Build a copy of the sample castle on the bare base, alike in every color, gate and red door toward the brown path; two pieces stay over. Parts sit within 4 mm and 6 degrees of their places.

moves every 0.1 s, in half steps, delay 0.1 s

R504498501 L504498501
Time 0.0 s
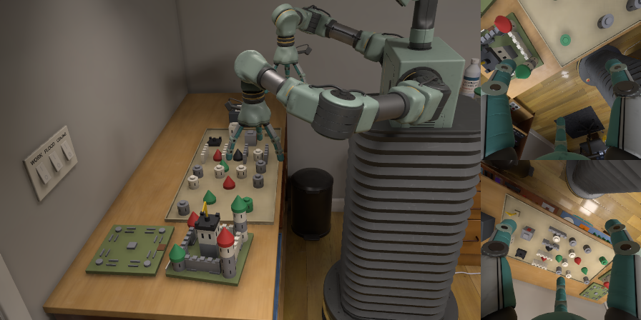C530 R530626599500600500484500401142t500418647i571541647m429541647e562581660 L499637499500600500515500599142t500582647i571459647m429459647e544589445

B500501498
B499505491
L502496501 B499510482
B499514472
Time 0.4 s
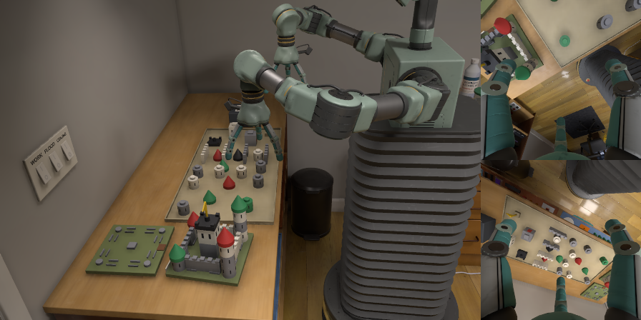C530 R531627600501600500483500401142t500418647i571541647m429541647e563581660 L498637500500600500517500599142t500582647i571459647m429459647e543590445

B498519463
B497524455
B498528447
B498531439
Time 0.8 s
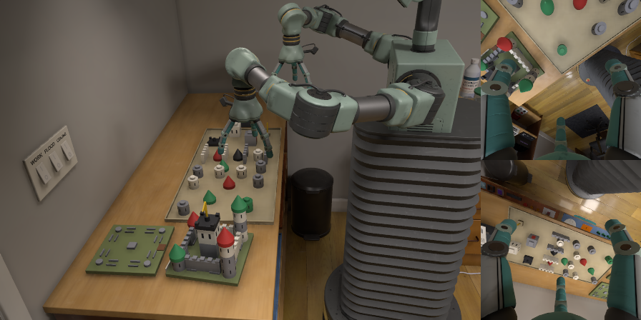C530 R537627602500600500472500404142t500418647i571541647m429541647e573581659 L493637507500600500528500596142t500582647i571459647m429459647e532589447

B498535433
B497538427
B497541422
B497542419
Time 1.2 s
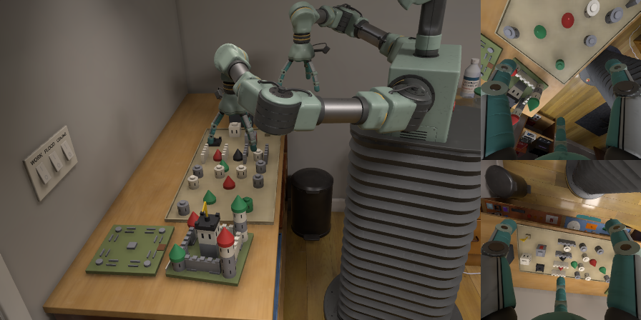C530 R547627606500600500453500411142t500418647i571541647m429541647e593581655 L485637521500600500546500589142t500582647i571459647m429459647e513589454

B498544416
B498545414
B498545413
R500498500 B498545415
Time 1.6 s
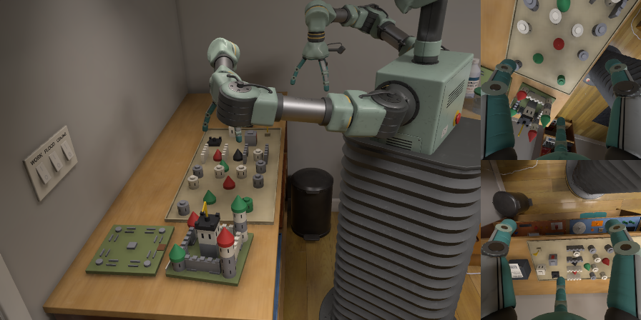C530 R559626607500600500433500425142t500418647i571541647m429541647e616581643 L479637540500600500566500575142t500582647i571459647m429459647e490589468

B498544416
B497543418
B497540422
B497538427
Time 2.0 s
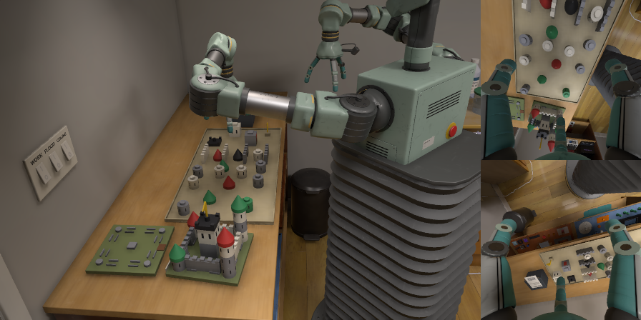C530 R572627605500600500418500443142t500418647i571541647m429541647e636581627 L477637559500600500582500557142t500582647i571459647m429459647e471589487

B498535432
B498532438
B498528445
B498524454
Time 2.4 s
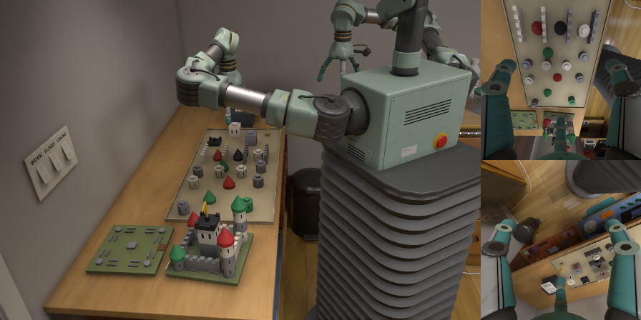C530 R582626601500600500408500462142t500418647i571541647m429541647e651581607 L480637576500600500592500538142t500582647i571459647m429459647e458589510

B498520462
B498516471
B499511480
B499505490
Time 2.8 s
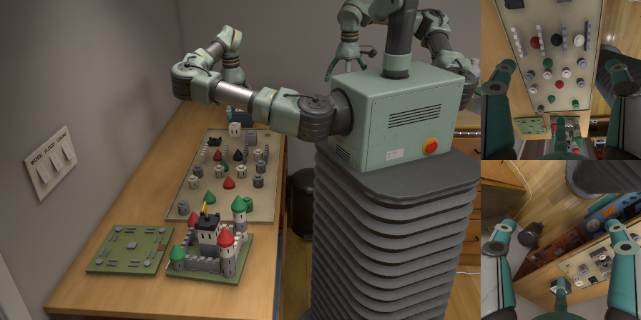C530 R586626599500600500405500470142t500418647i571541647m429541647e655581598 L483637582500600500595500530142t500582647i571459647m429459647e455589519

hold
hold
hold
hold
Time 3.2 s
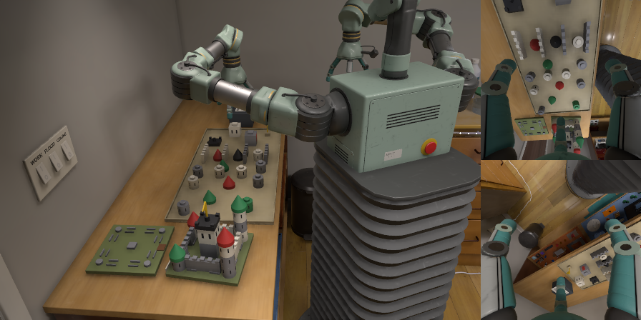C530 R587627599500600500404500471142t500418647i571541647m429541647e656581598 L483637583500600500596500529142t500582647i571459647m429459647e455589520

hold
R514498494 L498490493500498500500t500495500i495503500m505503500
R532498491 L496484486500494500500t500488500i489506500m511506500
R552498486 L486488471500486500500t500488500i490506500m510506500
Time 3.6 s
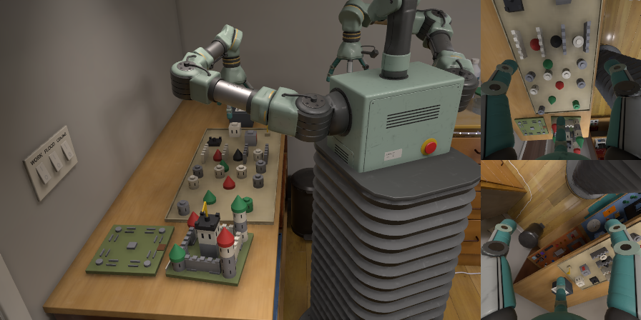C530 R588627598500600500404500471142t500418647i571541647m429541647e656581598 L483636583500600500595500530140t500579647i568461647m432461647e454589519

R563498484 L476502455500478500500t500491500i491505500m509505500
R568498483 L461518436500466500500t500494500i490506500m510506500
R563498484 L452530423500460500500t500495500i490506500m510506500
R550498486 L446536417500456500500t500495500i491505500m509505500
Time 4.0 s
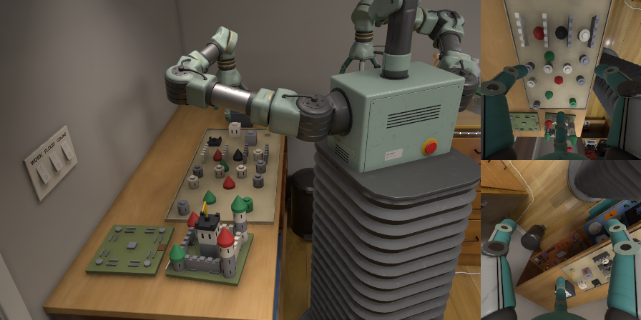C530 R600627596500600500404500471142t500418647i571541647m429541647e668582595 L477638573500600500588500547108t500565647i553470647m447470647e450592508

R537498488 L444538414500454500500t500493500i490506500m510506500
R523498494 L444542414500454500500t500492500i490506500m510506500
L445544412500454500500t500492500i490506500m510506500
L445546412500454500500t500491500i490506500m510506500
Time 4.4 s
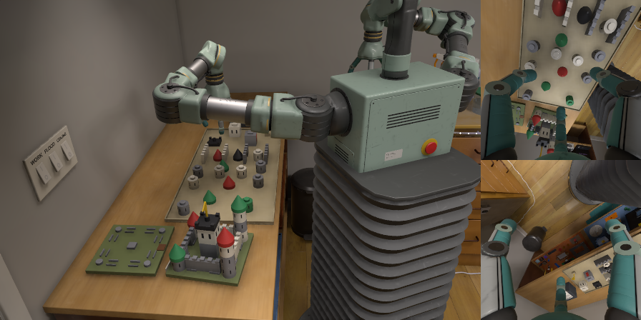C530 R604627595500600500404500471142t500418647i571541647m429541647e672583593 L468645560500600501574499567088t500557647i543476647m457476647e446597496

L445546412500454500500t500491500i489506500m510506500
L445550412499454502500t500492500i490505500m510505500
L445552412498454501500t500489500i495503500m505503500
L447556413498454499500t500488500i497502500m504502500
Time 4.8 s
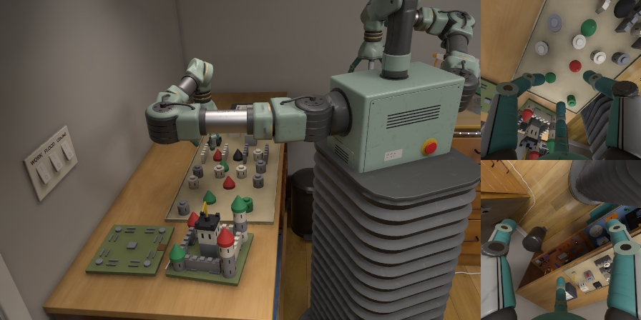C530 R604627595500600500404500471142t500418647i571541647m429541647e673583593 L458654545500600501553499585063t500547647i531482647m469482647e444603478

L447558413500454500500m501501500
L447560413500454500500t500494498i490506497m510506497
L444562414500454500500t500496500i499500500m501500500
L446564415500456500500
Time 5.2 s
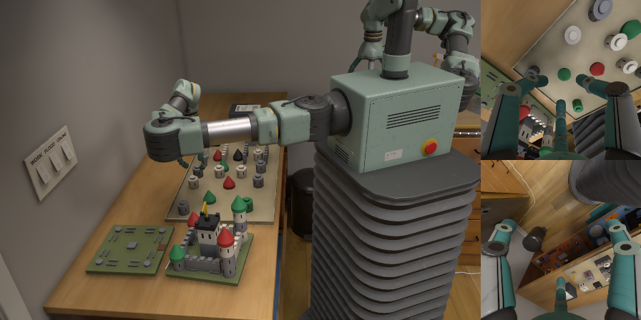C530 R604627595500600500404500471142t500418647i571541647m429541647e673583593 L448665529500600500527500596046t500535646i525486646m475486646e445606460

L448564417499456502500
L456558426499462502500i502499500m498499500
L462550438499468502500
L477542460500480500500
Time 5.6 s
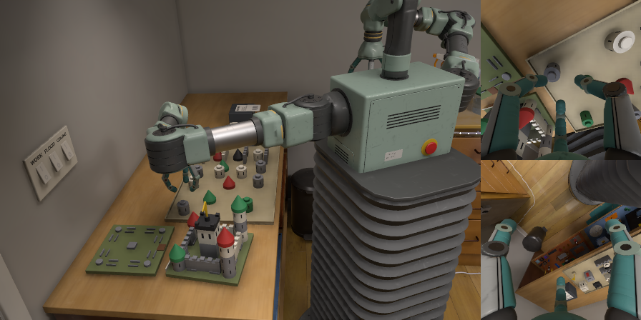C530 R604627595500600500404500471142t500418647i571541647m429541647e673583593 L439676516500600500502500600050t500533647i528483647m472483647e449607447

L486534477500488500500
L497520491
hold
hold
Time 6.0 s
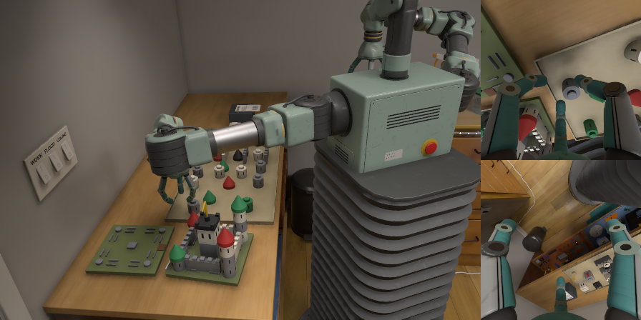C530 R604627595500600500404500471142t500418647i571541647m429541647e673583593 L436682511501600500494500600050t500533647i528483647m472483647e450607444

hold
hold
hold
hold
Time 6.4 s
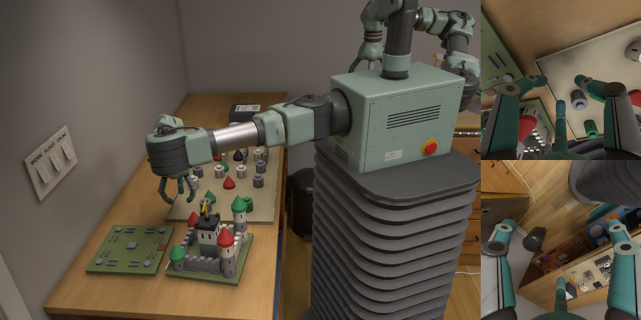C530 R604627595500600500404500471142t500418647i571541647m429541647e673583593 L436682511500600500494500600050t500533647i528483647m472483647e451607444

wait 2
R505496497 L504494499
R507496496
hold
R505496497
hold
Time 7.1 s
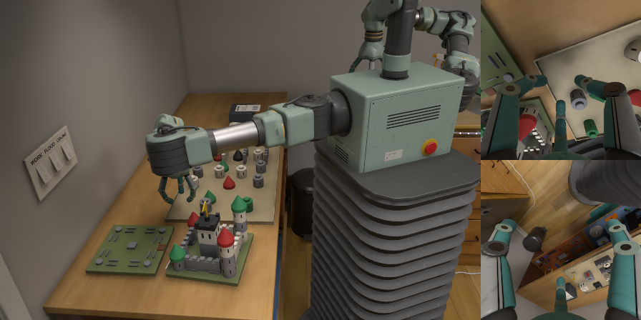C530 R605626595500600500404500471142t500418647i571541647m429541647e673583593 L437682511500600500495500600050t500533647i528483647m472483647e451607444

hold
L509490498500496500500
L518484501500490500500
L533482502502482501500e502506499
L545484503500474500500e502506499
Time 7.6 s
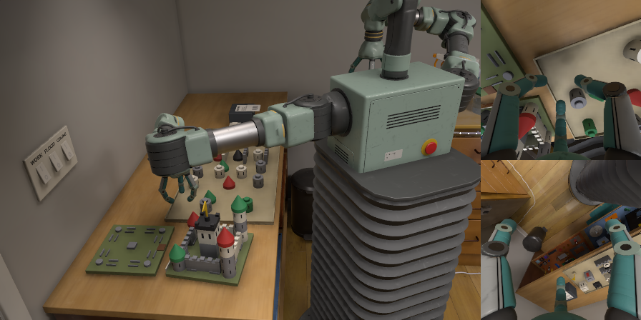C530 R605626595500600500404500471142t500418647i571541647m429541647e673583593 L437681512500600500492500600050t500533647i528483647m472483647e451607444

L557486505500468500500e501506502
L565488507500462500500e498502508
L564496509500462500500e497504510
L559506505500466500500
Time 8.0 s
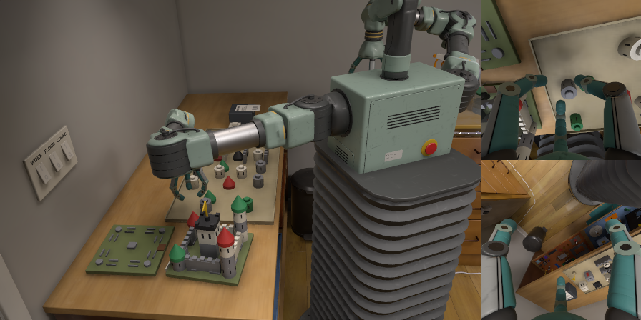C530 R605626595500600500404500471142t500418647i571541647m429541647e673583593 L446679513500600500475500597050t500533647i528483647m472483647e451608443

L547516504500474500500
L535526502500482500500
L521542500500490500500
L511554499
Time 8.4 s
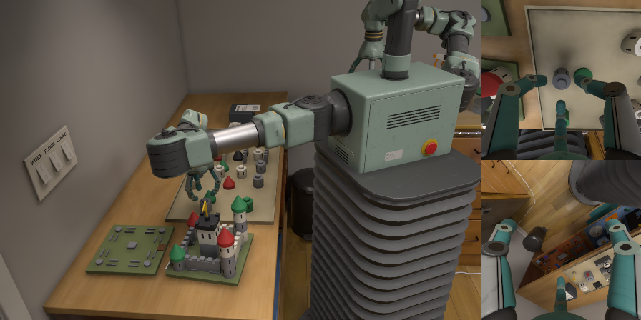C530 R605626595500600500404500471142t500418647i571541647m429541647e673583593 L455681514500600500458500591050t500533647i528483647m472483647e450608445

L504554499
L502542499
L502522499
hold
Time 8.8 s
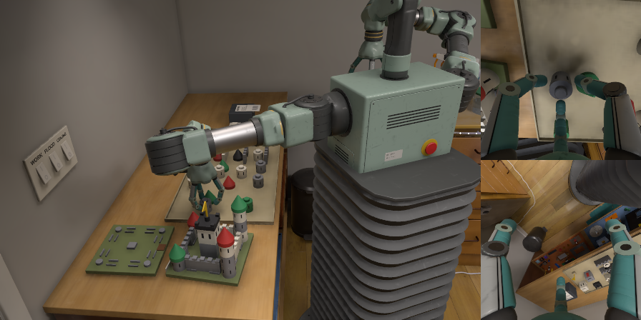C530 R605626595500600500404500471142t500418647i571541647m429541647e673583593 L456691514500600500456500590050t500533647i528483647m472483647e449609448

L502500499
hold
hold
Lt500495500i497502500m503502500
L500496500t500487500i490506500m510506500
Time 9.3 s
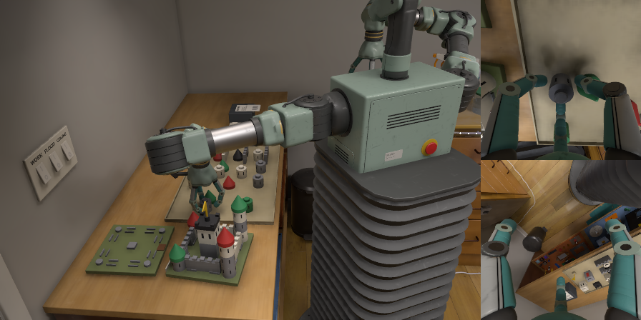C530 R605626595500600500404500471142t500418647i571541647m429541647e673583593 L456692514500600500456500590050t500533647i528483647m472483647e449609448

Lt500487500i490506500m510506500
Lt500494500i491506500m509506500
Lt500496498i496502498m504503498
L502494499t500491495i489506494m511506494
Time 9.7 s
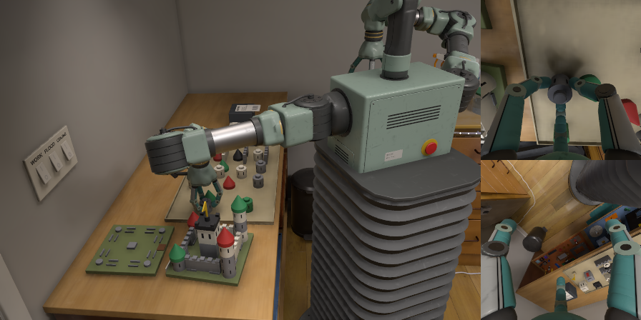C530 R605626595500600500404500471142t500418647i571541647m429541647e673583593 L455692514500600500456500590034t500524648i522487648m478487648e449609448

L501480498501498498500t500485492i483510490m517510490
L499466498m518510490
L487462494500490500500t500486494m517510491
L474466488500480500500
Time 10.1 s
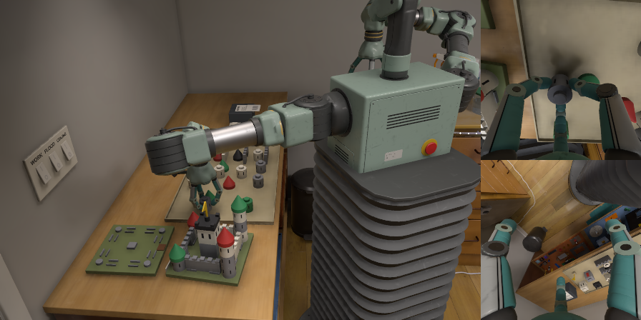C530 R605626595500600500404500471142t500418647i571541647m429541647e673583593 L455690514501600500456500590032t500523646i521488646m479487646e449609447

L458474481500468500500
L446476479500462500500
L439478475500456500500e510504480
L436478477499454502500e508504481
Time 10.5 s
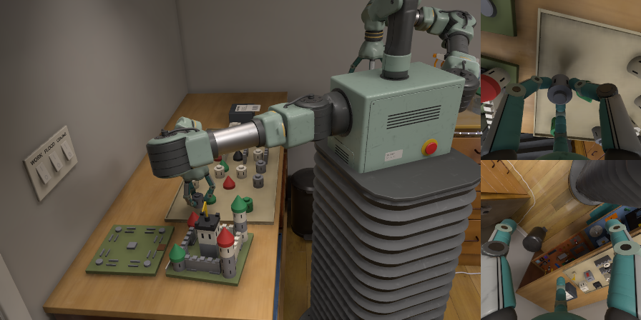C530 R605626595500600500404500471142t500418647i571541647m429541647e673583593 L449685512501600500442500582032t500523646i521488646m479487646e451608443

L435480474499452502500e507504485
L435482474499452502500e505504491
L435484474500452500500
L435486474500452500500
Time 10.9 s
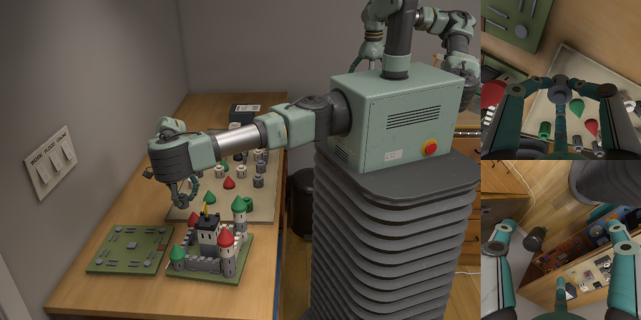C530 R605626595500600500404500471142t500418647i571541647m429541647e673583593 L437682507501600500421500562032t500523646i522488646m479487646e453609440

L433486473500452500500
L433488473500452500500
L435490474499452502500i482509492
L435490474499452502500
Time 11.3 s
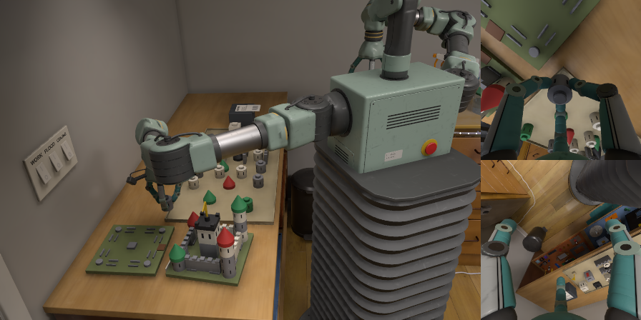C530 R605626595500600500404500471142t500418647i571541647m429541647e673583593 L425680503501600501407501536032t500522646i522488646m479487646e453609439

L435492474499452502500
L435492474500452500500
L435494474500452500500
L434496476498454499500
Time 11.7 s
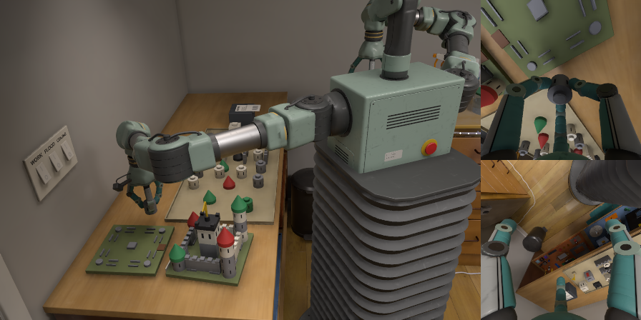C530 R605626595500600500404500471142t500418647i571541647m429541647e673583593 L413679498501600501400501507032t500522646i521488646m479487646e452609440

L434498476498454501500
L435500474499452502500
L437500475499452502500
L439502475499456502500
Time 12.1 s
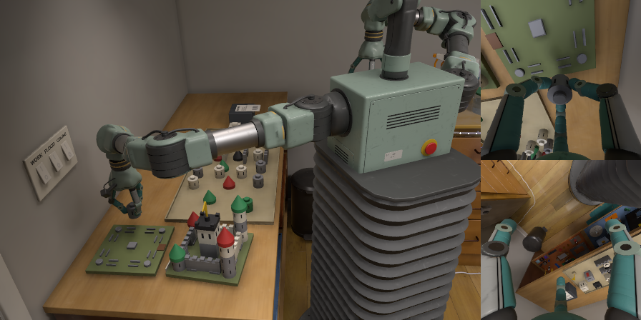C530 R605626595500600500404500471142t500418647i571541647m429541647e673583593 L399680493501600500403501475032t500522646i521488646m479487646e450608446

L448502480499462502500
L459506483499470502500
L476516489500480500500
L490524493
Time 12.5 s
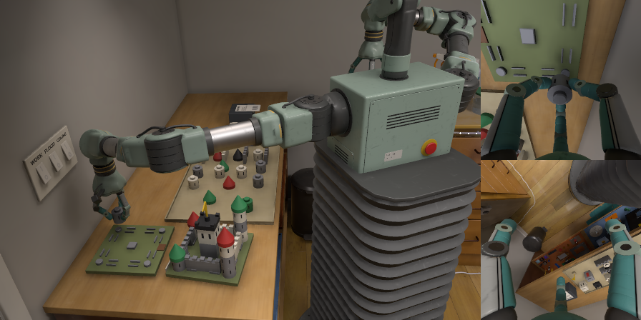C530 R605626595500600500404500471142t500418647i571541647m429541647e673583593 L391681490501600500410501456032t500522646i521488646m479487646e448608451

L499518498
L501508498
hold
L502496499
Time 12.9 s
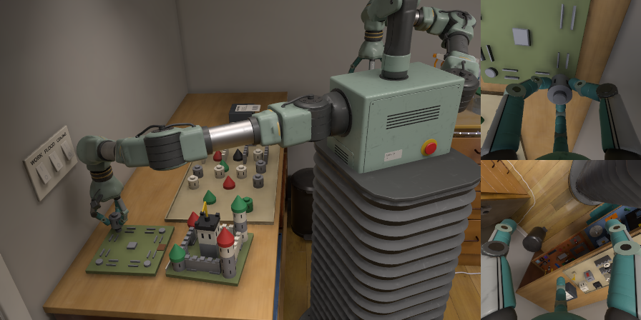C530 R605626595500600500404500471142t500418647i571541647m429541647e673583593 L389684490501600500412501452032t500522646i521488646m479487646e447609453

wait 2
L502500499499500502500
L502506499
L505510497t500487495i482509491
L504510499
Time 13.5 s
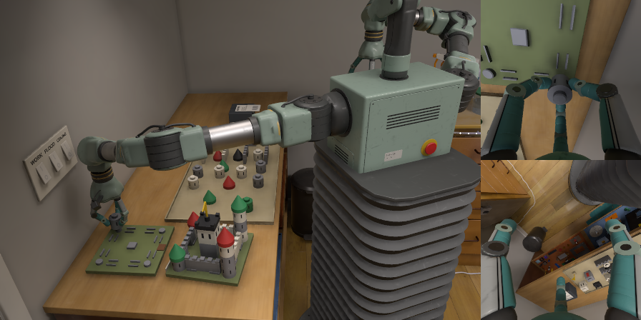C530 R605626595500600500404500471142t500418647i571541647m429541647e673583593 L389686490500600500412500452032t500522646i521488646m479487646e447609453

L502510499
L502510499
L502510499
L502510499
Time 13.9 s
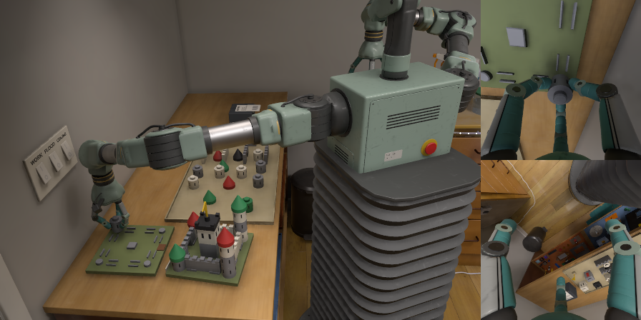C530 R605626595500600500404500471142t500418647i571541647m429541647e673583593 L389688490500600500412500452032t500523646i521488646m479488646e447609454

L502506499502500501500
L502504499
hold
hold
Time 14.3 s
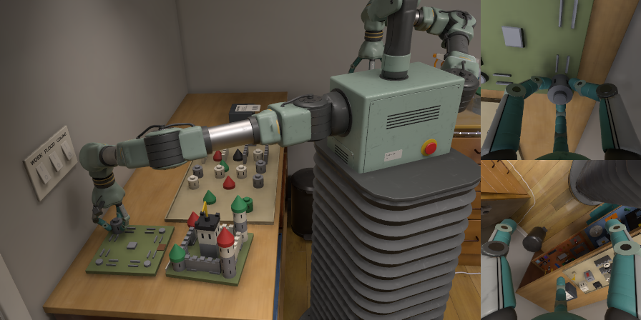C530 R605626595500600500404500471142t500418647i571541647m429541647e673583593 L389690490500600501412500452032t500523646i521488646m479488646e447609455

hold
Lt500490496i486507494m514508494
Lt500496499i494503498m506503498
Lt500501500i501500500m499500500
Lt500502500i502499500m498499500
Lt500503500i502498500m498499500
Lt500504500i503498500m497498500
hold
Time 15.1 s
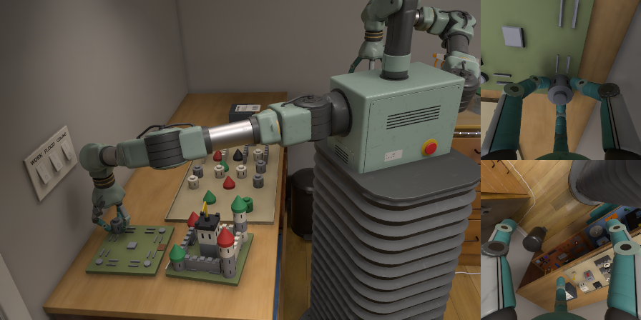C530 R605626595500600500404500471142t500418647i571541647m429541647e673583593 L389690490500600501412500452038t500526647i523486646m476486646e447609455

Lt500503500m499499500
L503494497
L503478497
L502458499
L504436499
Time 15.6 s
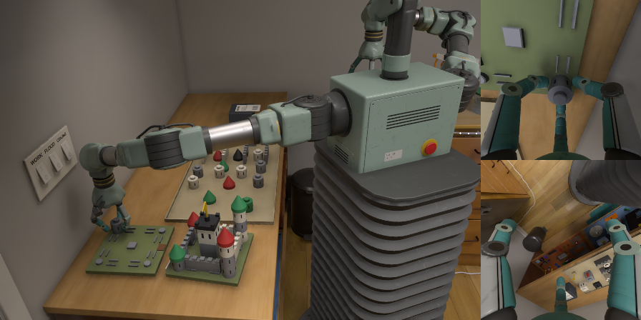C530 R605626595500600500404500471142t500418647i571541647m429541647e673583593 L389689489500600501412500452043t500530647i525485646m474485646e447609453

L508424502
L517428512500502500500
L532444524500504500500
L555462546498508499500
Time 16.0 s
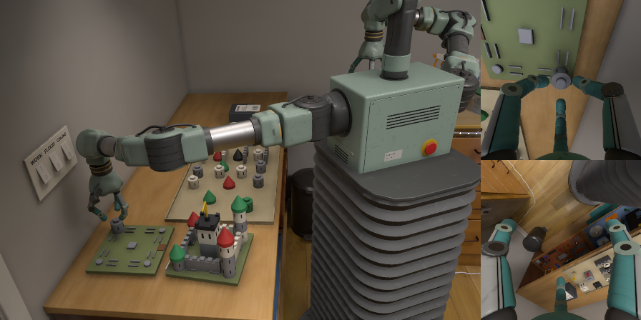C530 R605626595500600500404500471142t500418647i571541647m429541647e673583593 L390678490500600501412500452043t500530647i526485646m474485646e448608451

L573474562498510499500
L590482577500514500500
L600484584500514500500
L603486588500514500500
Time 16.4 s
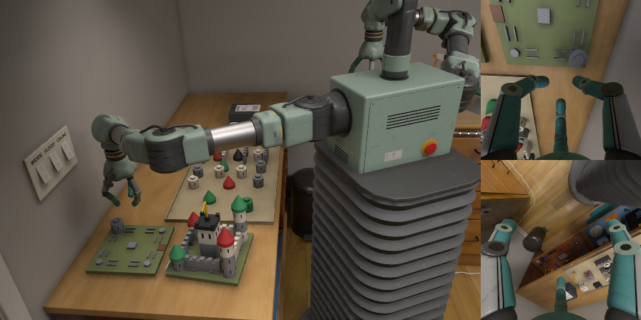C530 R605626595500600500404500471142t500418647i571541647m429541647e673583593 L401673500500600500410500457043t500530647i526485646m474485646e449607448

L605488588500514500500
L603490588501514498500
L606492586501516498500
L603492588501516498500
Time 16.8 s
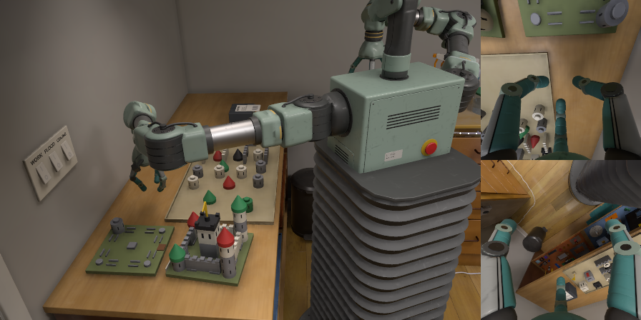C530 R605626595500600500404500471142t500418647i571541647m429541647e673583593 L418671516499600500406499465043t500530647i526485646m474485646e448607452

L604494586501516498500
L603494588501514498500
Re498502501 L605496588500514500500e487498584
L605498588500514500500
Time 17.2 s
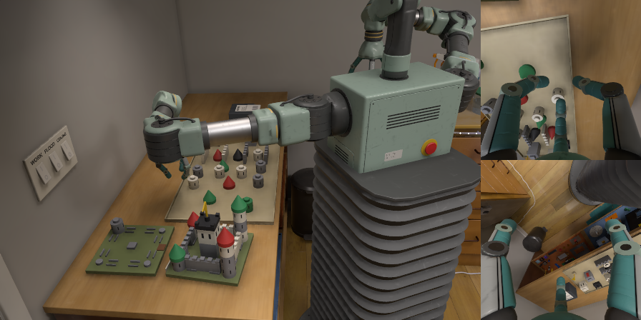C530 R605626595500600500404500471142t500418647i571541647m429541647e673583593 L436671532500600500403500474043t500530647i526485646m474485646e445607462

L603498588502514501500
L603500588501514498500
L603502588501514498500
L603504588500516500500
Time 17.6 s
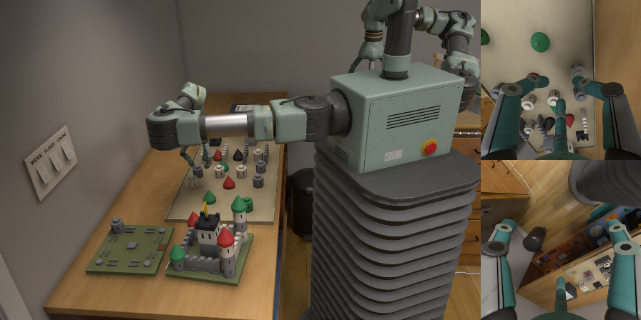C530 R605626595500600500404500471142t500418647i571541647m429541647e673583593 L454671548500600500402500483043t500530647i526485646m474485646e444607478

L603506588500516500500
L604508586500516500500
L603508588502514501500
L604508586502514501500e538504622
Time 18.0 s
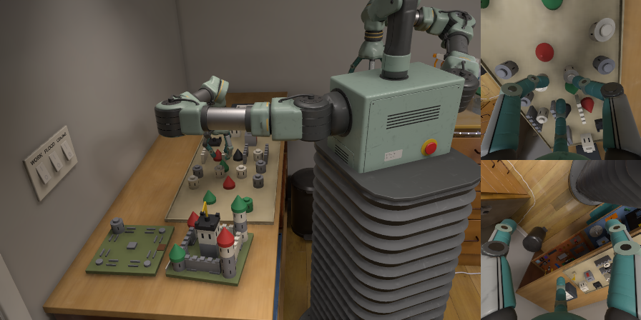C530 R605626595500600500404500471142t500418647i571541647m429541647e673583593 L471673564500600499400500492043t500530647i526485646m474485646e446608498

L604510586502514499500
L604512586501514498500
L601512587500514500500
L601514587500514500500
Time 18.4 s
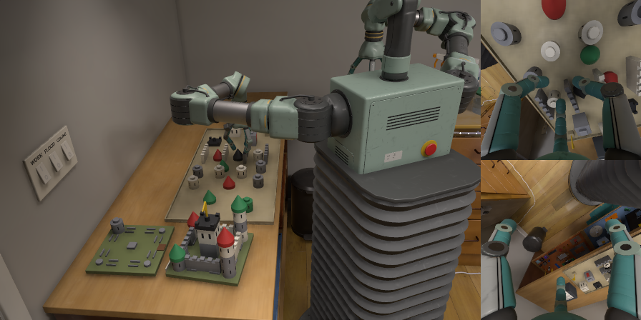C530 R605626595500600500404500471142t500418647i571541647m429541647e673583592 L489675579500600500400500501043t500530647i526485646m474485646e453609519

L599516582502514501500
L587516572502512499500
L572514559502510501500
L547516539502508501500
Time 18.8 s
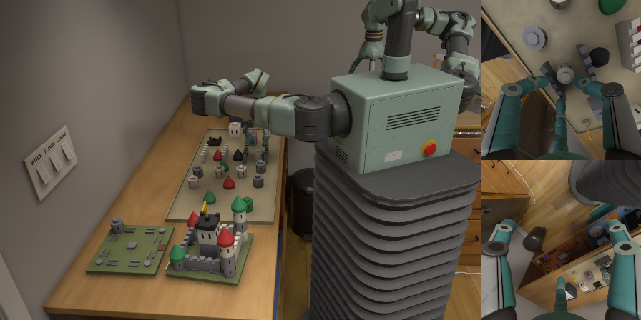C530 R605626595500600500404500471142t500418647i571541647m429541647e673583592 L506678595500600499400500509043t500530647i526485646m474485646e465612538

L527520521
L510518507
hold
hold
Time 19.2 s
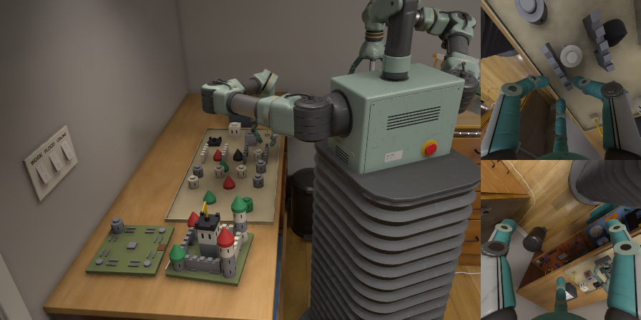C530 R605626595500600500404500471142t500418647i571541647m429541647e673583592 L512682600499600500401499513043t500530647i526485646m474485646e470614544

hold
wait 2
L499496496
hold
hold
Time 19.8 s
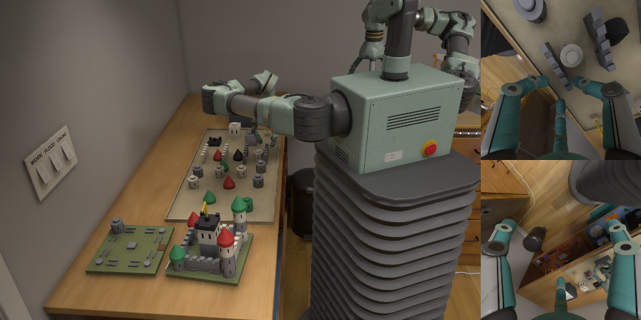C530 R605626595500600500404500471142t500418647i571541647m429541647e673583592 L512682600500600500401500513043t500530647i526485646m474485646e471614544

L499498496
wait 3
L497510497t500495500i496503500m504502500
L495522496
L495538496t500495500m504502500
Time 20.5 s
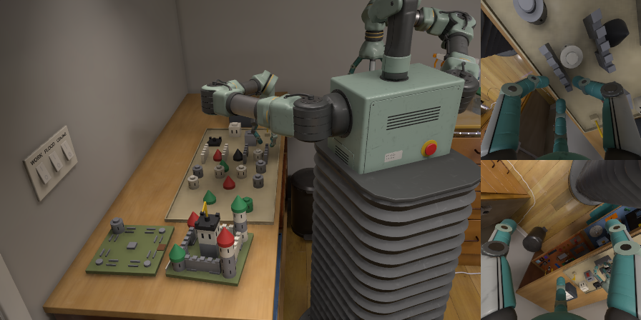C530 R605626595500600500404500471142t500418647i571541647m429541647e673583592 L512682600500600500401500513042t500529647i525485646m475485646e470614544

L497546497501500498500t500496500i496502500m504503500
L499542498t500496498i495503498m505503498
L501532498t500498500i498501500m502501500
L501516498500500500500t500495498i495503498m505503498
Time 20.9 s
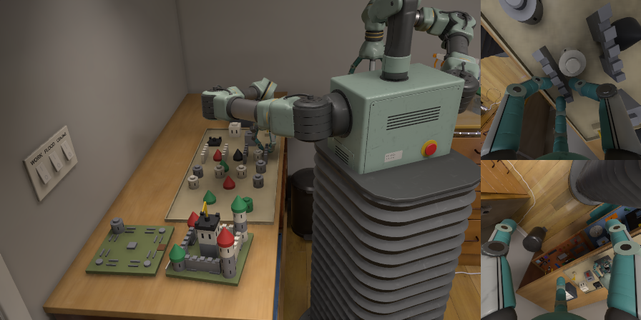C530 R605626595500600500404500471142t500418647i571541647m429541647e673583592 L511690600500600500401500512029t500522646i520489646m480489646e470619543

Lt500501501i500500501m500500501
hold
Li502499501m498499501
hold
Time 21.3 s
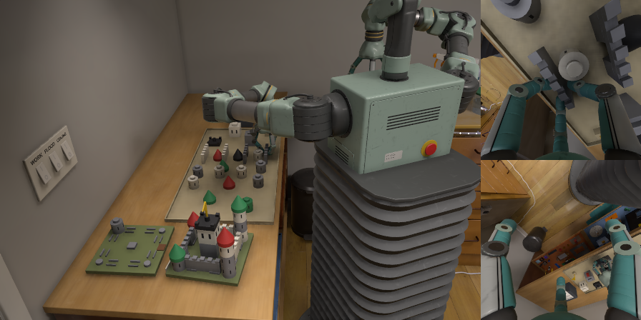C530 R605626595500600500404500471142t500418647i571541647m429541647e673583592 L511692600500600500401500512026t500522646i518489646m482489646e471621543

Lt500496500i497502500m503502500
Lt500491500i493504500m507504500
Lt500494498i493504497m507504497
Lt500497500i498501500m502501500
Lt500501500i499501501m499500501
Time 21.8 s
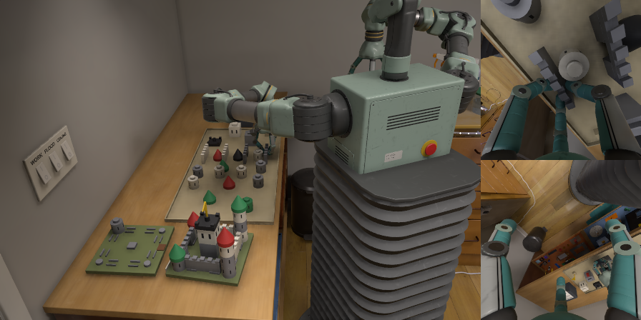C530 R605626595500600500404500471142t500418647i571541647m429541647e673583592 L511692600500600500401500512017t500517647i514491646m486491646e471621543

Lt500491496i492505496m508505496
Lt500483491i482511488m518512488
Lt500478488i477515483m524515483
L501494498t500478488i484514488m517514487
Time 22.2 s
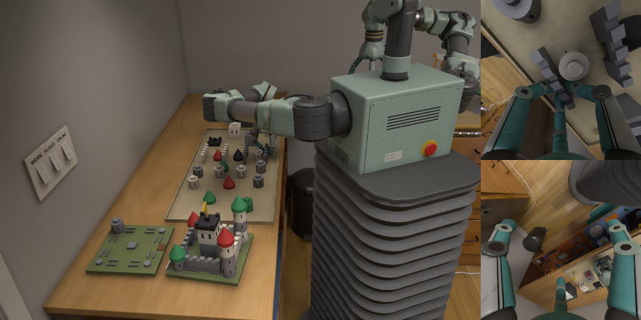C530 R605626595500600500404500471142t500418647i571541647m429541647e673583592 L511692600500600500401500512009t500516646i508493644m492492644e471621543

L501478498i487514490m513514489
L501458498t500480489i484513487m516513487
L501430498
L499414496
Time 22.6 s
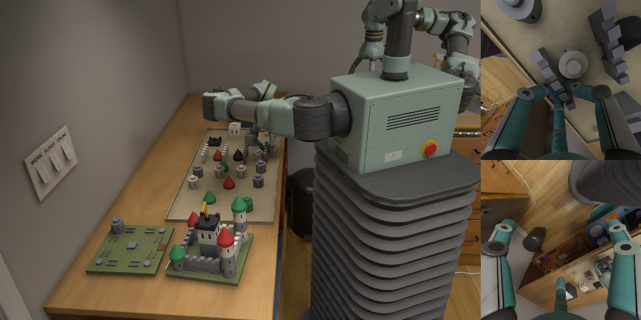C530 R605626595500600500404500471142t500418647i571541647m429541647e673583592 L511688600500600500401500512006t500515646i505493643m494493643e470617543

L493416489500502500500
L484432478500506500500
L469452464500514500500
R499498498 L454466446500520500500
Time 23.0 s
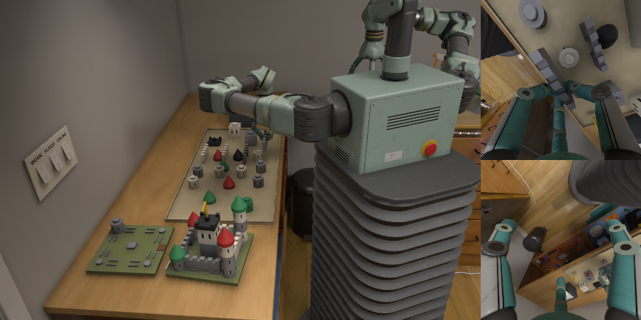C530 R605626595500600500404500471142t500418647i571541647m429541647e673583592 L510676599500600500401500514006t500515646i505493643m494493643e468611542

L435476426500528500500
L423482410500534500500
L415484401500538500500
L414486399498540499500
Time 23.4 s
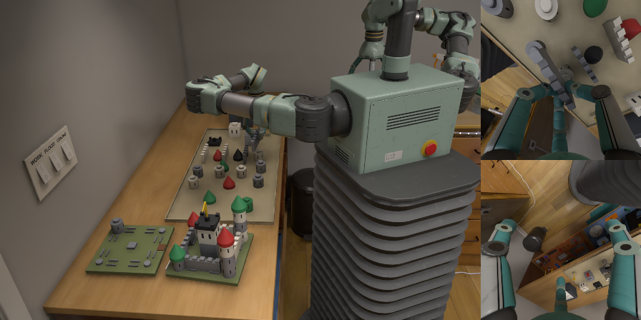C530 R605626595500600500404500471142t500418647i571541647m429541647e673583592 L500671587500600501404500529006t500515646i505493643m494493643e459607530

L414488399498540501500
L414492399498540501500
L414492399499540502500
L414494399500540500500
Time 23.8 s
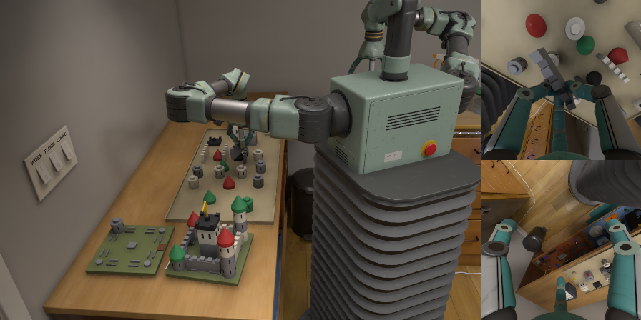C530 R605626595500600500404500471142t500418647i571541647m429541647e673583592 L485670570500600500414500551006t500515646i505493643m494493643e449604509

L414494399500540500500
L414498399500540500500e484498374
L414498399499540502500
L414500399499540502500
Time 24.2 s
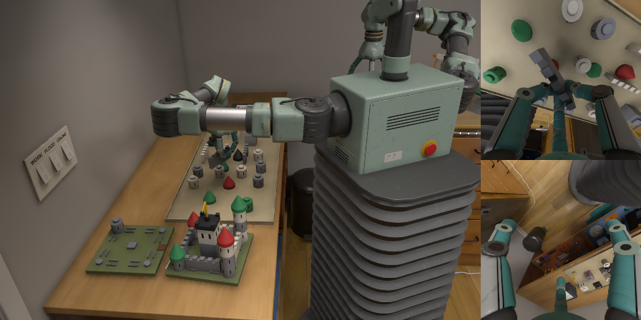C530 R605626595500600500404500471142t500418647i571541647m429541647e673583593 L470669552500600501429500570006t500515646i505493643m494493643e444604486

L414504397498540501500
L414504399498540501500
L414506399499540502500
L416506399500540500500
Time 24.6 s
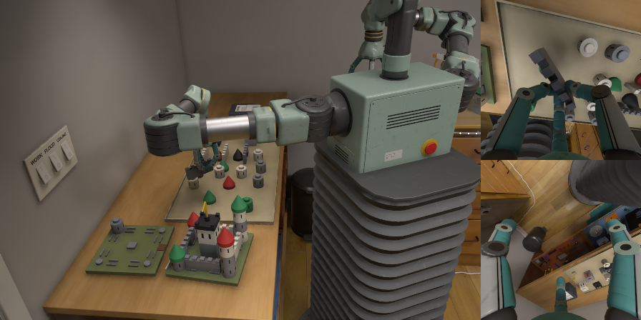C530 R605626595500600500404500471142t500418647i571541647m429541647e673583593 L454670534500600500448500585006t500515646i505493643m494493643e445606464

L414510399500540500500
L415510401499542502500
L416512399499542502500e528512427
L416512399499540502500e527510437
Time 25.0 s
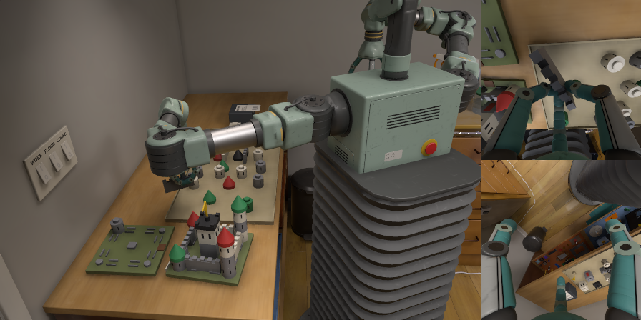C530 R605626595500600500404500471142t500418647i571541647m429541647e673583593 L439672516501600500470500595006t500515646i505493643m494493643e450609446

L416514399500540500500e527510444
L415516401499540502500
L421516407499538502500
L431520417499534502500
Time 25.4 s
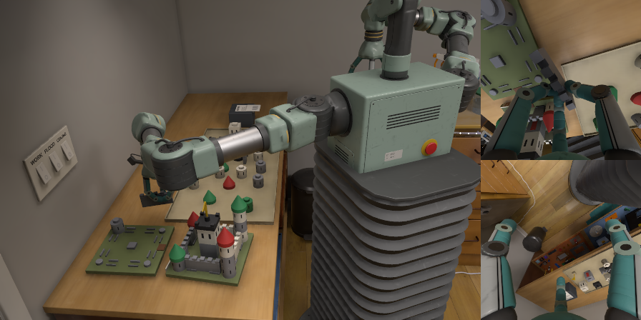C530 R605626595500600500404500471142t500418647i571541647m429541647e673583593 L423675499500600501493499600006t500515646i505493643m494493643e455611435

L450522439499524502500
L466528460500516500500
L484534478499508502500
L495536490
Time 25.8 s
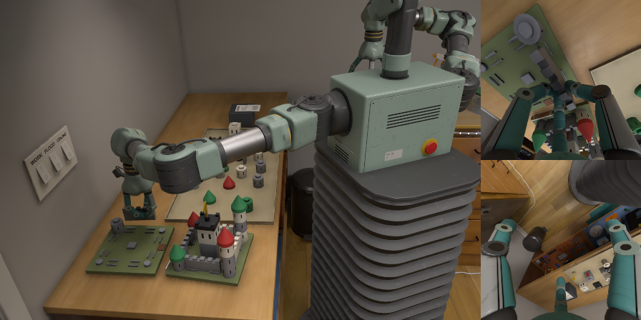C530 R605626595500600500404500471142t500418647i571541647m429541647e673583593 L413681486501600500511500599006t500515646i505493643m494493643e457610432

L501524496e499510502
hold
hold
hold
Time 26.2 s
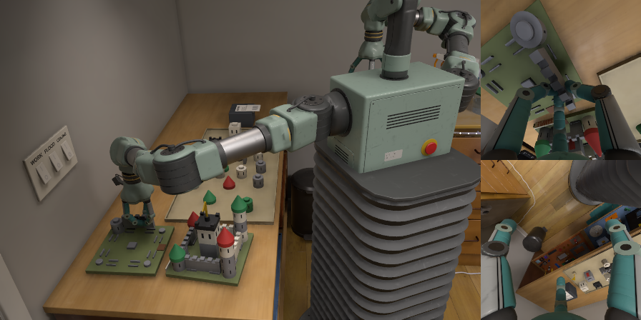C530 R605626595500600500404500471142t500418647i571541647m429541647e673583593 L412685486500600500512500599006t500515646i505493643m494493643e457612432

hold
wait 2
L504498501
hold
L504496501
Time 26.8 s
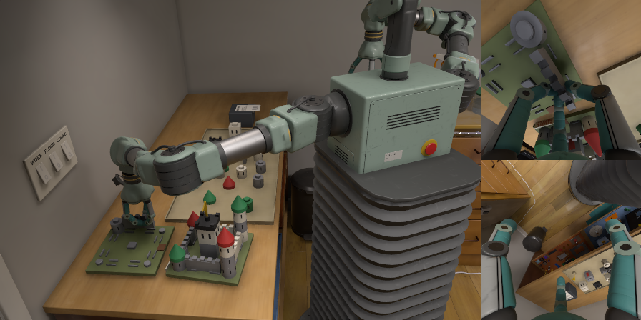C530 R605626595500600500404500471142t500418647i571541647m429541647e673583593 L412685486500600500511500599006t500515646i505493643m494493643e457612432

hold
hold
L502496499504502501500
L498496499511502505500
L499496498514502508500
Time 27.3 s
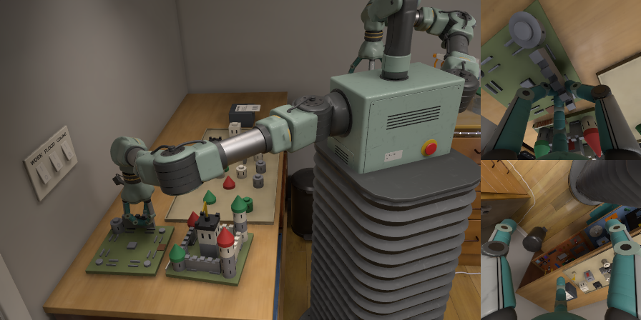C530 R605626595500600500404500471142t500418647i571541647m429541647e673583593 L412685486499600501512499599006t500515646i505493643m494493643e457612432

L499496498
L501500498
L502504499
L502508499
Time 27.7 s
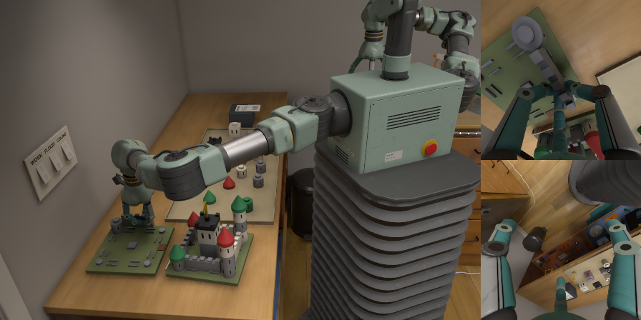C530 R605626595500600500404500471142t500418647i571541647m429541647e673583593 L412685486496600507513494599006t500515646i505493643m494493643e459613429

L502508499
L502508499
L502508499
L502508499
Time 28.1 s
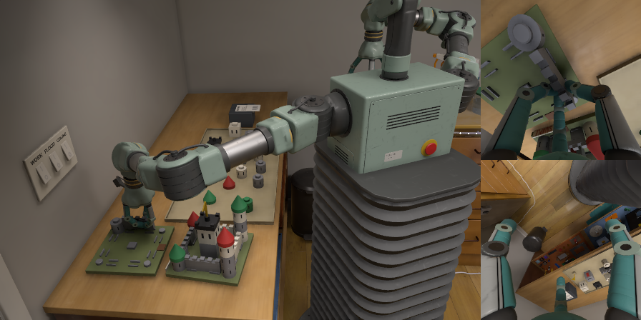C530 R605626595500600500404500471142t500418647i571541647m429541647e673583593 L412688486496600506513494599006t500515646i505493643m494493643e459613429

L502508499
L502506499
L502504499
hold
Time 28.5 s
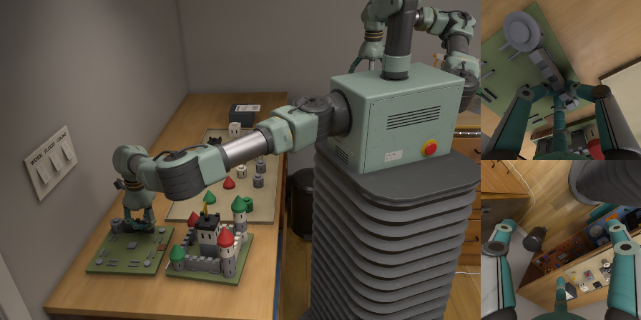C530 R605626595500600500404500471142t500418647i571541647m429541647e673583593 L412690486496600506513494599006t500515646i505493643m494493643e458613430

hold
L502498499
hold
hold
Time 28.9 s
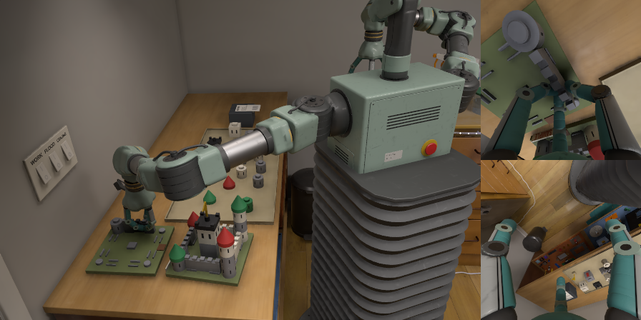C530 R605626595500600500404500471142t500418647i571541647m429541647e673583593 L412690486496600507513494599006t500515646i505493643m494493643e458614430

hold
Lt500489495i492507494m509507494
Lt500501500i499500500m501500500
Lt500502500i501499500m499499500
Lt500502500i502499500m498499500
Lt500503500i503499500m497499500
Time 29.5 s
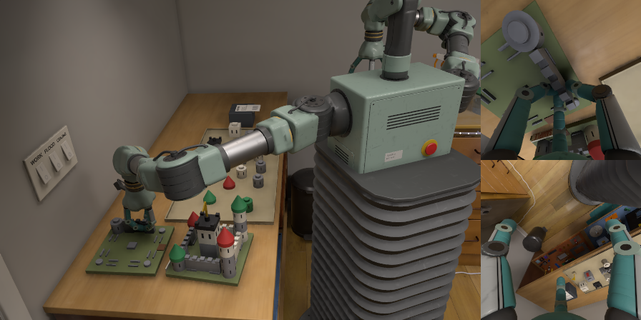C530 R605626595500600500404500471142t500418647i571541647m429541647e673583593 L412690486496600507513494599010t500517646i506492644m493492644e458614430

Lt500508500i509496501m491497501
Lt500515500i519492502m482493502
Lt500512500i517493502m483493502
Li512496502m488495502
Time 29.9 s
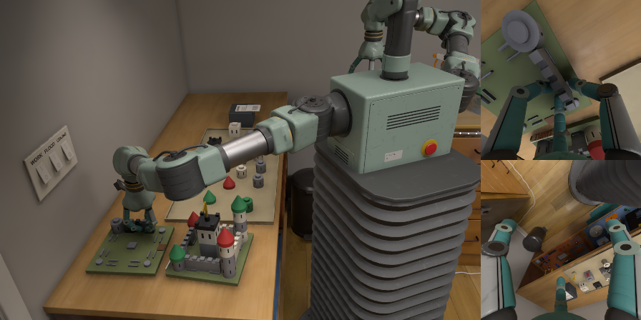C530 R605626595500600500404500471142t500418647i571541647m429541647e673583593 L412690486496600507513494599027t500526646i515488644m484488644e458614430

Li506498501m494498501
Lm497499501
hold
hold
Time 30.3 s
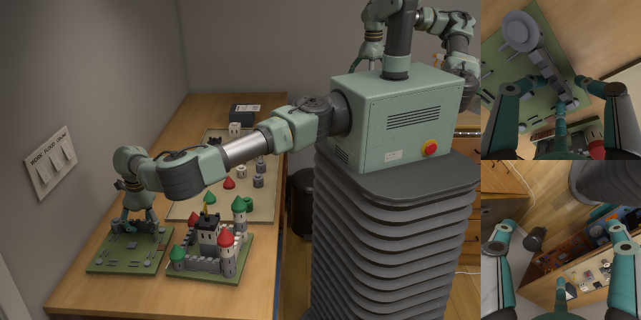C530 R605626595500600500404500471142t500418647i571541647m429541647e673583593 L412690486496600507513494599049t500533646i528483646m472483647e458614430

hold
L502486499
L502468499e500502500
L502446501
L502428501
L507426506
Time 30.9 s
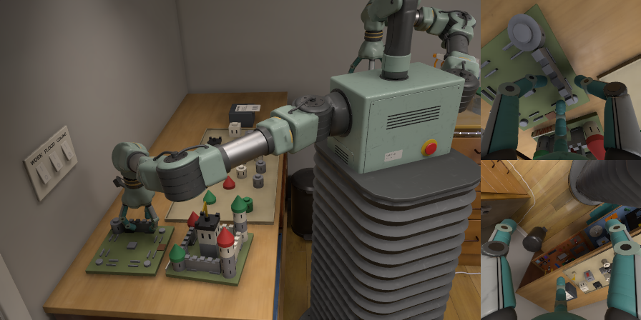C530 R605626595500600500404500471142t500418647i571541647m429541647e673583593 L411686486496600507513494599049t500533646i528483646m472483647e459614429

L511436520500498500500
L521454542499498498500
L528466567499496498500
L538476589
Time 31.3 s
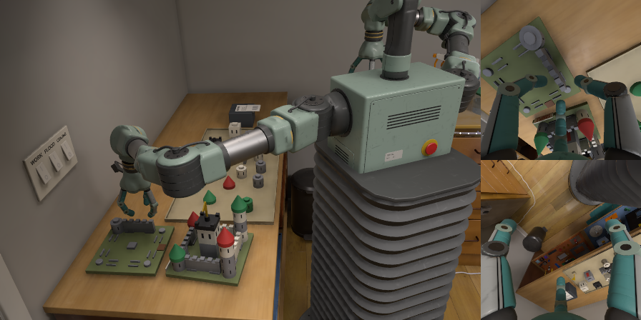C530 R605626595500600500404500471142t500418647i571541647m429541647e673583593 L413674491496600506512494599049t500533646i528483646m472483647e457610431

L545480608498496499500e465498569
L550484618496496499500e460498584
L551488622496494499500
L552492620497494497500
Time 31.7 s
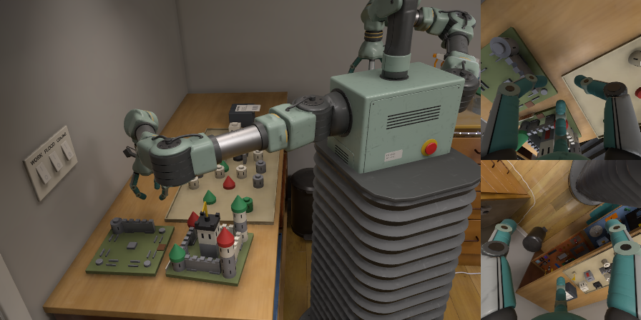C530 R605626595500600500404500471142t500418647i571541647m429541647e673583593 L419672507497600505510495599049t500533646i528483646m472483647e452610440

L552496620499494498500
L553500621499494498500
L553504621
L552508620499496498500
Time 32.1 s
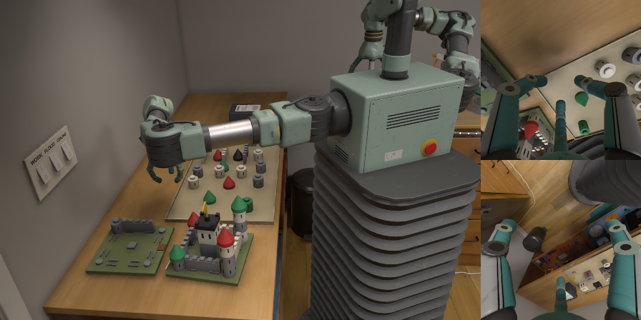C530 R605626595500600500404500471142t500418647i571541647m429541647e673583593 L428671528498600503506497600049t500533646i528483646m472483647e446607458

L552512620499496498500
L550516619499494498500
L550520618498494499500e503498628
L545520606498494499500e508502617
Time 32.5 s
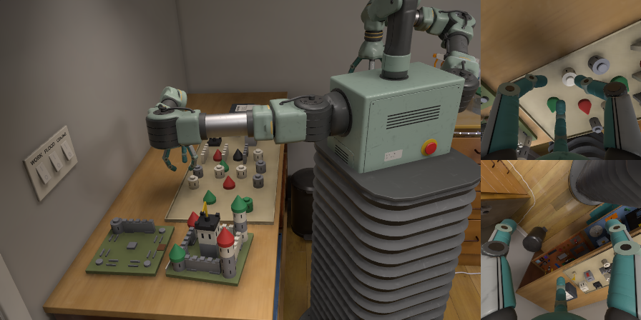C530 R605626595500600500404500471142t500418647i571541647m429541647e673583593 L436674550500600501503499600049t500533646i528483646m472483647e443607479

L540518587e513502602
L529520563500498500500
L518522537
L510520516
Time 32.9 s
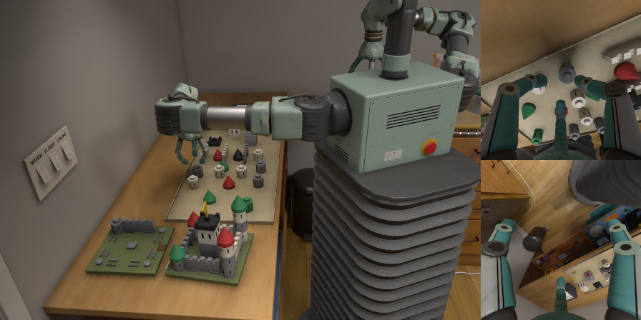C530 R605626595500600500404500471142t500418647i571541647m429541647e673583593 L443678567500600500500500600049t500533646i528483646m472483647e445607497

hold
hold
hold
L502496499500500500500
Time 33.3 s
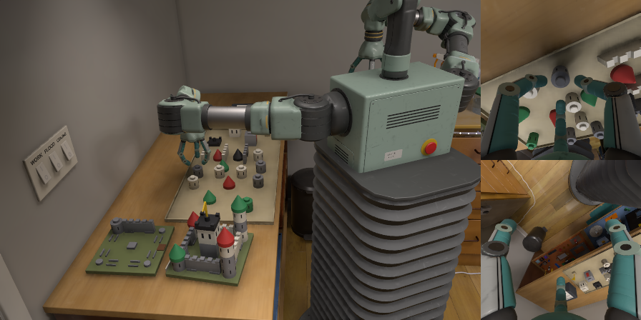C530 R605626595500600500404500471142t500418647i571541647m429541647e673583593 L444681569500600500500500600049t500533646i528483646m472483647e446608499

hold
L502504499
L501516498500504500500
L501532498500506500500
L501544496500506500500
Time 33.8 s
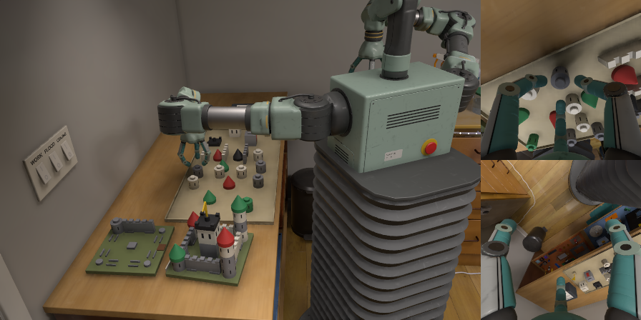C530 R605626595500600500404500471142t500418647i571541647m429541647e673583593 L444683569500600500501500600049t500533646i528483646m472483647e446609500

L503548497500504500500
L503540497
L502526499
hold
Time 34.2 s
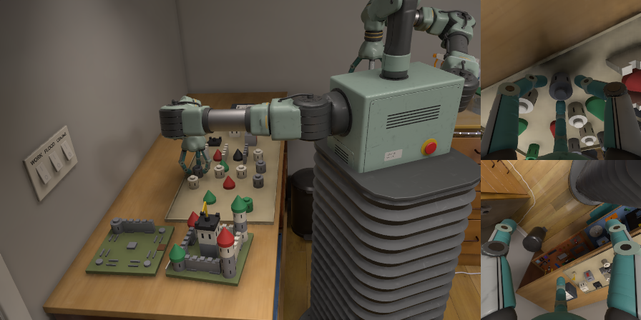C530 R605626595500600500404500471142t500418647i571541647m429541647e673583593 L444691569501600500504500600049t500533646i528483646m472483647e446612501

hold
hold
Lt500496500i498502500m503502500
Lt500489500i491506500m510506500
Lt500489500m510506500
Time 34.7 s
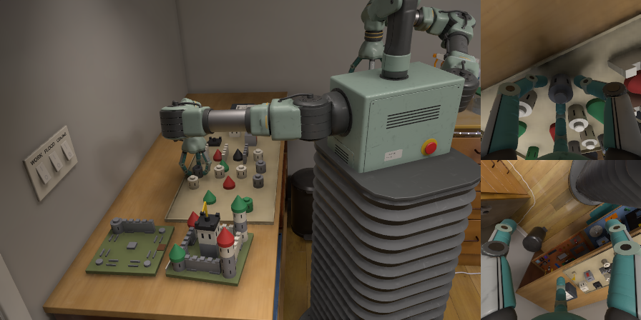C530 R605626595500600500404500471142t500418647i571541647m429541647e673583593 L444692569501600500504500600046t500530646i527484646m473484647e446613501

Lt500490500i490506500m509505500
Lt500498499i498502499m504502498
Lt500493496i491505495m510507494
Lt500489494i487508492m515509491
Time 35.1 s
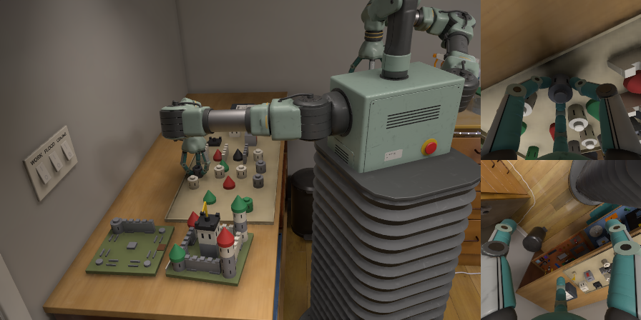C530 R605626595500600500404500471142t500418647i571541647m429541647e673583593 L444692569501600500504500600034t500525647i522487647m479487647e446613501

Lt500492496i489506495m511507494
L502494499i490505496
L502478499
L502460494
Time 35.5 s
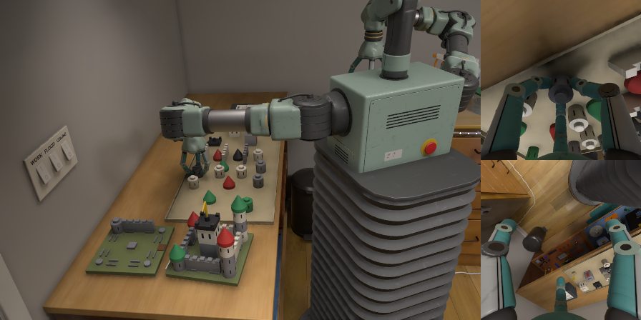C530 R605626595500600500404500471142t500418647i571541647m429541647e673583593 L444692569501600500504500600033t500524646i521488646m479488646e446613501

L498442480
L495432463
L490430445
L487434431
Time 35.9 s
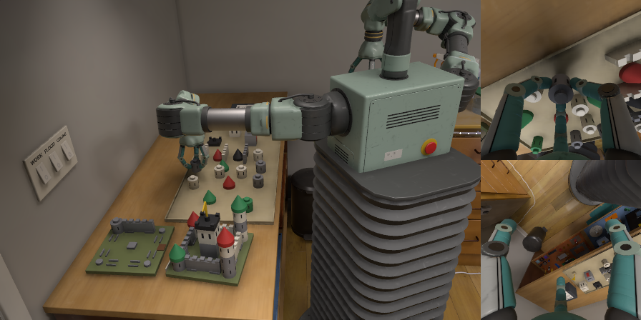C530 R605626595500600500404500471142t500418647i571541647m429541647e673583593 L443683565501600500503500600033t500524646i521488646m479488646e445610497

L482452413
L481468398
L476484384
L476492378
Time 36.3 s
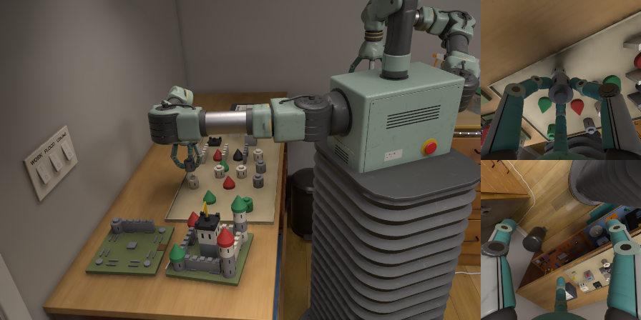C530 R605626595500600500404500471142t500418647i571541647m429541647e673583593 L439675548500600500504500600033t500524646i521488646m479488646e444607477

L473496375
L474498373m510507496
L474498373
L476500374
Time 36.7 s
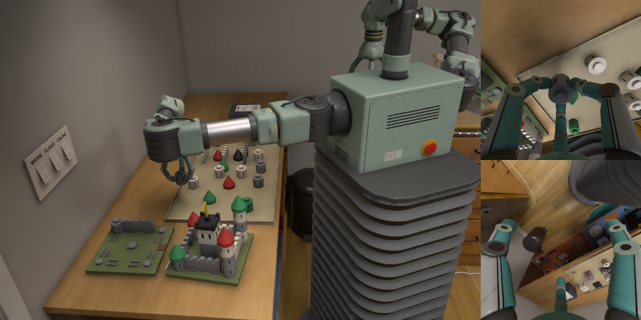C530 R605626595500600500404500471142t500418647i571541647m429541647e673583593 L435675528500600500504500600033t500524646i521488646m479488646e445607461

L475500375e538512396
L475500375500498500500
L475500375
L474502377
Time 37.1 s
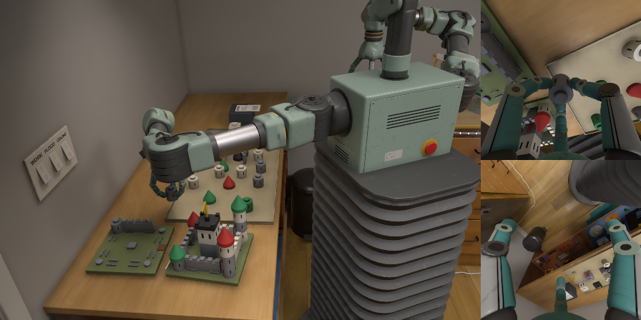C530 R605626595500600500404500471142t500418647i571541647m429541647e673583593 L430675506501600501503499600033t500524646i521488646m479488646e452609442

L477504389e543502425
L480506406e536504444
L489518434
L493530460
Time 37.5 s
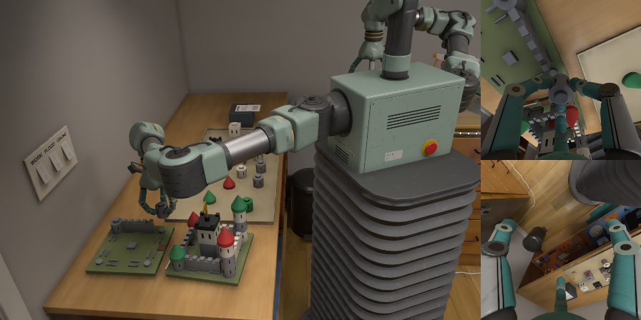C530 R605626595500600500404500471142t500418647i571541647m429541647e673583593 L426677488501600501503499600033t500524646i521488646m479488646e460610427

L499538481
L500536494
L503524497
L502510499499500502500
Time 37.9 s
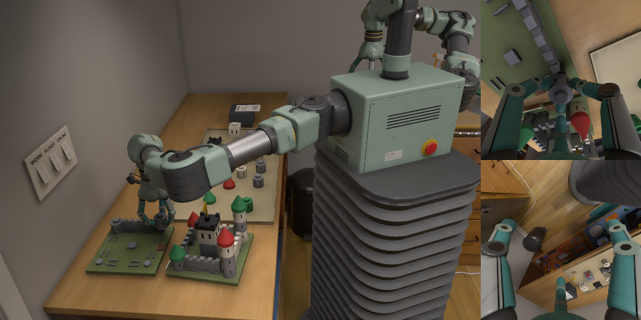C530 R605626595500600500404500471142t500418647i571541647m429541647e673583593 L425684484501600500503500600033t500524646i521488646m479488646e462611425

hold
hold
hold
L499496502
L499496504500502500500i491506496m510507495
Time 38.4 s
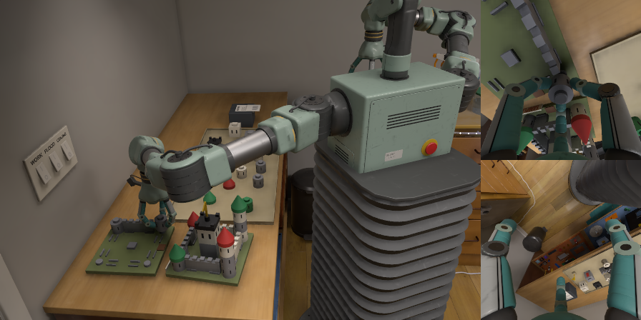C530 R605626595500600500404500471142t500418647i571541647m429541647e673583593 L425685484500600500503500600033t500524646i521488646m479488646e462611425

L498496506
L498496506
L498496506499502502500
L497496503499504502500
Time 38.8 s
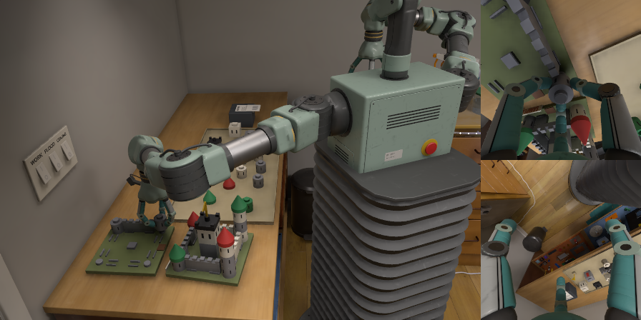C530 R605626595500600500404500471142t500418647i571541647m429541647e673583593 L425684485500600500504500600033t500524646i521488646m479488646e461611426

L499496502
L500498500
L502502501
L502506499
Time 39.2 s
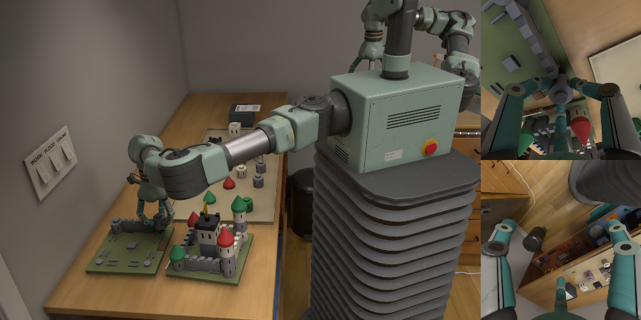C530 R605626595500600500404500471142t500418647i571541647m429541647e673583593 L424684486500600500505500600033t500525646i521488646m479488646e460611427

L502510499
L502510499
L502510499502500501500e499512502
L502510499
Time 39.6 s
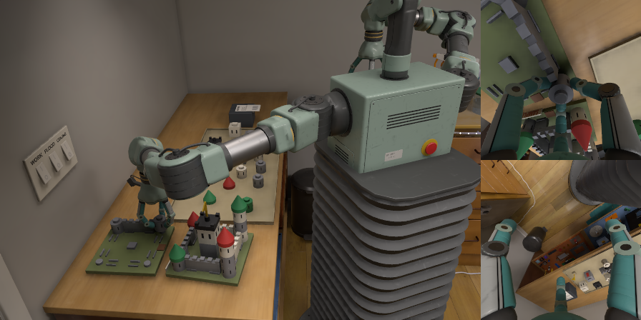C530 R605626595500600500404500471142t500418647i571541647m429541647e673583593 L424687486500600500505500600033t500525646i521488646m479488646e460611427

L502512499
L502510499
L502508499
L502504499
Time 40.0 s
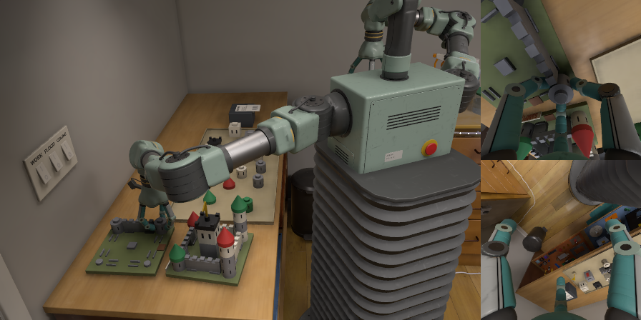C530 R605626595500600500404500471142t500418647i571541647m429541647e673583593 L424689486500600500505500600033t500524646i521488646m479488646e460613427

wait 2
Lt500493498i492505497m508506497
Lt500498499i497502499m503502499
Lt500501500i501500500m499500500
Lt500502500i502499500m498499500
Lt500503500i503498500m497499500
Li502499500m498499500
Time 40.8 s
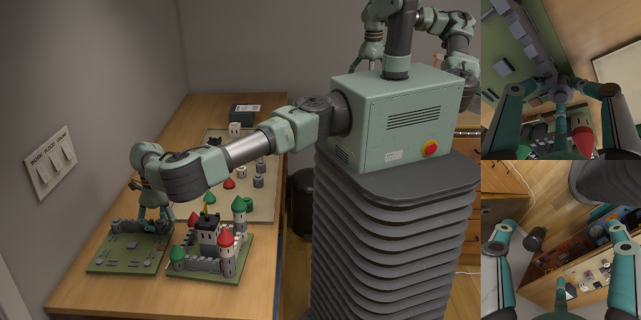C530 R605626595500600500404500471142t500418647i571541647m429541647e673583593 L424690486500600500505500600036t500526646i523487646m477487646e460613427

Lm498499500
Lt500501500i501499500m499499500
L502494499t500501500m499499500
L502478499t500502500i501499500m499499500
L502460499
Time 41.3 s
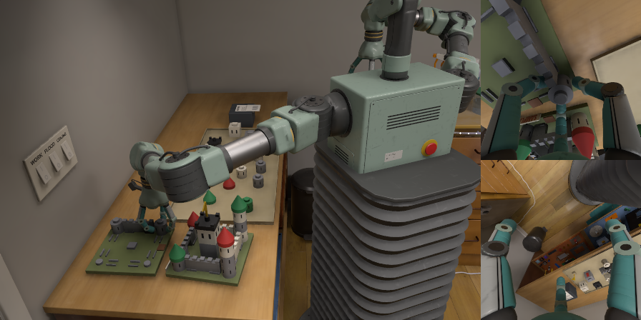C530 R605626595500600500404500471142t500418647i571541647m429541647e673583593 L424690486500600500505500600042t500529646i525486646m475486646e460613427

L502438501
L504426501500498500500
L511432514500494500500e496490505
L520448529500488500500
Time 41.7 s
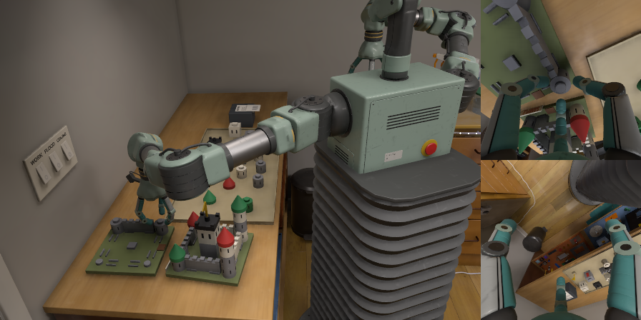C530 R605626595500600500404500471142t500418647i571541647m429541647e673583593 L424681486499600501505499600044t500530646i526485646m474485646e461610426

L534464554500480500500
L544474574498472499500
L556480592498466499500
L563482603500462500500
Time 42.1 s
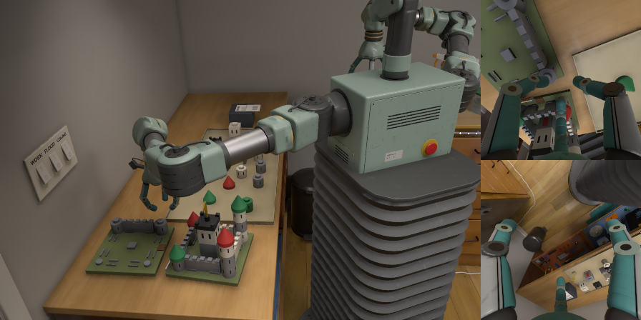C530 R605626595500600500404500471142t500418647i571541647m429541647e673583593 L429674494499600500494500600044t500530646i526485646m474485646e458610430

L568484608500460500500
L569486611500458500500
L569488611501458498500
L569492611501458498500
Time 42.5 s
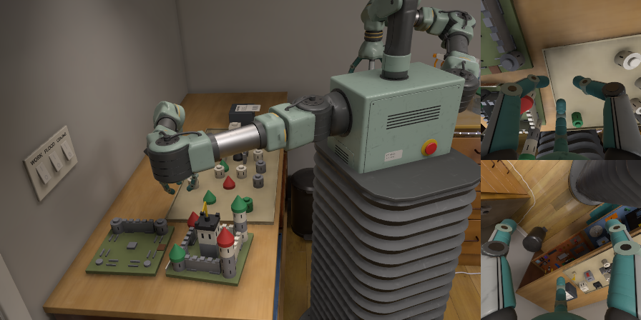C530 R605626595500600500404500471142t500418647i571541647m429541647e673583593 L439672513499600500471500596044t500530646i526485646m474485646e451609443

L569494611502458501500
L569496611502458501500
Re498500501 L569496611502458501500e483482626
L569498611501458498500
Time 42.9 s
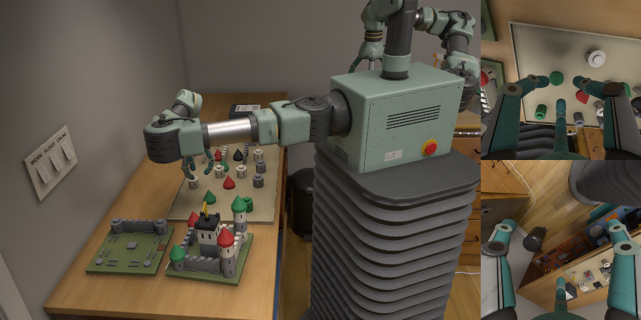C530 R605626595500600500404500471142t500418647i571541647m429541647e673583593 L451671533499600500448500585044t500530646i526485646m474485646e445607463

L569500611500456500500
L569504611500456500500
L569506611502458501500
L569506611502458499500
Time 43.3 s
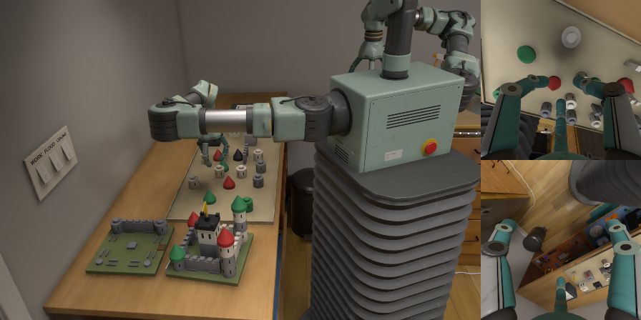C530 R605626595500600500404500471142t500418647i571541647m429541647e673583593 L462672553500600499428500569044t500530646i526485646m474485646e444605485

L569508611502458499500
L567510610502458501500
L567514610502458501500
L568516608500458500500
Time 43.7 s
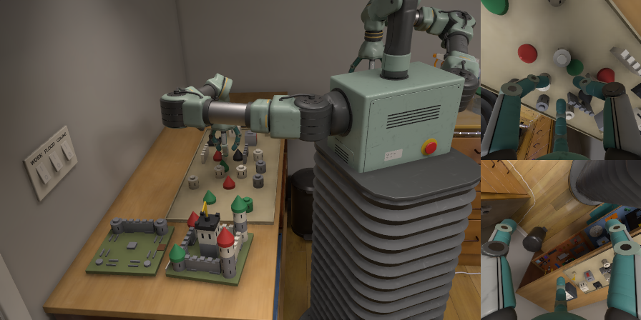C530 R605626595500600500404500471142t500418647i571541647m429541647e673583593 L474673573500600500413500549044t500530646i526485646m474485646e448606507

L566516606500460500500
L563516603502462501500
L556516590502466501500
L545516572502472501500
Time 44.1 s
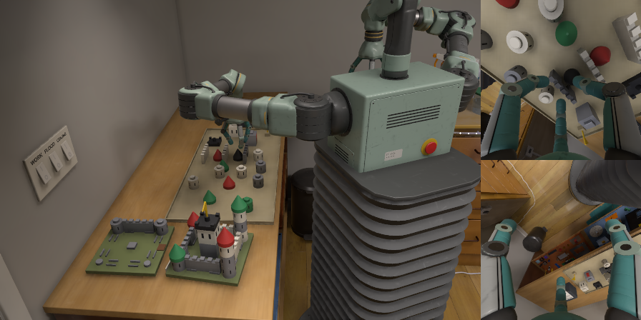C530 R605626595500600500404500471142t500418647i571541647m429541647e673583593 L485677592500600499403500526044t500530646i526485646m474485646e457609528

L530518545502482501500
L516522522502490501500
L507516506
hold
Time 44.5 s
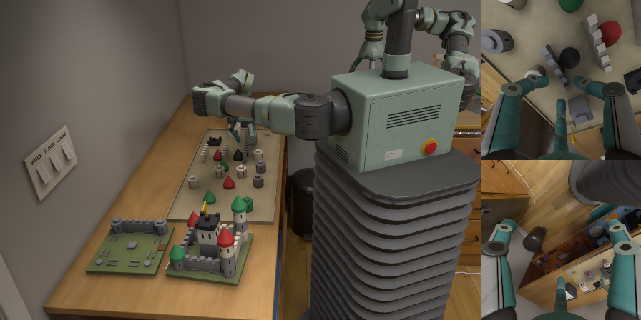C530 R605626595500600500404500471142t500418647i571541647m429541647e673583593 L491681602500600500401500512044t500530646i526485646m474485646e464613537

hold
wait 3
L499498496
hold
hold
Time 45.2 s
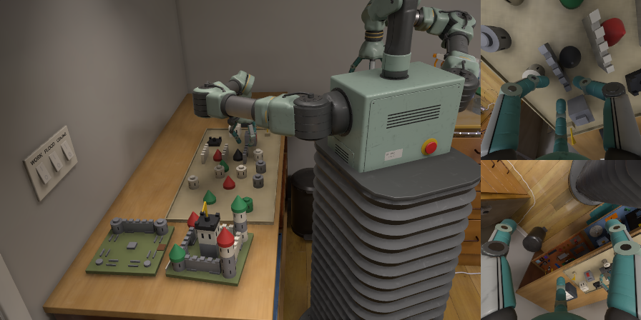C530 R605626595500600500404500471142t500418647i571541647m429541647e673583593 L491682603500600500401500512044t500530646i526485646m474485646e465613537

hold
L501508496t500497500i497501500m503502500
L499520496i497502500m504502500
L499532496t500496500i497502500
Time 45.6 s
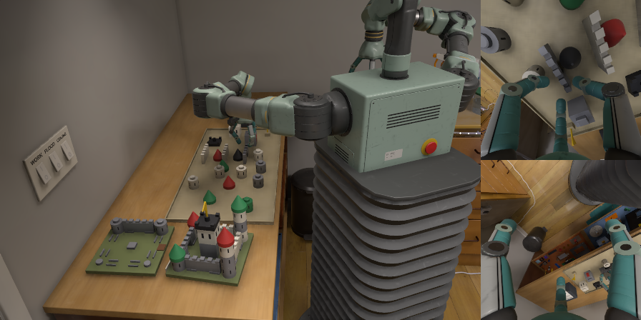C530 R605626595500600500404500471142t500418647i571541647m429541647e673583593 L491683602500600500401500512041t500529646i524486646m475486646e464614537

L499536498t500496500i497502500m504502500
L501532498i497502500m504502500
L501524498t500496500i497502500
L501512498i497502499m504502499
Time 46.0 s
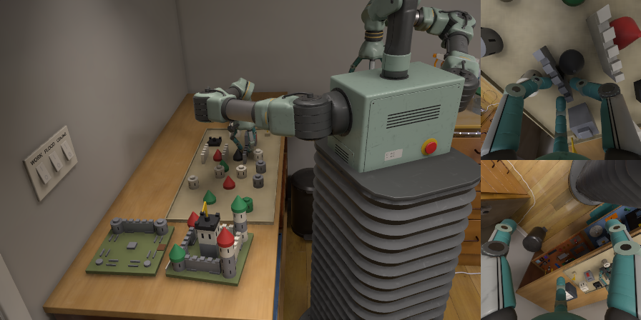C530 R605626595500600500404500471142t500418647i571541647m429541647e673583593 L491689602500600500401500512032t500524646i521488646m480488646e465617537

Li499501500m501500500
Lt500497499i495503498m506503498
Lt500500501i500500501m499500501
Lt500497499i496502499m504503498
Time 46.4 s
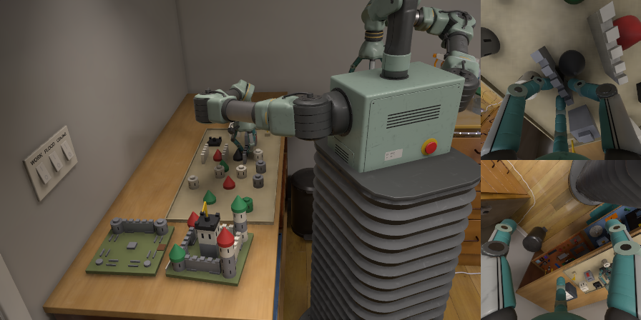C530 R605626595500600500404500471142t500418647i571541647m429541647e673583593 L491690602500600500401500512024t500521646i517490645m484490645e465618537

L501498498500502500500t500501501i502499501m497499501
Lt500497501i498501501m502501501
Lt500491501i493504501m506504501
Lt500495498i494503498m506503498
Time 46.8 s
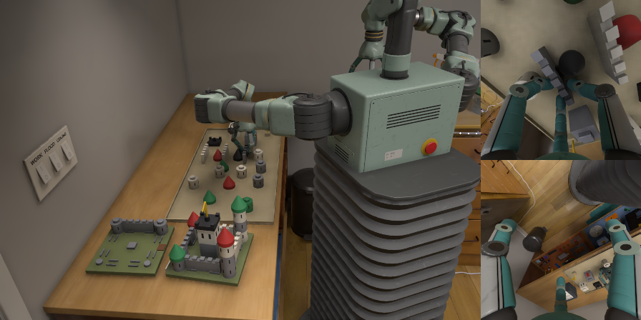C530 R605626595500600500404500471142t500418647i571541647m429541647e673583593 L491690602500600500401500513022t500519647i517490646m484491647e465618537

Lt500499500i498501500m501500500
Lt500495498i497503498m503503498
Lt500486495i488508494m512508494
Lt500479490i478513486m522514486
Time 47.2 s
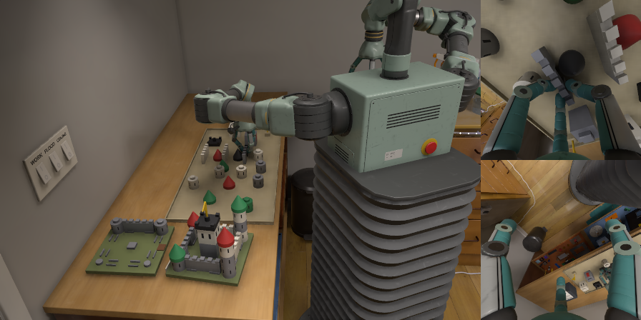C530 R605626595500600500404500471142t500418647i571541647m429541647e673583593 L491690602500600500401500513015t500516647i513492646m488492646e465618537

Lt500477487i477515483m524516483
L501494496t500477487i483515486m517515486
L501478496m515515487
L501456496i484516486m514516487
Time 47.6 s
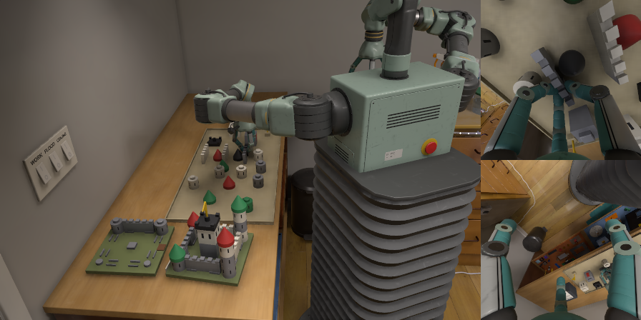C530 R605626595500600500404500471142t500418647i571541647m429541647e673583593 L491690602500600500401500513006t500515647i506492644m495492644e465618537

L501430498
L499416496
L494420484i484517486m513517487
L486434469e480456477
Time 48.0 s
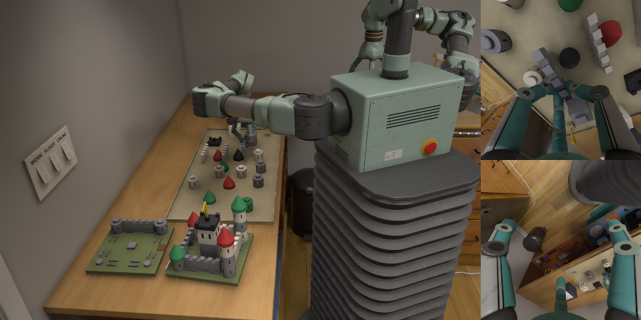C530 R605626595500600500404500471142t500418647i571541647m429541647e673583593 L490679602500600500401500513006t500515647i507493644m495493644e464613537

L471452443
L459464421i485517487m513518488
L447474398
L440480386
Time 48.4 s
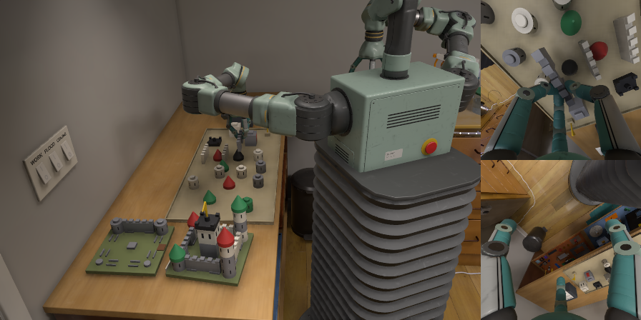C530 R605626595500600500404500471142t500418647i571541647m429541647e673583593 L485671592500600500401500513006t500515647i506493644m495493644e458606529

L438480381t500477486i486517487m512518488
L438482381
L438482379
L438484379i487517487m511518488
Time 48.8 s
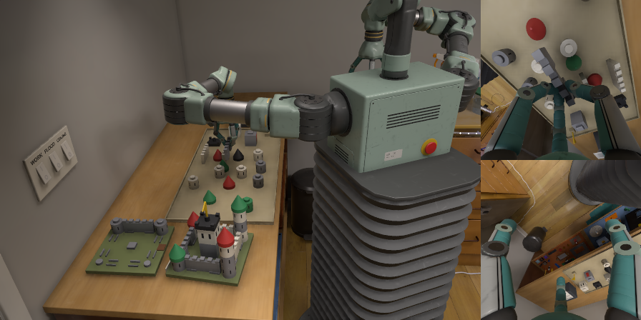C530 R605626595500600500404500471142t500418647i571541647m429541647e673583593 L474668572500600501401500513006t500515647i507494644m495493644e448605509

L438484379500498500500
L438488381t500476486i487517488m510518489
L438488381
L438490379
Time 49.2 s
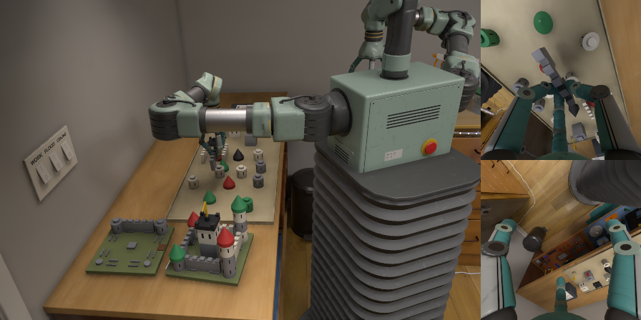C530 R605626595500600500404500471142t500418647i571541647m429541647e673583593 L463666551500600501401500512006t500515647i507494644m495493644e444605485

L438492379t500476485i488517488m509519489
L438494379
L438496381
L438498381t500475485i489517489m508519490
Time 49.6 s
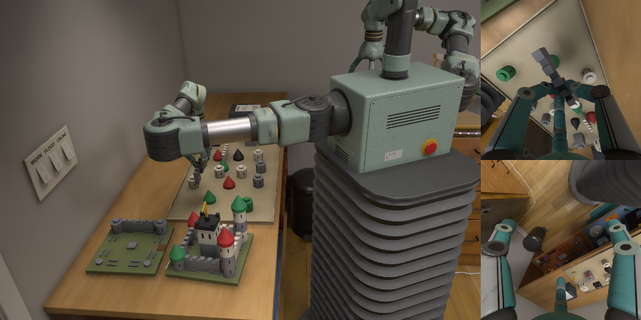C530 R605626595500600500404500471142t500418647i571541647m429541647e673583593 L452665529500600501401500512006t500516647i506494644m495494644e445606461

L438500379e539516393
L438502379e542516396
L438504379e545512405
L438504379i490517489m507519490e546506416
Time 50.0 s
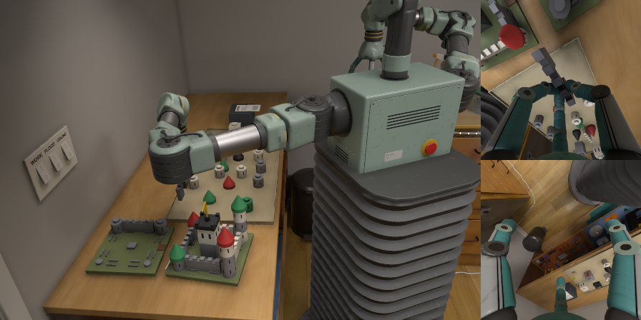C530 R605626595500600500404500471142t500418647i571541647m429541647e673583593 L441666508500600501401500512006t500516647i506494644m495494644e452609440

L438506381e546502424
L440508382i491517490m506519491e546500432
L442512386e540500445
L450512397
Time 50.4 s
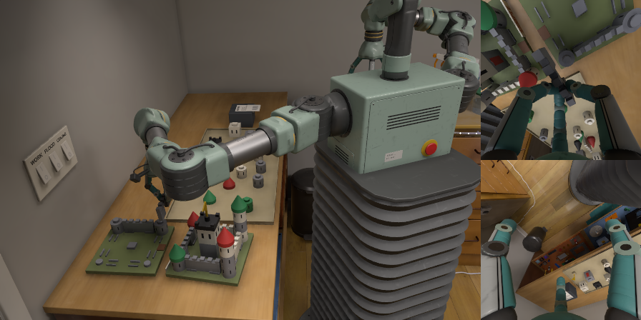C530 R605626595500600500404500471142t500418647i571541647m429541647e673583593 L430668487501600501401500512006t500516647i507494644m494494644e461610425

L460518419
L470526441i492518490m505519491
L483546466
L494562484
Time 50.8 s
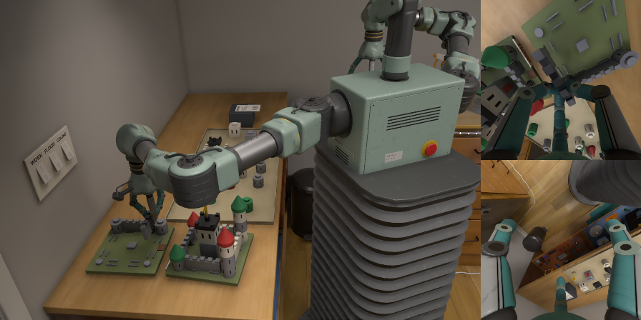C530 R605626595500600500404500471142t500418647i571541647m429541647e673583593 L422673473500600501401500512006t500516647i507494644m494494644e467610418

L502562494e499526504
L502550499e499524504
L502530499e499516504
Lt500474484e499508502
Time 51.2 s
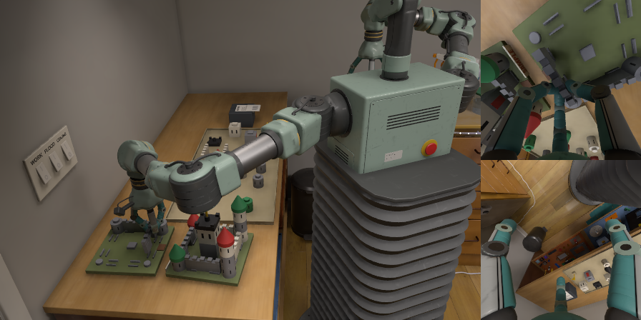C530 R604626595500600500404500471142t500418647i571541647m429541647e673583593 L422682472500600501401500512006t500516647i507494644m494494644e467614418

hold
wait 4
L502496501
hold
hold
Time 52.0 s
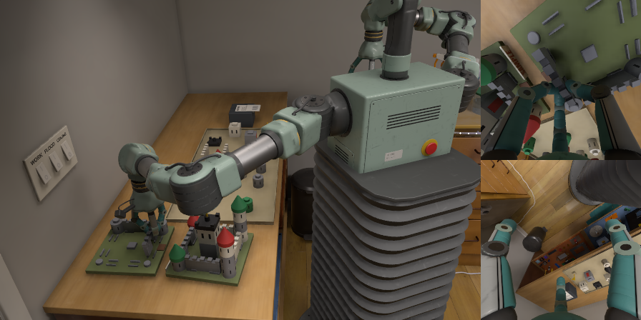C530 R605626595500600500404500471142t500418647i571541647m429541647e673583593 L422684472500600501401500512006t500516647i507494644m494494644e467615418

L504496499499500502500
L508496500496500505500
L511496503493502510500
L513496504492502512500t501473483m504518492
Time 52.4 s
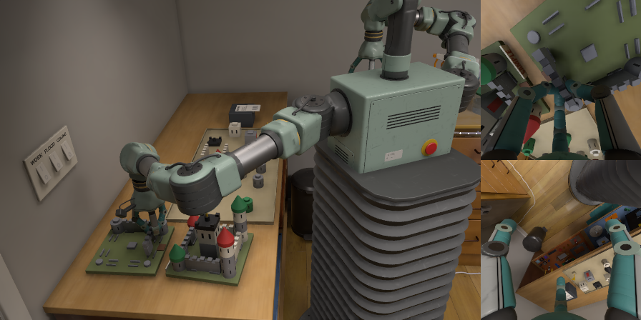C530 R605626595500600500404500471142t500418647i571541647m429541647e673583593 L423683473499600499401499512006t500516647i507494644m494494644e467615418

L511498503493502510500
L508502500
L504506499
L502510499
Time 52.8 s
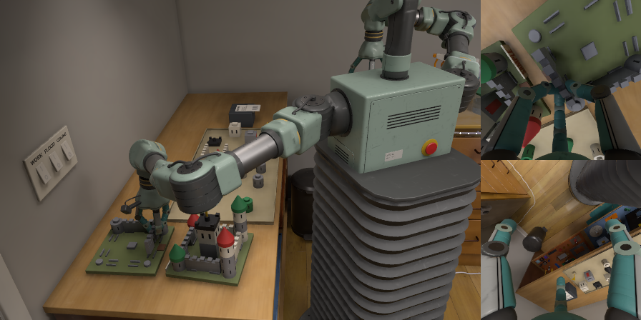C530 R605626595500600500404500471142t500418647i571541647m429541647e673583593 L424684473493600495401494513006t500516647i507494644m494494644e467614418

L502510499
L502508499
L502508499
L502508499
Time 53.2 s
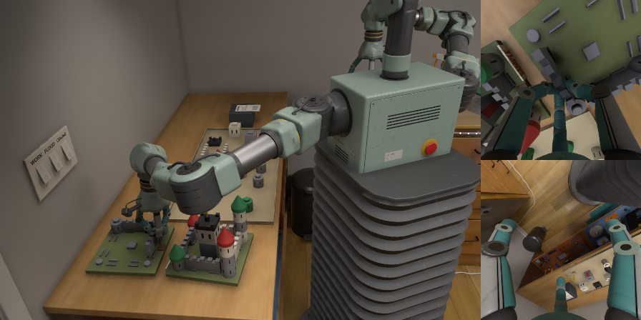C530 R604626595500600500404500471142t500418647i571541647m429541647e673583593 L424686473493600495401494513006t500516647i507494644m494494644e467614418

L502506499
L502504499
hold
hold
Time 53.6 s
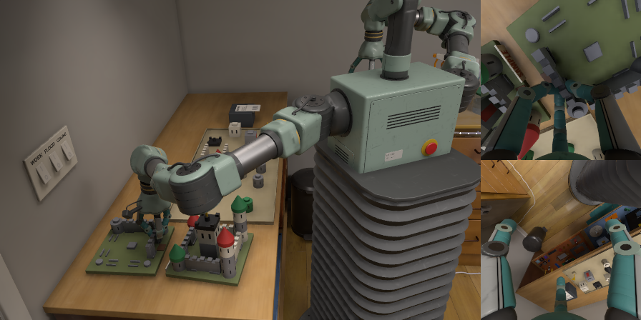C530 R605626595500600500404500471142t500418647i571541647m429541647e673583593 L424688473493600495401494513006t500516647i507494644m494494644e467615419

hold
Lt501479488i491510493m506511494
Lt500493496i498505498m501504498
Lt500501500i501500500m499500500
Lt500502500i502500500m498499500
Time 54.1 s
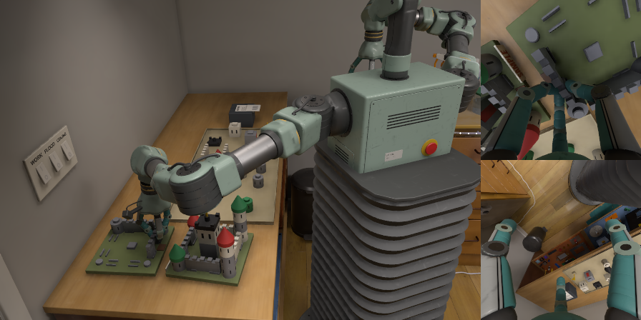C530 R605626595500600500404500471142t500418647i571541647m429541647e673583593 L424688473493600495401494513008t500517647i507493644m494493644e467615419

Lt500503500i503499500m497499500
Lt500503500i504499500m496498500
Lt500512499i515493501m486493501
Lt500514500i518491502m482491502
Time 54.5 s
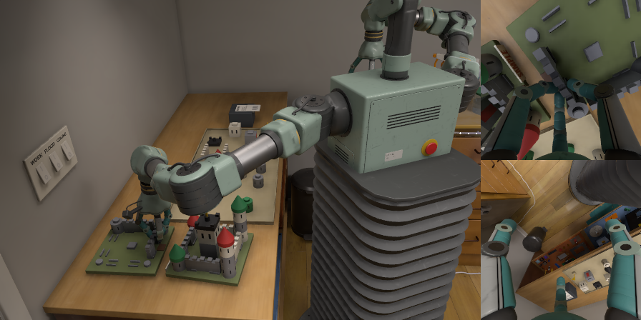C530 R605626595500600500404500471142t500418647i571541647m429541647e673583593 L424688473493600495401494513016t500521647i510492644m490491644e467615419

Lt500510500i515493502m484493502
Li509496501
hold
hold
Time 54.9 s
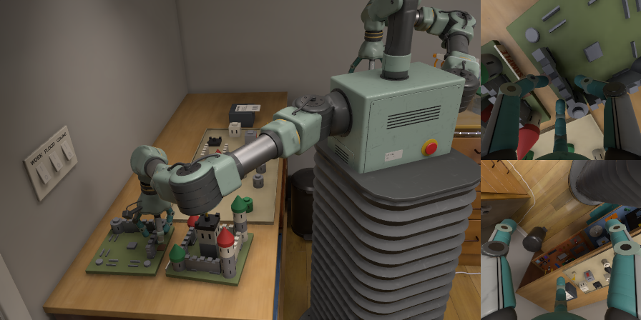C530 R605626595500600500404500471142t500418647i571541647m429541647e673583593 L424688473493600495401494513048t500533647i527484646m473484646e467615419

Lm499500500
hold
L502494499
L502476499
L502456501e501492498
L505440506
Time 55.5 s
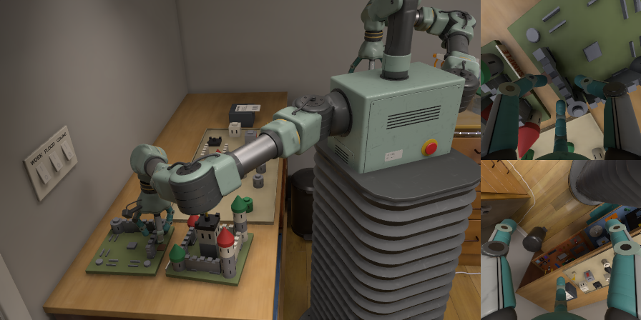C530 R605626595500600500404500471142t500418647i571541647m429541647e673583593 L424686473493600495401494513050t500533647i528483646m472484646e467615419

L506438514500502500500
L513446541501504498500
L518460570501508498500
L526472602503510497500
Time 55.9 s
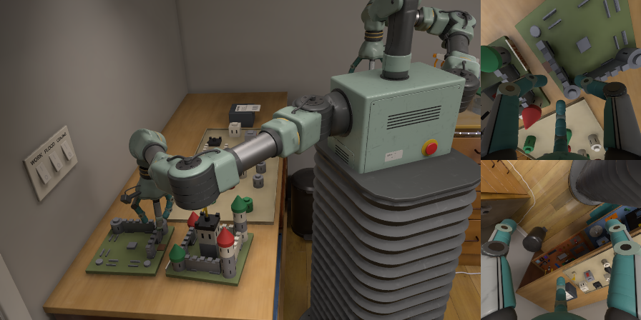C530 R605626595500600500404500471142t500418647i571541647m429541647e673583593 L425676477494600496401494515050t500533647i528483646m472484646e466612419

L531480620503510497500e445500579
L534484629503512497500e440500595
L533488631503512497500e444500602
L535494632503514497500
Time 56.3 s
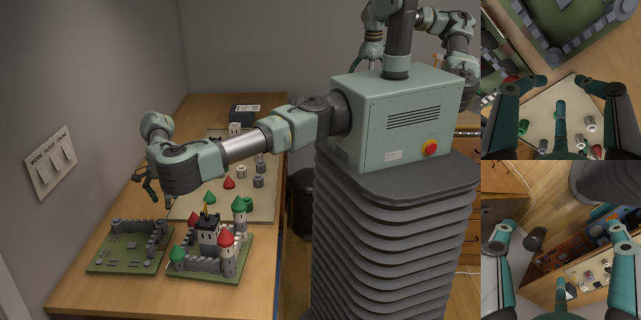C530 R604626595500600500404500471142t500418647i571541647m429541647e673583593 L430673499495600497402496521050t500533647i528483646m472484646e457611431

L535496634503512497500
L535504634503512497500
L535508632503512497500
L534514629503512497500
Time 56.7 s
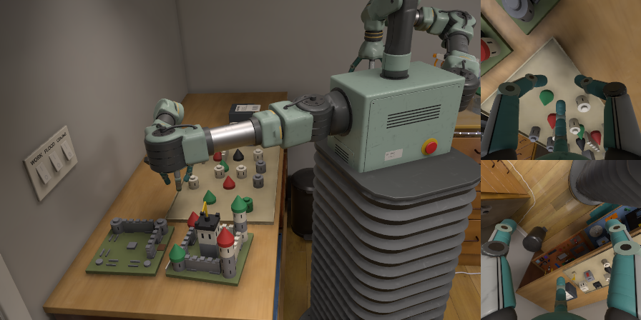C530 R605626595500600500404500471142t500418647i571541647m429541647e673583593 L435674522497600499404498528050t500533647i528483646m472484646e448608451

L533516625503512497500
L529516611503512497500
L525518591503510497500
L518520560
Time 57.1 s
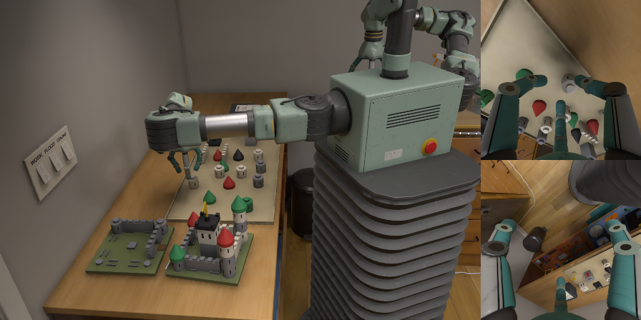C530 R605626595500600500404500471142t500418647i571541647m429541647e673583593 L440678546500600500407500536050t500533647i528483646m472484646e444606476

L511522533
L505516510
hold
hold
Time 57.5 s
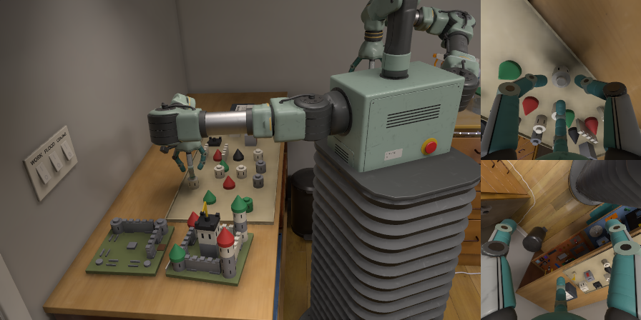C530 R605626595500600500404500471142t500418647i571541647m429541647e673583593 L442681550500600501407500537050t500533647i528483646m472484646e444607481

L502496499
hold
L502498499
L502510499500502500500
L502524499
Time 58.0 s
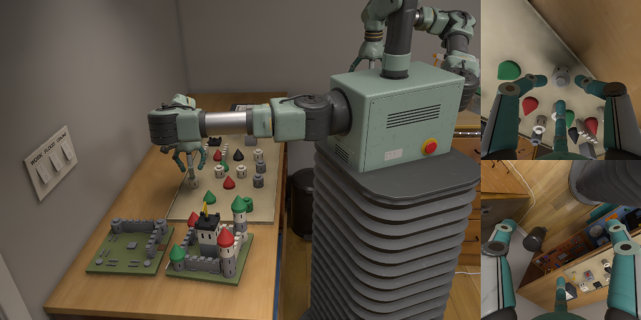C530 R605626595500600500404500471142t500418647i571541647m429541647e673583593 L442681550500600501407500537050t500533647i528483646m472484646e444607481

L502538499498502499500
L502546501
L502542499
L502532499499502502500
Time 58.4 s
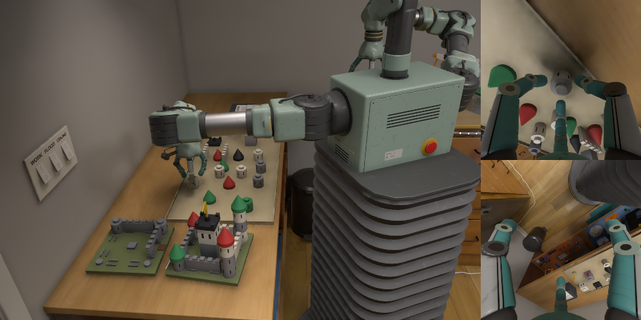C530 R605626595500600500404500471142t500418647i571541647m429541647e673583593 L442690550501600500407501538050t500533647i528483646m472484646e444609483

L502518499
L502506499
hold
hold
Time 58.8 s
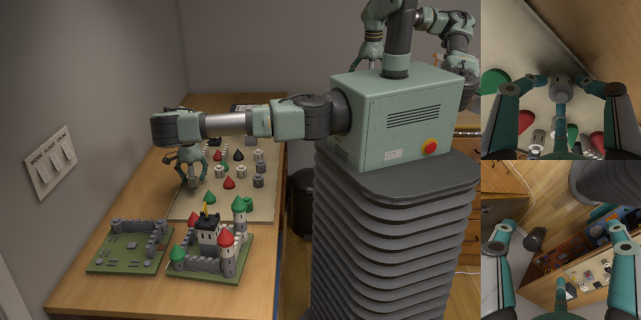C530 R605626595500600500404500471142t500418647i571541647m429541647e673583593 L442692550500600500408500539050t500533647i528483646m472484646e444610484

Lt500495499i497502500m503502500
Lt500487499i490506500m510506500
Lt500488500
Lm507504500
Lt500499499i496502498m503502498
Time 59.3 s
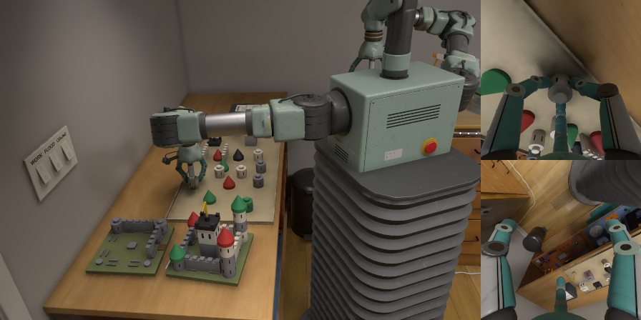C530 R605626595500600500404500471142t500418647i571541647m429541647e673583593 L441692551500600500408500539034t500524647i522487647m478487647e444610483

Lt500494496i490506494m510506494
Lt500488494i484510491m516509491
Lt500488494i485509492m515508492
L502494499i485508493
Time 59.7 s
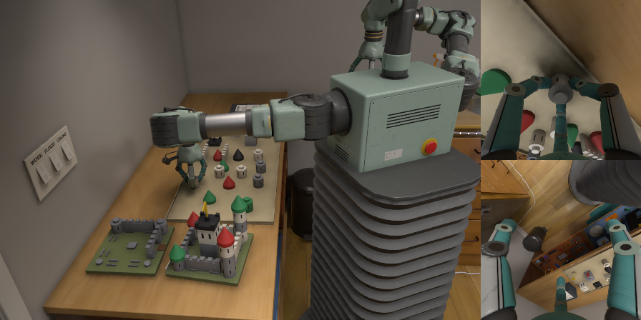C530 R605626595500600500404500471142t500418647i571541647m429541647e673583593 L442692550500600500408500539032t500524646i522488646m479488645e444610483

L502480499t500489495
L502464494m514508494
L498458480
L493460460
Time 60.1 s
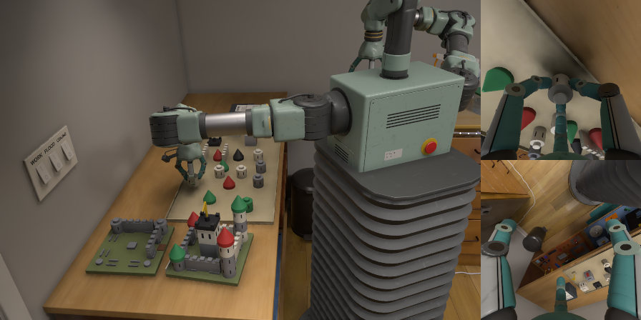C530 R605626595500600500404500471142t500418647i571541647m429541647e673583593 L441688550500600500408500539032t500523645i522488646m479488645e444609481

L487460433
L482458409
L479456391
L477458382
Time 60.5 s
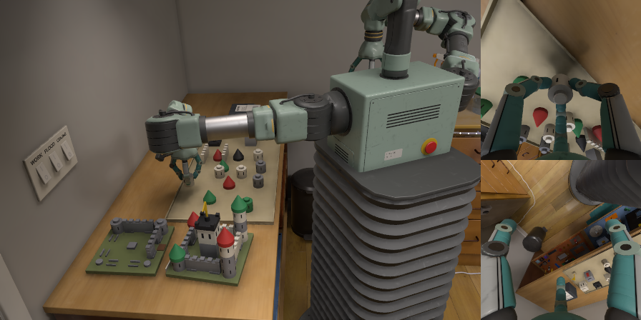C530 R605626595500600500404500471142t500418647i571541647m429541647e673583593 L439682538500600500408500539032t500523645i522488646m479488646e444608472

L476460380
L476462378e534512389
L477464376e537516390
L475466375
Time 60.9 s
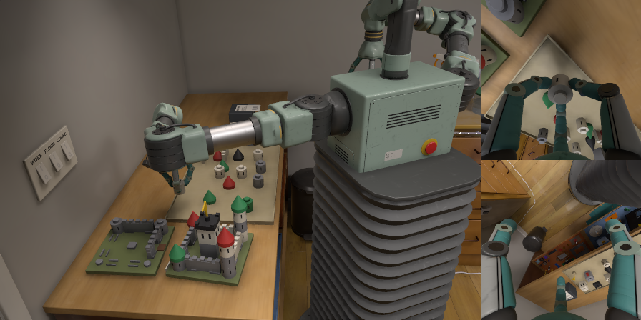C530 R605626595500600500404500471142t500418647i571541647m429541647e673583593 L434676517500600500408499539032t500523645i522488646m479488646e448608451

L473468375500498500500
L475470375
L476474374
L476478374e553494422
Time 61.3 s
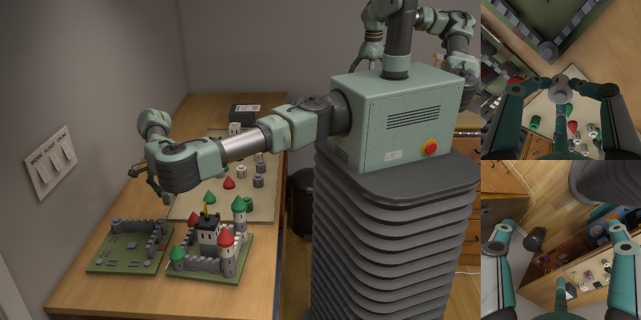C530 R605626595500600500404500471142t500418647i571541647m429541647e673583593 L430671495500600501407500538032t500523645i522488646m479488646e457610432

L474484373e552496430
L474490373e553494435
L474494373e551488442
L475496375e549490450
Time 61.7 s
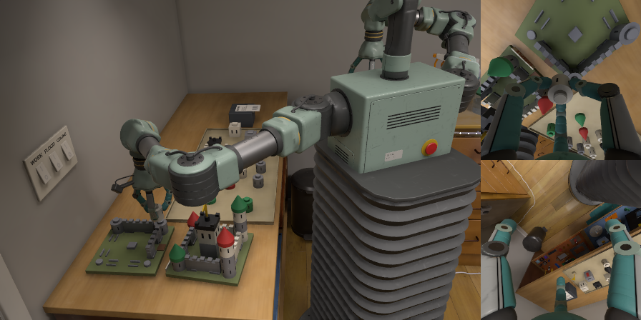C530 R605626595500600500404500471142t500418647i571541647m429541647e673583593 L425669473500600501407500538032t500523645i522488646m479488646e467609418

L477498389e542490458
L481506404500500500500e535496469
L486518429e520506483
L491532453
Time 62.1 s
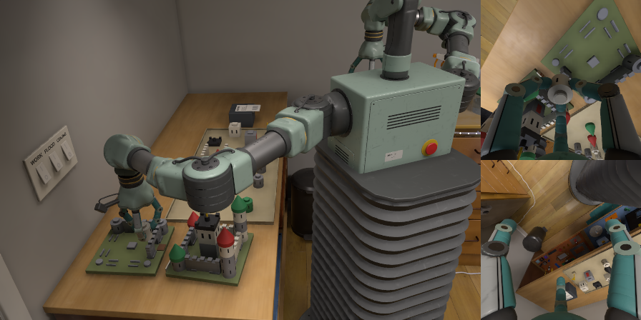C530 R605626595500600500404500471142t500418647i571541647m429541647e673583593 L421670453500600501407500538032t500523645i522488646m479488646e476608409

L497550476
L501564490
L503562497
L502550499
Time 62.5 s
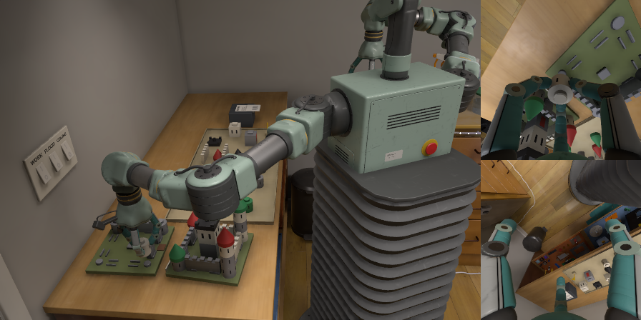C530 R605626595500600500404500471142t500418647i571541647m429541647e673583593 L420679450500600501407500538032t500523645i522488646m479488646e477611409

L502528499
hold
L502500499
hold
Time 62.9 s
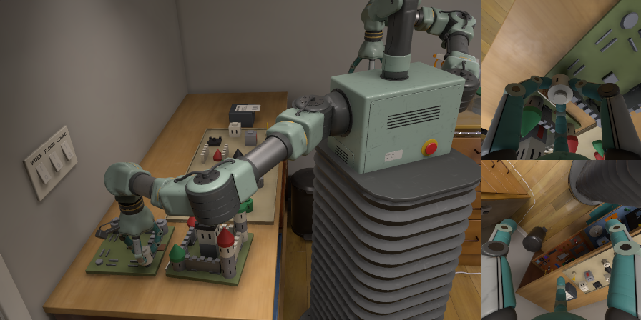C530 R605626595500600500404500471142t500418647i571541647m429541647e673583593 L420685450500600501407500538032t500523645i522488646m479488646e477614409

hold
L502496501
L501496502500498500500
L503496505
L502496507
hold
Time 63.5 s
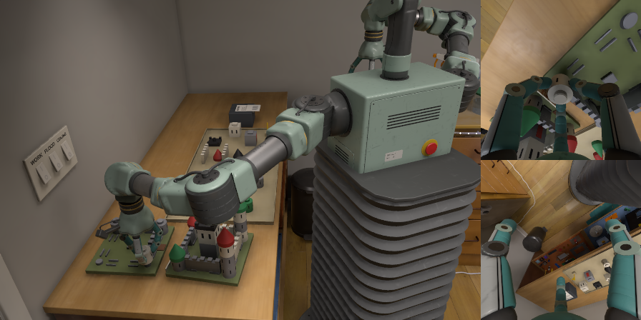C530 R605626595500600500404500471142t500418647i571541647m429541647e673583593 L420684451500600500407500537032t500523645i522488646m479488646e476614410

hold
L502500501
L502502501
L502506499
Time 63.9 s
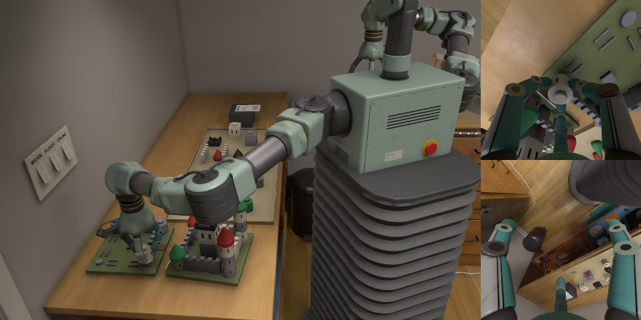C530 R605626595500600500404500471142t500418647i571541647m429541647e673583593 L420685451500600500407500537032t500523645i522488646m479488646e476614410

L502508499e499512502
L502510499
L502510499
L502508499
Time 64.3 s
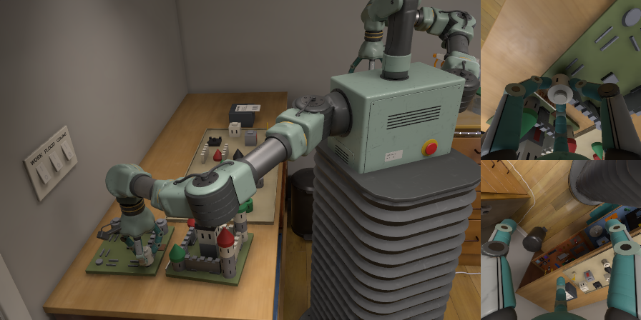C530 R605626595500600500404500471142t500418647i571541647m429541647e673583593 L420687451500600501407500537032t500523645i522488646m479488646e476616410

L502508499
L502508499
L502508499
L502508499
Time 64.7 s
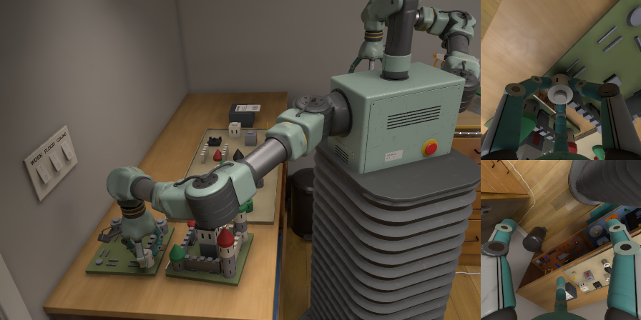C530 R605626595500600500404500471142t500418647i571541647m429541647e673583593 L420689451500600500407500537032t500523645i522488646m479488646e476617410

hold
L502502499
hold
hold
Lt500492497i489506495m511506495
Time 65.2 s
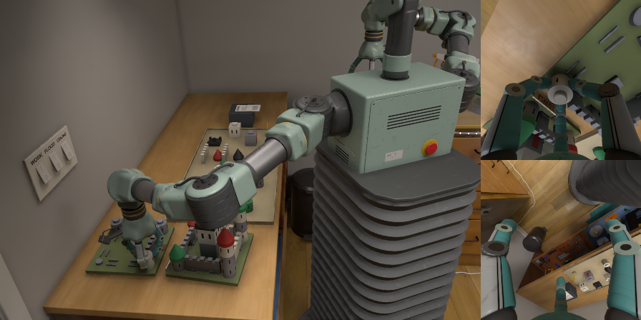C530 R605626595500600500404500471142t500418647i571541647m429541647e673583593 L420690451500600500407500537033t500524645i522488646m479488646e476617410

Lt500497499i496502499m504502499
Lt500501500i501500500m499500500
Lt500502500i502499500m498499500
Lt500503500i502499500m497499500
Lt500504500i503498500m497498500
Lt500513500i510494500m490494500
Lt500514501i511493501m488493501
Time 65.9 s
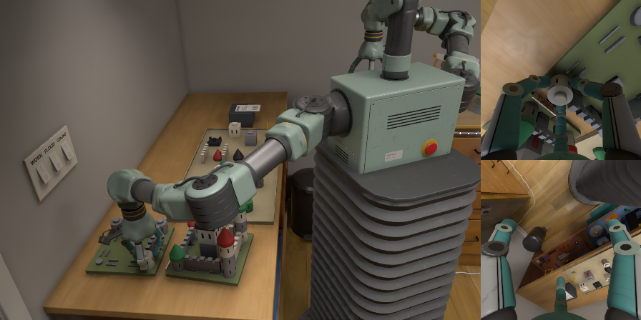C530 R604626595500600500404500471142t500418647i571541647m429541647e673583593 L420690451500600500407500537039t500527646i525486646m476486646e476617410

hold
Li505497500
Lt500502500
Lm499499500
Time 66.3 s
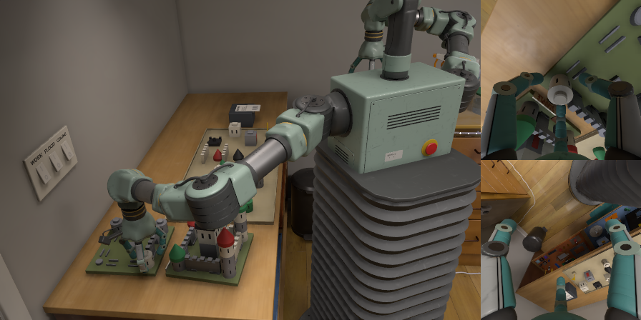C530 R605626595500600500404500471142t500418647i571541647m429541647e673583593 L420690451500600500407500537065t500541647i535480647m465480647e476617410

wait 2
L502494499
L502478499
L502458499
L503440503e501474496
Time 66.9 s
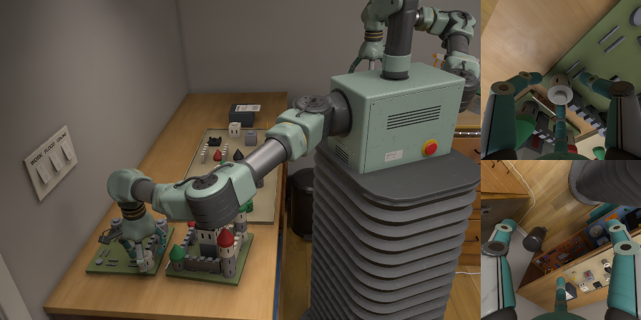C530 R605626595500600500404500471142t500418647i571541647m429541647e673583593 L420689451500600500407500537067t500542646i536479646m464479647e476617410

L507432511e501474496
L515440532500498500500
L526454554
L537468584500496500500
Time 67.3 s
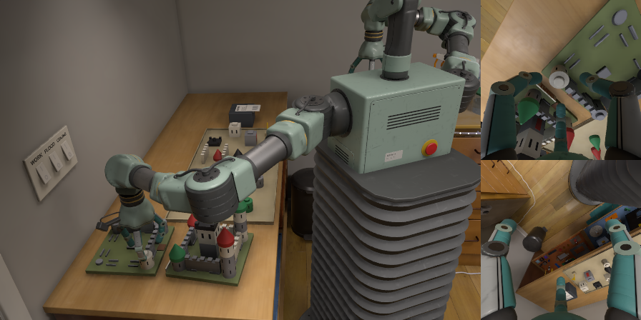C530 R605626595500600500404500471142t500418647i571541647m429541647e673583593 L421679453500600501407500537067t500542646i536479646m464479647e476612410

L548480602500496500500
L555486617500494500500e458512544
L555488621500494500500
L555486623500494500500
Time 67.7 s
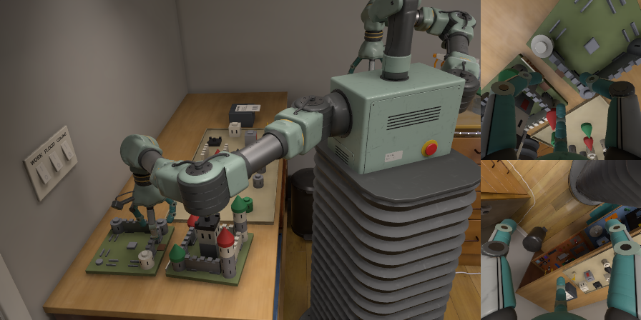C530 R605626595500600500404500471142t500418647i571541647m429541647e673583593 L428675470500600500406500534067t500542646i536479646m464479647e471612414

L555486621
L557486622502496501500e443506579
L557486622502494499500e442506589
L557486624502494499500
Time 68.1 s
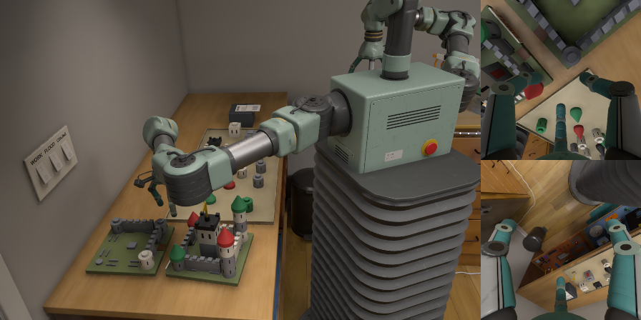C530 R605626595500600500404500471142t500418647i571541647m429541647e673583593 L437673492500600500405500532067t500542646i536479646m464479647e461613425

L555488621500494500500
L555490621500496500500
L557490624500494500500
L557492624
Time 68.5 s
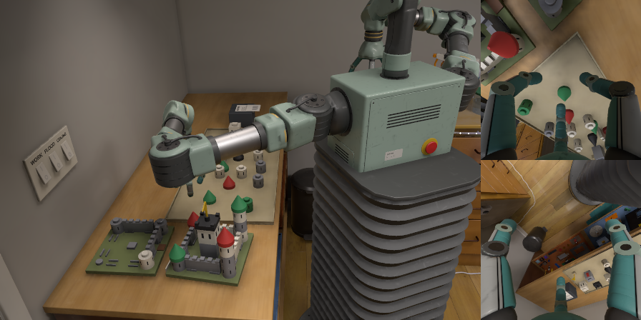C530 R605626595500600500404500471142t500418647i571541647m429541647e673583593 L446672514499600500404500528067t500542646i536479646m464479647e451611443

L557492622502494501500
L555492621
L555494621502494499500
L557494622
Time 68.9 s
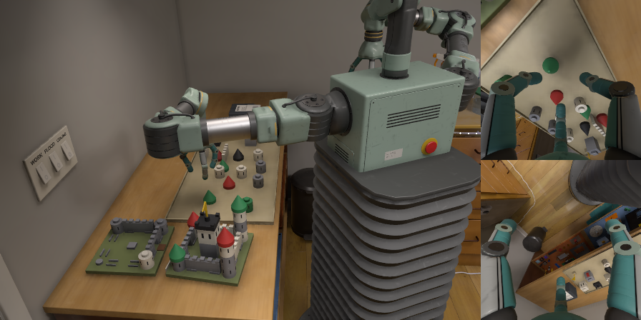C530 R605626595500600500404500471142t500418647i571541647m429541647e673583593 L455671535499600500403499525067t500542646i536479646m464479647e444605466

L557496622502494501500
L557496622502494501500
L555498623
L555500621500496500500
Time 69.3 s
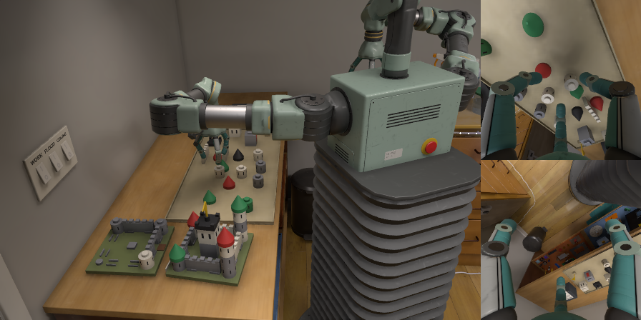C530 R605626595500600500404500471142t500418647i571541647m429541647e673583593 L465671560499600500402499521067t500542646i536479646m464479647e445602496

L557500622500496500500
L557502622502494501500
L557502622502494501500e557500624
L555504621502494501500e565502622
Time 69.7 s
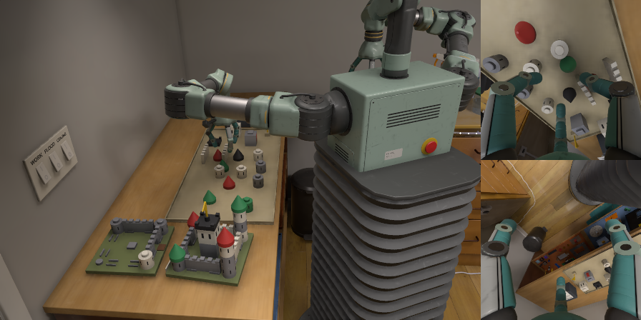C530 R605626595500600500404500471142t500418647i571541647m429541647e673583593 L474671579500600500402500519067t500542646i536479646m464479647e450602514

L555506621502496501500e574506621
L555504621502494501500
L555508621
L554508619502494501500
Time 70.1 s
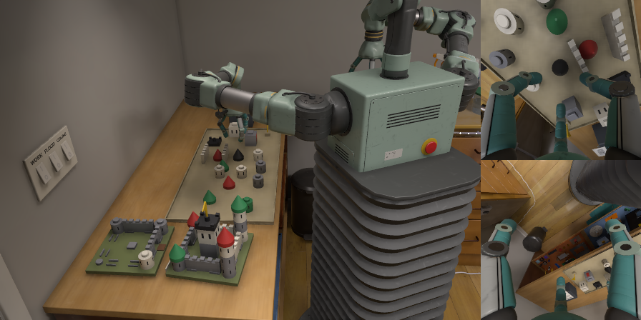C530 R605626595500600500404500471142t500418647i571541647m429541647e673582593 L483673601500600500401500516067t500542646i536479646m464479647e462602535

L551510614
L545506601502496501500
L538508582502496501500
L526512554
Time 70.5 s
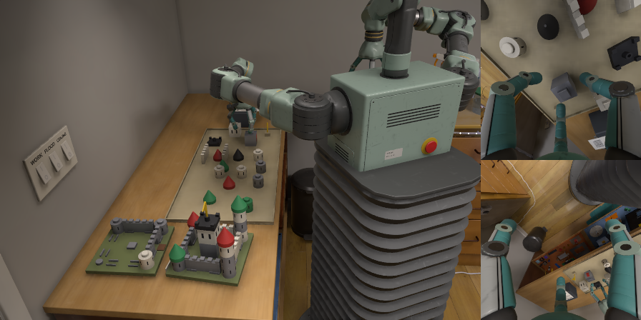C530 R605626595500600500404500471142t500418647i571541647m429541647e673583593 L492675622500600500401500513067t500542646i536479646m464479647e480605553

L513518527
L504516507
hold
hold
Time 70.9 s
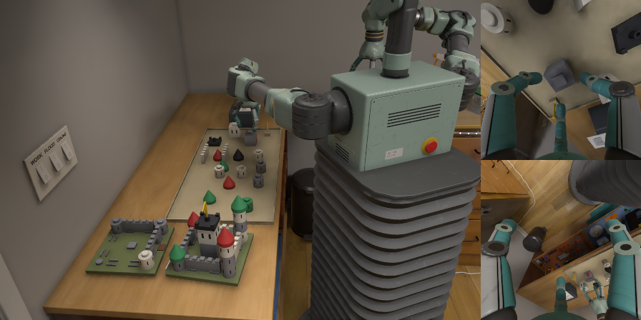C530 R605626595500600500404500471142t500418647i571541647m429541647e673583593 L495678630500600500401500511067t500542646i536479646m464479647e491608559

hold
hold
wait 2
L500496494
L498496493
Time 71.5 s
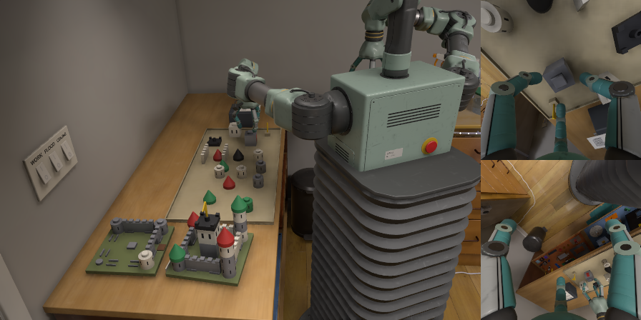C530 R605626595500600500404500471142t500418647i571541647m429541647e673583593 L495678630500600500401499512067t500542646i536479646m464479647e491609559

hold
L500498494
hold
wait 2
L500510494
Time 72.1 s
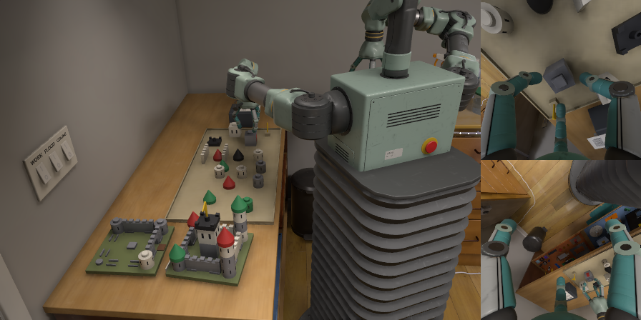C530 R605626595500600500404500471142t500418647i571541647m429541647e673583593 L495678630500600500401499512067t500542646i536479646m464479647e490608559

L500526494
L500544492
L502552492501502498500
L502546494
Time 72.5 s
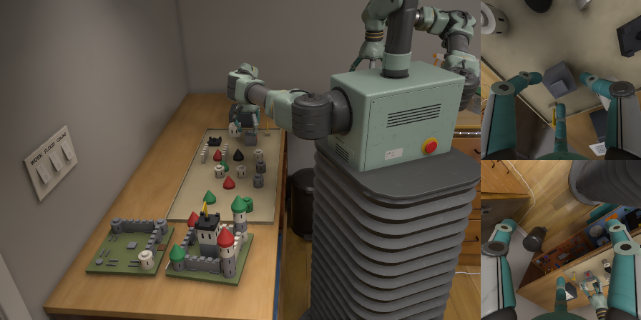C530 R605626595500600500404500471142t500418647i571541647m429541647e673583593 L495683629500600500401500512067t500542646i536479646m464479647e490611559

L502536494
L501518496500500500500
hold
hold
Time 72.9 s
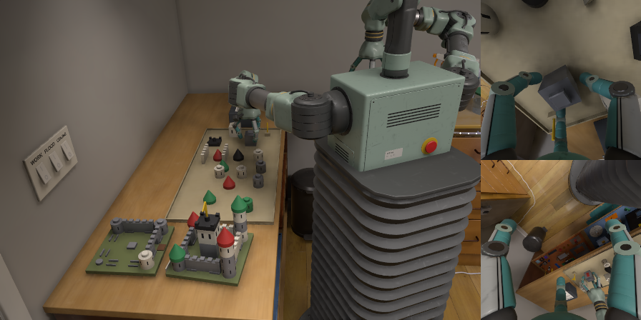C530 R605626595500600500404500471142t500418647i571541647m429541647e673583593 L495690629500600500401500512067t500542646i536479646m464479647e491616559

L502498494
hold
Lt500496500i497502500m504502500
Lt500488500i490506500m511506500
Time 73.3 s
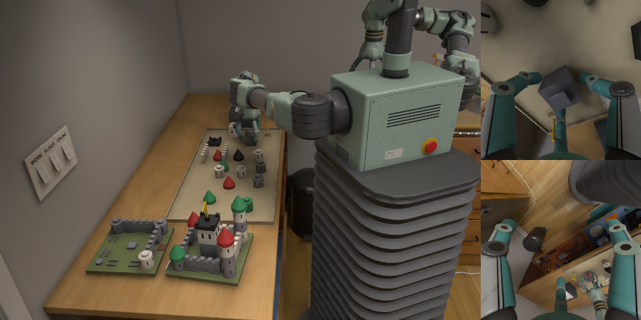C530 R605626595500600500404500471142t500418647i571541647m429541647e673583593 L495690629500600500401500512067t500542646i536479646m464479647e492616559

Lt500488500i490506500
Lt500488500i490506500m511506500
Lt500500499i497501499m503502498
Lt500495497i489505496m511506495
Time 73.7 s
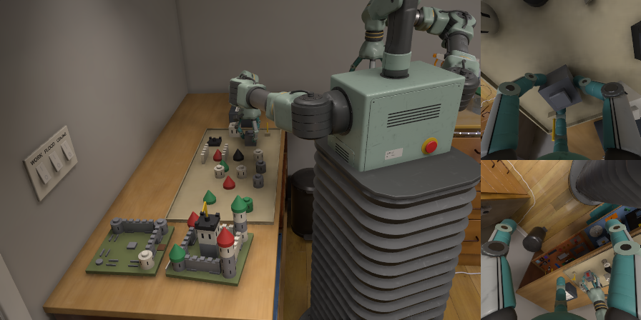C530 R605626595500600500404500471142t500418647i571541647m429541647e673583593 L495690629500600500401500512050t500530647i530484647m470483648e492616559

Lt500489495i482509492m519510491
Lt500485495i479511491m522511491
L499492496
L500478494
L498462491t500487495
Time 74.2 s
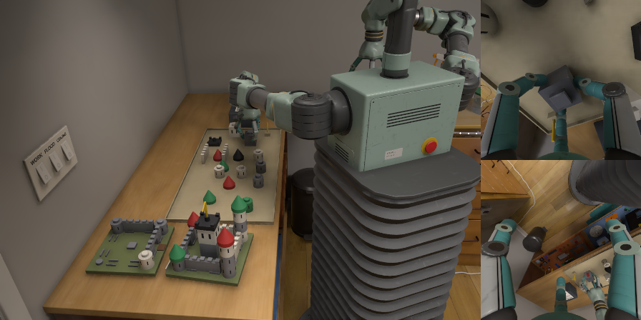C530 R605626595500600500404500471142t500418647i571541647m429541647e673583593 L495690629500600500401500512048t500530646i529485646m471485646e492616559

L490454476
L479454458
L462452432
L451448412
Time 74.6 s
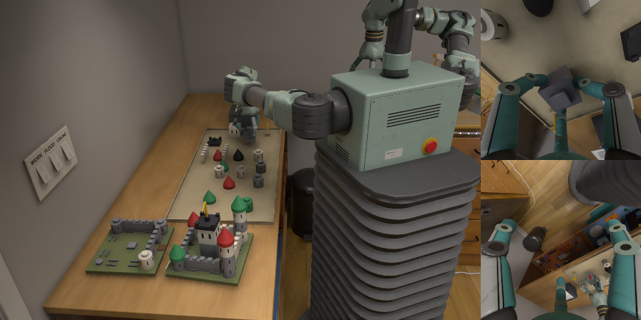C530 R605626595500600500404500471142t500418647i571541647m429541647e673583593 L494684627500600500401500512048t500529646i529485646m471485646e486611556

L441446397
L437450389
L437462385i479509492m522509492
L435472384
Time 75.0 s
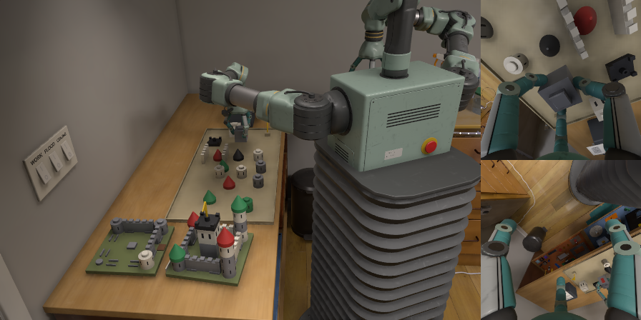C530 R605626595500600500404500471142t500418647i571541647m429541647e673583593 L484675610500600501401500512047t500529645i529485646m471485646e468604542

L435482382
L433490382
L434492380
L433494382
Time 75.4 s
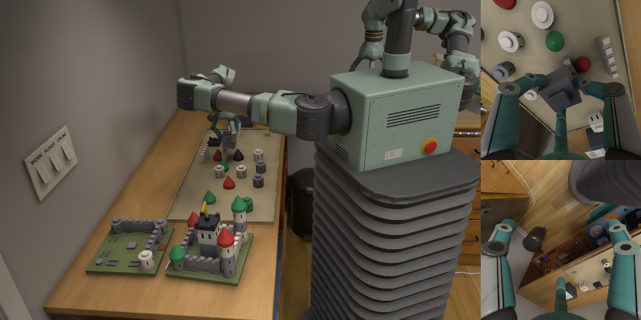C530 R605626595500600500404500471142t500418647i571541647m429541647e673583593 L473672590500600501401500512047t500529645i529485646m471484646e454602522

L433494382
L433494382
L434492380
L436494380
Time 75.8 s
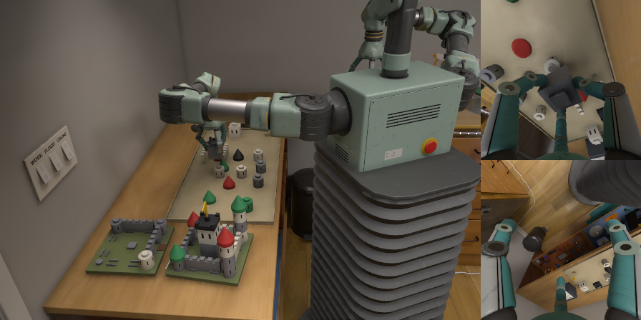C530 R605626595500600500404500471142t500418647i571541647m429541647e673583593 L461671569500600501401500512047t500529645i529485646m471484646e446602500

L436494380
L435494382
L433494382
L435494382i478508492m522509492
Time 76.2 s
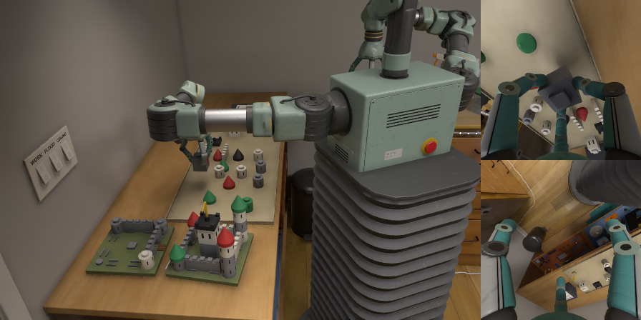C530 R605626595500600500404500471142t500418647i571541647m429541647e673583593 L448671546500600501401500512047t500529645i529485646m471484646e444604472

L435492382
L435492382e522526398
L435492382e527530404
L435494382
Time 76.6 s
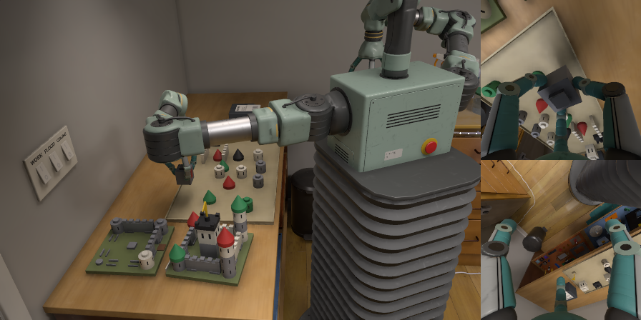C530 R605626595500600500404500471142t500418647i571541647m429541647e673583593 L437670528500600501401500512047t500529645i529484646m471484646e446607457

L435494382
L433494382
L433494382
L433494382i478509491m523508491e531506440
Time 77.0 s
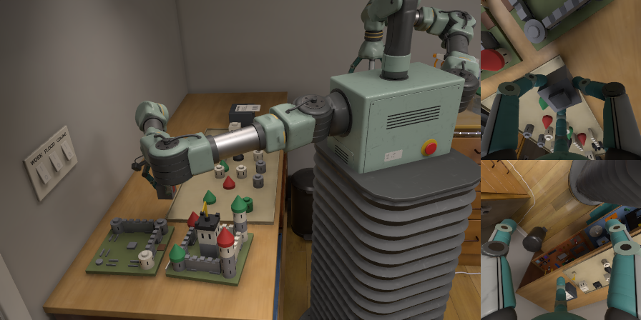C530 R605626595500600500404500471142t500418647i571541647m429541647e673583593 L425670507501600501401501512047t500529645i529484646m471484646e452612441

L435498382e528508450
L439502385
L444512395
L451524408
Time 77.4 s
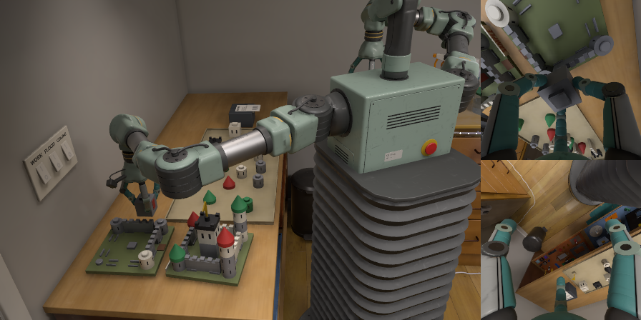C530 R605626595500600500404500471142t500418647i571541647m429541647e673583593 L414670486501600501401501512047t500529645i529484646m471484646e458613431

L460536425
L468542440
L481542461e502518499
L492538479
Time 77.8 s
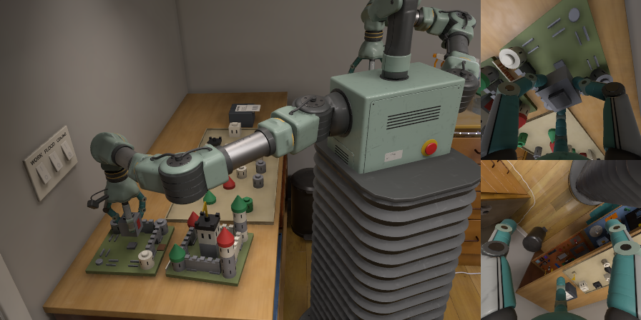C530 R605626595500600500404500471142t500418647i571541647m429541647e673583593 L406676472501600500401501512047t500529645i529484646m471484646e460614427

L498524493
hold
hold
hold
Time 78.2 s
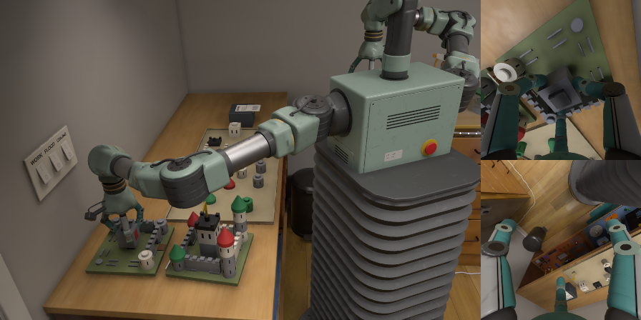C530 R604626595500600500404500471142t500418647i571541647m429541647e673583593 L404682469501600500401501512047t500529645i529484646m471484646e460616427

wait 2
L504496501
hold
Lt500489496i477508491m524507491
hold
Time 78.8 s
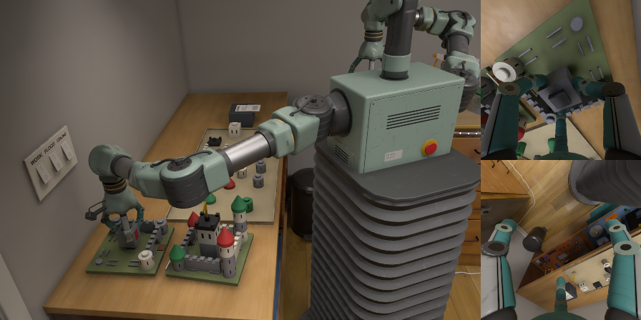C530 R605626595500600500404500471142t500418647i571541647m429541647e673583593 L404682470500600500401500512047t500529645i529484646m471484646e460616427

hold
L504498501
L506502502499498502500
L505504504
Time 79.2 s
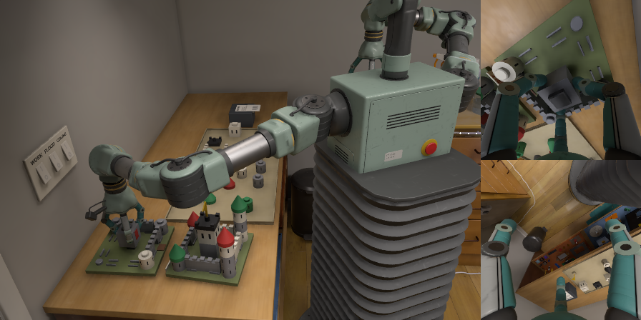C530 R605626595500600500404500471142t500418647i571541647m429541647e673583593 L404682470500600500401500512047t500529645i529484646m471483646e460616427

L504506501
L504508501
L502508499
L502508499
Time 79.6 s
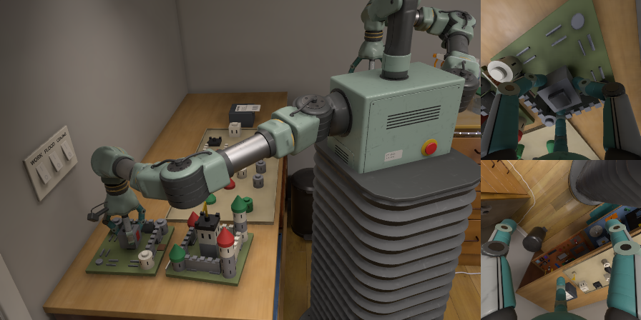C530 R605626595500600500404500471142t500418647i571541647m429541647e673583593 L405684471500600500401500511047t500529645i529484646m471483646e460617427

L502508499
L502508499
L502508499
L502506499
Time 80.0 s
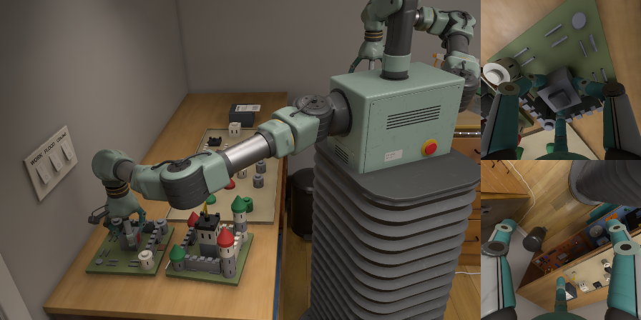C530 R605626595500600500404500471142t500418647i571541647m429541647e673583593 L405686470500600500401500511047t500528645i529484646m471483646e460617428

L504504499
hold
Lt500490497i476507491m523508491
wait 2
L502500499t500494498i486504496m513505496
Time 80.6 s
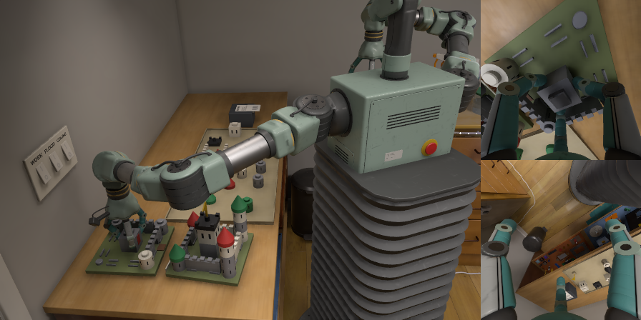C530 R605626595500600500404500471142t500418647i571541647m429541647e673583593 L405687470500600500401500511048t500529645i529484646m471483646e460618428

Lt500499500i499501500m501500500
Lt500501500i501499500m499499500
Lt500502500i502499500m498499500
Lt500503500i502498500m497498500
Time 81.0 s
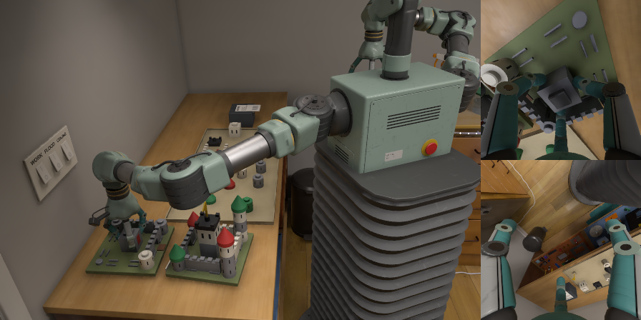C530 R605626595500600500404500471142t500418647i571541647m429541647e673583593 L405688471500600500401500511051t500530646i532483646m470483646e460618428

Lt500506500i503497500m496497500
L502496499500500500500t500506500m498498500
Lt500505500i501499500m499499500
L502488499t500503501
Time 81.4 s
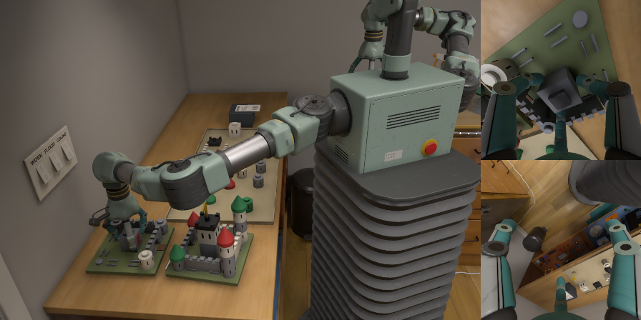C530 R605626595500600500404500471142t500418647i571541647m429541647e673583593 L405688471500600500401500511060t500537646i534481646m467480646e460618428

L502470499
L502450499
L504432501e498484499
L510432509
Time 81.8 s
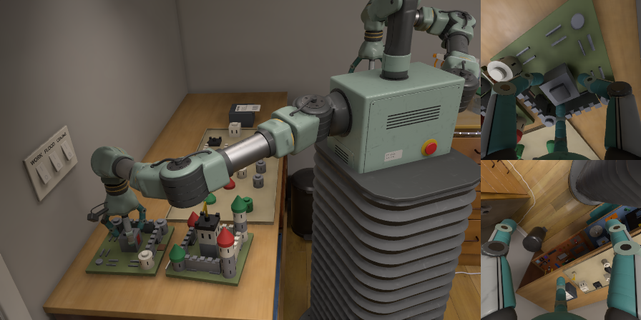C530 R605626595500600500404500471142t500418647i571541647m429541647e673583593 L405683471500600500401500511062t500539647i534481646m467480646e460616427

L517442526
L527460548
L538472574
L549480594
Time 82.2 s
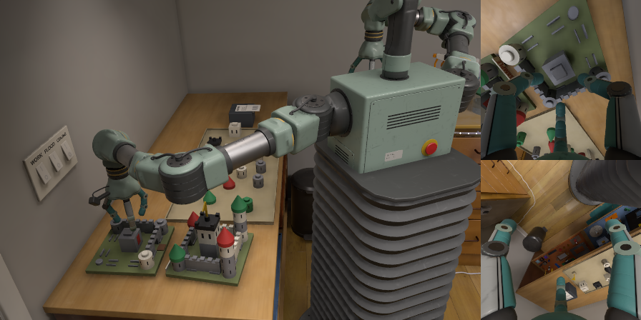C530 R605626595500600500404500471142t500418647i571541647m429541647e673583593 L407674476500600500401500511062t500539647i534481646m467480646e460614428

L557484607
L562486613e469498555
L561488615e466496565
L561488617e466496571
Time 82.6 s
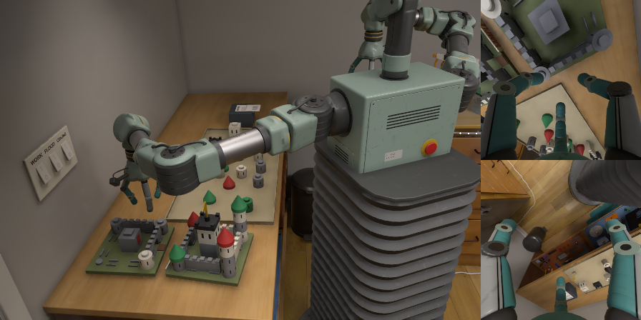C530 R605626595500600500404500471142t500418647i571541647m429541647e673583593 L417671495500600499401500511062t500539647i534481646m467480646e456612434

L561490617
L561492617
L561494617
L561496617
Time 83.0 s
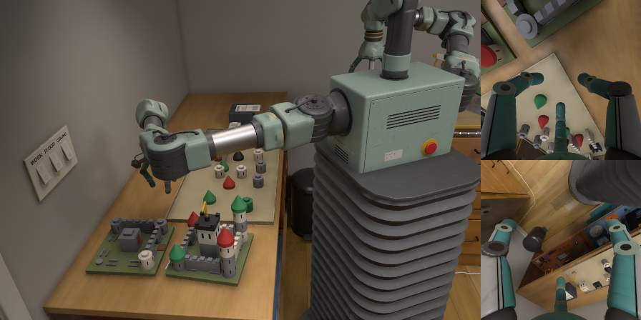C530 R605626595500600500404500471142t500418647i571541647m429541647e673583593 L427670516500600499401500511062t500539647i534481646m467480646e449611447

L563498615
L563500615
L561500615
L561502617
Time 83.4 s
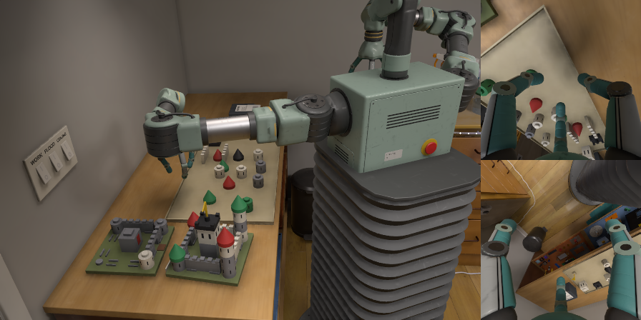C530 R605626595500600500404500471142t500418647i571541647m429541647e673583593 L437671537500600499401500511062t500539647i534481646m467480646e445606465

L561504617
L561506617502502499500
L561508615
L561510615e521496625
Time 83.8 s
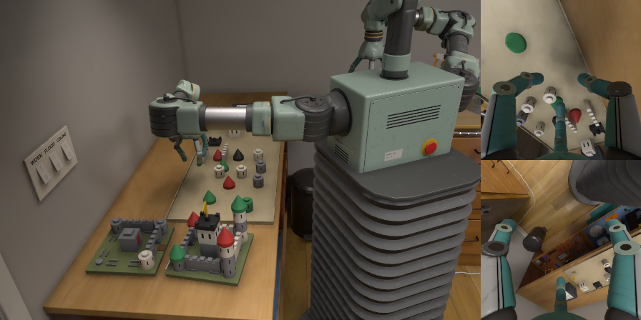C530 R605626595500600500404500471142t500418647i571541647m429541647e673583593 L447672558500600500401500512062t500539647i534481646m467480646e444603485

L561512615e529494626
L561512615e537502628
L561512615e545508628
L561514615
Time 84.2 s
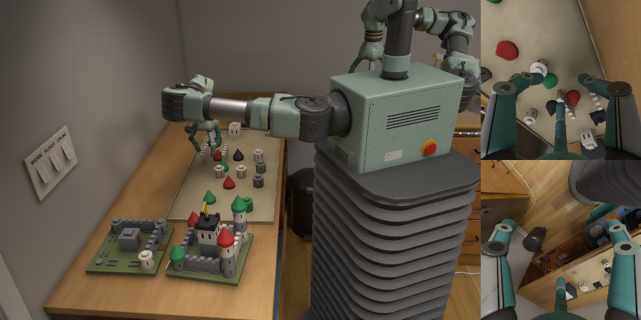C530 R605626595500600500404500471142t500418647i571541647m429541647e673583593 L457675578501600500401501512062t500539647i534481646m467480646e448602507

L558518612
L555518602
L547514587
L537514565
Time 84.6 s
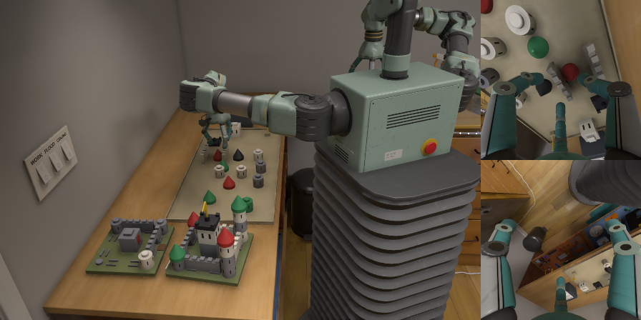C530 R605626595500600500404500471142t500418647i571541647m429541647e673583593 L467678598501600500401501512062t500539647i534481646m467480646e457604527

L522518538
L512520516
hold
hold
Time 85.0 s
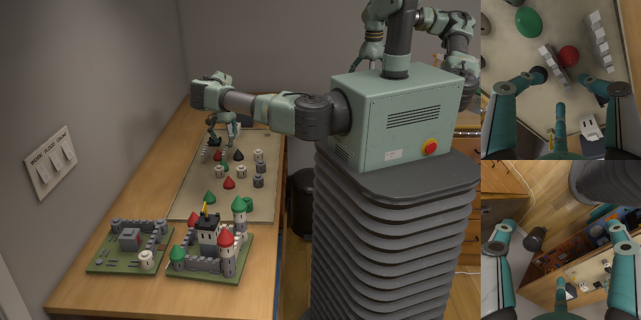C530 R605626595500600500404500471142t500418647i571541647m429541647e673583593 L471682605501600500401501512062t500539647i534481646m467480646e463607536

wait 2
L501498498
L501500498t500496500i497501500m502502500
L501508496t500488500i490505500m510506500
L502520494i490505500
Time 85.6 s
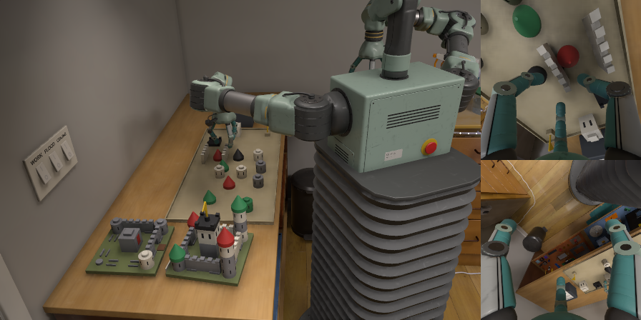C530 R605626595500600500404500471142t500418647i571541647m429541647e673583593 L470682606500600500401500512058t500536647i533481646m468481646e463608536

L502534494t500496499i495503499m505503499
L499544496t500498500i499501500m501501500
L501542498t500496499i496502499m504502499
L501534496t500489497i489506496m512507496
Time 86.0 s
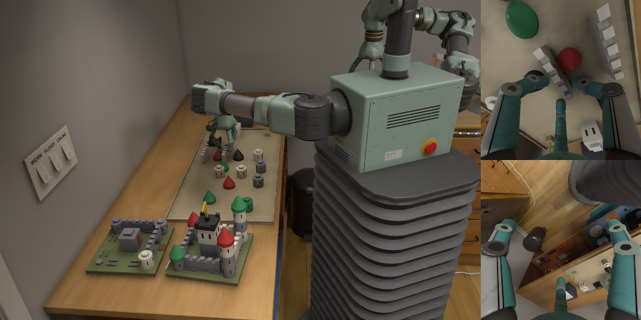C530 R605626595500600500404500471142t500418647i571541647m429541647e673583593 L470689605501600500401500512042t500528646i526485646m475486646e463611536

Lt500499500i499500500m501500500
L501506496t500504502i502499502
Lt500506502
Lm497499501
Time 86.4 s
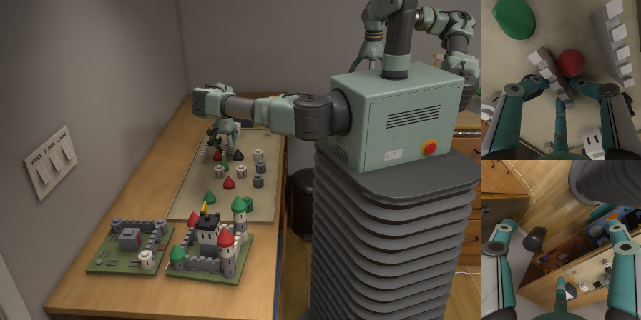C530 R605626595500600500404500471142t500418647i571541647m429541647e673583593 L470692605500600500401500512036t500526647i523487646m478487646e464614537

Lm499500501
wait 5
Lt500492500i493504500m507504500
Lt500488500i489506500m511506500
Lt500487500i489507500m511506500
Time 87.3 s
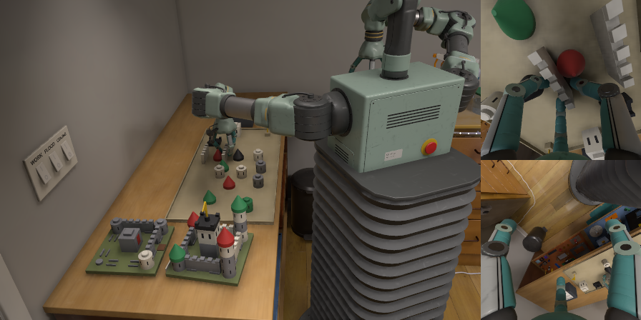C530 R605626595500600500404500471142t500418647i571541647m429541647e673583593 L470692605500600500401500512031t500523647i521488647m480488647e464614537

Lt500497499i496502499m503502499
Lt500492496i489507494m510507494
Lt500484491i481512487m519512487
Lt500479488i477515483m524514483
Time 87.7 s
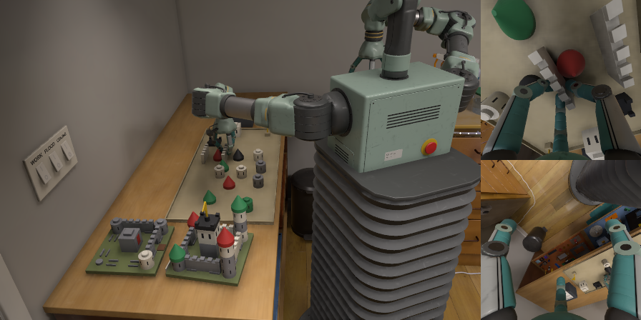C530 R605626595500600500404500471142t500418647i571541647m429541647e673583593 L470692605500600500401500512012t500516646i510492645m489492645e464614536

Lt500478488i484513488m516513488
L501488496t500478487i487513489m513513490
L501468496t500479488i484513487m516513487
L501444498
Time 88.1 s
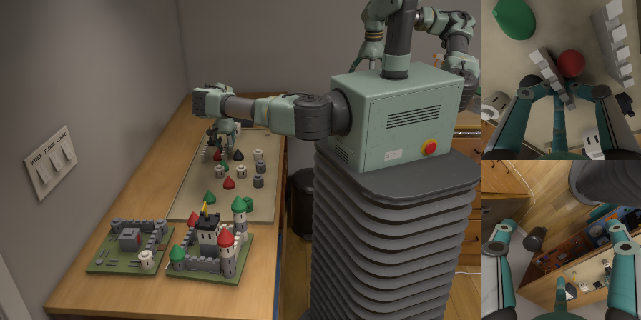C530 R605626595500600500404500471142t500418647i571541647m429541647e673583593 L470692605500600500401500512006t500515646i506493643m495493643e464614536

L501420498
L498414491500498500500t500480489i483513486
L492422477500494500500
L482442457500488500500
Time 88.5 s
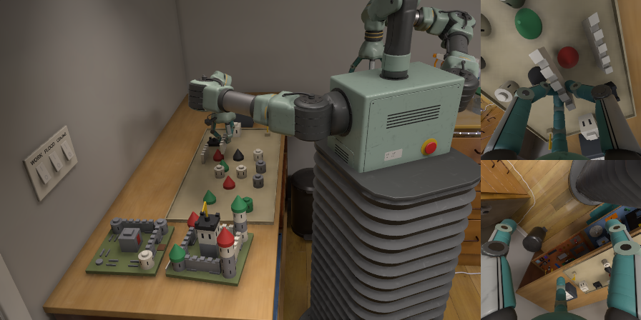C530 R605626595500600500404500471142t500418647i571541647m429541647e673583593 L470679604500600501401500511006t500515646i506493643m495493643e462607535

L466460431500480500500
L456472410500472500500
L448478390498468499500
L442482380498464499500
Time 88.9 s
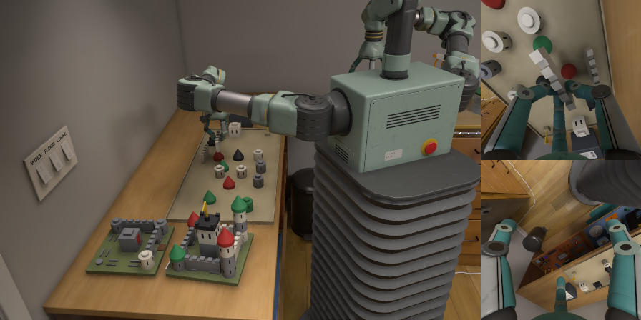C530 R605626595500600500404500471142t500418647i571541647m429541647e673583593 L464672593500600501400500499006t500515646i506493643m495493643e456602525

L440484375498464499500
L440486373500462500500
L441486376500462500500
L441488376498462499500
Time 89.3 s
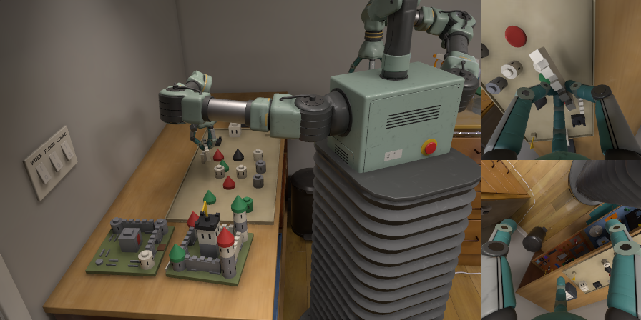C530 R605626595500600500404500471142t500418647i571541647m429541647e673583593 L453670571500600501403500477006t500515646i506493643m495493643e447602503

L441488376498464499500
L441490376498464499500
L441492376500464500500
L441492378500462500500
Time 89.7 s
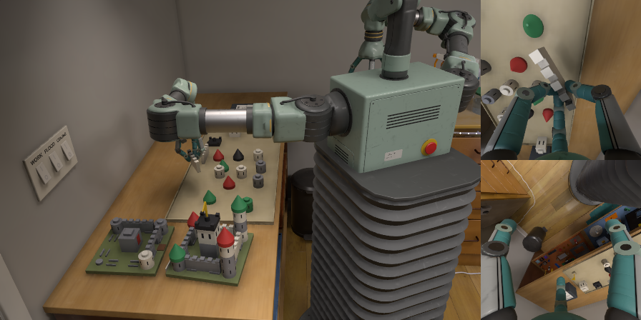C530 R605626595500600500404500471142t500418647i571541647m429541647e673583593 L443669549500600501410501455006t500515646i506493643m495493643e444604481

L440492375500462500500
L441494376498462499500
L441496376498464501500
L441498376498464501500e528522408
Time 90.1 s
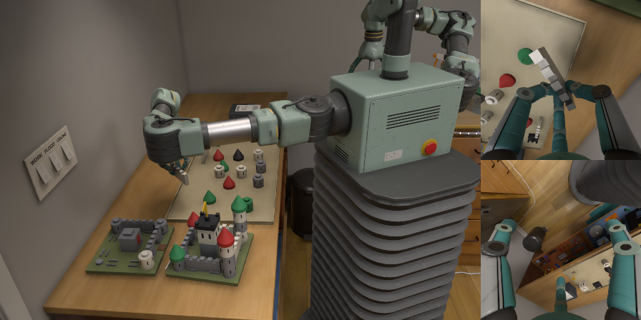C530 R605626595500600500404500471142t500418647i571541647m429541647e673583593 L432668527501600501423501436006t500515646i506493643m495493643e446607460

L440498375499464502500e531528411
L441496376500462500500
L441496376500462500500
L441494376498462499500
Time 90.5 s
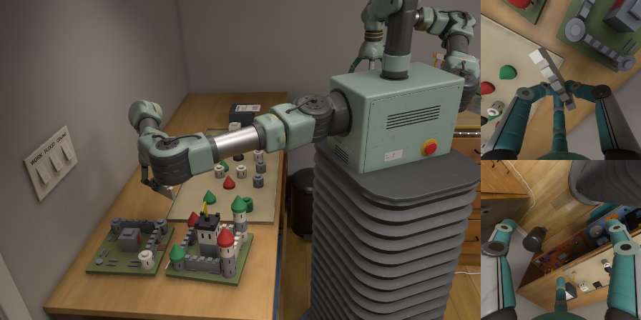C530 R605626595500600500404500471142t500418647i571541647m429541647e673583593 L420668503500600501442501419006t500515646i506493643m495493643e453612440

L441492376498462499500
L441492376498464501500
L441494378499464502500e525508459
L441498378499464502500
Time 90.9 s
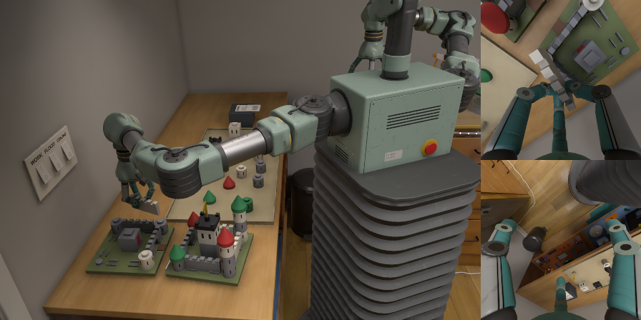C530 R605626595500600500404500471142t500418647i571541647m429541647e673583593 L411668484500600500459501409006t500515646i506493643m495493643e457613432

L444506383500464500500
L448520390500466500500
L454534403498470501500
L464548424498478501500
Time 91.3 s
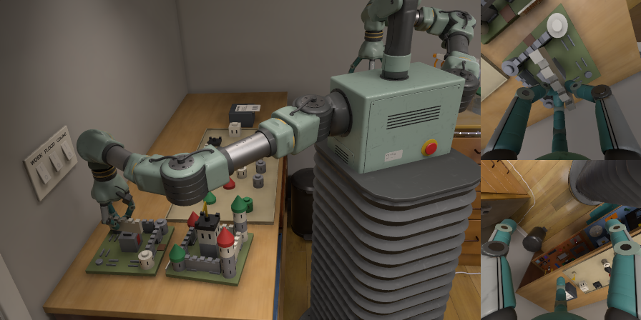C530 R605626595500600500404500471142t500418647i571541647m429541647e673583593 L401670463501600501479501402006t500515646i506493643m495493643e461614427

L479558452499486502500
L491562474499492502500e500536506
L499556489e500534506
L501542496
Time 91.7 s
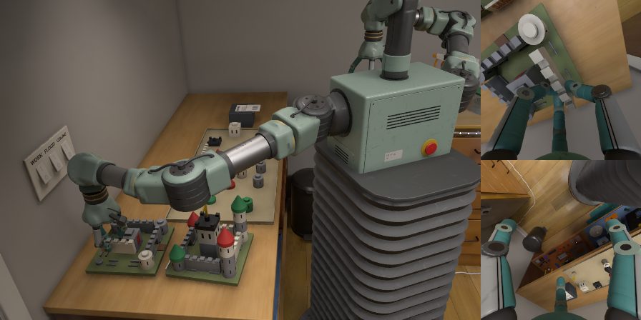C530 R605626595500600500404500471142t500418647i571541647m429541647e673583593 L397681455500600500488500401006t500515646i506493643m495493643e461617426

hold
L502506499
hold
hold
hold
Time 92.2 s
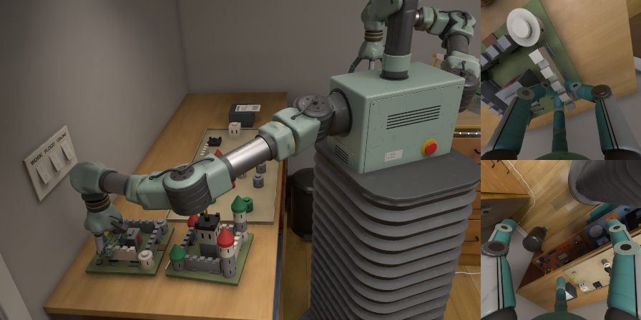C530 R605626595500600500404500471142t500418647i571541647m429541647e673583593 L396685455500600500488500401006t500515646i506493643m495493643e461621427

hold
L504496499
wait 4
L504496499495498496500
L506496500489498495500
L506500502489498495500
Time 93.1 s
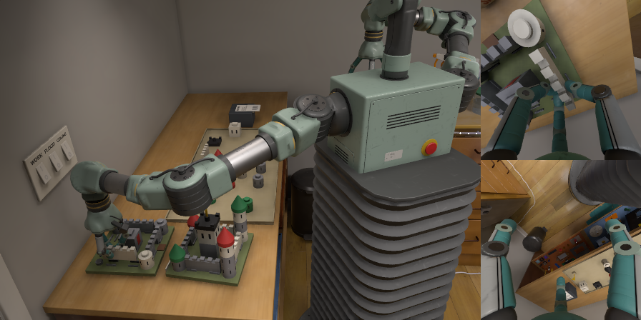C530 R605626595500600500404500471142t500418647i571541647m429541647e673583593 L397685455500600499488500401006t500515646i506493643m495493643e461620427

L504504501
L502508499
L502510499
L503512497
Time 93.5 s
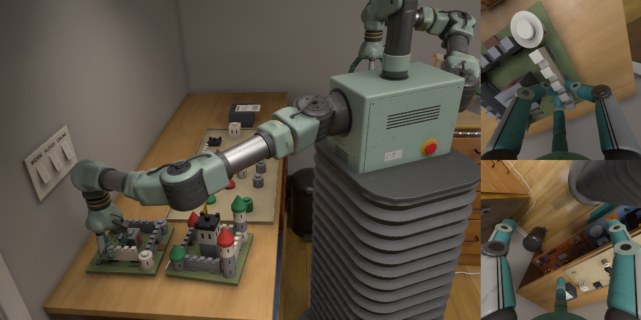C530 R605626595500600500404500471142t500418647i571541647m429541647e673583593 L397686455503600495489495401006t500515646i506493643m495493643e460619429

L502510499
L502510499
L502510499
L502508499
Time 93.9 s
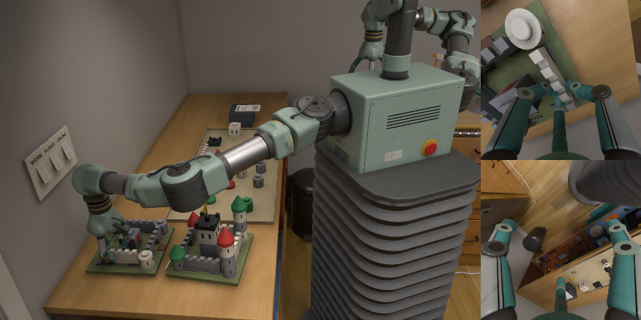C530 R605626595500600500404500471142t500418647i571541647m429541647e673583593 L397689455503600495489495401006t500515646i506493643m495493643e460620429

hold
L502500501
hold
hold
Lt500484492i486511490m513511490
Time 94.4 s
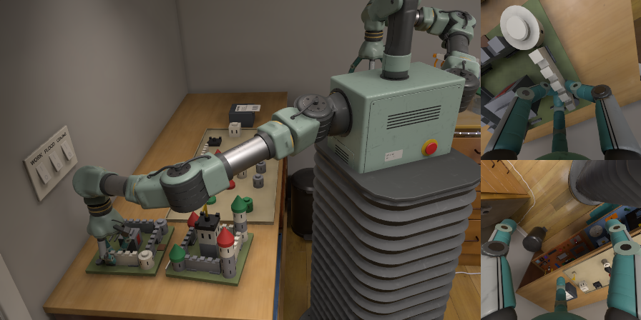C530 R605626595500600500404500471142t500418647i571541647m429541647e673583593 L397690455503600495489495401006t500515646i506493643m495493642e459621430

Lt500494498i494504497m505504497
Lt500501500i501500500m499500500
Lt500502500i502499500m498499500
Lt500503500i503498500m497498500
L502498499t500503499i503498500m497498500
Lt500511500i512494502m487494502
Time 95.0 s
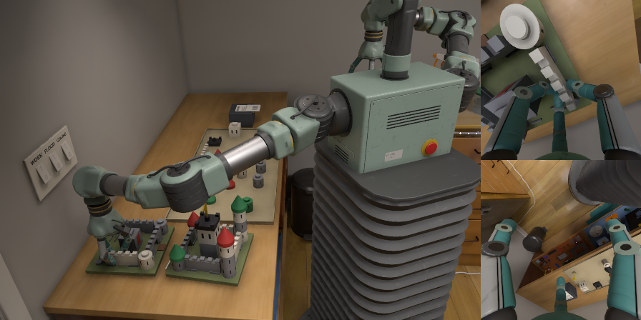C530 R604626595500600500404500471142t500418647i571541647m429541647e673583593 L397691455503600495489495401013t500519646i509492643m492491643e459621430

Lt500517500i520491503m480491503
Lt500513501m481492503
Lt500507500i512495501
Lm494498501
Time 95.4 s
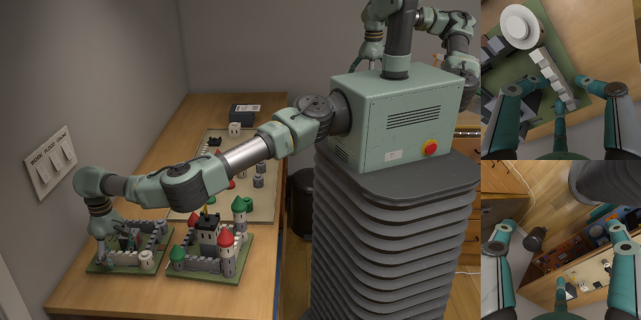C530 R605626595500600500404500471142t500418647i571541647m429541647e673583593 L397690455503600495489495401051t500535647i528483646m472483646e459621430

Li503499500
Lm498500500
hold
L502494499
L502480499
L502460499
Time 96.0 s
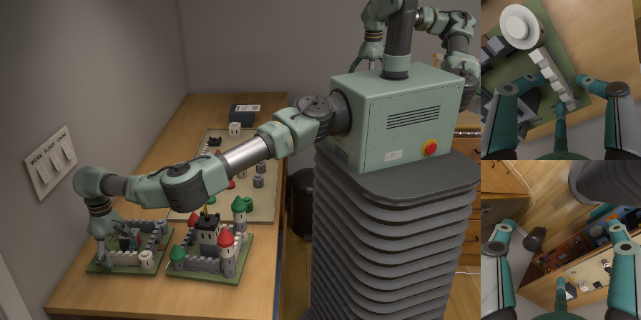C530 R605626595500600500404500471142t500418647i571541647m429541647e673583593 L397690455503600495489495401055t500536646i531482646m469482646e459621430

L502436499
L504422499e500470494
L510424507500504500500e497474497
L518436516500508500500e502484494
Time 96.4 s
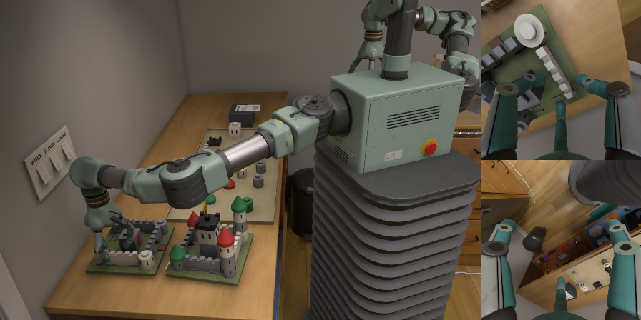C530 R605626595500600500404500471142t500418647i571541647m429541647e673583593 L397682455502600495489495401056t500536646i531482646m469482646e460617428

L531452535500514500500e502486494
L547464552500520500500e505488491
L563474573500528500500e504492493
L578480586502534501500e504500495
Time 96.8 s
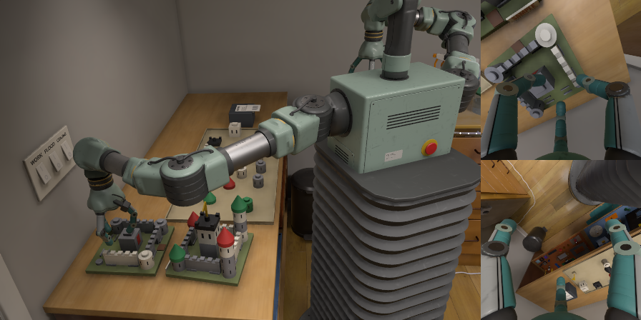C530 R605626595500600500404500471142t500418647i571541647m429541647e673583593 L401673460502600495482495402056t500536646i531482646m469482646e461614426

L584486594502538501500e499504502
L588490597502538499500
L585492599502540499500
L585494599502540499500
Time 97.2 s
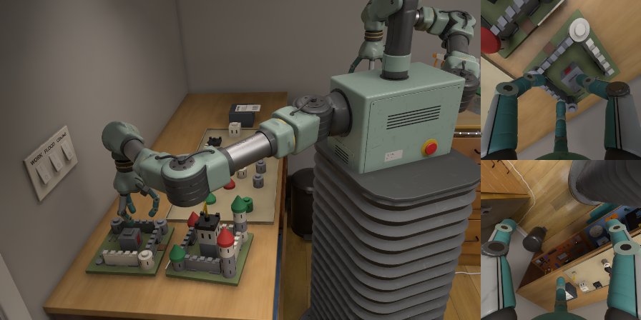C530 R605626595500600500404500471142t500418647i571541647m429541647e673583593 L415670476500600495461495408056t500536646i531482646m469482646e461614426

L585496599504540499500
L588498597502538499500e472500546
L588500597502538499500e469500553
L588502597502538499500e465498567
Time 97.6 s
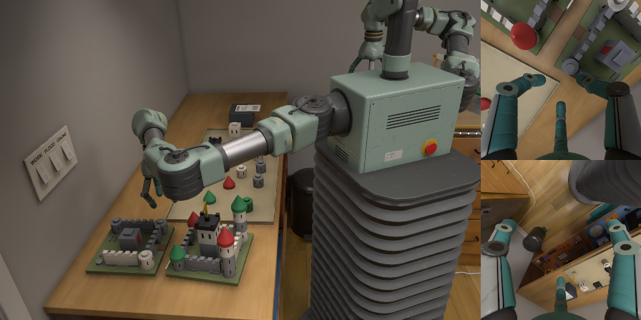C530 R605626595500600500404500471142t500418647i571541647m429541647e673583593 L431670497499600496438496421056t500536646i531482646m469482646e456614434

L587504599502540499500
L585506599502540499500
L586510597504540499500
L586512597505538497500
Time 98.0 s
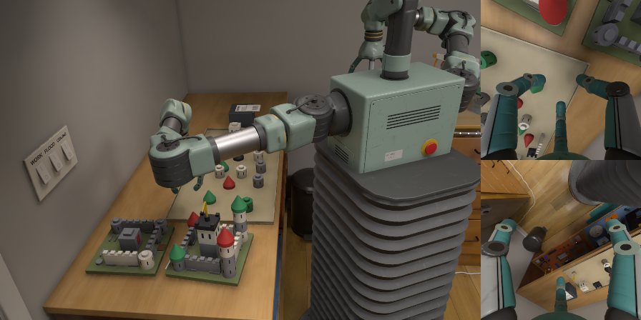C530 R605626595500600500404500471142t500418647i571541647m429541647e673583593 L444671512499600497423497436056t500536646i531482646m469482646e451612444

L586514595503538497500
L584516596502538499500
L584520594502538499500
L581520591502536499500
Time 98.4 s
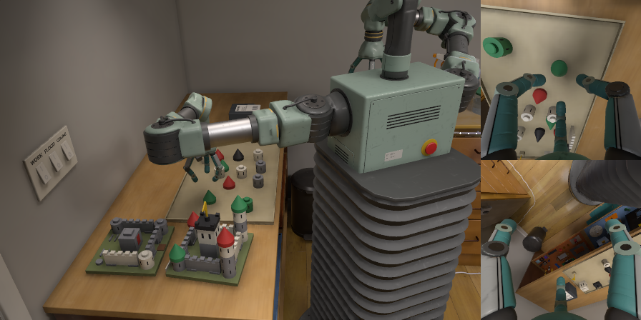C530 R605626595500600500404500471142t500418647i571541647m429541647e673583593 L458674530499600499410498456056t500536646i531482646m469482646e445607462

L572518580502532499500e496480611
L559516566502526499500
L539518543502516499500
L523522521502510499500
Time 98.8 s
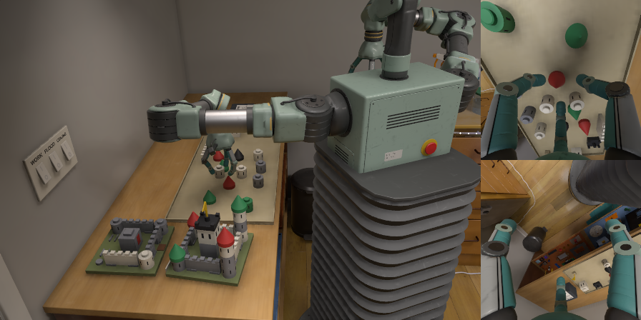C530 R605626595500600500404500471142t500418647i571541647m429541647e673583593 L471678545499600500403499475056t500536646i531482646m469482646e444604482

L509518505
L504508499
L502500499500500500500
hold
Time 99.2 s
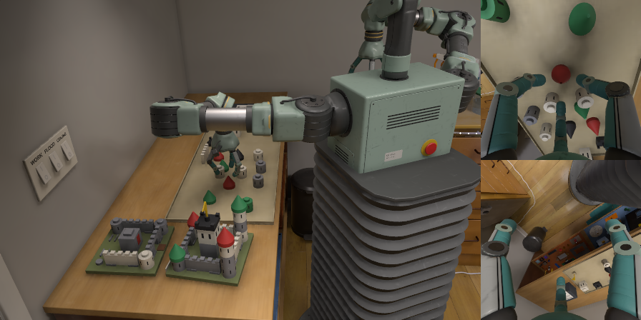C530 R605626595500600500404500471142t500418647i571541647m429541647e673583593 L474682548500600500402500479056t500536646i531482646m469482646e444604486

hold
L501508498500502500500
L501518498
L501536498500504500500
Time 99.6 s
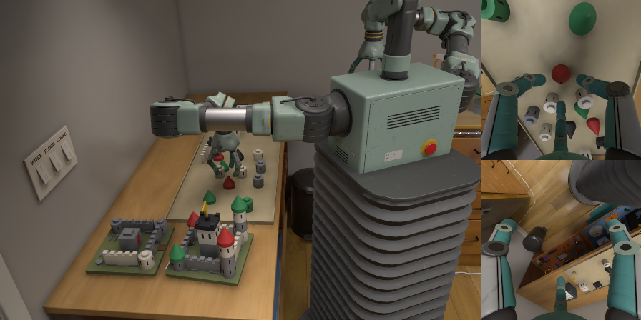C530 R605626595500600500404500471142t500418647i571541647m429541647e673583593 L474682548500600500402500479056t500536646i531482646m469482646e444604487

L501544498500506500500
L501550498
L502546499502504501500
L502538499
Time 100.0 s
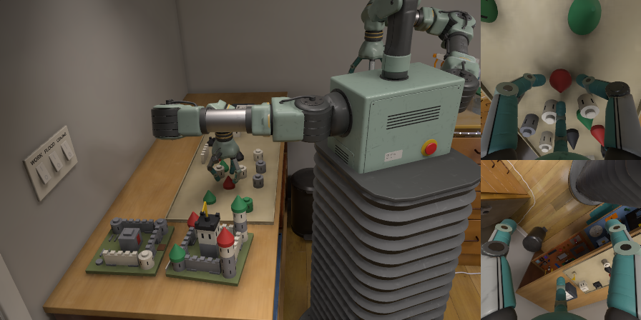C530 R605626595500600500404500471142t500418647i571541647m429541647e673583593 L473691548500600500402500482056t500536646i531482646m469482646e444608489

L502526499
L501514498
hold
hold
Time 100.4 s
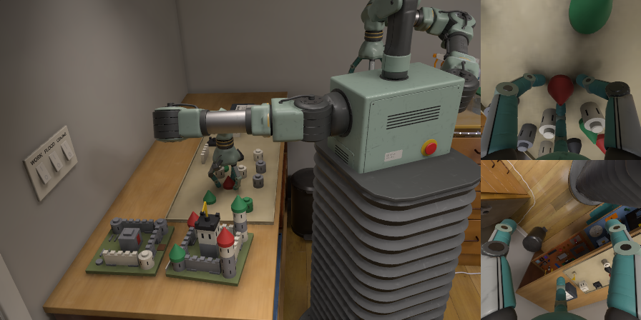C530 R605626595500600500404500471142t500418647i571541647m429541647e673583593 L473695548500600500401500483056t500536646i531482646m469482646e444610489

hold
Lt500496500i497502500m503502500
Lt500488500i490506500m510506500
Lm510506500
Lt500490500i491506500m509505500
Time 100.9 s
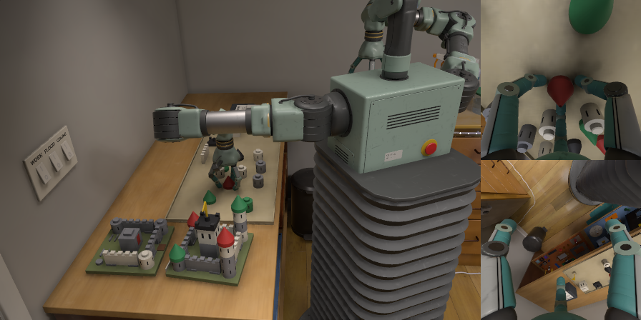C530 R605626595500600500404500471142t500418647i571541647m429541647e673583593 L473696548500600500401500483043t500528647i526485647m474485647e444610489

L502498499t500498498i496502498m503502498
Lt500494496i490506495m510506495
Lt500489495i484509492m516509492
Li485509493m515508493
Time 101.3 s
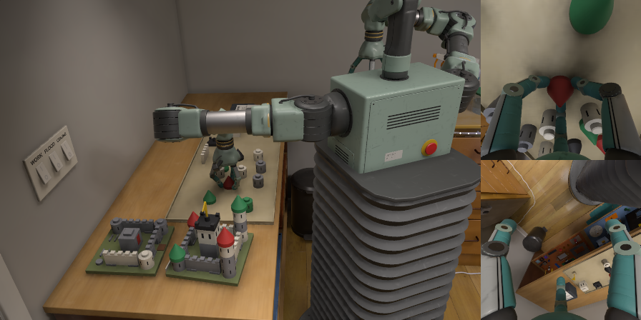C530 R605626595500600500404500471142t500418647i571541647m429541647e673583593 L473696548500600500401500483039t500527646i524486646m476486646e444610489

L502494499t500489496i486508494
L501478496
L500462494500502500500
L490448478500506500500
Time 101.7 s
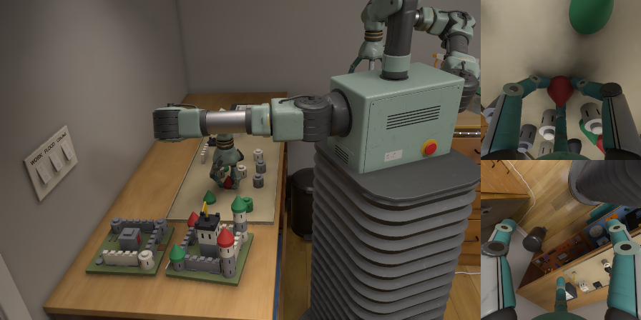C530 R605626595500600500404500471142t500418647i571541647m429541647e673583593 L473694548500600500401500483038t500526646i524487646m477487646e444609488

L481444461500512500500
L465438435500520500500
L455434415500528500500
L447438400500532500500
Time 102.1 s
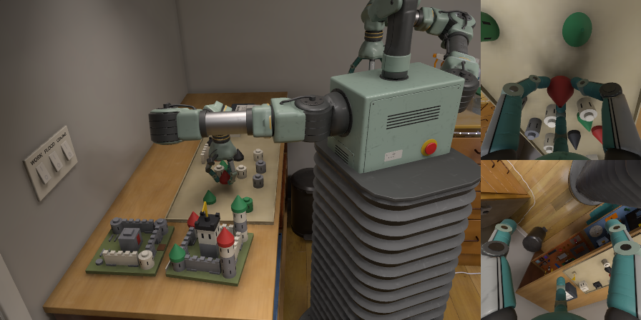C530 R605626595500600500404500471142t500418647i571541647m429541647e673583593 L470686542500600501401500489038t500526646i524487646m477487646e444607479

L443446393500534500500
L440458386498536501500
L439464383498538501500
L437468383498538501500
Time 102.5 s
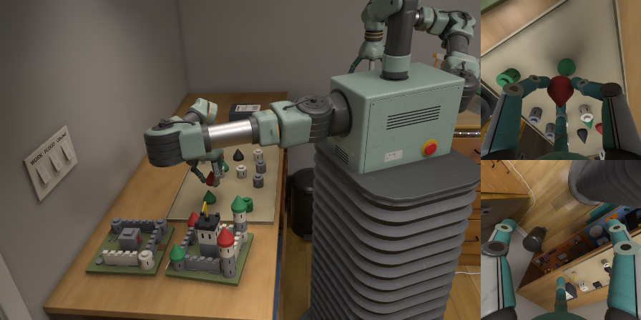C530 R605626595500600500404500471142t500418647i571541647m429541647e673583593 L460676524500600501400500509037t500526646i524487646m477487646e447609454

L437470383500538500500e553524386
L435474382499538502500e556518398
L436476380499538502500m513508494
L436482380498540501500
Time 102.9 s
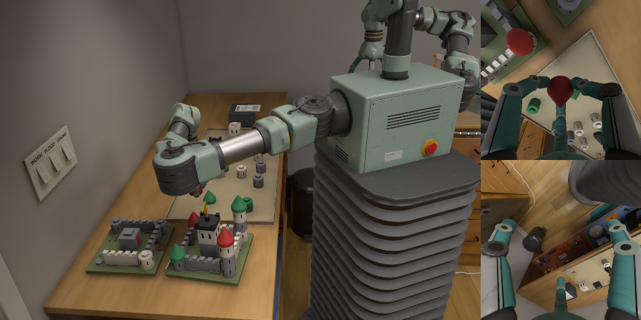C530 R605626595500600500404500471142t500418647i571541647m429541647e673583593 L449671503501600501405500531037t500526646i524487646m477487646e457614433

L436488380498540501500
L436494380498540501500
L434498380499538502500e551482440
L434502380500538500500e544482453
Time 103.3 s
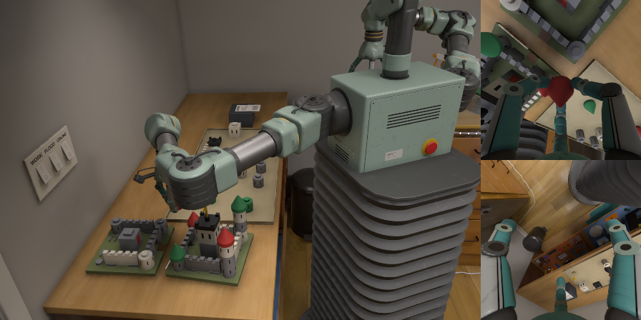C530 R605626595500600500404500471142t500418647i571541647m429541647e673583593 L437670482500600500415500553038t500526646i524487646m477487646e467611418

L436506380500538500500e539488462
L442508388499536502500
L448508401499532502500
L462516426499524502500
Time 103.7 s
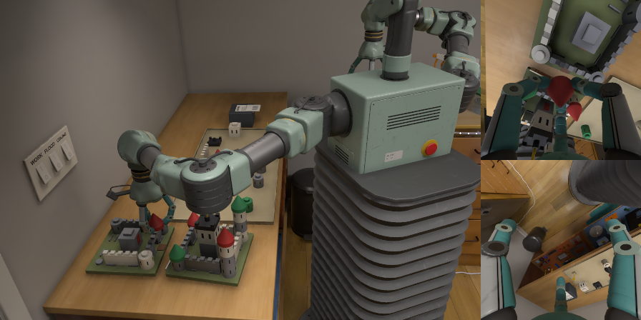C530 R604626595500600500404500471142t500418647i571541647m429541647e673583593 L425671459500600500431500572038t500526646i524487646m477487646e476608410

L475522451499516502500
L489532474499510502500
L497536489
L501526496
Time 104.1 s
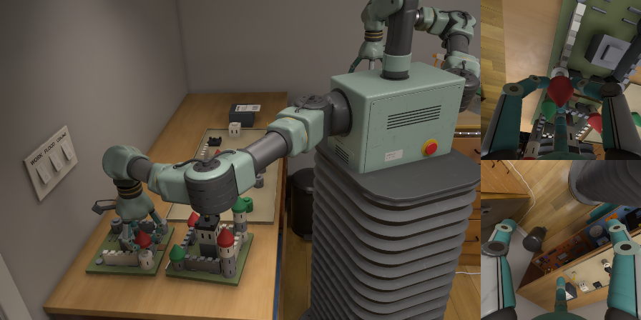C530 R605626595500600500404500471142t500418647i571541647m429541647e673583593 L420675451500600500438500578038t500526646i524487646m477487646e476608409

hold
hold
hold
hold
L502502501
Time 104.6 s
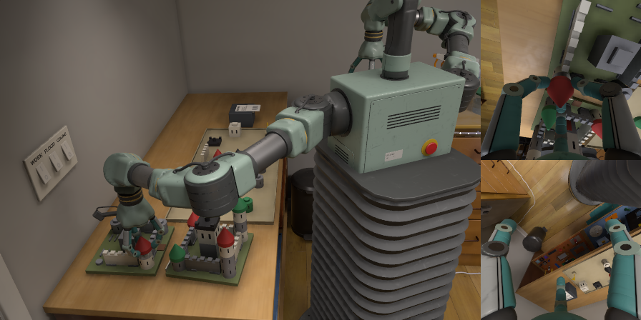C530 R605626595500600500404500471142t500418647i571541647m429541647e673583593 L420679451500600500438500579038t500526646i524487646m477487646e476609409

L502506501499500502500
L502510501
L502508499
L502508499
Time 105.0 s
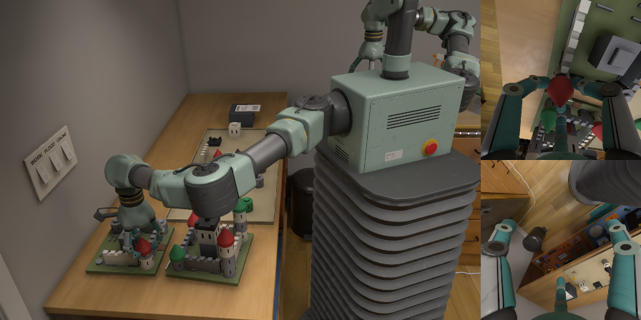C530 R605626595500600500404500471142t500418647i571541647m429541647e673583593 L420680451499600500438500579038t500526646i524487646m477487646e476610409

L502508499
L502508499e497514503
L502508499
L502510499
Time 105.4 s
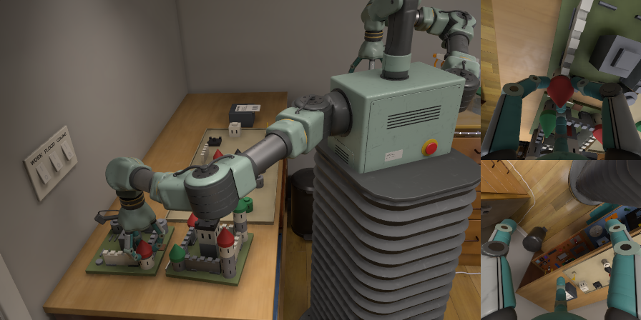C530 R605626595500600500404500471142t500418647i571541647m429541647e673583593 L420682451499600500438500579038t500526646i524487646m477487646e476611409

L503510497
Li485507493m512509495
L502496499
hold
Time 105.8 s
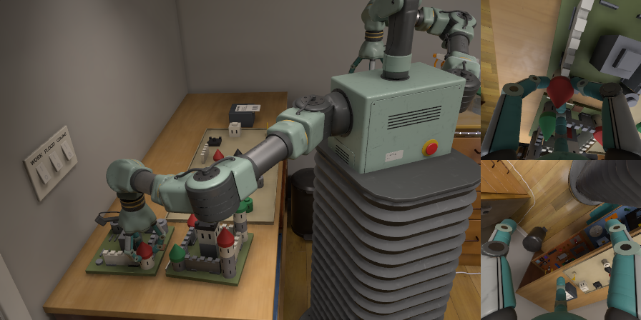C530 R605626595500600500404500471142t500418647i571541647m429541647e673583593 L420683451499600500438499579037t500526645i524486646m477487645e476613409

hold
hold
L502498499
hold
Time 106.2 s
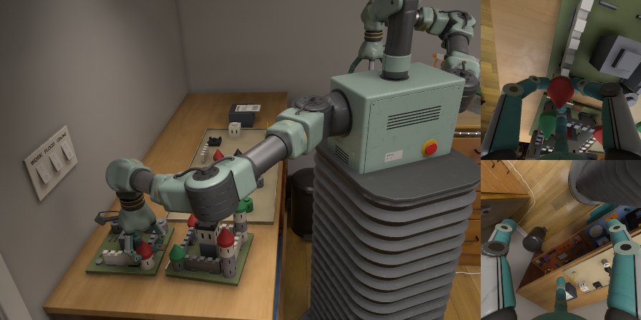C530 R604626595500600500404500471142t500418647i571541647m429541647e673583593 L420683451499600500438499579037t500526645i523486645m476487646e476612409

Li487508494m514508494
L502490499
L502484499
L502480499498500501500
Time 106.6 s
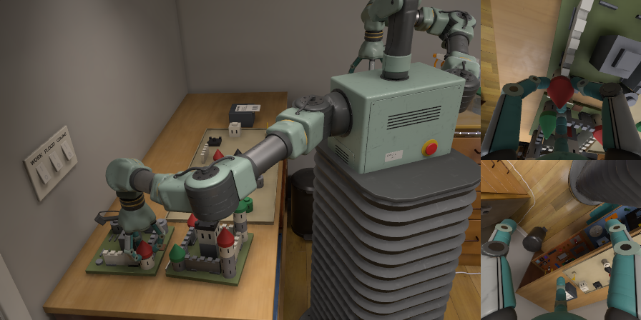C530 R605626595500600500404500471142t500418647i571541647m429541647e673583593 L420682451499600500438500579037t500526646i523486645m476487646e476612409

L502480499496500501500
L502484499494500500500
L501490498492500500500
hold
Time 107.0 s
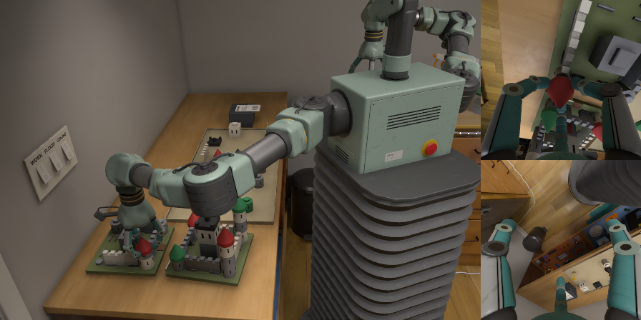C530 R605626595500600500404500471142t500418647i571541647m429541647e673583593 L420680451499600497438502579037t500526646i523486645m476487646e476610410

hold
hold
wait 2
L504502499504500499500
L504506499506500500500i487509494m514507494
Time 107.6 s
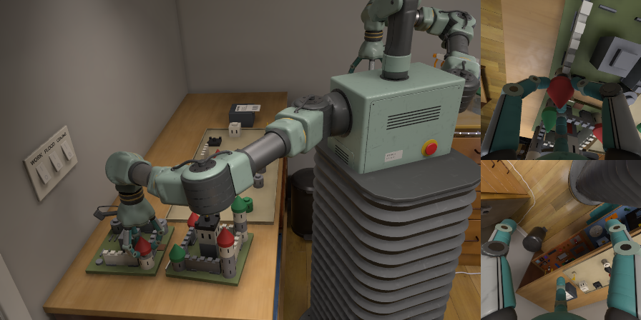C530 R605626595500600500404500471142t500418647i571541647m429541647e673583593 L420680451499600495438503579037t500526646i523486645m476487646e475609410

L503510497
L502510499
L503510497
L502508499
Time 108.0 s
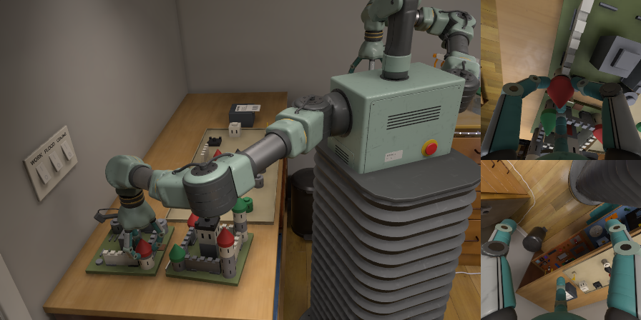C530 R605626595500600500404500471142t500418647i571541647m429541647e673583593 L420682451499600498438501579037t500526646i524487645m477487645e475610410

L502508499
L502508499
L502508499
hold
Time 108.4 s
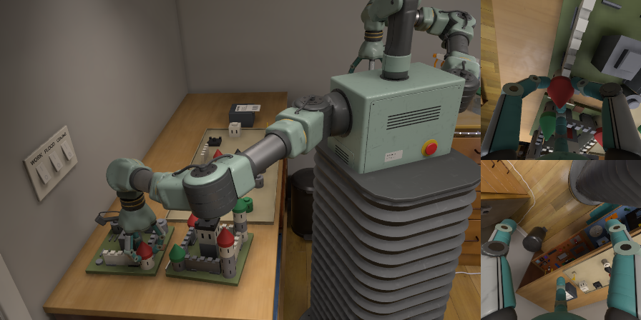C530 R605626595500600500404500471142t500418647i571541647m429541647e673583593 L420684451499600498438501579037t500526646i524487645m477487645e475611410

L502500499
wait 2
Lt500494498i492504497m507504497
Lt500499500i499500500m501500500
Lt500501500i501499500m499499500
Lt500503500i502499500m498499500
Lt500504500i503499500m497499500
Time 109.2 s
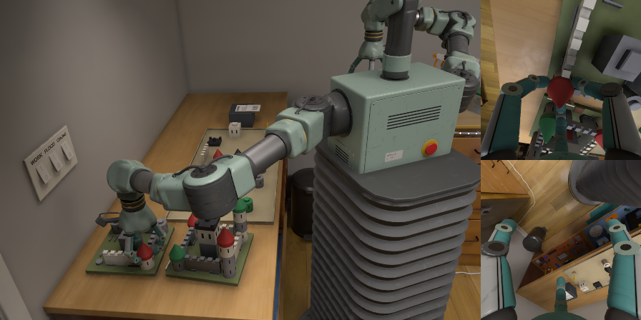C530 R605626595500600500404500471142t500418647i571541647m429541647e673583593 L420684451499600498438501579041t500528646i525486646m475486646e475611410

Lt500506500i505497500m495497500
Lt500506500
Lm496497501
Li502498501
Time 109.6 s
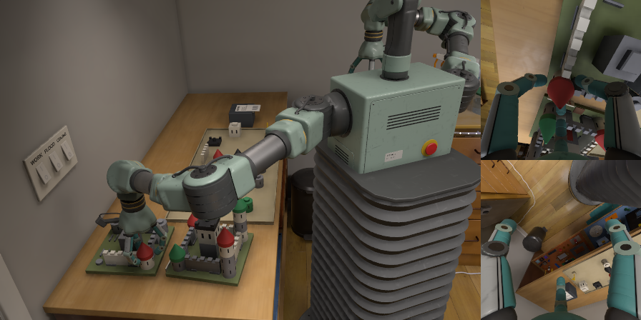C530 R605626595500600500404500471142t500418647i571541647m429541647e673583593 L420685451499600498438501579052t500535646i530483646m471483646e475612410

hold
L502490499
L502472499e500496500
L502446499
L502422499
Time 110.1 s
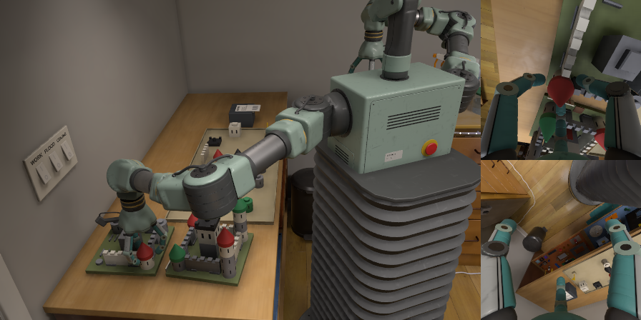C530 R605626595500600500404500471142t500418647i571541647m429541647e673583593 L420683451499600498438502579056t500536646i531482647m469482647e475611410

L505414504
L509422511
L515440526502504501500
L526460545502506499500e488490511
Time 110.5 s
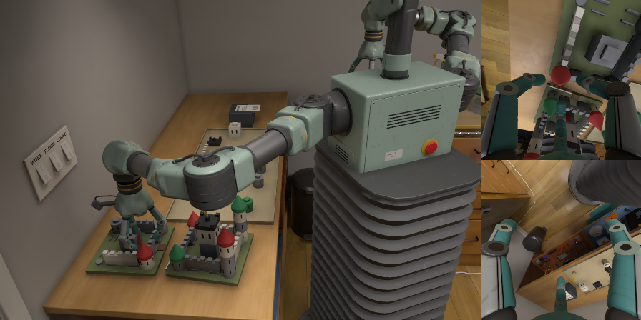C530 R605626595500600500404500471142t500418647i571541647m429541647e673583593 L420670451499600498438501579056t500536646i531482647m469482647e476604409

L537476570502510499500e483502516
L548488592501514498500e471506527
L556496605500516500500e465512531
L560502612500518500500
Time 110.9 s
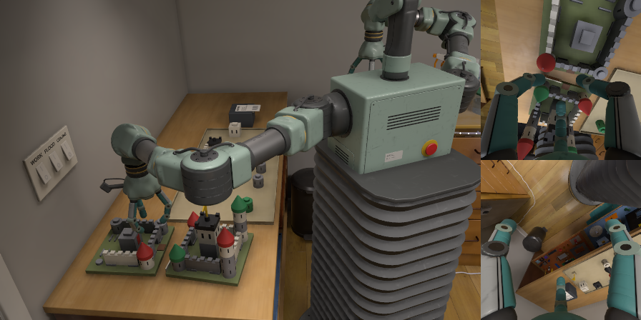C530 R605626595500600500404500471142t500418647i571541647m429541647e673583593 L426665462499600499443501582056t500536646i531482647m469482647e474603411

L561508615502518501500
L561512617502518499500
L561516617502518499500
L561518615502518499500e439514578
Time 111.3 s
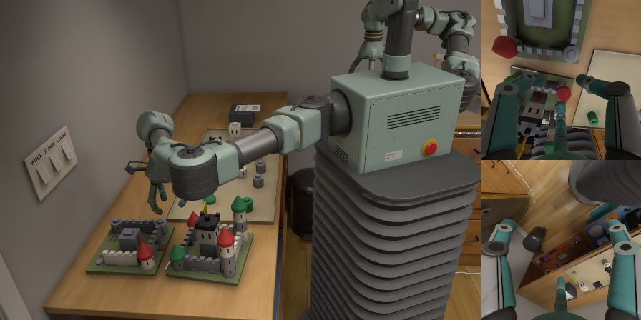C530 R605626595500600500404500471142t500418647i571541647m429541647e673583593 L437667485499600499453500588056t500536646i531482647m469482647e463606422

L561522615502516499500e444516588
L560526612502516499500e446512596
L560528612502516499500e447508605
L559532610502518499500
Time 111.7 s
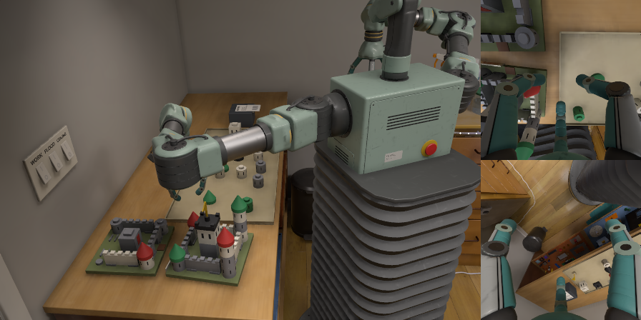C530 R605626595500600500404500471142t500418647i571541647m429541647e673583593 L446671503500600500461500592056t500536646i531482647m469482647e456608434

L553532600502516501500
L546530583502514501500
L536528561
L523526536502506499500
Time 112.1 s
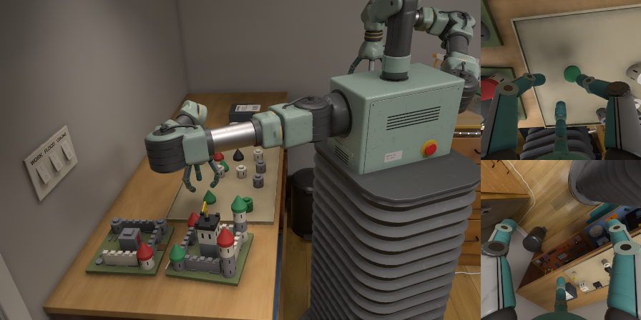C530 R605626595500600500404500471142t500418647i571541647m429541647e673583593 L454677522500600500470500596056t500536646i531482647m469482647e448608452

L512522516
L505514504
L504504501500500500500
L502498499
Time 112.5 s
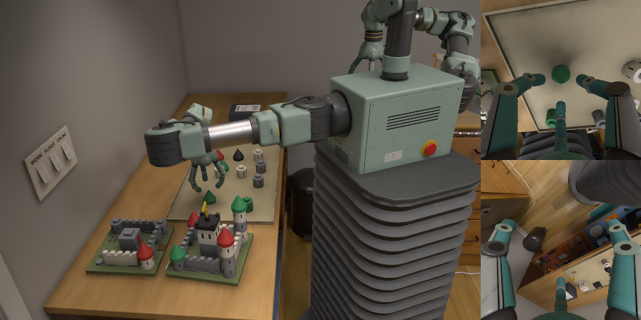C530 R605626595500600500404500471142t500418647i571541647m429541647e673583593 L457681527500600501473499596056t500536646i531482647m469482647e446609458

hold
hold
L502506499
L502518499
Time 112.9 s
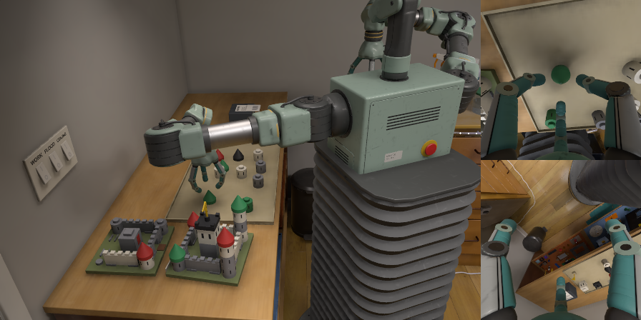C530 R605626595500600500404500471142t500418647i571541647m429541647e673583593 L457682527500600501473500596056t500536646i531482647m469482647e446609458

L502534499
L502544499499500502500
L502550499
L502546501
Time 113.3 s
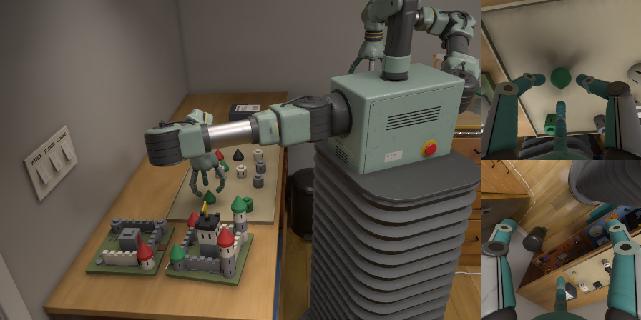C530 R605626595500600500404500471142t500418647i571541647m429541647e673583593 L457687527500600500473500596056t500536646i531482647m469482647e446610459

L502536499
L502526499
hold
L502504499
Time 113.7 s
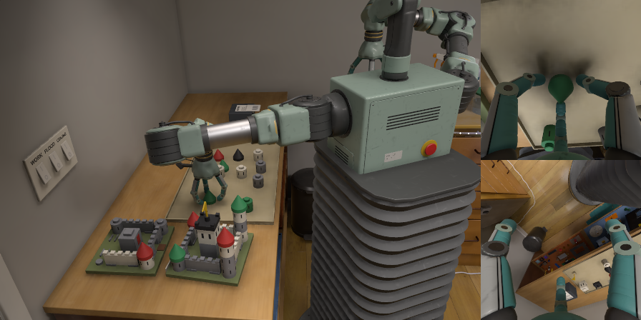C530 R605626595500600500404500471142t500418647i571541647m429541647e673583593 L457694527500600500473500596056t500536646i531482647m469482647e445611461

hold
hold
L502498499t500493501i492504500m507504500
L502500499t500489501i489506500m510506500
Lt500489500i489506500m510506500
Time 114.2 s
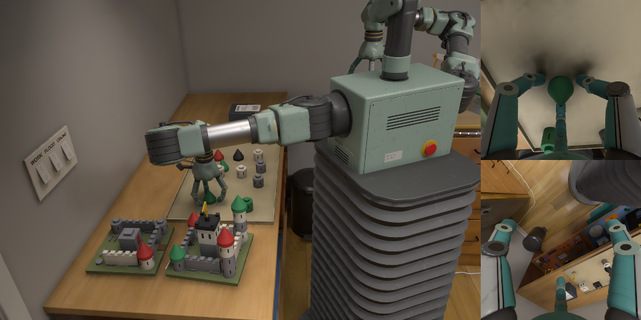C530 R605626595500600500404500471142t500418647i571541647m429541647e673583593 L457695527500600500473500596053t500534646i530483647m470483647e445611462

Lt500498499i497502499m503502499
L502500499501500498500t500494497i490506496m509505496
Lt500489495i484509492m515508493
Lt500487495i482510492m516509493
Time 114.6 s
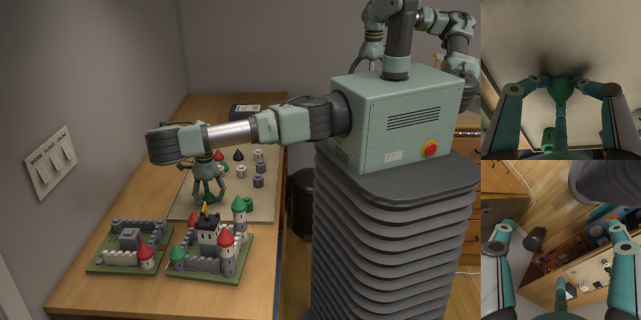C530 R605626595500600500404500471142t500418647i571541647m429541647e673583593 L457696527500600500473500596039t500527646i524486647m477486646e445611462

L502496499500500500500
L504480499i484509493m515509493
L502462499
L497450491
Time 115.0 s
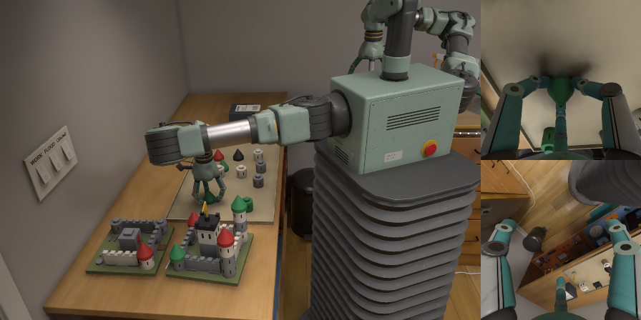C530 R605626595500600500404500471142t500418647i571541647m429541647e673583593 L457695527500600500473500596038t500527646i523487646m477487646e445611462

L485446479
L469448457
L453448440500502500500
Re499500502 L440452421e527494416
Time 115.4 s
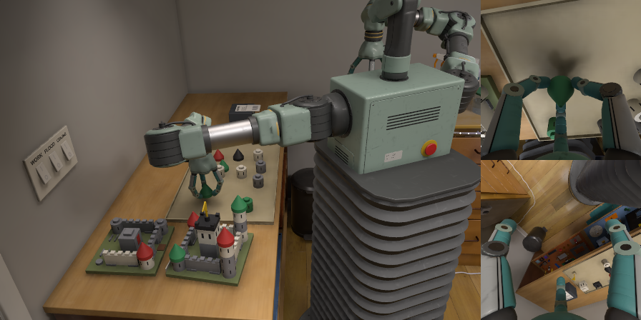C530 R605626595500600500404500471142t500418647i571541647m429541647e673583593 L454686522500600500473500596038t500527646i523487646m477487646e448608452

L432452413500504500500
L430456408
L428460407500504500500
L426464407
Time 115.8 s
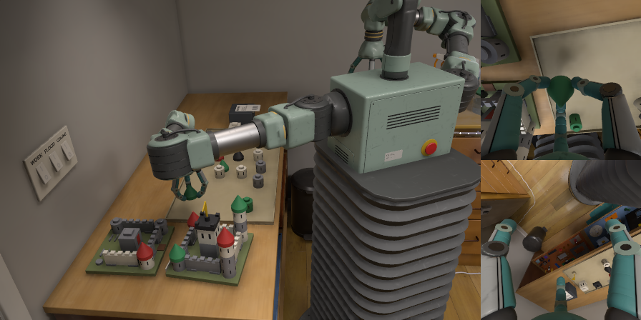C530 R605626595500600500404500471142t500418647i571541647m429541647e673583593 L443679509501600501474500597038t500527646i523487646m477487646e452608440

L425468408499504502500
L434476415e526494456
L443486426
L460500446
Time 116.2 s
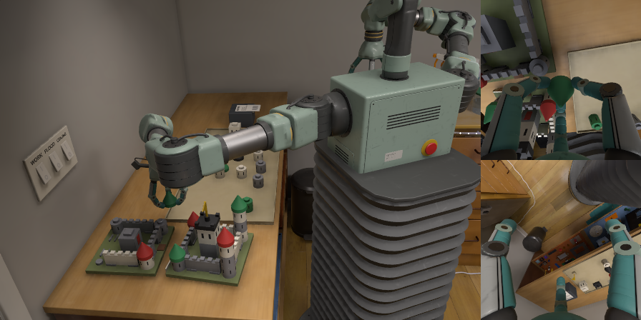C530 R605626595500600500404500471142t500418647i571541647m429541647e673583593 L430674493500600501476499597038t500527646i523487646m477487646e459606429

L475514465498502499500
L489526482
L498532493
L501524498499500502500
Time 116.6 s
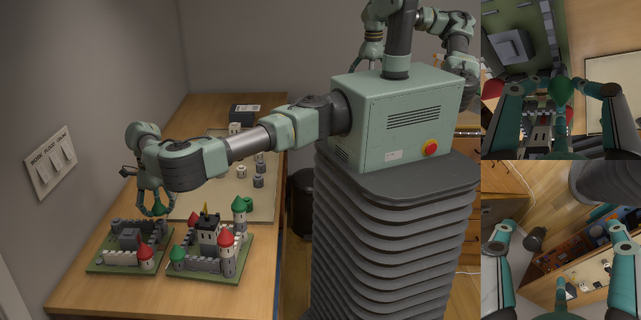C530 R605626595500600500404500471142t500418647i571541647m429541647e673583593 L425676486501600500477500597038t500527646i523487646m477487646e460606426

hold
hold
hold
hold
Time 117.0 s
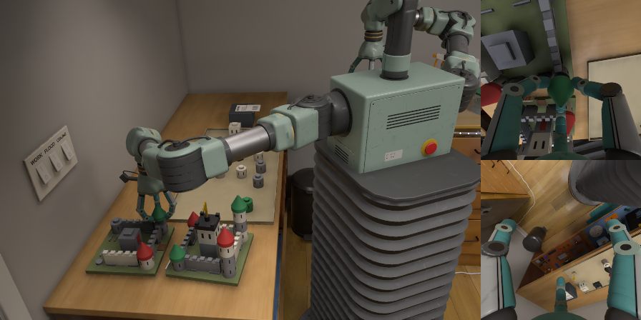C530 R605626595500600500404500471142t500418647i571541647m429541647e673583593 L424679486500600500477500597038t500527646i523487646m477487646e460606427

L502500499501500502500
L504506499503500503500
L504510499
L502510499
L502510499
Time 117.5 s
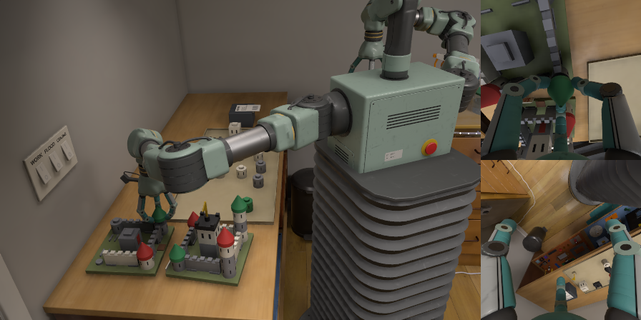C530 R605626595500600500404500471142t500418647i571541647m429541647e673583593 L424680486499600501477499597038t500527646i523487646m477487646e461607426

L501510498m515510493
L502510499
L502510499
L502506499
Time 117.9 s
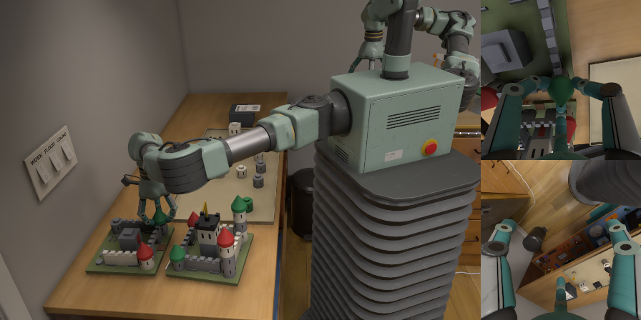C530 R605626595500600500404500471142t500418647i571541647m429541647e673583593 L424683486499600501477499597038t500527646i523487646m477487646e460607426

L502504499
hold
hold
hold
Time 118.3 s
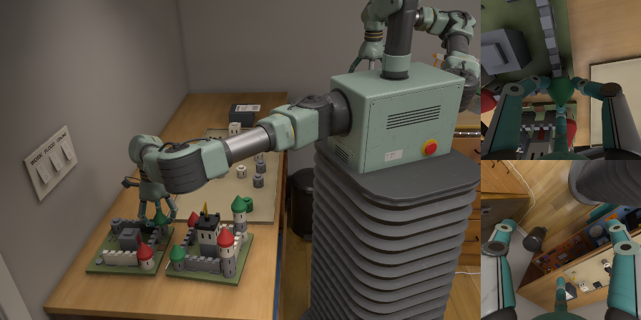C530 R605626595500600500404500471142t500418647i571541647m429541647e673583593 L424684486499600501477499597038t500527646i523487646m477487646e460607426

Lt500493498i491505497m508505497
Lt500499500i499500500m501501500
Lt500501500i501499500m499499500
Lt500503500i502499500m498499500
Lt500504500i503499500m497498500
Li502499500
Li502499500m498499500
Lt500501500m498499500
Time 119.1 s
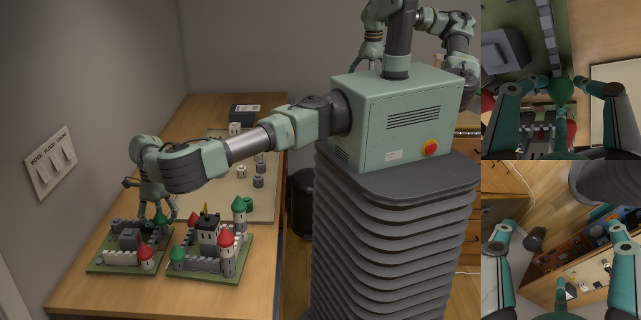C530 R605626595500600500404500471142t500418647i571541647m429541647e673583593 L424684486499600501477499597047t500532647i527485647m473485646e460607427

L502488499i501499500e500504500
L502470499t500501500e501502498
L502448499
L502426499
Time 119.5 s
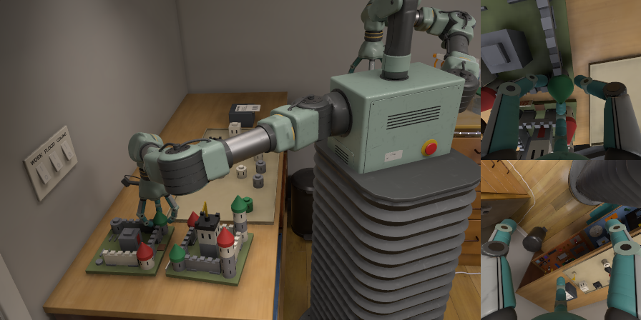C530 R605626595500600500404500471142t500418647i571541647m429541647e673583593 L424682486499600501477499597049t500533647i528484647m472484646e461608426

L503418503500498500500
L507426512500496500500
L510442530500492500500
L514460550500484500500
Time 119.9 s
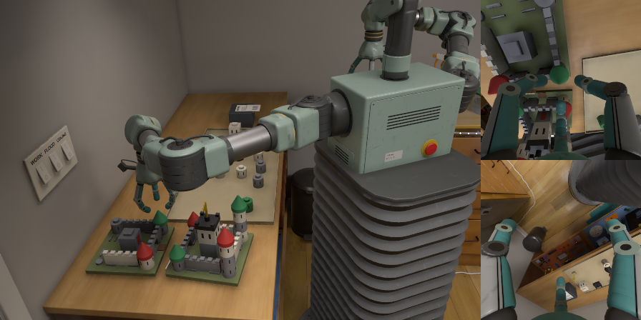C530 R605626595500600500404500471142t500418647i571541647m429541647e673583593 L425669487499600501476498597050t500533647i528484647m472484646e461604425

L517474574500478500500e465508554
L522484599500470500500e455516574
L527490617500466500500
L531494624500462500500
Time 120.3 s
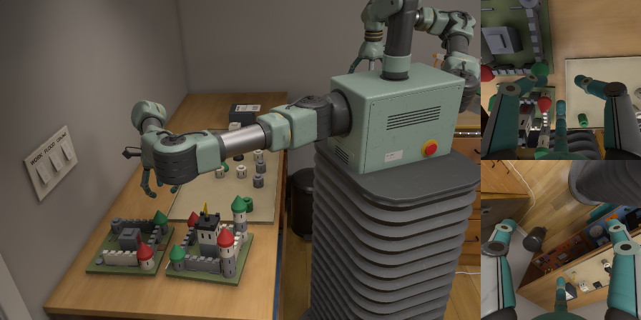C530 R605626595500600500404500471142t500418647i571541647m429541647e673583593 L427665501499600501462498593050t500533647i528484647m472484646e456605433

L531498626500462500500
L531500626500460500500
L531502626500460500500
L533504627500462500500
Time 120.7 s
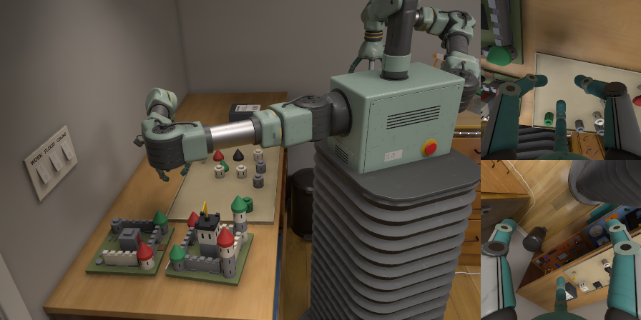C530 R605626595500600500404500471142t500418647i571541647m429541647e673583593 L432665523499600500442499581050t500533647i528484647m472484646e448606451

L531506626500462500500
L531508626500462500500
L531512626502462501500
L531514626502462501500e503508628
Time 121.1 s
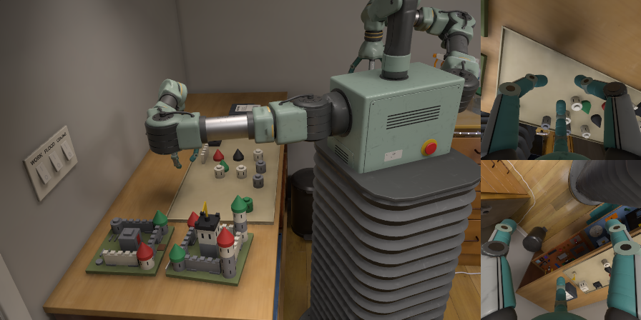C530 R605626595500600500404500471142t500418647i571541647m429541647e673583593 L437667546499600499424500565050t500533647i528484647m472484646e444608473

L531518624502462501500
L531518624502462501500
L531520624502462501500
L531524624502462501500
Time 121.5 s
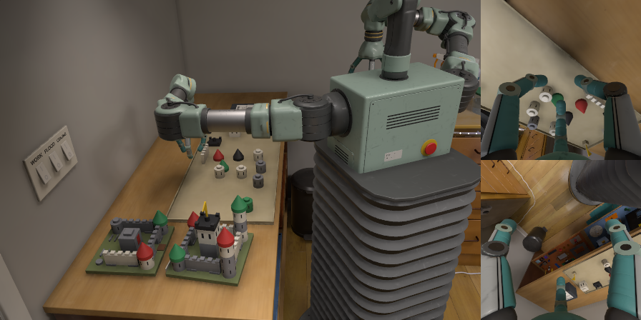C530 R605626595500600500404500471142t500418647i571541647m429541647e673583593 L442670568499600500411500546050t500533647i528484647m472484646e445610495

L530526622500462500500
L529528619500464500500
L527526611502466501500
L524524593502472501500
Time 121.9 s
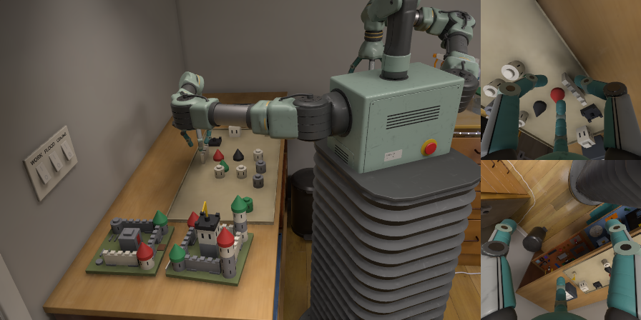C530 R605626595500600500404500471142t500418647i571541647m429541647e673583593 L446676590500600499403500525050t500533647i528484647m472484646e452613517

L519524568502478501500
L511524541
L507520519502494501500
L503512503
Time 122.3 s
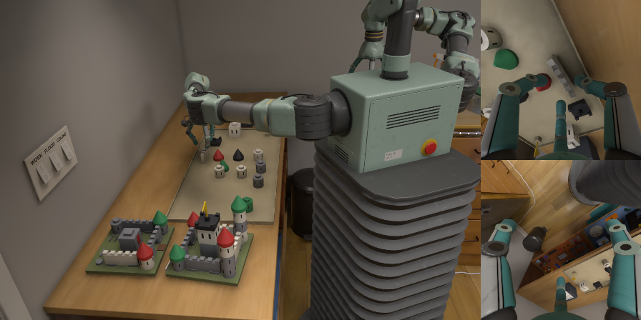C530 R605626595500600500404500471142t500418647i571541647m429541647e673583593 L449681602500600499401500513050t500533647i528484647m472484646e461616532

hold
hold
hold
hold
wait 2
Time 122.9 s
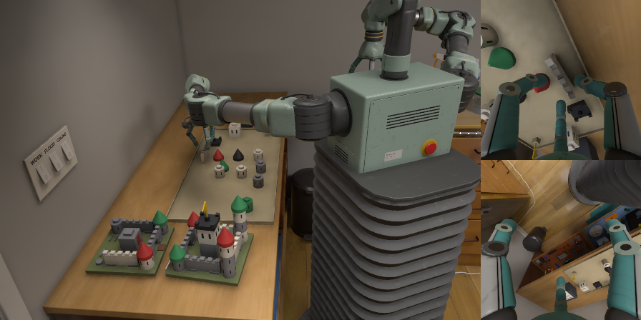C530 R605626595500600500404500471142t500418647i571541647m429541647e673583593 L449682603500600500401500512050t500533647i528484647m472484646e461617533

L501496496
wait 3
L503508497t500495500i496502500m504502500
L504522495
L504538495499498502500t500495500i496502500m504502500
L502544494t500495500i496503500m504502500
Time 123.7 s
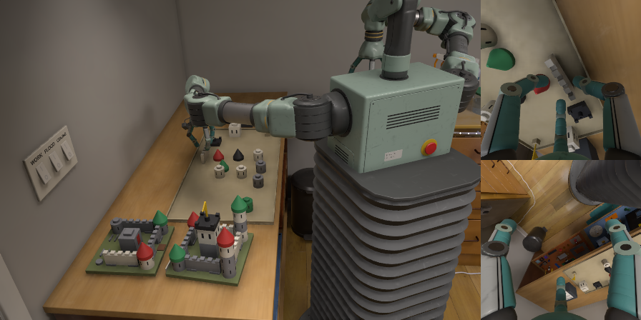C530 R605626595500600500404500471142t500418647i571541647m429541647e673583593 L449684602500600500401500512043t500529647i526485647m474485646e461618533

L501540496i496502500m504502500
L501530496t500497499i495503499m504503499
L503516497t500499500i499501500m502501500
L503506497t500496499i495503498m504502498
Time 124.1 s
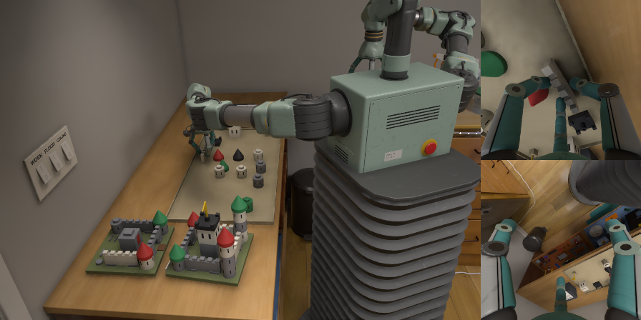C530 R605626595500600500404500471142t500418647i571541647m429541647e673583593 L449691602500600500401500512033t500524646i521488646m478488646e463622533

Lt500500501i501500501m500500501
Li501499501
hold
Lt500496500i497502500m503502500
L502496499502502499500t500487500i489506500m511506500
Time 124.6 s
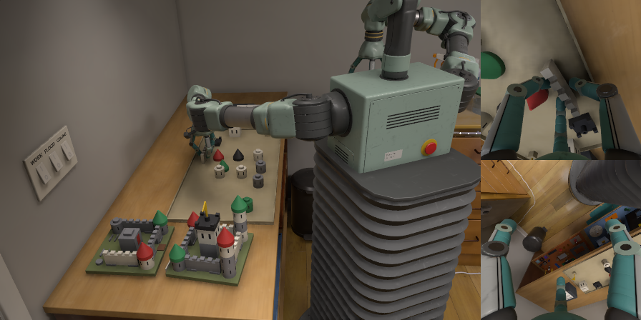C530 R605626595500600500404500471142t500418647i571541647m429541647e673583593 L449692602500600500401500511032t500524647i521488647m479488647e463623533

Lt500490500i491505500m509505500
Lt500494497i492505496m509505496
Lt500487492i485510489m515510489
Lt500480487i478515483m522515483
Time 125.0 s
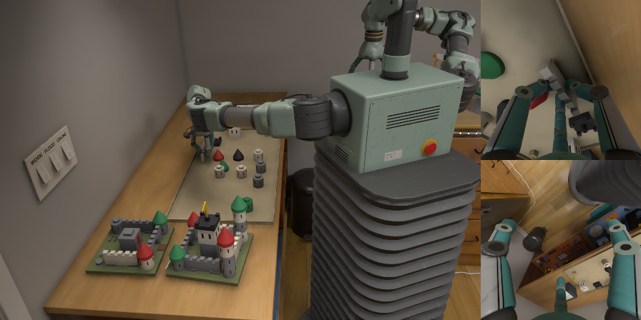C530 R605626595500600500404500471142t500418647i571541647m429541647e673583593 L449692602500600501401500512015t500516648i513491647m487491647e462623533

L501494498t500479488i482514487m517514487
L501480498t500478488i487514490m513514490
L500466494i488515490m512514490
L494460479t500480489i484513487m516513487
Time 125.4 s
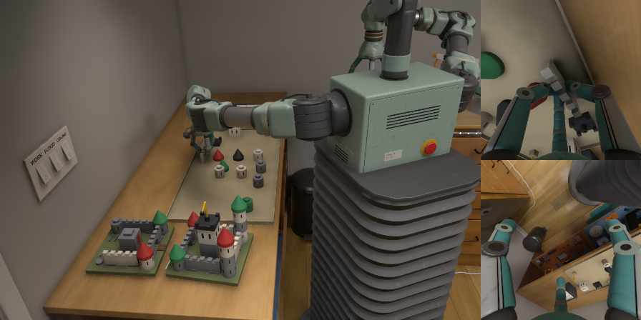C530 R605626595500600500404500471142t500418647i571541647m429541647e673583593 L449692602500600501401500512006t500515646i506493643m494493643e462623533

L485462460
L472468433
L460468411
L451468393
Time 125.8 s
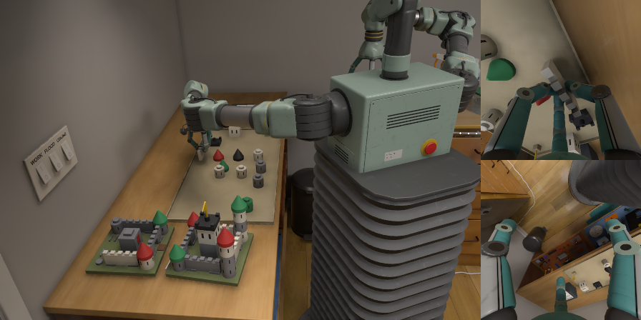C530 R605626595500600500404500471142t500418647i571541647m429541647e673583593 L446685597500600501401500512006t500515646i506493643m494493643e457619526

L447466384
L446466381
L448468382
L448470382
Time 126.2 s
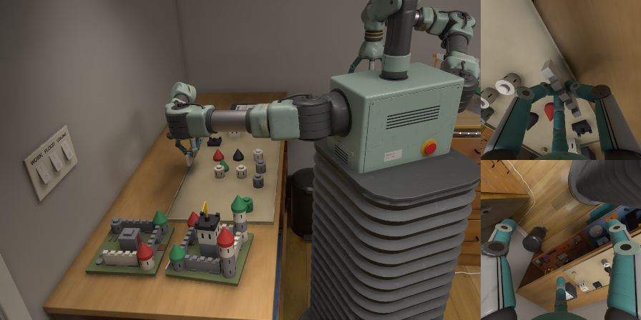C530 R605626595500600500404500471142t500418647i571541647m429541647e673583593 L437680578500600501401500512006t500515646i506493643m494493643e448616507

L446472381
L445474379
L447476379
L447478379
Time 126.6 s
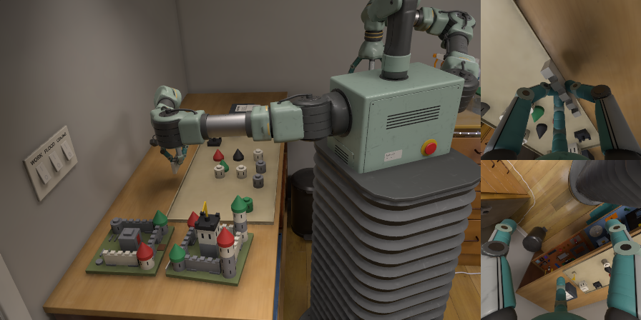C530 R605626595500600500404500471142t500418647i571541647m429541647e673583593 L427676557500600501401500512006t500515646i506493643m494493643e444613487

L447480379
L445480379
L447482379
L447484379
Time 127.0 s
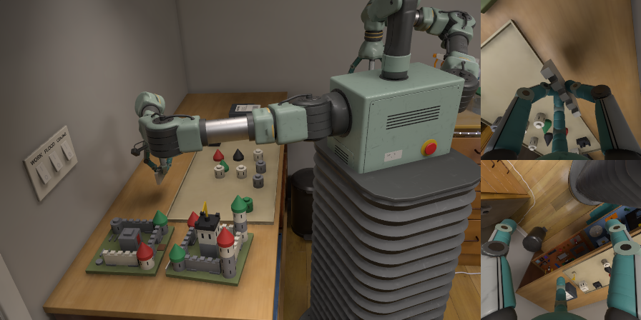C530 R605626595500600500404500471142t500418647i571541647m429541647e673583593 L418673536500600501401500512006t500515646i506493643m494493643e444609469

L445486379
L445488379
L445490379
L445492379
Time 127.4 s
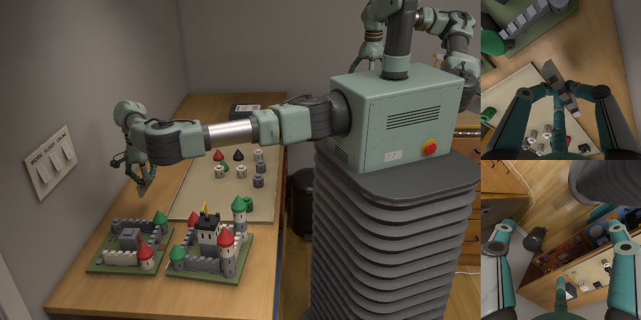C530 R605626595500600500404500471142t500418647i571541647m429541647e673583593 L407671512500600501401500512006t500515646i506493643m494493643e448606452

L445494379
L445496379
L446496381
L451498387e506498479
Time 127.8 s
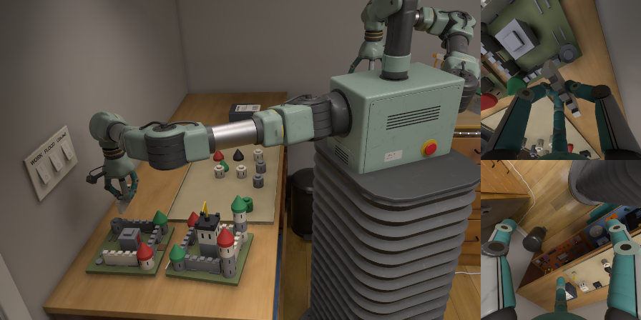C530 R605626595500600500404500471142t500418647i571541647m429541647e673583593 L398670493500600501401500512006t500515646i506493643m494493643e450604446

L455502399e504506487
L465512421
L476522442
L487544467
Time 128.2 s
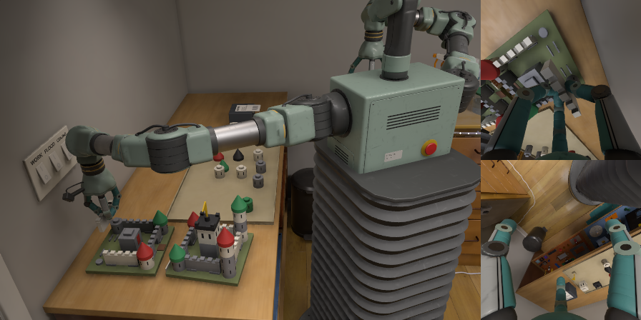C530 R605626595500600500404500471142t500418647i571541647m429541647e673583593 L389671475501600501401500512006t500515646i506493643m494493643e451604442

L494560486
L501562496
L502550499
L502528499
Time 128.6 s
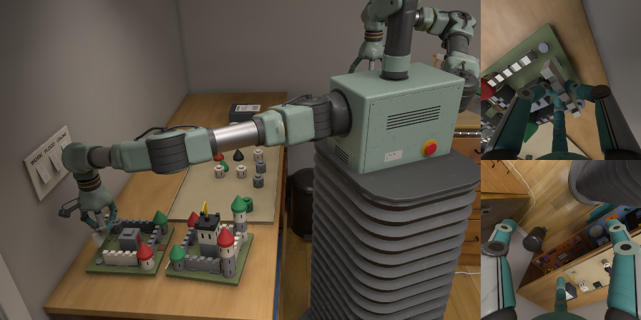C530 R605626595500600500404500471142t500418647i571541647m429541647e673583593 L387682471501600501401500512006t500515646i506493643m494493643e450606444

hold
hold
hold
hold
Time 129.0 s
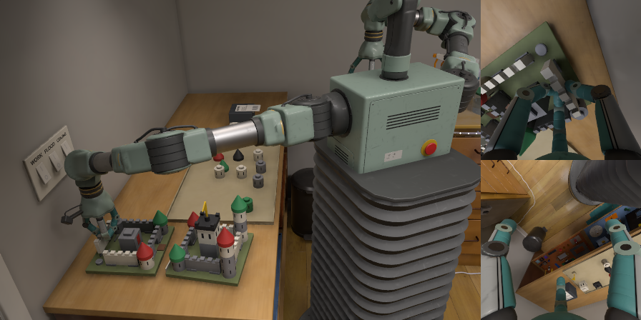C530 R605626595500600500404500471142t500418647i571541647m429541647e673583593 L387685471500600501401500512006t500515646i506493643m494493643e450607445

hold
L504496499
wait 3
L504496501
L506496502499500504500
L508496502500500506500
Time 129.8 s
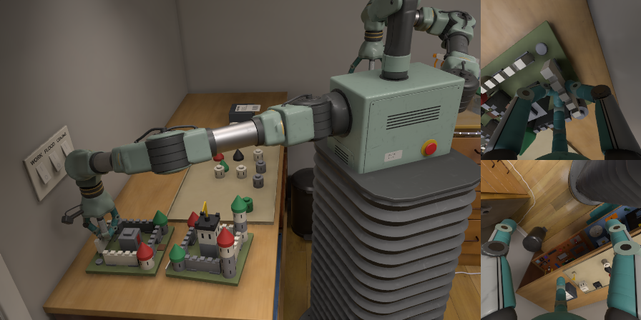C530 R605626595500600500404500471142t500418647i571541647m429541647e673583593 L388685471500600501401500512006t500515646i506493643m494493643e450606445

L508496502500500508500
L508496502502500509500
hold
hold
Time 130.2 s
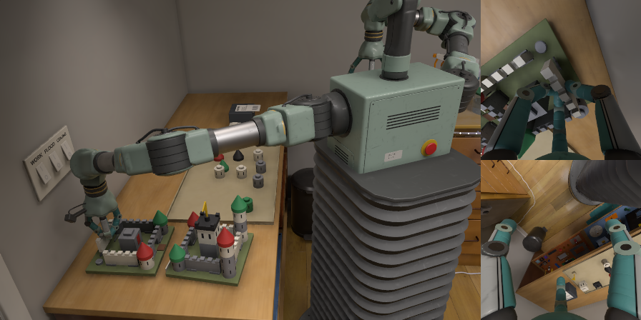C530 R605626595500600500404500471142t500418647i571541647m429541647e673583593 L388685472495600501401495512006t500515646i506493643m494493643e451606442

L502500499
L502504499
L502508499
L502510499
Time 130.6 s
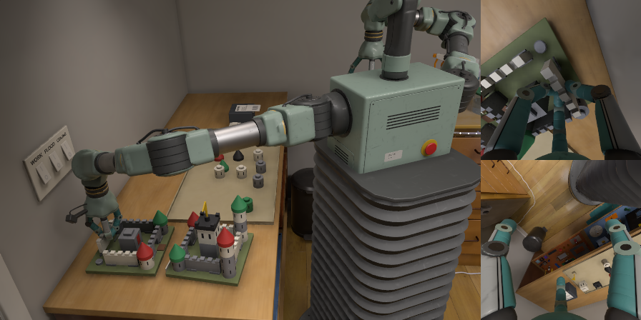C530 R605626595500600500404500471142t500418647i571541647m429541647e673583593 L388686472495600501401495512006t500515646i506493643m494493643e452606441

L502510499
L502508499
L504508499
L504508499
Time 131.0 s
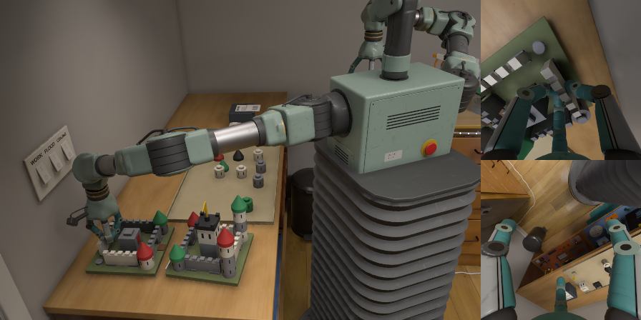C530 R605626595500600500404500471142t500418647i571541647m429541647e673583593 L388688472495600501401495512006t500515646i506493643m494493643e451606442

L502506499
L502504499
hold
hold
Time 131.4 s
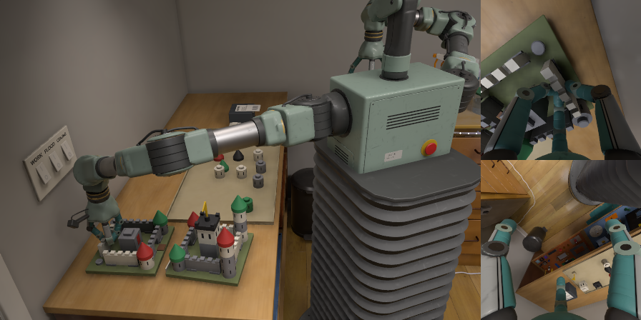C530 R605626595500600500404500471142t500418647i571541647m429541647e673583593 L388690472495600501401495512006t500515646i506493643m494493643e451607443

hold
Lt500484492i487510491m513510491
Lt500495497i496504497m504504497
Lt500501500i501500500m499500500
Lt500502500i502499500m498499500
Lt500503500i503498500m497498500
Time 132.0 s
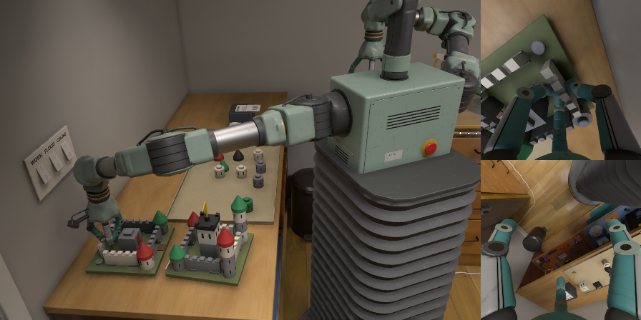C530 R605626595500600500404500471142t500418647i571541647m429541647e673583593 L388690472495600501401495512008t500517646i506492643m494492643e451607442

Lt500503500i503498500m497498500
Lt500512500i515493502m485494502
Lt500514500i518493503m482493503
Li516494502
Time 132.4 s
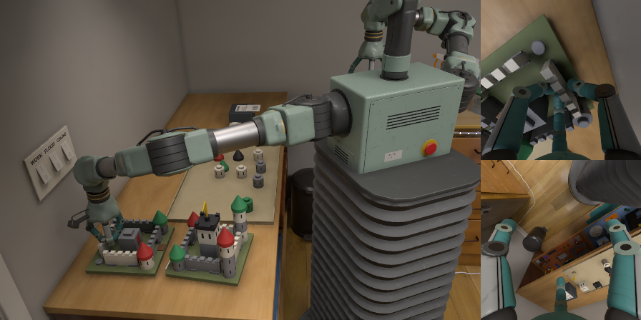C530 R605626595500600500404500471142t500418647i571541647m429541647e673583593 L388690472495600501401495512020t500522646i512489644m488489644e451607443

Li509497501m491497501
hold
Lm497499501
Li501500501
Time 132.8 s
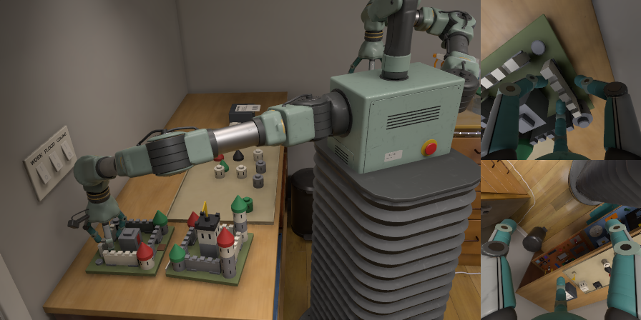C530 R605626595500600500404500471142t500418647i571541647m429541647e673583593 L388690472495600501401495512049t500533646i527484646m472484646e451607443

hold
L502492499
L502476499
L502456499
L504432499
L506418502
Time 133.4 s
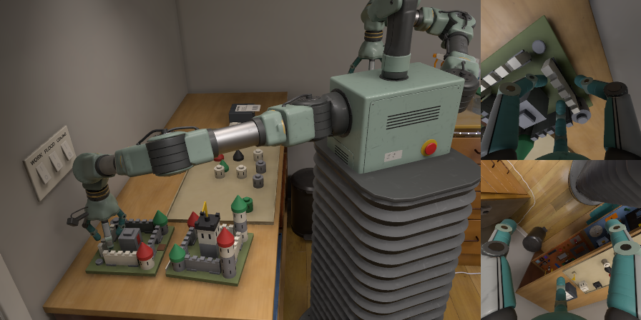C530 R605626595500600500404500471142t500418647i571541647m429541647e673583593 L388686472495600501401495512050t500533646i528483647m471483647e452605441

L517422512500502500500e510486482
L532436524500506500500e510494480
L556452544500510500500e510490480
L574460560500514500500e510492480
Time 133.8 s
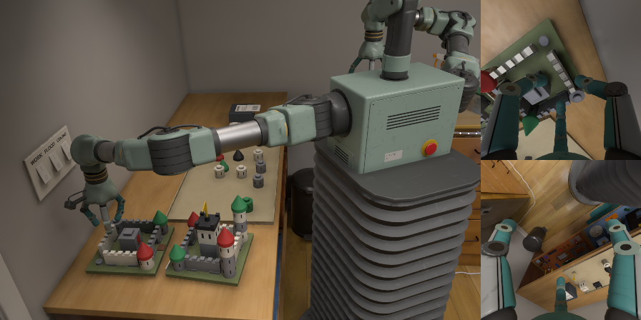C530 R605626595500600500404500471142t500418647i571541647m429541647e673583593 L391675474495600501401495513050t500533646i528483647m471483647e454603438

L591468573499516498500
L599472580499518498500
L604478584499518498500
L604482584501518498500
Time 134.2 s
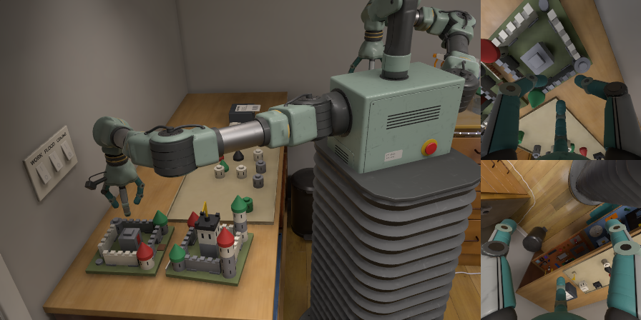C530 R605626595500600500404500471142t500418647i571541647m429541647e673583593 L405669486495600501403495523050t500533646i528483647m471483647e455601434

L604490584501518498500
L604496584501520498500e485510529
L606504586501520498500e479514542
L606508586501520498500e474522551
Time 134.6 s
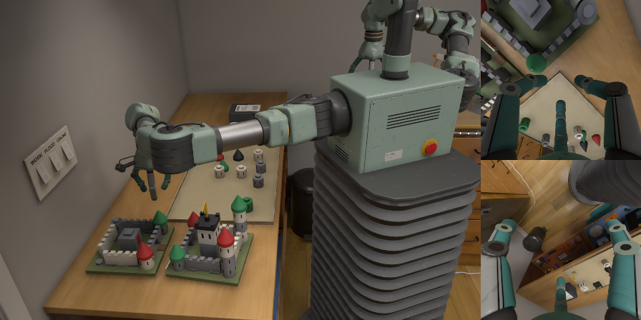C530 R605626595500600500404500471142t500418647i571541647m429541647e673583593 L422667501496600501406496533050t500533646i528483647m471483647e454601437

L606510586501518496500
L604510584501518498500
L604510584499518498500
L604508584499520498500
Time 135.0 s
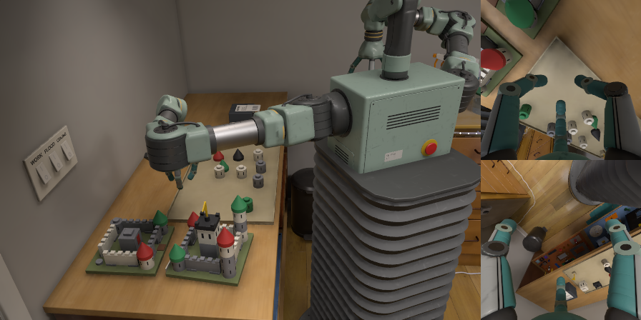C530 R605626595500600500404500471142t500418647i571541647m429541647e673583593 L442669519497600502411496545050t500533646i528483647m471483647e448605450

L604506586499520498500
L604506586501520498500
L606508584501518498500
L604508584501518498500
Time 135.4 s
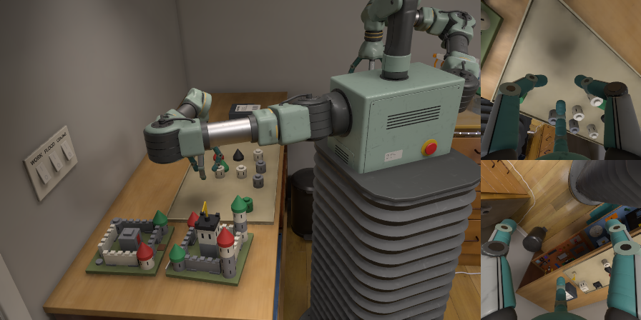C530 R605626595500600500404500471142t500418647i571541647m429541647e673583593 L458671533498600501416498554050t500533646i528483647m471483647e445608463

L604510584501518498500
L604510584501520498500e507522636
L604514584500520500500
L604514586500520500500
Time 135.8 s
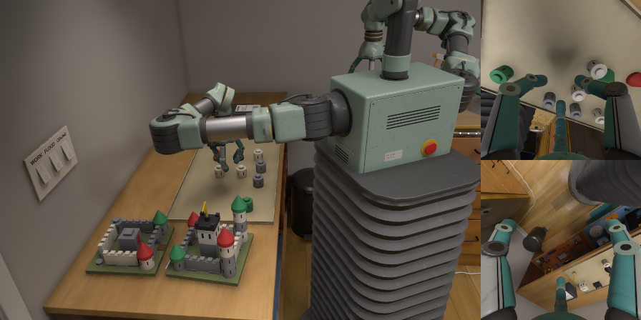C530 R605626595500600500404500471142t500418647i571541647m429541647e673583593 L476673548499600501423499564050t500533646i528483647m471483647e444613485

L602516583500518500500
L599516580501518498500
L588516568501516498500
L571516555501514498500
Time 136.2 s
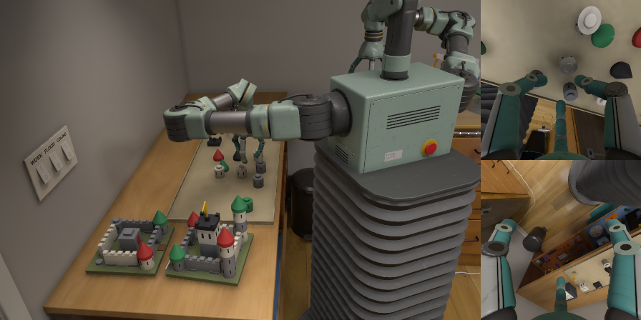C530 R605626595500600500404500471142t500418647i571541647m429541647e673583593 L493676563499600501431499572050t500533646i528483647m471483647e449617509

L546518535500508500500
L526522518500504500500
L511516505
L504508501
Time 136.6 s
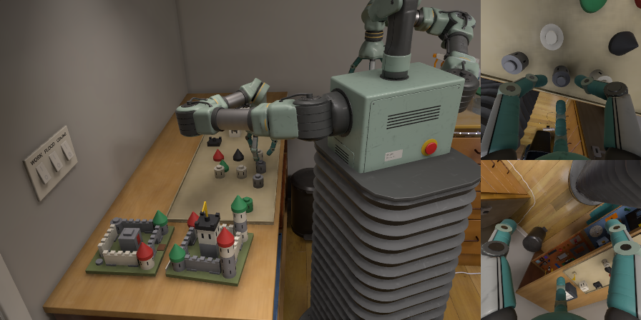C530 R605626595500600500404500471142t500418647i571541647m429541647e673583593 L503680571500600500435500576050t500533646i528483647m471483647e454620520

hold
hold
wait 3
L499498498
hold
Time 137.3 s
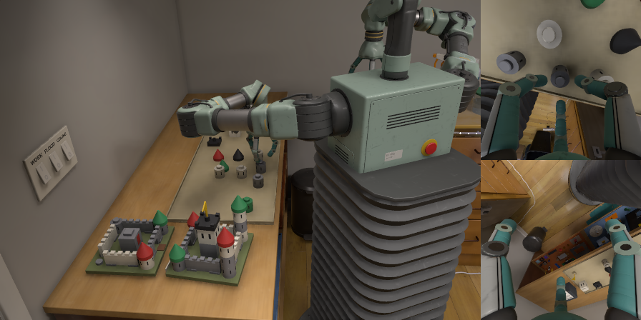C530 R605626595500600500404500471142t500418647i571541647m429541647e673583593 L503681572500600500435500576050t500533646i528483647m471483647e455621521

hold
hold
L499510496
L499524496
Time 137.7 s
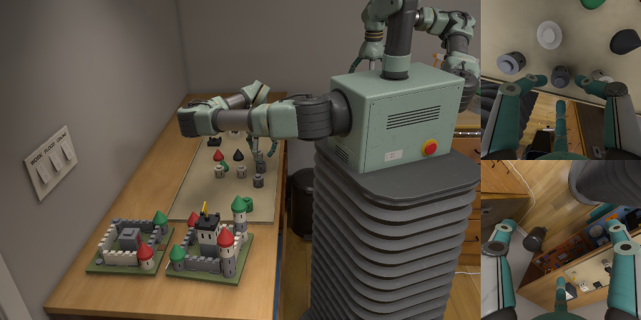C530 R605626595500600500404500471142t500418647i571541647m429541647e673583593 L503681571500600500435500576050t500533646i528483647m471483647e455621521

L499540496
L499548496500498500500
L501544496
L501534496
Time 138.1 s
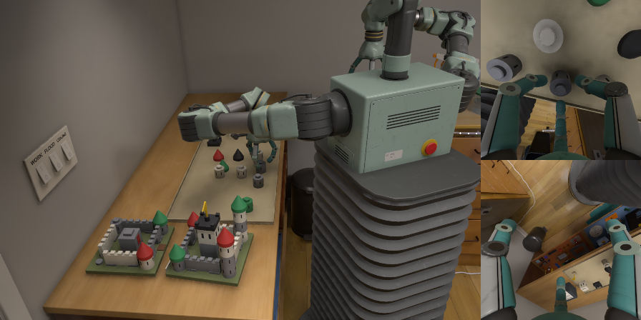C530 R605626595500600500404500471142t500418647i571541647m429541647e673583593 L503689571500600500435500576050t500533646i528483647m471483647e455624520

L501518498
hold
hold
hold
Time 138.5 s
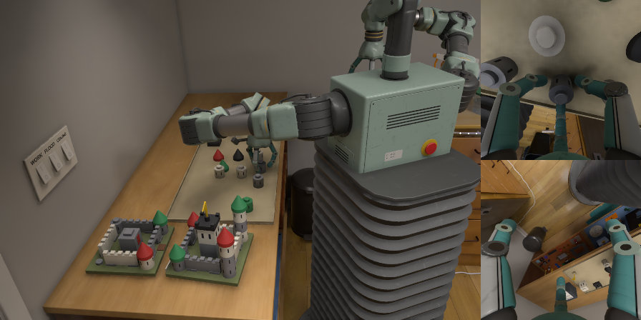C530 R605626595500600500404500471142t500418647i571541647m429541647e673583593 L503692571500600500435500576050t500533646i528483647m471483647e455627519

L502496499t500497501i496503500m504502500
Lt500489501i489506500m511506500
Lt500488500i489506500m511506500
L502498499t500496499i498501499m502502499
Lt500495497i493504496m506504496
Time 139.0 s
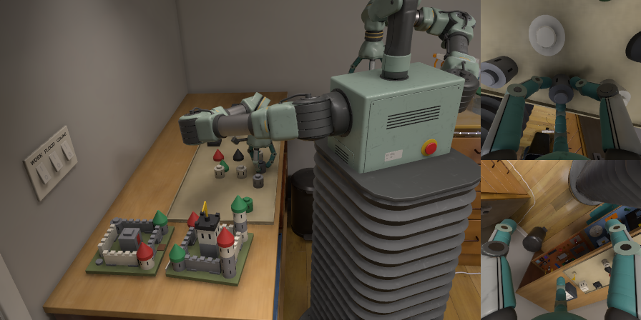C530 R605626595500600500404500471142t500418647i571541647m429541647e673583593 L503692571500600500435500576034t500525648i521487648m478487648e455627519

Lt500490495i486508493m513508493
Lt500486494i482511491m518510491
L501494498
L501478498
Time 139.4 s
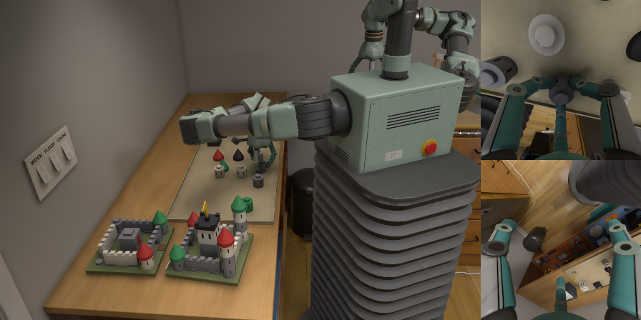C530 R605626595500600500404500471142t500418647i571541647m429541647e673583593 L503692571500600500435500576032t500524646i520488646m479488646e455627520

L497460497
L485442487500494500500
L468432474500488500500
L451430462500482500500
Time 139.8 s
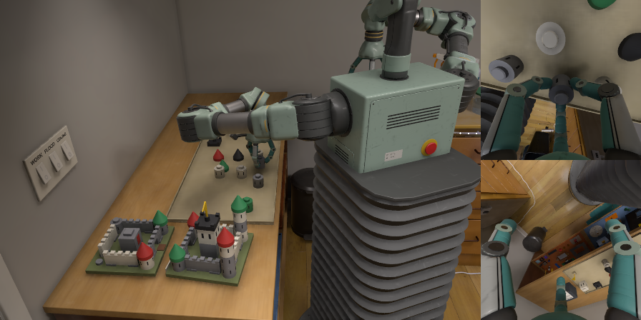C530 R605626595500600500404500471142t500418647i571541647m429541647e673583593 L502686570500600500433500575032t500524646i520488646m479488646e454624519

L439434454500478500500
L426450446500474500500
L418464440500470500500
L406480432500466500500
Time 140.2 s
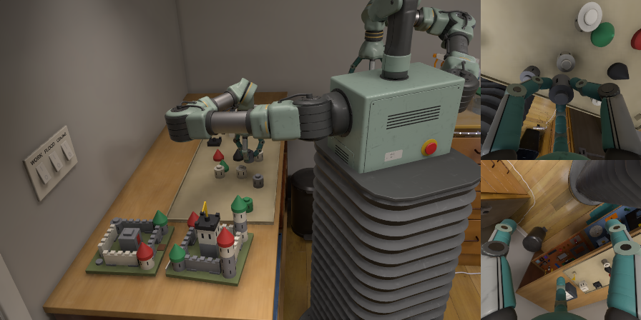C530 R605626595500600500404500471142t500418647i571541647m429541647e673583593 L490675562500600501424500565032t500524646i520488646m479488646e449618508

L399486426500462500500
L394490422500460500500
L392490421500460500500
L390490421498460499500
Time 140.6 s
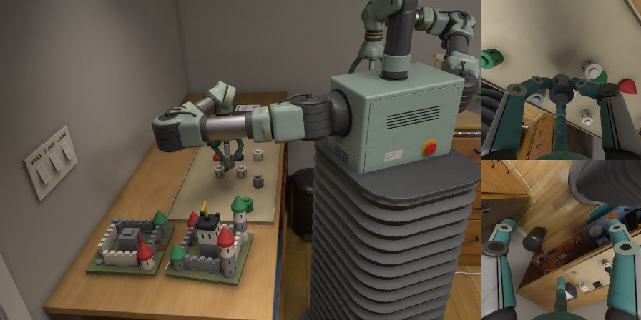C530 R605626595500600500404500471142t500418647i571541647m429541647e673583593 L470673548500600501410500543032t500524646i520488646m479488646e444613482

L392490421498460499500
L392490421499460502500
L394488422499460502500
L392486421499460502500
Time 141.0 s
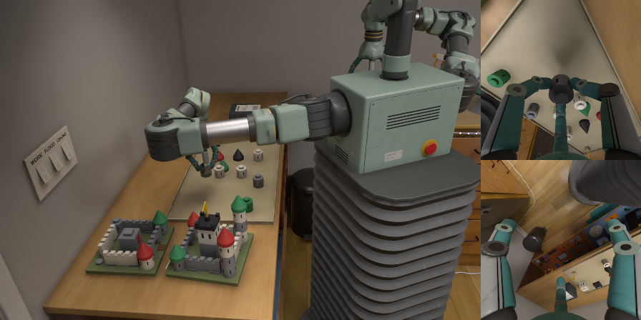C530 R605626595500600500404500471142t500418647i571541647m429541647e673583593 L453672536500600500403500523032t500524646i520488646m479488646e444610467

L394484422500460500500
L392484421500460500500
L394484422499460502500
L394486422499462502500
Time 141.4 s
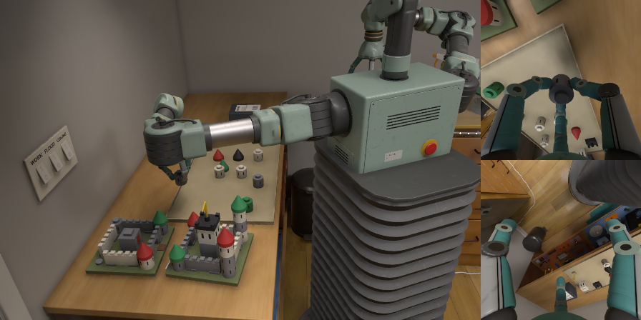C530 R605626595500600500404500471142t500418647i571541647m429541647e673583593 L432670520501600500400501495032t500524646i520488646m479488646e448605451

L394488422499462502500
L392490421500460500500e506496479
L392490421499460502500e503504489
L392492421499460502500
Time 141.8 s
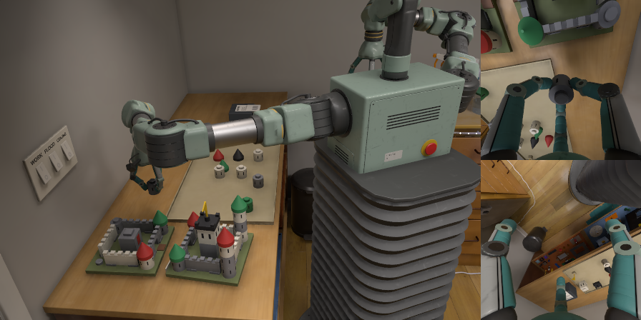C530 R605626595500600500404500471142t500418647i571541647m429541647e673583593 L415669508501600500403501475032t500524646i520488646m479488646e449603447

L396496423499462502500
L404498429499464502500
L416500439499468502500
L439508454499476502500
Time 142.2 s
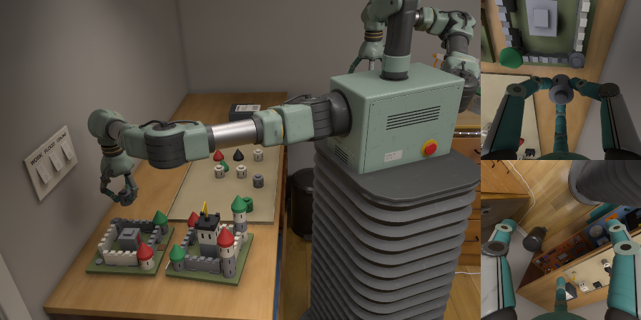C530 R605626595500600500404500471142t500418647i571541647m429541647e673583593 L397669495501600500412501453032t500524646i520488646m479488646e449604447

L459518469499484502500
L482530484
L494534492
L501526496
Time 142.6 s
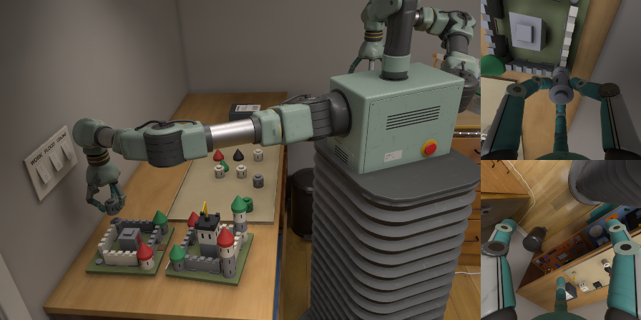C530 R605626595500600500404500471142t500418647i571541647m429541647e673583593 L389673490500600500416500445032t500524646i520488646m479488646e448605451

hold
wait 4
L504496499
hold
L504494499
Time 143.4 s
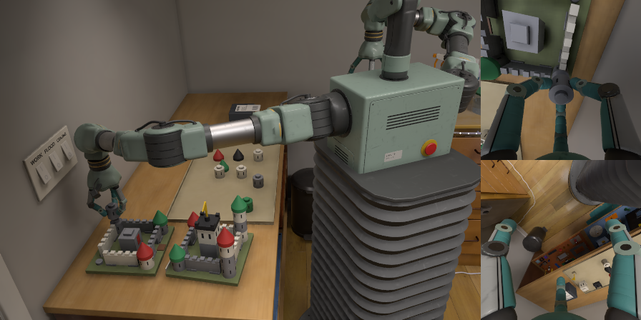C530 R605626595500600500404500471142t500418647i571541647m429541647e673583593 L389676490500600500416500445032t500524646i520488646m479488646e448605451

hold
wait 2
L502498499
L504502499501500498500
L504506499
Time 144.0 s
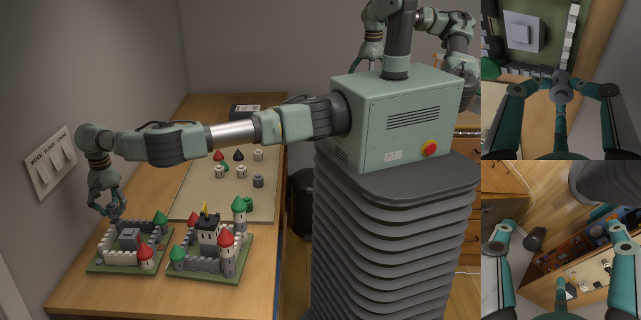C530 R605626595500600500404500471142t500418647i571541647m429541647e673583593 L389675490500600500416500445032t500524646i520488646m479488646e448605451

L504508499
L502508499
L502508499
L502508499
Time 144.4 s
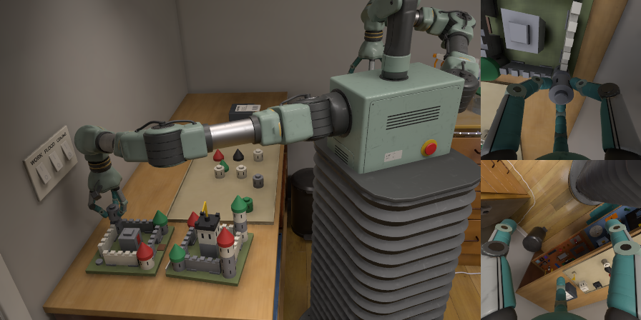C530 R605626595500600500404500471142t500418647i571541647m429541647e673583593 L390677490501600500416501445032t500524646i520488646m479488646e448606452

L504508499
L504508499
L504508499
L502506499
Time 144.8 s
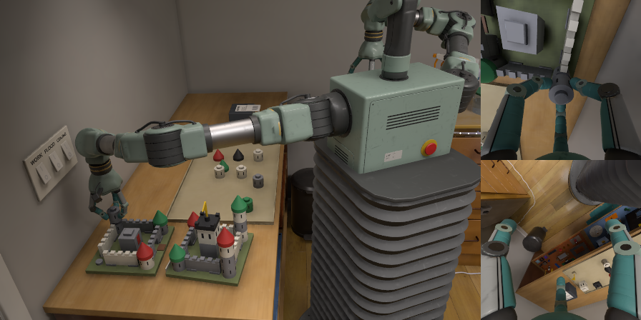C530 R605626595500600500404500471142t500418647i571541647m429541647e673583593 L390679490501600500416501445032t500524646i520488646m479488646e448606452

L502504499
L502502499
hold
Lm516509493
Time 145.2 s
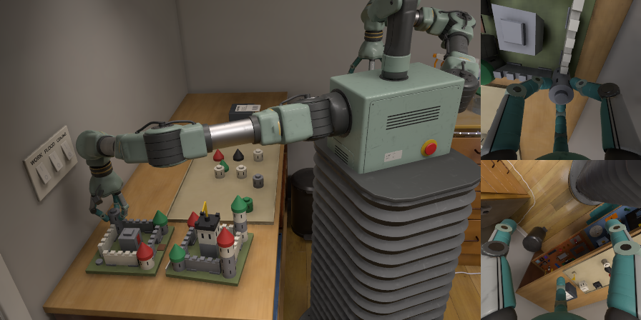C530 R605626595500600500404500471142t500418647i571541647m429541647e673583593 L390681490501600500416501445032t500524646i520488646m479488646e448606452

hold
hold
Lt500493498i490506496m509505497
Lt500499500i499501500m501501500
Lt500501500i501499500m499499500
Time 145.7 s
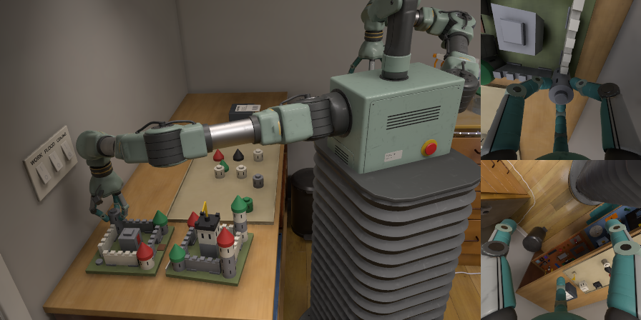C530 R605626595500600500404500471142t500418647i571541647m429541647e673583593 L390681490501600500416501445035t500526647i522488647m478487647e448606452

Lt500502500i502499500m498499500
Lt500503499i503498499m497498499
Lt500506500i506497500m495497500
Li506497500
hold
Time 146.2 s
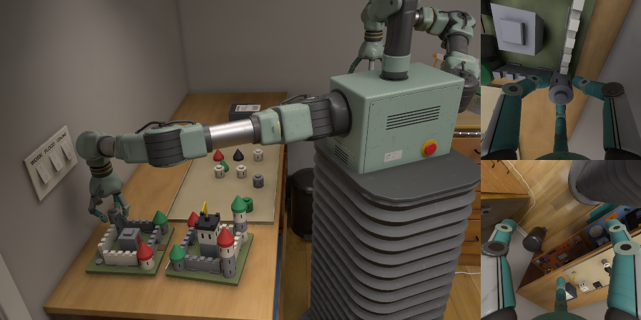C530 R604626595500600500404500471142t500418647i571541647m429541647e673583593 L390681490501600500416501445044t500530646i526485646m474485646e448606453

Lt500502500m498499500
hold
L502488499
L502470499
L502446499
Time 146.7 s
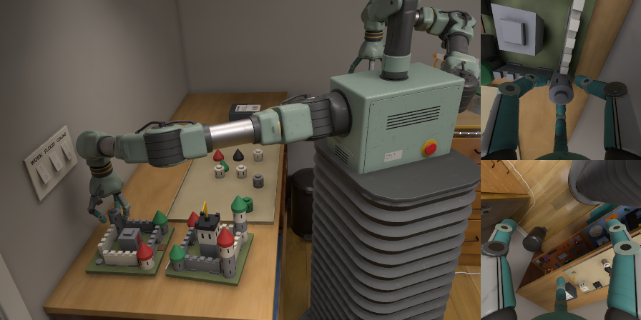C530 R605626595500600500404500471142t500418647i571541647m429541647e673583593 L390681490501600500416501445050t500533646i529484646m472484646e448606452

L504426499
L513424506500504500500
L525436520500510500500
L544456541500518500500
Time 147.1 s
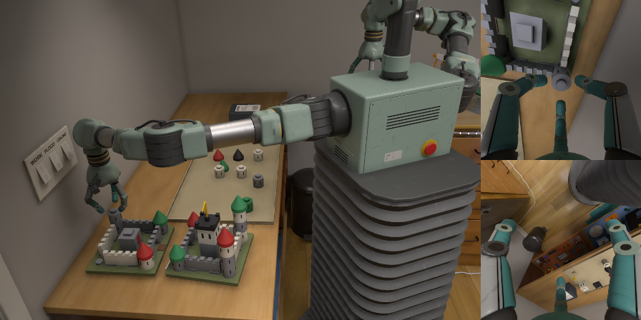C530 R605626595500600500404500471142t500418647i571541647m429541647e673583593 L390670490501600500416501446050t500533646i529484646m472484646e448604450

L563474561500528500500
L581486579500534500500
L592492588500540500500
L599496595500542500500
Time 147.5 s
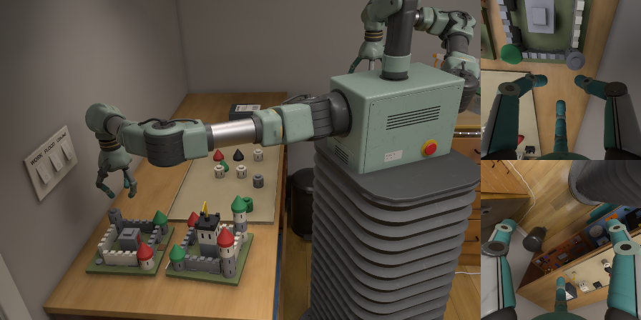C530 R605626595500600500404500471142t500418647i571541647m429541647e673583593 L399665500500600500409500458050t500533646i529484646m472484646e449603449

L601498595500542500500
L599502595500542500500
L599504595500542500500
L599508595500542500500
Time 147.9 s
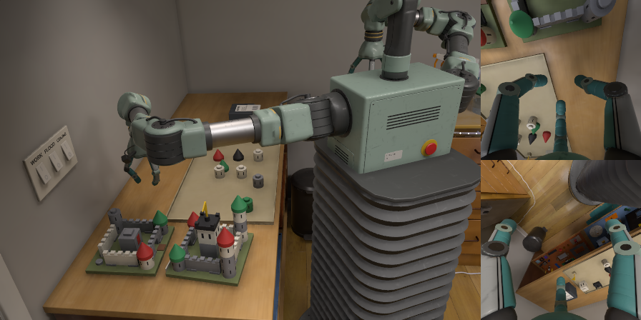C530 R605626595500600500404500471142t500418647i571541647m429541647e673583593 L416665517500600500402500483050t500533646i529484646m472484646e447605453

L599512595502542499500
L599516595502540499500e485522577
L597520594501540498500e489522586
L597522594500542500500e491520593
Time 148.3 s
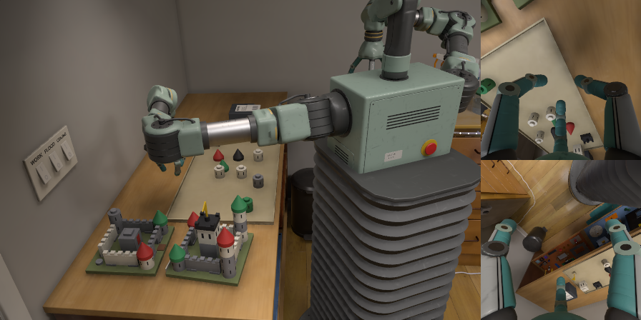C530 R605626595500600500404500471142t500418647i571541647m429541647e673583593 L432667534500600500400500508050t500533646i529484646m472484646e445609464

L598526592500542500500e496524597
L596528592502542501500e501528601
L594530591502540501500
L588532583502536501500
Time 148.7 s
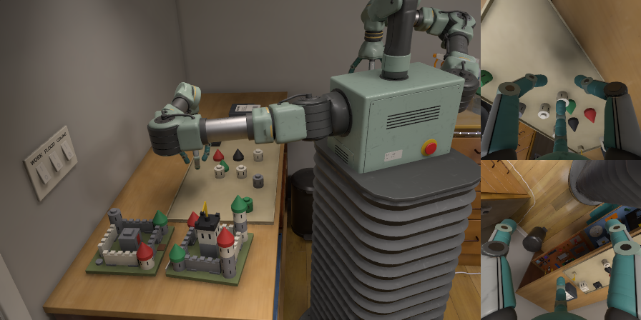C530 R605626595500600500404500471142t500418647i571541647m429541647e673583593 L449672551500600500406500533050t500533646i529484646m472484646e444612480

L577530571500532500500
L557526553500524500500
L536526532
L519522514502506501500
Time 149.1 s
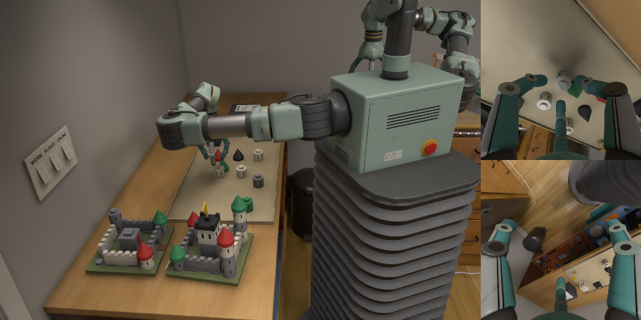C530 R605626595500600500404500471142t500418647i571541647m429541647e673583593 L462678564500600500414500551050t500533646i529484646m472484646e446617496

L508514502
hold
hold
hold
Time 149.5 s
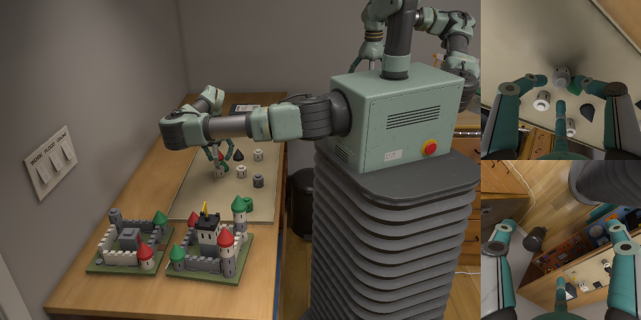C530 R605626595500600500404500471142t500418647i571541647m429541647e673583593 L464681566500600500416499554050t500533646i529484646m472484646e446619498

L502510501
L502524501501498498500
L502540501
L501546498499496498500
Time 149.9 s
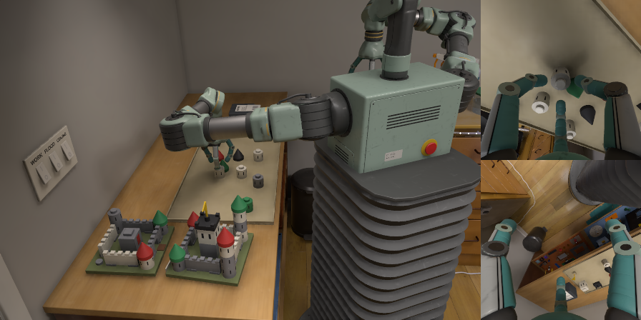C530 R605626595500600500404500471142t500418647i571541647m429541647e673583593 L465684567500600500415500553050t500533646i529484646m472484646e446620498

L501542498
L502532499
L502518499
hold
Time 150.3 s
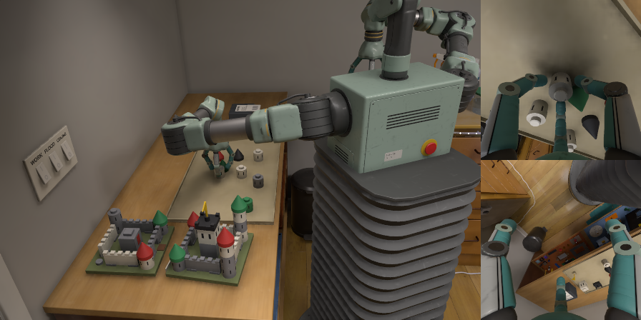C530 R605626595500600500404500471142t500418647i571541647m429541647e673583593 L464691567501600500415501552050t500533646i529484646m472484646e447623498

hold
hold
Lt500497500i497502500m503502500
Lt500489500i490505500m510506500
Lt500489500i490505500
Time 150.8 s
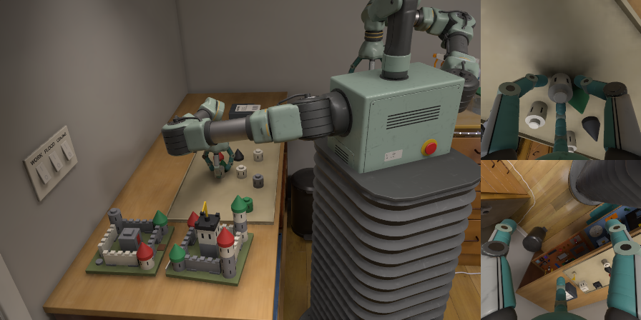C530 R605626595500600500404500471142t500418647i571541647m429541647e673583593 L464692567501600500415501552046t500531646i527485646m473484646e447624499

Lt500489500i490505500m509505500
Lt500498499i496503498m503502498
Lt500493496i490507494m510506495
L502496499t500491495i487508493m512507493
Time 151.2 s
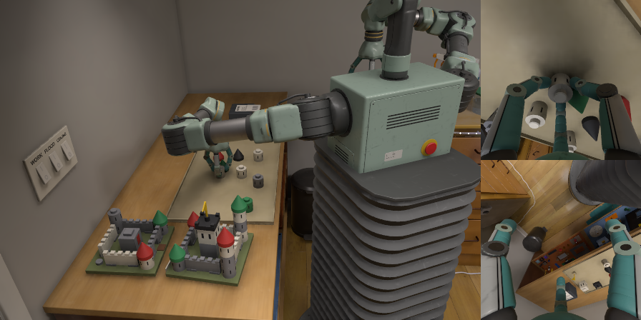C530 R605626595500600500404500471142t500418647i571541647m429541647e673583593 L464692567501600500415501552034t500525647i522487647m479488647e447624498

L502478499t500491496i489507494m510505495
L501458498
L497440495502498501500
L491432487502496501500t500492497
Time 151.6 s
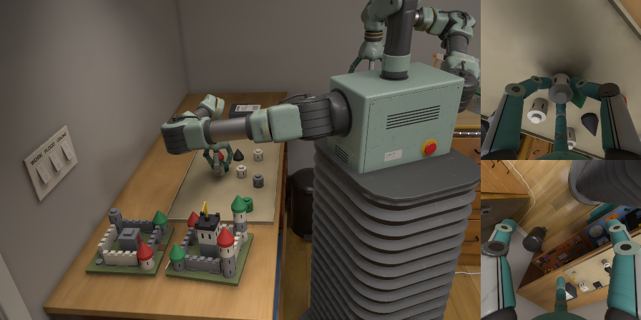C530 R605626595500600500404500471142t500418647i571541647m429541647e673583593 L464688567501600500415501552032t500524646i521488646m479488646e447623498

L473436471500490500500
L456444453500482500500
L435448432500474500500
L424450419500468500500
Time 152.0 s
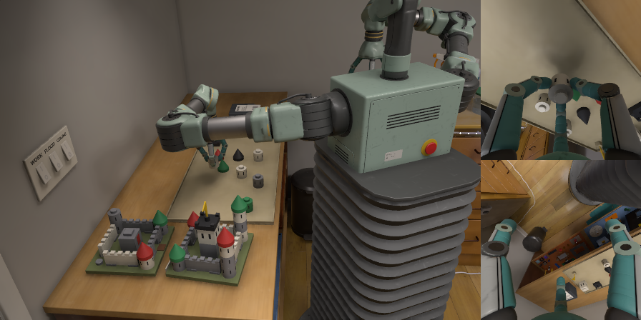C530 R605626595500600500404500471142t500418647i571541647m429541647e673583593 L459678561501600501411500546033t500524646i521488646m479488646e445617493

L416450412500466500500
L415452409500464500500
L415454409499464502500
L415456409498464501500
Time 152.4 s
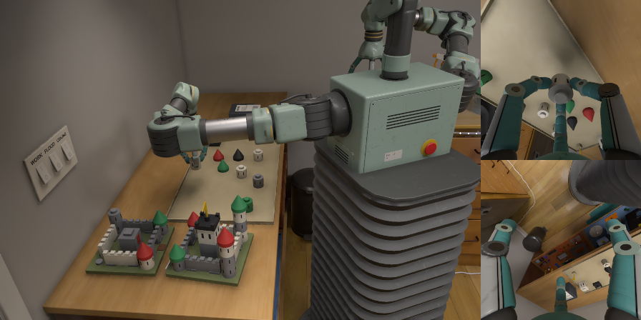C530 R605626595500600500404500471142t500418647i571541647m429541647e673583593 L444670546501600501403500526032t500524646i521488646m479488646e444612477

L413460409498466499500
L411462408500466500500
L411466406500464500500
L411468406499464502500
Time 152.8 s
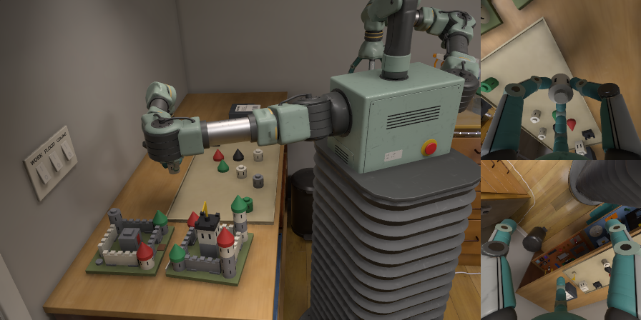C530 R605626595500600500404500471142t500418647i571541647m429541647e673583593 L428663530501600501400501505032t500524646i521488646m479488646e445607463

L411472406499464502500
L411476406499464502500i490507496
L409478406500462500500
L409482406500462500500
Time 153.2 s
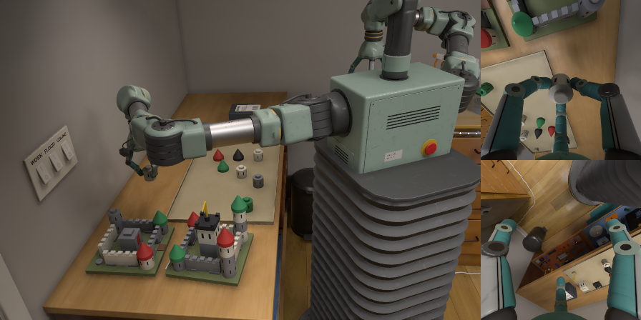C530 R605626595500600500404500471142t500418647i571541647m429541647e673583593 L412659514500600501401501483033t500524646i522488646m480488646e447604453

L411484406499464502500
L415488409499466502500t500491496i489508495m510506496
L426492419499470502500t500492496i490508495m509505496
L439500433499474502500
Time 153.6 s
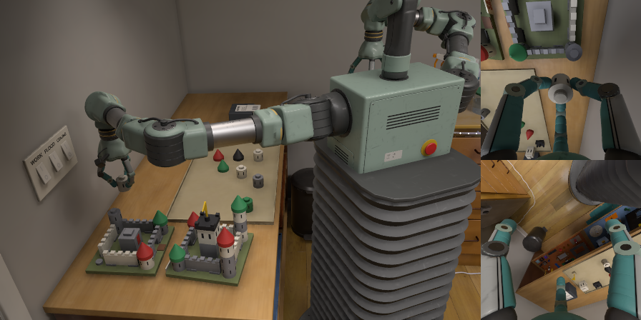C530 R605626595500600500404500471142t500418647i571541647m429541647e673583593 L397657497500600501408501462032t500524646i522488646m480488646e449603449

L461518457499482502500t500490496i488508494m511506495
L478536475t500492497i489507495m509505496
L493546489
L499542496
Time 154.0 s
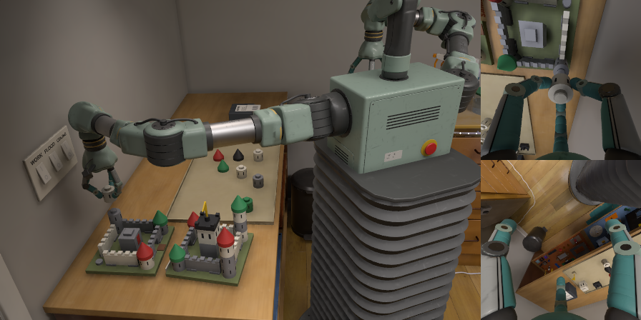C530 R605626595500600500404500471142t500418647i571541647m429541647e673583593 L389661490500600501412501453033t500525646i522488646m480488645e448603450

L502528499
hold
hold
hold
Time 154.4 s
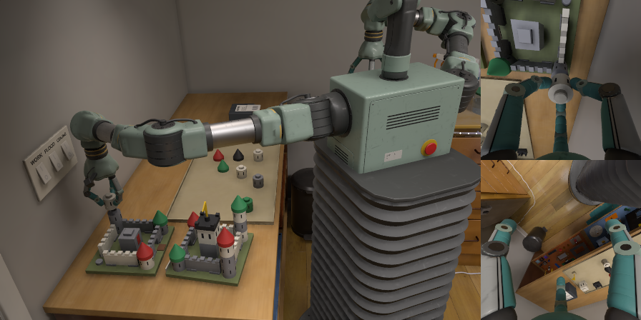C530 R605626595500600500404500471142t500418647i571541647m429541647e673583593 L389667490500600501412500453033t500525646i522488646m480488645e448604450

L505496497500498500500
L505500497498496499500
L504506499
L504508499
L504510499500498500500
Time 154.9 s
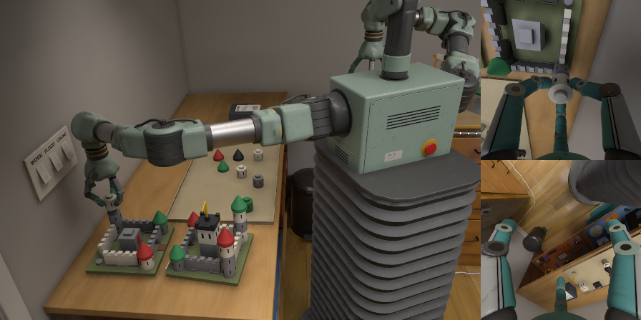C530 R605626595500600500404500471142t500418647i571541647m429541647e673583593 L389667490500600500413500451033t500525646i522488646m480488645e448604450

L502508499
L502508499
L502508499
L504508499
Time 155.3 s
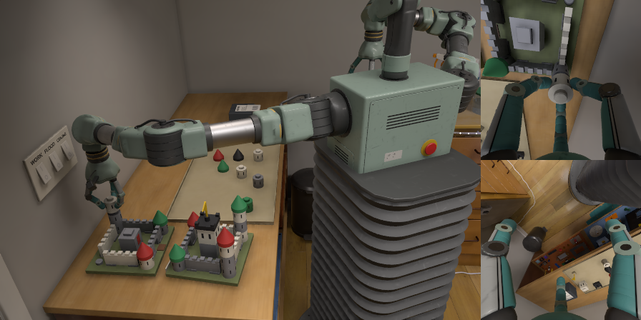C530 R605626595500600500404500471142t500418647i571541647m429541647e673583593 L389670490500600500413500450033t500525646i522488646m480488645e448604451

L502508499m508506497
L502508499
hold
L502502499
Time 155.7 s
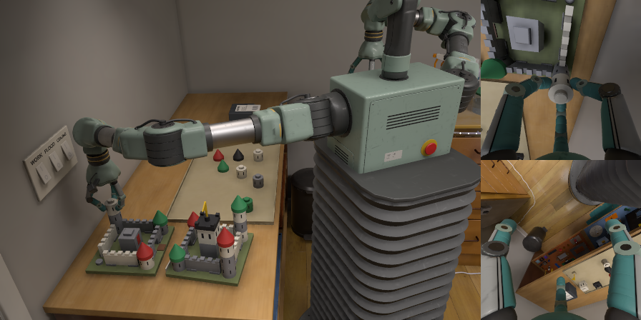C530 R605626595500600500404500471142t500418647i571541647m429541647e673583593 L389672490500600500413500450033t500525646i522488646m479489646e448605451

Lt500491497i489508495m510505496
Lt500489496i488509494m512506495
L502500499t500488495i486510493m513507494
Lt500487495i485510493m514508494
hold
L502496499
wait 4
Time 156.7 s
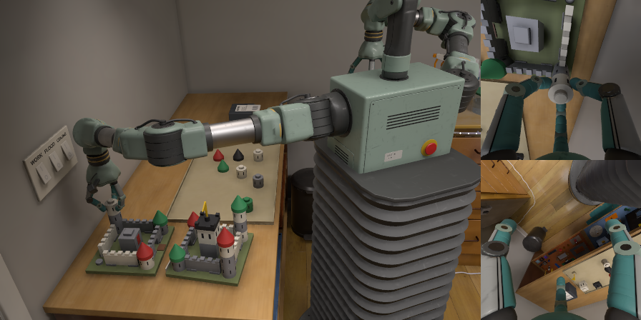C530 R605626595500600500404500471142t500418647i571541647m429541647e673583593 L389672490500600500413500450032t500524646i522488646m480489646e448605451

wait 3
Lt500488495i486510493m513508494
Lt500494498i493505497m506504497
L502500499t500501500i500500501m500500501
Lt500502500i501499500m499499500
Lt500503500i502499500m498499500
L502500499t500503500i503498500m497498500
Lt500508500i508495500m491495500
Li507496500m492495500
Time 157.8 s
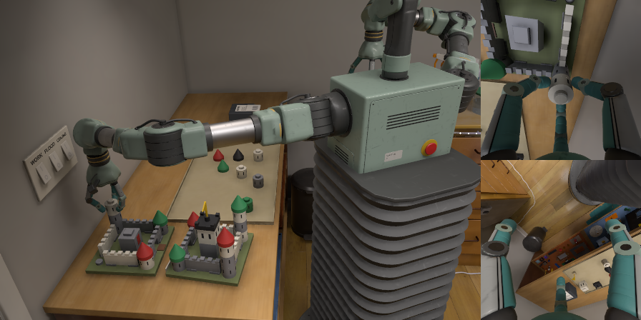C530 R605626595500600500404500471142t500418647i571541647m429541647e673583593 L389672490500600500413500450038t500528646i524487646m477487646e448605451

Li505497500m494496500
hold
Lt500501500
hold
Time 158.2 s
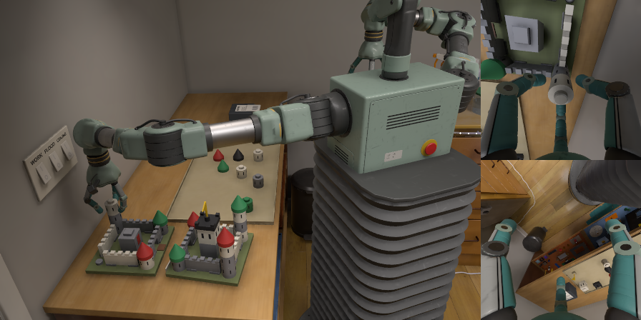C530 R605626595500600500404500471142t500418647i571541647m429541647e673583593 L389672490500600500413500450055t500535646i531483646m469482646e448605451

hold
L502484499
L502464499
L504442499
L506428502
L513432512500502500500
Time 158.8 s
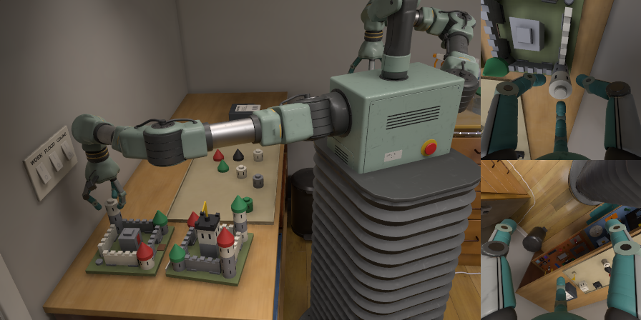C530 R604626595500600500404500471142t500418647i571541647m429541647e673583593 L389668490500600500413500450055t500536646i531483646m469482646e448604451

L524446530500504500500
L540468554500508500500
L556484577500512500500
L567496596500514500500
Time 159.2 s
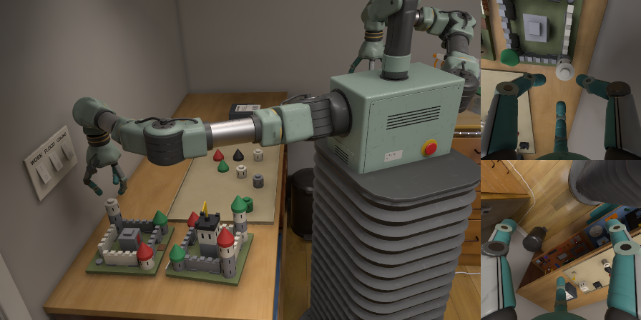C530 R605626595500600500404500471142t500418647i571541647m429541647e673583593 L393658495500600500412500452055t500536646i531483646m469482646e448603451

L576504607500516500500
L579506612500516500500
L579506612500516500500
L579508612501516498500
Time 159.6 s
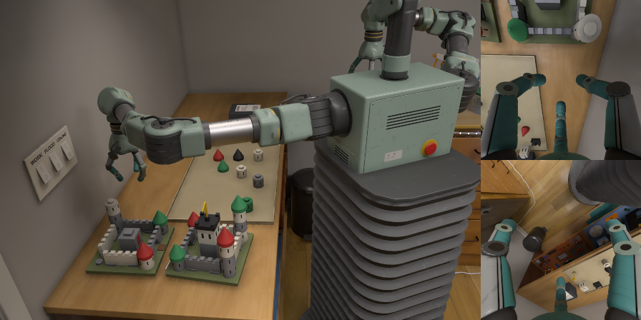C530 R605626595500600500404500471142t500418647i571541647m429541647e673583593 L404659513500600500408500460055t500536646i531483646m469482646e447605456

L579510612501516498500
L579512612500516500500
L579514612500516500500
L579516612500516500500e496526595
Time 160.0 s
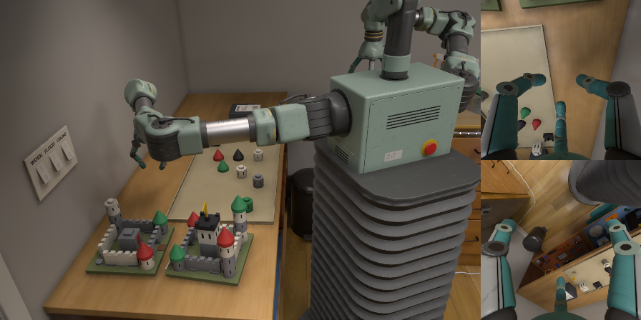C530 R605626595500600500404500471142t500418647i571541647m429541647e673583593 L417661533500600500405500470055t500536646i531483646m469482646e444609468

L580518610500516500500e501520594
L578520609502514501500e505522600
L578522609502514501500
L578524609502516499500
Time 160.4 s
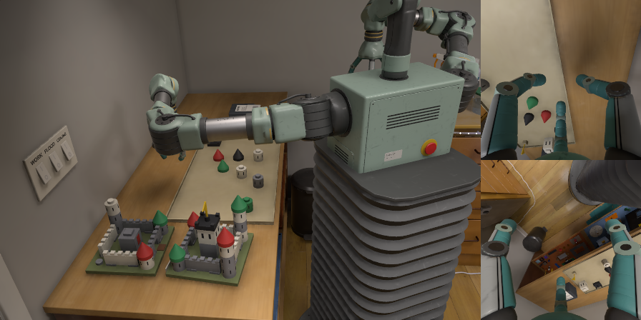C530 R605626595500600500404500471142t500418647i571541647m429541647e673583593 L431664553500600499402500479055t500536646i531483646m469482646e444613484

L578526609500516500500
L578528609500516500500
L578530609500516500500
L576534607502516501500
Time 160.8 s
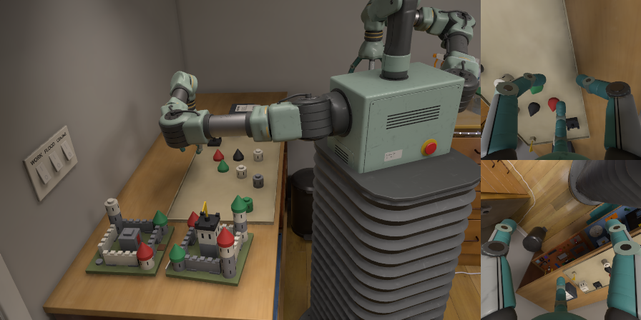C530 R605626595500600500404500471142t500418647i571541647m429541647e673583593 L444669573500600499401500488055t500536646i531483646m469482646e447618503

L575534604502514501500
L568532594502512501500
L557528580502512501500
L541526556
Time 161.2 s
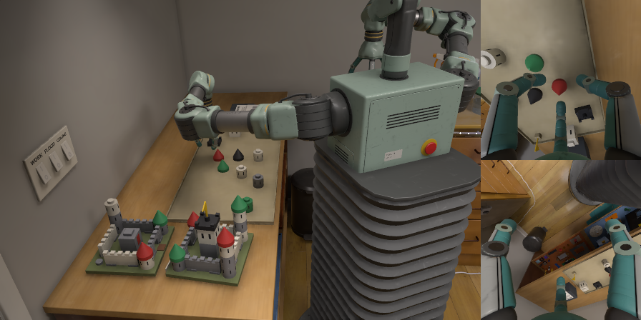C530 R605626595500600500404500471142t500418647i571541647m429541647e673583593 L456676591500600499400500497055t500536646i531483646m469482646e455622521

L526528533
L513522512500502500500
hold
hold
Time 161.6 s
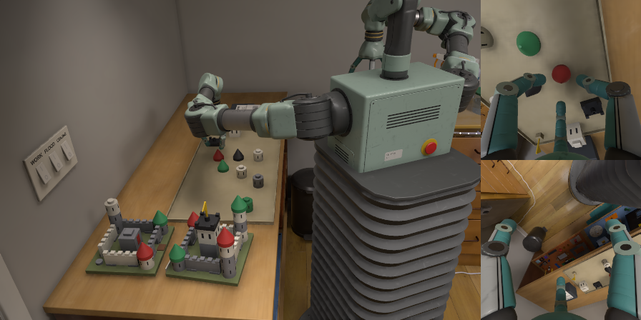C530 R605626595500600500404500471142t500418647i571541647m429541647e673583593 L462681599500600500400500501055t500536646i531483646m469482646e460625529

L501498498
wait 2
L502504499
L501514498
L501528498502500501500
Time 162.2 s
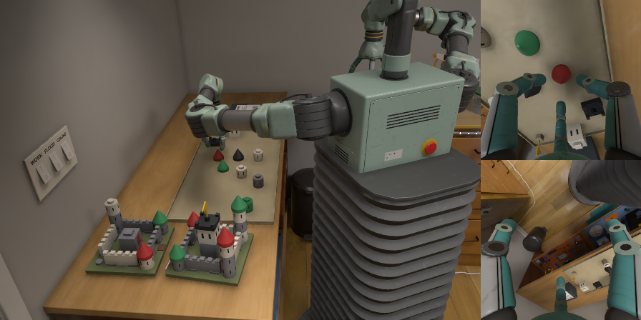C530 R605626595500600500404500471142t500418647i571541647m429541647e673583593 L462682600500600500400500501055t500536646i531483646m469482646e460625529

L501540498
L501548498
L501548498
L501542496
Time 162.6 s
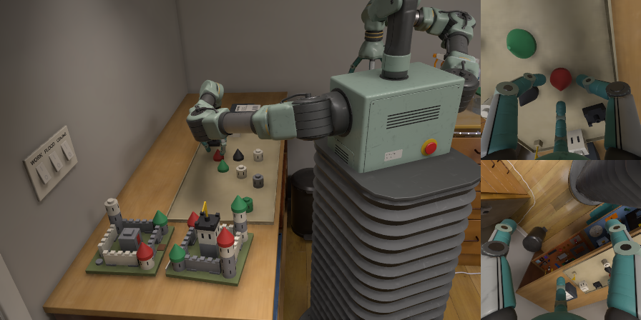C530 R605626595500600500404500471142t500418647i571541647m429541647e673583593 L462689600500600500400500501055t500536646i531483646m469482646e461629529

L501532498
L503518497
L502506499
hold
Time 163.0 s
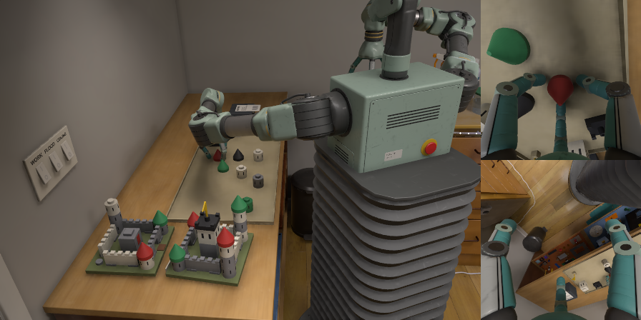C530 R605626595500600500404500471142t500418647i571541647m429541647e673583593 L461695600500600500400500501055t500536646i531483646m469482646e462633529

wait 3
L501498496t500500501
hold
Li501499500
L501498498i501499501
Lt500501500
hold
Lt500499500i499500500
Lt500490500i492505500m507504500
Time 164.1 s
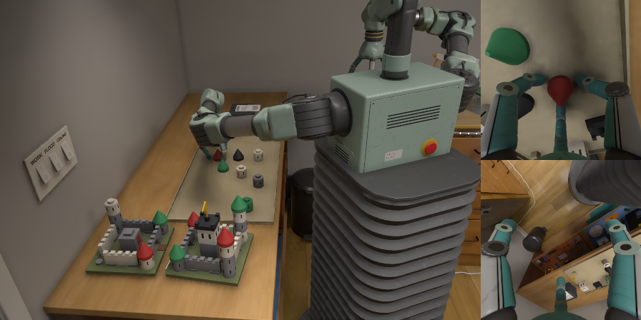C530 R605626595500600500404500471142t500418647i571541647m429541647e673583593 L461696600500600500400500501056t500536647i531482647m469482646e462633529

Lt500488500i490506500m510506500
L501500498t500488500i489506500m510506501
Lt500499499i498501499m501500500
Lt500495497i493504497m506503497
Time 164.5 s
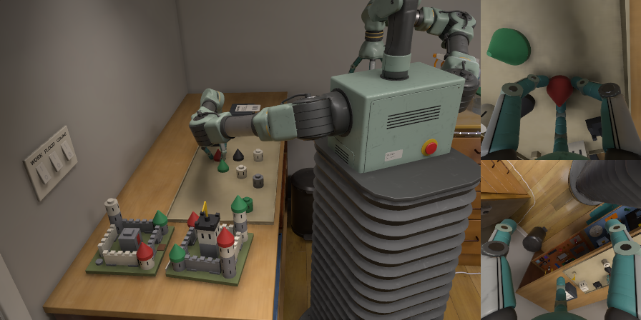C530 R605626595500600500404500471142t500418647i571541647m429541647e673583593 L461695600500600500400500501040t500526647i526485647m476486647e462633529

Lt500490495i487508494m512507494
Lt500487495i483510493m515509493
Li484509493
L501486498t500489496
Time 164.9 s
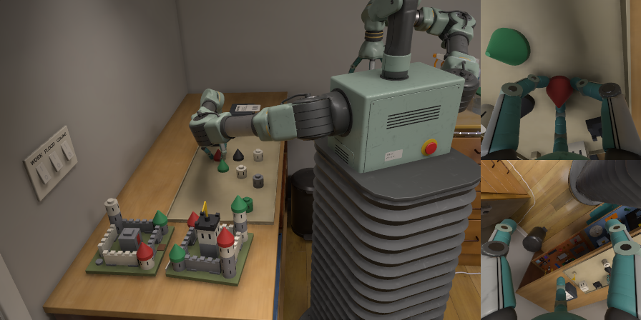C530 R605626595500600500404500471142t500418647i571541647m429541647e673583593 L461696600500600500400500501038t500525646i525486646m477486646e462633529

L501468498m513509494
L501444498
L499426496
L493422483500498500500
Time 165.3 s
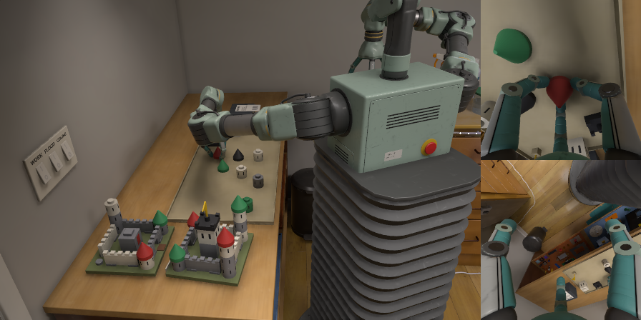C530 R605626595500600500404500471142t500418647i571541647m429541647e673583593 L461690600500600500400500501038t500525646i525486646m477486646e461629528

L483428468500494500500
L467440444500492500500
L450448422500488500500
L438450406500486500500
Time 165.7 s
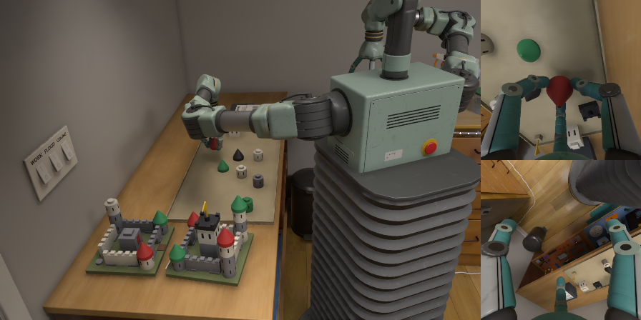C530 R605626595500600500404500471142t500418647i571541647m429541647e673583593 L459680595500600501400500499038t500525646i525486646m477486646e457624524

L434452399500484500500
L433452396500484500500
L433454396500484500500
L433454396500484500500
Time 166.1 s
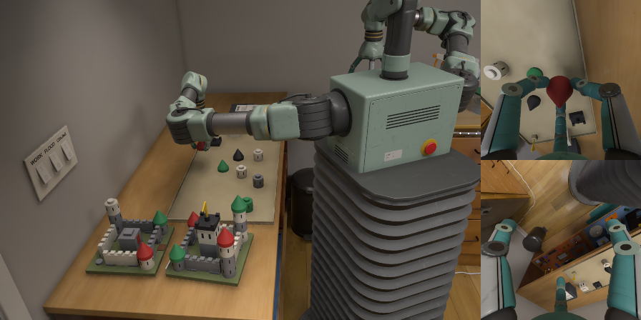C530 R605626595500600500404500471142t500418647i571541647m429541647e673583593 L447672578500600501401500490038t500525646i525486646m477487646e449619507

L433456396498484499500i486508494m514510493
L434456394498484499500
L434458394498484499500
L432460392500484500500
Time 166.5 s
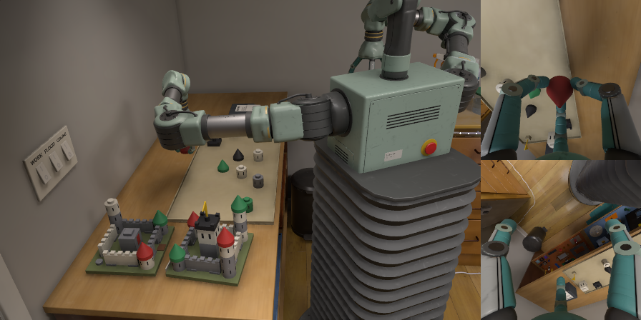C530 R605626595500600500404500471142t500418647i571541647m429541647e673583593 L435664560500600501402500480038t500525646i525486646m477487646e444614490

L434462394500484500500
L432464392500484500500
L432466394500484500500
L432470392500482500500
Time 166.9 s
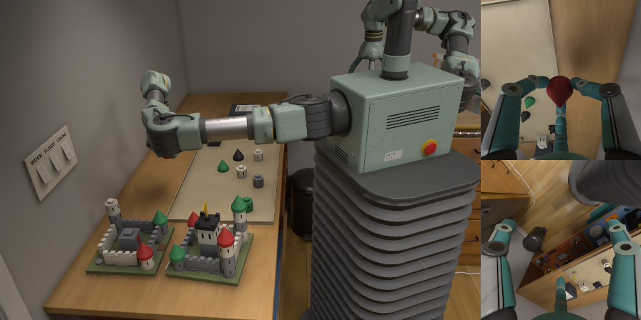C530 R605626595500600500404500471142t500418647i571541647m429541647e673583593 L423658542500600501404500470038t500525646i525486646m477487646e444609474

L432472392500482500500
L430472391498482501500
L430474391498484501500
L430476391499484502500
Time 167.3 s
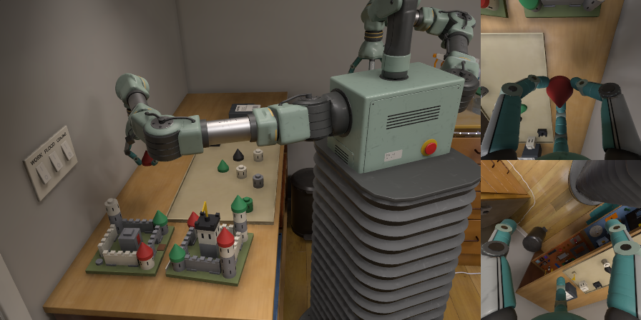C530 R605626595500600500404500471142t500418647i571541647m429541647e673583593 L411653523500600501408500460038t500525646i525486646m477487646e445606461

L431478389500484500500
L434480392500484500500
L436484399500484500500
L446492415499486502500
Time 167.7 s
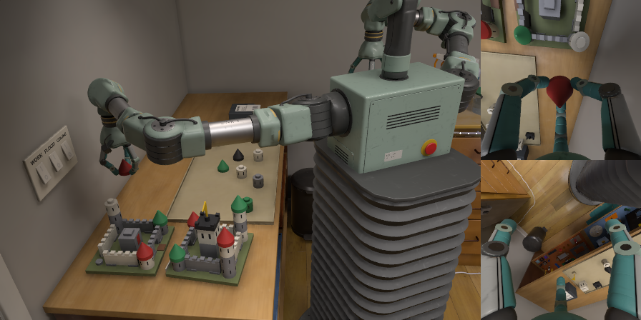C530 R605626595500600500404500471142t500418647i571541647m429541647e673583593 L398650503500600501413501451038t500525646i525486646m477487646e447604454

L458504431499490502500
L476524455499494502500
L489546476
L497556491
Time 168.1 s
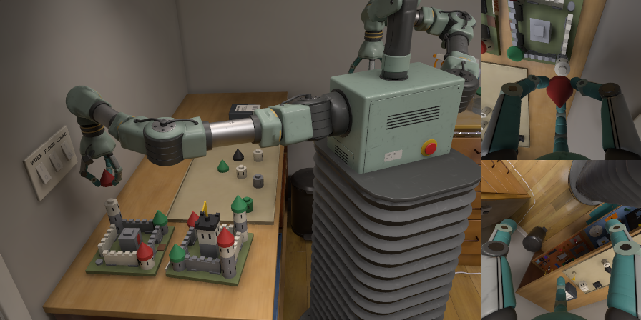C530 R605626595500600500404500471142t500418647i571541647m429541647e673583593 L390651491500600501416501446038t500525646i525486646m477487646e448603451

L501552496
L502536499i487509495
hold
hold
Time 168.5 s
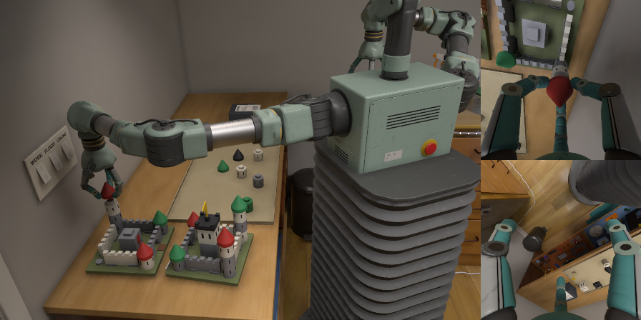C530 R605626595500600500404500471142t500418647i571541647m429541647e673583593 L389660489500600500416500445038t500526646i525486646m477487646e448604450

hold
hold
hold
hold
L504496499
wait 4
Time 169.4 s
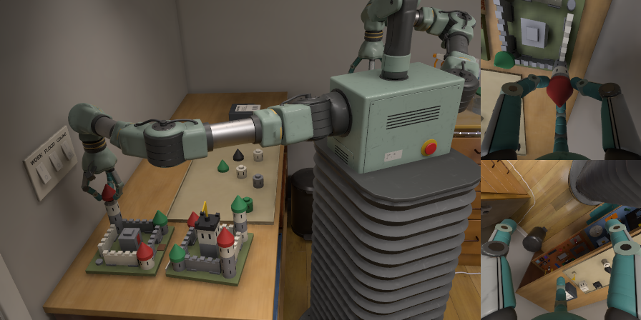C530 R605626595500600500404500471142t500418647i571541647m429541647e673583593 L389661490500600501416500445038t500526646i525486646m477487645e448604450

L502500501498500499500
L502506501496500499500
L502510501
L502510499
L502510499
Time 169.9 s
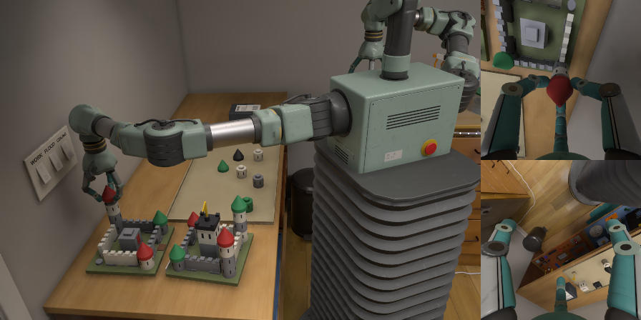C530 R605626595500600500404500471142t500418647i571541647m429541647e673583593 L389663490500600499416500445038t500526646i525486646m477487645e448604451

L502510499
L502510499
L504510499
L502506499
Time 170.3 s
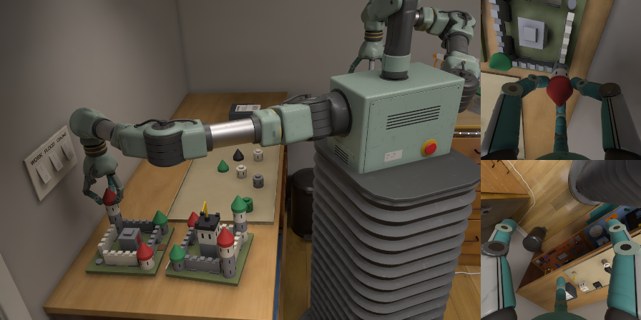C530 R605626595500600500404500471142t500418647i571541647m429541647e673583593 L389665490500600499416500445038t500526646i525486646m477487645e448604451

L504502499
Lt500488495i486507495m513510494
hold
hold
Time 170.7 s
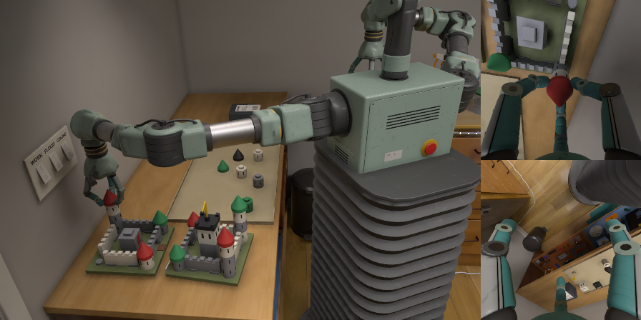C530 R605626595500600500404500471142t500418647i571541647m429541647e673583593 L389666490500600499416500445038t500526646i525486646m477487645e448604451

L502498499t500494498i493504498m507505497
Lt500500501i500501500m501500500
Lt500502500i501500500m499499500
Lt500503500i502499500m498499500
Lt500503499i503498500m497498500
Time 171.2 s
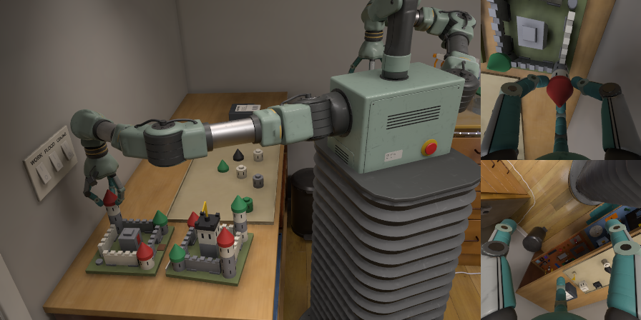C530 R605626595500600500404500471142t500418647i571541647m429541647e673583593 L389666490500600499416500445041t500528647i526485646m475486646e448604451

hold
Lt500503500
Li499500500m499499500
L503484497i499500500m499499500
L503466497t500501500
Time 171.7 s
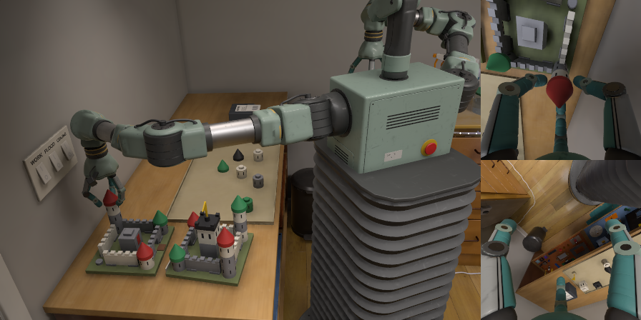C530 R605626595500600500404500471142t500418647i571541647m429541647e673583593 L389666490500600499416500445048t500532646i528484646m473484646e448604451

L502442499t500501500i501500500
L504422499
L508416502
L516424509
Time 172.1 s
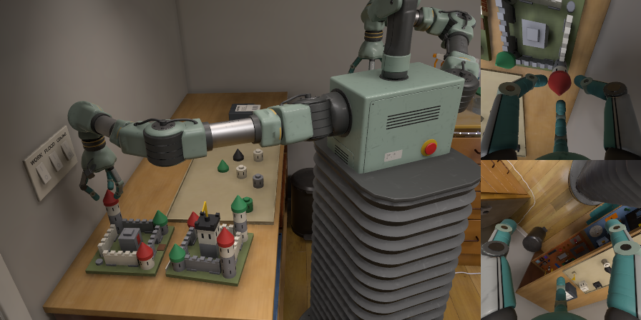C530 R605626595500600500404500471142t500418647i571541647m429541647e673583593 L389658490500600499416500445049t500533646i529484646m472484646e448604451

L533444522
L554466537
L574486552499502502500
L592502563
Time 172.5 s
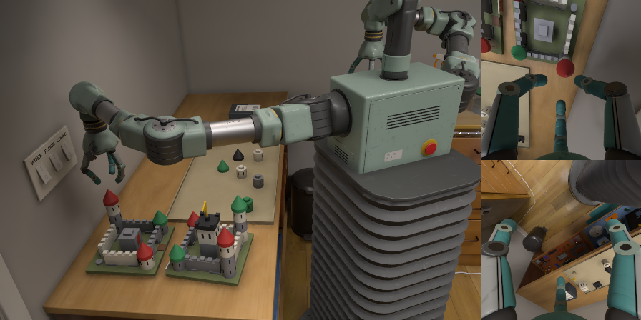C530 R605626595500600500404500471142t500418647i571541647m429541647e673583593 L395648494500600499416499445049t500533646i529484646m472484646e448602450

L603514573500504500500e500508494
L608520577e497514503
L610522579
L610522579502502499500
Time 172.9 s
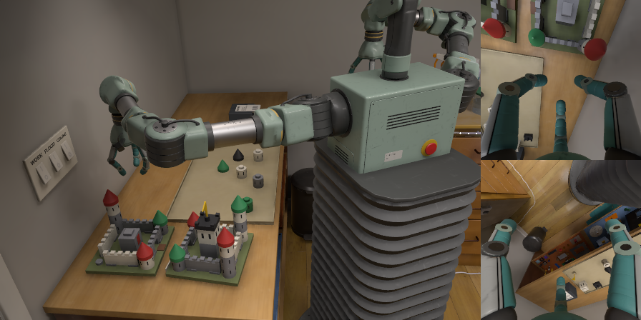C530 R605626595500600500404500471142t500418647i571541647m429541647e673583593 L410650506499600498415498447049t500533646i529484646m472484646e449603449

L610524579502504499500
L608526579
L608528579501504498500
L606530578
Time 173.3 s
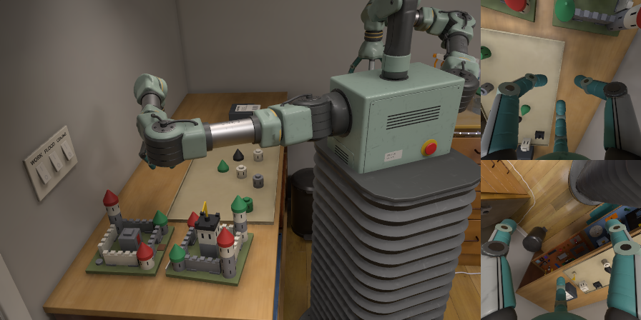C530 R605626595500600500404500471142t500418647i571541647m429541647e673583593 L428654520499600499415499448049t500533646i529484646m472484646e447605453

L608532577501504498500
L607534576
L607536576
L605538575502502501500
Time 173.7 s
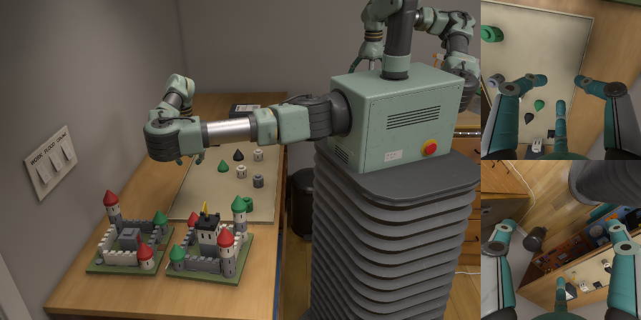C530 R605626595500600500404500471142t500418647i571541647m429541647e673583593 L447661534499600499414499450049t500533646i529484646m472484646e445607464

L605542575502504501500
L605544575e502530605
L603546575
L601544574501502498500
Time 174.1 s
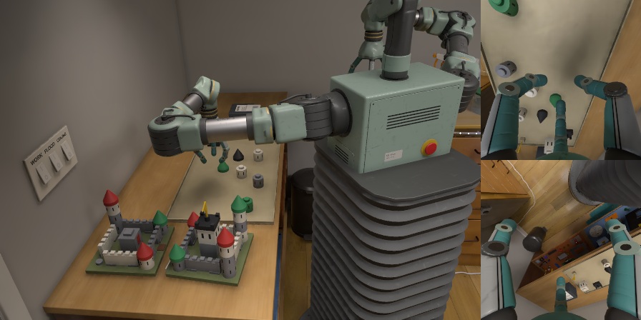C530 R605626595500600500404500471142t500418647i571541647m429541647e673583593 L464668548499600499413499451049t500533646i529484646m472484646e444613481

L593544566501504498500
L579540555
L557534540502502501500
L535530523
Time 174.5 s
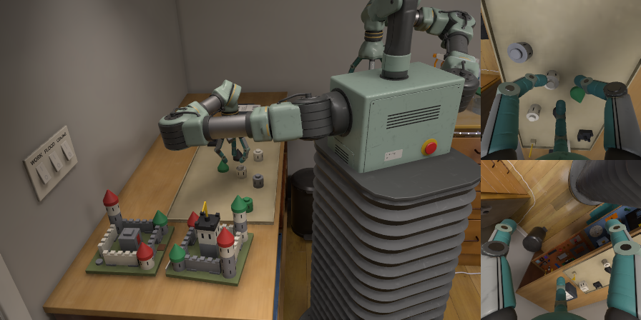C530 R605626595500600500404500471142t500418647i571541647m429541647e673583593 L481677561500600499412499453049t500533646i529484646m472484646e447619499

L518522510
L508512500
L502504499
hold
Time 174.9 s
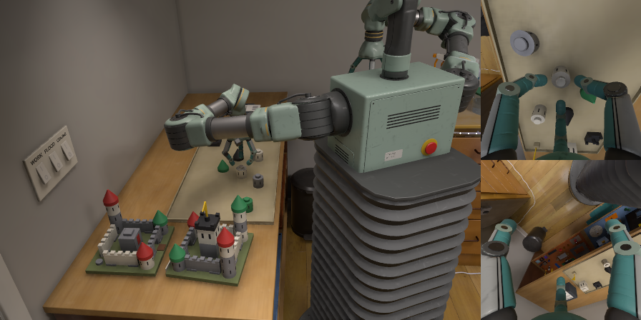C530 R605626595500600500404500471142t500418647i571541647m429541647e673583593 L485681564499600500412499453049t500533646i529484646m472484646e448623504

hold
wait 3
L499498498
hold
hold
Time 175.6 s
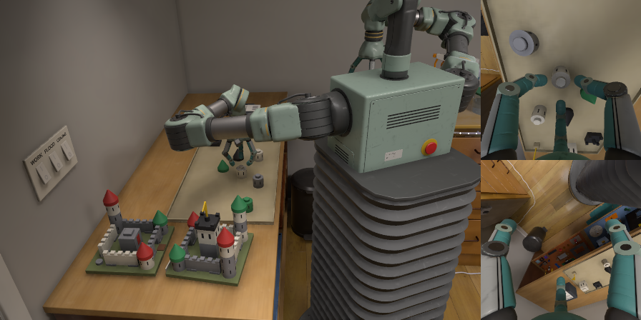C530 R605626595500600500404500471142t500418647i571541647m429541647e673583593 L485682564499600500412500453049t500533646i529484646m472484646e448623504

hold
L502510499
L502522499
L503538497500502500500
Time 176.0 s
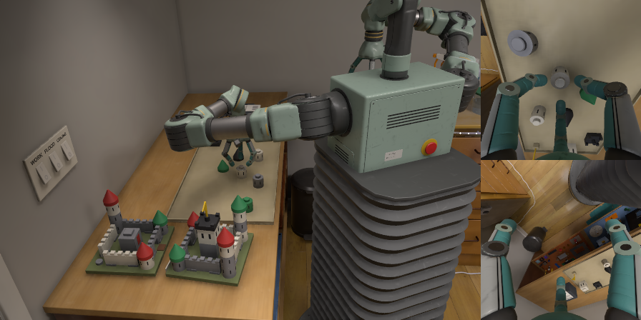C530 R605626595500600500404500471142t500418647i571541647m429541647e673583593 L485683564500600500412500453049t500533646i529484646m472484646e448623504

L503546497
L503542497
L502534499
hold
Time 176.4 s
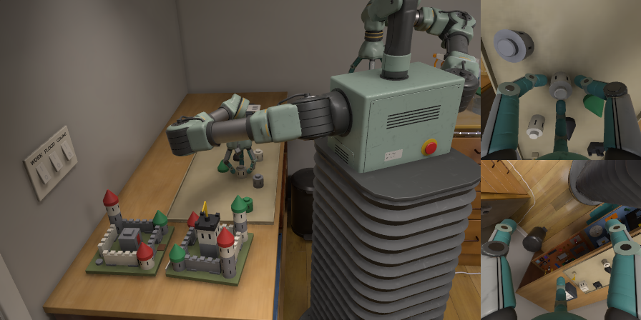C530 R605626595500600500404500471142t500418647i571541647m429541647e673583593 L485691564500600500411500454049t500533646i529484646m472484646e449627503

hold
L501498498
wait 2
Lt500493500i493504500m506504500
Lt500489500i490505500m509505500
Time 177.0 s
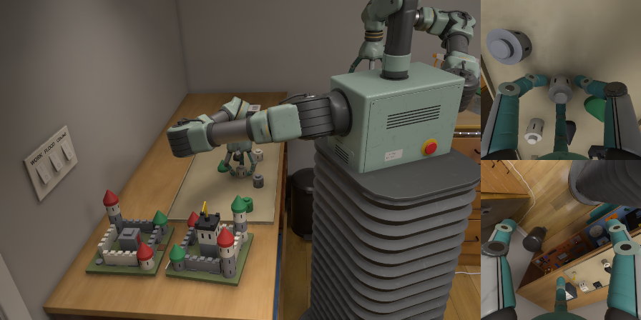C530 R605626595500600500404500471142t500418647i571541647m429541647e673583593 L485692564500600500411500454049t500532646i529484646m472484646e449628503

Lt500489500i490505500m509505500
Lt500499500i498501500m501501500
L502498499t500497498i494503497m506503497
Lt500492496i488507494m512507494
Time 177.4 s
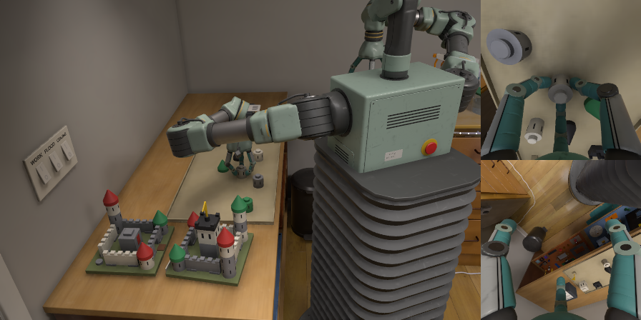C530 R605626595500600500404500471142t500418647i571541647m429541647e673583593 L485692564500600500411500454035t500525647i522487647m477487647e449628503

Lt500488495i485508492m515508493
Li485508493
L501488498m515508493
L501472498
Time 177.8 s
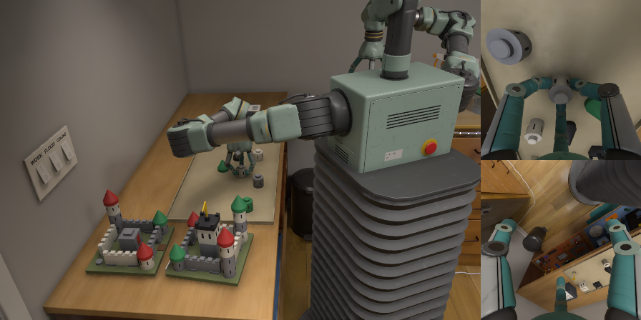C530 R605626595500600500404500471142t500418647i571541647m429541647e673583593 L485692564500600500411500454032t500524646i521488646m479488646e449628503

L493460489500498500500i485508493
L480462475500494500500t500489495m516509493
L460468452500488500500
L439468431501482498500
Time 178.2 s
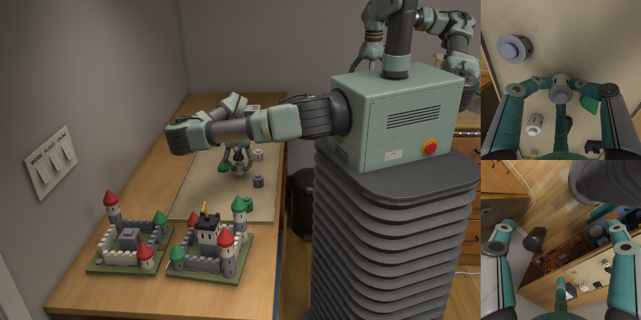C530 R605626595500600500404500471142t500418647i571541647m429541647e673583593 L483687562500600500412500452032t500523646i521488646m479488646e448625502

L423466416501476498500
L416466406500474500500
L412466403500474500500
L411464400500474500500
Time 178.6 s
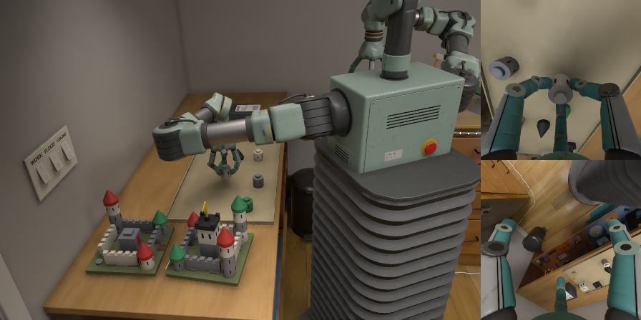C530 R605626595500600500404500471142t500418647i571541647m429541647e673583593 L469682547500600500420500440032t500523645i521488646m479488646e444619484

L411464400500472500500
L411464400499472502500
L411464402498472501500
L411464402498474499500
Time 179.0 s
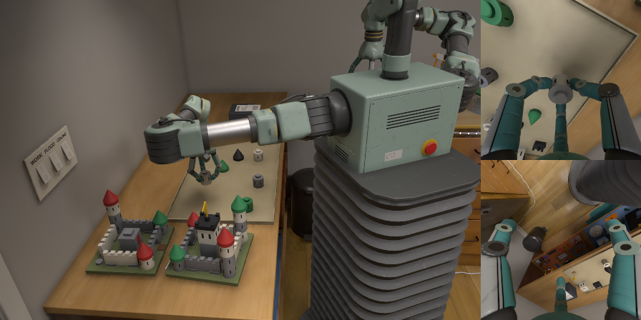C530 R605626595500600500404500471142t500418647i571541647m429541647e673583593 L454676530500600500431500428032t500523645i521488646m479488646e445609462

L411462402500472500500e527460410
L411464400500472500500e531462417
L411464400500472500500e532466428
L411464400500474500500e531466438
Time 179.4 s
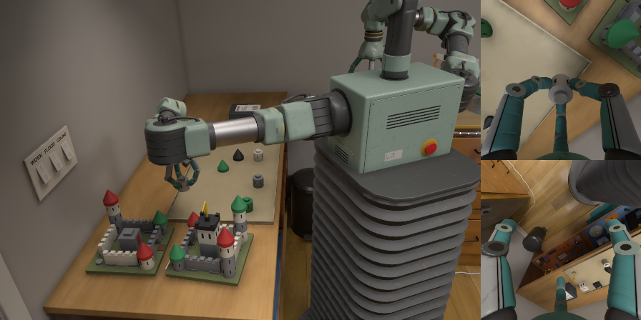C530 R605626595500600500404500471142t500418647i571541647m429541647e673583593 L436669510501600500446501416032t500523645i521488646m479488646e452599442

L411466400499474502500e528474448
L411466402499474502500
L409474399499472502500
L409482399500472500500
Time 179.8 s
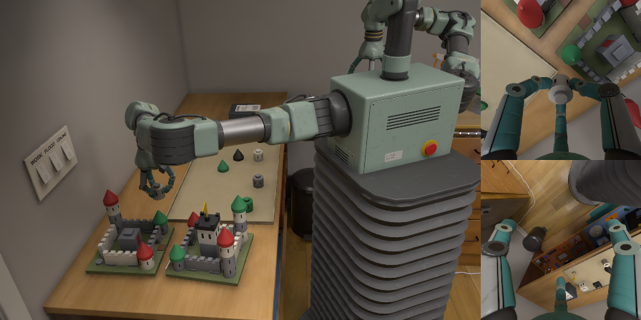C530 R605626595500600500404500471142t500418647i571541647m429541647e673583593 L420664493500600500460500408032t500523645i521488646m479488646e457594433

L410492398500472500500
L410502398499472502500
L409512399499472502500e494512505
L411524402499472502500e487524515
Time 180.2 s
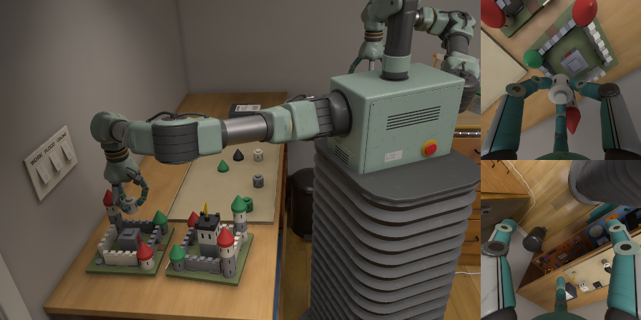C530 R605626595500600500404500471142t500418647i571541647m429541647e673583593 L405664477501600501474501403032t500523645i521488646m479488646e458593432

L414532405499474502500
L419538409498476501500
L429534422498480501500
L446532438499482502500
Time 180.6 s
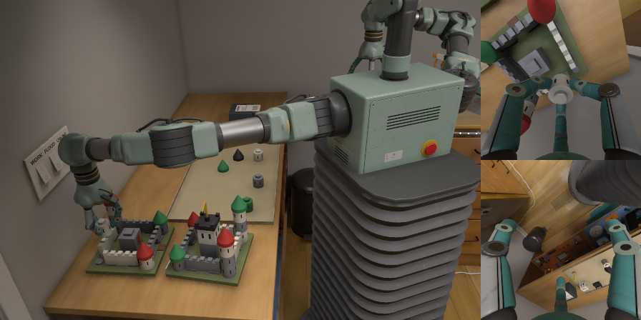C530 R605626595500600500404500471142t500418647i571541647m429541647e673583593 L390670460501600500490501401032t500523645i521488646m479488646e456597435

L465532458499488502500
L484534478
L497528491
L501516498
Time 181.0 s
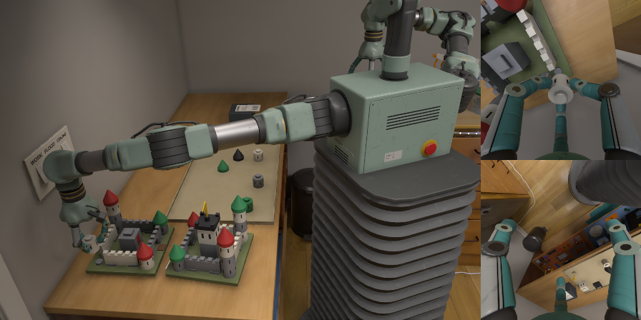C530 R605626595500600500404500471142t500418647i571541647m429541647e673583593 L384677454501600500496500400032t500523645i521488646m479488646e452602442

L502504499
hold
Li485509493m517508492
hold
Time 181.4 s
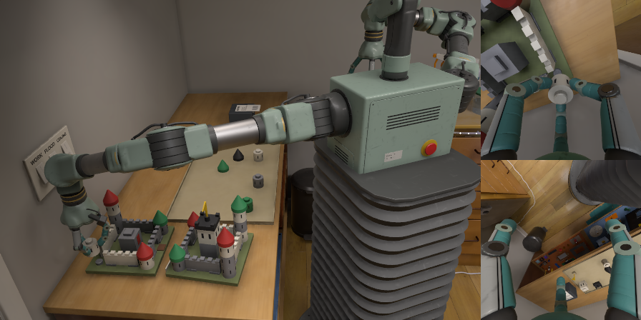C530 R605626595500600500404500471142t500418647i571541647m429541647e673583593 L384679454500600500496500400032t500523645i521488646m479488646e451603442

hold
hold
L504496499
L506496500
hold
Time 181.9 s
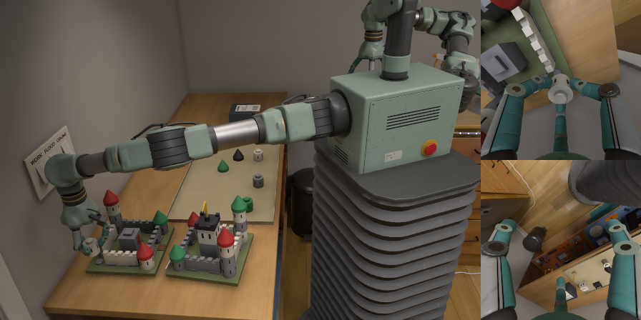C530 R605626595500600500404500471142t500418647i571541647m429541647e673583593 L384679454500600500496500400032t500523645i521489646m479488646e451603442

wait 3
L504496499
L508496502502498501500
L509496505
L511496505
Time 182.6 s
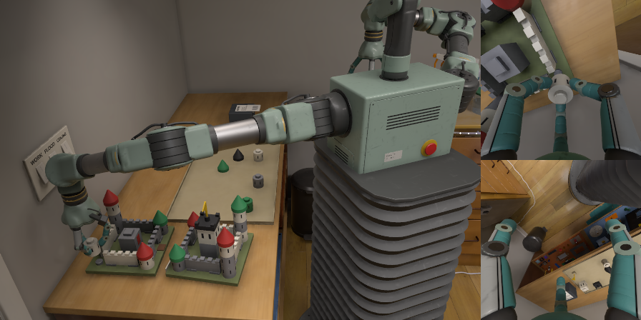C530 R605626595500600500404500471142t500418647i571541647m429541647e673583593 L384679454500600500497500400032t500523645i521489646m479488646e452603442

Li484508493m516509492
hold
L502502499
L502506499
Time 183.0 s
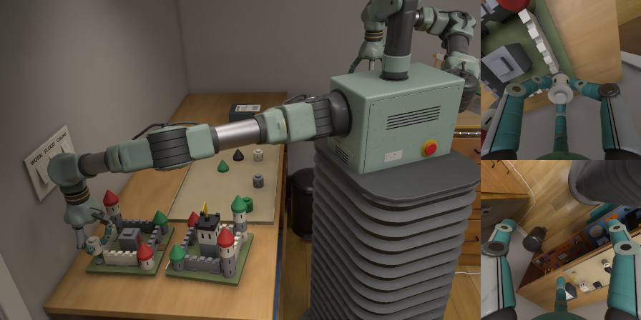C530 R605626595500600500404500471142t500418647i571541647m429541647e673583593 L385678455500600501497501400032t500523645i521488646m479488646e452602440

L502510501
L504510501
L504510499
L502510499
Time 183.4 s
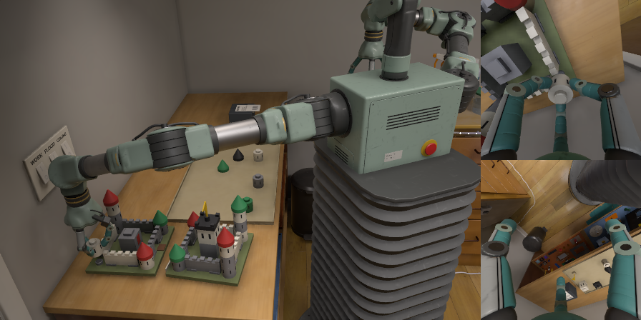C530 R605626595500600500404500471142t500418647i571541647m429541647e673583593 L385680455500600501497501400032t500523645i521488646m479488646e452603441

L502510499
L502510499
L502510499
L502510499
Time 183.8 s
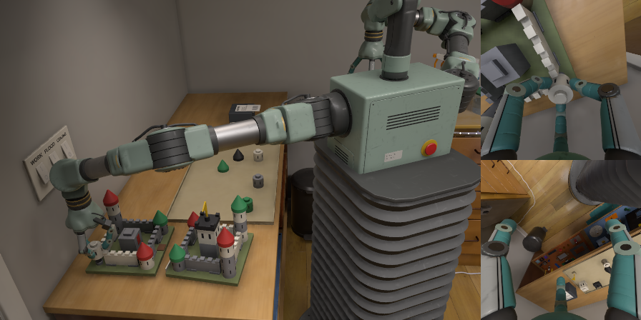C530 R605626595500600500404500471142t500418647i571541647m429541647e673583593 L385683455500600501497501400032t500523645i521488646m479488646e452603442

L502510499
L502510499
L504510499
L504510499
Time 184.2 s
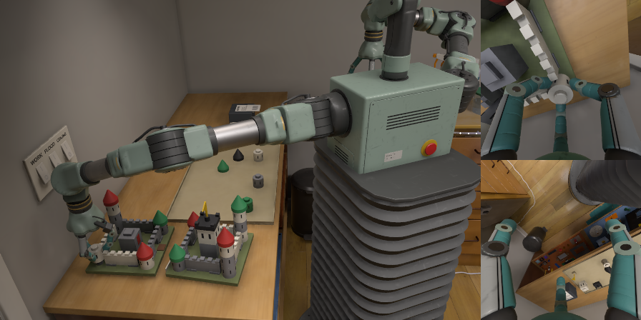C530 R605626595500600500404500471142t500418647i571541647m429541647e673583593 L385685455500600501497501400032t500523645i521488646m479488646e451604442

L502510499
L502510499
L502510499
L502510499
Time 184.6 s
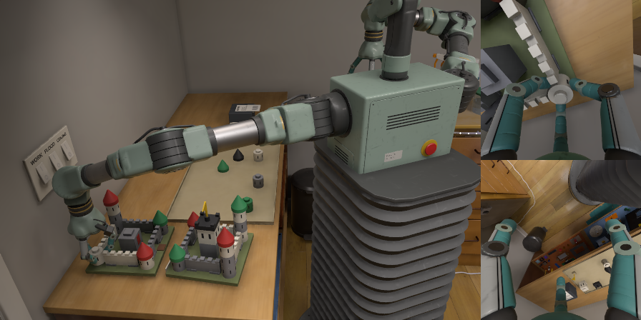C530 R605626595500600500404500471142t500418647i571541647m429541647e673583593 L385688455500600501497501400032t500523645i521488646m479488646e451605444

L502508499
L502504499
hold
hold
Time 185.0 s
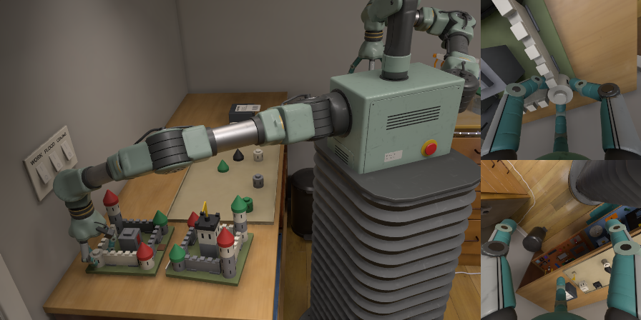C530 R605626595500600500404500471142t500418647i571541647m429541647e673583593 L385690455500600501497501400032t500523645i521488646m479488645e451606444

hold
Lt500495498i491504497m508505497
Lt500501500i499500500m500500501
Lt500501500i501499500m499499500
Lt500502500i502499500m498499500
Lt500503500i503498500m497498499
Lt500506500i505497500m495497500
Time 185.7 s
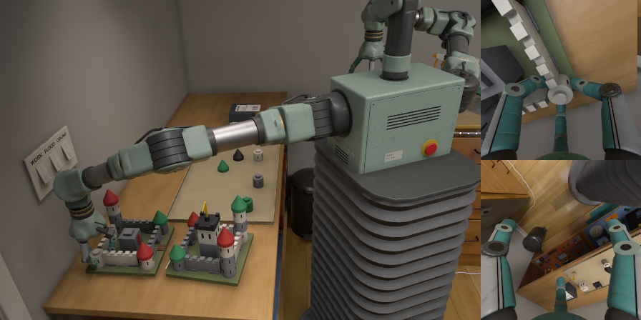C530 R605626595500600500404500471142t500418647i571541647m429541647e673583593 L385690455500600501497501400036t500525646i523487646m477487646e450606444

Lt500506501i505497500
Lm497498501
Lt500502501
hold
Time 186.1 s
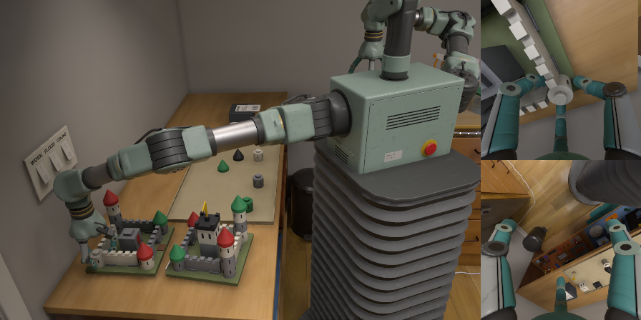C530 R605626595500600500404500471142t500418647i571541647m429541647e673583593 L385690455500600501497501400048t500532646i528484646m473484646e450606444

L502486499t500501500m499500500
L502468499
L504446499
L506428500
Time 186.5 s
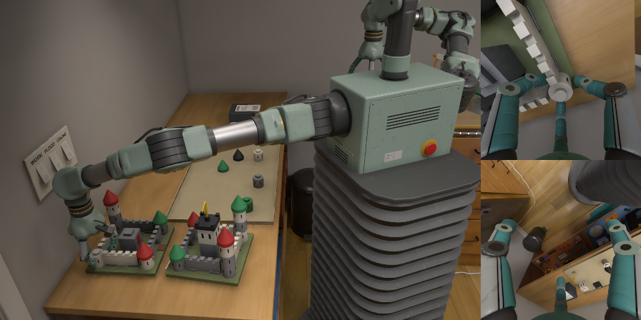C530 R604626595500600500404500471142t500418647i571541647m429541647e673583593 L385687455500600501497501400050t500533647i529484646m471484646e451605444

L513424506500502500500e512480474
L524434516500508500500
L543448532500518500500
L565456547500528500500
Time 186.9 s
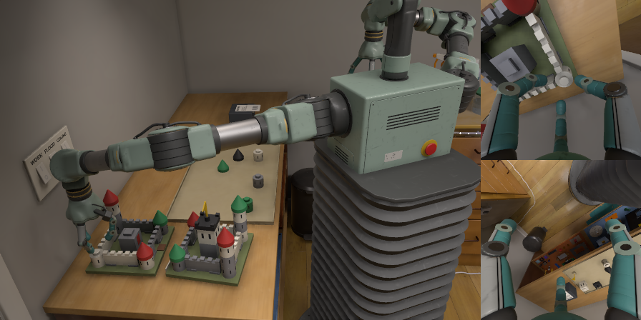C530 R605626595500600500404500471142t500418647i571541647m429541647e673583593 L387676457500600501495501400050t500533646i529484646m471484646e453601438

L584460561500536500500
L597464573500542500500
L602470577500544500500e521476471
L603476579501546498500e514486481
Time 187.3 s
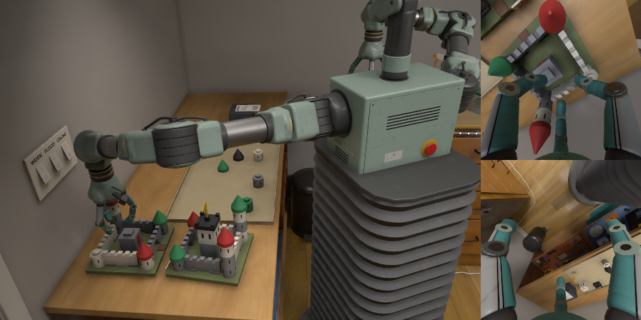C530 R605626595500600500404500471142t500418647i571541647m429541647e673583593 L401669468499600500473500404050t500533646i529484646m471484646e459595431

L603482579501546498500e510492486
L605486580501546498500
L604488577500546500500
L606492578501546498500
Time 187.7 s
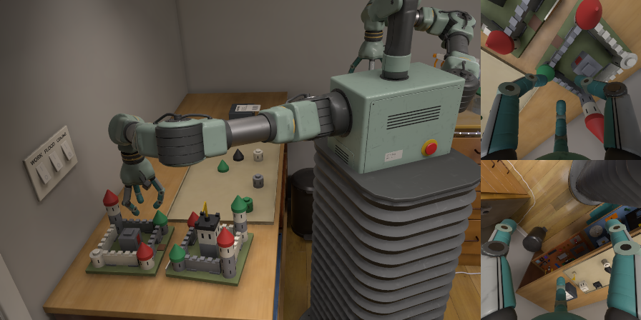C530 R605626595500600500404500471142t500418647i571541647m429541647e673583593 L419667482500600500447500415050t500533646i529484646m471484646e461592427

L606498578501546498500
L605504580501546498500
L603510579500544500500e471522539
L603514579500544500500e466530550
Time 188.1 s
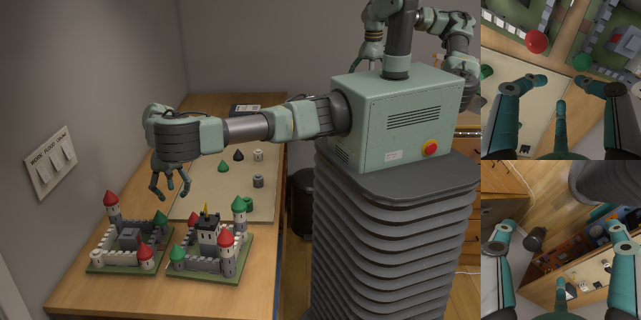C530 R605626595500600500404500471142t500418647i571541647m429541647e673583593 L437667497500600500426500433050t500533646i529484646m471484646e459592430

L603516579501544498500e462536557
L604516577501546498500
L604516577501546498500
L604518577500546500500
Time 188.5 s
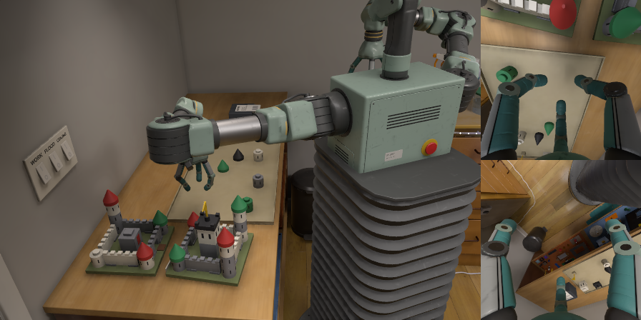C530 R604626595500600500404500471142t500418647i571541647m429541647e673583593 L454670511500600500410500456050t500533646i529484646m471484646e453597440

L605516580500546500500
L605516580500546500500
L603516579501546498500
L604516577501544498500
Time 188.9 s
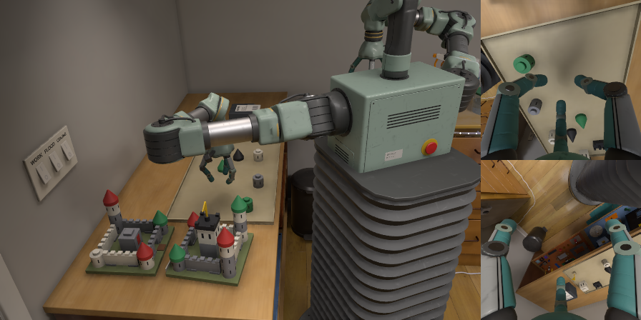C530 R605626595500600500404500471142t500418647i571541647m429541647e673583593 L472673525500600499402499482050t500533646i529484646m471484646e446607458

L602514577502544501500
L602516577502544501500
L594516570500542500500
L582514560500536500500
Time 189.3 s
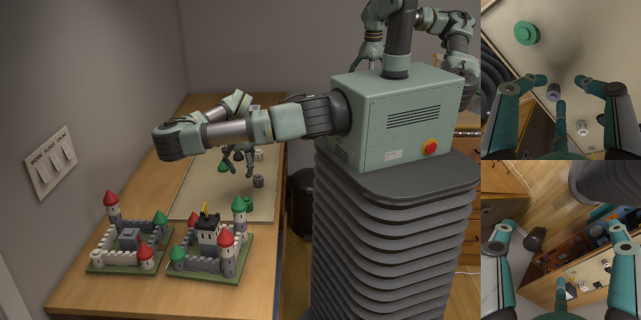C530 R605626595500600500404500471142t500418647i571541647m429541647e673583593 L490677539500600500400500509050t500533646i529484646m471484646e444619482

L560516543500526500500
L537520524
L516520509500506500500
hold
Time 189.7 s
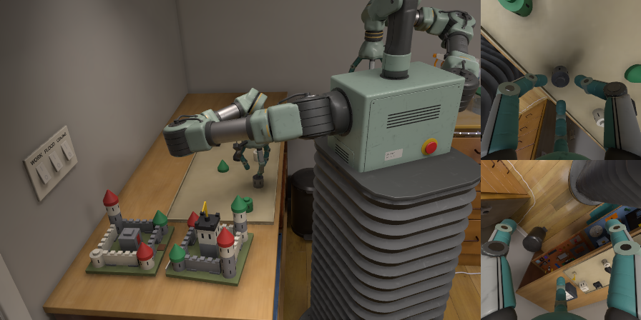C530 R605626595500600500404500471142t500418647i571541647m429541647e673583593 L500680547500600499403500524050t500533646i529484646m471484646e448625499

hold
hold
hold
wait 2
L501498498
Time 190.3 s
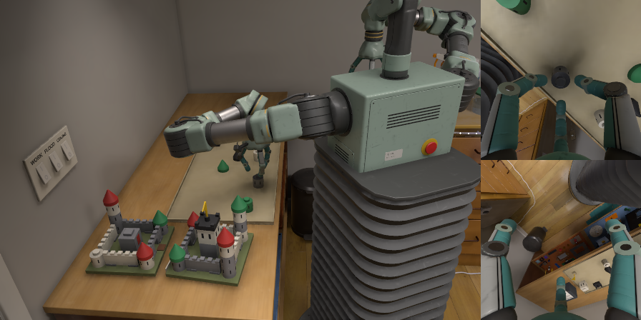C530 R605626595500600500404500471142t500418647i571541647m429541647e673583593 L500681547500600499403500524050t500533646i529484646m471484646e448626500

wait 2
L501510498502500499500
L501524498
L501540496
L501546496
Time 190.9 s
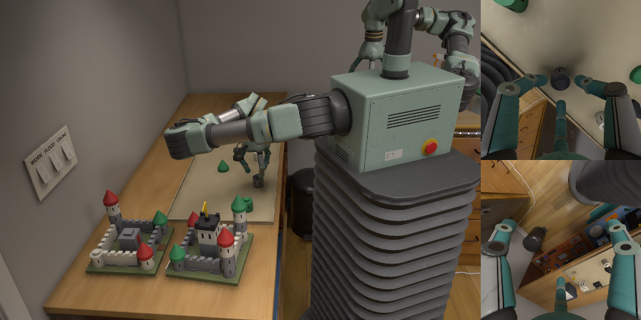C530 R605626595500600500404500471142t500418647i571541647m429541647e673583593 L500685547500600500403500524050t500533646i529484646m471484646e448628499

L501542496502502501500
L501532498
L502518499
hold
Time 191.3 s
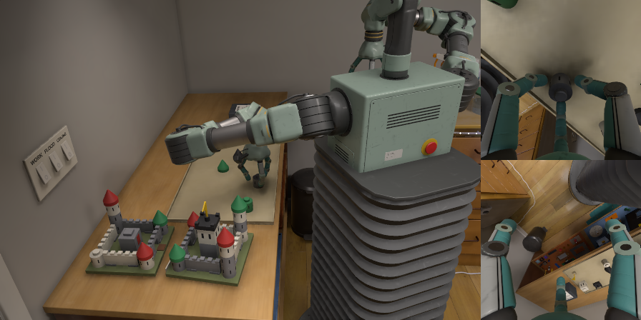C530 R605626595500600500404500471142t500418647i571541647m429541647e673583593 L499692547500600501403500525050t500533646i529484646m471484646e449631498

L502500499
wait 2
Lt500492500i493503500m507504500
Lt500488500i490505500m510506500
Lt500488500i490505500m510506500
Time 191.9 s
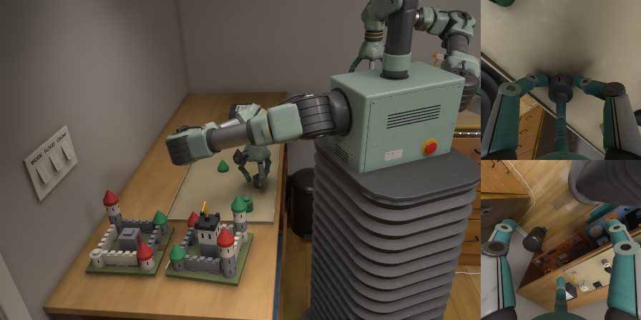C530 R605626595500600500404500471142t500418647i571541647m429541647e673583593 L500692547500600501403500525043t500529647i526485646m474486647e449631498

Lt500498499i498501499m503501499
Lt500495497i493504496m508504496
Lt500490494i486508492m514508492
Lt500487494i483510491m517510491
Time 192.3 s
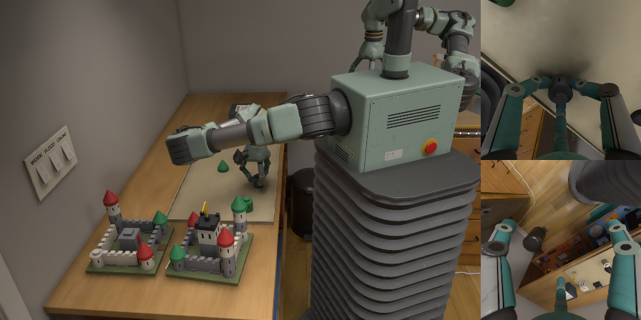C530 R605626595500600500404500471142t500418647i571541647m429541647e673583593 L500692547500600501403500525033t500524646i522487646m479488646e449631498

Li484509493m516509492
L501488498
L501472498
L492462491500496500500
L479462479500492500500
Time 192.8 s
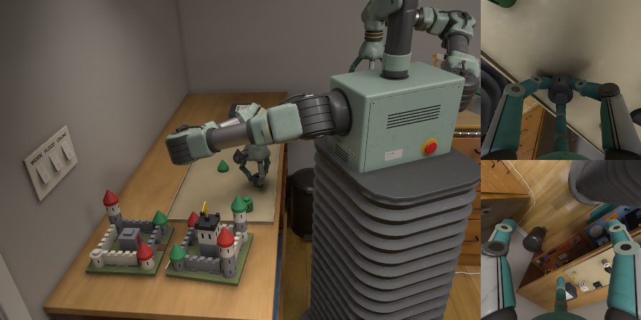C530 R605626595500600500404500471142t500418647i571541647m429541647e673583593 L499690547500600501403500525032t500524645i521488646m479488646e448630497

L455466461500488500500
L435468445500482500500
L416468431500478500500
L406466424500474500500
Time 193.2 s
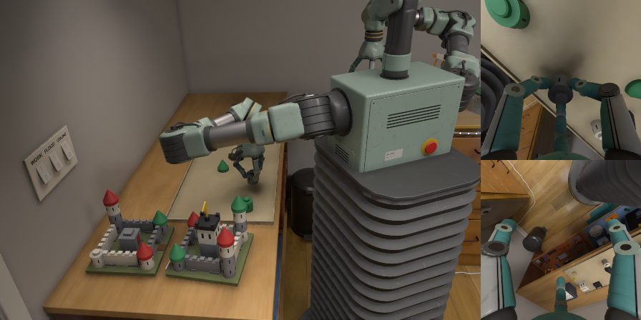C530 R605626595500600500404500471142t500418647i571541647m429541647e673583593 L493685542500600501402500519032t500524645i521488646m479488646e446625489

L401464420500474500500
L399462419500472500500
L400462417498472499500
L401462418500472500500e527424383
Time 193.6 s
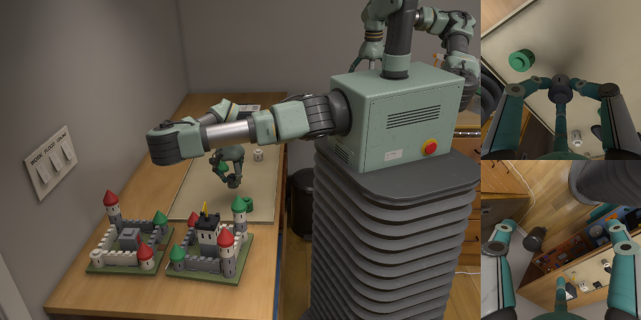C530 R605626595500600500404500471142t500418647i571541647m429541647e673583593 L476679528500600501400500503032t500524645i521488646m479488646e445612465

L401462418499472502500e534438395
L401462420499472502500
L399462419499472502500
L400462417500472500500
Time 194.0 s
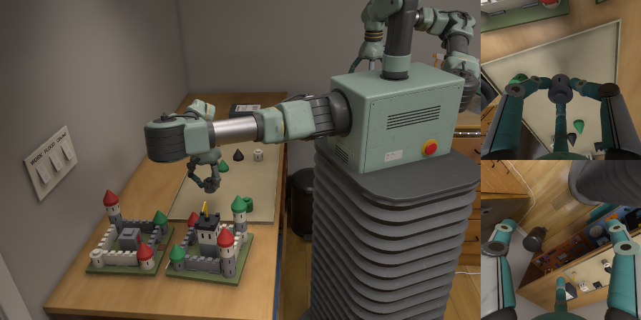C530 R605626595500600500404500471142t500418647i571541647m429541647e673583593 L458673514500600501401500486032t500524645i521488646m479488646e451599445

L400462417500472500500
L401464418500472500500
L400468417499472502500i485510492
L400472417499472502500
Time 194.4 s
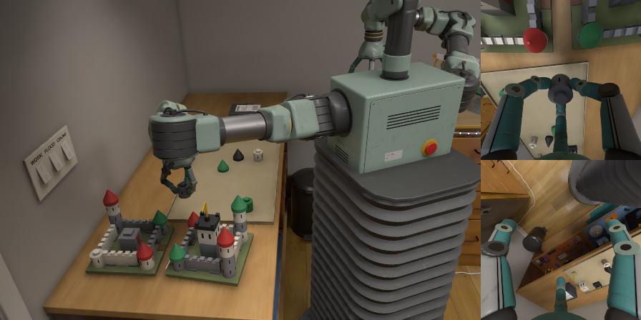C530 R605626595500600500404500471142t500418647i571541647m429541647e673583593 L440667499500600501405501469032t500524645i521488646m479488646e458591432

L398482417499472502500e514492481
L398492417499472502500e507500490
L398502417499472502500e498508499
L398512415498470501500e491512510
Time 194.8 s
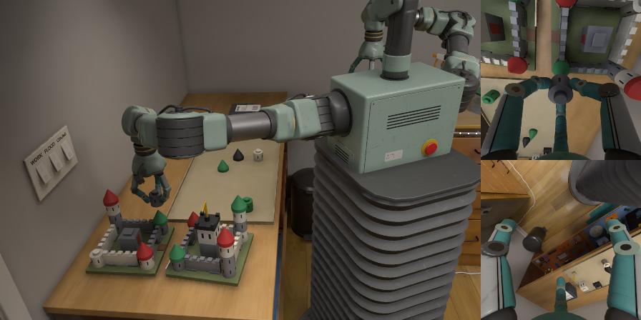C530 R605626595500600500404500471142t500418647i571541647m429541647e673583593 L422664485500600501412500453032t500524646i521488645m479488646e462589428

L400516417500470500500
L400522417500472500500
L401520418499474502500
L405520421498474501500m515510493
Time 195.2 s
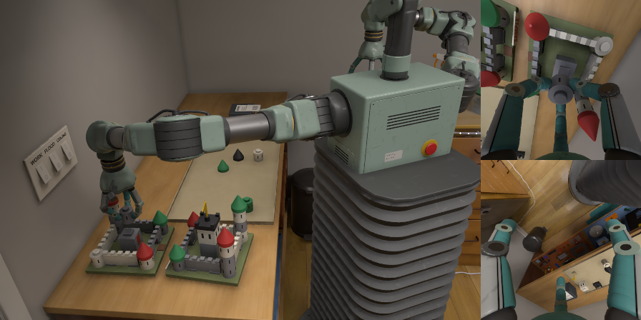C530 R605626595500600500404500471142t500418647i571541647m429541647e673583593 L404667470501600501421501438032t500524646i521488645m479488646e460591430

L416518431499476502500
L433516444499480502500
L453518461499486502500
L476524476
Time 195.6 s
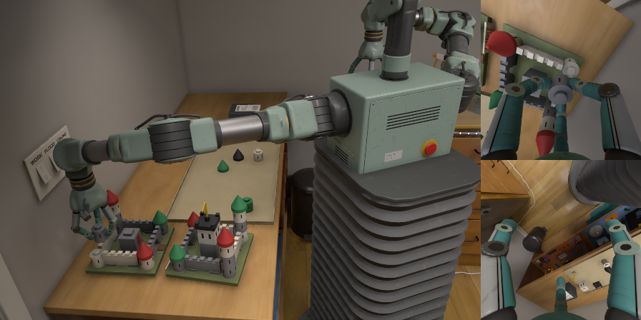C530 R604626595500600500404500471142t500418647i571541647m429541647e673583593 L388671458501600501431501428032t500524646i521488645m479489646e454596438

L493524489
hold
hold
hold
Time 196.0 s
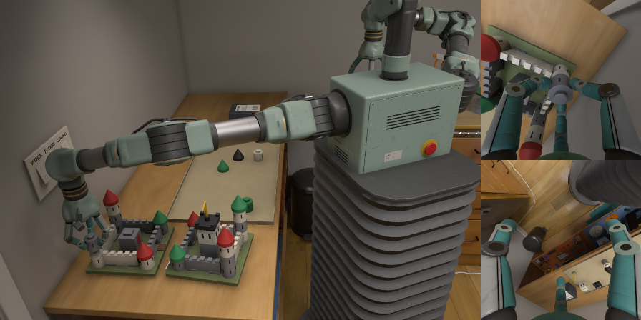C530 R605626595500600500404500471142t500418647i571541647m429541647e673583593 L385676455500600500433500426032t500524646i521488645m479489646e452599441

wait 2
L502498499
L502502501
L504506501501500502500
L504508501
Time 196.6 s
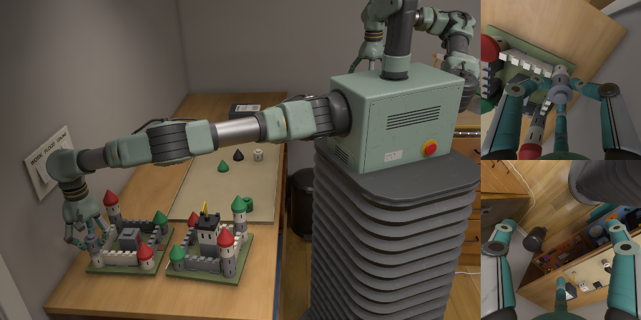C530 R605626595500600500404500471142t500418647i571541647m429541647e673583593 L385676455500600500433500426032t500524646i521488645m479489646e452599441

L504508499
L502508499
L502508501
L502508499
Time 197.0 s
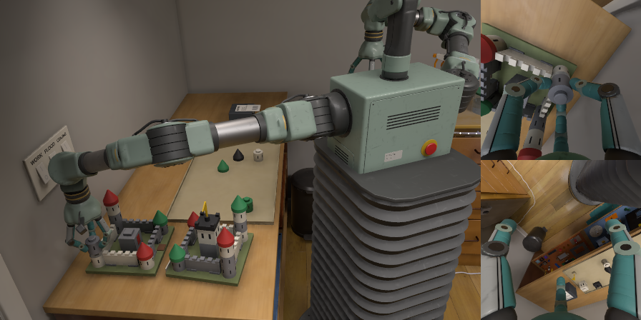C530 R605626595500600500404500471142t500418647i571541647m429541647e673583593 L385678455499600501433500426032t500524646i521488645m479489646e452600441

L502506499
L502506499
L502506499
L502506499
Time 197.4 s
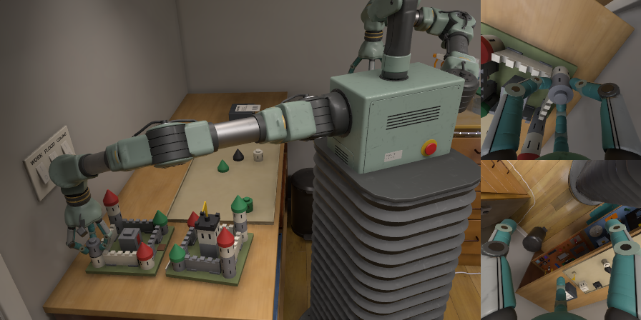C530 R605626595500600500404500471142t500418647i571541647m429541647e673583593 L385680455499600501433500426032t500524646i521488645m479489646e452601441

L502504499
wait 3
Lt500490496i488508494m512507494
Lt500496499i495503498m505503498
Lt500501500i501500500m499500500
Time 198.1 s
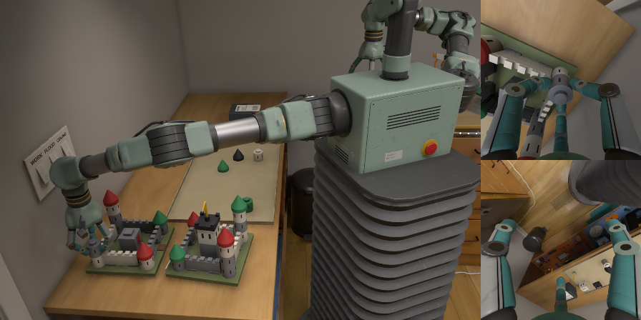C530 R605626595500600500404500471142t500418647i571541647m429541647e673583593 L385681455499600501433500426033t500524646i522488645m479488646e452601442

Lt500502500i502499500m498499500
Lt500503500i502499500m497499500
Lt500504500i503498500m497498500
Lt500505500i505497500m495497500
L504496499t500505501i504498501m496497501
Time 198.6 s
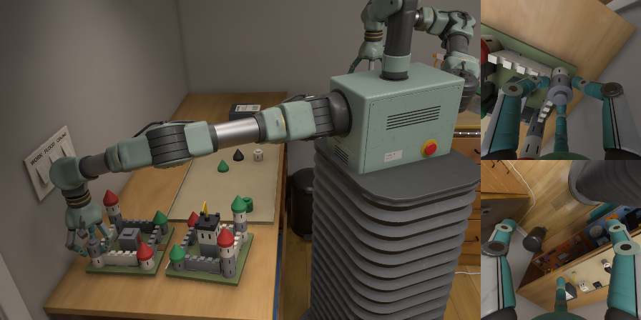C530 R604626595500600500404500471142t500418647i571541647m429541647e673583593 L385681455499600501433500426041t500529646i525486646m475487646e452601442

Li503498501
hold
L502494499t500501500m499499500
L502478499
L502458499
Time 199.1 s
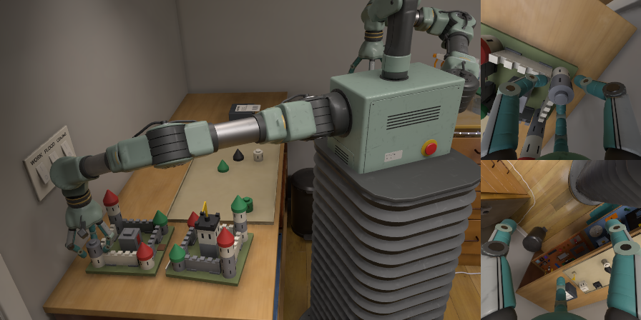C530 R605626595500600500404500471142t500418647i571541647m429541647e673583593 L385681455499600501433500426049t500533647i528484647m472484647e452601442

L504434499e506486487
L506422502500502500500
L515428513
L529444528500506500500
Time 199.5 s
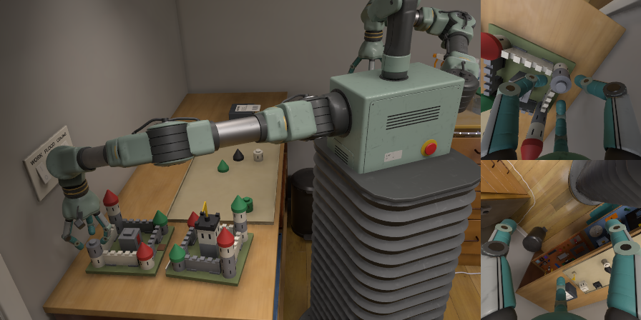C530 R605626595500600500404500471142t500418647i571541647m429541647e673583593 L385672455499600501433500426050t500533647i529484647m471484647e453598439

L550460550500508500500
L566468572500512500500
L580476589500514500500
L588484597500516500500
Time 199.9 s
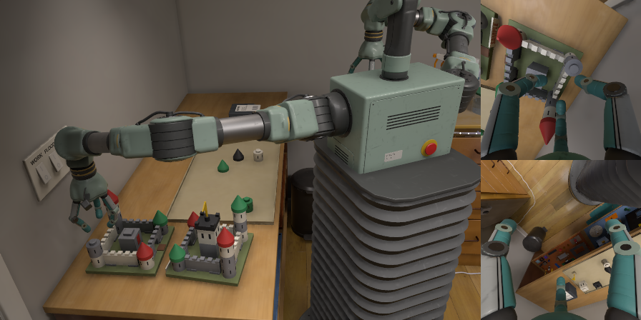C530 R605626595500600500404500471142t500418647i571541647m429541647e673583593 L392664463499600500430500429050t500533647i529484647m471484647e456593435

L592494603501518498500e504498495
L592502603501518498500e497508503
L592506605501518498500
L592508603501518498500
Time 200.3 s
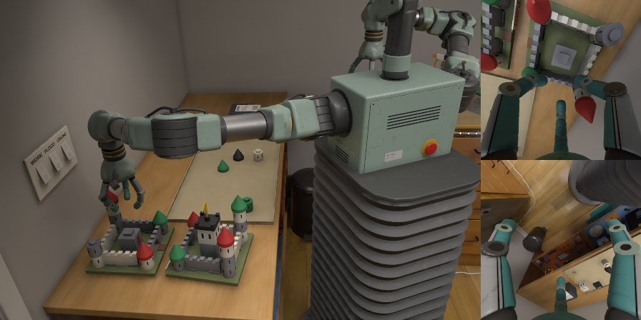C530 R605626595500600500404500471142t500418647i571541647m429541647e673583593 L407663481499600500423499436050t500533647i529484647m471484647e458591433

L594506604501518498500
L594504604502518499500
L594502604502516501500
L592502603500516500500
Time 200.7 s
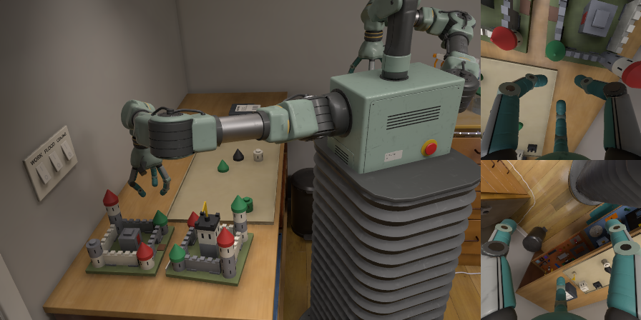C530 R605626595500600500404500471142t500418647i571541647m429541647e673583593 L424665502499600500416500446050t500533647i529484647m471484647e454594440

L592504603500518500500
L592506603501518498500
L592506603501518498500
L592506603501518498500
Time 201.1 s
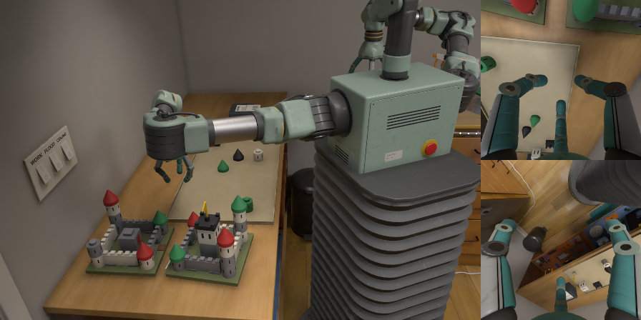C530 R605626595500600500404500471142t500418647i571541647m429541647e673583593 L438666518499600500411499454050t500533647i529484647m471484647e449600449

L592508603500518500500
L592510603502516501500e483564620
L594510604502516501500e491560627
L592510603500518500500
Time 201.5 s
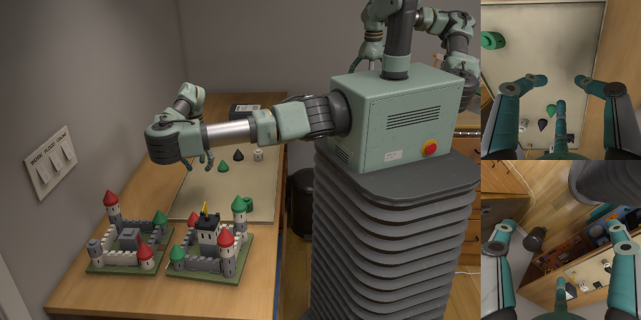C530 R605626595500600500404500471142t500418647i571541647m429541647e673583593 L454668537500600500407500464050t500533647i529484647m471484647e444612467

L593512601500518500500
L593514601500518500500
L592516603500516500500
L592518603500518500500
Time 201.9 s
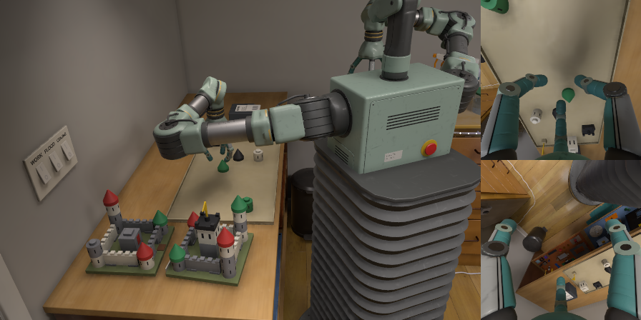C530 R605626595500600500404500471142t500418647i571541647m429541647e673583593 L469670555500600500403500474050t500533647i529484647m471484647e445620490

L590518602500518500500
L591520601502518501500
L589520598502516501500
L588520597502516501500
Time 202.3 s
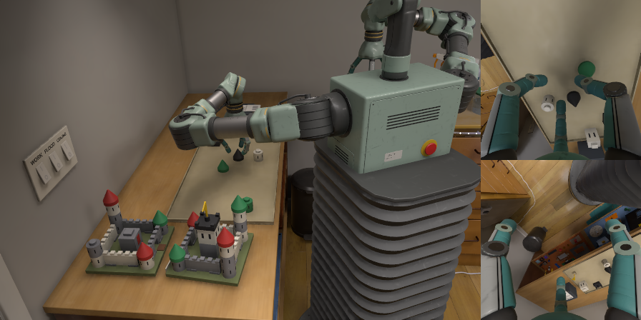C530 R605626595500600500404500471142t500418647i571541647m429541647e673583593 L485674574500600499401500484050t500533647i529484647m471484647e452625513

L578518586500514500500
L566518572500512500500
L544520547502508499500
L526522525
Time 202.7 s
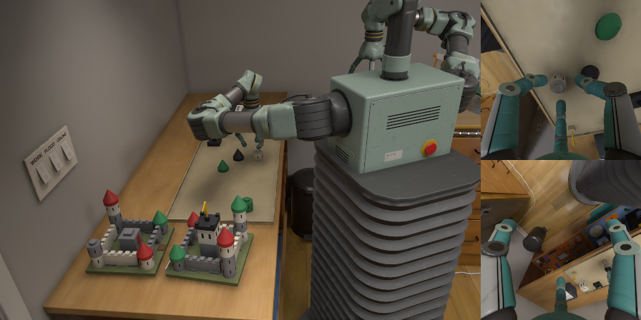C530 R605626595500600500404500471142t500418647i571541647m429541647e673583593 L499678590500600499400500493050t500533647i529484647m471484647e462628531

L510518507
hold
hold
hold
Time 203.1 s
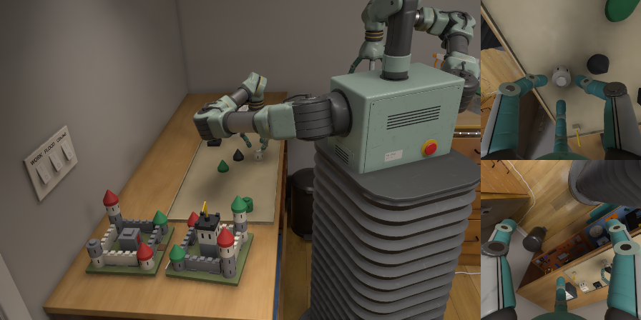C530 R605626595500600500404500471142t500418647i571541647m429541647e673583593 L502681594500600500400500495050t500533647i529484647m471484647e465630534

L501510498
L499524498499500502500e504504501
L499540498e506510502
L499546498499498502500
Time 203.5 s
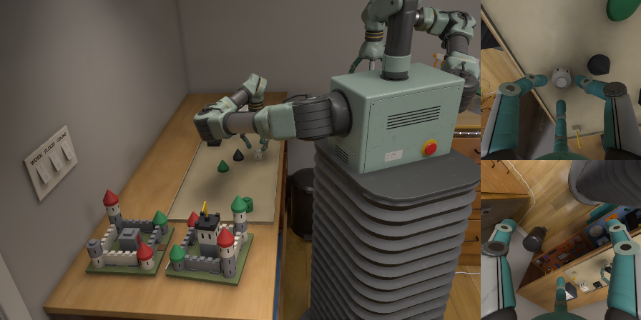C530 R605626595500600500404500471142t500418647i571541647m429541647e673583593 L502683594500600500400500495050t500533647i529484647m471484647e465631534

L499544496500498500500
L499534498
L501518498
L501506498
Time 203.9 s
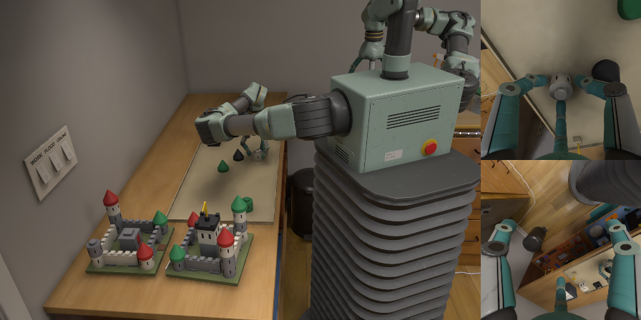C530 R605626595500600500404500471142t500418647i571541647m429541647e673583593 L501691594500600500400500494050t500533647i529484647m471484647e466634533

hold
hold
Lt500496500i496502500m504502500
Lt500488500i490506500m511506500
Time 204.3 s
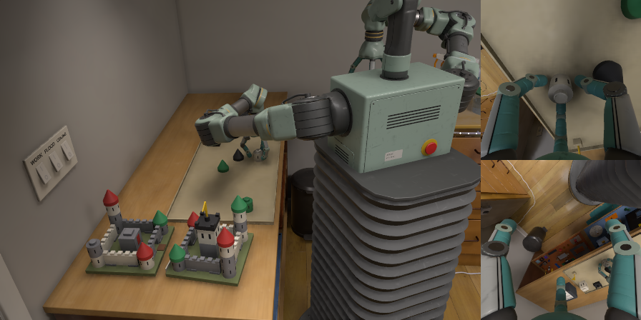C530 R605626595500600500404500471142t500418647i571541647m429541647e673583593 L501692594500600500400500494050t500533647i528484647m471484647e466635533

Lt500488500i490506500
Lt500497500i498501500m502501500
Lt500496498i494504497m506503497
Lt500491495i487508493m513507493
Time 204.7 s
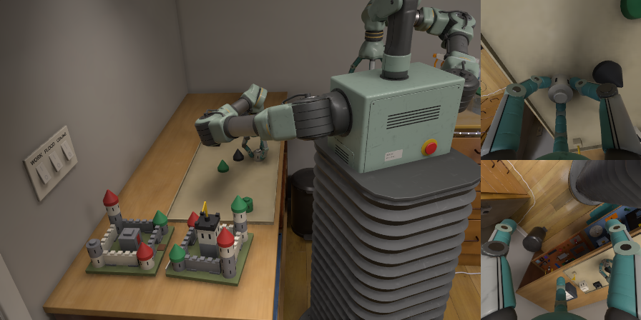C530 R605626595500600500404500471142t500418647i571541647m429541647e673583593 L501692594500600500400500494035t500525647i523487647m478487647e466635533

L501494498t500486494i482510491m518510491
L501478498
L501458498m516509492
L498442493
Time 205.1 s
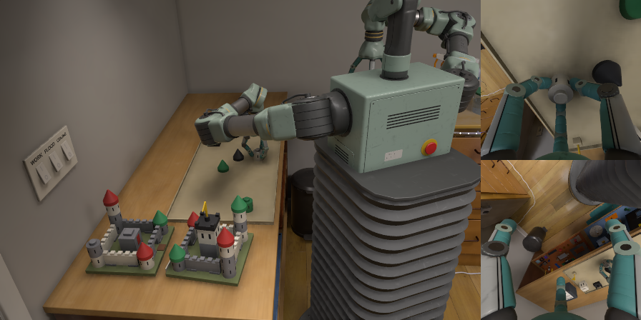C530 R605626595500600500404500471142t500418647i571541647m429541647e673583593 L501691594500600500400500494032t500524646i521488646m480488646e466634533

L491436487
L476444468500496500500
L457454449500494500500
L439464425500492500500
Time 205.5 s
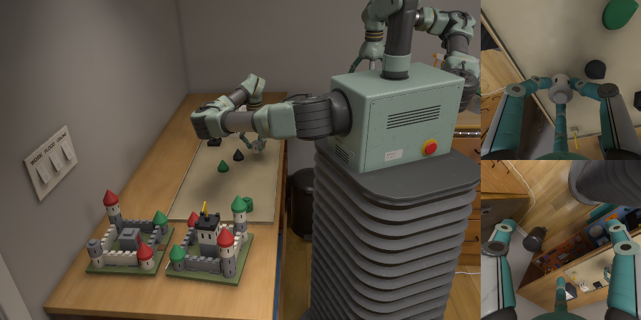C530 R605626595500600500404500471142t500418647i571541647m429541647e673583593 L499681591499600500400499493032t500524646i521488646m480488646e463628532

L425466410500490500500
L417466402500490500500
L416466399498490499500
L416466399498490499500
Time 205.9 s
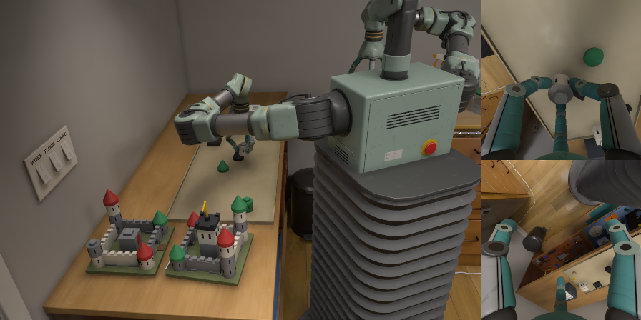C530 R605626595500600500404500471142t500418647i571541647m429541647e673583593 L486675576499600501401500487032t500524646i521488646m480488646e453624516

L416470397498488499500
L416470397500488500500
L416472397500490500500
L416470399500490500500
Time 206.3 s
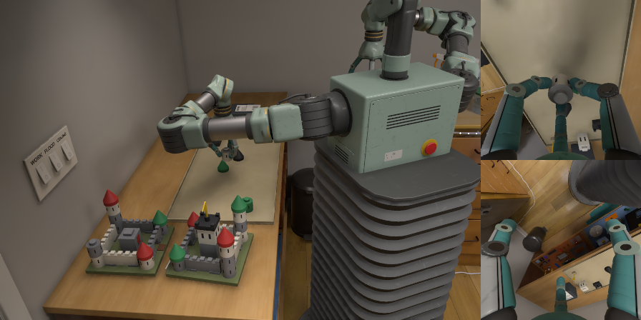C530 R605626595500600500404500471142t500418647i571541647m429541647e673583593 L471670558500600500402500481032t500524646i521488646m480488646e446619495

L416472397500490500500
L416474397500488500500
L416474397498488499500
L416476397498488501500
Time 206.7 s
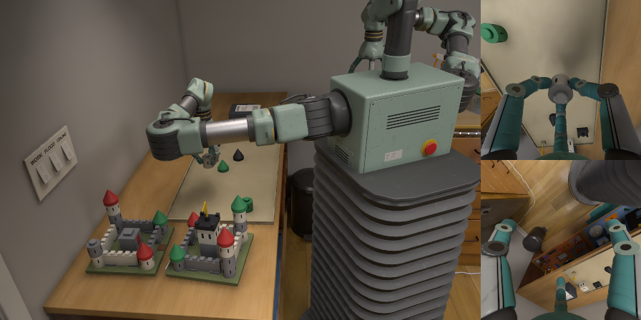C530 R605626595500600500404500471142t500418647i571541647m429541647e673583593 L456666540500600501403500474032t500524646i521488646m480488646e444612472

L416476399499490502500
L416478397499490502500
L416478397500490500500i483511492m515509493
L416480397500488500500
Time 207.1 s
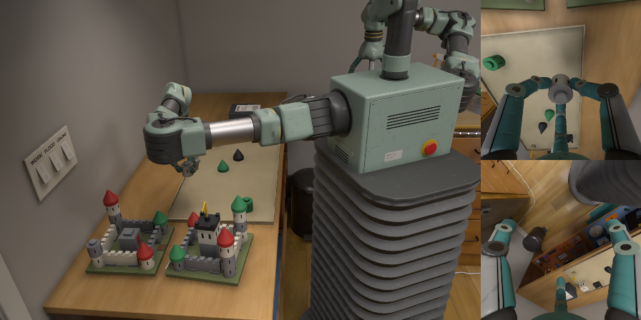C530 R605626595500600500404500471142t500418647i571541647m429541647e673583593 L441662522500600500405500468032t500524646i521488646m480488646e447604453

L414480397500488500500
L414482397499488502500e529476440
L414484397499490502500
L416486397499490502500
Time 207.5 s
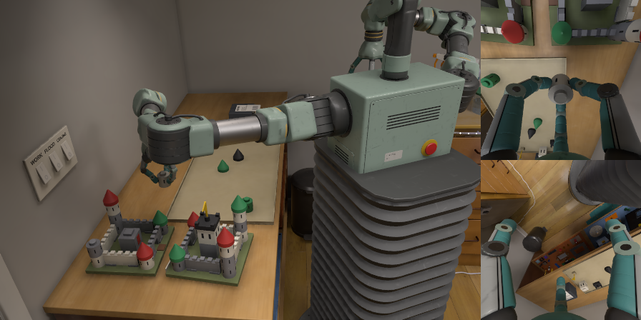C530 R605626595500600500404500471142t500418647i571541647m429541647e673583593 L424659502500600500408500461032t500524646i521488646m479488646e454597438

L417486395500490500500
L417488395500488500500
L416488397500488500500
L416490397499488502500e501500496
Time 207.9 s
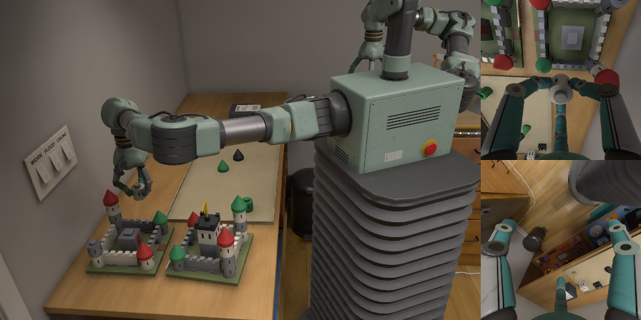C530 R605626595500600500404500471142t500418647i571541647m429541647e673583593 L411658486501600501410501456032t500524646i521488646m479488646e457594433

L414490397498490501500
L416492397499490502500
L419494400499490502500
L429496412499490502500
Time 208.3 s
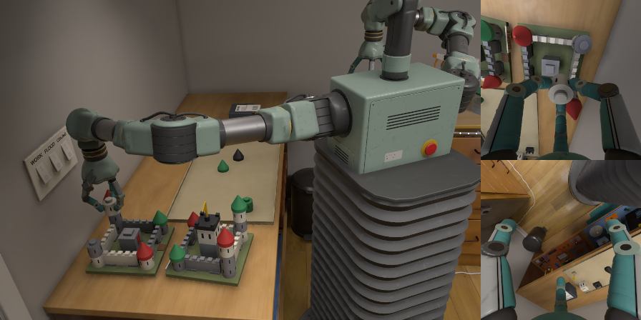C530 R605626595500600500404500471142t500418647i571541647m429541647e673583593 L395657468501600500413501450032t500524646i521488646m479488646e457593433

L442502428499492502500
L462518453
L481536473
L493546488
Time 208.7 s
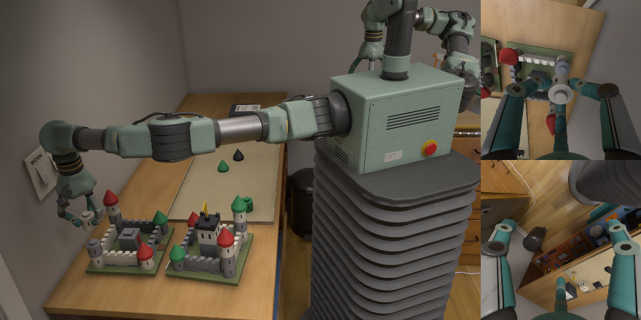C530 R605626595500600500404500471142t500418647i571541647m429541647e673583593 L385659456500600501416501446032t500524646i521488646m479488646e454595438

L499544496
L502528499
hold
hold
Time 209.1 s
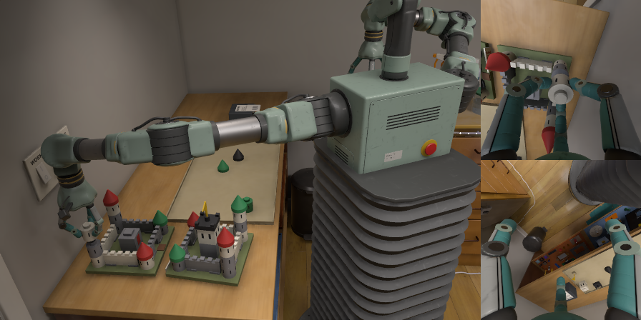C530 R605626595500600500404500471142t500418647i571541647m429541647e673583593 L385667455500600500416500446032t500524646i521488646m479488646e453598439

hold
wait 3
L505496497
hold
hold
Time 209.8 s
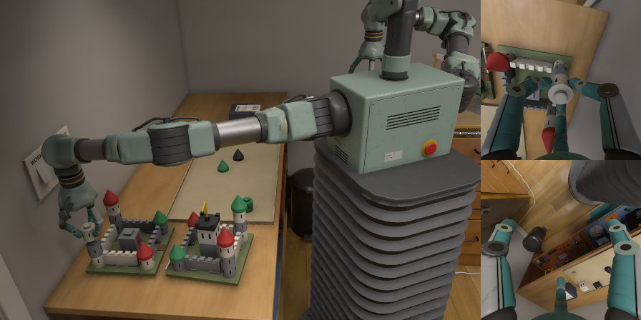C530 R605626595500600500404500471142t500418647i571541647m429541647e673583593 L385667455500600500416500446032t500524646i521488646m479488646e453598439

L502496499
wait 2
L502498499500498500500
L504504499498496499500
L504508499498496501500
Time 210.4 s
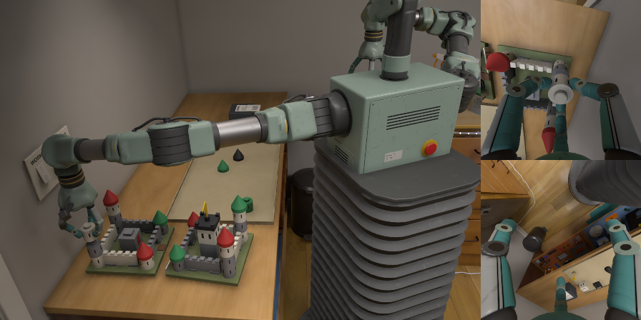C530 R605626595500600500404500471142t500418647i571541647m429541647e673583593 L385667455500600500416500446032t500524646i521488646m479488646e453598439

L504508499
L502508499
L502506499500500500500
L502508499
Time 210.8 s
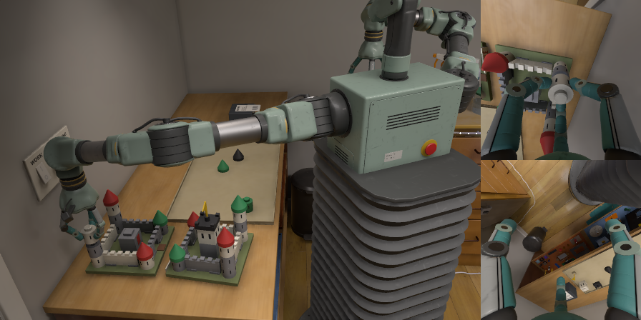C530 R605626595500600500404500471142t500418647i571541647m429541647e673583593 L385669455499600499417499445032t500524646i521488646m479488646e453599439

L502508499
L502508499
L502508499
L504506499
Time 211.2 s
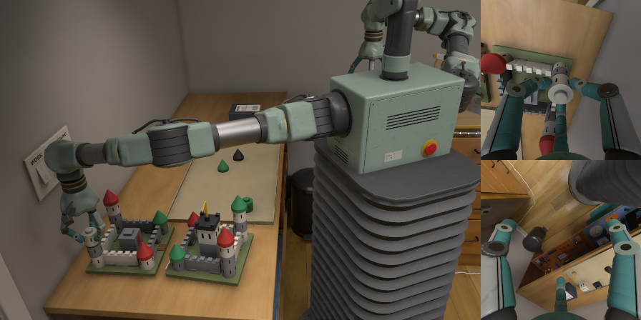C530 R605626595500600500404500471142t500418647i571541647m429541647e673583593 L385671455500600499417499445032t500524646i521488646m479488646e453599439

L504504499
hold
L502498499
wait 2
Lt500493497i492506496m507505497
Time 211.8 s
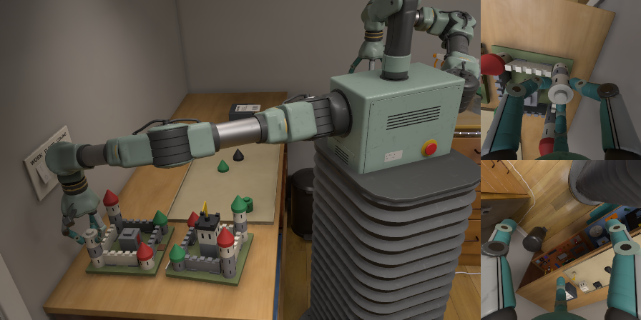C530 R605626595500600500404500471142t500418647i571541647m429541647e673583593 L385672455500600499417499445033t500525646i522488646m479488646e453600440

Lt500501500i499500500m501500500
Lt500502500i501499500m499499500
Lt500502500i502499500m498499500
Lt500503500i503498500m497498500
Lt500508500i507496500m493496500
Lt500509500i507496500m492495500
hold
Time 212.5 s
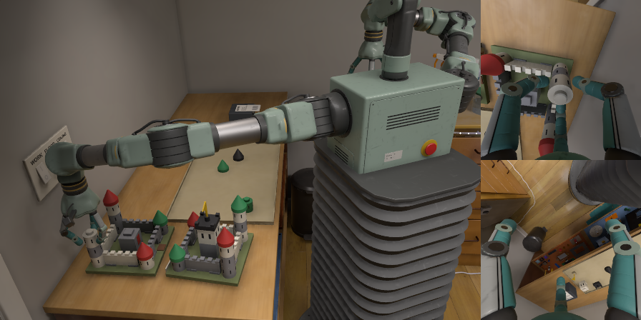C530 R604626595500600500404500471142t500418647i571541647m429541647e673583593 L385672455500600499417499445049t500533646i528484646m472484646e453600440

hold
hold
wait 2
L502488499
L502468499
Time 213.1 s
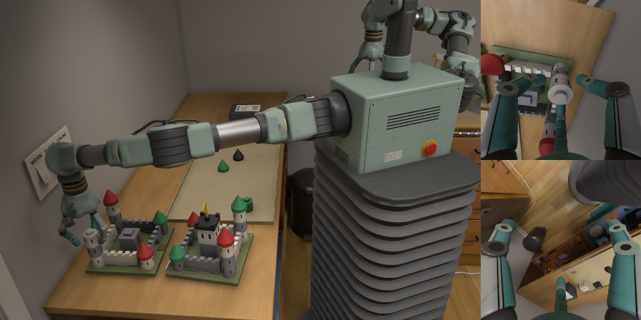C530 R605626595500600500404500471142t500418647i571541647m429541647e673583593 L385672455500600499417499445055t500536646i531482646m469482646e453600440

L504446499
L506430502e503484497
L512430510500502500500
L520442523500506500500
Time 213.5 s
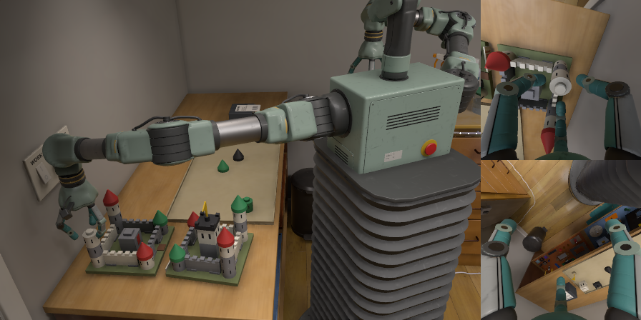C530 R605626595500600500404500471142t500418647i571541647m429541647e673583593 L385665455499600499417499445055t500536646i531482646m469482646e454597439

L535460544500510500500
L549474567500516500500
L562482586500520500500
L571488599500522500500
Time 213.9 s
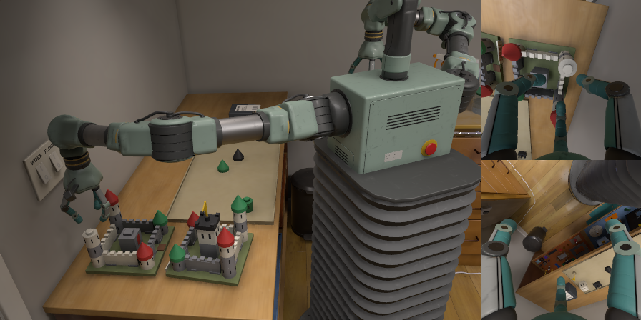C530 R605626595500600500404500471142t500418647i571541647m429541647e673583593 L391657464499600499413499451055t500536646i531482646m469482646e456593435

L577492605501522498500e497504503
L578496609502524499500
L576502609502524499500
L576508607502524499500
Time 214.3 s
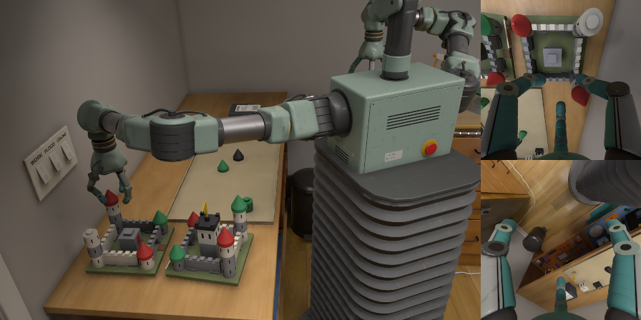C530 R605626595500600500404500471142t500418647i571541647m429541647e673583593 L402656480499600499408499461055t500536646i531482646m469482646e456593435

L577514605501524498500
L576518607501524498500
L576522607500524500500
L576522607502524501500
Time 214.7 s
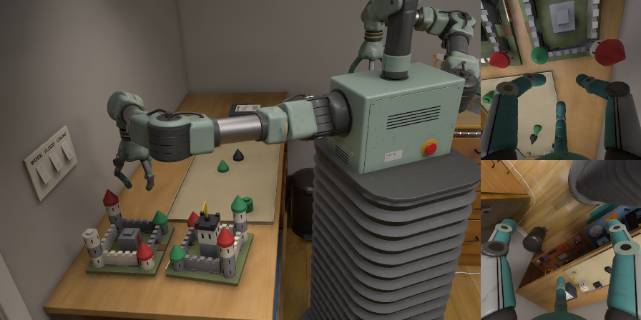C530 R605626595500600500404500471142t500418647i571541647m429541647e673583593 L416659502500600499403499477055t500536646i531482646m469482646e452597443

L577522605502524501500
L575518604502524499500
L575518604501524498500
L575518606500524500500
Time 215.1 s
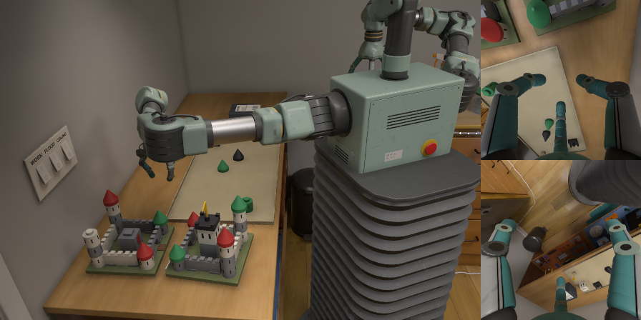C530 R605626595500600500404500471142t500418647i571541647m429541647e673583593 L427663519499600500401499490055t500536646i531482646m469482646e448602451

L576520607500522500500
L576522607502522501500
L577524605502524499500e492550608
L575524604502524501500e498542610
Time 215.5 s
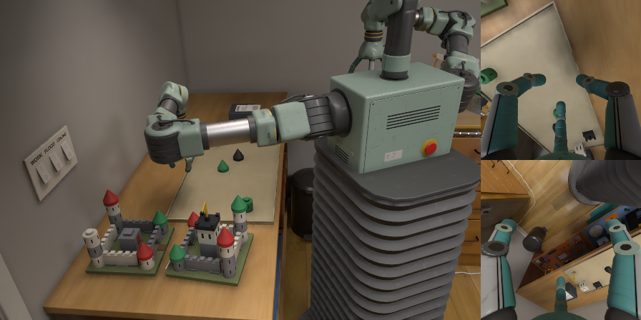C530 R605626595500600500404500471142t500418647i571541647m429541647e673583593 L440667538500600500400500504055t500536646i531482646m469482646e444611467

L573526604500524500500
L575526604500522500500
L574528602500522500500
L572530601502522501500
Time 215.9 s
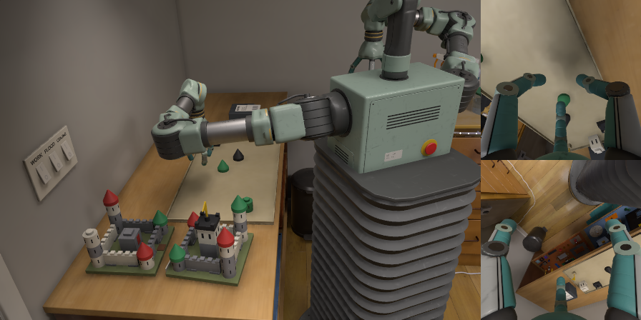C530 R605626595500600500404500471142t500418647i571541647m429541647e673583593 L452672556500600500402500518055t500536646i531482646m469482646e445618487

L566528591502522501500
L558526578502518501500
L544522555500514500500
L526524533
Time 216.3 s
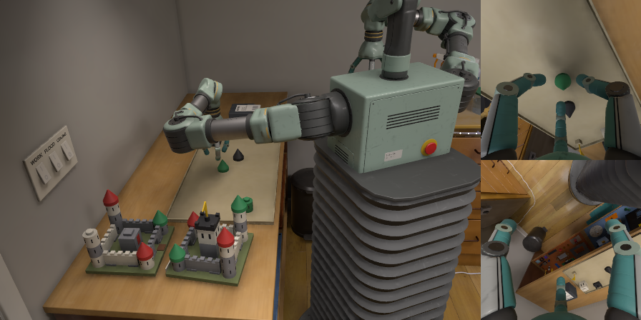C530 R605626595500600500404500471142t500418647i571541647m429541647e673583593 L465678575500600500405500532055t500536646i531482646m469482646e450625507

L512520514
hold
hold
hold
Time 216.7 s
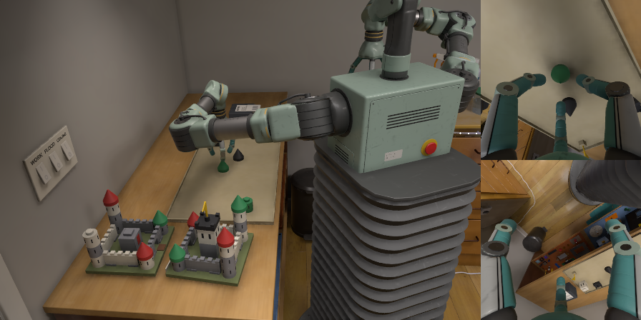C530 R605626595500600500404500471142t500418647i571541647m429541647e673583593 L467681578500600500406500534055t500536646i531482646m469482646e451626509

hold
L503508497
L501522496
L501538496502500501500
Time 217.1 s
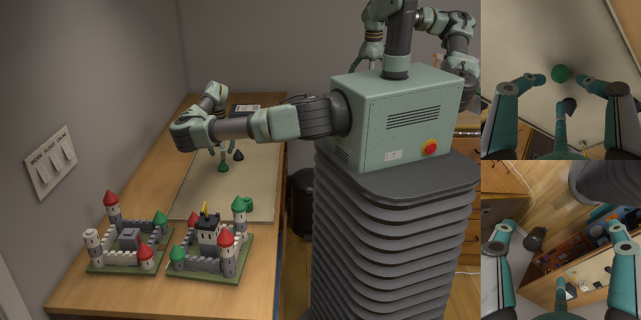C530 R605626595500600500404500471142t500418647i571541647m429541647e673583593 L467682578500600500406500534055t500536646i531482646m469482646e451626509

L501546498
L503550497
L502548499
L502538499
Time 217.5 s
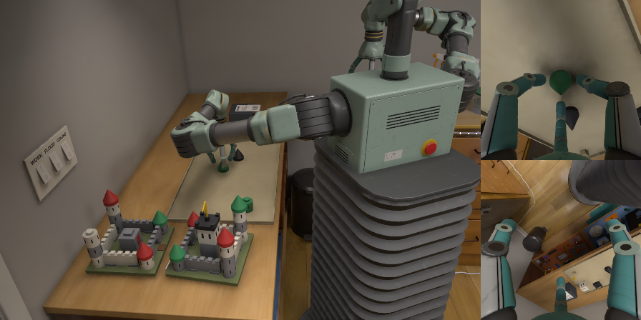C530 R605626595500600500404500471142t500418647i571541647m429541647e673583593 L467691578500600500406500534055t500536646i531482646m469482646e452631508

L501528498
hold
hold
hold
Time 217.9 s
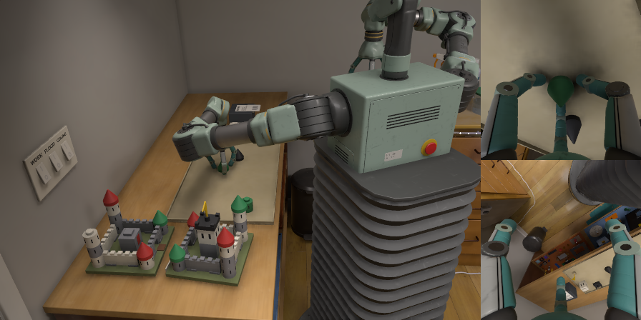C530 R605626595500600500404500471142t500418647i571541647m429541647e673583593 L467696578500600501406500534056t500536646i531482646m469482646e452634508

hold
Li501499500
L501500498
hold
Li501499501
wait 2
Lt500492500i494504500m506504500
Lt500489500i490506500m510506500
Lt500488500i490506500m510506500
Lt500495500i489506500m505503500
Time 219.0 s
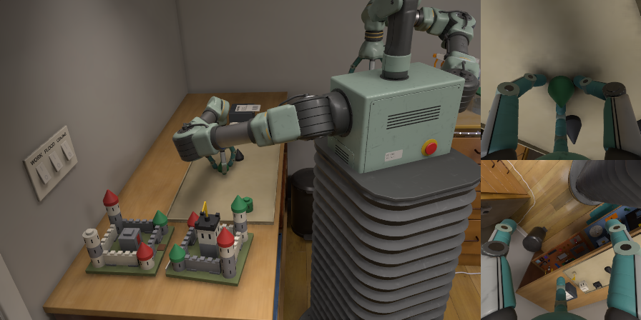C530 R605626595500600500404500471142t500418647i571541647m429541647e673583593 L467695577500600500406500534047t500529646i530483647m474485646e452634508

Lt500497498i496502498m504503498
Lt500493496i490506495m510507495
Lt500488495i484509492m515510492
Lt500489496i485508494
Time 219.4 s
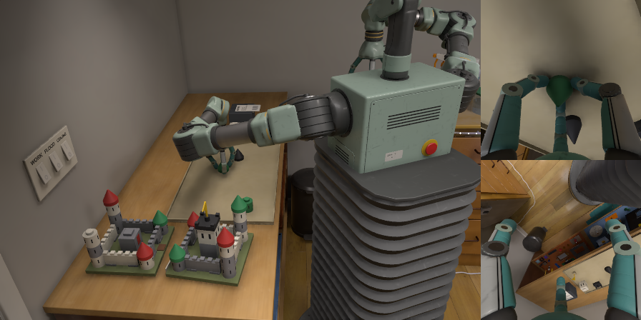C530 R605626595500600500404500471142t500418647i571541647m429541647e673583593 L467696577500600500406500534039t500526646i526485646m477486646e452634508

L501488498
L501470498i486508495
L501446498
L499426496501500498500
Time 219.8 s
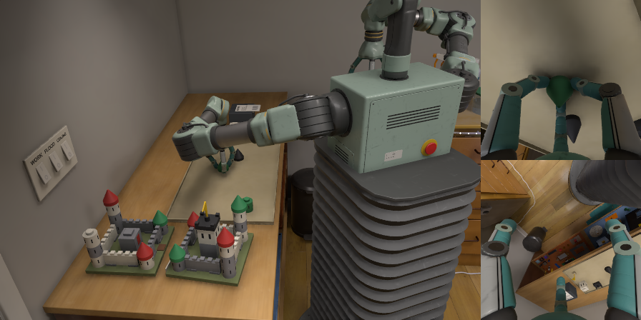C530 R605626595500600500404500471142t500418647i571541647m429541647e673583593 L467694578500600500406500534037t500525646i525486646m477487646e452633508

L494424486501498498500
L482434470500494500500
L468446446500490500500
L452452425500484500500
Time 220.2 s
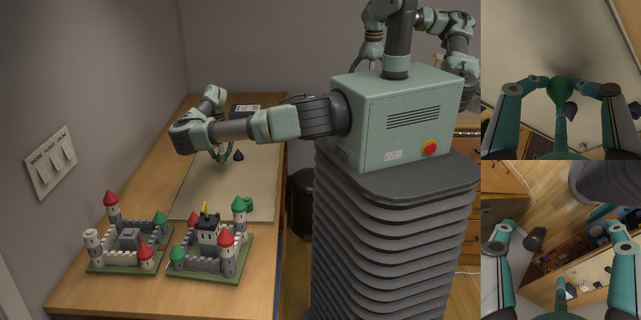C530 R605626595500600500404500471142t500418647i571541647m429541647e673583593 L466683576500600501406500533037t500525646i525486646m477487646e450627506

L440452407500480500500
L433454398500478500500
L430454393498478499500
L430456393498478499500
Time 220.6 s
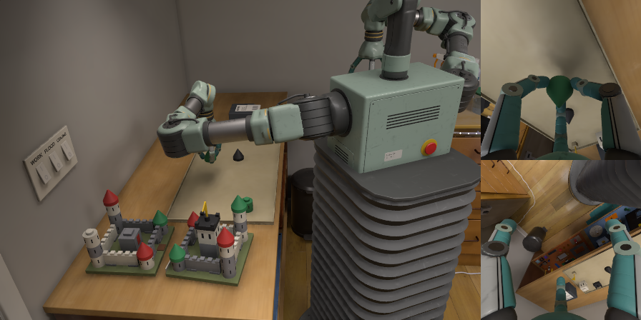C530 R605626595500600500404500471142t500418647i571541647m429541647e673583593 L454674559500600501402500521037t500525646i525486646m477487646e445619486

L430456393498476499500
L432458394500476500500
L430458391500476500500
L430460391500478500500
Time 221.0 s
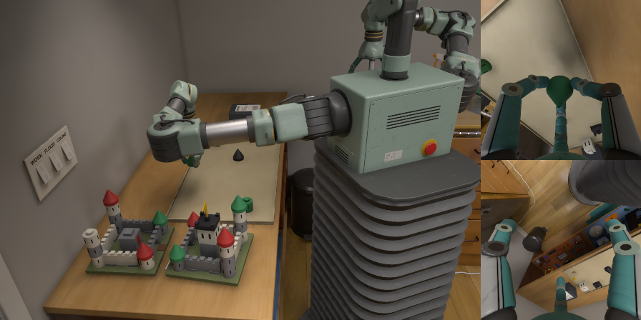C530 R605626595500600500404500471142t500418647i571541647m429541647e673583593 L443668543500600501400500508037t500525646i525486646m477487646e444613471

L429462391498478499500
L429464391498476499500
L430464391498476499500i487508495m513509494
L430464391500476500500
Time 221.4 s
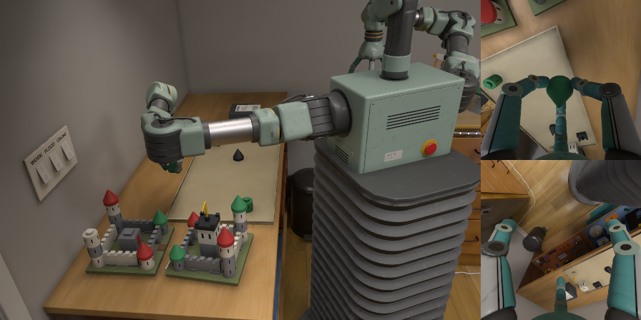C530 R605626595500600500404500471142t500418647i571541647m429541647e673583593 L431661523501600500400501495037t500525646i525486646m477487646e447604454

L430462391499478502500
L430462391499476502500
L430462391499476502500
L429464391500476500500
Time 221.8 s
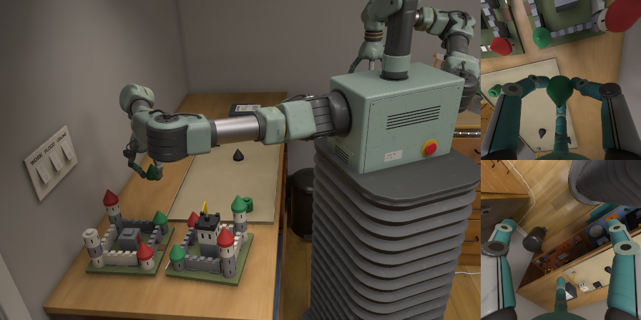C530 R605626595500600500404500471142t500418647i571541647m429541647e673583593 L418655504500600500402500480037t500526646i525486646m477488646e452596442

L429468391500478500500e517482472
L429474391500476500500e510490482
L429482389499476502500e508492486
L427488388498476501500e503496497
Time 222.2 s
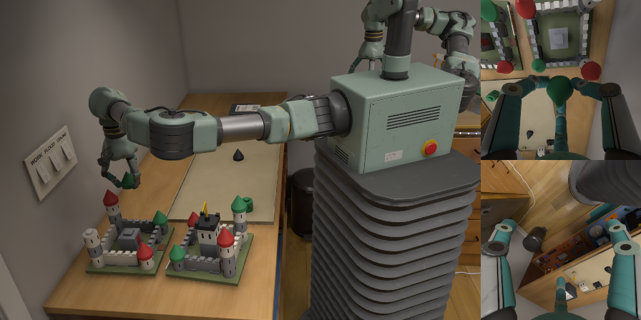C530 R605626595500600500404500471142t500418647i571541647m429541647e673583593 L405650485501600501406501466037t500526646i525486646m477488646e456592436

L429492389498476501500
L432494394498478499500
L441500405499480502500
L452506423499484502500
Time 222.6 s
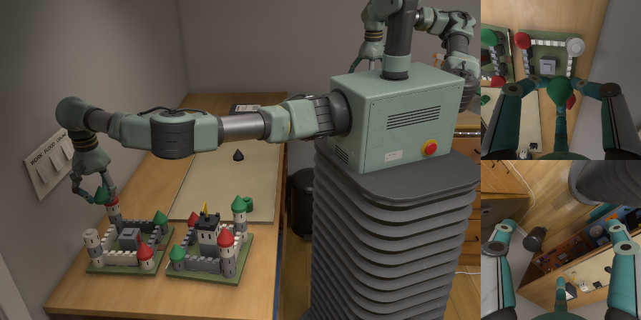C530 R605626595500600500404500471142t500418647i571541647m429541647e673583593 L392649466501600500412501453037t500526646i525486646m477488646e456592436

L468524446499488502500
L481544471
L493556488
L499554496
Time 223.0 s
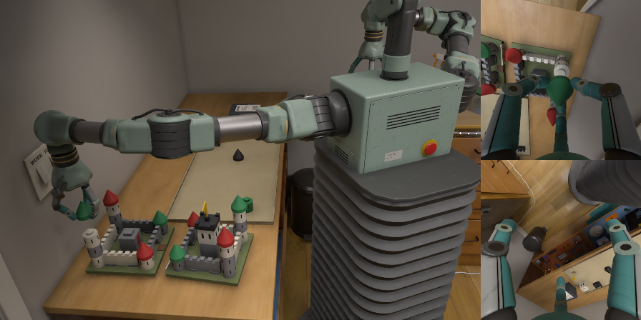C530 R605626595500600500404500471142t500418647i571541647m429541647e673583593 L385653455501600501416501446037t500526646i525486646m477488646e454594439

L502540499
hold
L504504499
hold
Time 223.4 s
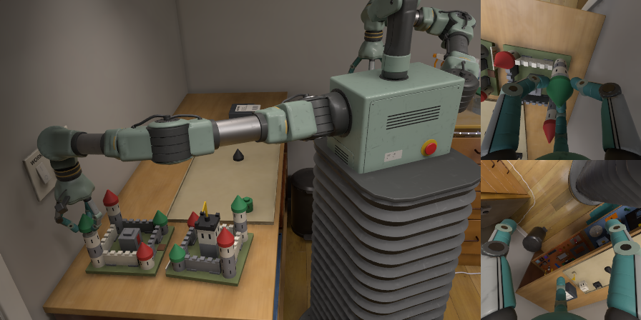C530 R604626595500600500404500471142t500418647i571541647m429541647e673583593 L385662455501600500416501446037t500526646i525486646m477488646e453597439

hold
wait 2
L502498499i488508495m513510494
L502502501
L504506501498500499500
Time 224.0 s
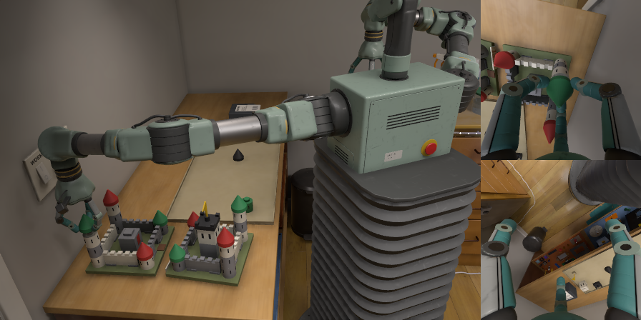C530 R605626595500600500404500471142t500418647i571541647m429541647e673583593 L385662455500600500416500446037t500526646i525486646m477488646e453597439

L504508501
L504508499
L502510499
L502510499
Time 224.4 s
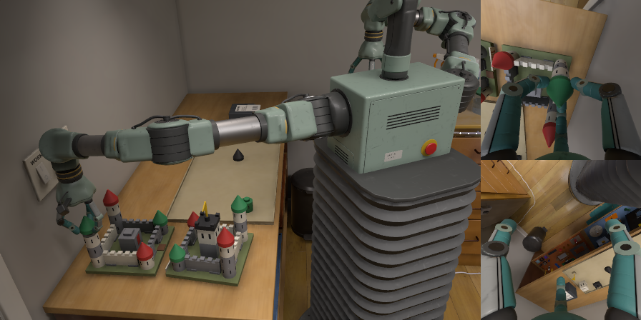C530 R605626595500600500404500471142t500418647i571541647m429541647e673583593 L385663455501600499416500446037t500526646i525486646m477488646e453598440

L504510499
L504508499
L504506499
L502504499
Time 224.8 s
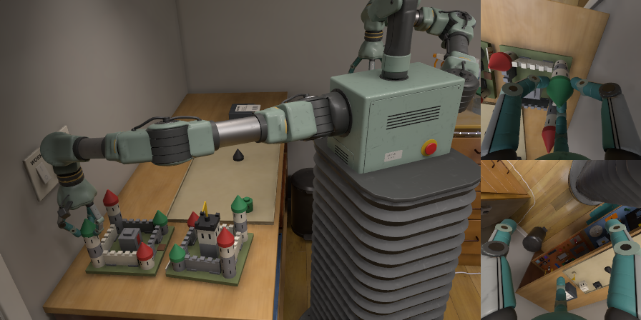C530 R605626595500600500404500471142t500418647i571541647m429541647e673583593 L385666455501600499416500446037t500526646i525486646m477488646e453598440

hold
Lt499488495i489508495
hold
hold
Lt500494498i494504498m508505497
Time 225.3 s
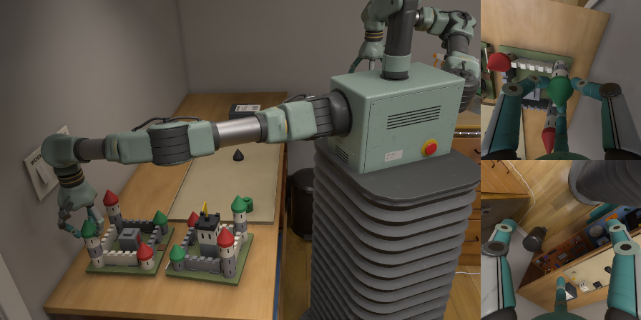C530 R605626595500600500404500471142t500418647i571541647m429541647e673583593 L385666455501600499416500446037t500526646i525486646m477488646e453599440

Lt500499500i499500500m501501500
Lt500501500i501499500m499499500
Lt500502500i502499500m498499500
Lt500503500i503499500m497498500
Lt500508500i506497500m493496500
Lt500513500i510494500m489493500
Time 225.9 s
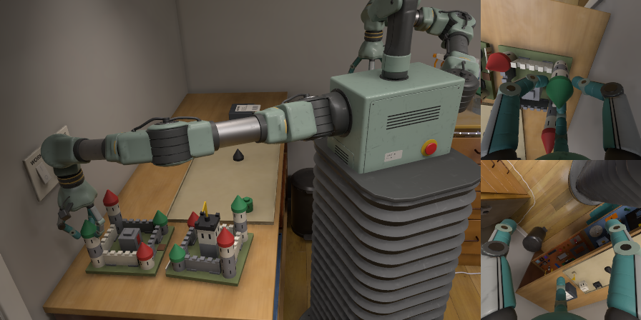C530 R604626595500600500404500471142t500418647i571541647m429541647e673583593 L385667455501600499416500446044t500529646i528485646m474486646e453599440

Li507495500
hold
hold
Li501499501m499499501
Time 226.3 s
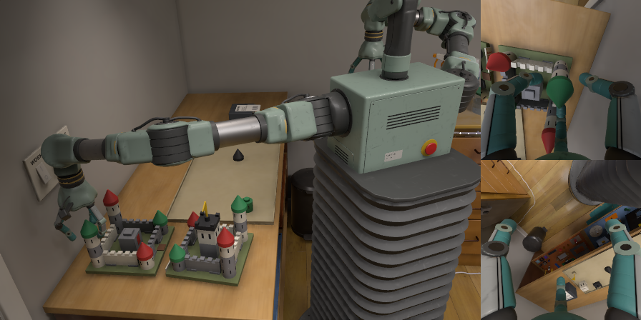C530 R605626595500600500404500471142t500418647i571541647m429541647e673583593 L385667455501600499416500446067t500541646i536479646m464480646e453599440

hold
L502488499
L502470499
L504448499
L506430502e502484501
L511424512
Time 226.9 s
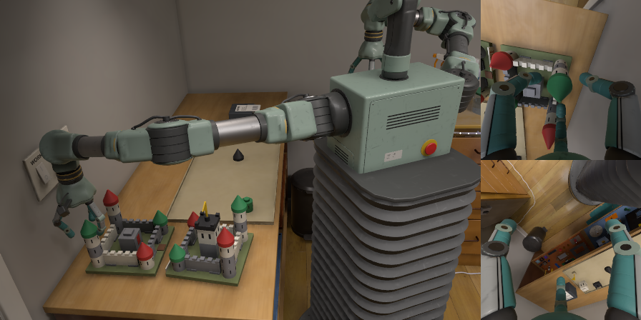C530 R604626595500600500404500471142t500418647i571541647m429541647e673583593 L385663455501600499416500446068t500541646i536479647m463479647e453597440

L521432534500504500500
L532448560500506500500
L545464587500510500500
L554476604502510501500
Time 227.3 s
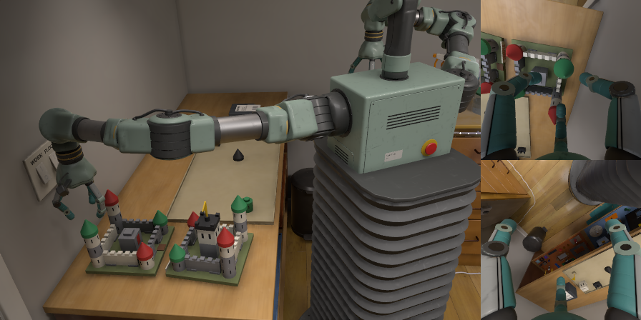C530 R605626595500600500404500471142t500418647i571541647m429541647e673583593 L387651460501600499415500447068t500541646i536479647m463479647e454593439

L560484614502512501500
L563490617502512501500
L562494619500514500500e483520530
L562498619500514500500
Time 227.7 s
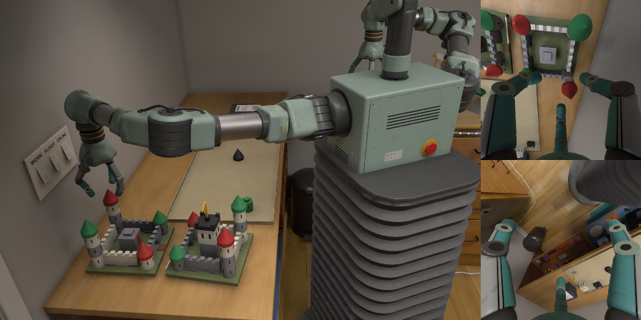C530 R605626595500600500404500471142t500418647i571541647m429541647e673583593 L398648482500600499411500454068t500541646i536479647m463479647e454593440

L560504620502514499500
L560512618502512499500
L561518617502512499500
L561522617500512500500
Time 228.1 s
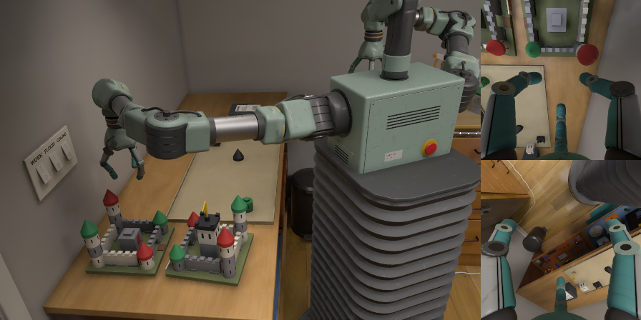C530 R605626595500600500404500471142t500418647i571541647m429541647e673583593 L406649501500600500408500461068t500541646i536479647m463479647e450597446

L561522617500512500500
L561524617500512500500
L561522617502512501500
L561522617502514501500
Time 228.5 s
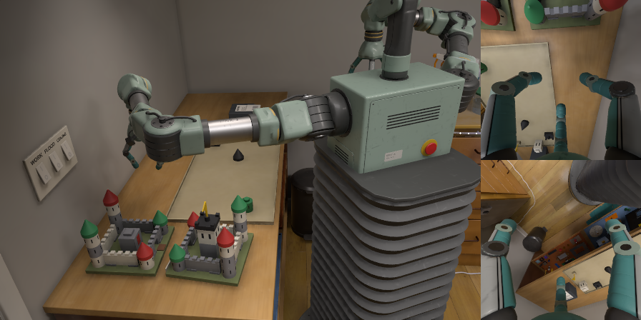C530 R605626595500600500404500471142t500418647i571541647m429541647e673583593 L416654522500600499405500467068t500541646i536479647m463479647e446605459

L561520617502514501500
L560520618500514500500
L560518618500512500500e503530614
L560518618500512500500e508514611
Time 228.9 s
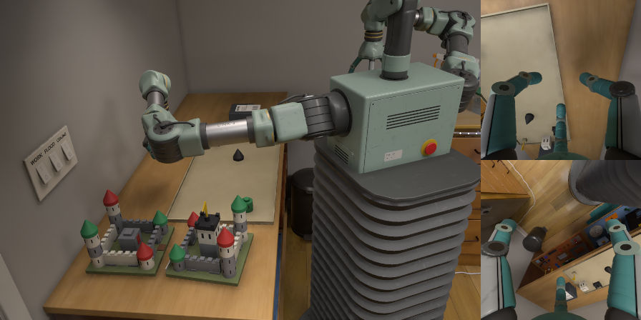C530 R605626595500600500404500471142t500418647i571541647m429541647e673583593 L426658543500600500403500475068t500541646i536479647m463479647e444615476

L561518617502512501500e513506610
L561518617502512501500e520508615
L561520617502512501500e526506614
L559522616502512501500
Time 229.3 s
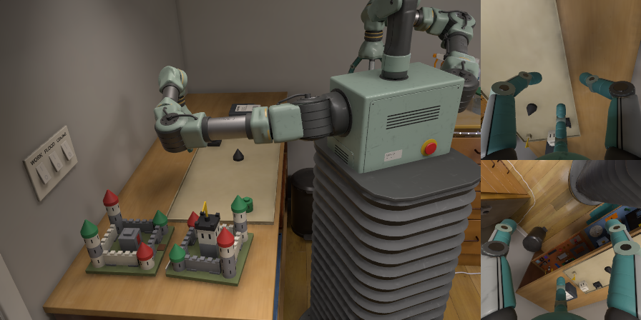C530 R605626595500600500404500471142t500418647i571541647m429541647e673583593 L436662564500600500402500483068t500541646i536479647m463479647e446617496

L559524616502514501500e540504617
L560526614502514501500e546500616
L560526614501512502500e556504617
L556524605501510502500
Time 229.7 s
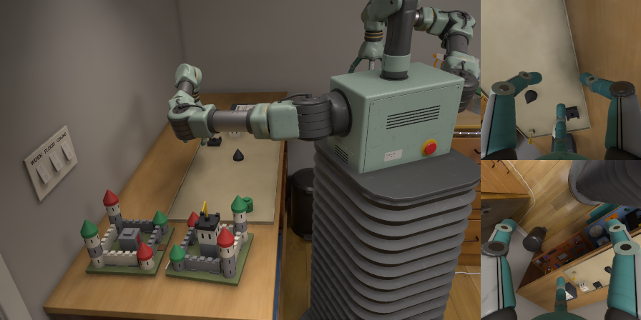C530 R605626595500600500404500471142t500418647i571541647m429541647e673583593 L447667588500600500400500492068t500541646i536479647m463479647e454618520

L548522590502510501500
L537520565502508501500e548500571
L521522540e532498545
L511520518e519502527
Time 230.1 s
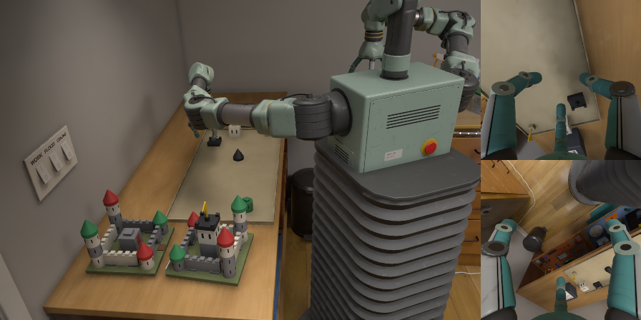C530 R605626595500600500404500471142t500418647i571541647m429541647e673583593 L454671602500600500400500497068t500541646i536479647m463479647e461618532

Le511508512
hold
hold
hold
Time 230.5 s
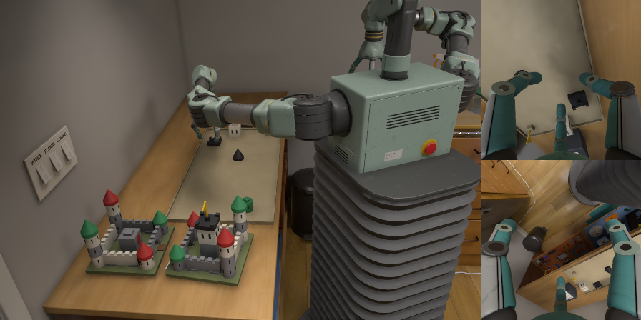C530 R605626595500600500404500471142t500418647i571541647m429541647e673583593 L455674605500600501400500497068t500541646i536479647m463479647e462619534

hold
B502499498
B510496493
B521492484
B532488476
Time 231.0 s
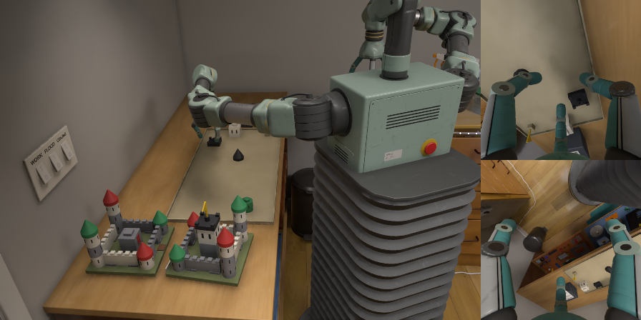C530 R606626595500600500404500472142t500418647i571541647m429541647e674583593 L456674607500600501400500498068t500541646i536479647m463479647e463619536

B539485470
B543484468
B542484469
B536486473
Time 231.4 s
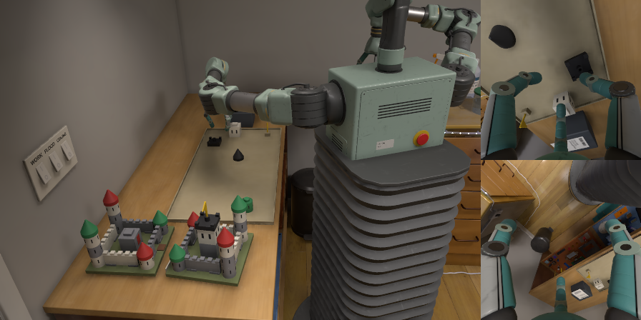C530 R616627612500600499402500479142t500418647i571541647m429541647e684583602 L468675634500600500400500506068t500541646i536479647m463479647e469619563

B526490480
B515495488
hold
hold
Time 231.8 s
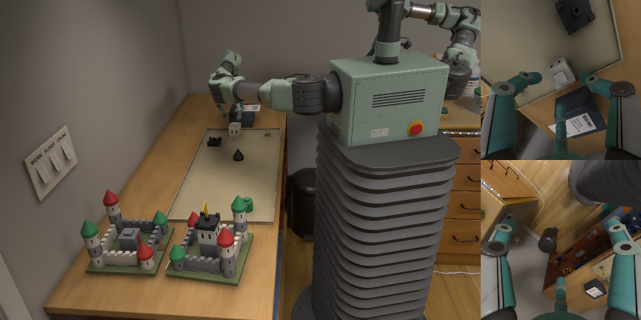C530 R625627622500600499401500485142t500418647i571541647m429541647e692583609 L479674654499600500401499512068t500541646i536479647m463479647e474619581

hold
hold
hold
hold
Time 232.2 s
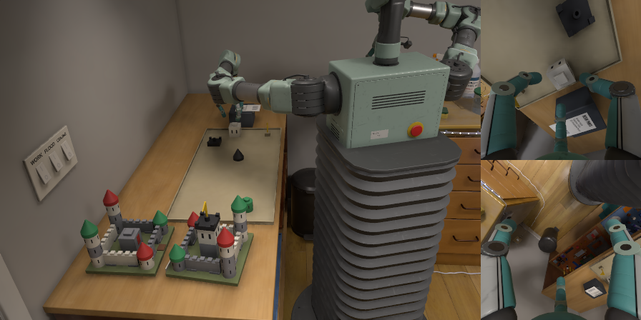C530 R624626620500600500401500485142t500418647i571541647m429541647e691583609 L478674652500600501401500512068t500541646i536479647m463479647e474619582

hold
hold
hold
hold
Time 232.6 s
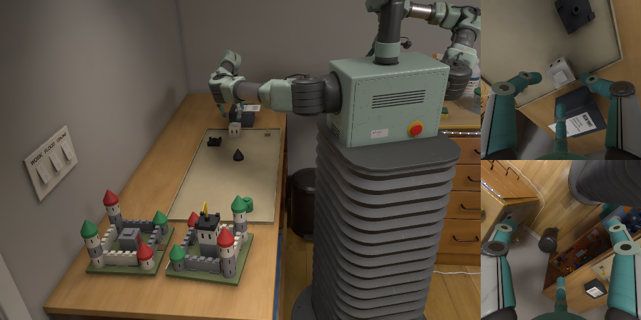C530 R624626621500600500401500485142t500418647i571541647m429541647e691583609 L478674653500600501401500512068t500541646i536479647m463479647e474619582

hold
hold
L501508498
L499522496
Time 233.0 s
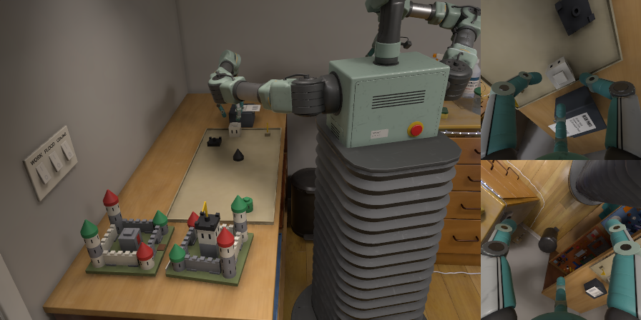C530 R624626621500600500401500485142t500418647i571541647m429541647e691583609 L478674653500600501401500512068t500541646i536479647m463479647e474619582

L500538494
L500550494
L499554496
L501552498
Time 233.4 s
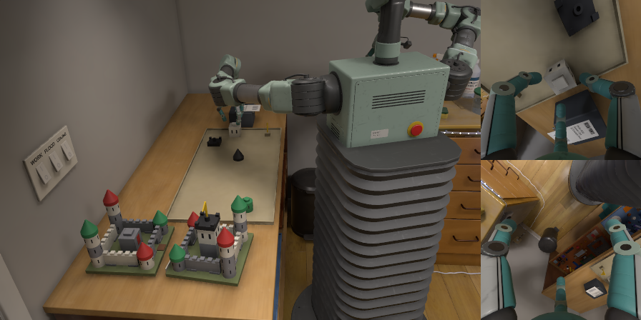C530 R624626621500600500401500485142t500418647i571541647m429541647e691583609 L478680653500600501401500512068t500541646i536479647m463479647e475622581

L501542498
L501530496
L501516496500500500500
hold
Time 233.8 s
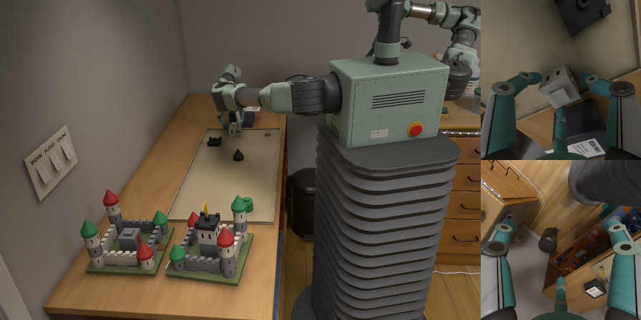C530 R624626621500600500401500485142t500418647i571541647m429541647e691583609 L477689653500600500401500512068t500541646i536479647m463479647e476627581

hold
hold
Lt500496501i496503500m504502500
Lt500489501i489507500m511506500
Lt500488501m511506500
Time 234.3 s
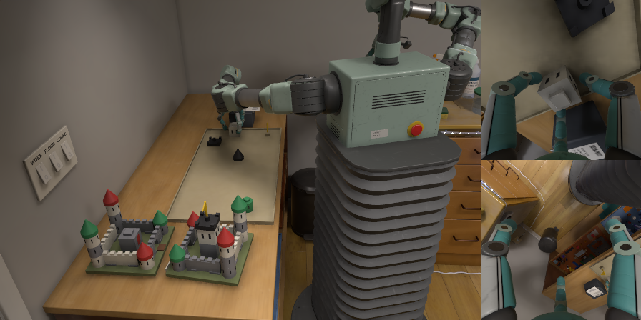C530 R624626621500600500401500485142t500418647i571541647m429541647e691583609 L478690653500600500401500512066t500541646i536479647m464480647e476627582

Lt500487500i489506500m511506500
Lt500499498i496502498m504502498
Lt500496496i489505495m511505495
Lt500489494i481510491m519510491
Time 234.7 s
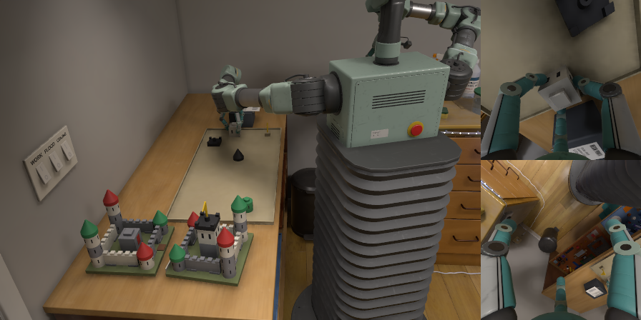C530 R624626621500600500401500485142t500418647i571541647m429541647e691583609 L478690653500600500401500512050t500530647i530484648m470483648e476627582

Lt500486495i478511491m522511491
L501492496m521510492
L501474496i479509492
L500456494
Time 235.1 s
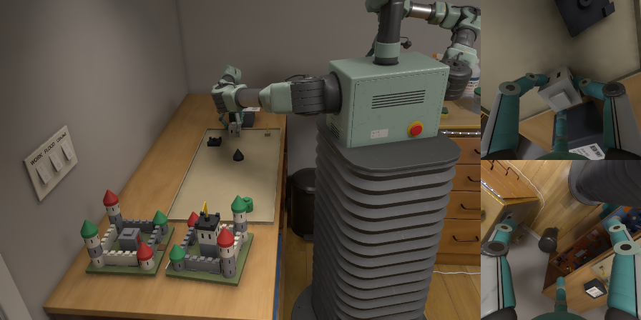C530 R624626621500600500401500485142t500418647i571541647m429541647e691583609 L477690653500600500401500512047t500529645i529485646m471485646e476628582

L496446484
L491448468
L478454441
L467460415
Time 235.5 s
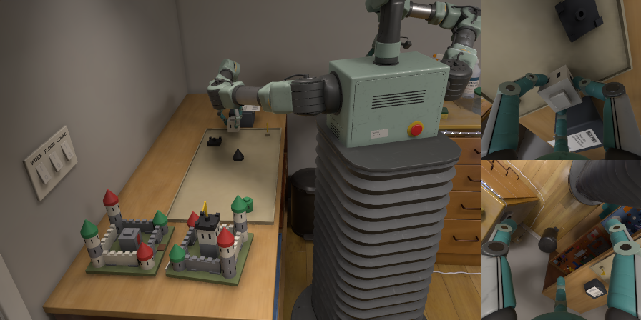C530 R624626621500600500401500485142t500418647i571541647m429541647e691583609 L476681648500600501401500512047t500529645i529485646m471485646e471623577

L458464391
L453468379
L449472372
L449476370
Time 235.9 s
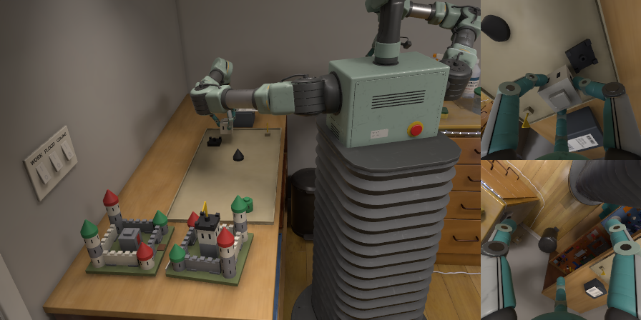C530 R624626621500600500401500485142t500418647i571541647m429541647e691583609 L469676631500600501401500512047t500529645i529485646m471485646e460621563

L449476370t500488496m522509492
L451478372
L451476372
L451476372
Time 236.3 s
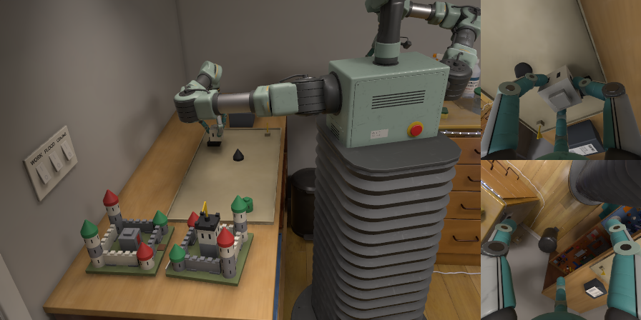C530 R624626621500600500401500485142t500418647i571541647m429541647e691583609 L460673609500600501401500512047t500529645i529485646m471485646e450617541

L449476370
L449476370
L449478370
L449478370
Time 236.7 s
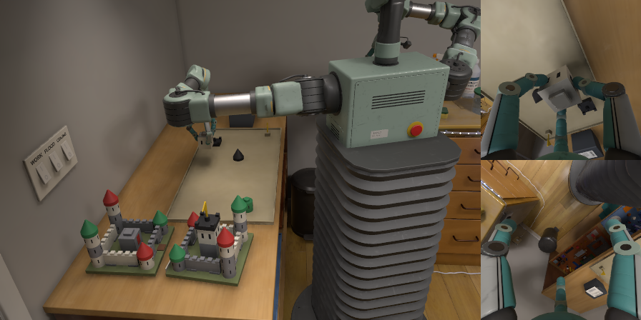C530 R624626621500600500401500485142t500418647i571541647m429541647e691583609 L451669586500600501401500512047t500529645i529485646m471485646e447610518

L451480370
L449480372
L451482372
L449482370
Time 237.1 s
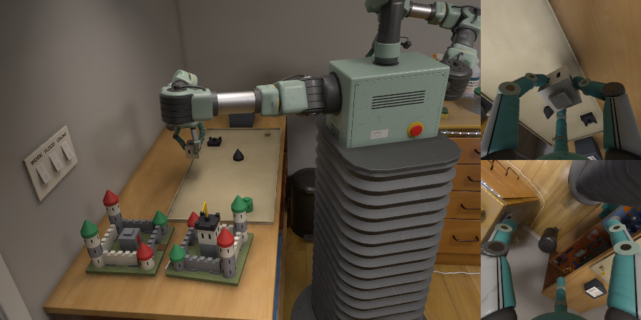C530 R624626621500600500401500485142t500418647i571541647m429541647e691583609 L442666564500600501401500512047t500529645i529485646m471485646e449600496

L449484370i478509491m522509491e542458404
L449484370e544466411
L449486370e546472416
L449486370e545474426
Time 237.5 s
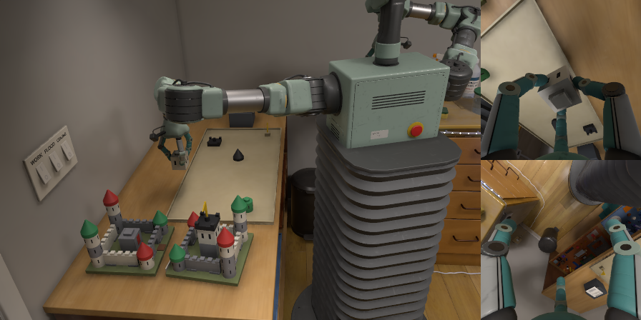C530 R624626621500600500401500485142t500418647i571541647m429541647e691583609 L433664541500600501401500512047t500529645i529485646m471484646e457591478

L449486370e545476434
L449484372e542480444
L449482370e540482451
L449482370e536486458
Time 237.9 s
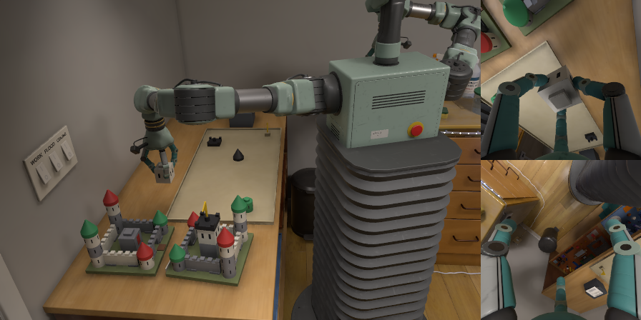C530 R624626621500600500401500485142t500418647i571541647m429541647e691583609 L424662519500600501401500512047t500529645i529485646m471484646e465587465

L451480370
L451482372
L451486372
L450492376
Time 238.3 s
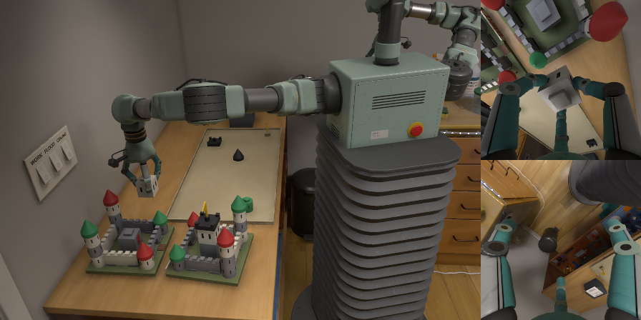C530 R624626621500600500401500485142t500418647i571541647m429541647e691583609 L414660493500600501401500512047t500529645i529485646m471484646e472584458

L454502382e503516490
L459514394
L469526415
L478534441
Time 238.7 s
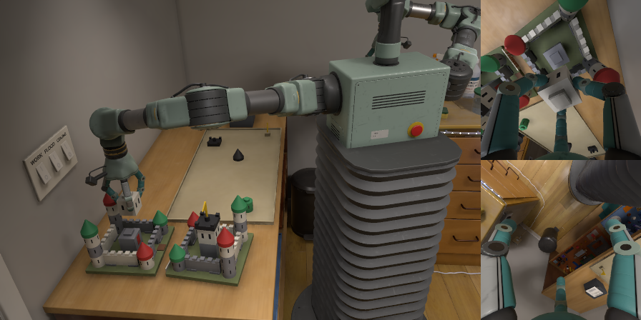C530 R624626621500600500401500485142t500418647i571541647m429541647e691583609 L406662474500600501401500512047t500529645i529485646m471484646e472588456

L489538467t500489496i477508491m522508491
L498538487
L501526496
hold
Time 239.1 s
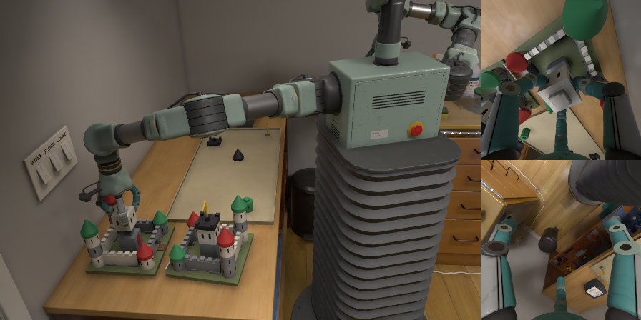C530 R624626621500600500401500485142t500418647i571541647m429541647e691583609 L404668470500600501401500512047t500529645i529484646m471484646e471591457

hold
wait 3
L504498499
L506502500500498500500
L507506498
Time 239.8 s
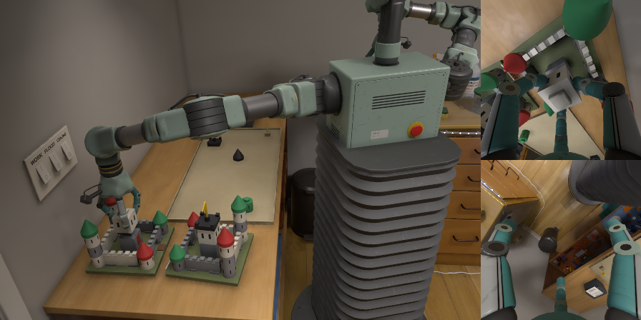C530 R624626621500600500401500485142t500418647i571541647m429541647e691583609 L404670470500600500401500512047t500529645i529484646m471484646e471592457

L505508497
L503508497m523507491
L502508499
L502510499
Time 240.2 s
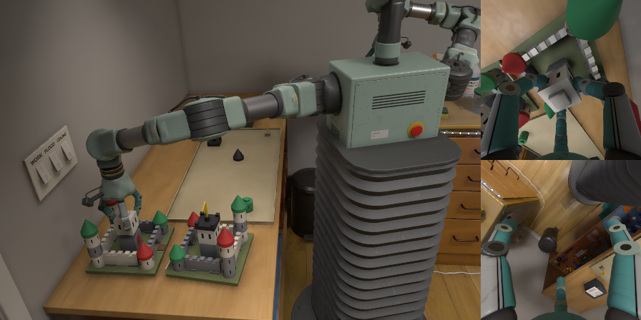C530 R624626621500600500401500485142t500418647i571541647m429541647e691583609 L405672470500600500401500511047t500529645i529484646m471484646e471593456

L502510499
L502508499
L502508499
L502506499
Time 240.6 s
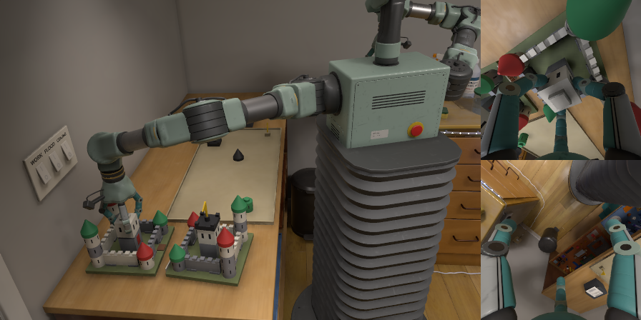C530 R624626621500600500401500485142t500418647i571541647m429541647e691583609 L405674470500600500401500511047t500529645i529484646m471484646e471595456

L502504499
hold
L502500499
hold
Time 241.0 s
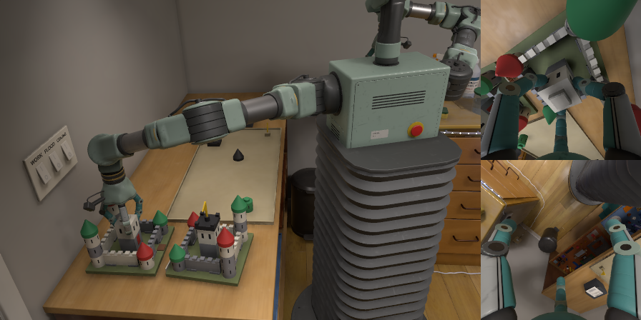C530 R624626621500600500401500485142t500418647i571541647m429541647e691583609 L405675470500600500401500511047t500529645i529484646m471484646e471595456

hold
L502496499
hold
hold
hold
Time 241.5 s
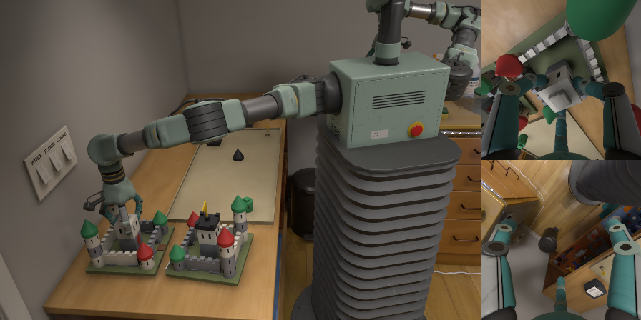C530 R624626621500600500401500485142t500418647i571541647m429541647e691583609 L405675470500600500401500511047t500529645i529484646m471484646e471595457

L502498499t500491497i480508492m520508492
Lt500496499i490503497m510503497
L502500499t500501500i500500501m500499500
Lt500502500i501499500m499499500
Lt500503500i502499500m498499500
Lt500503500i503498500m497498500
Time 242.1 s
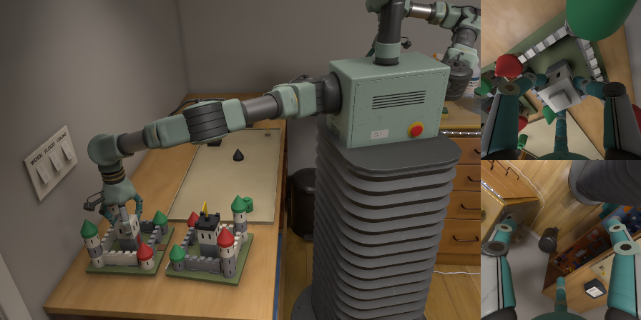C530 R624626621500600500401500485142t500418647i571541647m429541647e691583609 L405675470500600500401500511051t500531646i531484647m469483646e471595457

Lt500510500i508494500m492495500
Lt500511501
Li504496500m496497500
Lt500504501
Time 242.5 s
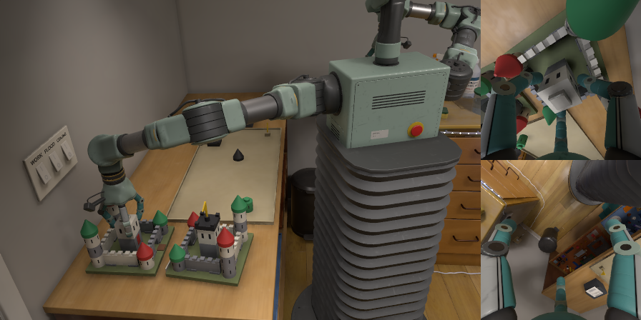C530 R624626621500600500401500485142t500418647i571541647m429541647e691583609 L405675470500600500401500511067t500540646i537479647m463480646e471595456

hold
Lt500501500
L503496497
L503482497
L502464499
L504440501
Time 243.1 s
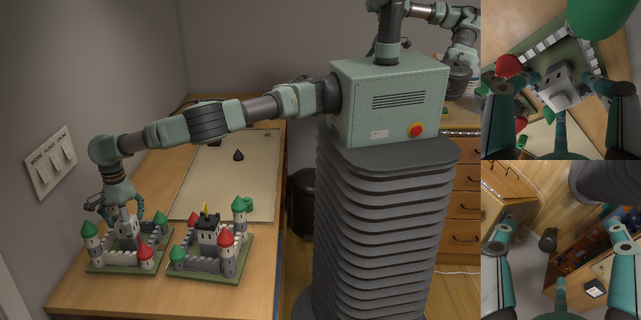C530 R624626621500600500401500485142t500418647i571541647m429541647e691583609 L405675470500600500401500511072t500544647i538478647m462478646e471595456

L503424503
L509422517
L516430538
L524444566e507464506
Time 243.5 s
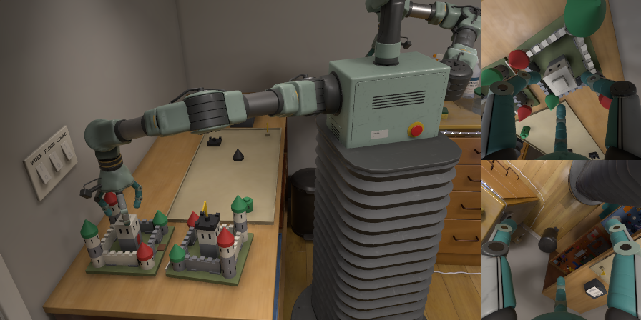C530 R624626621500600500401500485142t500418647i571541647m429541647e691583609 L405664471500600500401500511072t500544647i538478647m462478646e472588457

L530456586e502472509
L534472602e497482511
L538488610500500500500
L539504614
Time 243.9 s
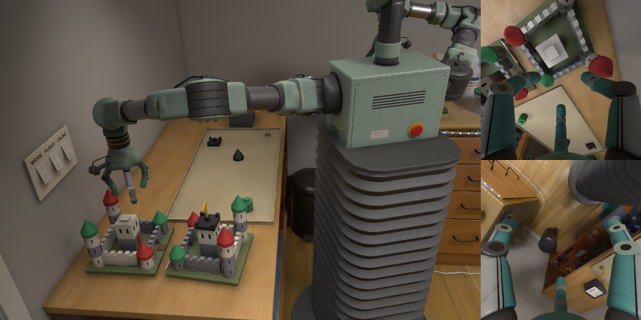C530 R624626621500600500401500485142t500418647i571541647m429541647e691583609 L409656485500600500401500511072t500544647i538478647m462478646e473582458

L541514619
L541520621
L542522623e463520541
L543522622e459526546
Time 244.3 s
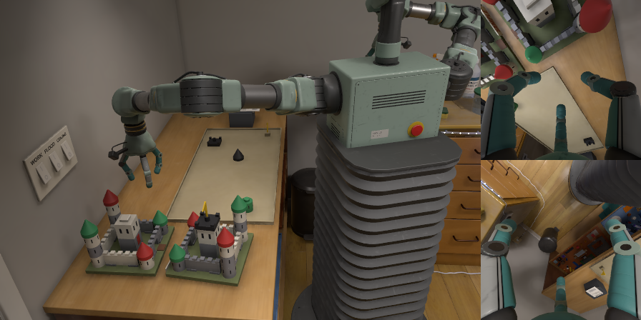C530 R624626621500600500401500485142t500418647i571541647m429541647e691583609 L416658506500600500401500511072t500544647i538478647m462478646e469582463

L543522622e457530552
L543520622
L543520622
L542520623
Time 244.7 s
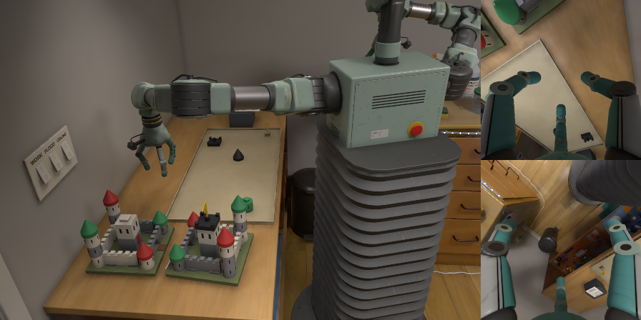C530 R624626621500600500401500485142t500418647i571541647m429541647e691583609 L422662528500600500401500511072t500544647i538478647m462478646e462586471

L542518623
L542516623
L542516623
L543516622
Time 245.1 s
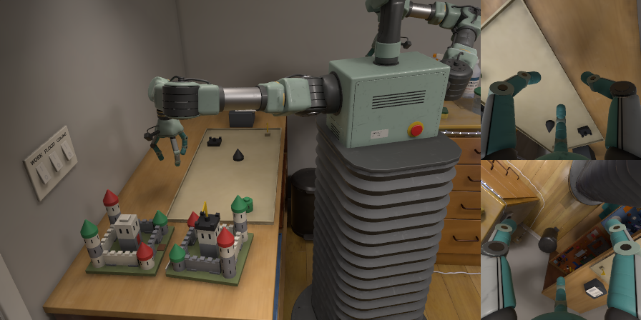C530 R624626621500600500401500485142t500418647i571541647m429541647e691583609 L430666553500600500401500511072t500544647i538478647m462478646e452594490

L543518622
L542518623502502501500
L542520623
L542520623
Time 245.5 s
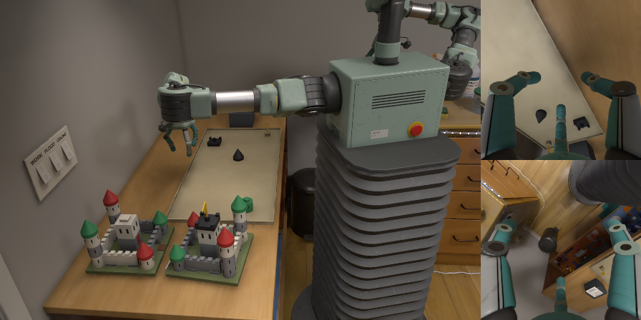C530 R624626621500600500401500485142t500418647i571541647m429541647e691583609 L436669572500600500401500512072t500544647i538478647m462478646e448602503

L543520622
L543522622e509562628
L543524622
L543524622
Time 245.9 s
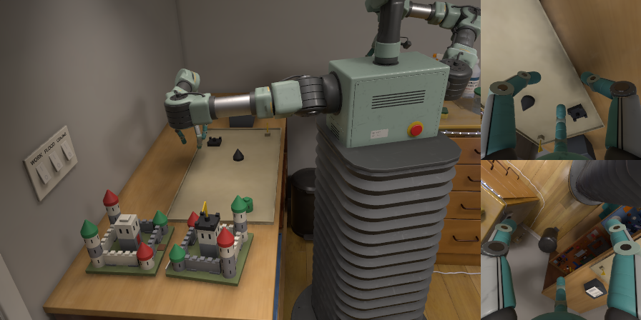C530 R624626621500600500401500485142t500418647i571541647m429541647e691583609 L443674594500600500401500512072t500544647i538478647m462478646e447614523

L543524622
L541526619
L540528617
L535526605
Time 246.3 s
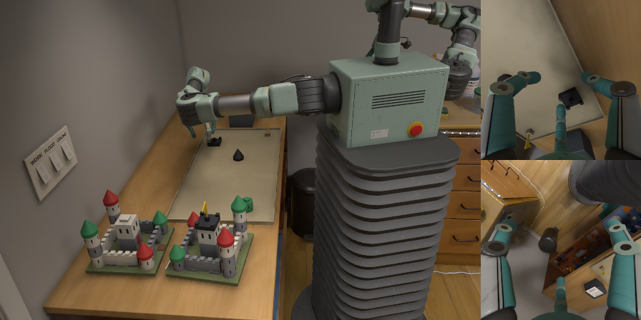C530 R624626621500600500401500485142t500418647i571541647m429541647e691583609 L450679616500600500401500512072t500544647i538478647m462478646e452622545

L532522587
L522520559
L515520534
L507518512
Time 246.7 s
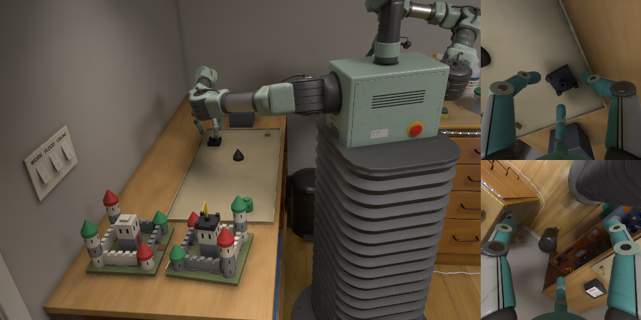C530 R624626621500600500401500485142t500418647i571541647m429541647e691583609 L455684633500600500401500512072t500544647i538478647m462478646e461625563

hold
hold
hold
hold
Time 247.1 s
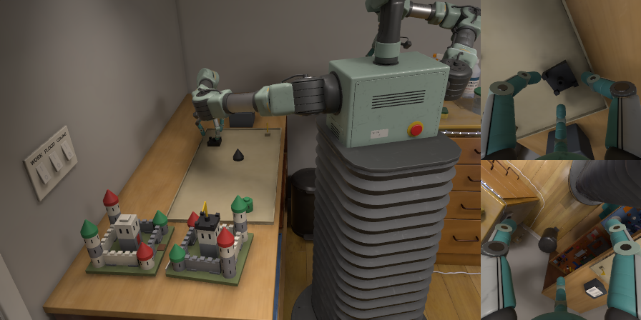C530 R624626621500600500401500485142t500418647i571541647m429541647e691583609 L455686635500600500401500512072t500544647i538478647m462478646e462626564

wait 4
L501506496
L501518496
L501532496
L503538497
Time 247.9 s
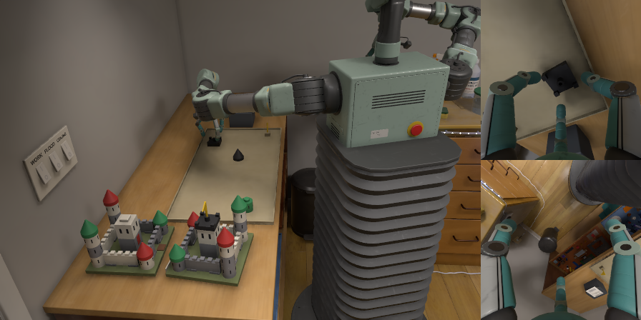C530 R624626621500600500401500485142t500418647i571541647m429541647e691583609 L455687634500600500401500512072t500544647i538478647m462478646e462627563

L503536497
L503526497
L503514497
hold
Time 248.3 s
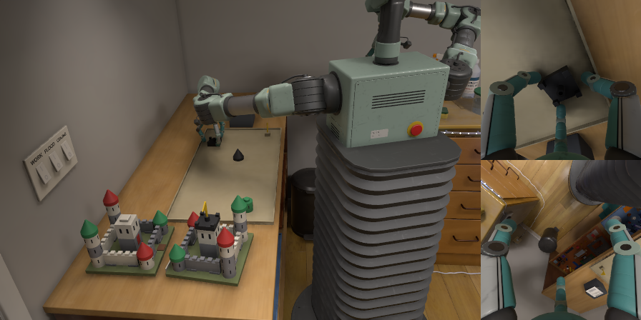C530 R624626621500600500401500485142t500418647i571541647m429541647e691583609 L455694634500600500401500512072t500544647i538478647m462478646e463630563

hold
hold
L502498499t500492500i493504500m507504500
L502500499t500488500i490506500m510506500
Lt500488500i490506500m510506500
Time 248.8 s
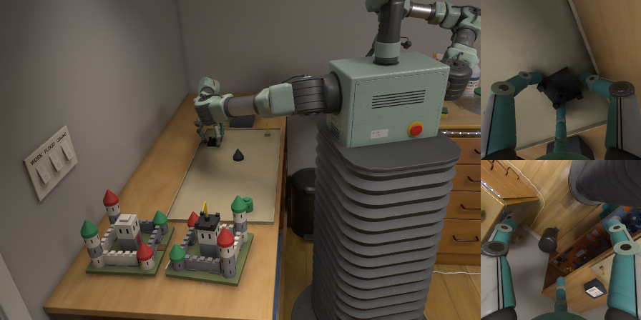C530 R624626621500600500401500485142t500418647i571541647m429541647e691583609 L455695634500600500401500512064t500540647i535480647m465480646e463631563

Lt500488500i501500500m500499500
Lt500498499i495502498m504501499
L501496498t500496498i489505497m510505497
L502478499t500496497i483508495m516509495
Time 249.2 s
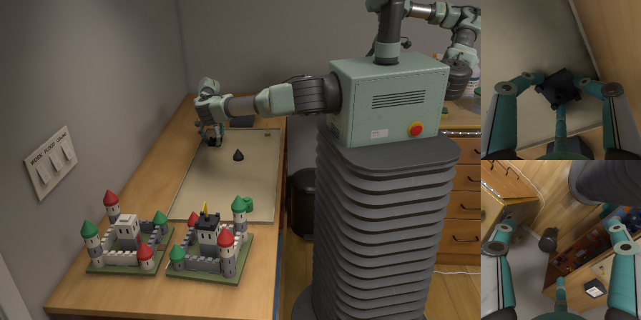C530 R624626621500600500401500485142t500418647i571541647m429541647e691583609 L455695634500600500401500512055t500531646i533482647m467482647e463631564

L502458499t500494498m515507496
L501434496t500494498i485505496m515505496
L499424489
L495428474498500499500
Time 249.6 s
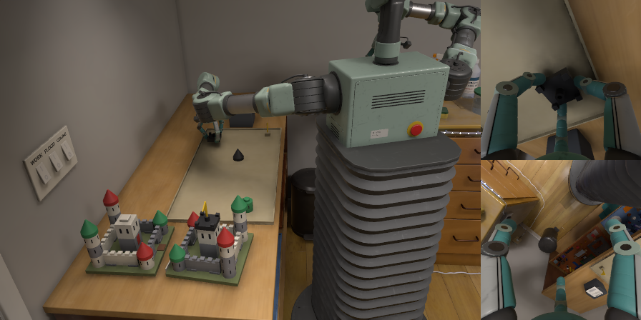C530 R624626621500600500401500485142t500418647i571541647m429541647e691583609 L455688634500600500401500512053t500531646i532483646m467484646e462628563

L489442453m516504496
L480454427
L471458403500500500500
L465458387
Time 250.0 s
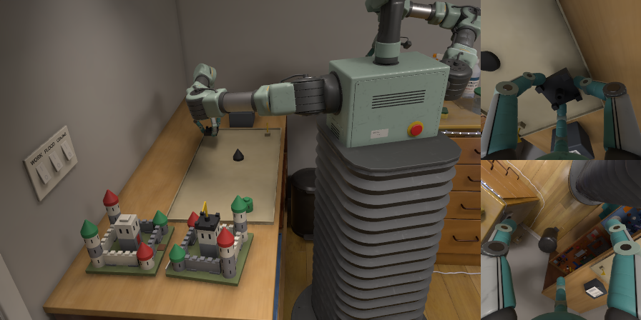C530 R624626621500600500401500485142t500418647i571541647m429541647e691583609 L453679626500600500401500512053t500531646i532483646m468483646e457623557

L464460378i485504496m515503496
L464460376
L464460376i485503496
L465462374
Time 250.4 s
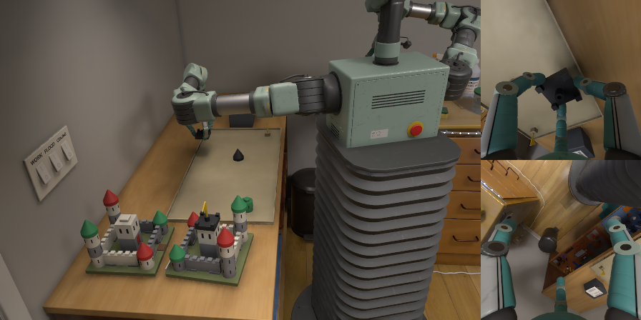C530 R624626621500600500401500485142t500418647i571541647m429541647e691583609 L446672605500600500401500512053t500531646i532483646m468483646e449617537

L465462374t500495499
L463464374t500496499
L463464374
L463466374i484503496
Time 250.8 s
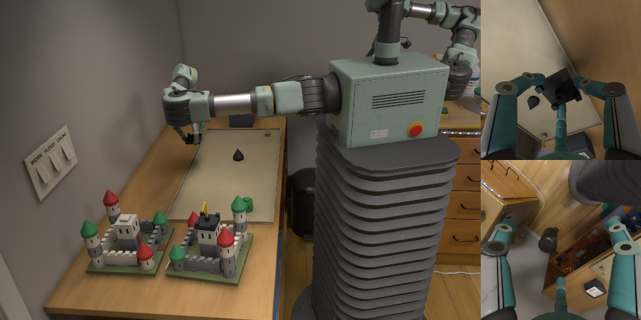C530 R624626621500600500401500485142t500418647i571541647m429541647e691583609 L440666583500600500401500512053t500530646i532482646m468483646e447609515

L463468374
L463470374m516503496
L463470374
L463472374e535458406
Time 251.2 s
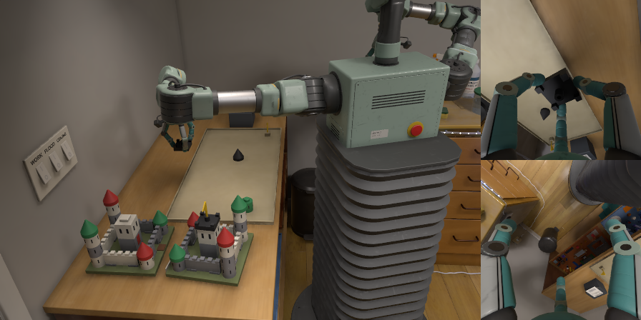C530 R624626621500600500401500485142t500418647i571541647m429541647e691583609 L432661558500600500401500512053t500530646i532482646m468482646e451595490

L461472373t500497499
L461474373
L462474371
L463476372
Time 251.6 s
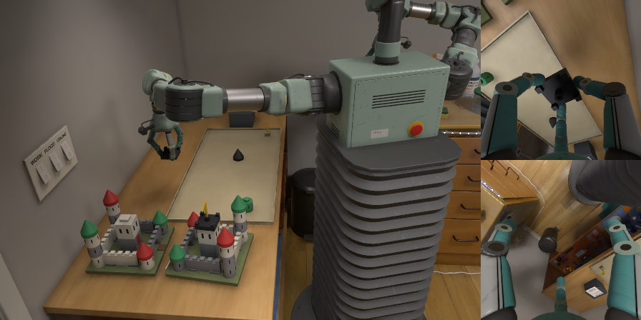C530 R624626621500600500401500485142t500418647i571541647m429541647e691583609 L426657539500600500401500512053t500530646i532482646m468482646e457590478

L463476372m516502496e544478436
L463478372
L463478372
L462474371i484503496
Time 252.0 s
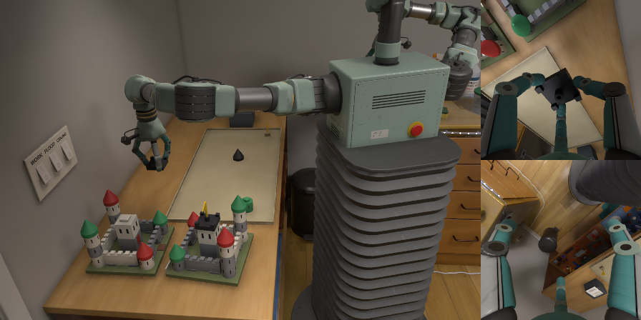C530 R624626621500600500401500485142t500418647i571541647m429541647e691583609 L419654517500600500401500512054t500530646i532482646m468482646e465586466

L461472373t500498499
L461474373e527488473
L463476374e521494477
L465486374
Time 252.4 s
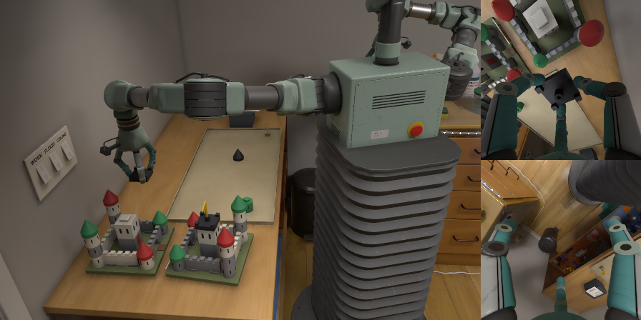C530 R624626621500600500401500485142t500418647i571541647m429541647e691583609 L412650494500600500401500512054t500531645i532482646m468482646e472582459

L466494379
L470508397
L478522420
L487542452t500498500
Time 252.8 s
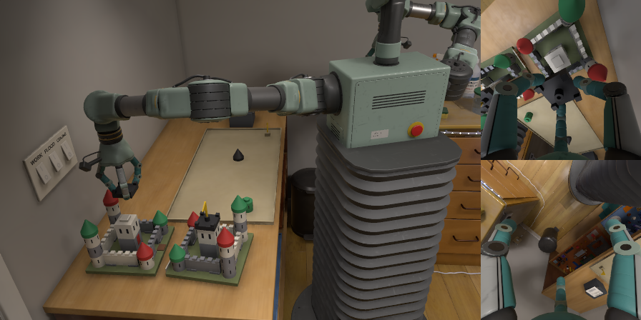C530 R624626621500600500401500485142t500418647i571541647m429541647e691583609 L406650474500600500401500512054t500531645i532482646m468482646e474582456

L495558475
L498560491
L501550496e495536494
L502528499
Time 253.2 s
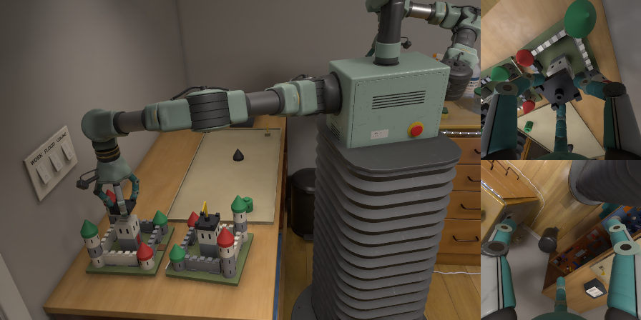C530 R624626621500600500401500485142t500418647i571541647m429541647e691583609 L405660470500600500401500512054t500531646i532482646m468482646e473588456

hold
hold
hold
L501498498
L498500499
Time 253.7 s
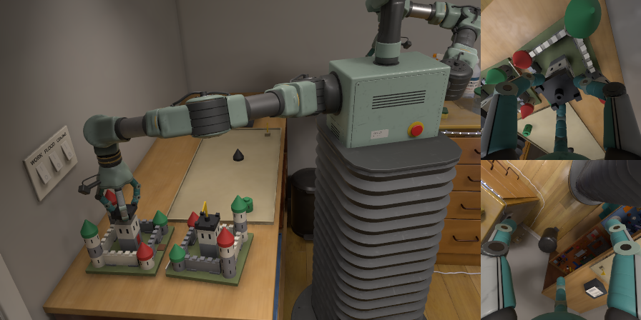C530 R624626621500600500401500485142t500418647i571541647m429541647e691583609 L405662470500600500401500512054t500531646i532482646m468482646e473591455

L496504501502498501500
L498506499
L500510500
L502510499
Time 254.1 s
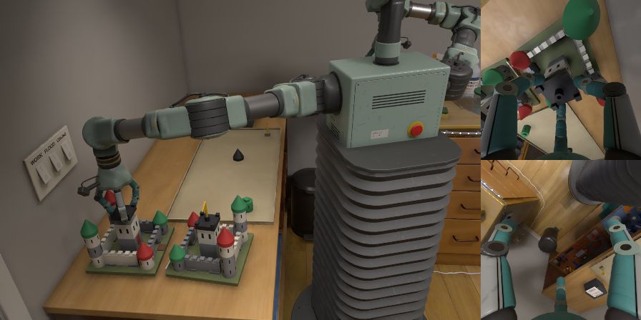C530 R624626621500600500401500485142t500418647i571541647m429541647e691583609 L404664470500600500401500511054t500531646i532482646m468482646e472592455

L502510501
L502510499
L502510499
L502510499
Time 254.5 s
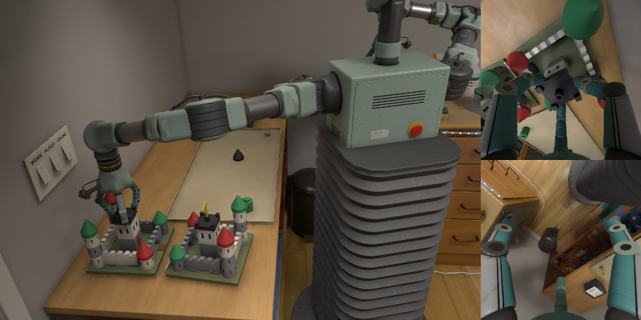C530 R624626621500600500401500485142t500418647i571541647m429541647e691583609 L404666470500600500401500511054t500531646i532482646m468482646e472593455

L502508499
L501506498
L501504498
Lm517503496
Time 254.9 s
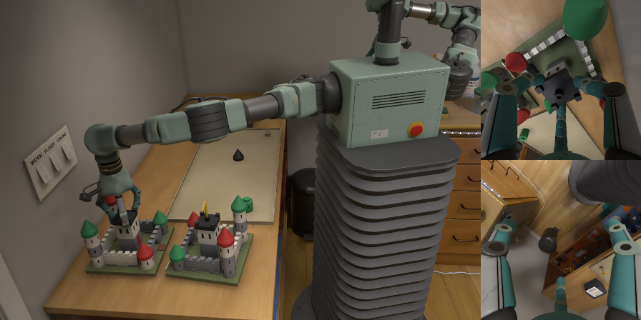C530 R624626621500600500401500485142t500418647i571541647m429541647e691583609 L404668470500600500401500511054t500531646i532482646m468482646e472594455

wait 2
Li487504497m513504497
Lt500499500i495501499m505501499
Lt500501500i501500500m499500500
Lt500502500i502499500m498499500
Lt500504500i502498500m498498500
Lt500505500i503498500m497497500
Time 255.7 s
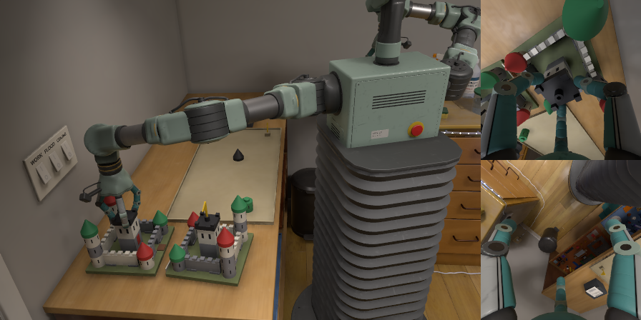C530 R624626621500600500401500485142t500418647i571541647m429541647e691583609 L404668470500600500401500512058t500532646i534481647m466482646e471594456

Lt500508500i504497500m496497500
Li502498500m498498500
Lt500505500i500499500m500499500
Li499500500m501500500
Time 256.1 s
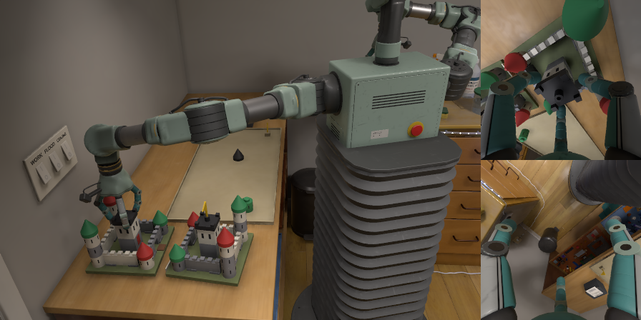C530 R624626621500600500401500485142t500418647i571541647m429541647e691583609 L404668470500600500401500512068t500541646i537478647m463479646e472594456

L502496499
L502480499
L504460499
L506440502
L510434507
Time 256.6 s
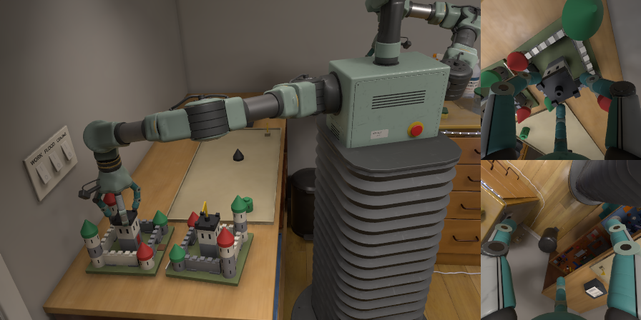C530 R624626621500600500401500485142t500418647i571541647m429541647e691583609 L404665470500600500401500512068t500542646i537479647m463479646e472593456

L521446527500502500500e511470497
L535466550500504500500e515478492
L552484578500508500500e516488488
L565492597500508500500
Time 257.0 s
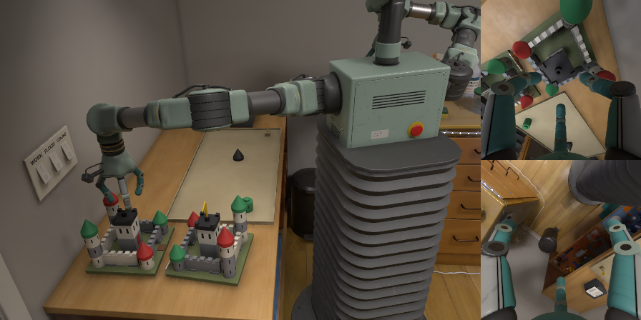C530 R624626621500600500401500485142t500418647i571541647m429541647e691583609 L408656476500600500401500513068t500542646i537479647m463479646e474587455

L572496607500510500500
L575496612501510498500
L577498613501510498500e491498510
L576500615502510499500e483506516
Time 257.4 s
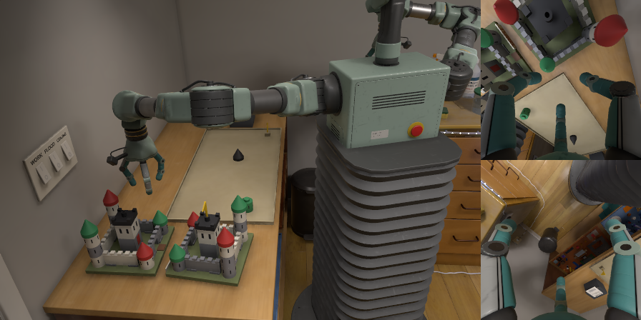C530 R624626621500600500401500485142t500418647i571541647m429541647e691583609 L420656495499600500402500519068t500542646i537479647m463479646e476585454

L576502615502510501500e474512524
L574502614502510501500e467512532
L575502612500510500500e461514540
L577502613501510498500
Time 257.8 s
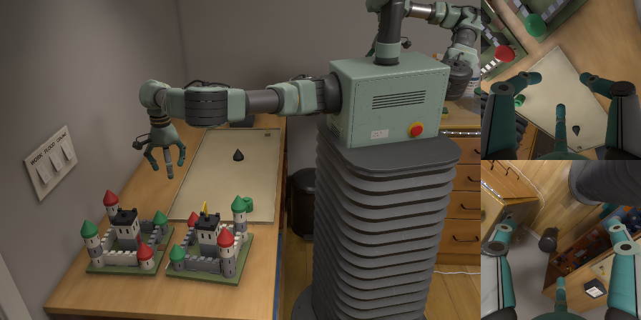C530 R624626621500600500401500485142t500418647i571541647m429541647e691583609 L434657519499600500403499526068t500542646i537479647m463479646e470586459

L577504613501510498500
L577504613501510498500
L575506612502510501500
L575506612502508501500
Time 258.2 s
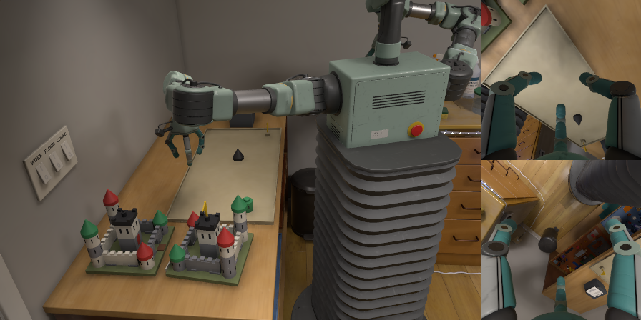C530 R624626621500600500401500485142t500418647i571541647m429541647e691583609 L445658537500600500405500531068t500542646i537479647m463479646e464588467

L574508614502508501500e442544602
L576508615501510498500
L576508615501510498500
L575510612500510500500
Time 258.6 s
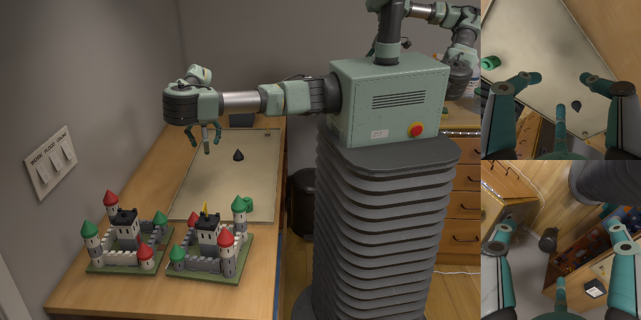C530 R624626621500600500401500485142t500418647i571541647m429541647e691583609 L458660557500600500407500536068t500542646i537479647m463479646e454595484

L575512612500510500500
L575512612502510501500
L577512613502510501500
L575514612500510500500
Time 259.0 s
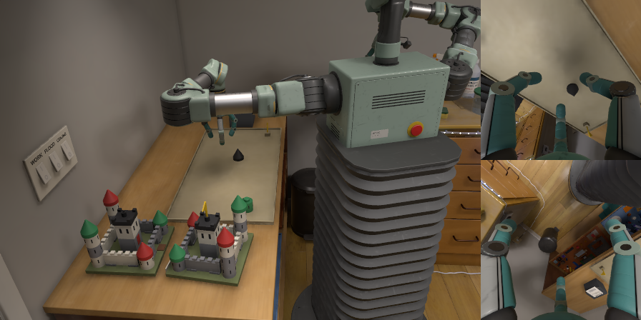C530 R624626621500600500401500485142t500418647i571541647m429541647e691583609 L470662577500600500409500541068t500542646i537479647m463479646e447605508

L575516612500510500500
L575516612500510500500
L575516610502510501500e535534640
L577516611502510501500e543526634
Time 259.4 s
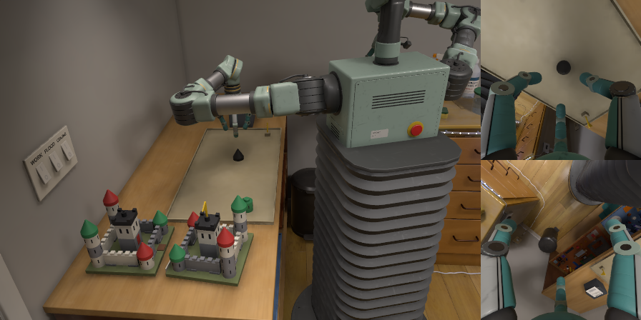C530 R624626621500600500401500485142t500418647i571541647m429541647e691583609 L483665598500600499412500547068t500542646i537479647m463479646e448616534

L575518610502510501500e552522631
L575518612502508501500e562524627
L573520612502508501500
L573522612502510501500
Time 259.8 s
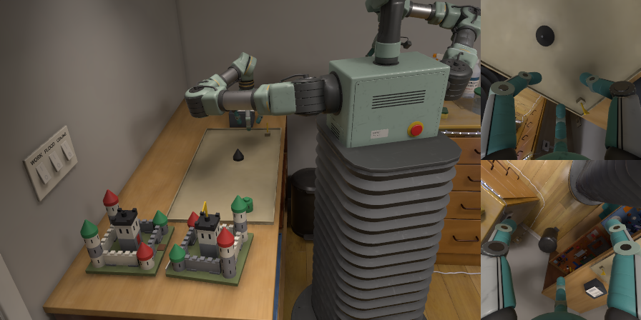C530 R624626621500600500401500485142t500418647i571541647m429541647e691583609 L495669618500600500414500552068t500542646i537479647m463479646e457620557

L573522610502510501500
L572522607500510500500
L563518594502508501500
L552516578502506501500
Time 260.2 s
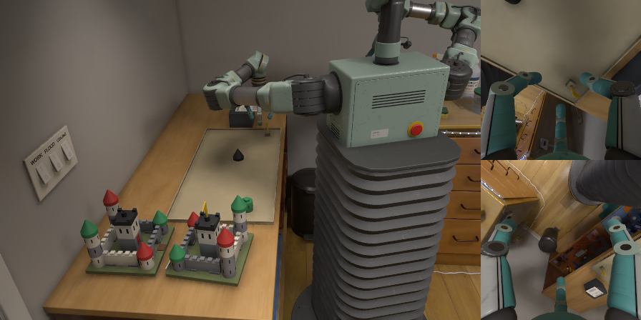C530 R624626621500600500401500485142t500418647i571541647m429541647e691583609 L508674638500600499418500557068t500542646i537479647m463479646e470623576

L535518550502504501500
L521522527
L508518509
hold
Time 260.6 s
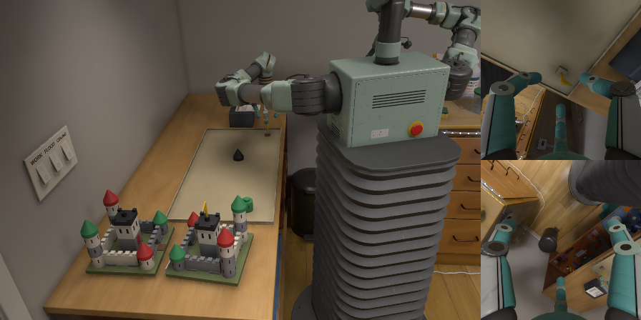C530 R624626621500600500401500485142t500418647i571541647m429541647e691583609 L514677647499600499419500559068t500542646i537479647m463479646e479624585

hold
hold
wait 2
L501512498501502498500t500493500i494504500m506504500
L502528501502504499500t500489500i490506500m510506500
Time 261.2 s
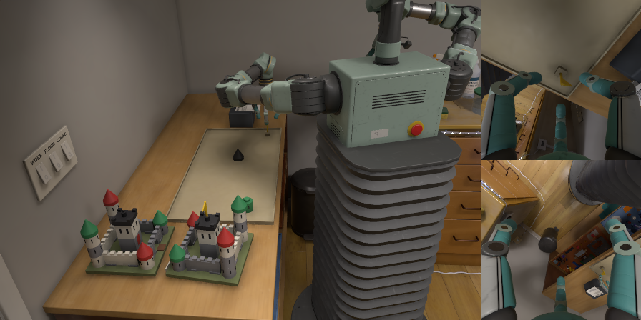C530 R624626621500600500401500485142t500418647i571541647m429541647e691583609 L514678647499600500419500559068t500542646i536479647m464479646e480625586

L502548501t500498501i499501500m501501500
L502556501t500497500i494503499m506503499
L501552498500502500500t500497500i497502500m503501500
L501540498t500495500m504502500
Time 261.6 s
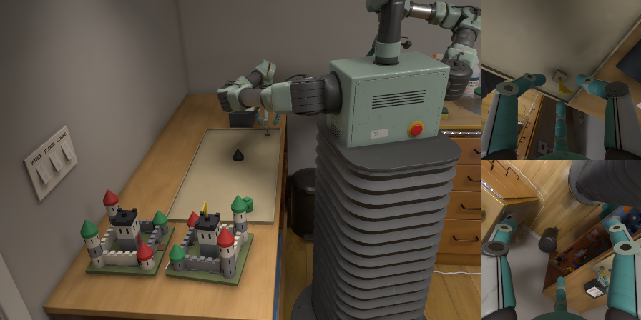C530 R624626621500600500401500485142t500418647i571541647m429541647e691583609 L514688648500600500420500560050t500534646i529483646m471483646e481631585

L501522498t500499500i499501500m501501500
Lt500495499i493504498m506504498
Lt500498500i498501500m502501500
Lt500495499i494503499m506503499
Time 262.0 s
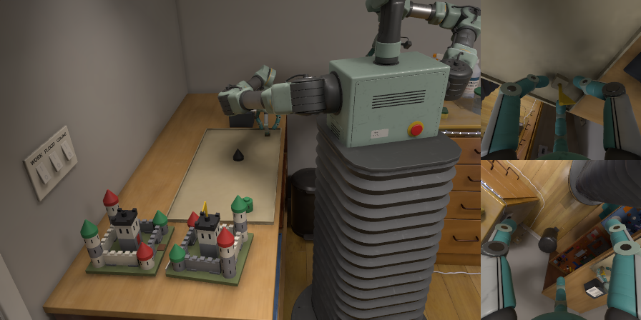C530 R624626621500600500401500485142t500418647i571541647m429541647e691583609 L514691648500600500421500561042t500529646i525486646m475486645e481632585

Lt500501501i502499501m498499501
Lt500498501i498501501m501501501
L501496496500498500500t500497501i497502501m502501501
L503496497500494500500t500495500
Lt500494500i495503500m504502500
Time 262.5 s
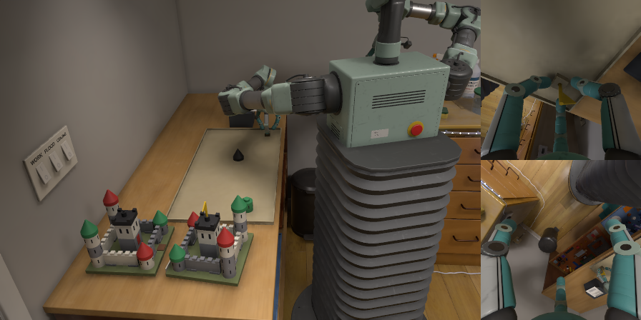C530 R624626621500600500401500485142t500418647i571541647m429541647e691583609 L514691648500600500420500560035t500526647i522487647m477487646e481632585

Lt500494500i495503500m504502500
L501498498t500495500i495503500m504503500
Lt500494500i495503500m504503500
Lt500494500i495503500m504503500
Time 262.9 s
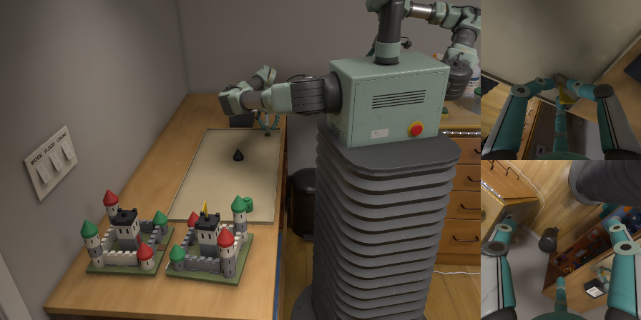C530 R624626621500600500401500485142t500418647i571541647m429541647e691583609 L514691648500600500419500559023t500519647i516491647m482489647e482632585

Lt500494500i495503500m504502500
Lt500494500i495503500m504502500
Lt500494500i495503500m504502500
Lt500494500i495503500m504502500
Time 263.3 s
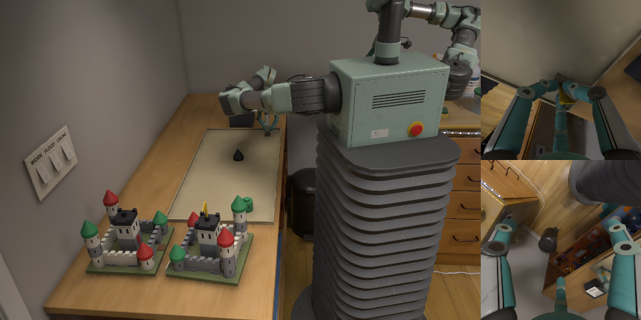C530 R624626621500600500401500485142t500418647i571541647m429541647e691583609 L514691648500600500419500559010t500511647i511494647m486492647e482632585

Li499501500m504503500
Lt500500499i499501499m505503500
Lm505503500
Lm505503500
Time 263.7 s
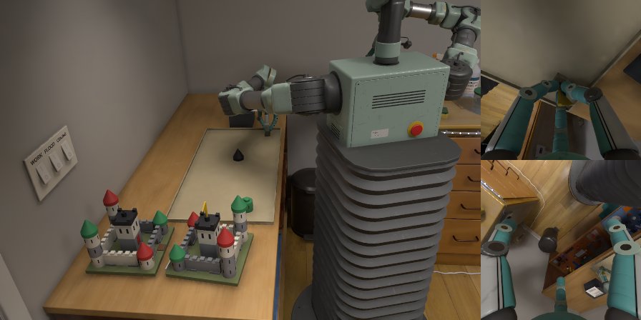C530 R624626621500600500401500485142t500418647i571541647m429541647e691583609 L514691648500600500419500559005t500509647i510494648m491495647e482632585

Lt500499500i498501499
Lt500494497i493504496m505503496
Lt500490495i488507493m509505493
hold
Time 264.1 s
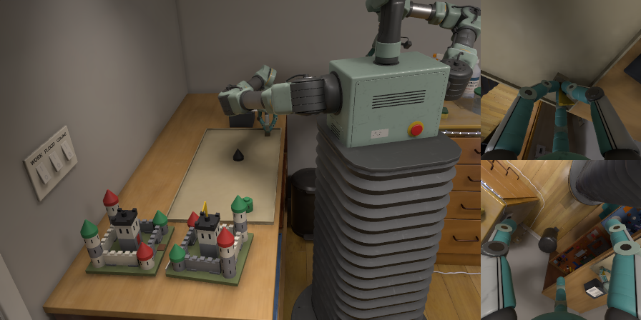C530 R624626621500600500401500485142t500418647i571541647m429541647e691583609 L514691648500600500419500559001t500509646i509495647m494497646e482632585

Lt500492496m508504495
hold
hold
L499498498
hold
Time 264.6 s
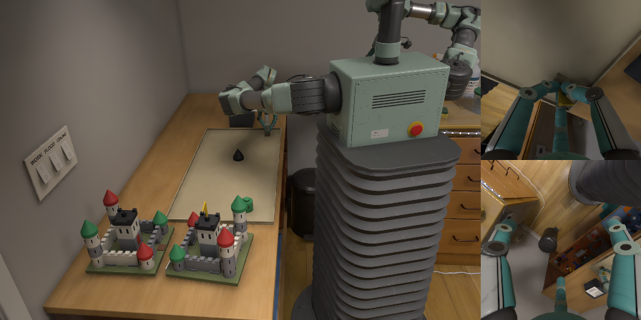C530 R624626621500600500401500485142t500418647i571541647m429541647e691583609 L514691648500600500419500559001t500508646i509495647m494497646e482632585

hold
hold
L501478498
L501454498
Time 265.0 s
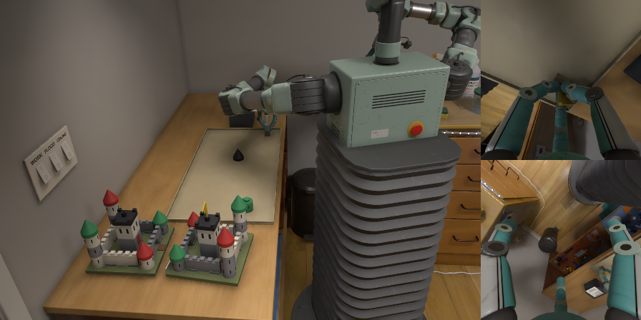C530 R624626621500600500401500485142t500418647i571541647m429541647e691583609 L514691648500600500419500559001t500508646i509495647m494497646e481632585

L501424498
L499410496
L494414486
L485428473
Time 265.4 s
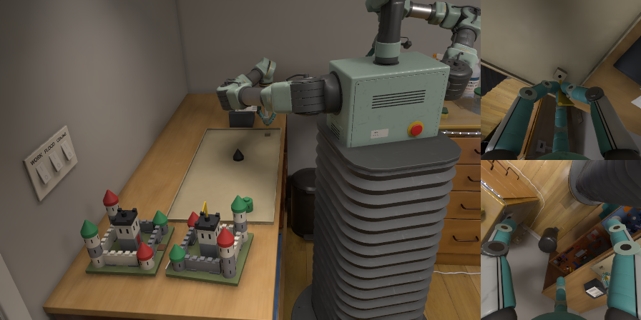C530 R624626621500600500401500485142t500418647i571541647m429541647e691583609 L514681648500600501419500559001t500508646i508495647m494497646e480626585

L471446451
L456456430e447486453
L444462408i490508494
L436464395
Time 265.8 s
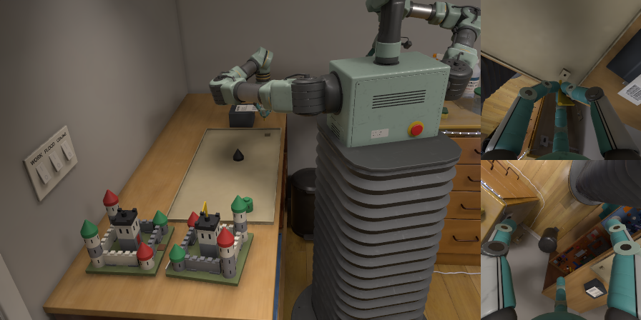C530 R624626621500600500401500485142t500418647i571541647m429541647e691583609 L510670641500600501419499559001t500508646i508495647m494497646e473620580

L432464387500500500500t500491495i488509492m510505494
L430466385t500490495i486510491m511506493
L430468385t500489495m512506493
L430468385
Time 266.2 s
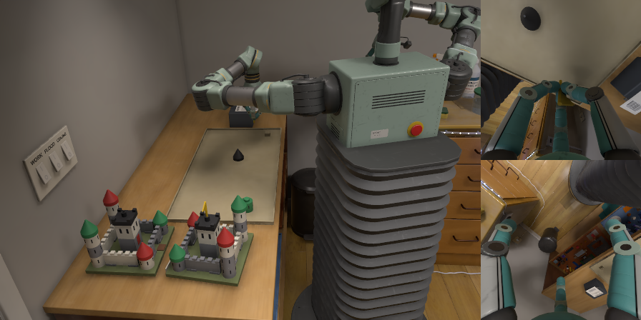C530 R624626621500600500401500485142t500418647i571541647m429541647e691583609 L498664622500600501419499559001t500508646i509495647m494497646e460618564

L430468385t500489494
L428468384
L429470382500502500500
L431472383t500491495i488509492m510505494
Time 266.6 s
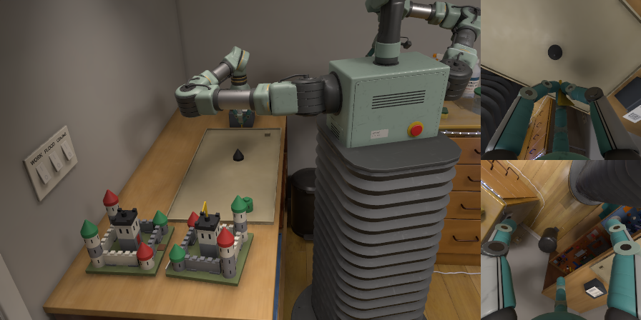C530 R624626621500600500401500485142t500418647i571541647m429541647e691583609 L486659602500600501419499559000t500508646i509495647m494497646e450613542

L430472385t500493497i490508494m507504496
L430472385499500502500t500493496
L430472385
L431474383
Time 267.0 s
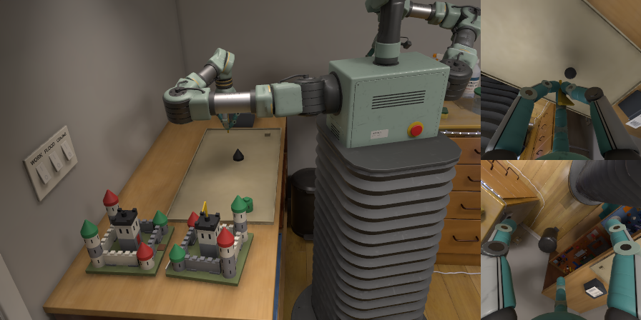C530 R624626621500600500401500485142t500418647i571541647m429541647e691583609 L473655582500600502419499559001t500508647i509495647m494497646e447607516

L431476383
L431476383
L431476383
L430478385e548468381
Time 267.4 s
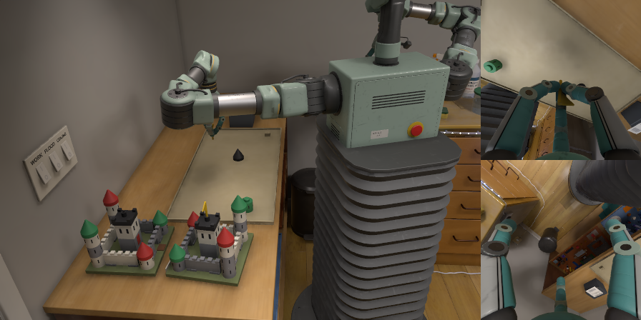C530 R624626621500600500401500485142t500418647i571541647m429541647e691583609 L461651561499600502419498559001t500508646i509495647m494497646e451600491

L428478384e553470393
L430480385e555478402
L429480382499500502500
L431482383
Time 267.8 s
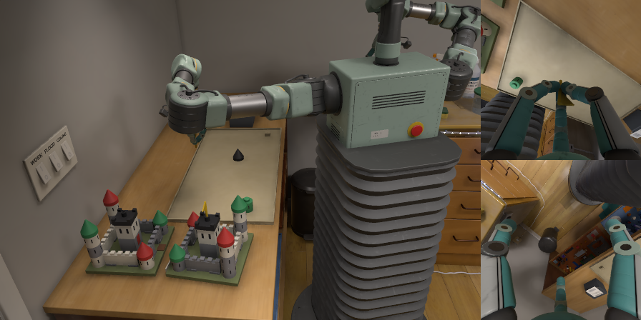C530 R624626621500600500401500485142t500418647i571541647m429541647e691583609 L448647541499600502419498559001t500508646i509495647m494497646e460594471

L429482382
L431484383
L429484382501502502500e545480455
L429486382e538486463
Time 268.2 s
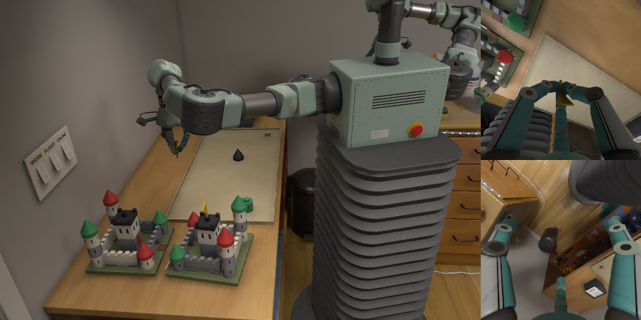C530 R624626621500600500401500485142t500418647i571541647m429541647e691583609 L436645521499600502419498559001t500508646i509495647m494497646e471589458

L429486382e531488472
L429486382e522484484
L431488383e516484490
L431488383e507486498
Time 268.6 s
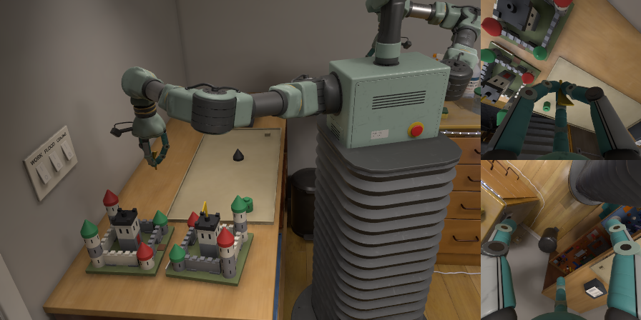C530 R624626621500600500401500485142t500418647i571541647m429541647e691583609 L423643500499600503420497560001t500508646i509495647m494497646e477587452

L432490386t501492496i488508493
L435492390t501491495i487509492m509505494
L444500408t501489494i486510490m511506493
L457512427499500502500t501489494
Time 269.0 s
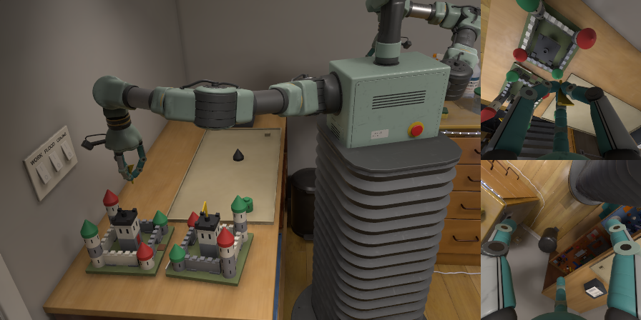C530 R624626621500600500401500485142t500418647i571541647m429541647e691583609 L411642480499600503420497560001t500508646i509495647m494497646e477584453

L476532455t501489494i485510490
L489552476t501492496i490507493m507503496
L498558491t501492496
L501550496t501492496i489508493e496540493
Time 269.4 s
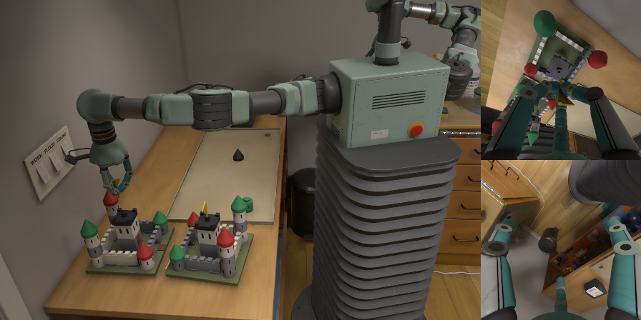C530 R624626621500600500401500485142t500418647i571541647m429541647e691583609 L405647470499600503420497560001t500508646i508495647m494497646e475587454

L502530499t501492496
hold
hold
hold
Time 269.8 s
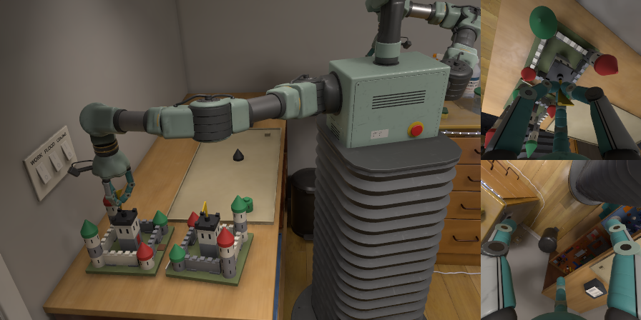C530 R624626621500600500401500485142t500418647i571541647m429541647e691583609 L404654470498600503420497560001t500508646i509495647m494497646e474592453

hold
L502498499
hold
L504498499
L504498499
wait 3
L502500499499494498500
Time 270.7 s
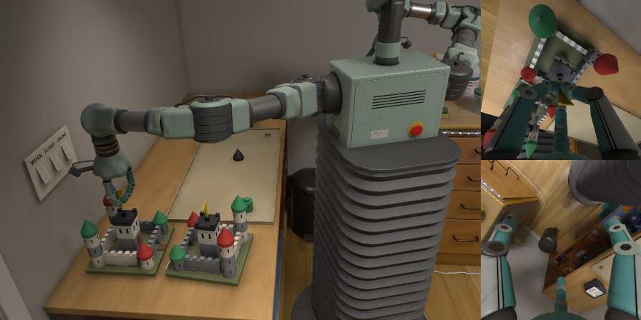C530 R624626621500600500401500485142t500418647i571541647m429541647e691583609 L405654470498600503420497560001t500508646i509495647m494497646e475592453

L504504499497488497500
L504506501497482495500
L504508501497482497500
L504508499497486497500
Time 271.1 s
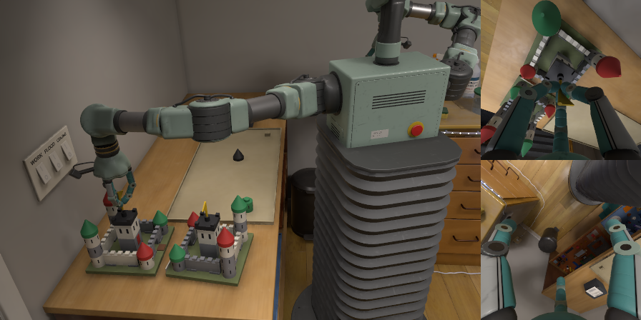C530 R624626621500600500401500485142t500418647i571541647m429541647e691583609 L405655471500600501416499554001t500508646i509495647m494497646e474593454

L504508499
L502508499
L502508499
L502510499
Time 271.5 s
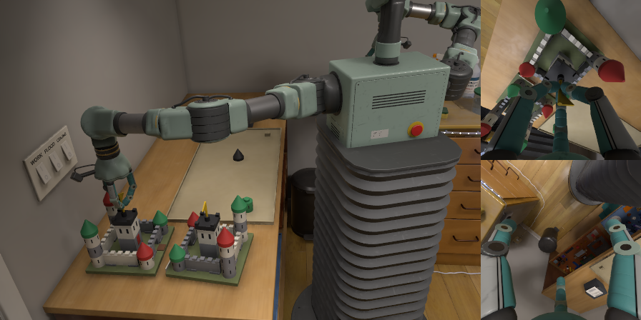C530 R624626621500600500401500485142t500418647i571541647m429541647e691583609 L405657471501600500413501550001t500508646i509495647m494497646e473593454

L502510499
L502510499
L502508499
L503506497
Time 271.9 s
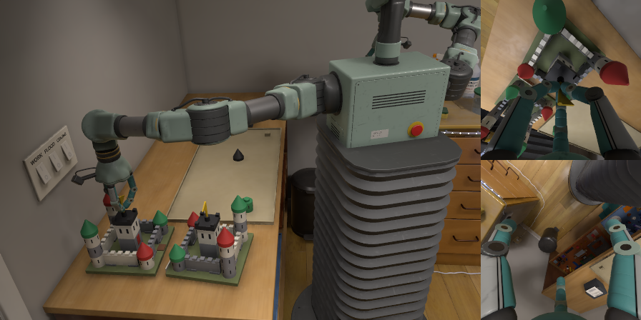C530 R624626621500600500401500485142t500418647i571541647m429541647e691583609 L405660471501600500413501550001t500508646i509495647m494497646e473595454

hold
L503500497t501492496m506504497
hold
hold
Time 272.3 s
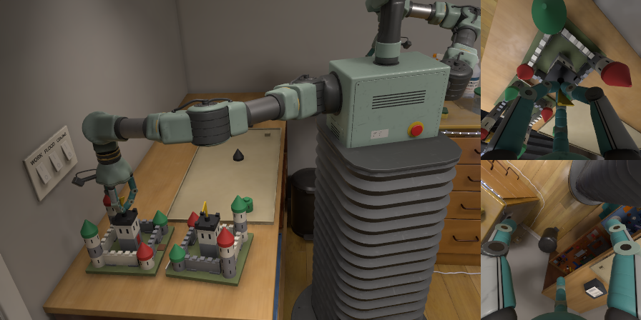C530 R624626621500600500401500485142t500418647i571541647m429541647e691583609 L405660471501600500413501550001t500508646i509495647m493497646e473595454

Lt501496498i494504497m503502498
Lt500499500i500500501m501500500
Lt500501500i501499500m499499500
Lt500503500i502499500m498498500
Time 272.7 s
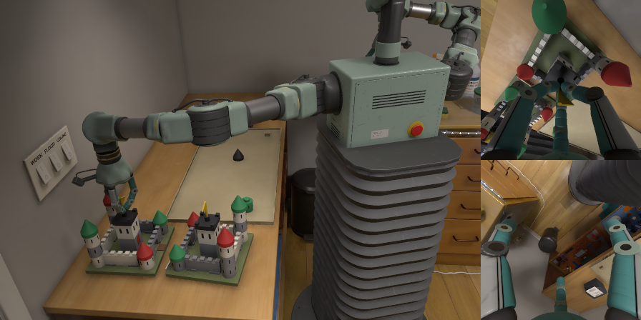C530 R624626621500600500401500485142t500418647i571541647m429541647e691583609 L405660471501600500413501550003t500509647i510494648m493496647e473595454

Lt500504499i503498499m496498499
Lt500508500i507496500m492495500
Lt500515500i513493499m486492500
Lt500521501i519489500m480488501
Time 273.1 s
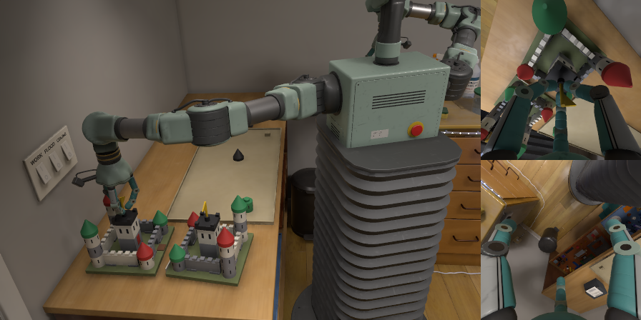C530 R624626621500600500401500485142t500418647i571541647m429541647e691583609 L405660471501600500413501550015t500516646i514492647m487493646e473595454

Lt500519500i516491500m482490501
hold
Lm495497500
Li502499500
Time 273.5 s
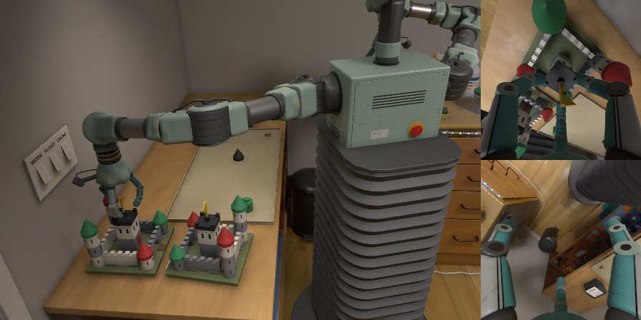C530 R624626621500600500401500485142t500418647i571541647m429541647e691583609 L405660471501600500413501550057t500537647i531482647m468482647e473595454

hold
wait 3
L502488501
L504470501
L510446509
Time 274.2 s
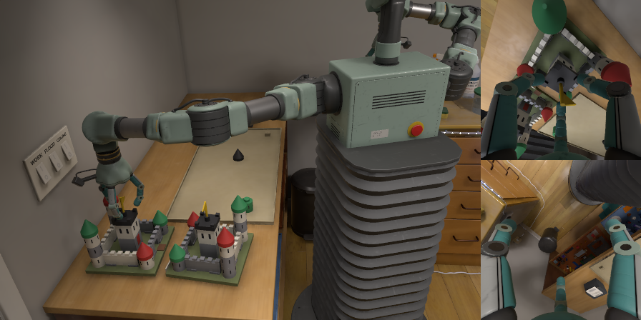C530 R624626621500600500401500485142t500418647i571541647m429541647e691583609 L405660471501600500413501550059t500538647i532481647m468482647e473595454

L518424522
L528408538e515450500
L535396550
L540388556502500501500
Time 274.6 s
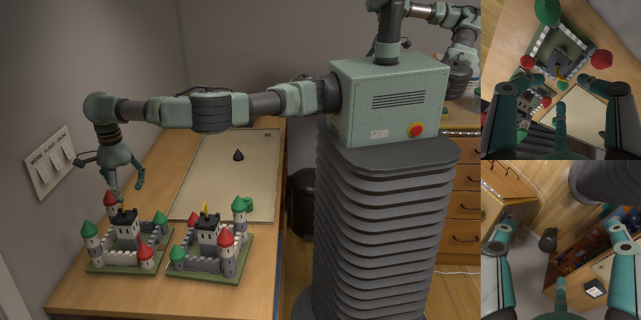C530 R624626621500600500401500485142t500418647i571541647m429541647e691583609 L408647475501600500413501550059t500538647i532481647m468482647e475588454

L541386558
L540392556
L537404551e512446516
L532424541
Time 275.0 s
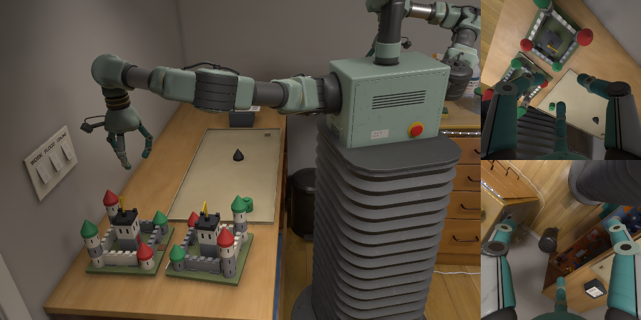C530 R624626621500600500401500485142t500418647i571541647m429541647e691583609 L415628486500600500413500550059t500538647i532481647m468482647e478576455

L523452528
L514474517500500500500
L508490507
hold
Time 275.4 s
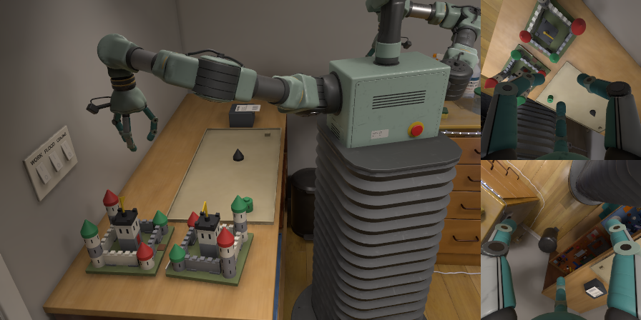C530 R624626621500600500401500485142t500418647i571541647m429541647e691583609 L418620491500600500413500550059t500538647i532481647m468482647e479570457

hold
hold
hold
hold
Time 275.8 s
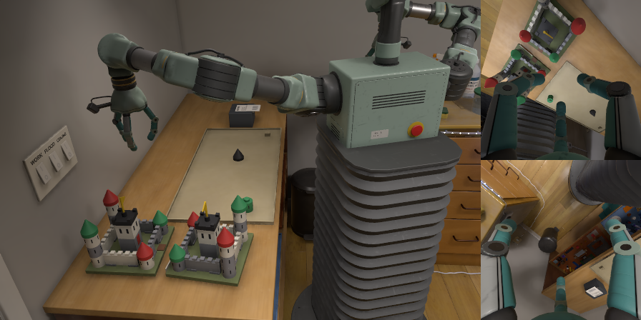C530 R624626621500600500401500485142t500418647i571541647m429541647e691583609 L418620491500600500413500550059t500538647i532481647m468482647e479570457

hold
hold
hold
hold
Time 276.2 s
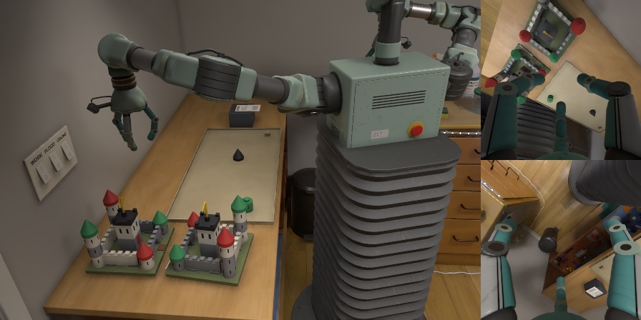C530 R624626621500600500401500485142t500418647i571541647m429541647e691583609 L418620491500600500413500550059t500538647i532481647m468482647e479570457

done
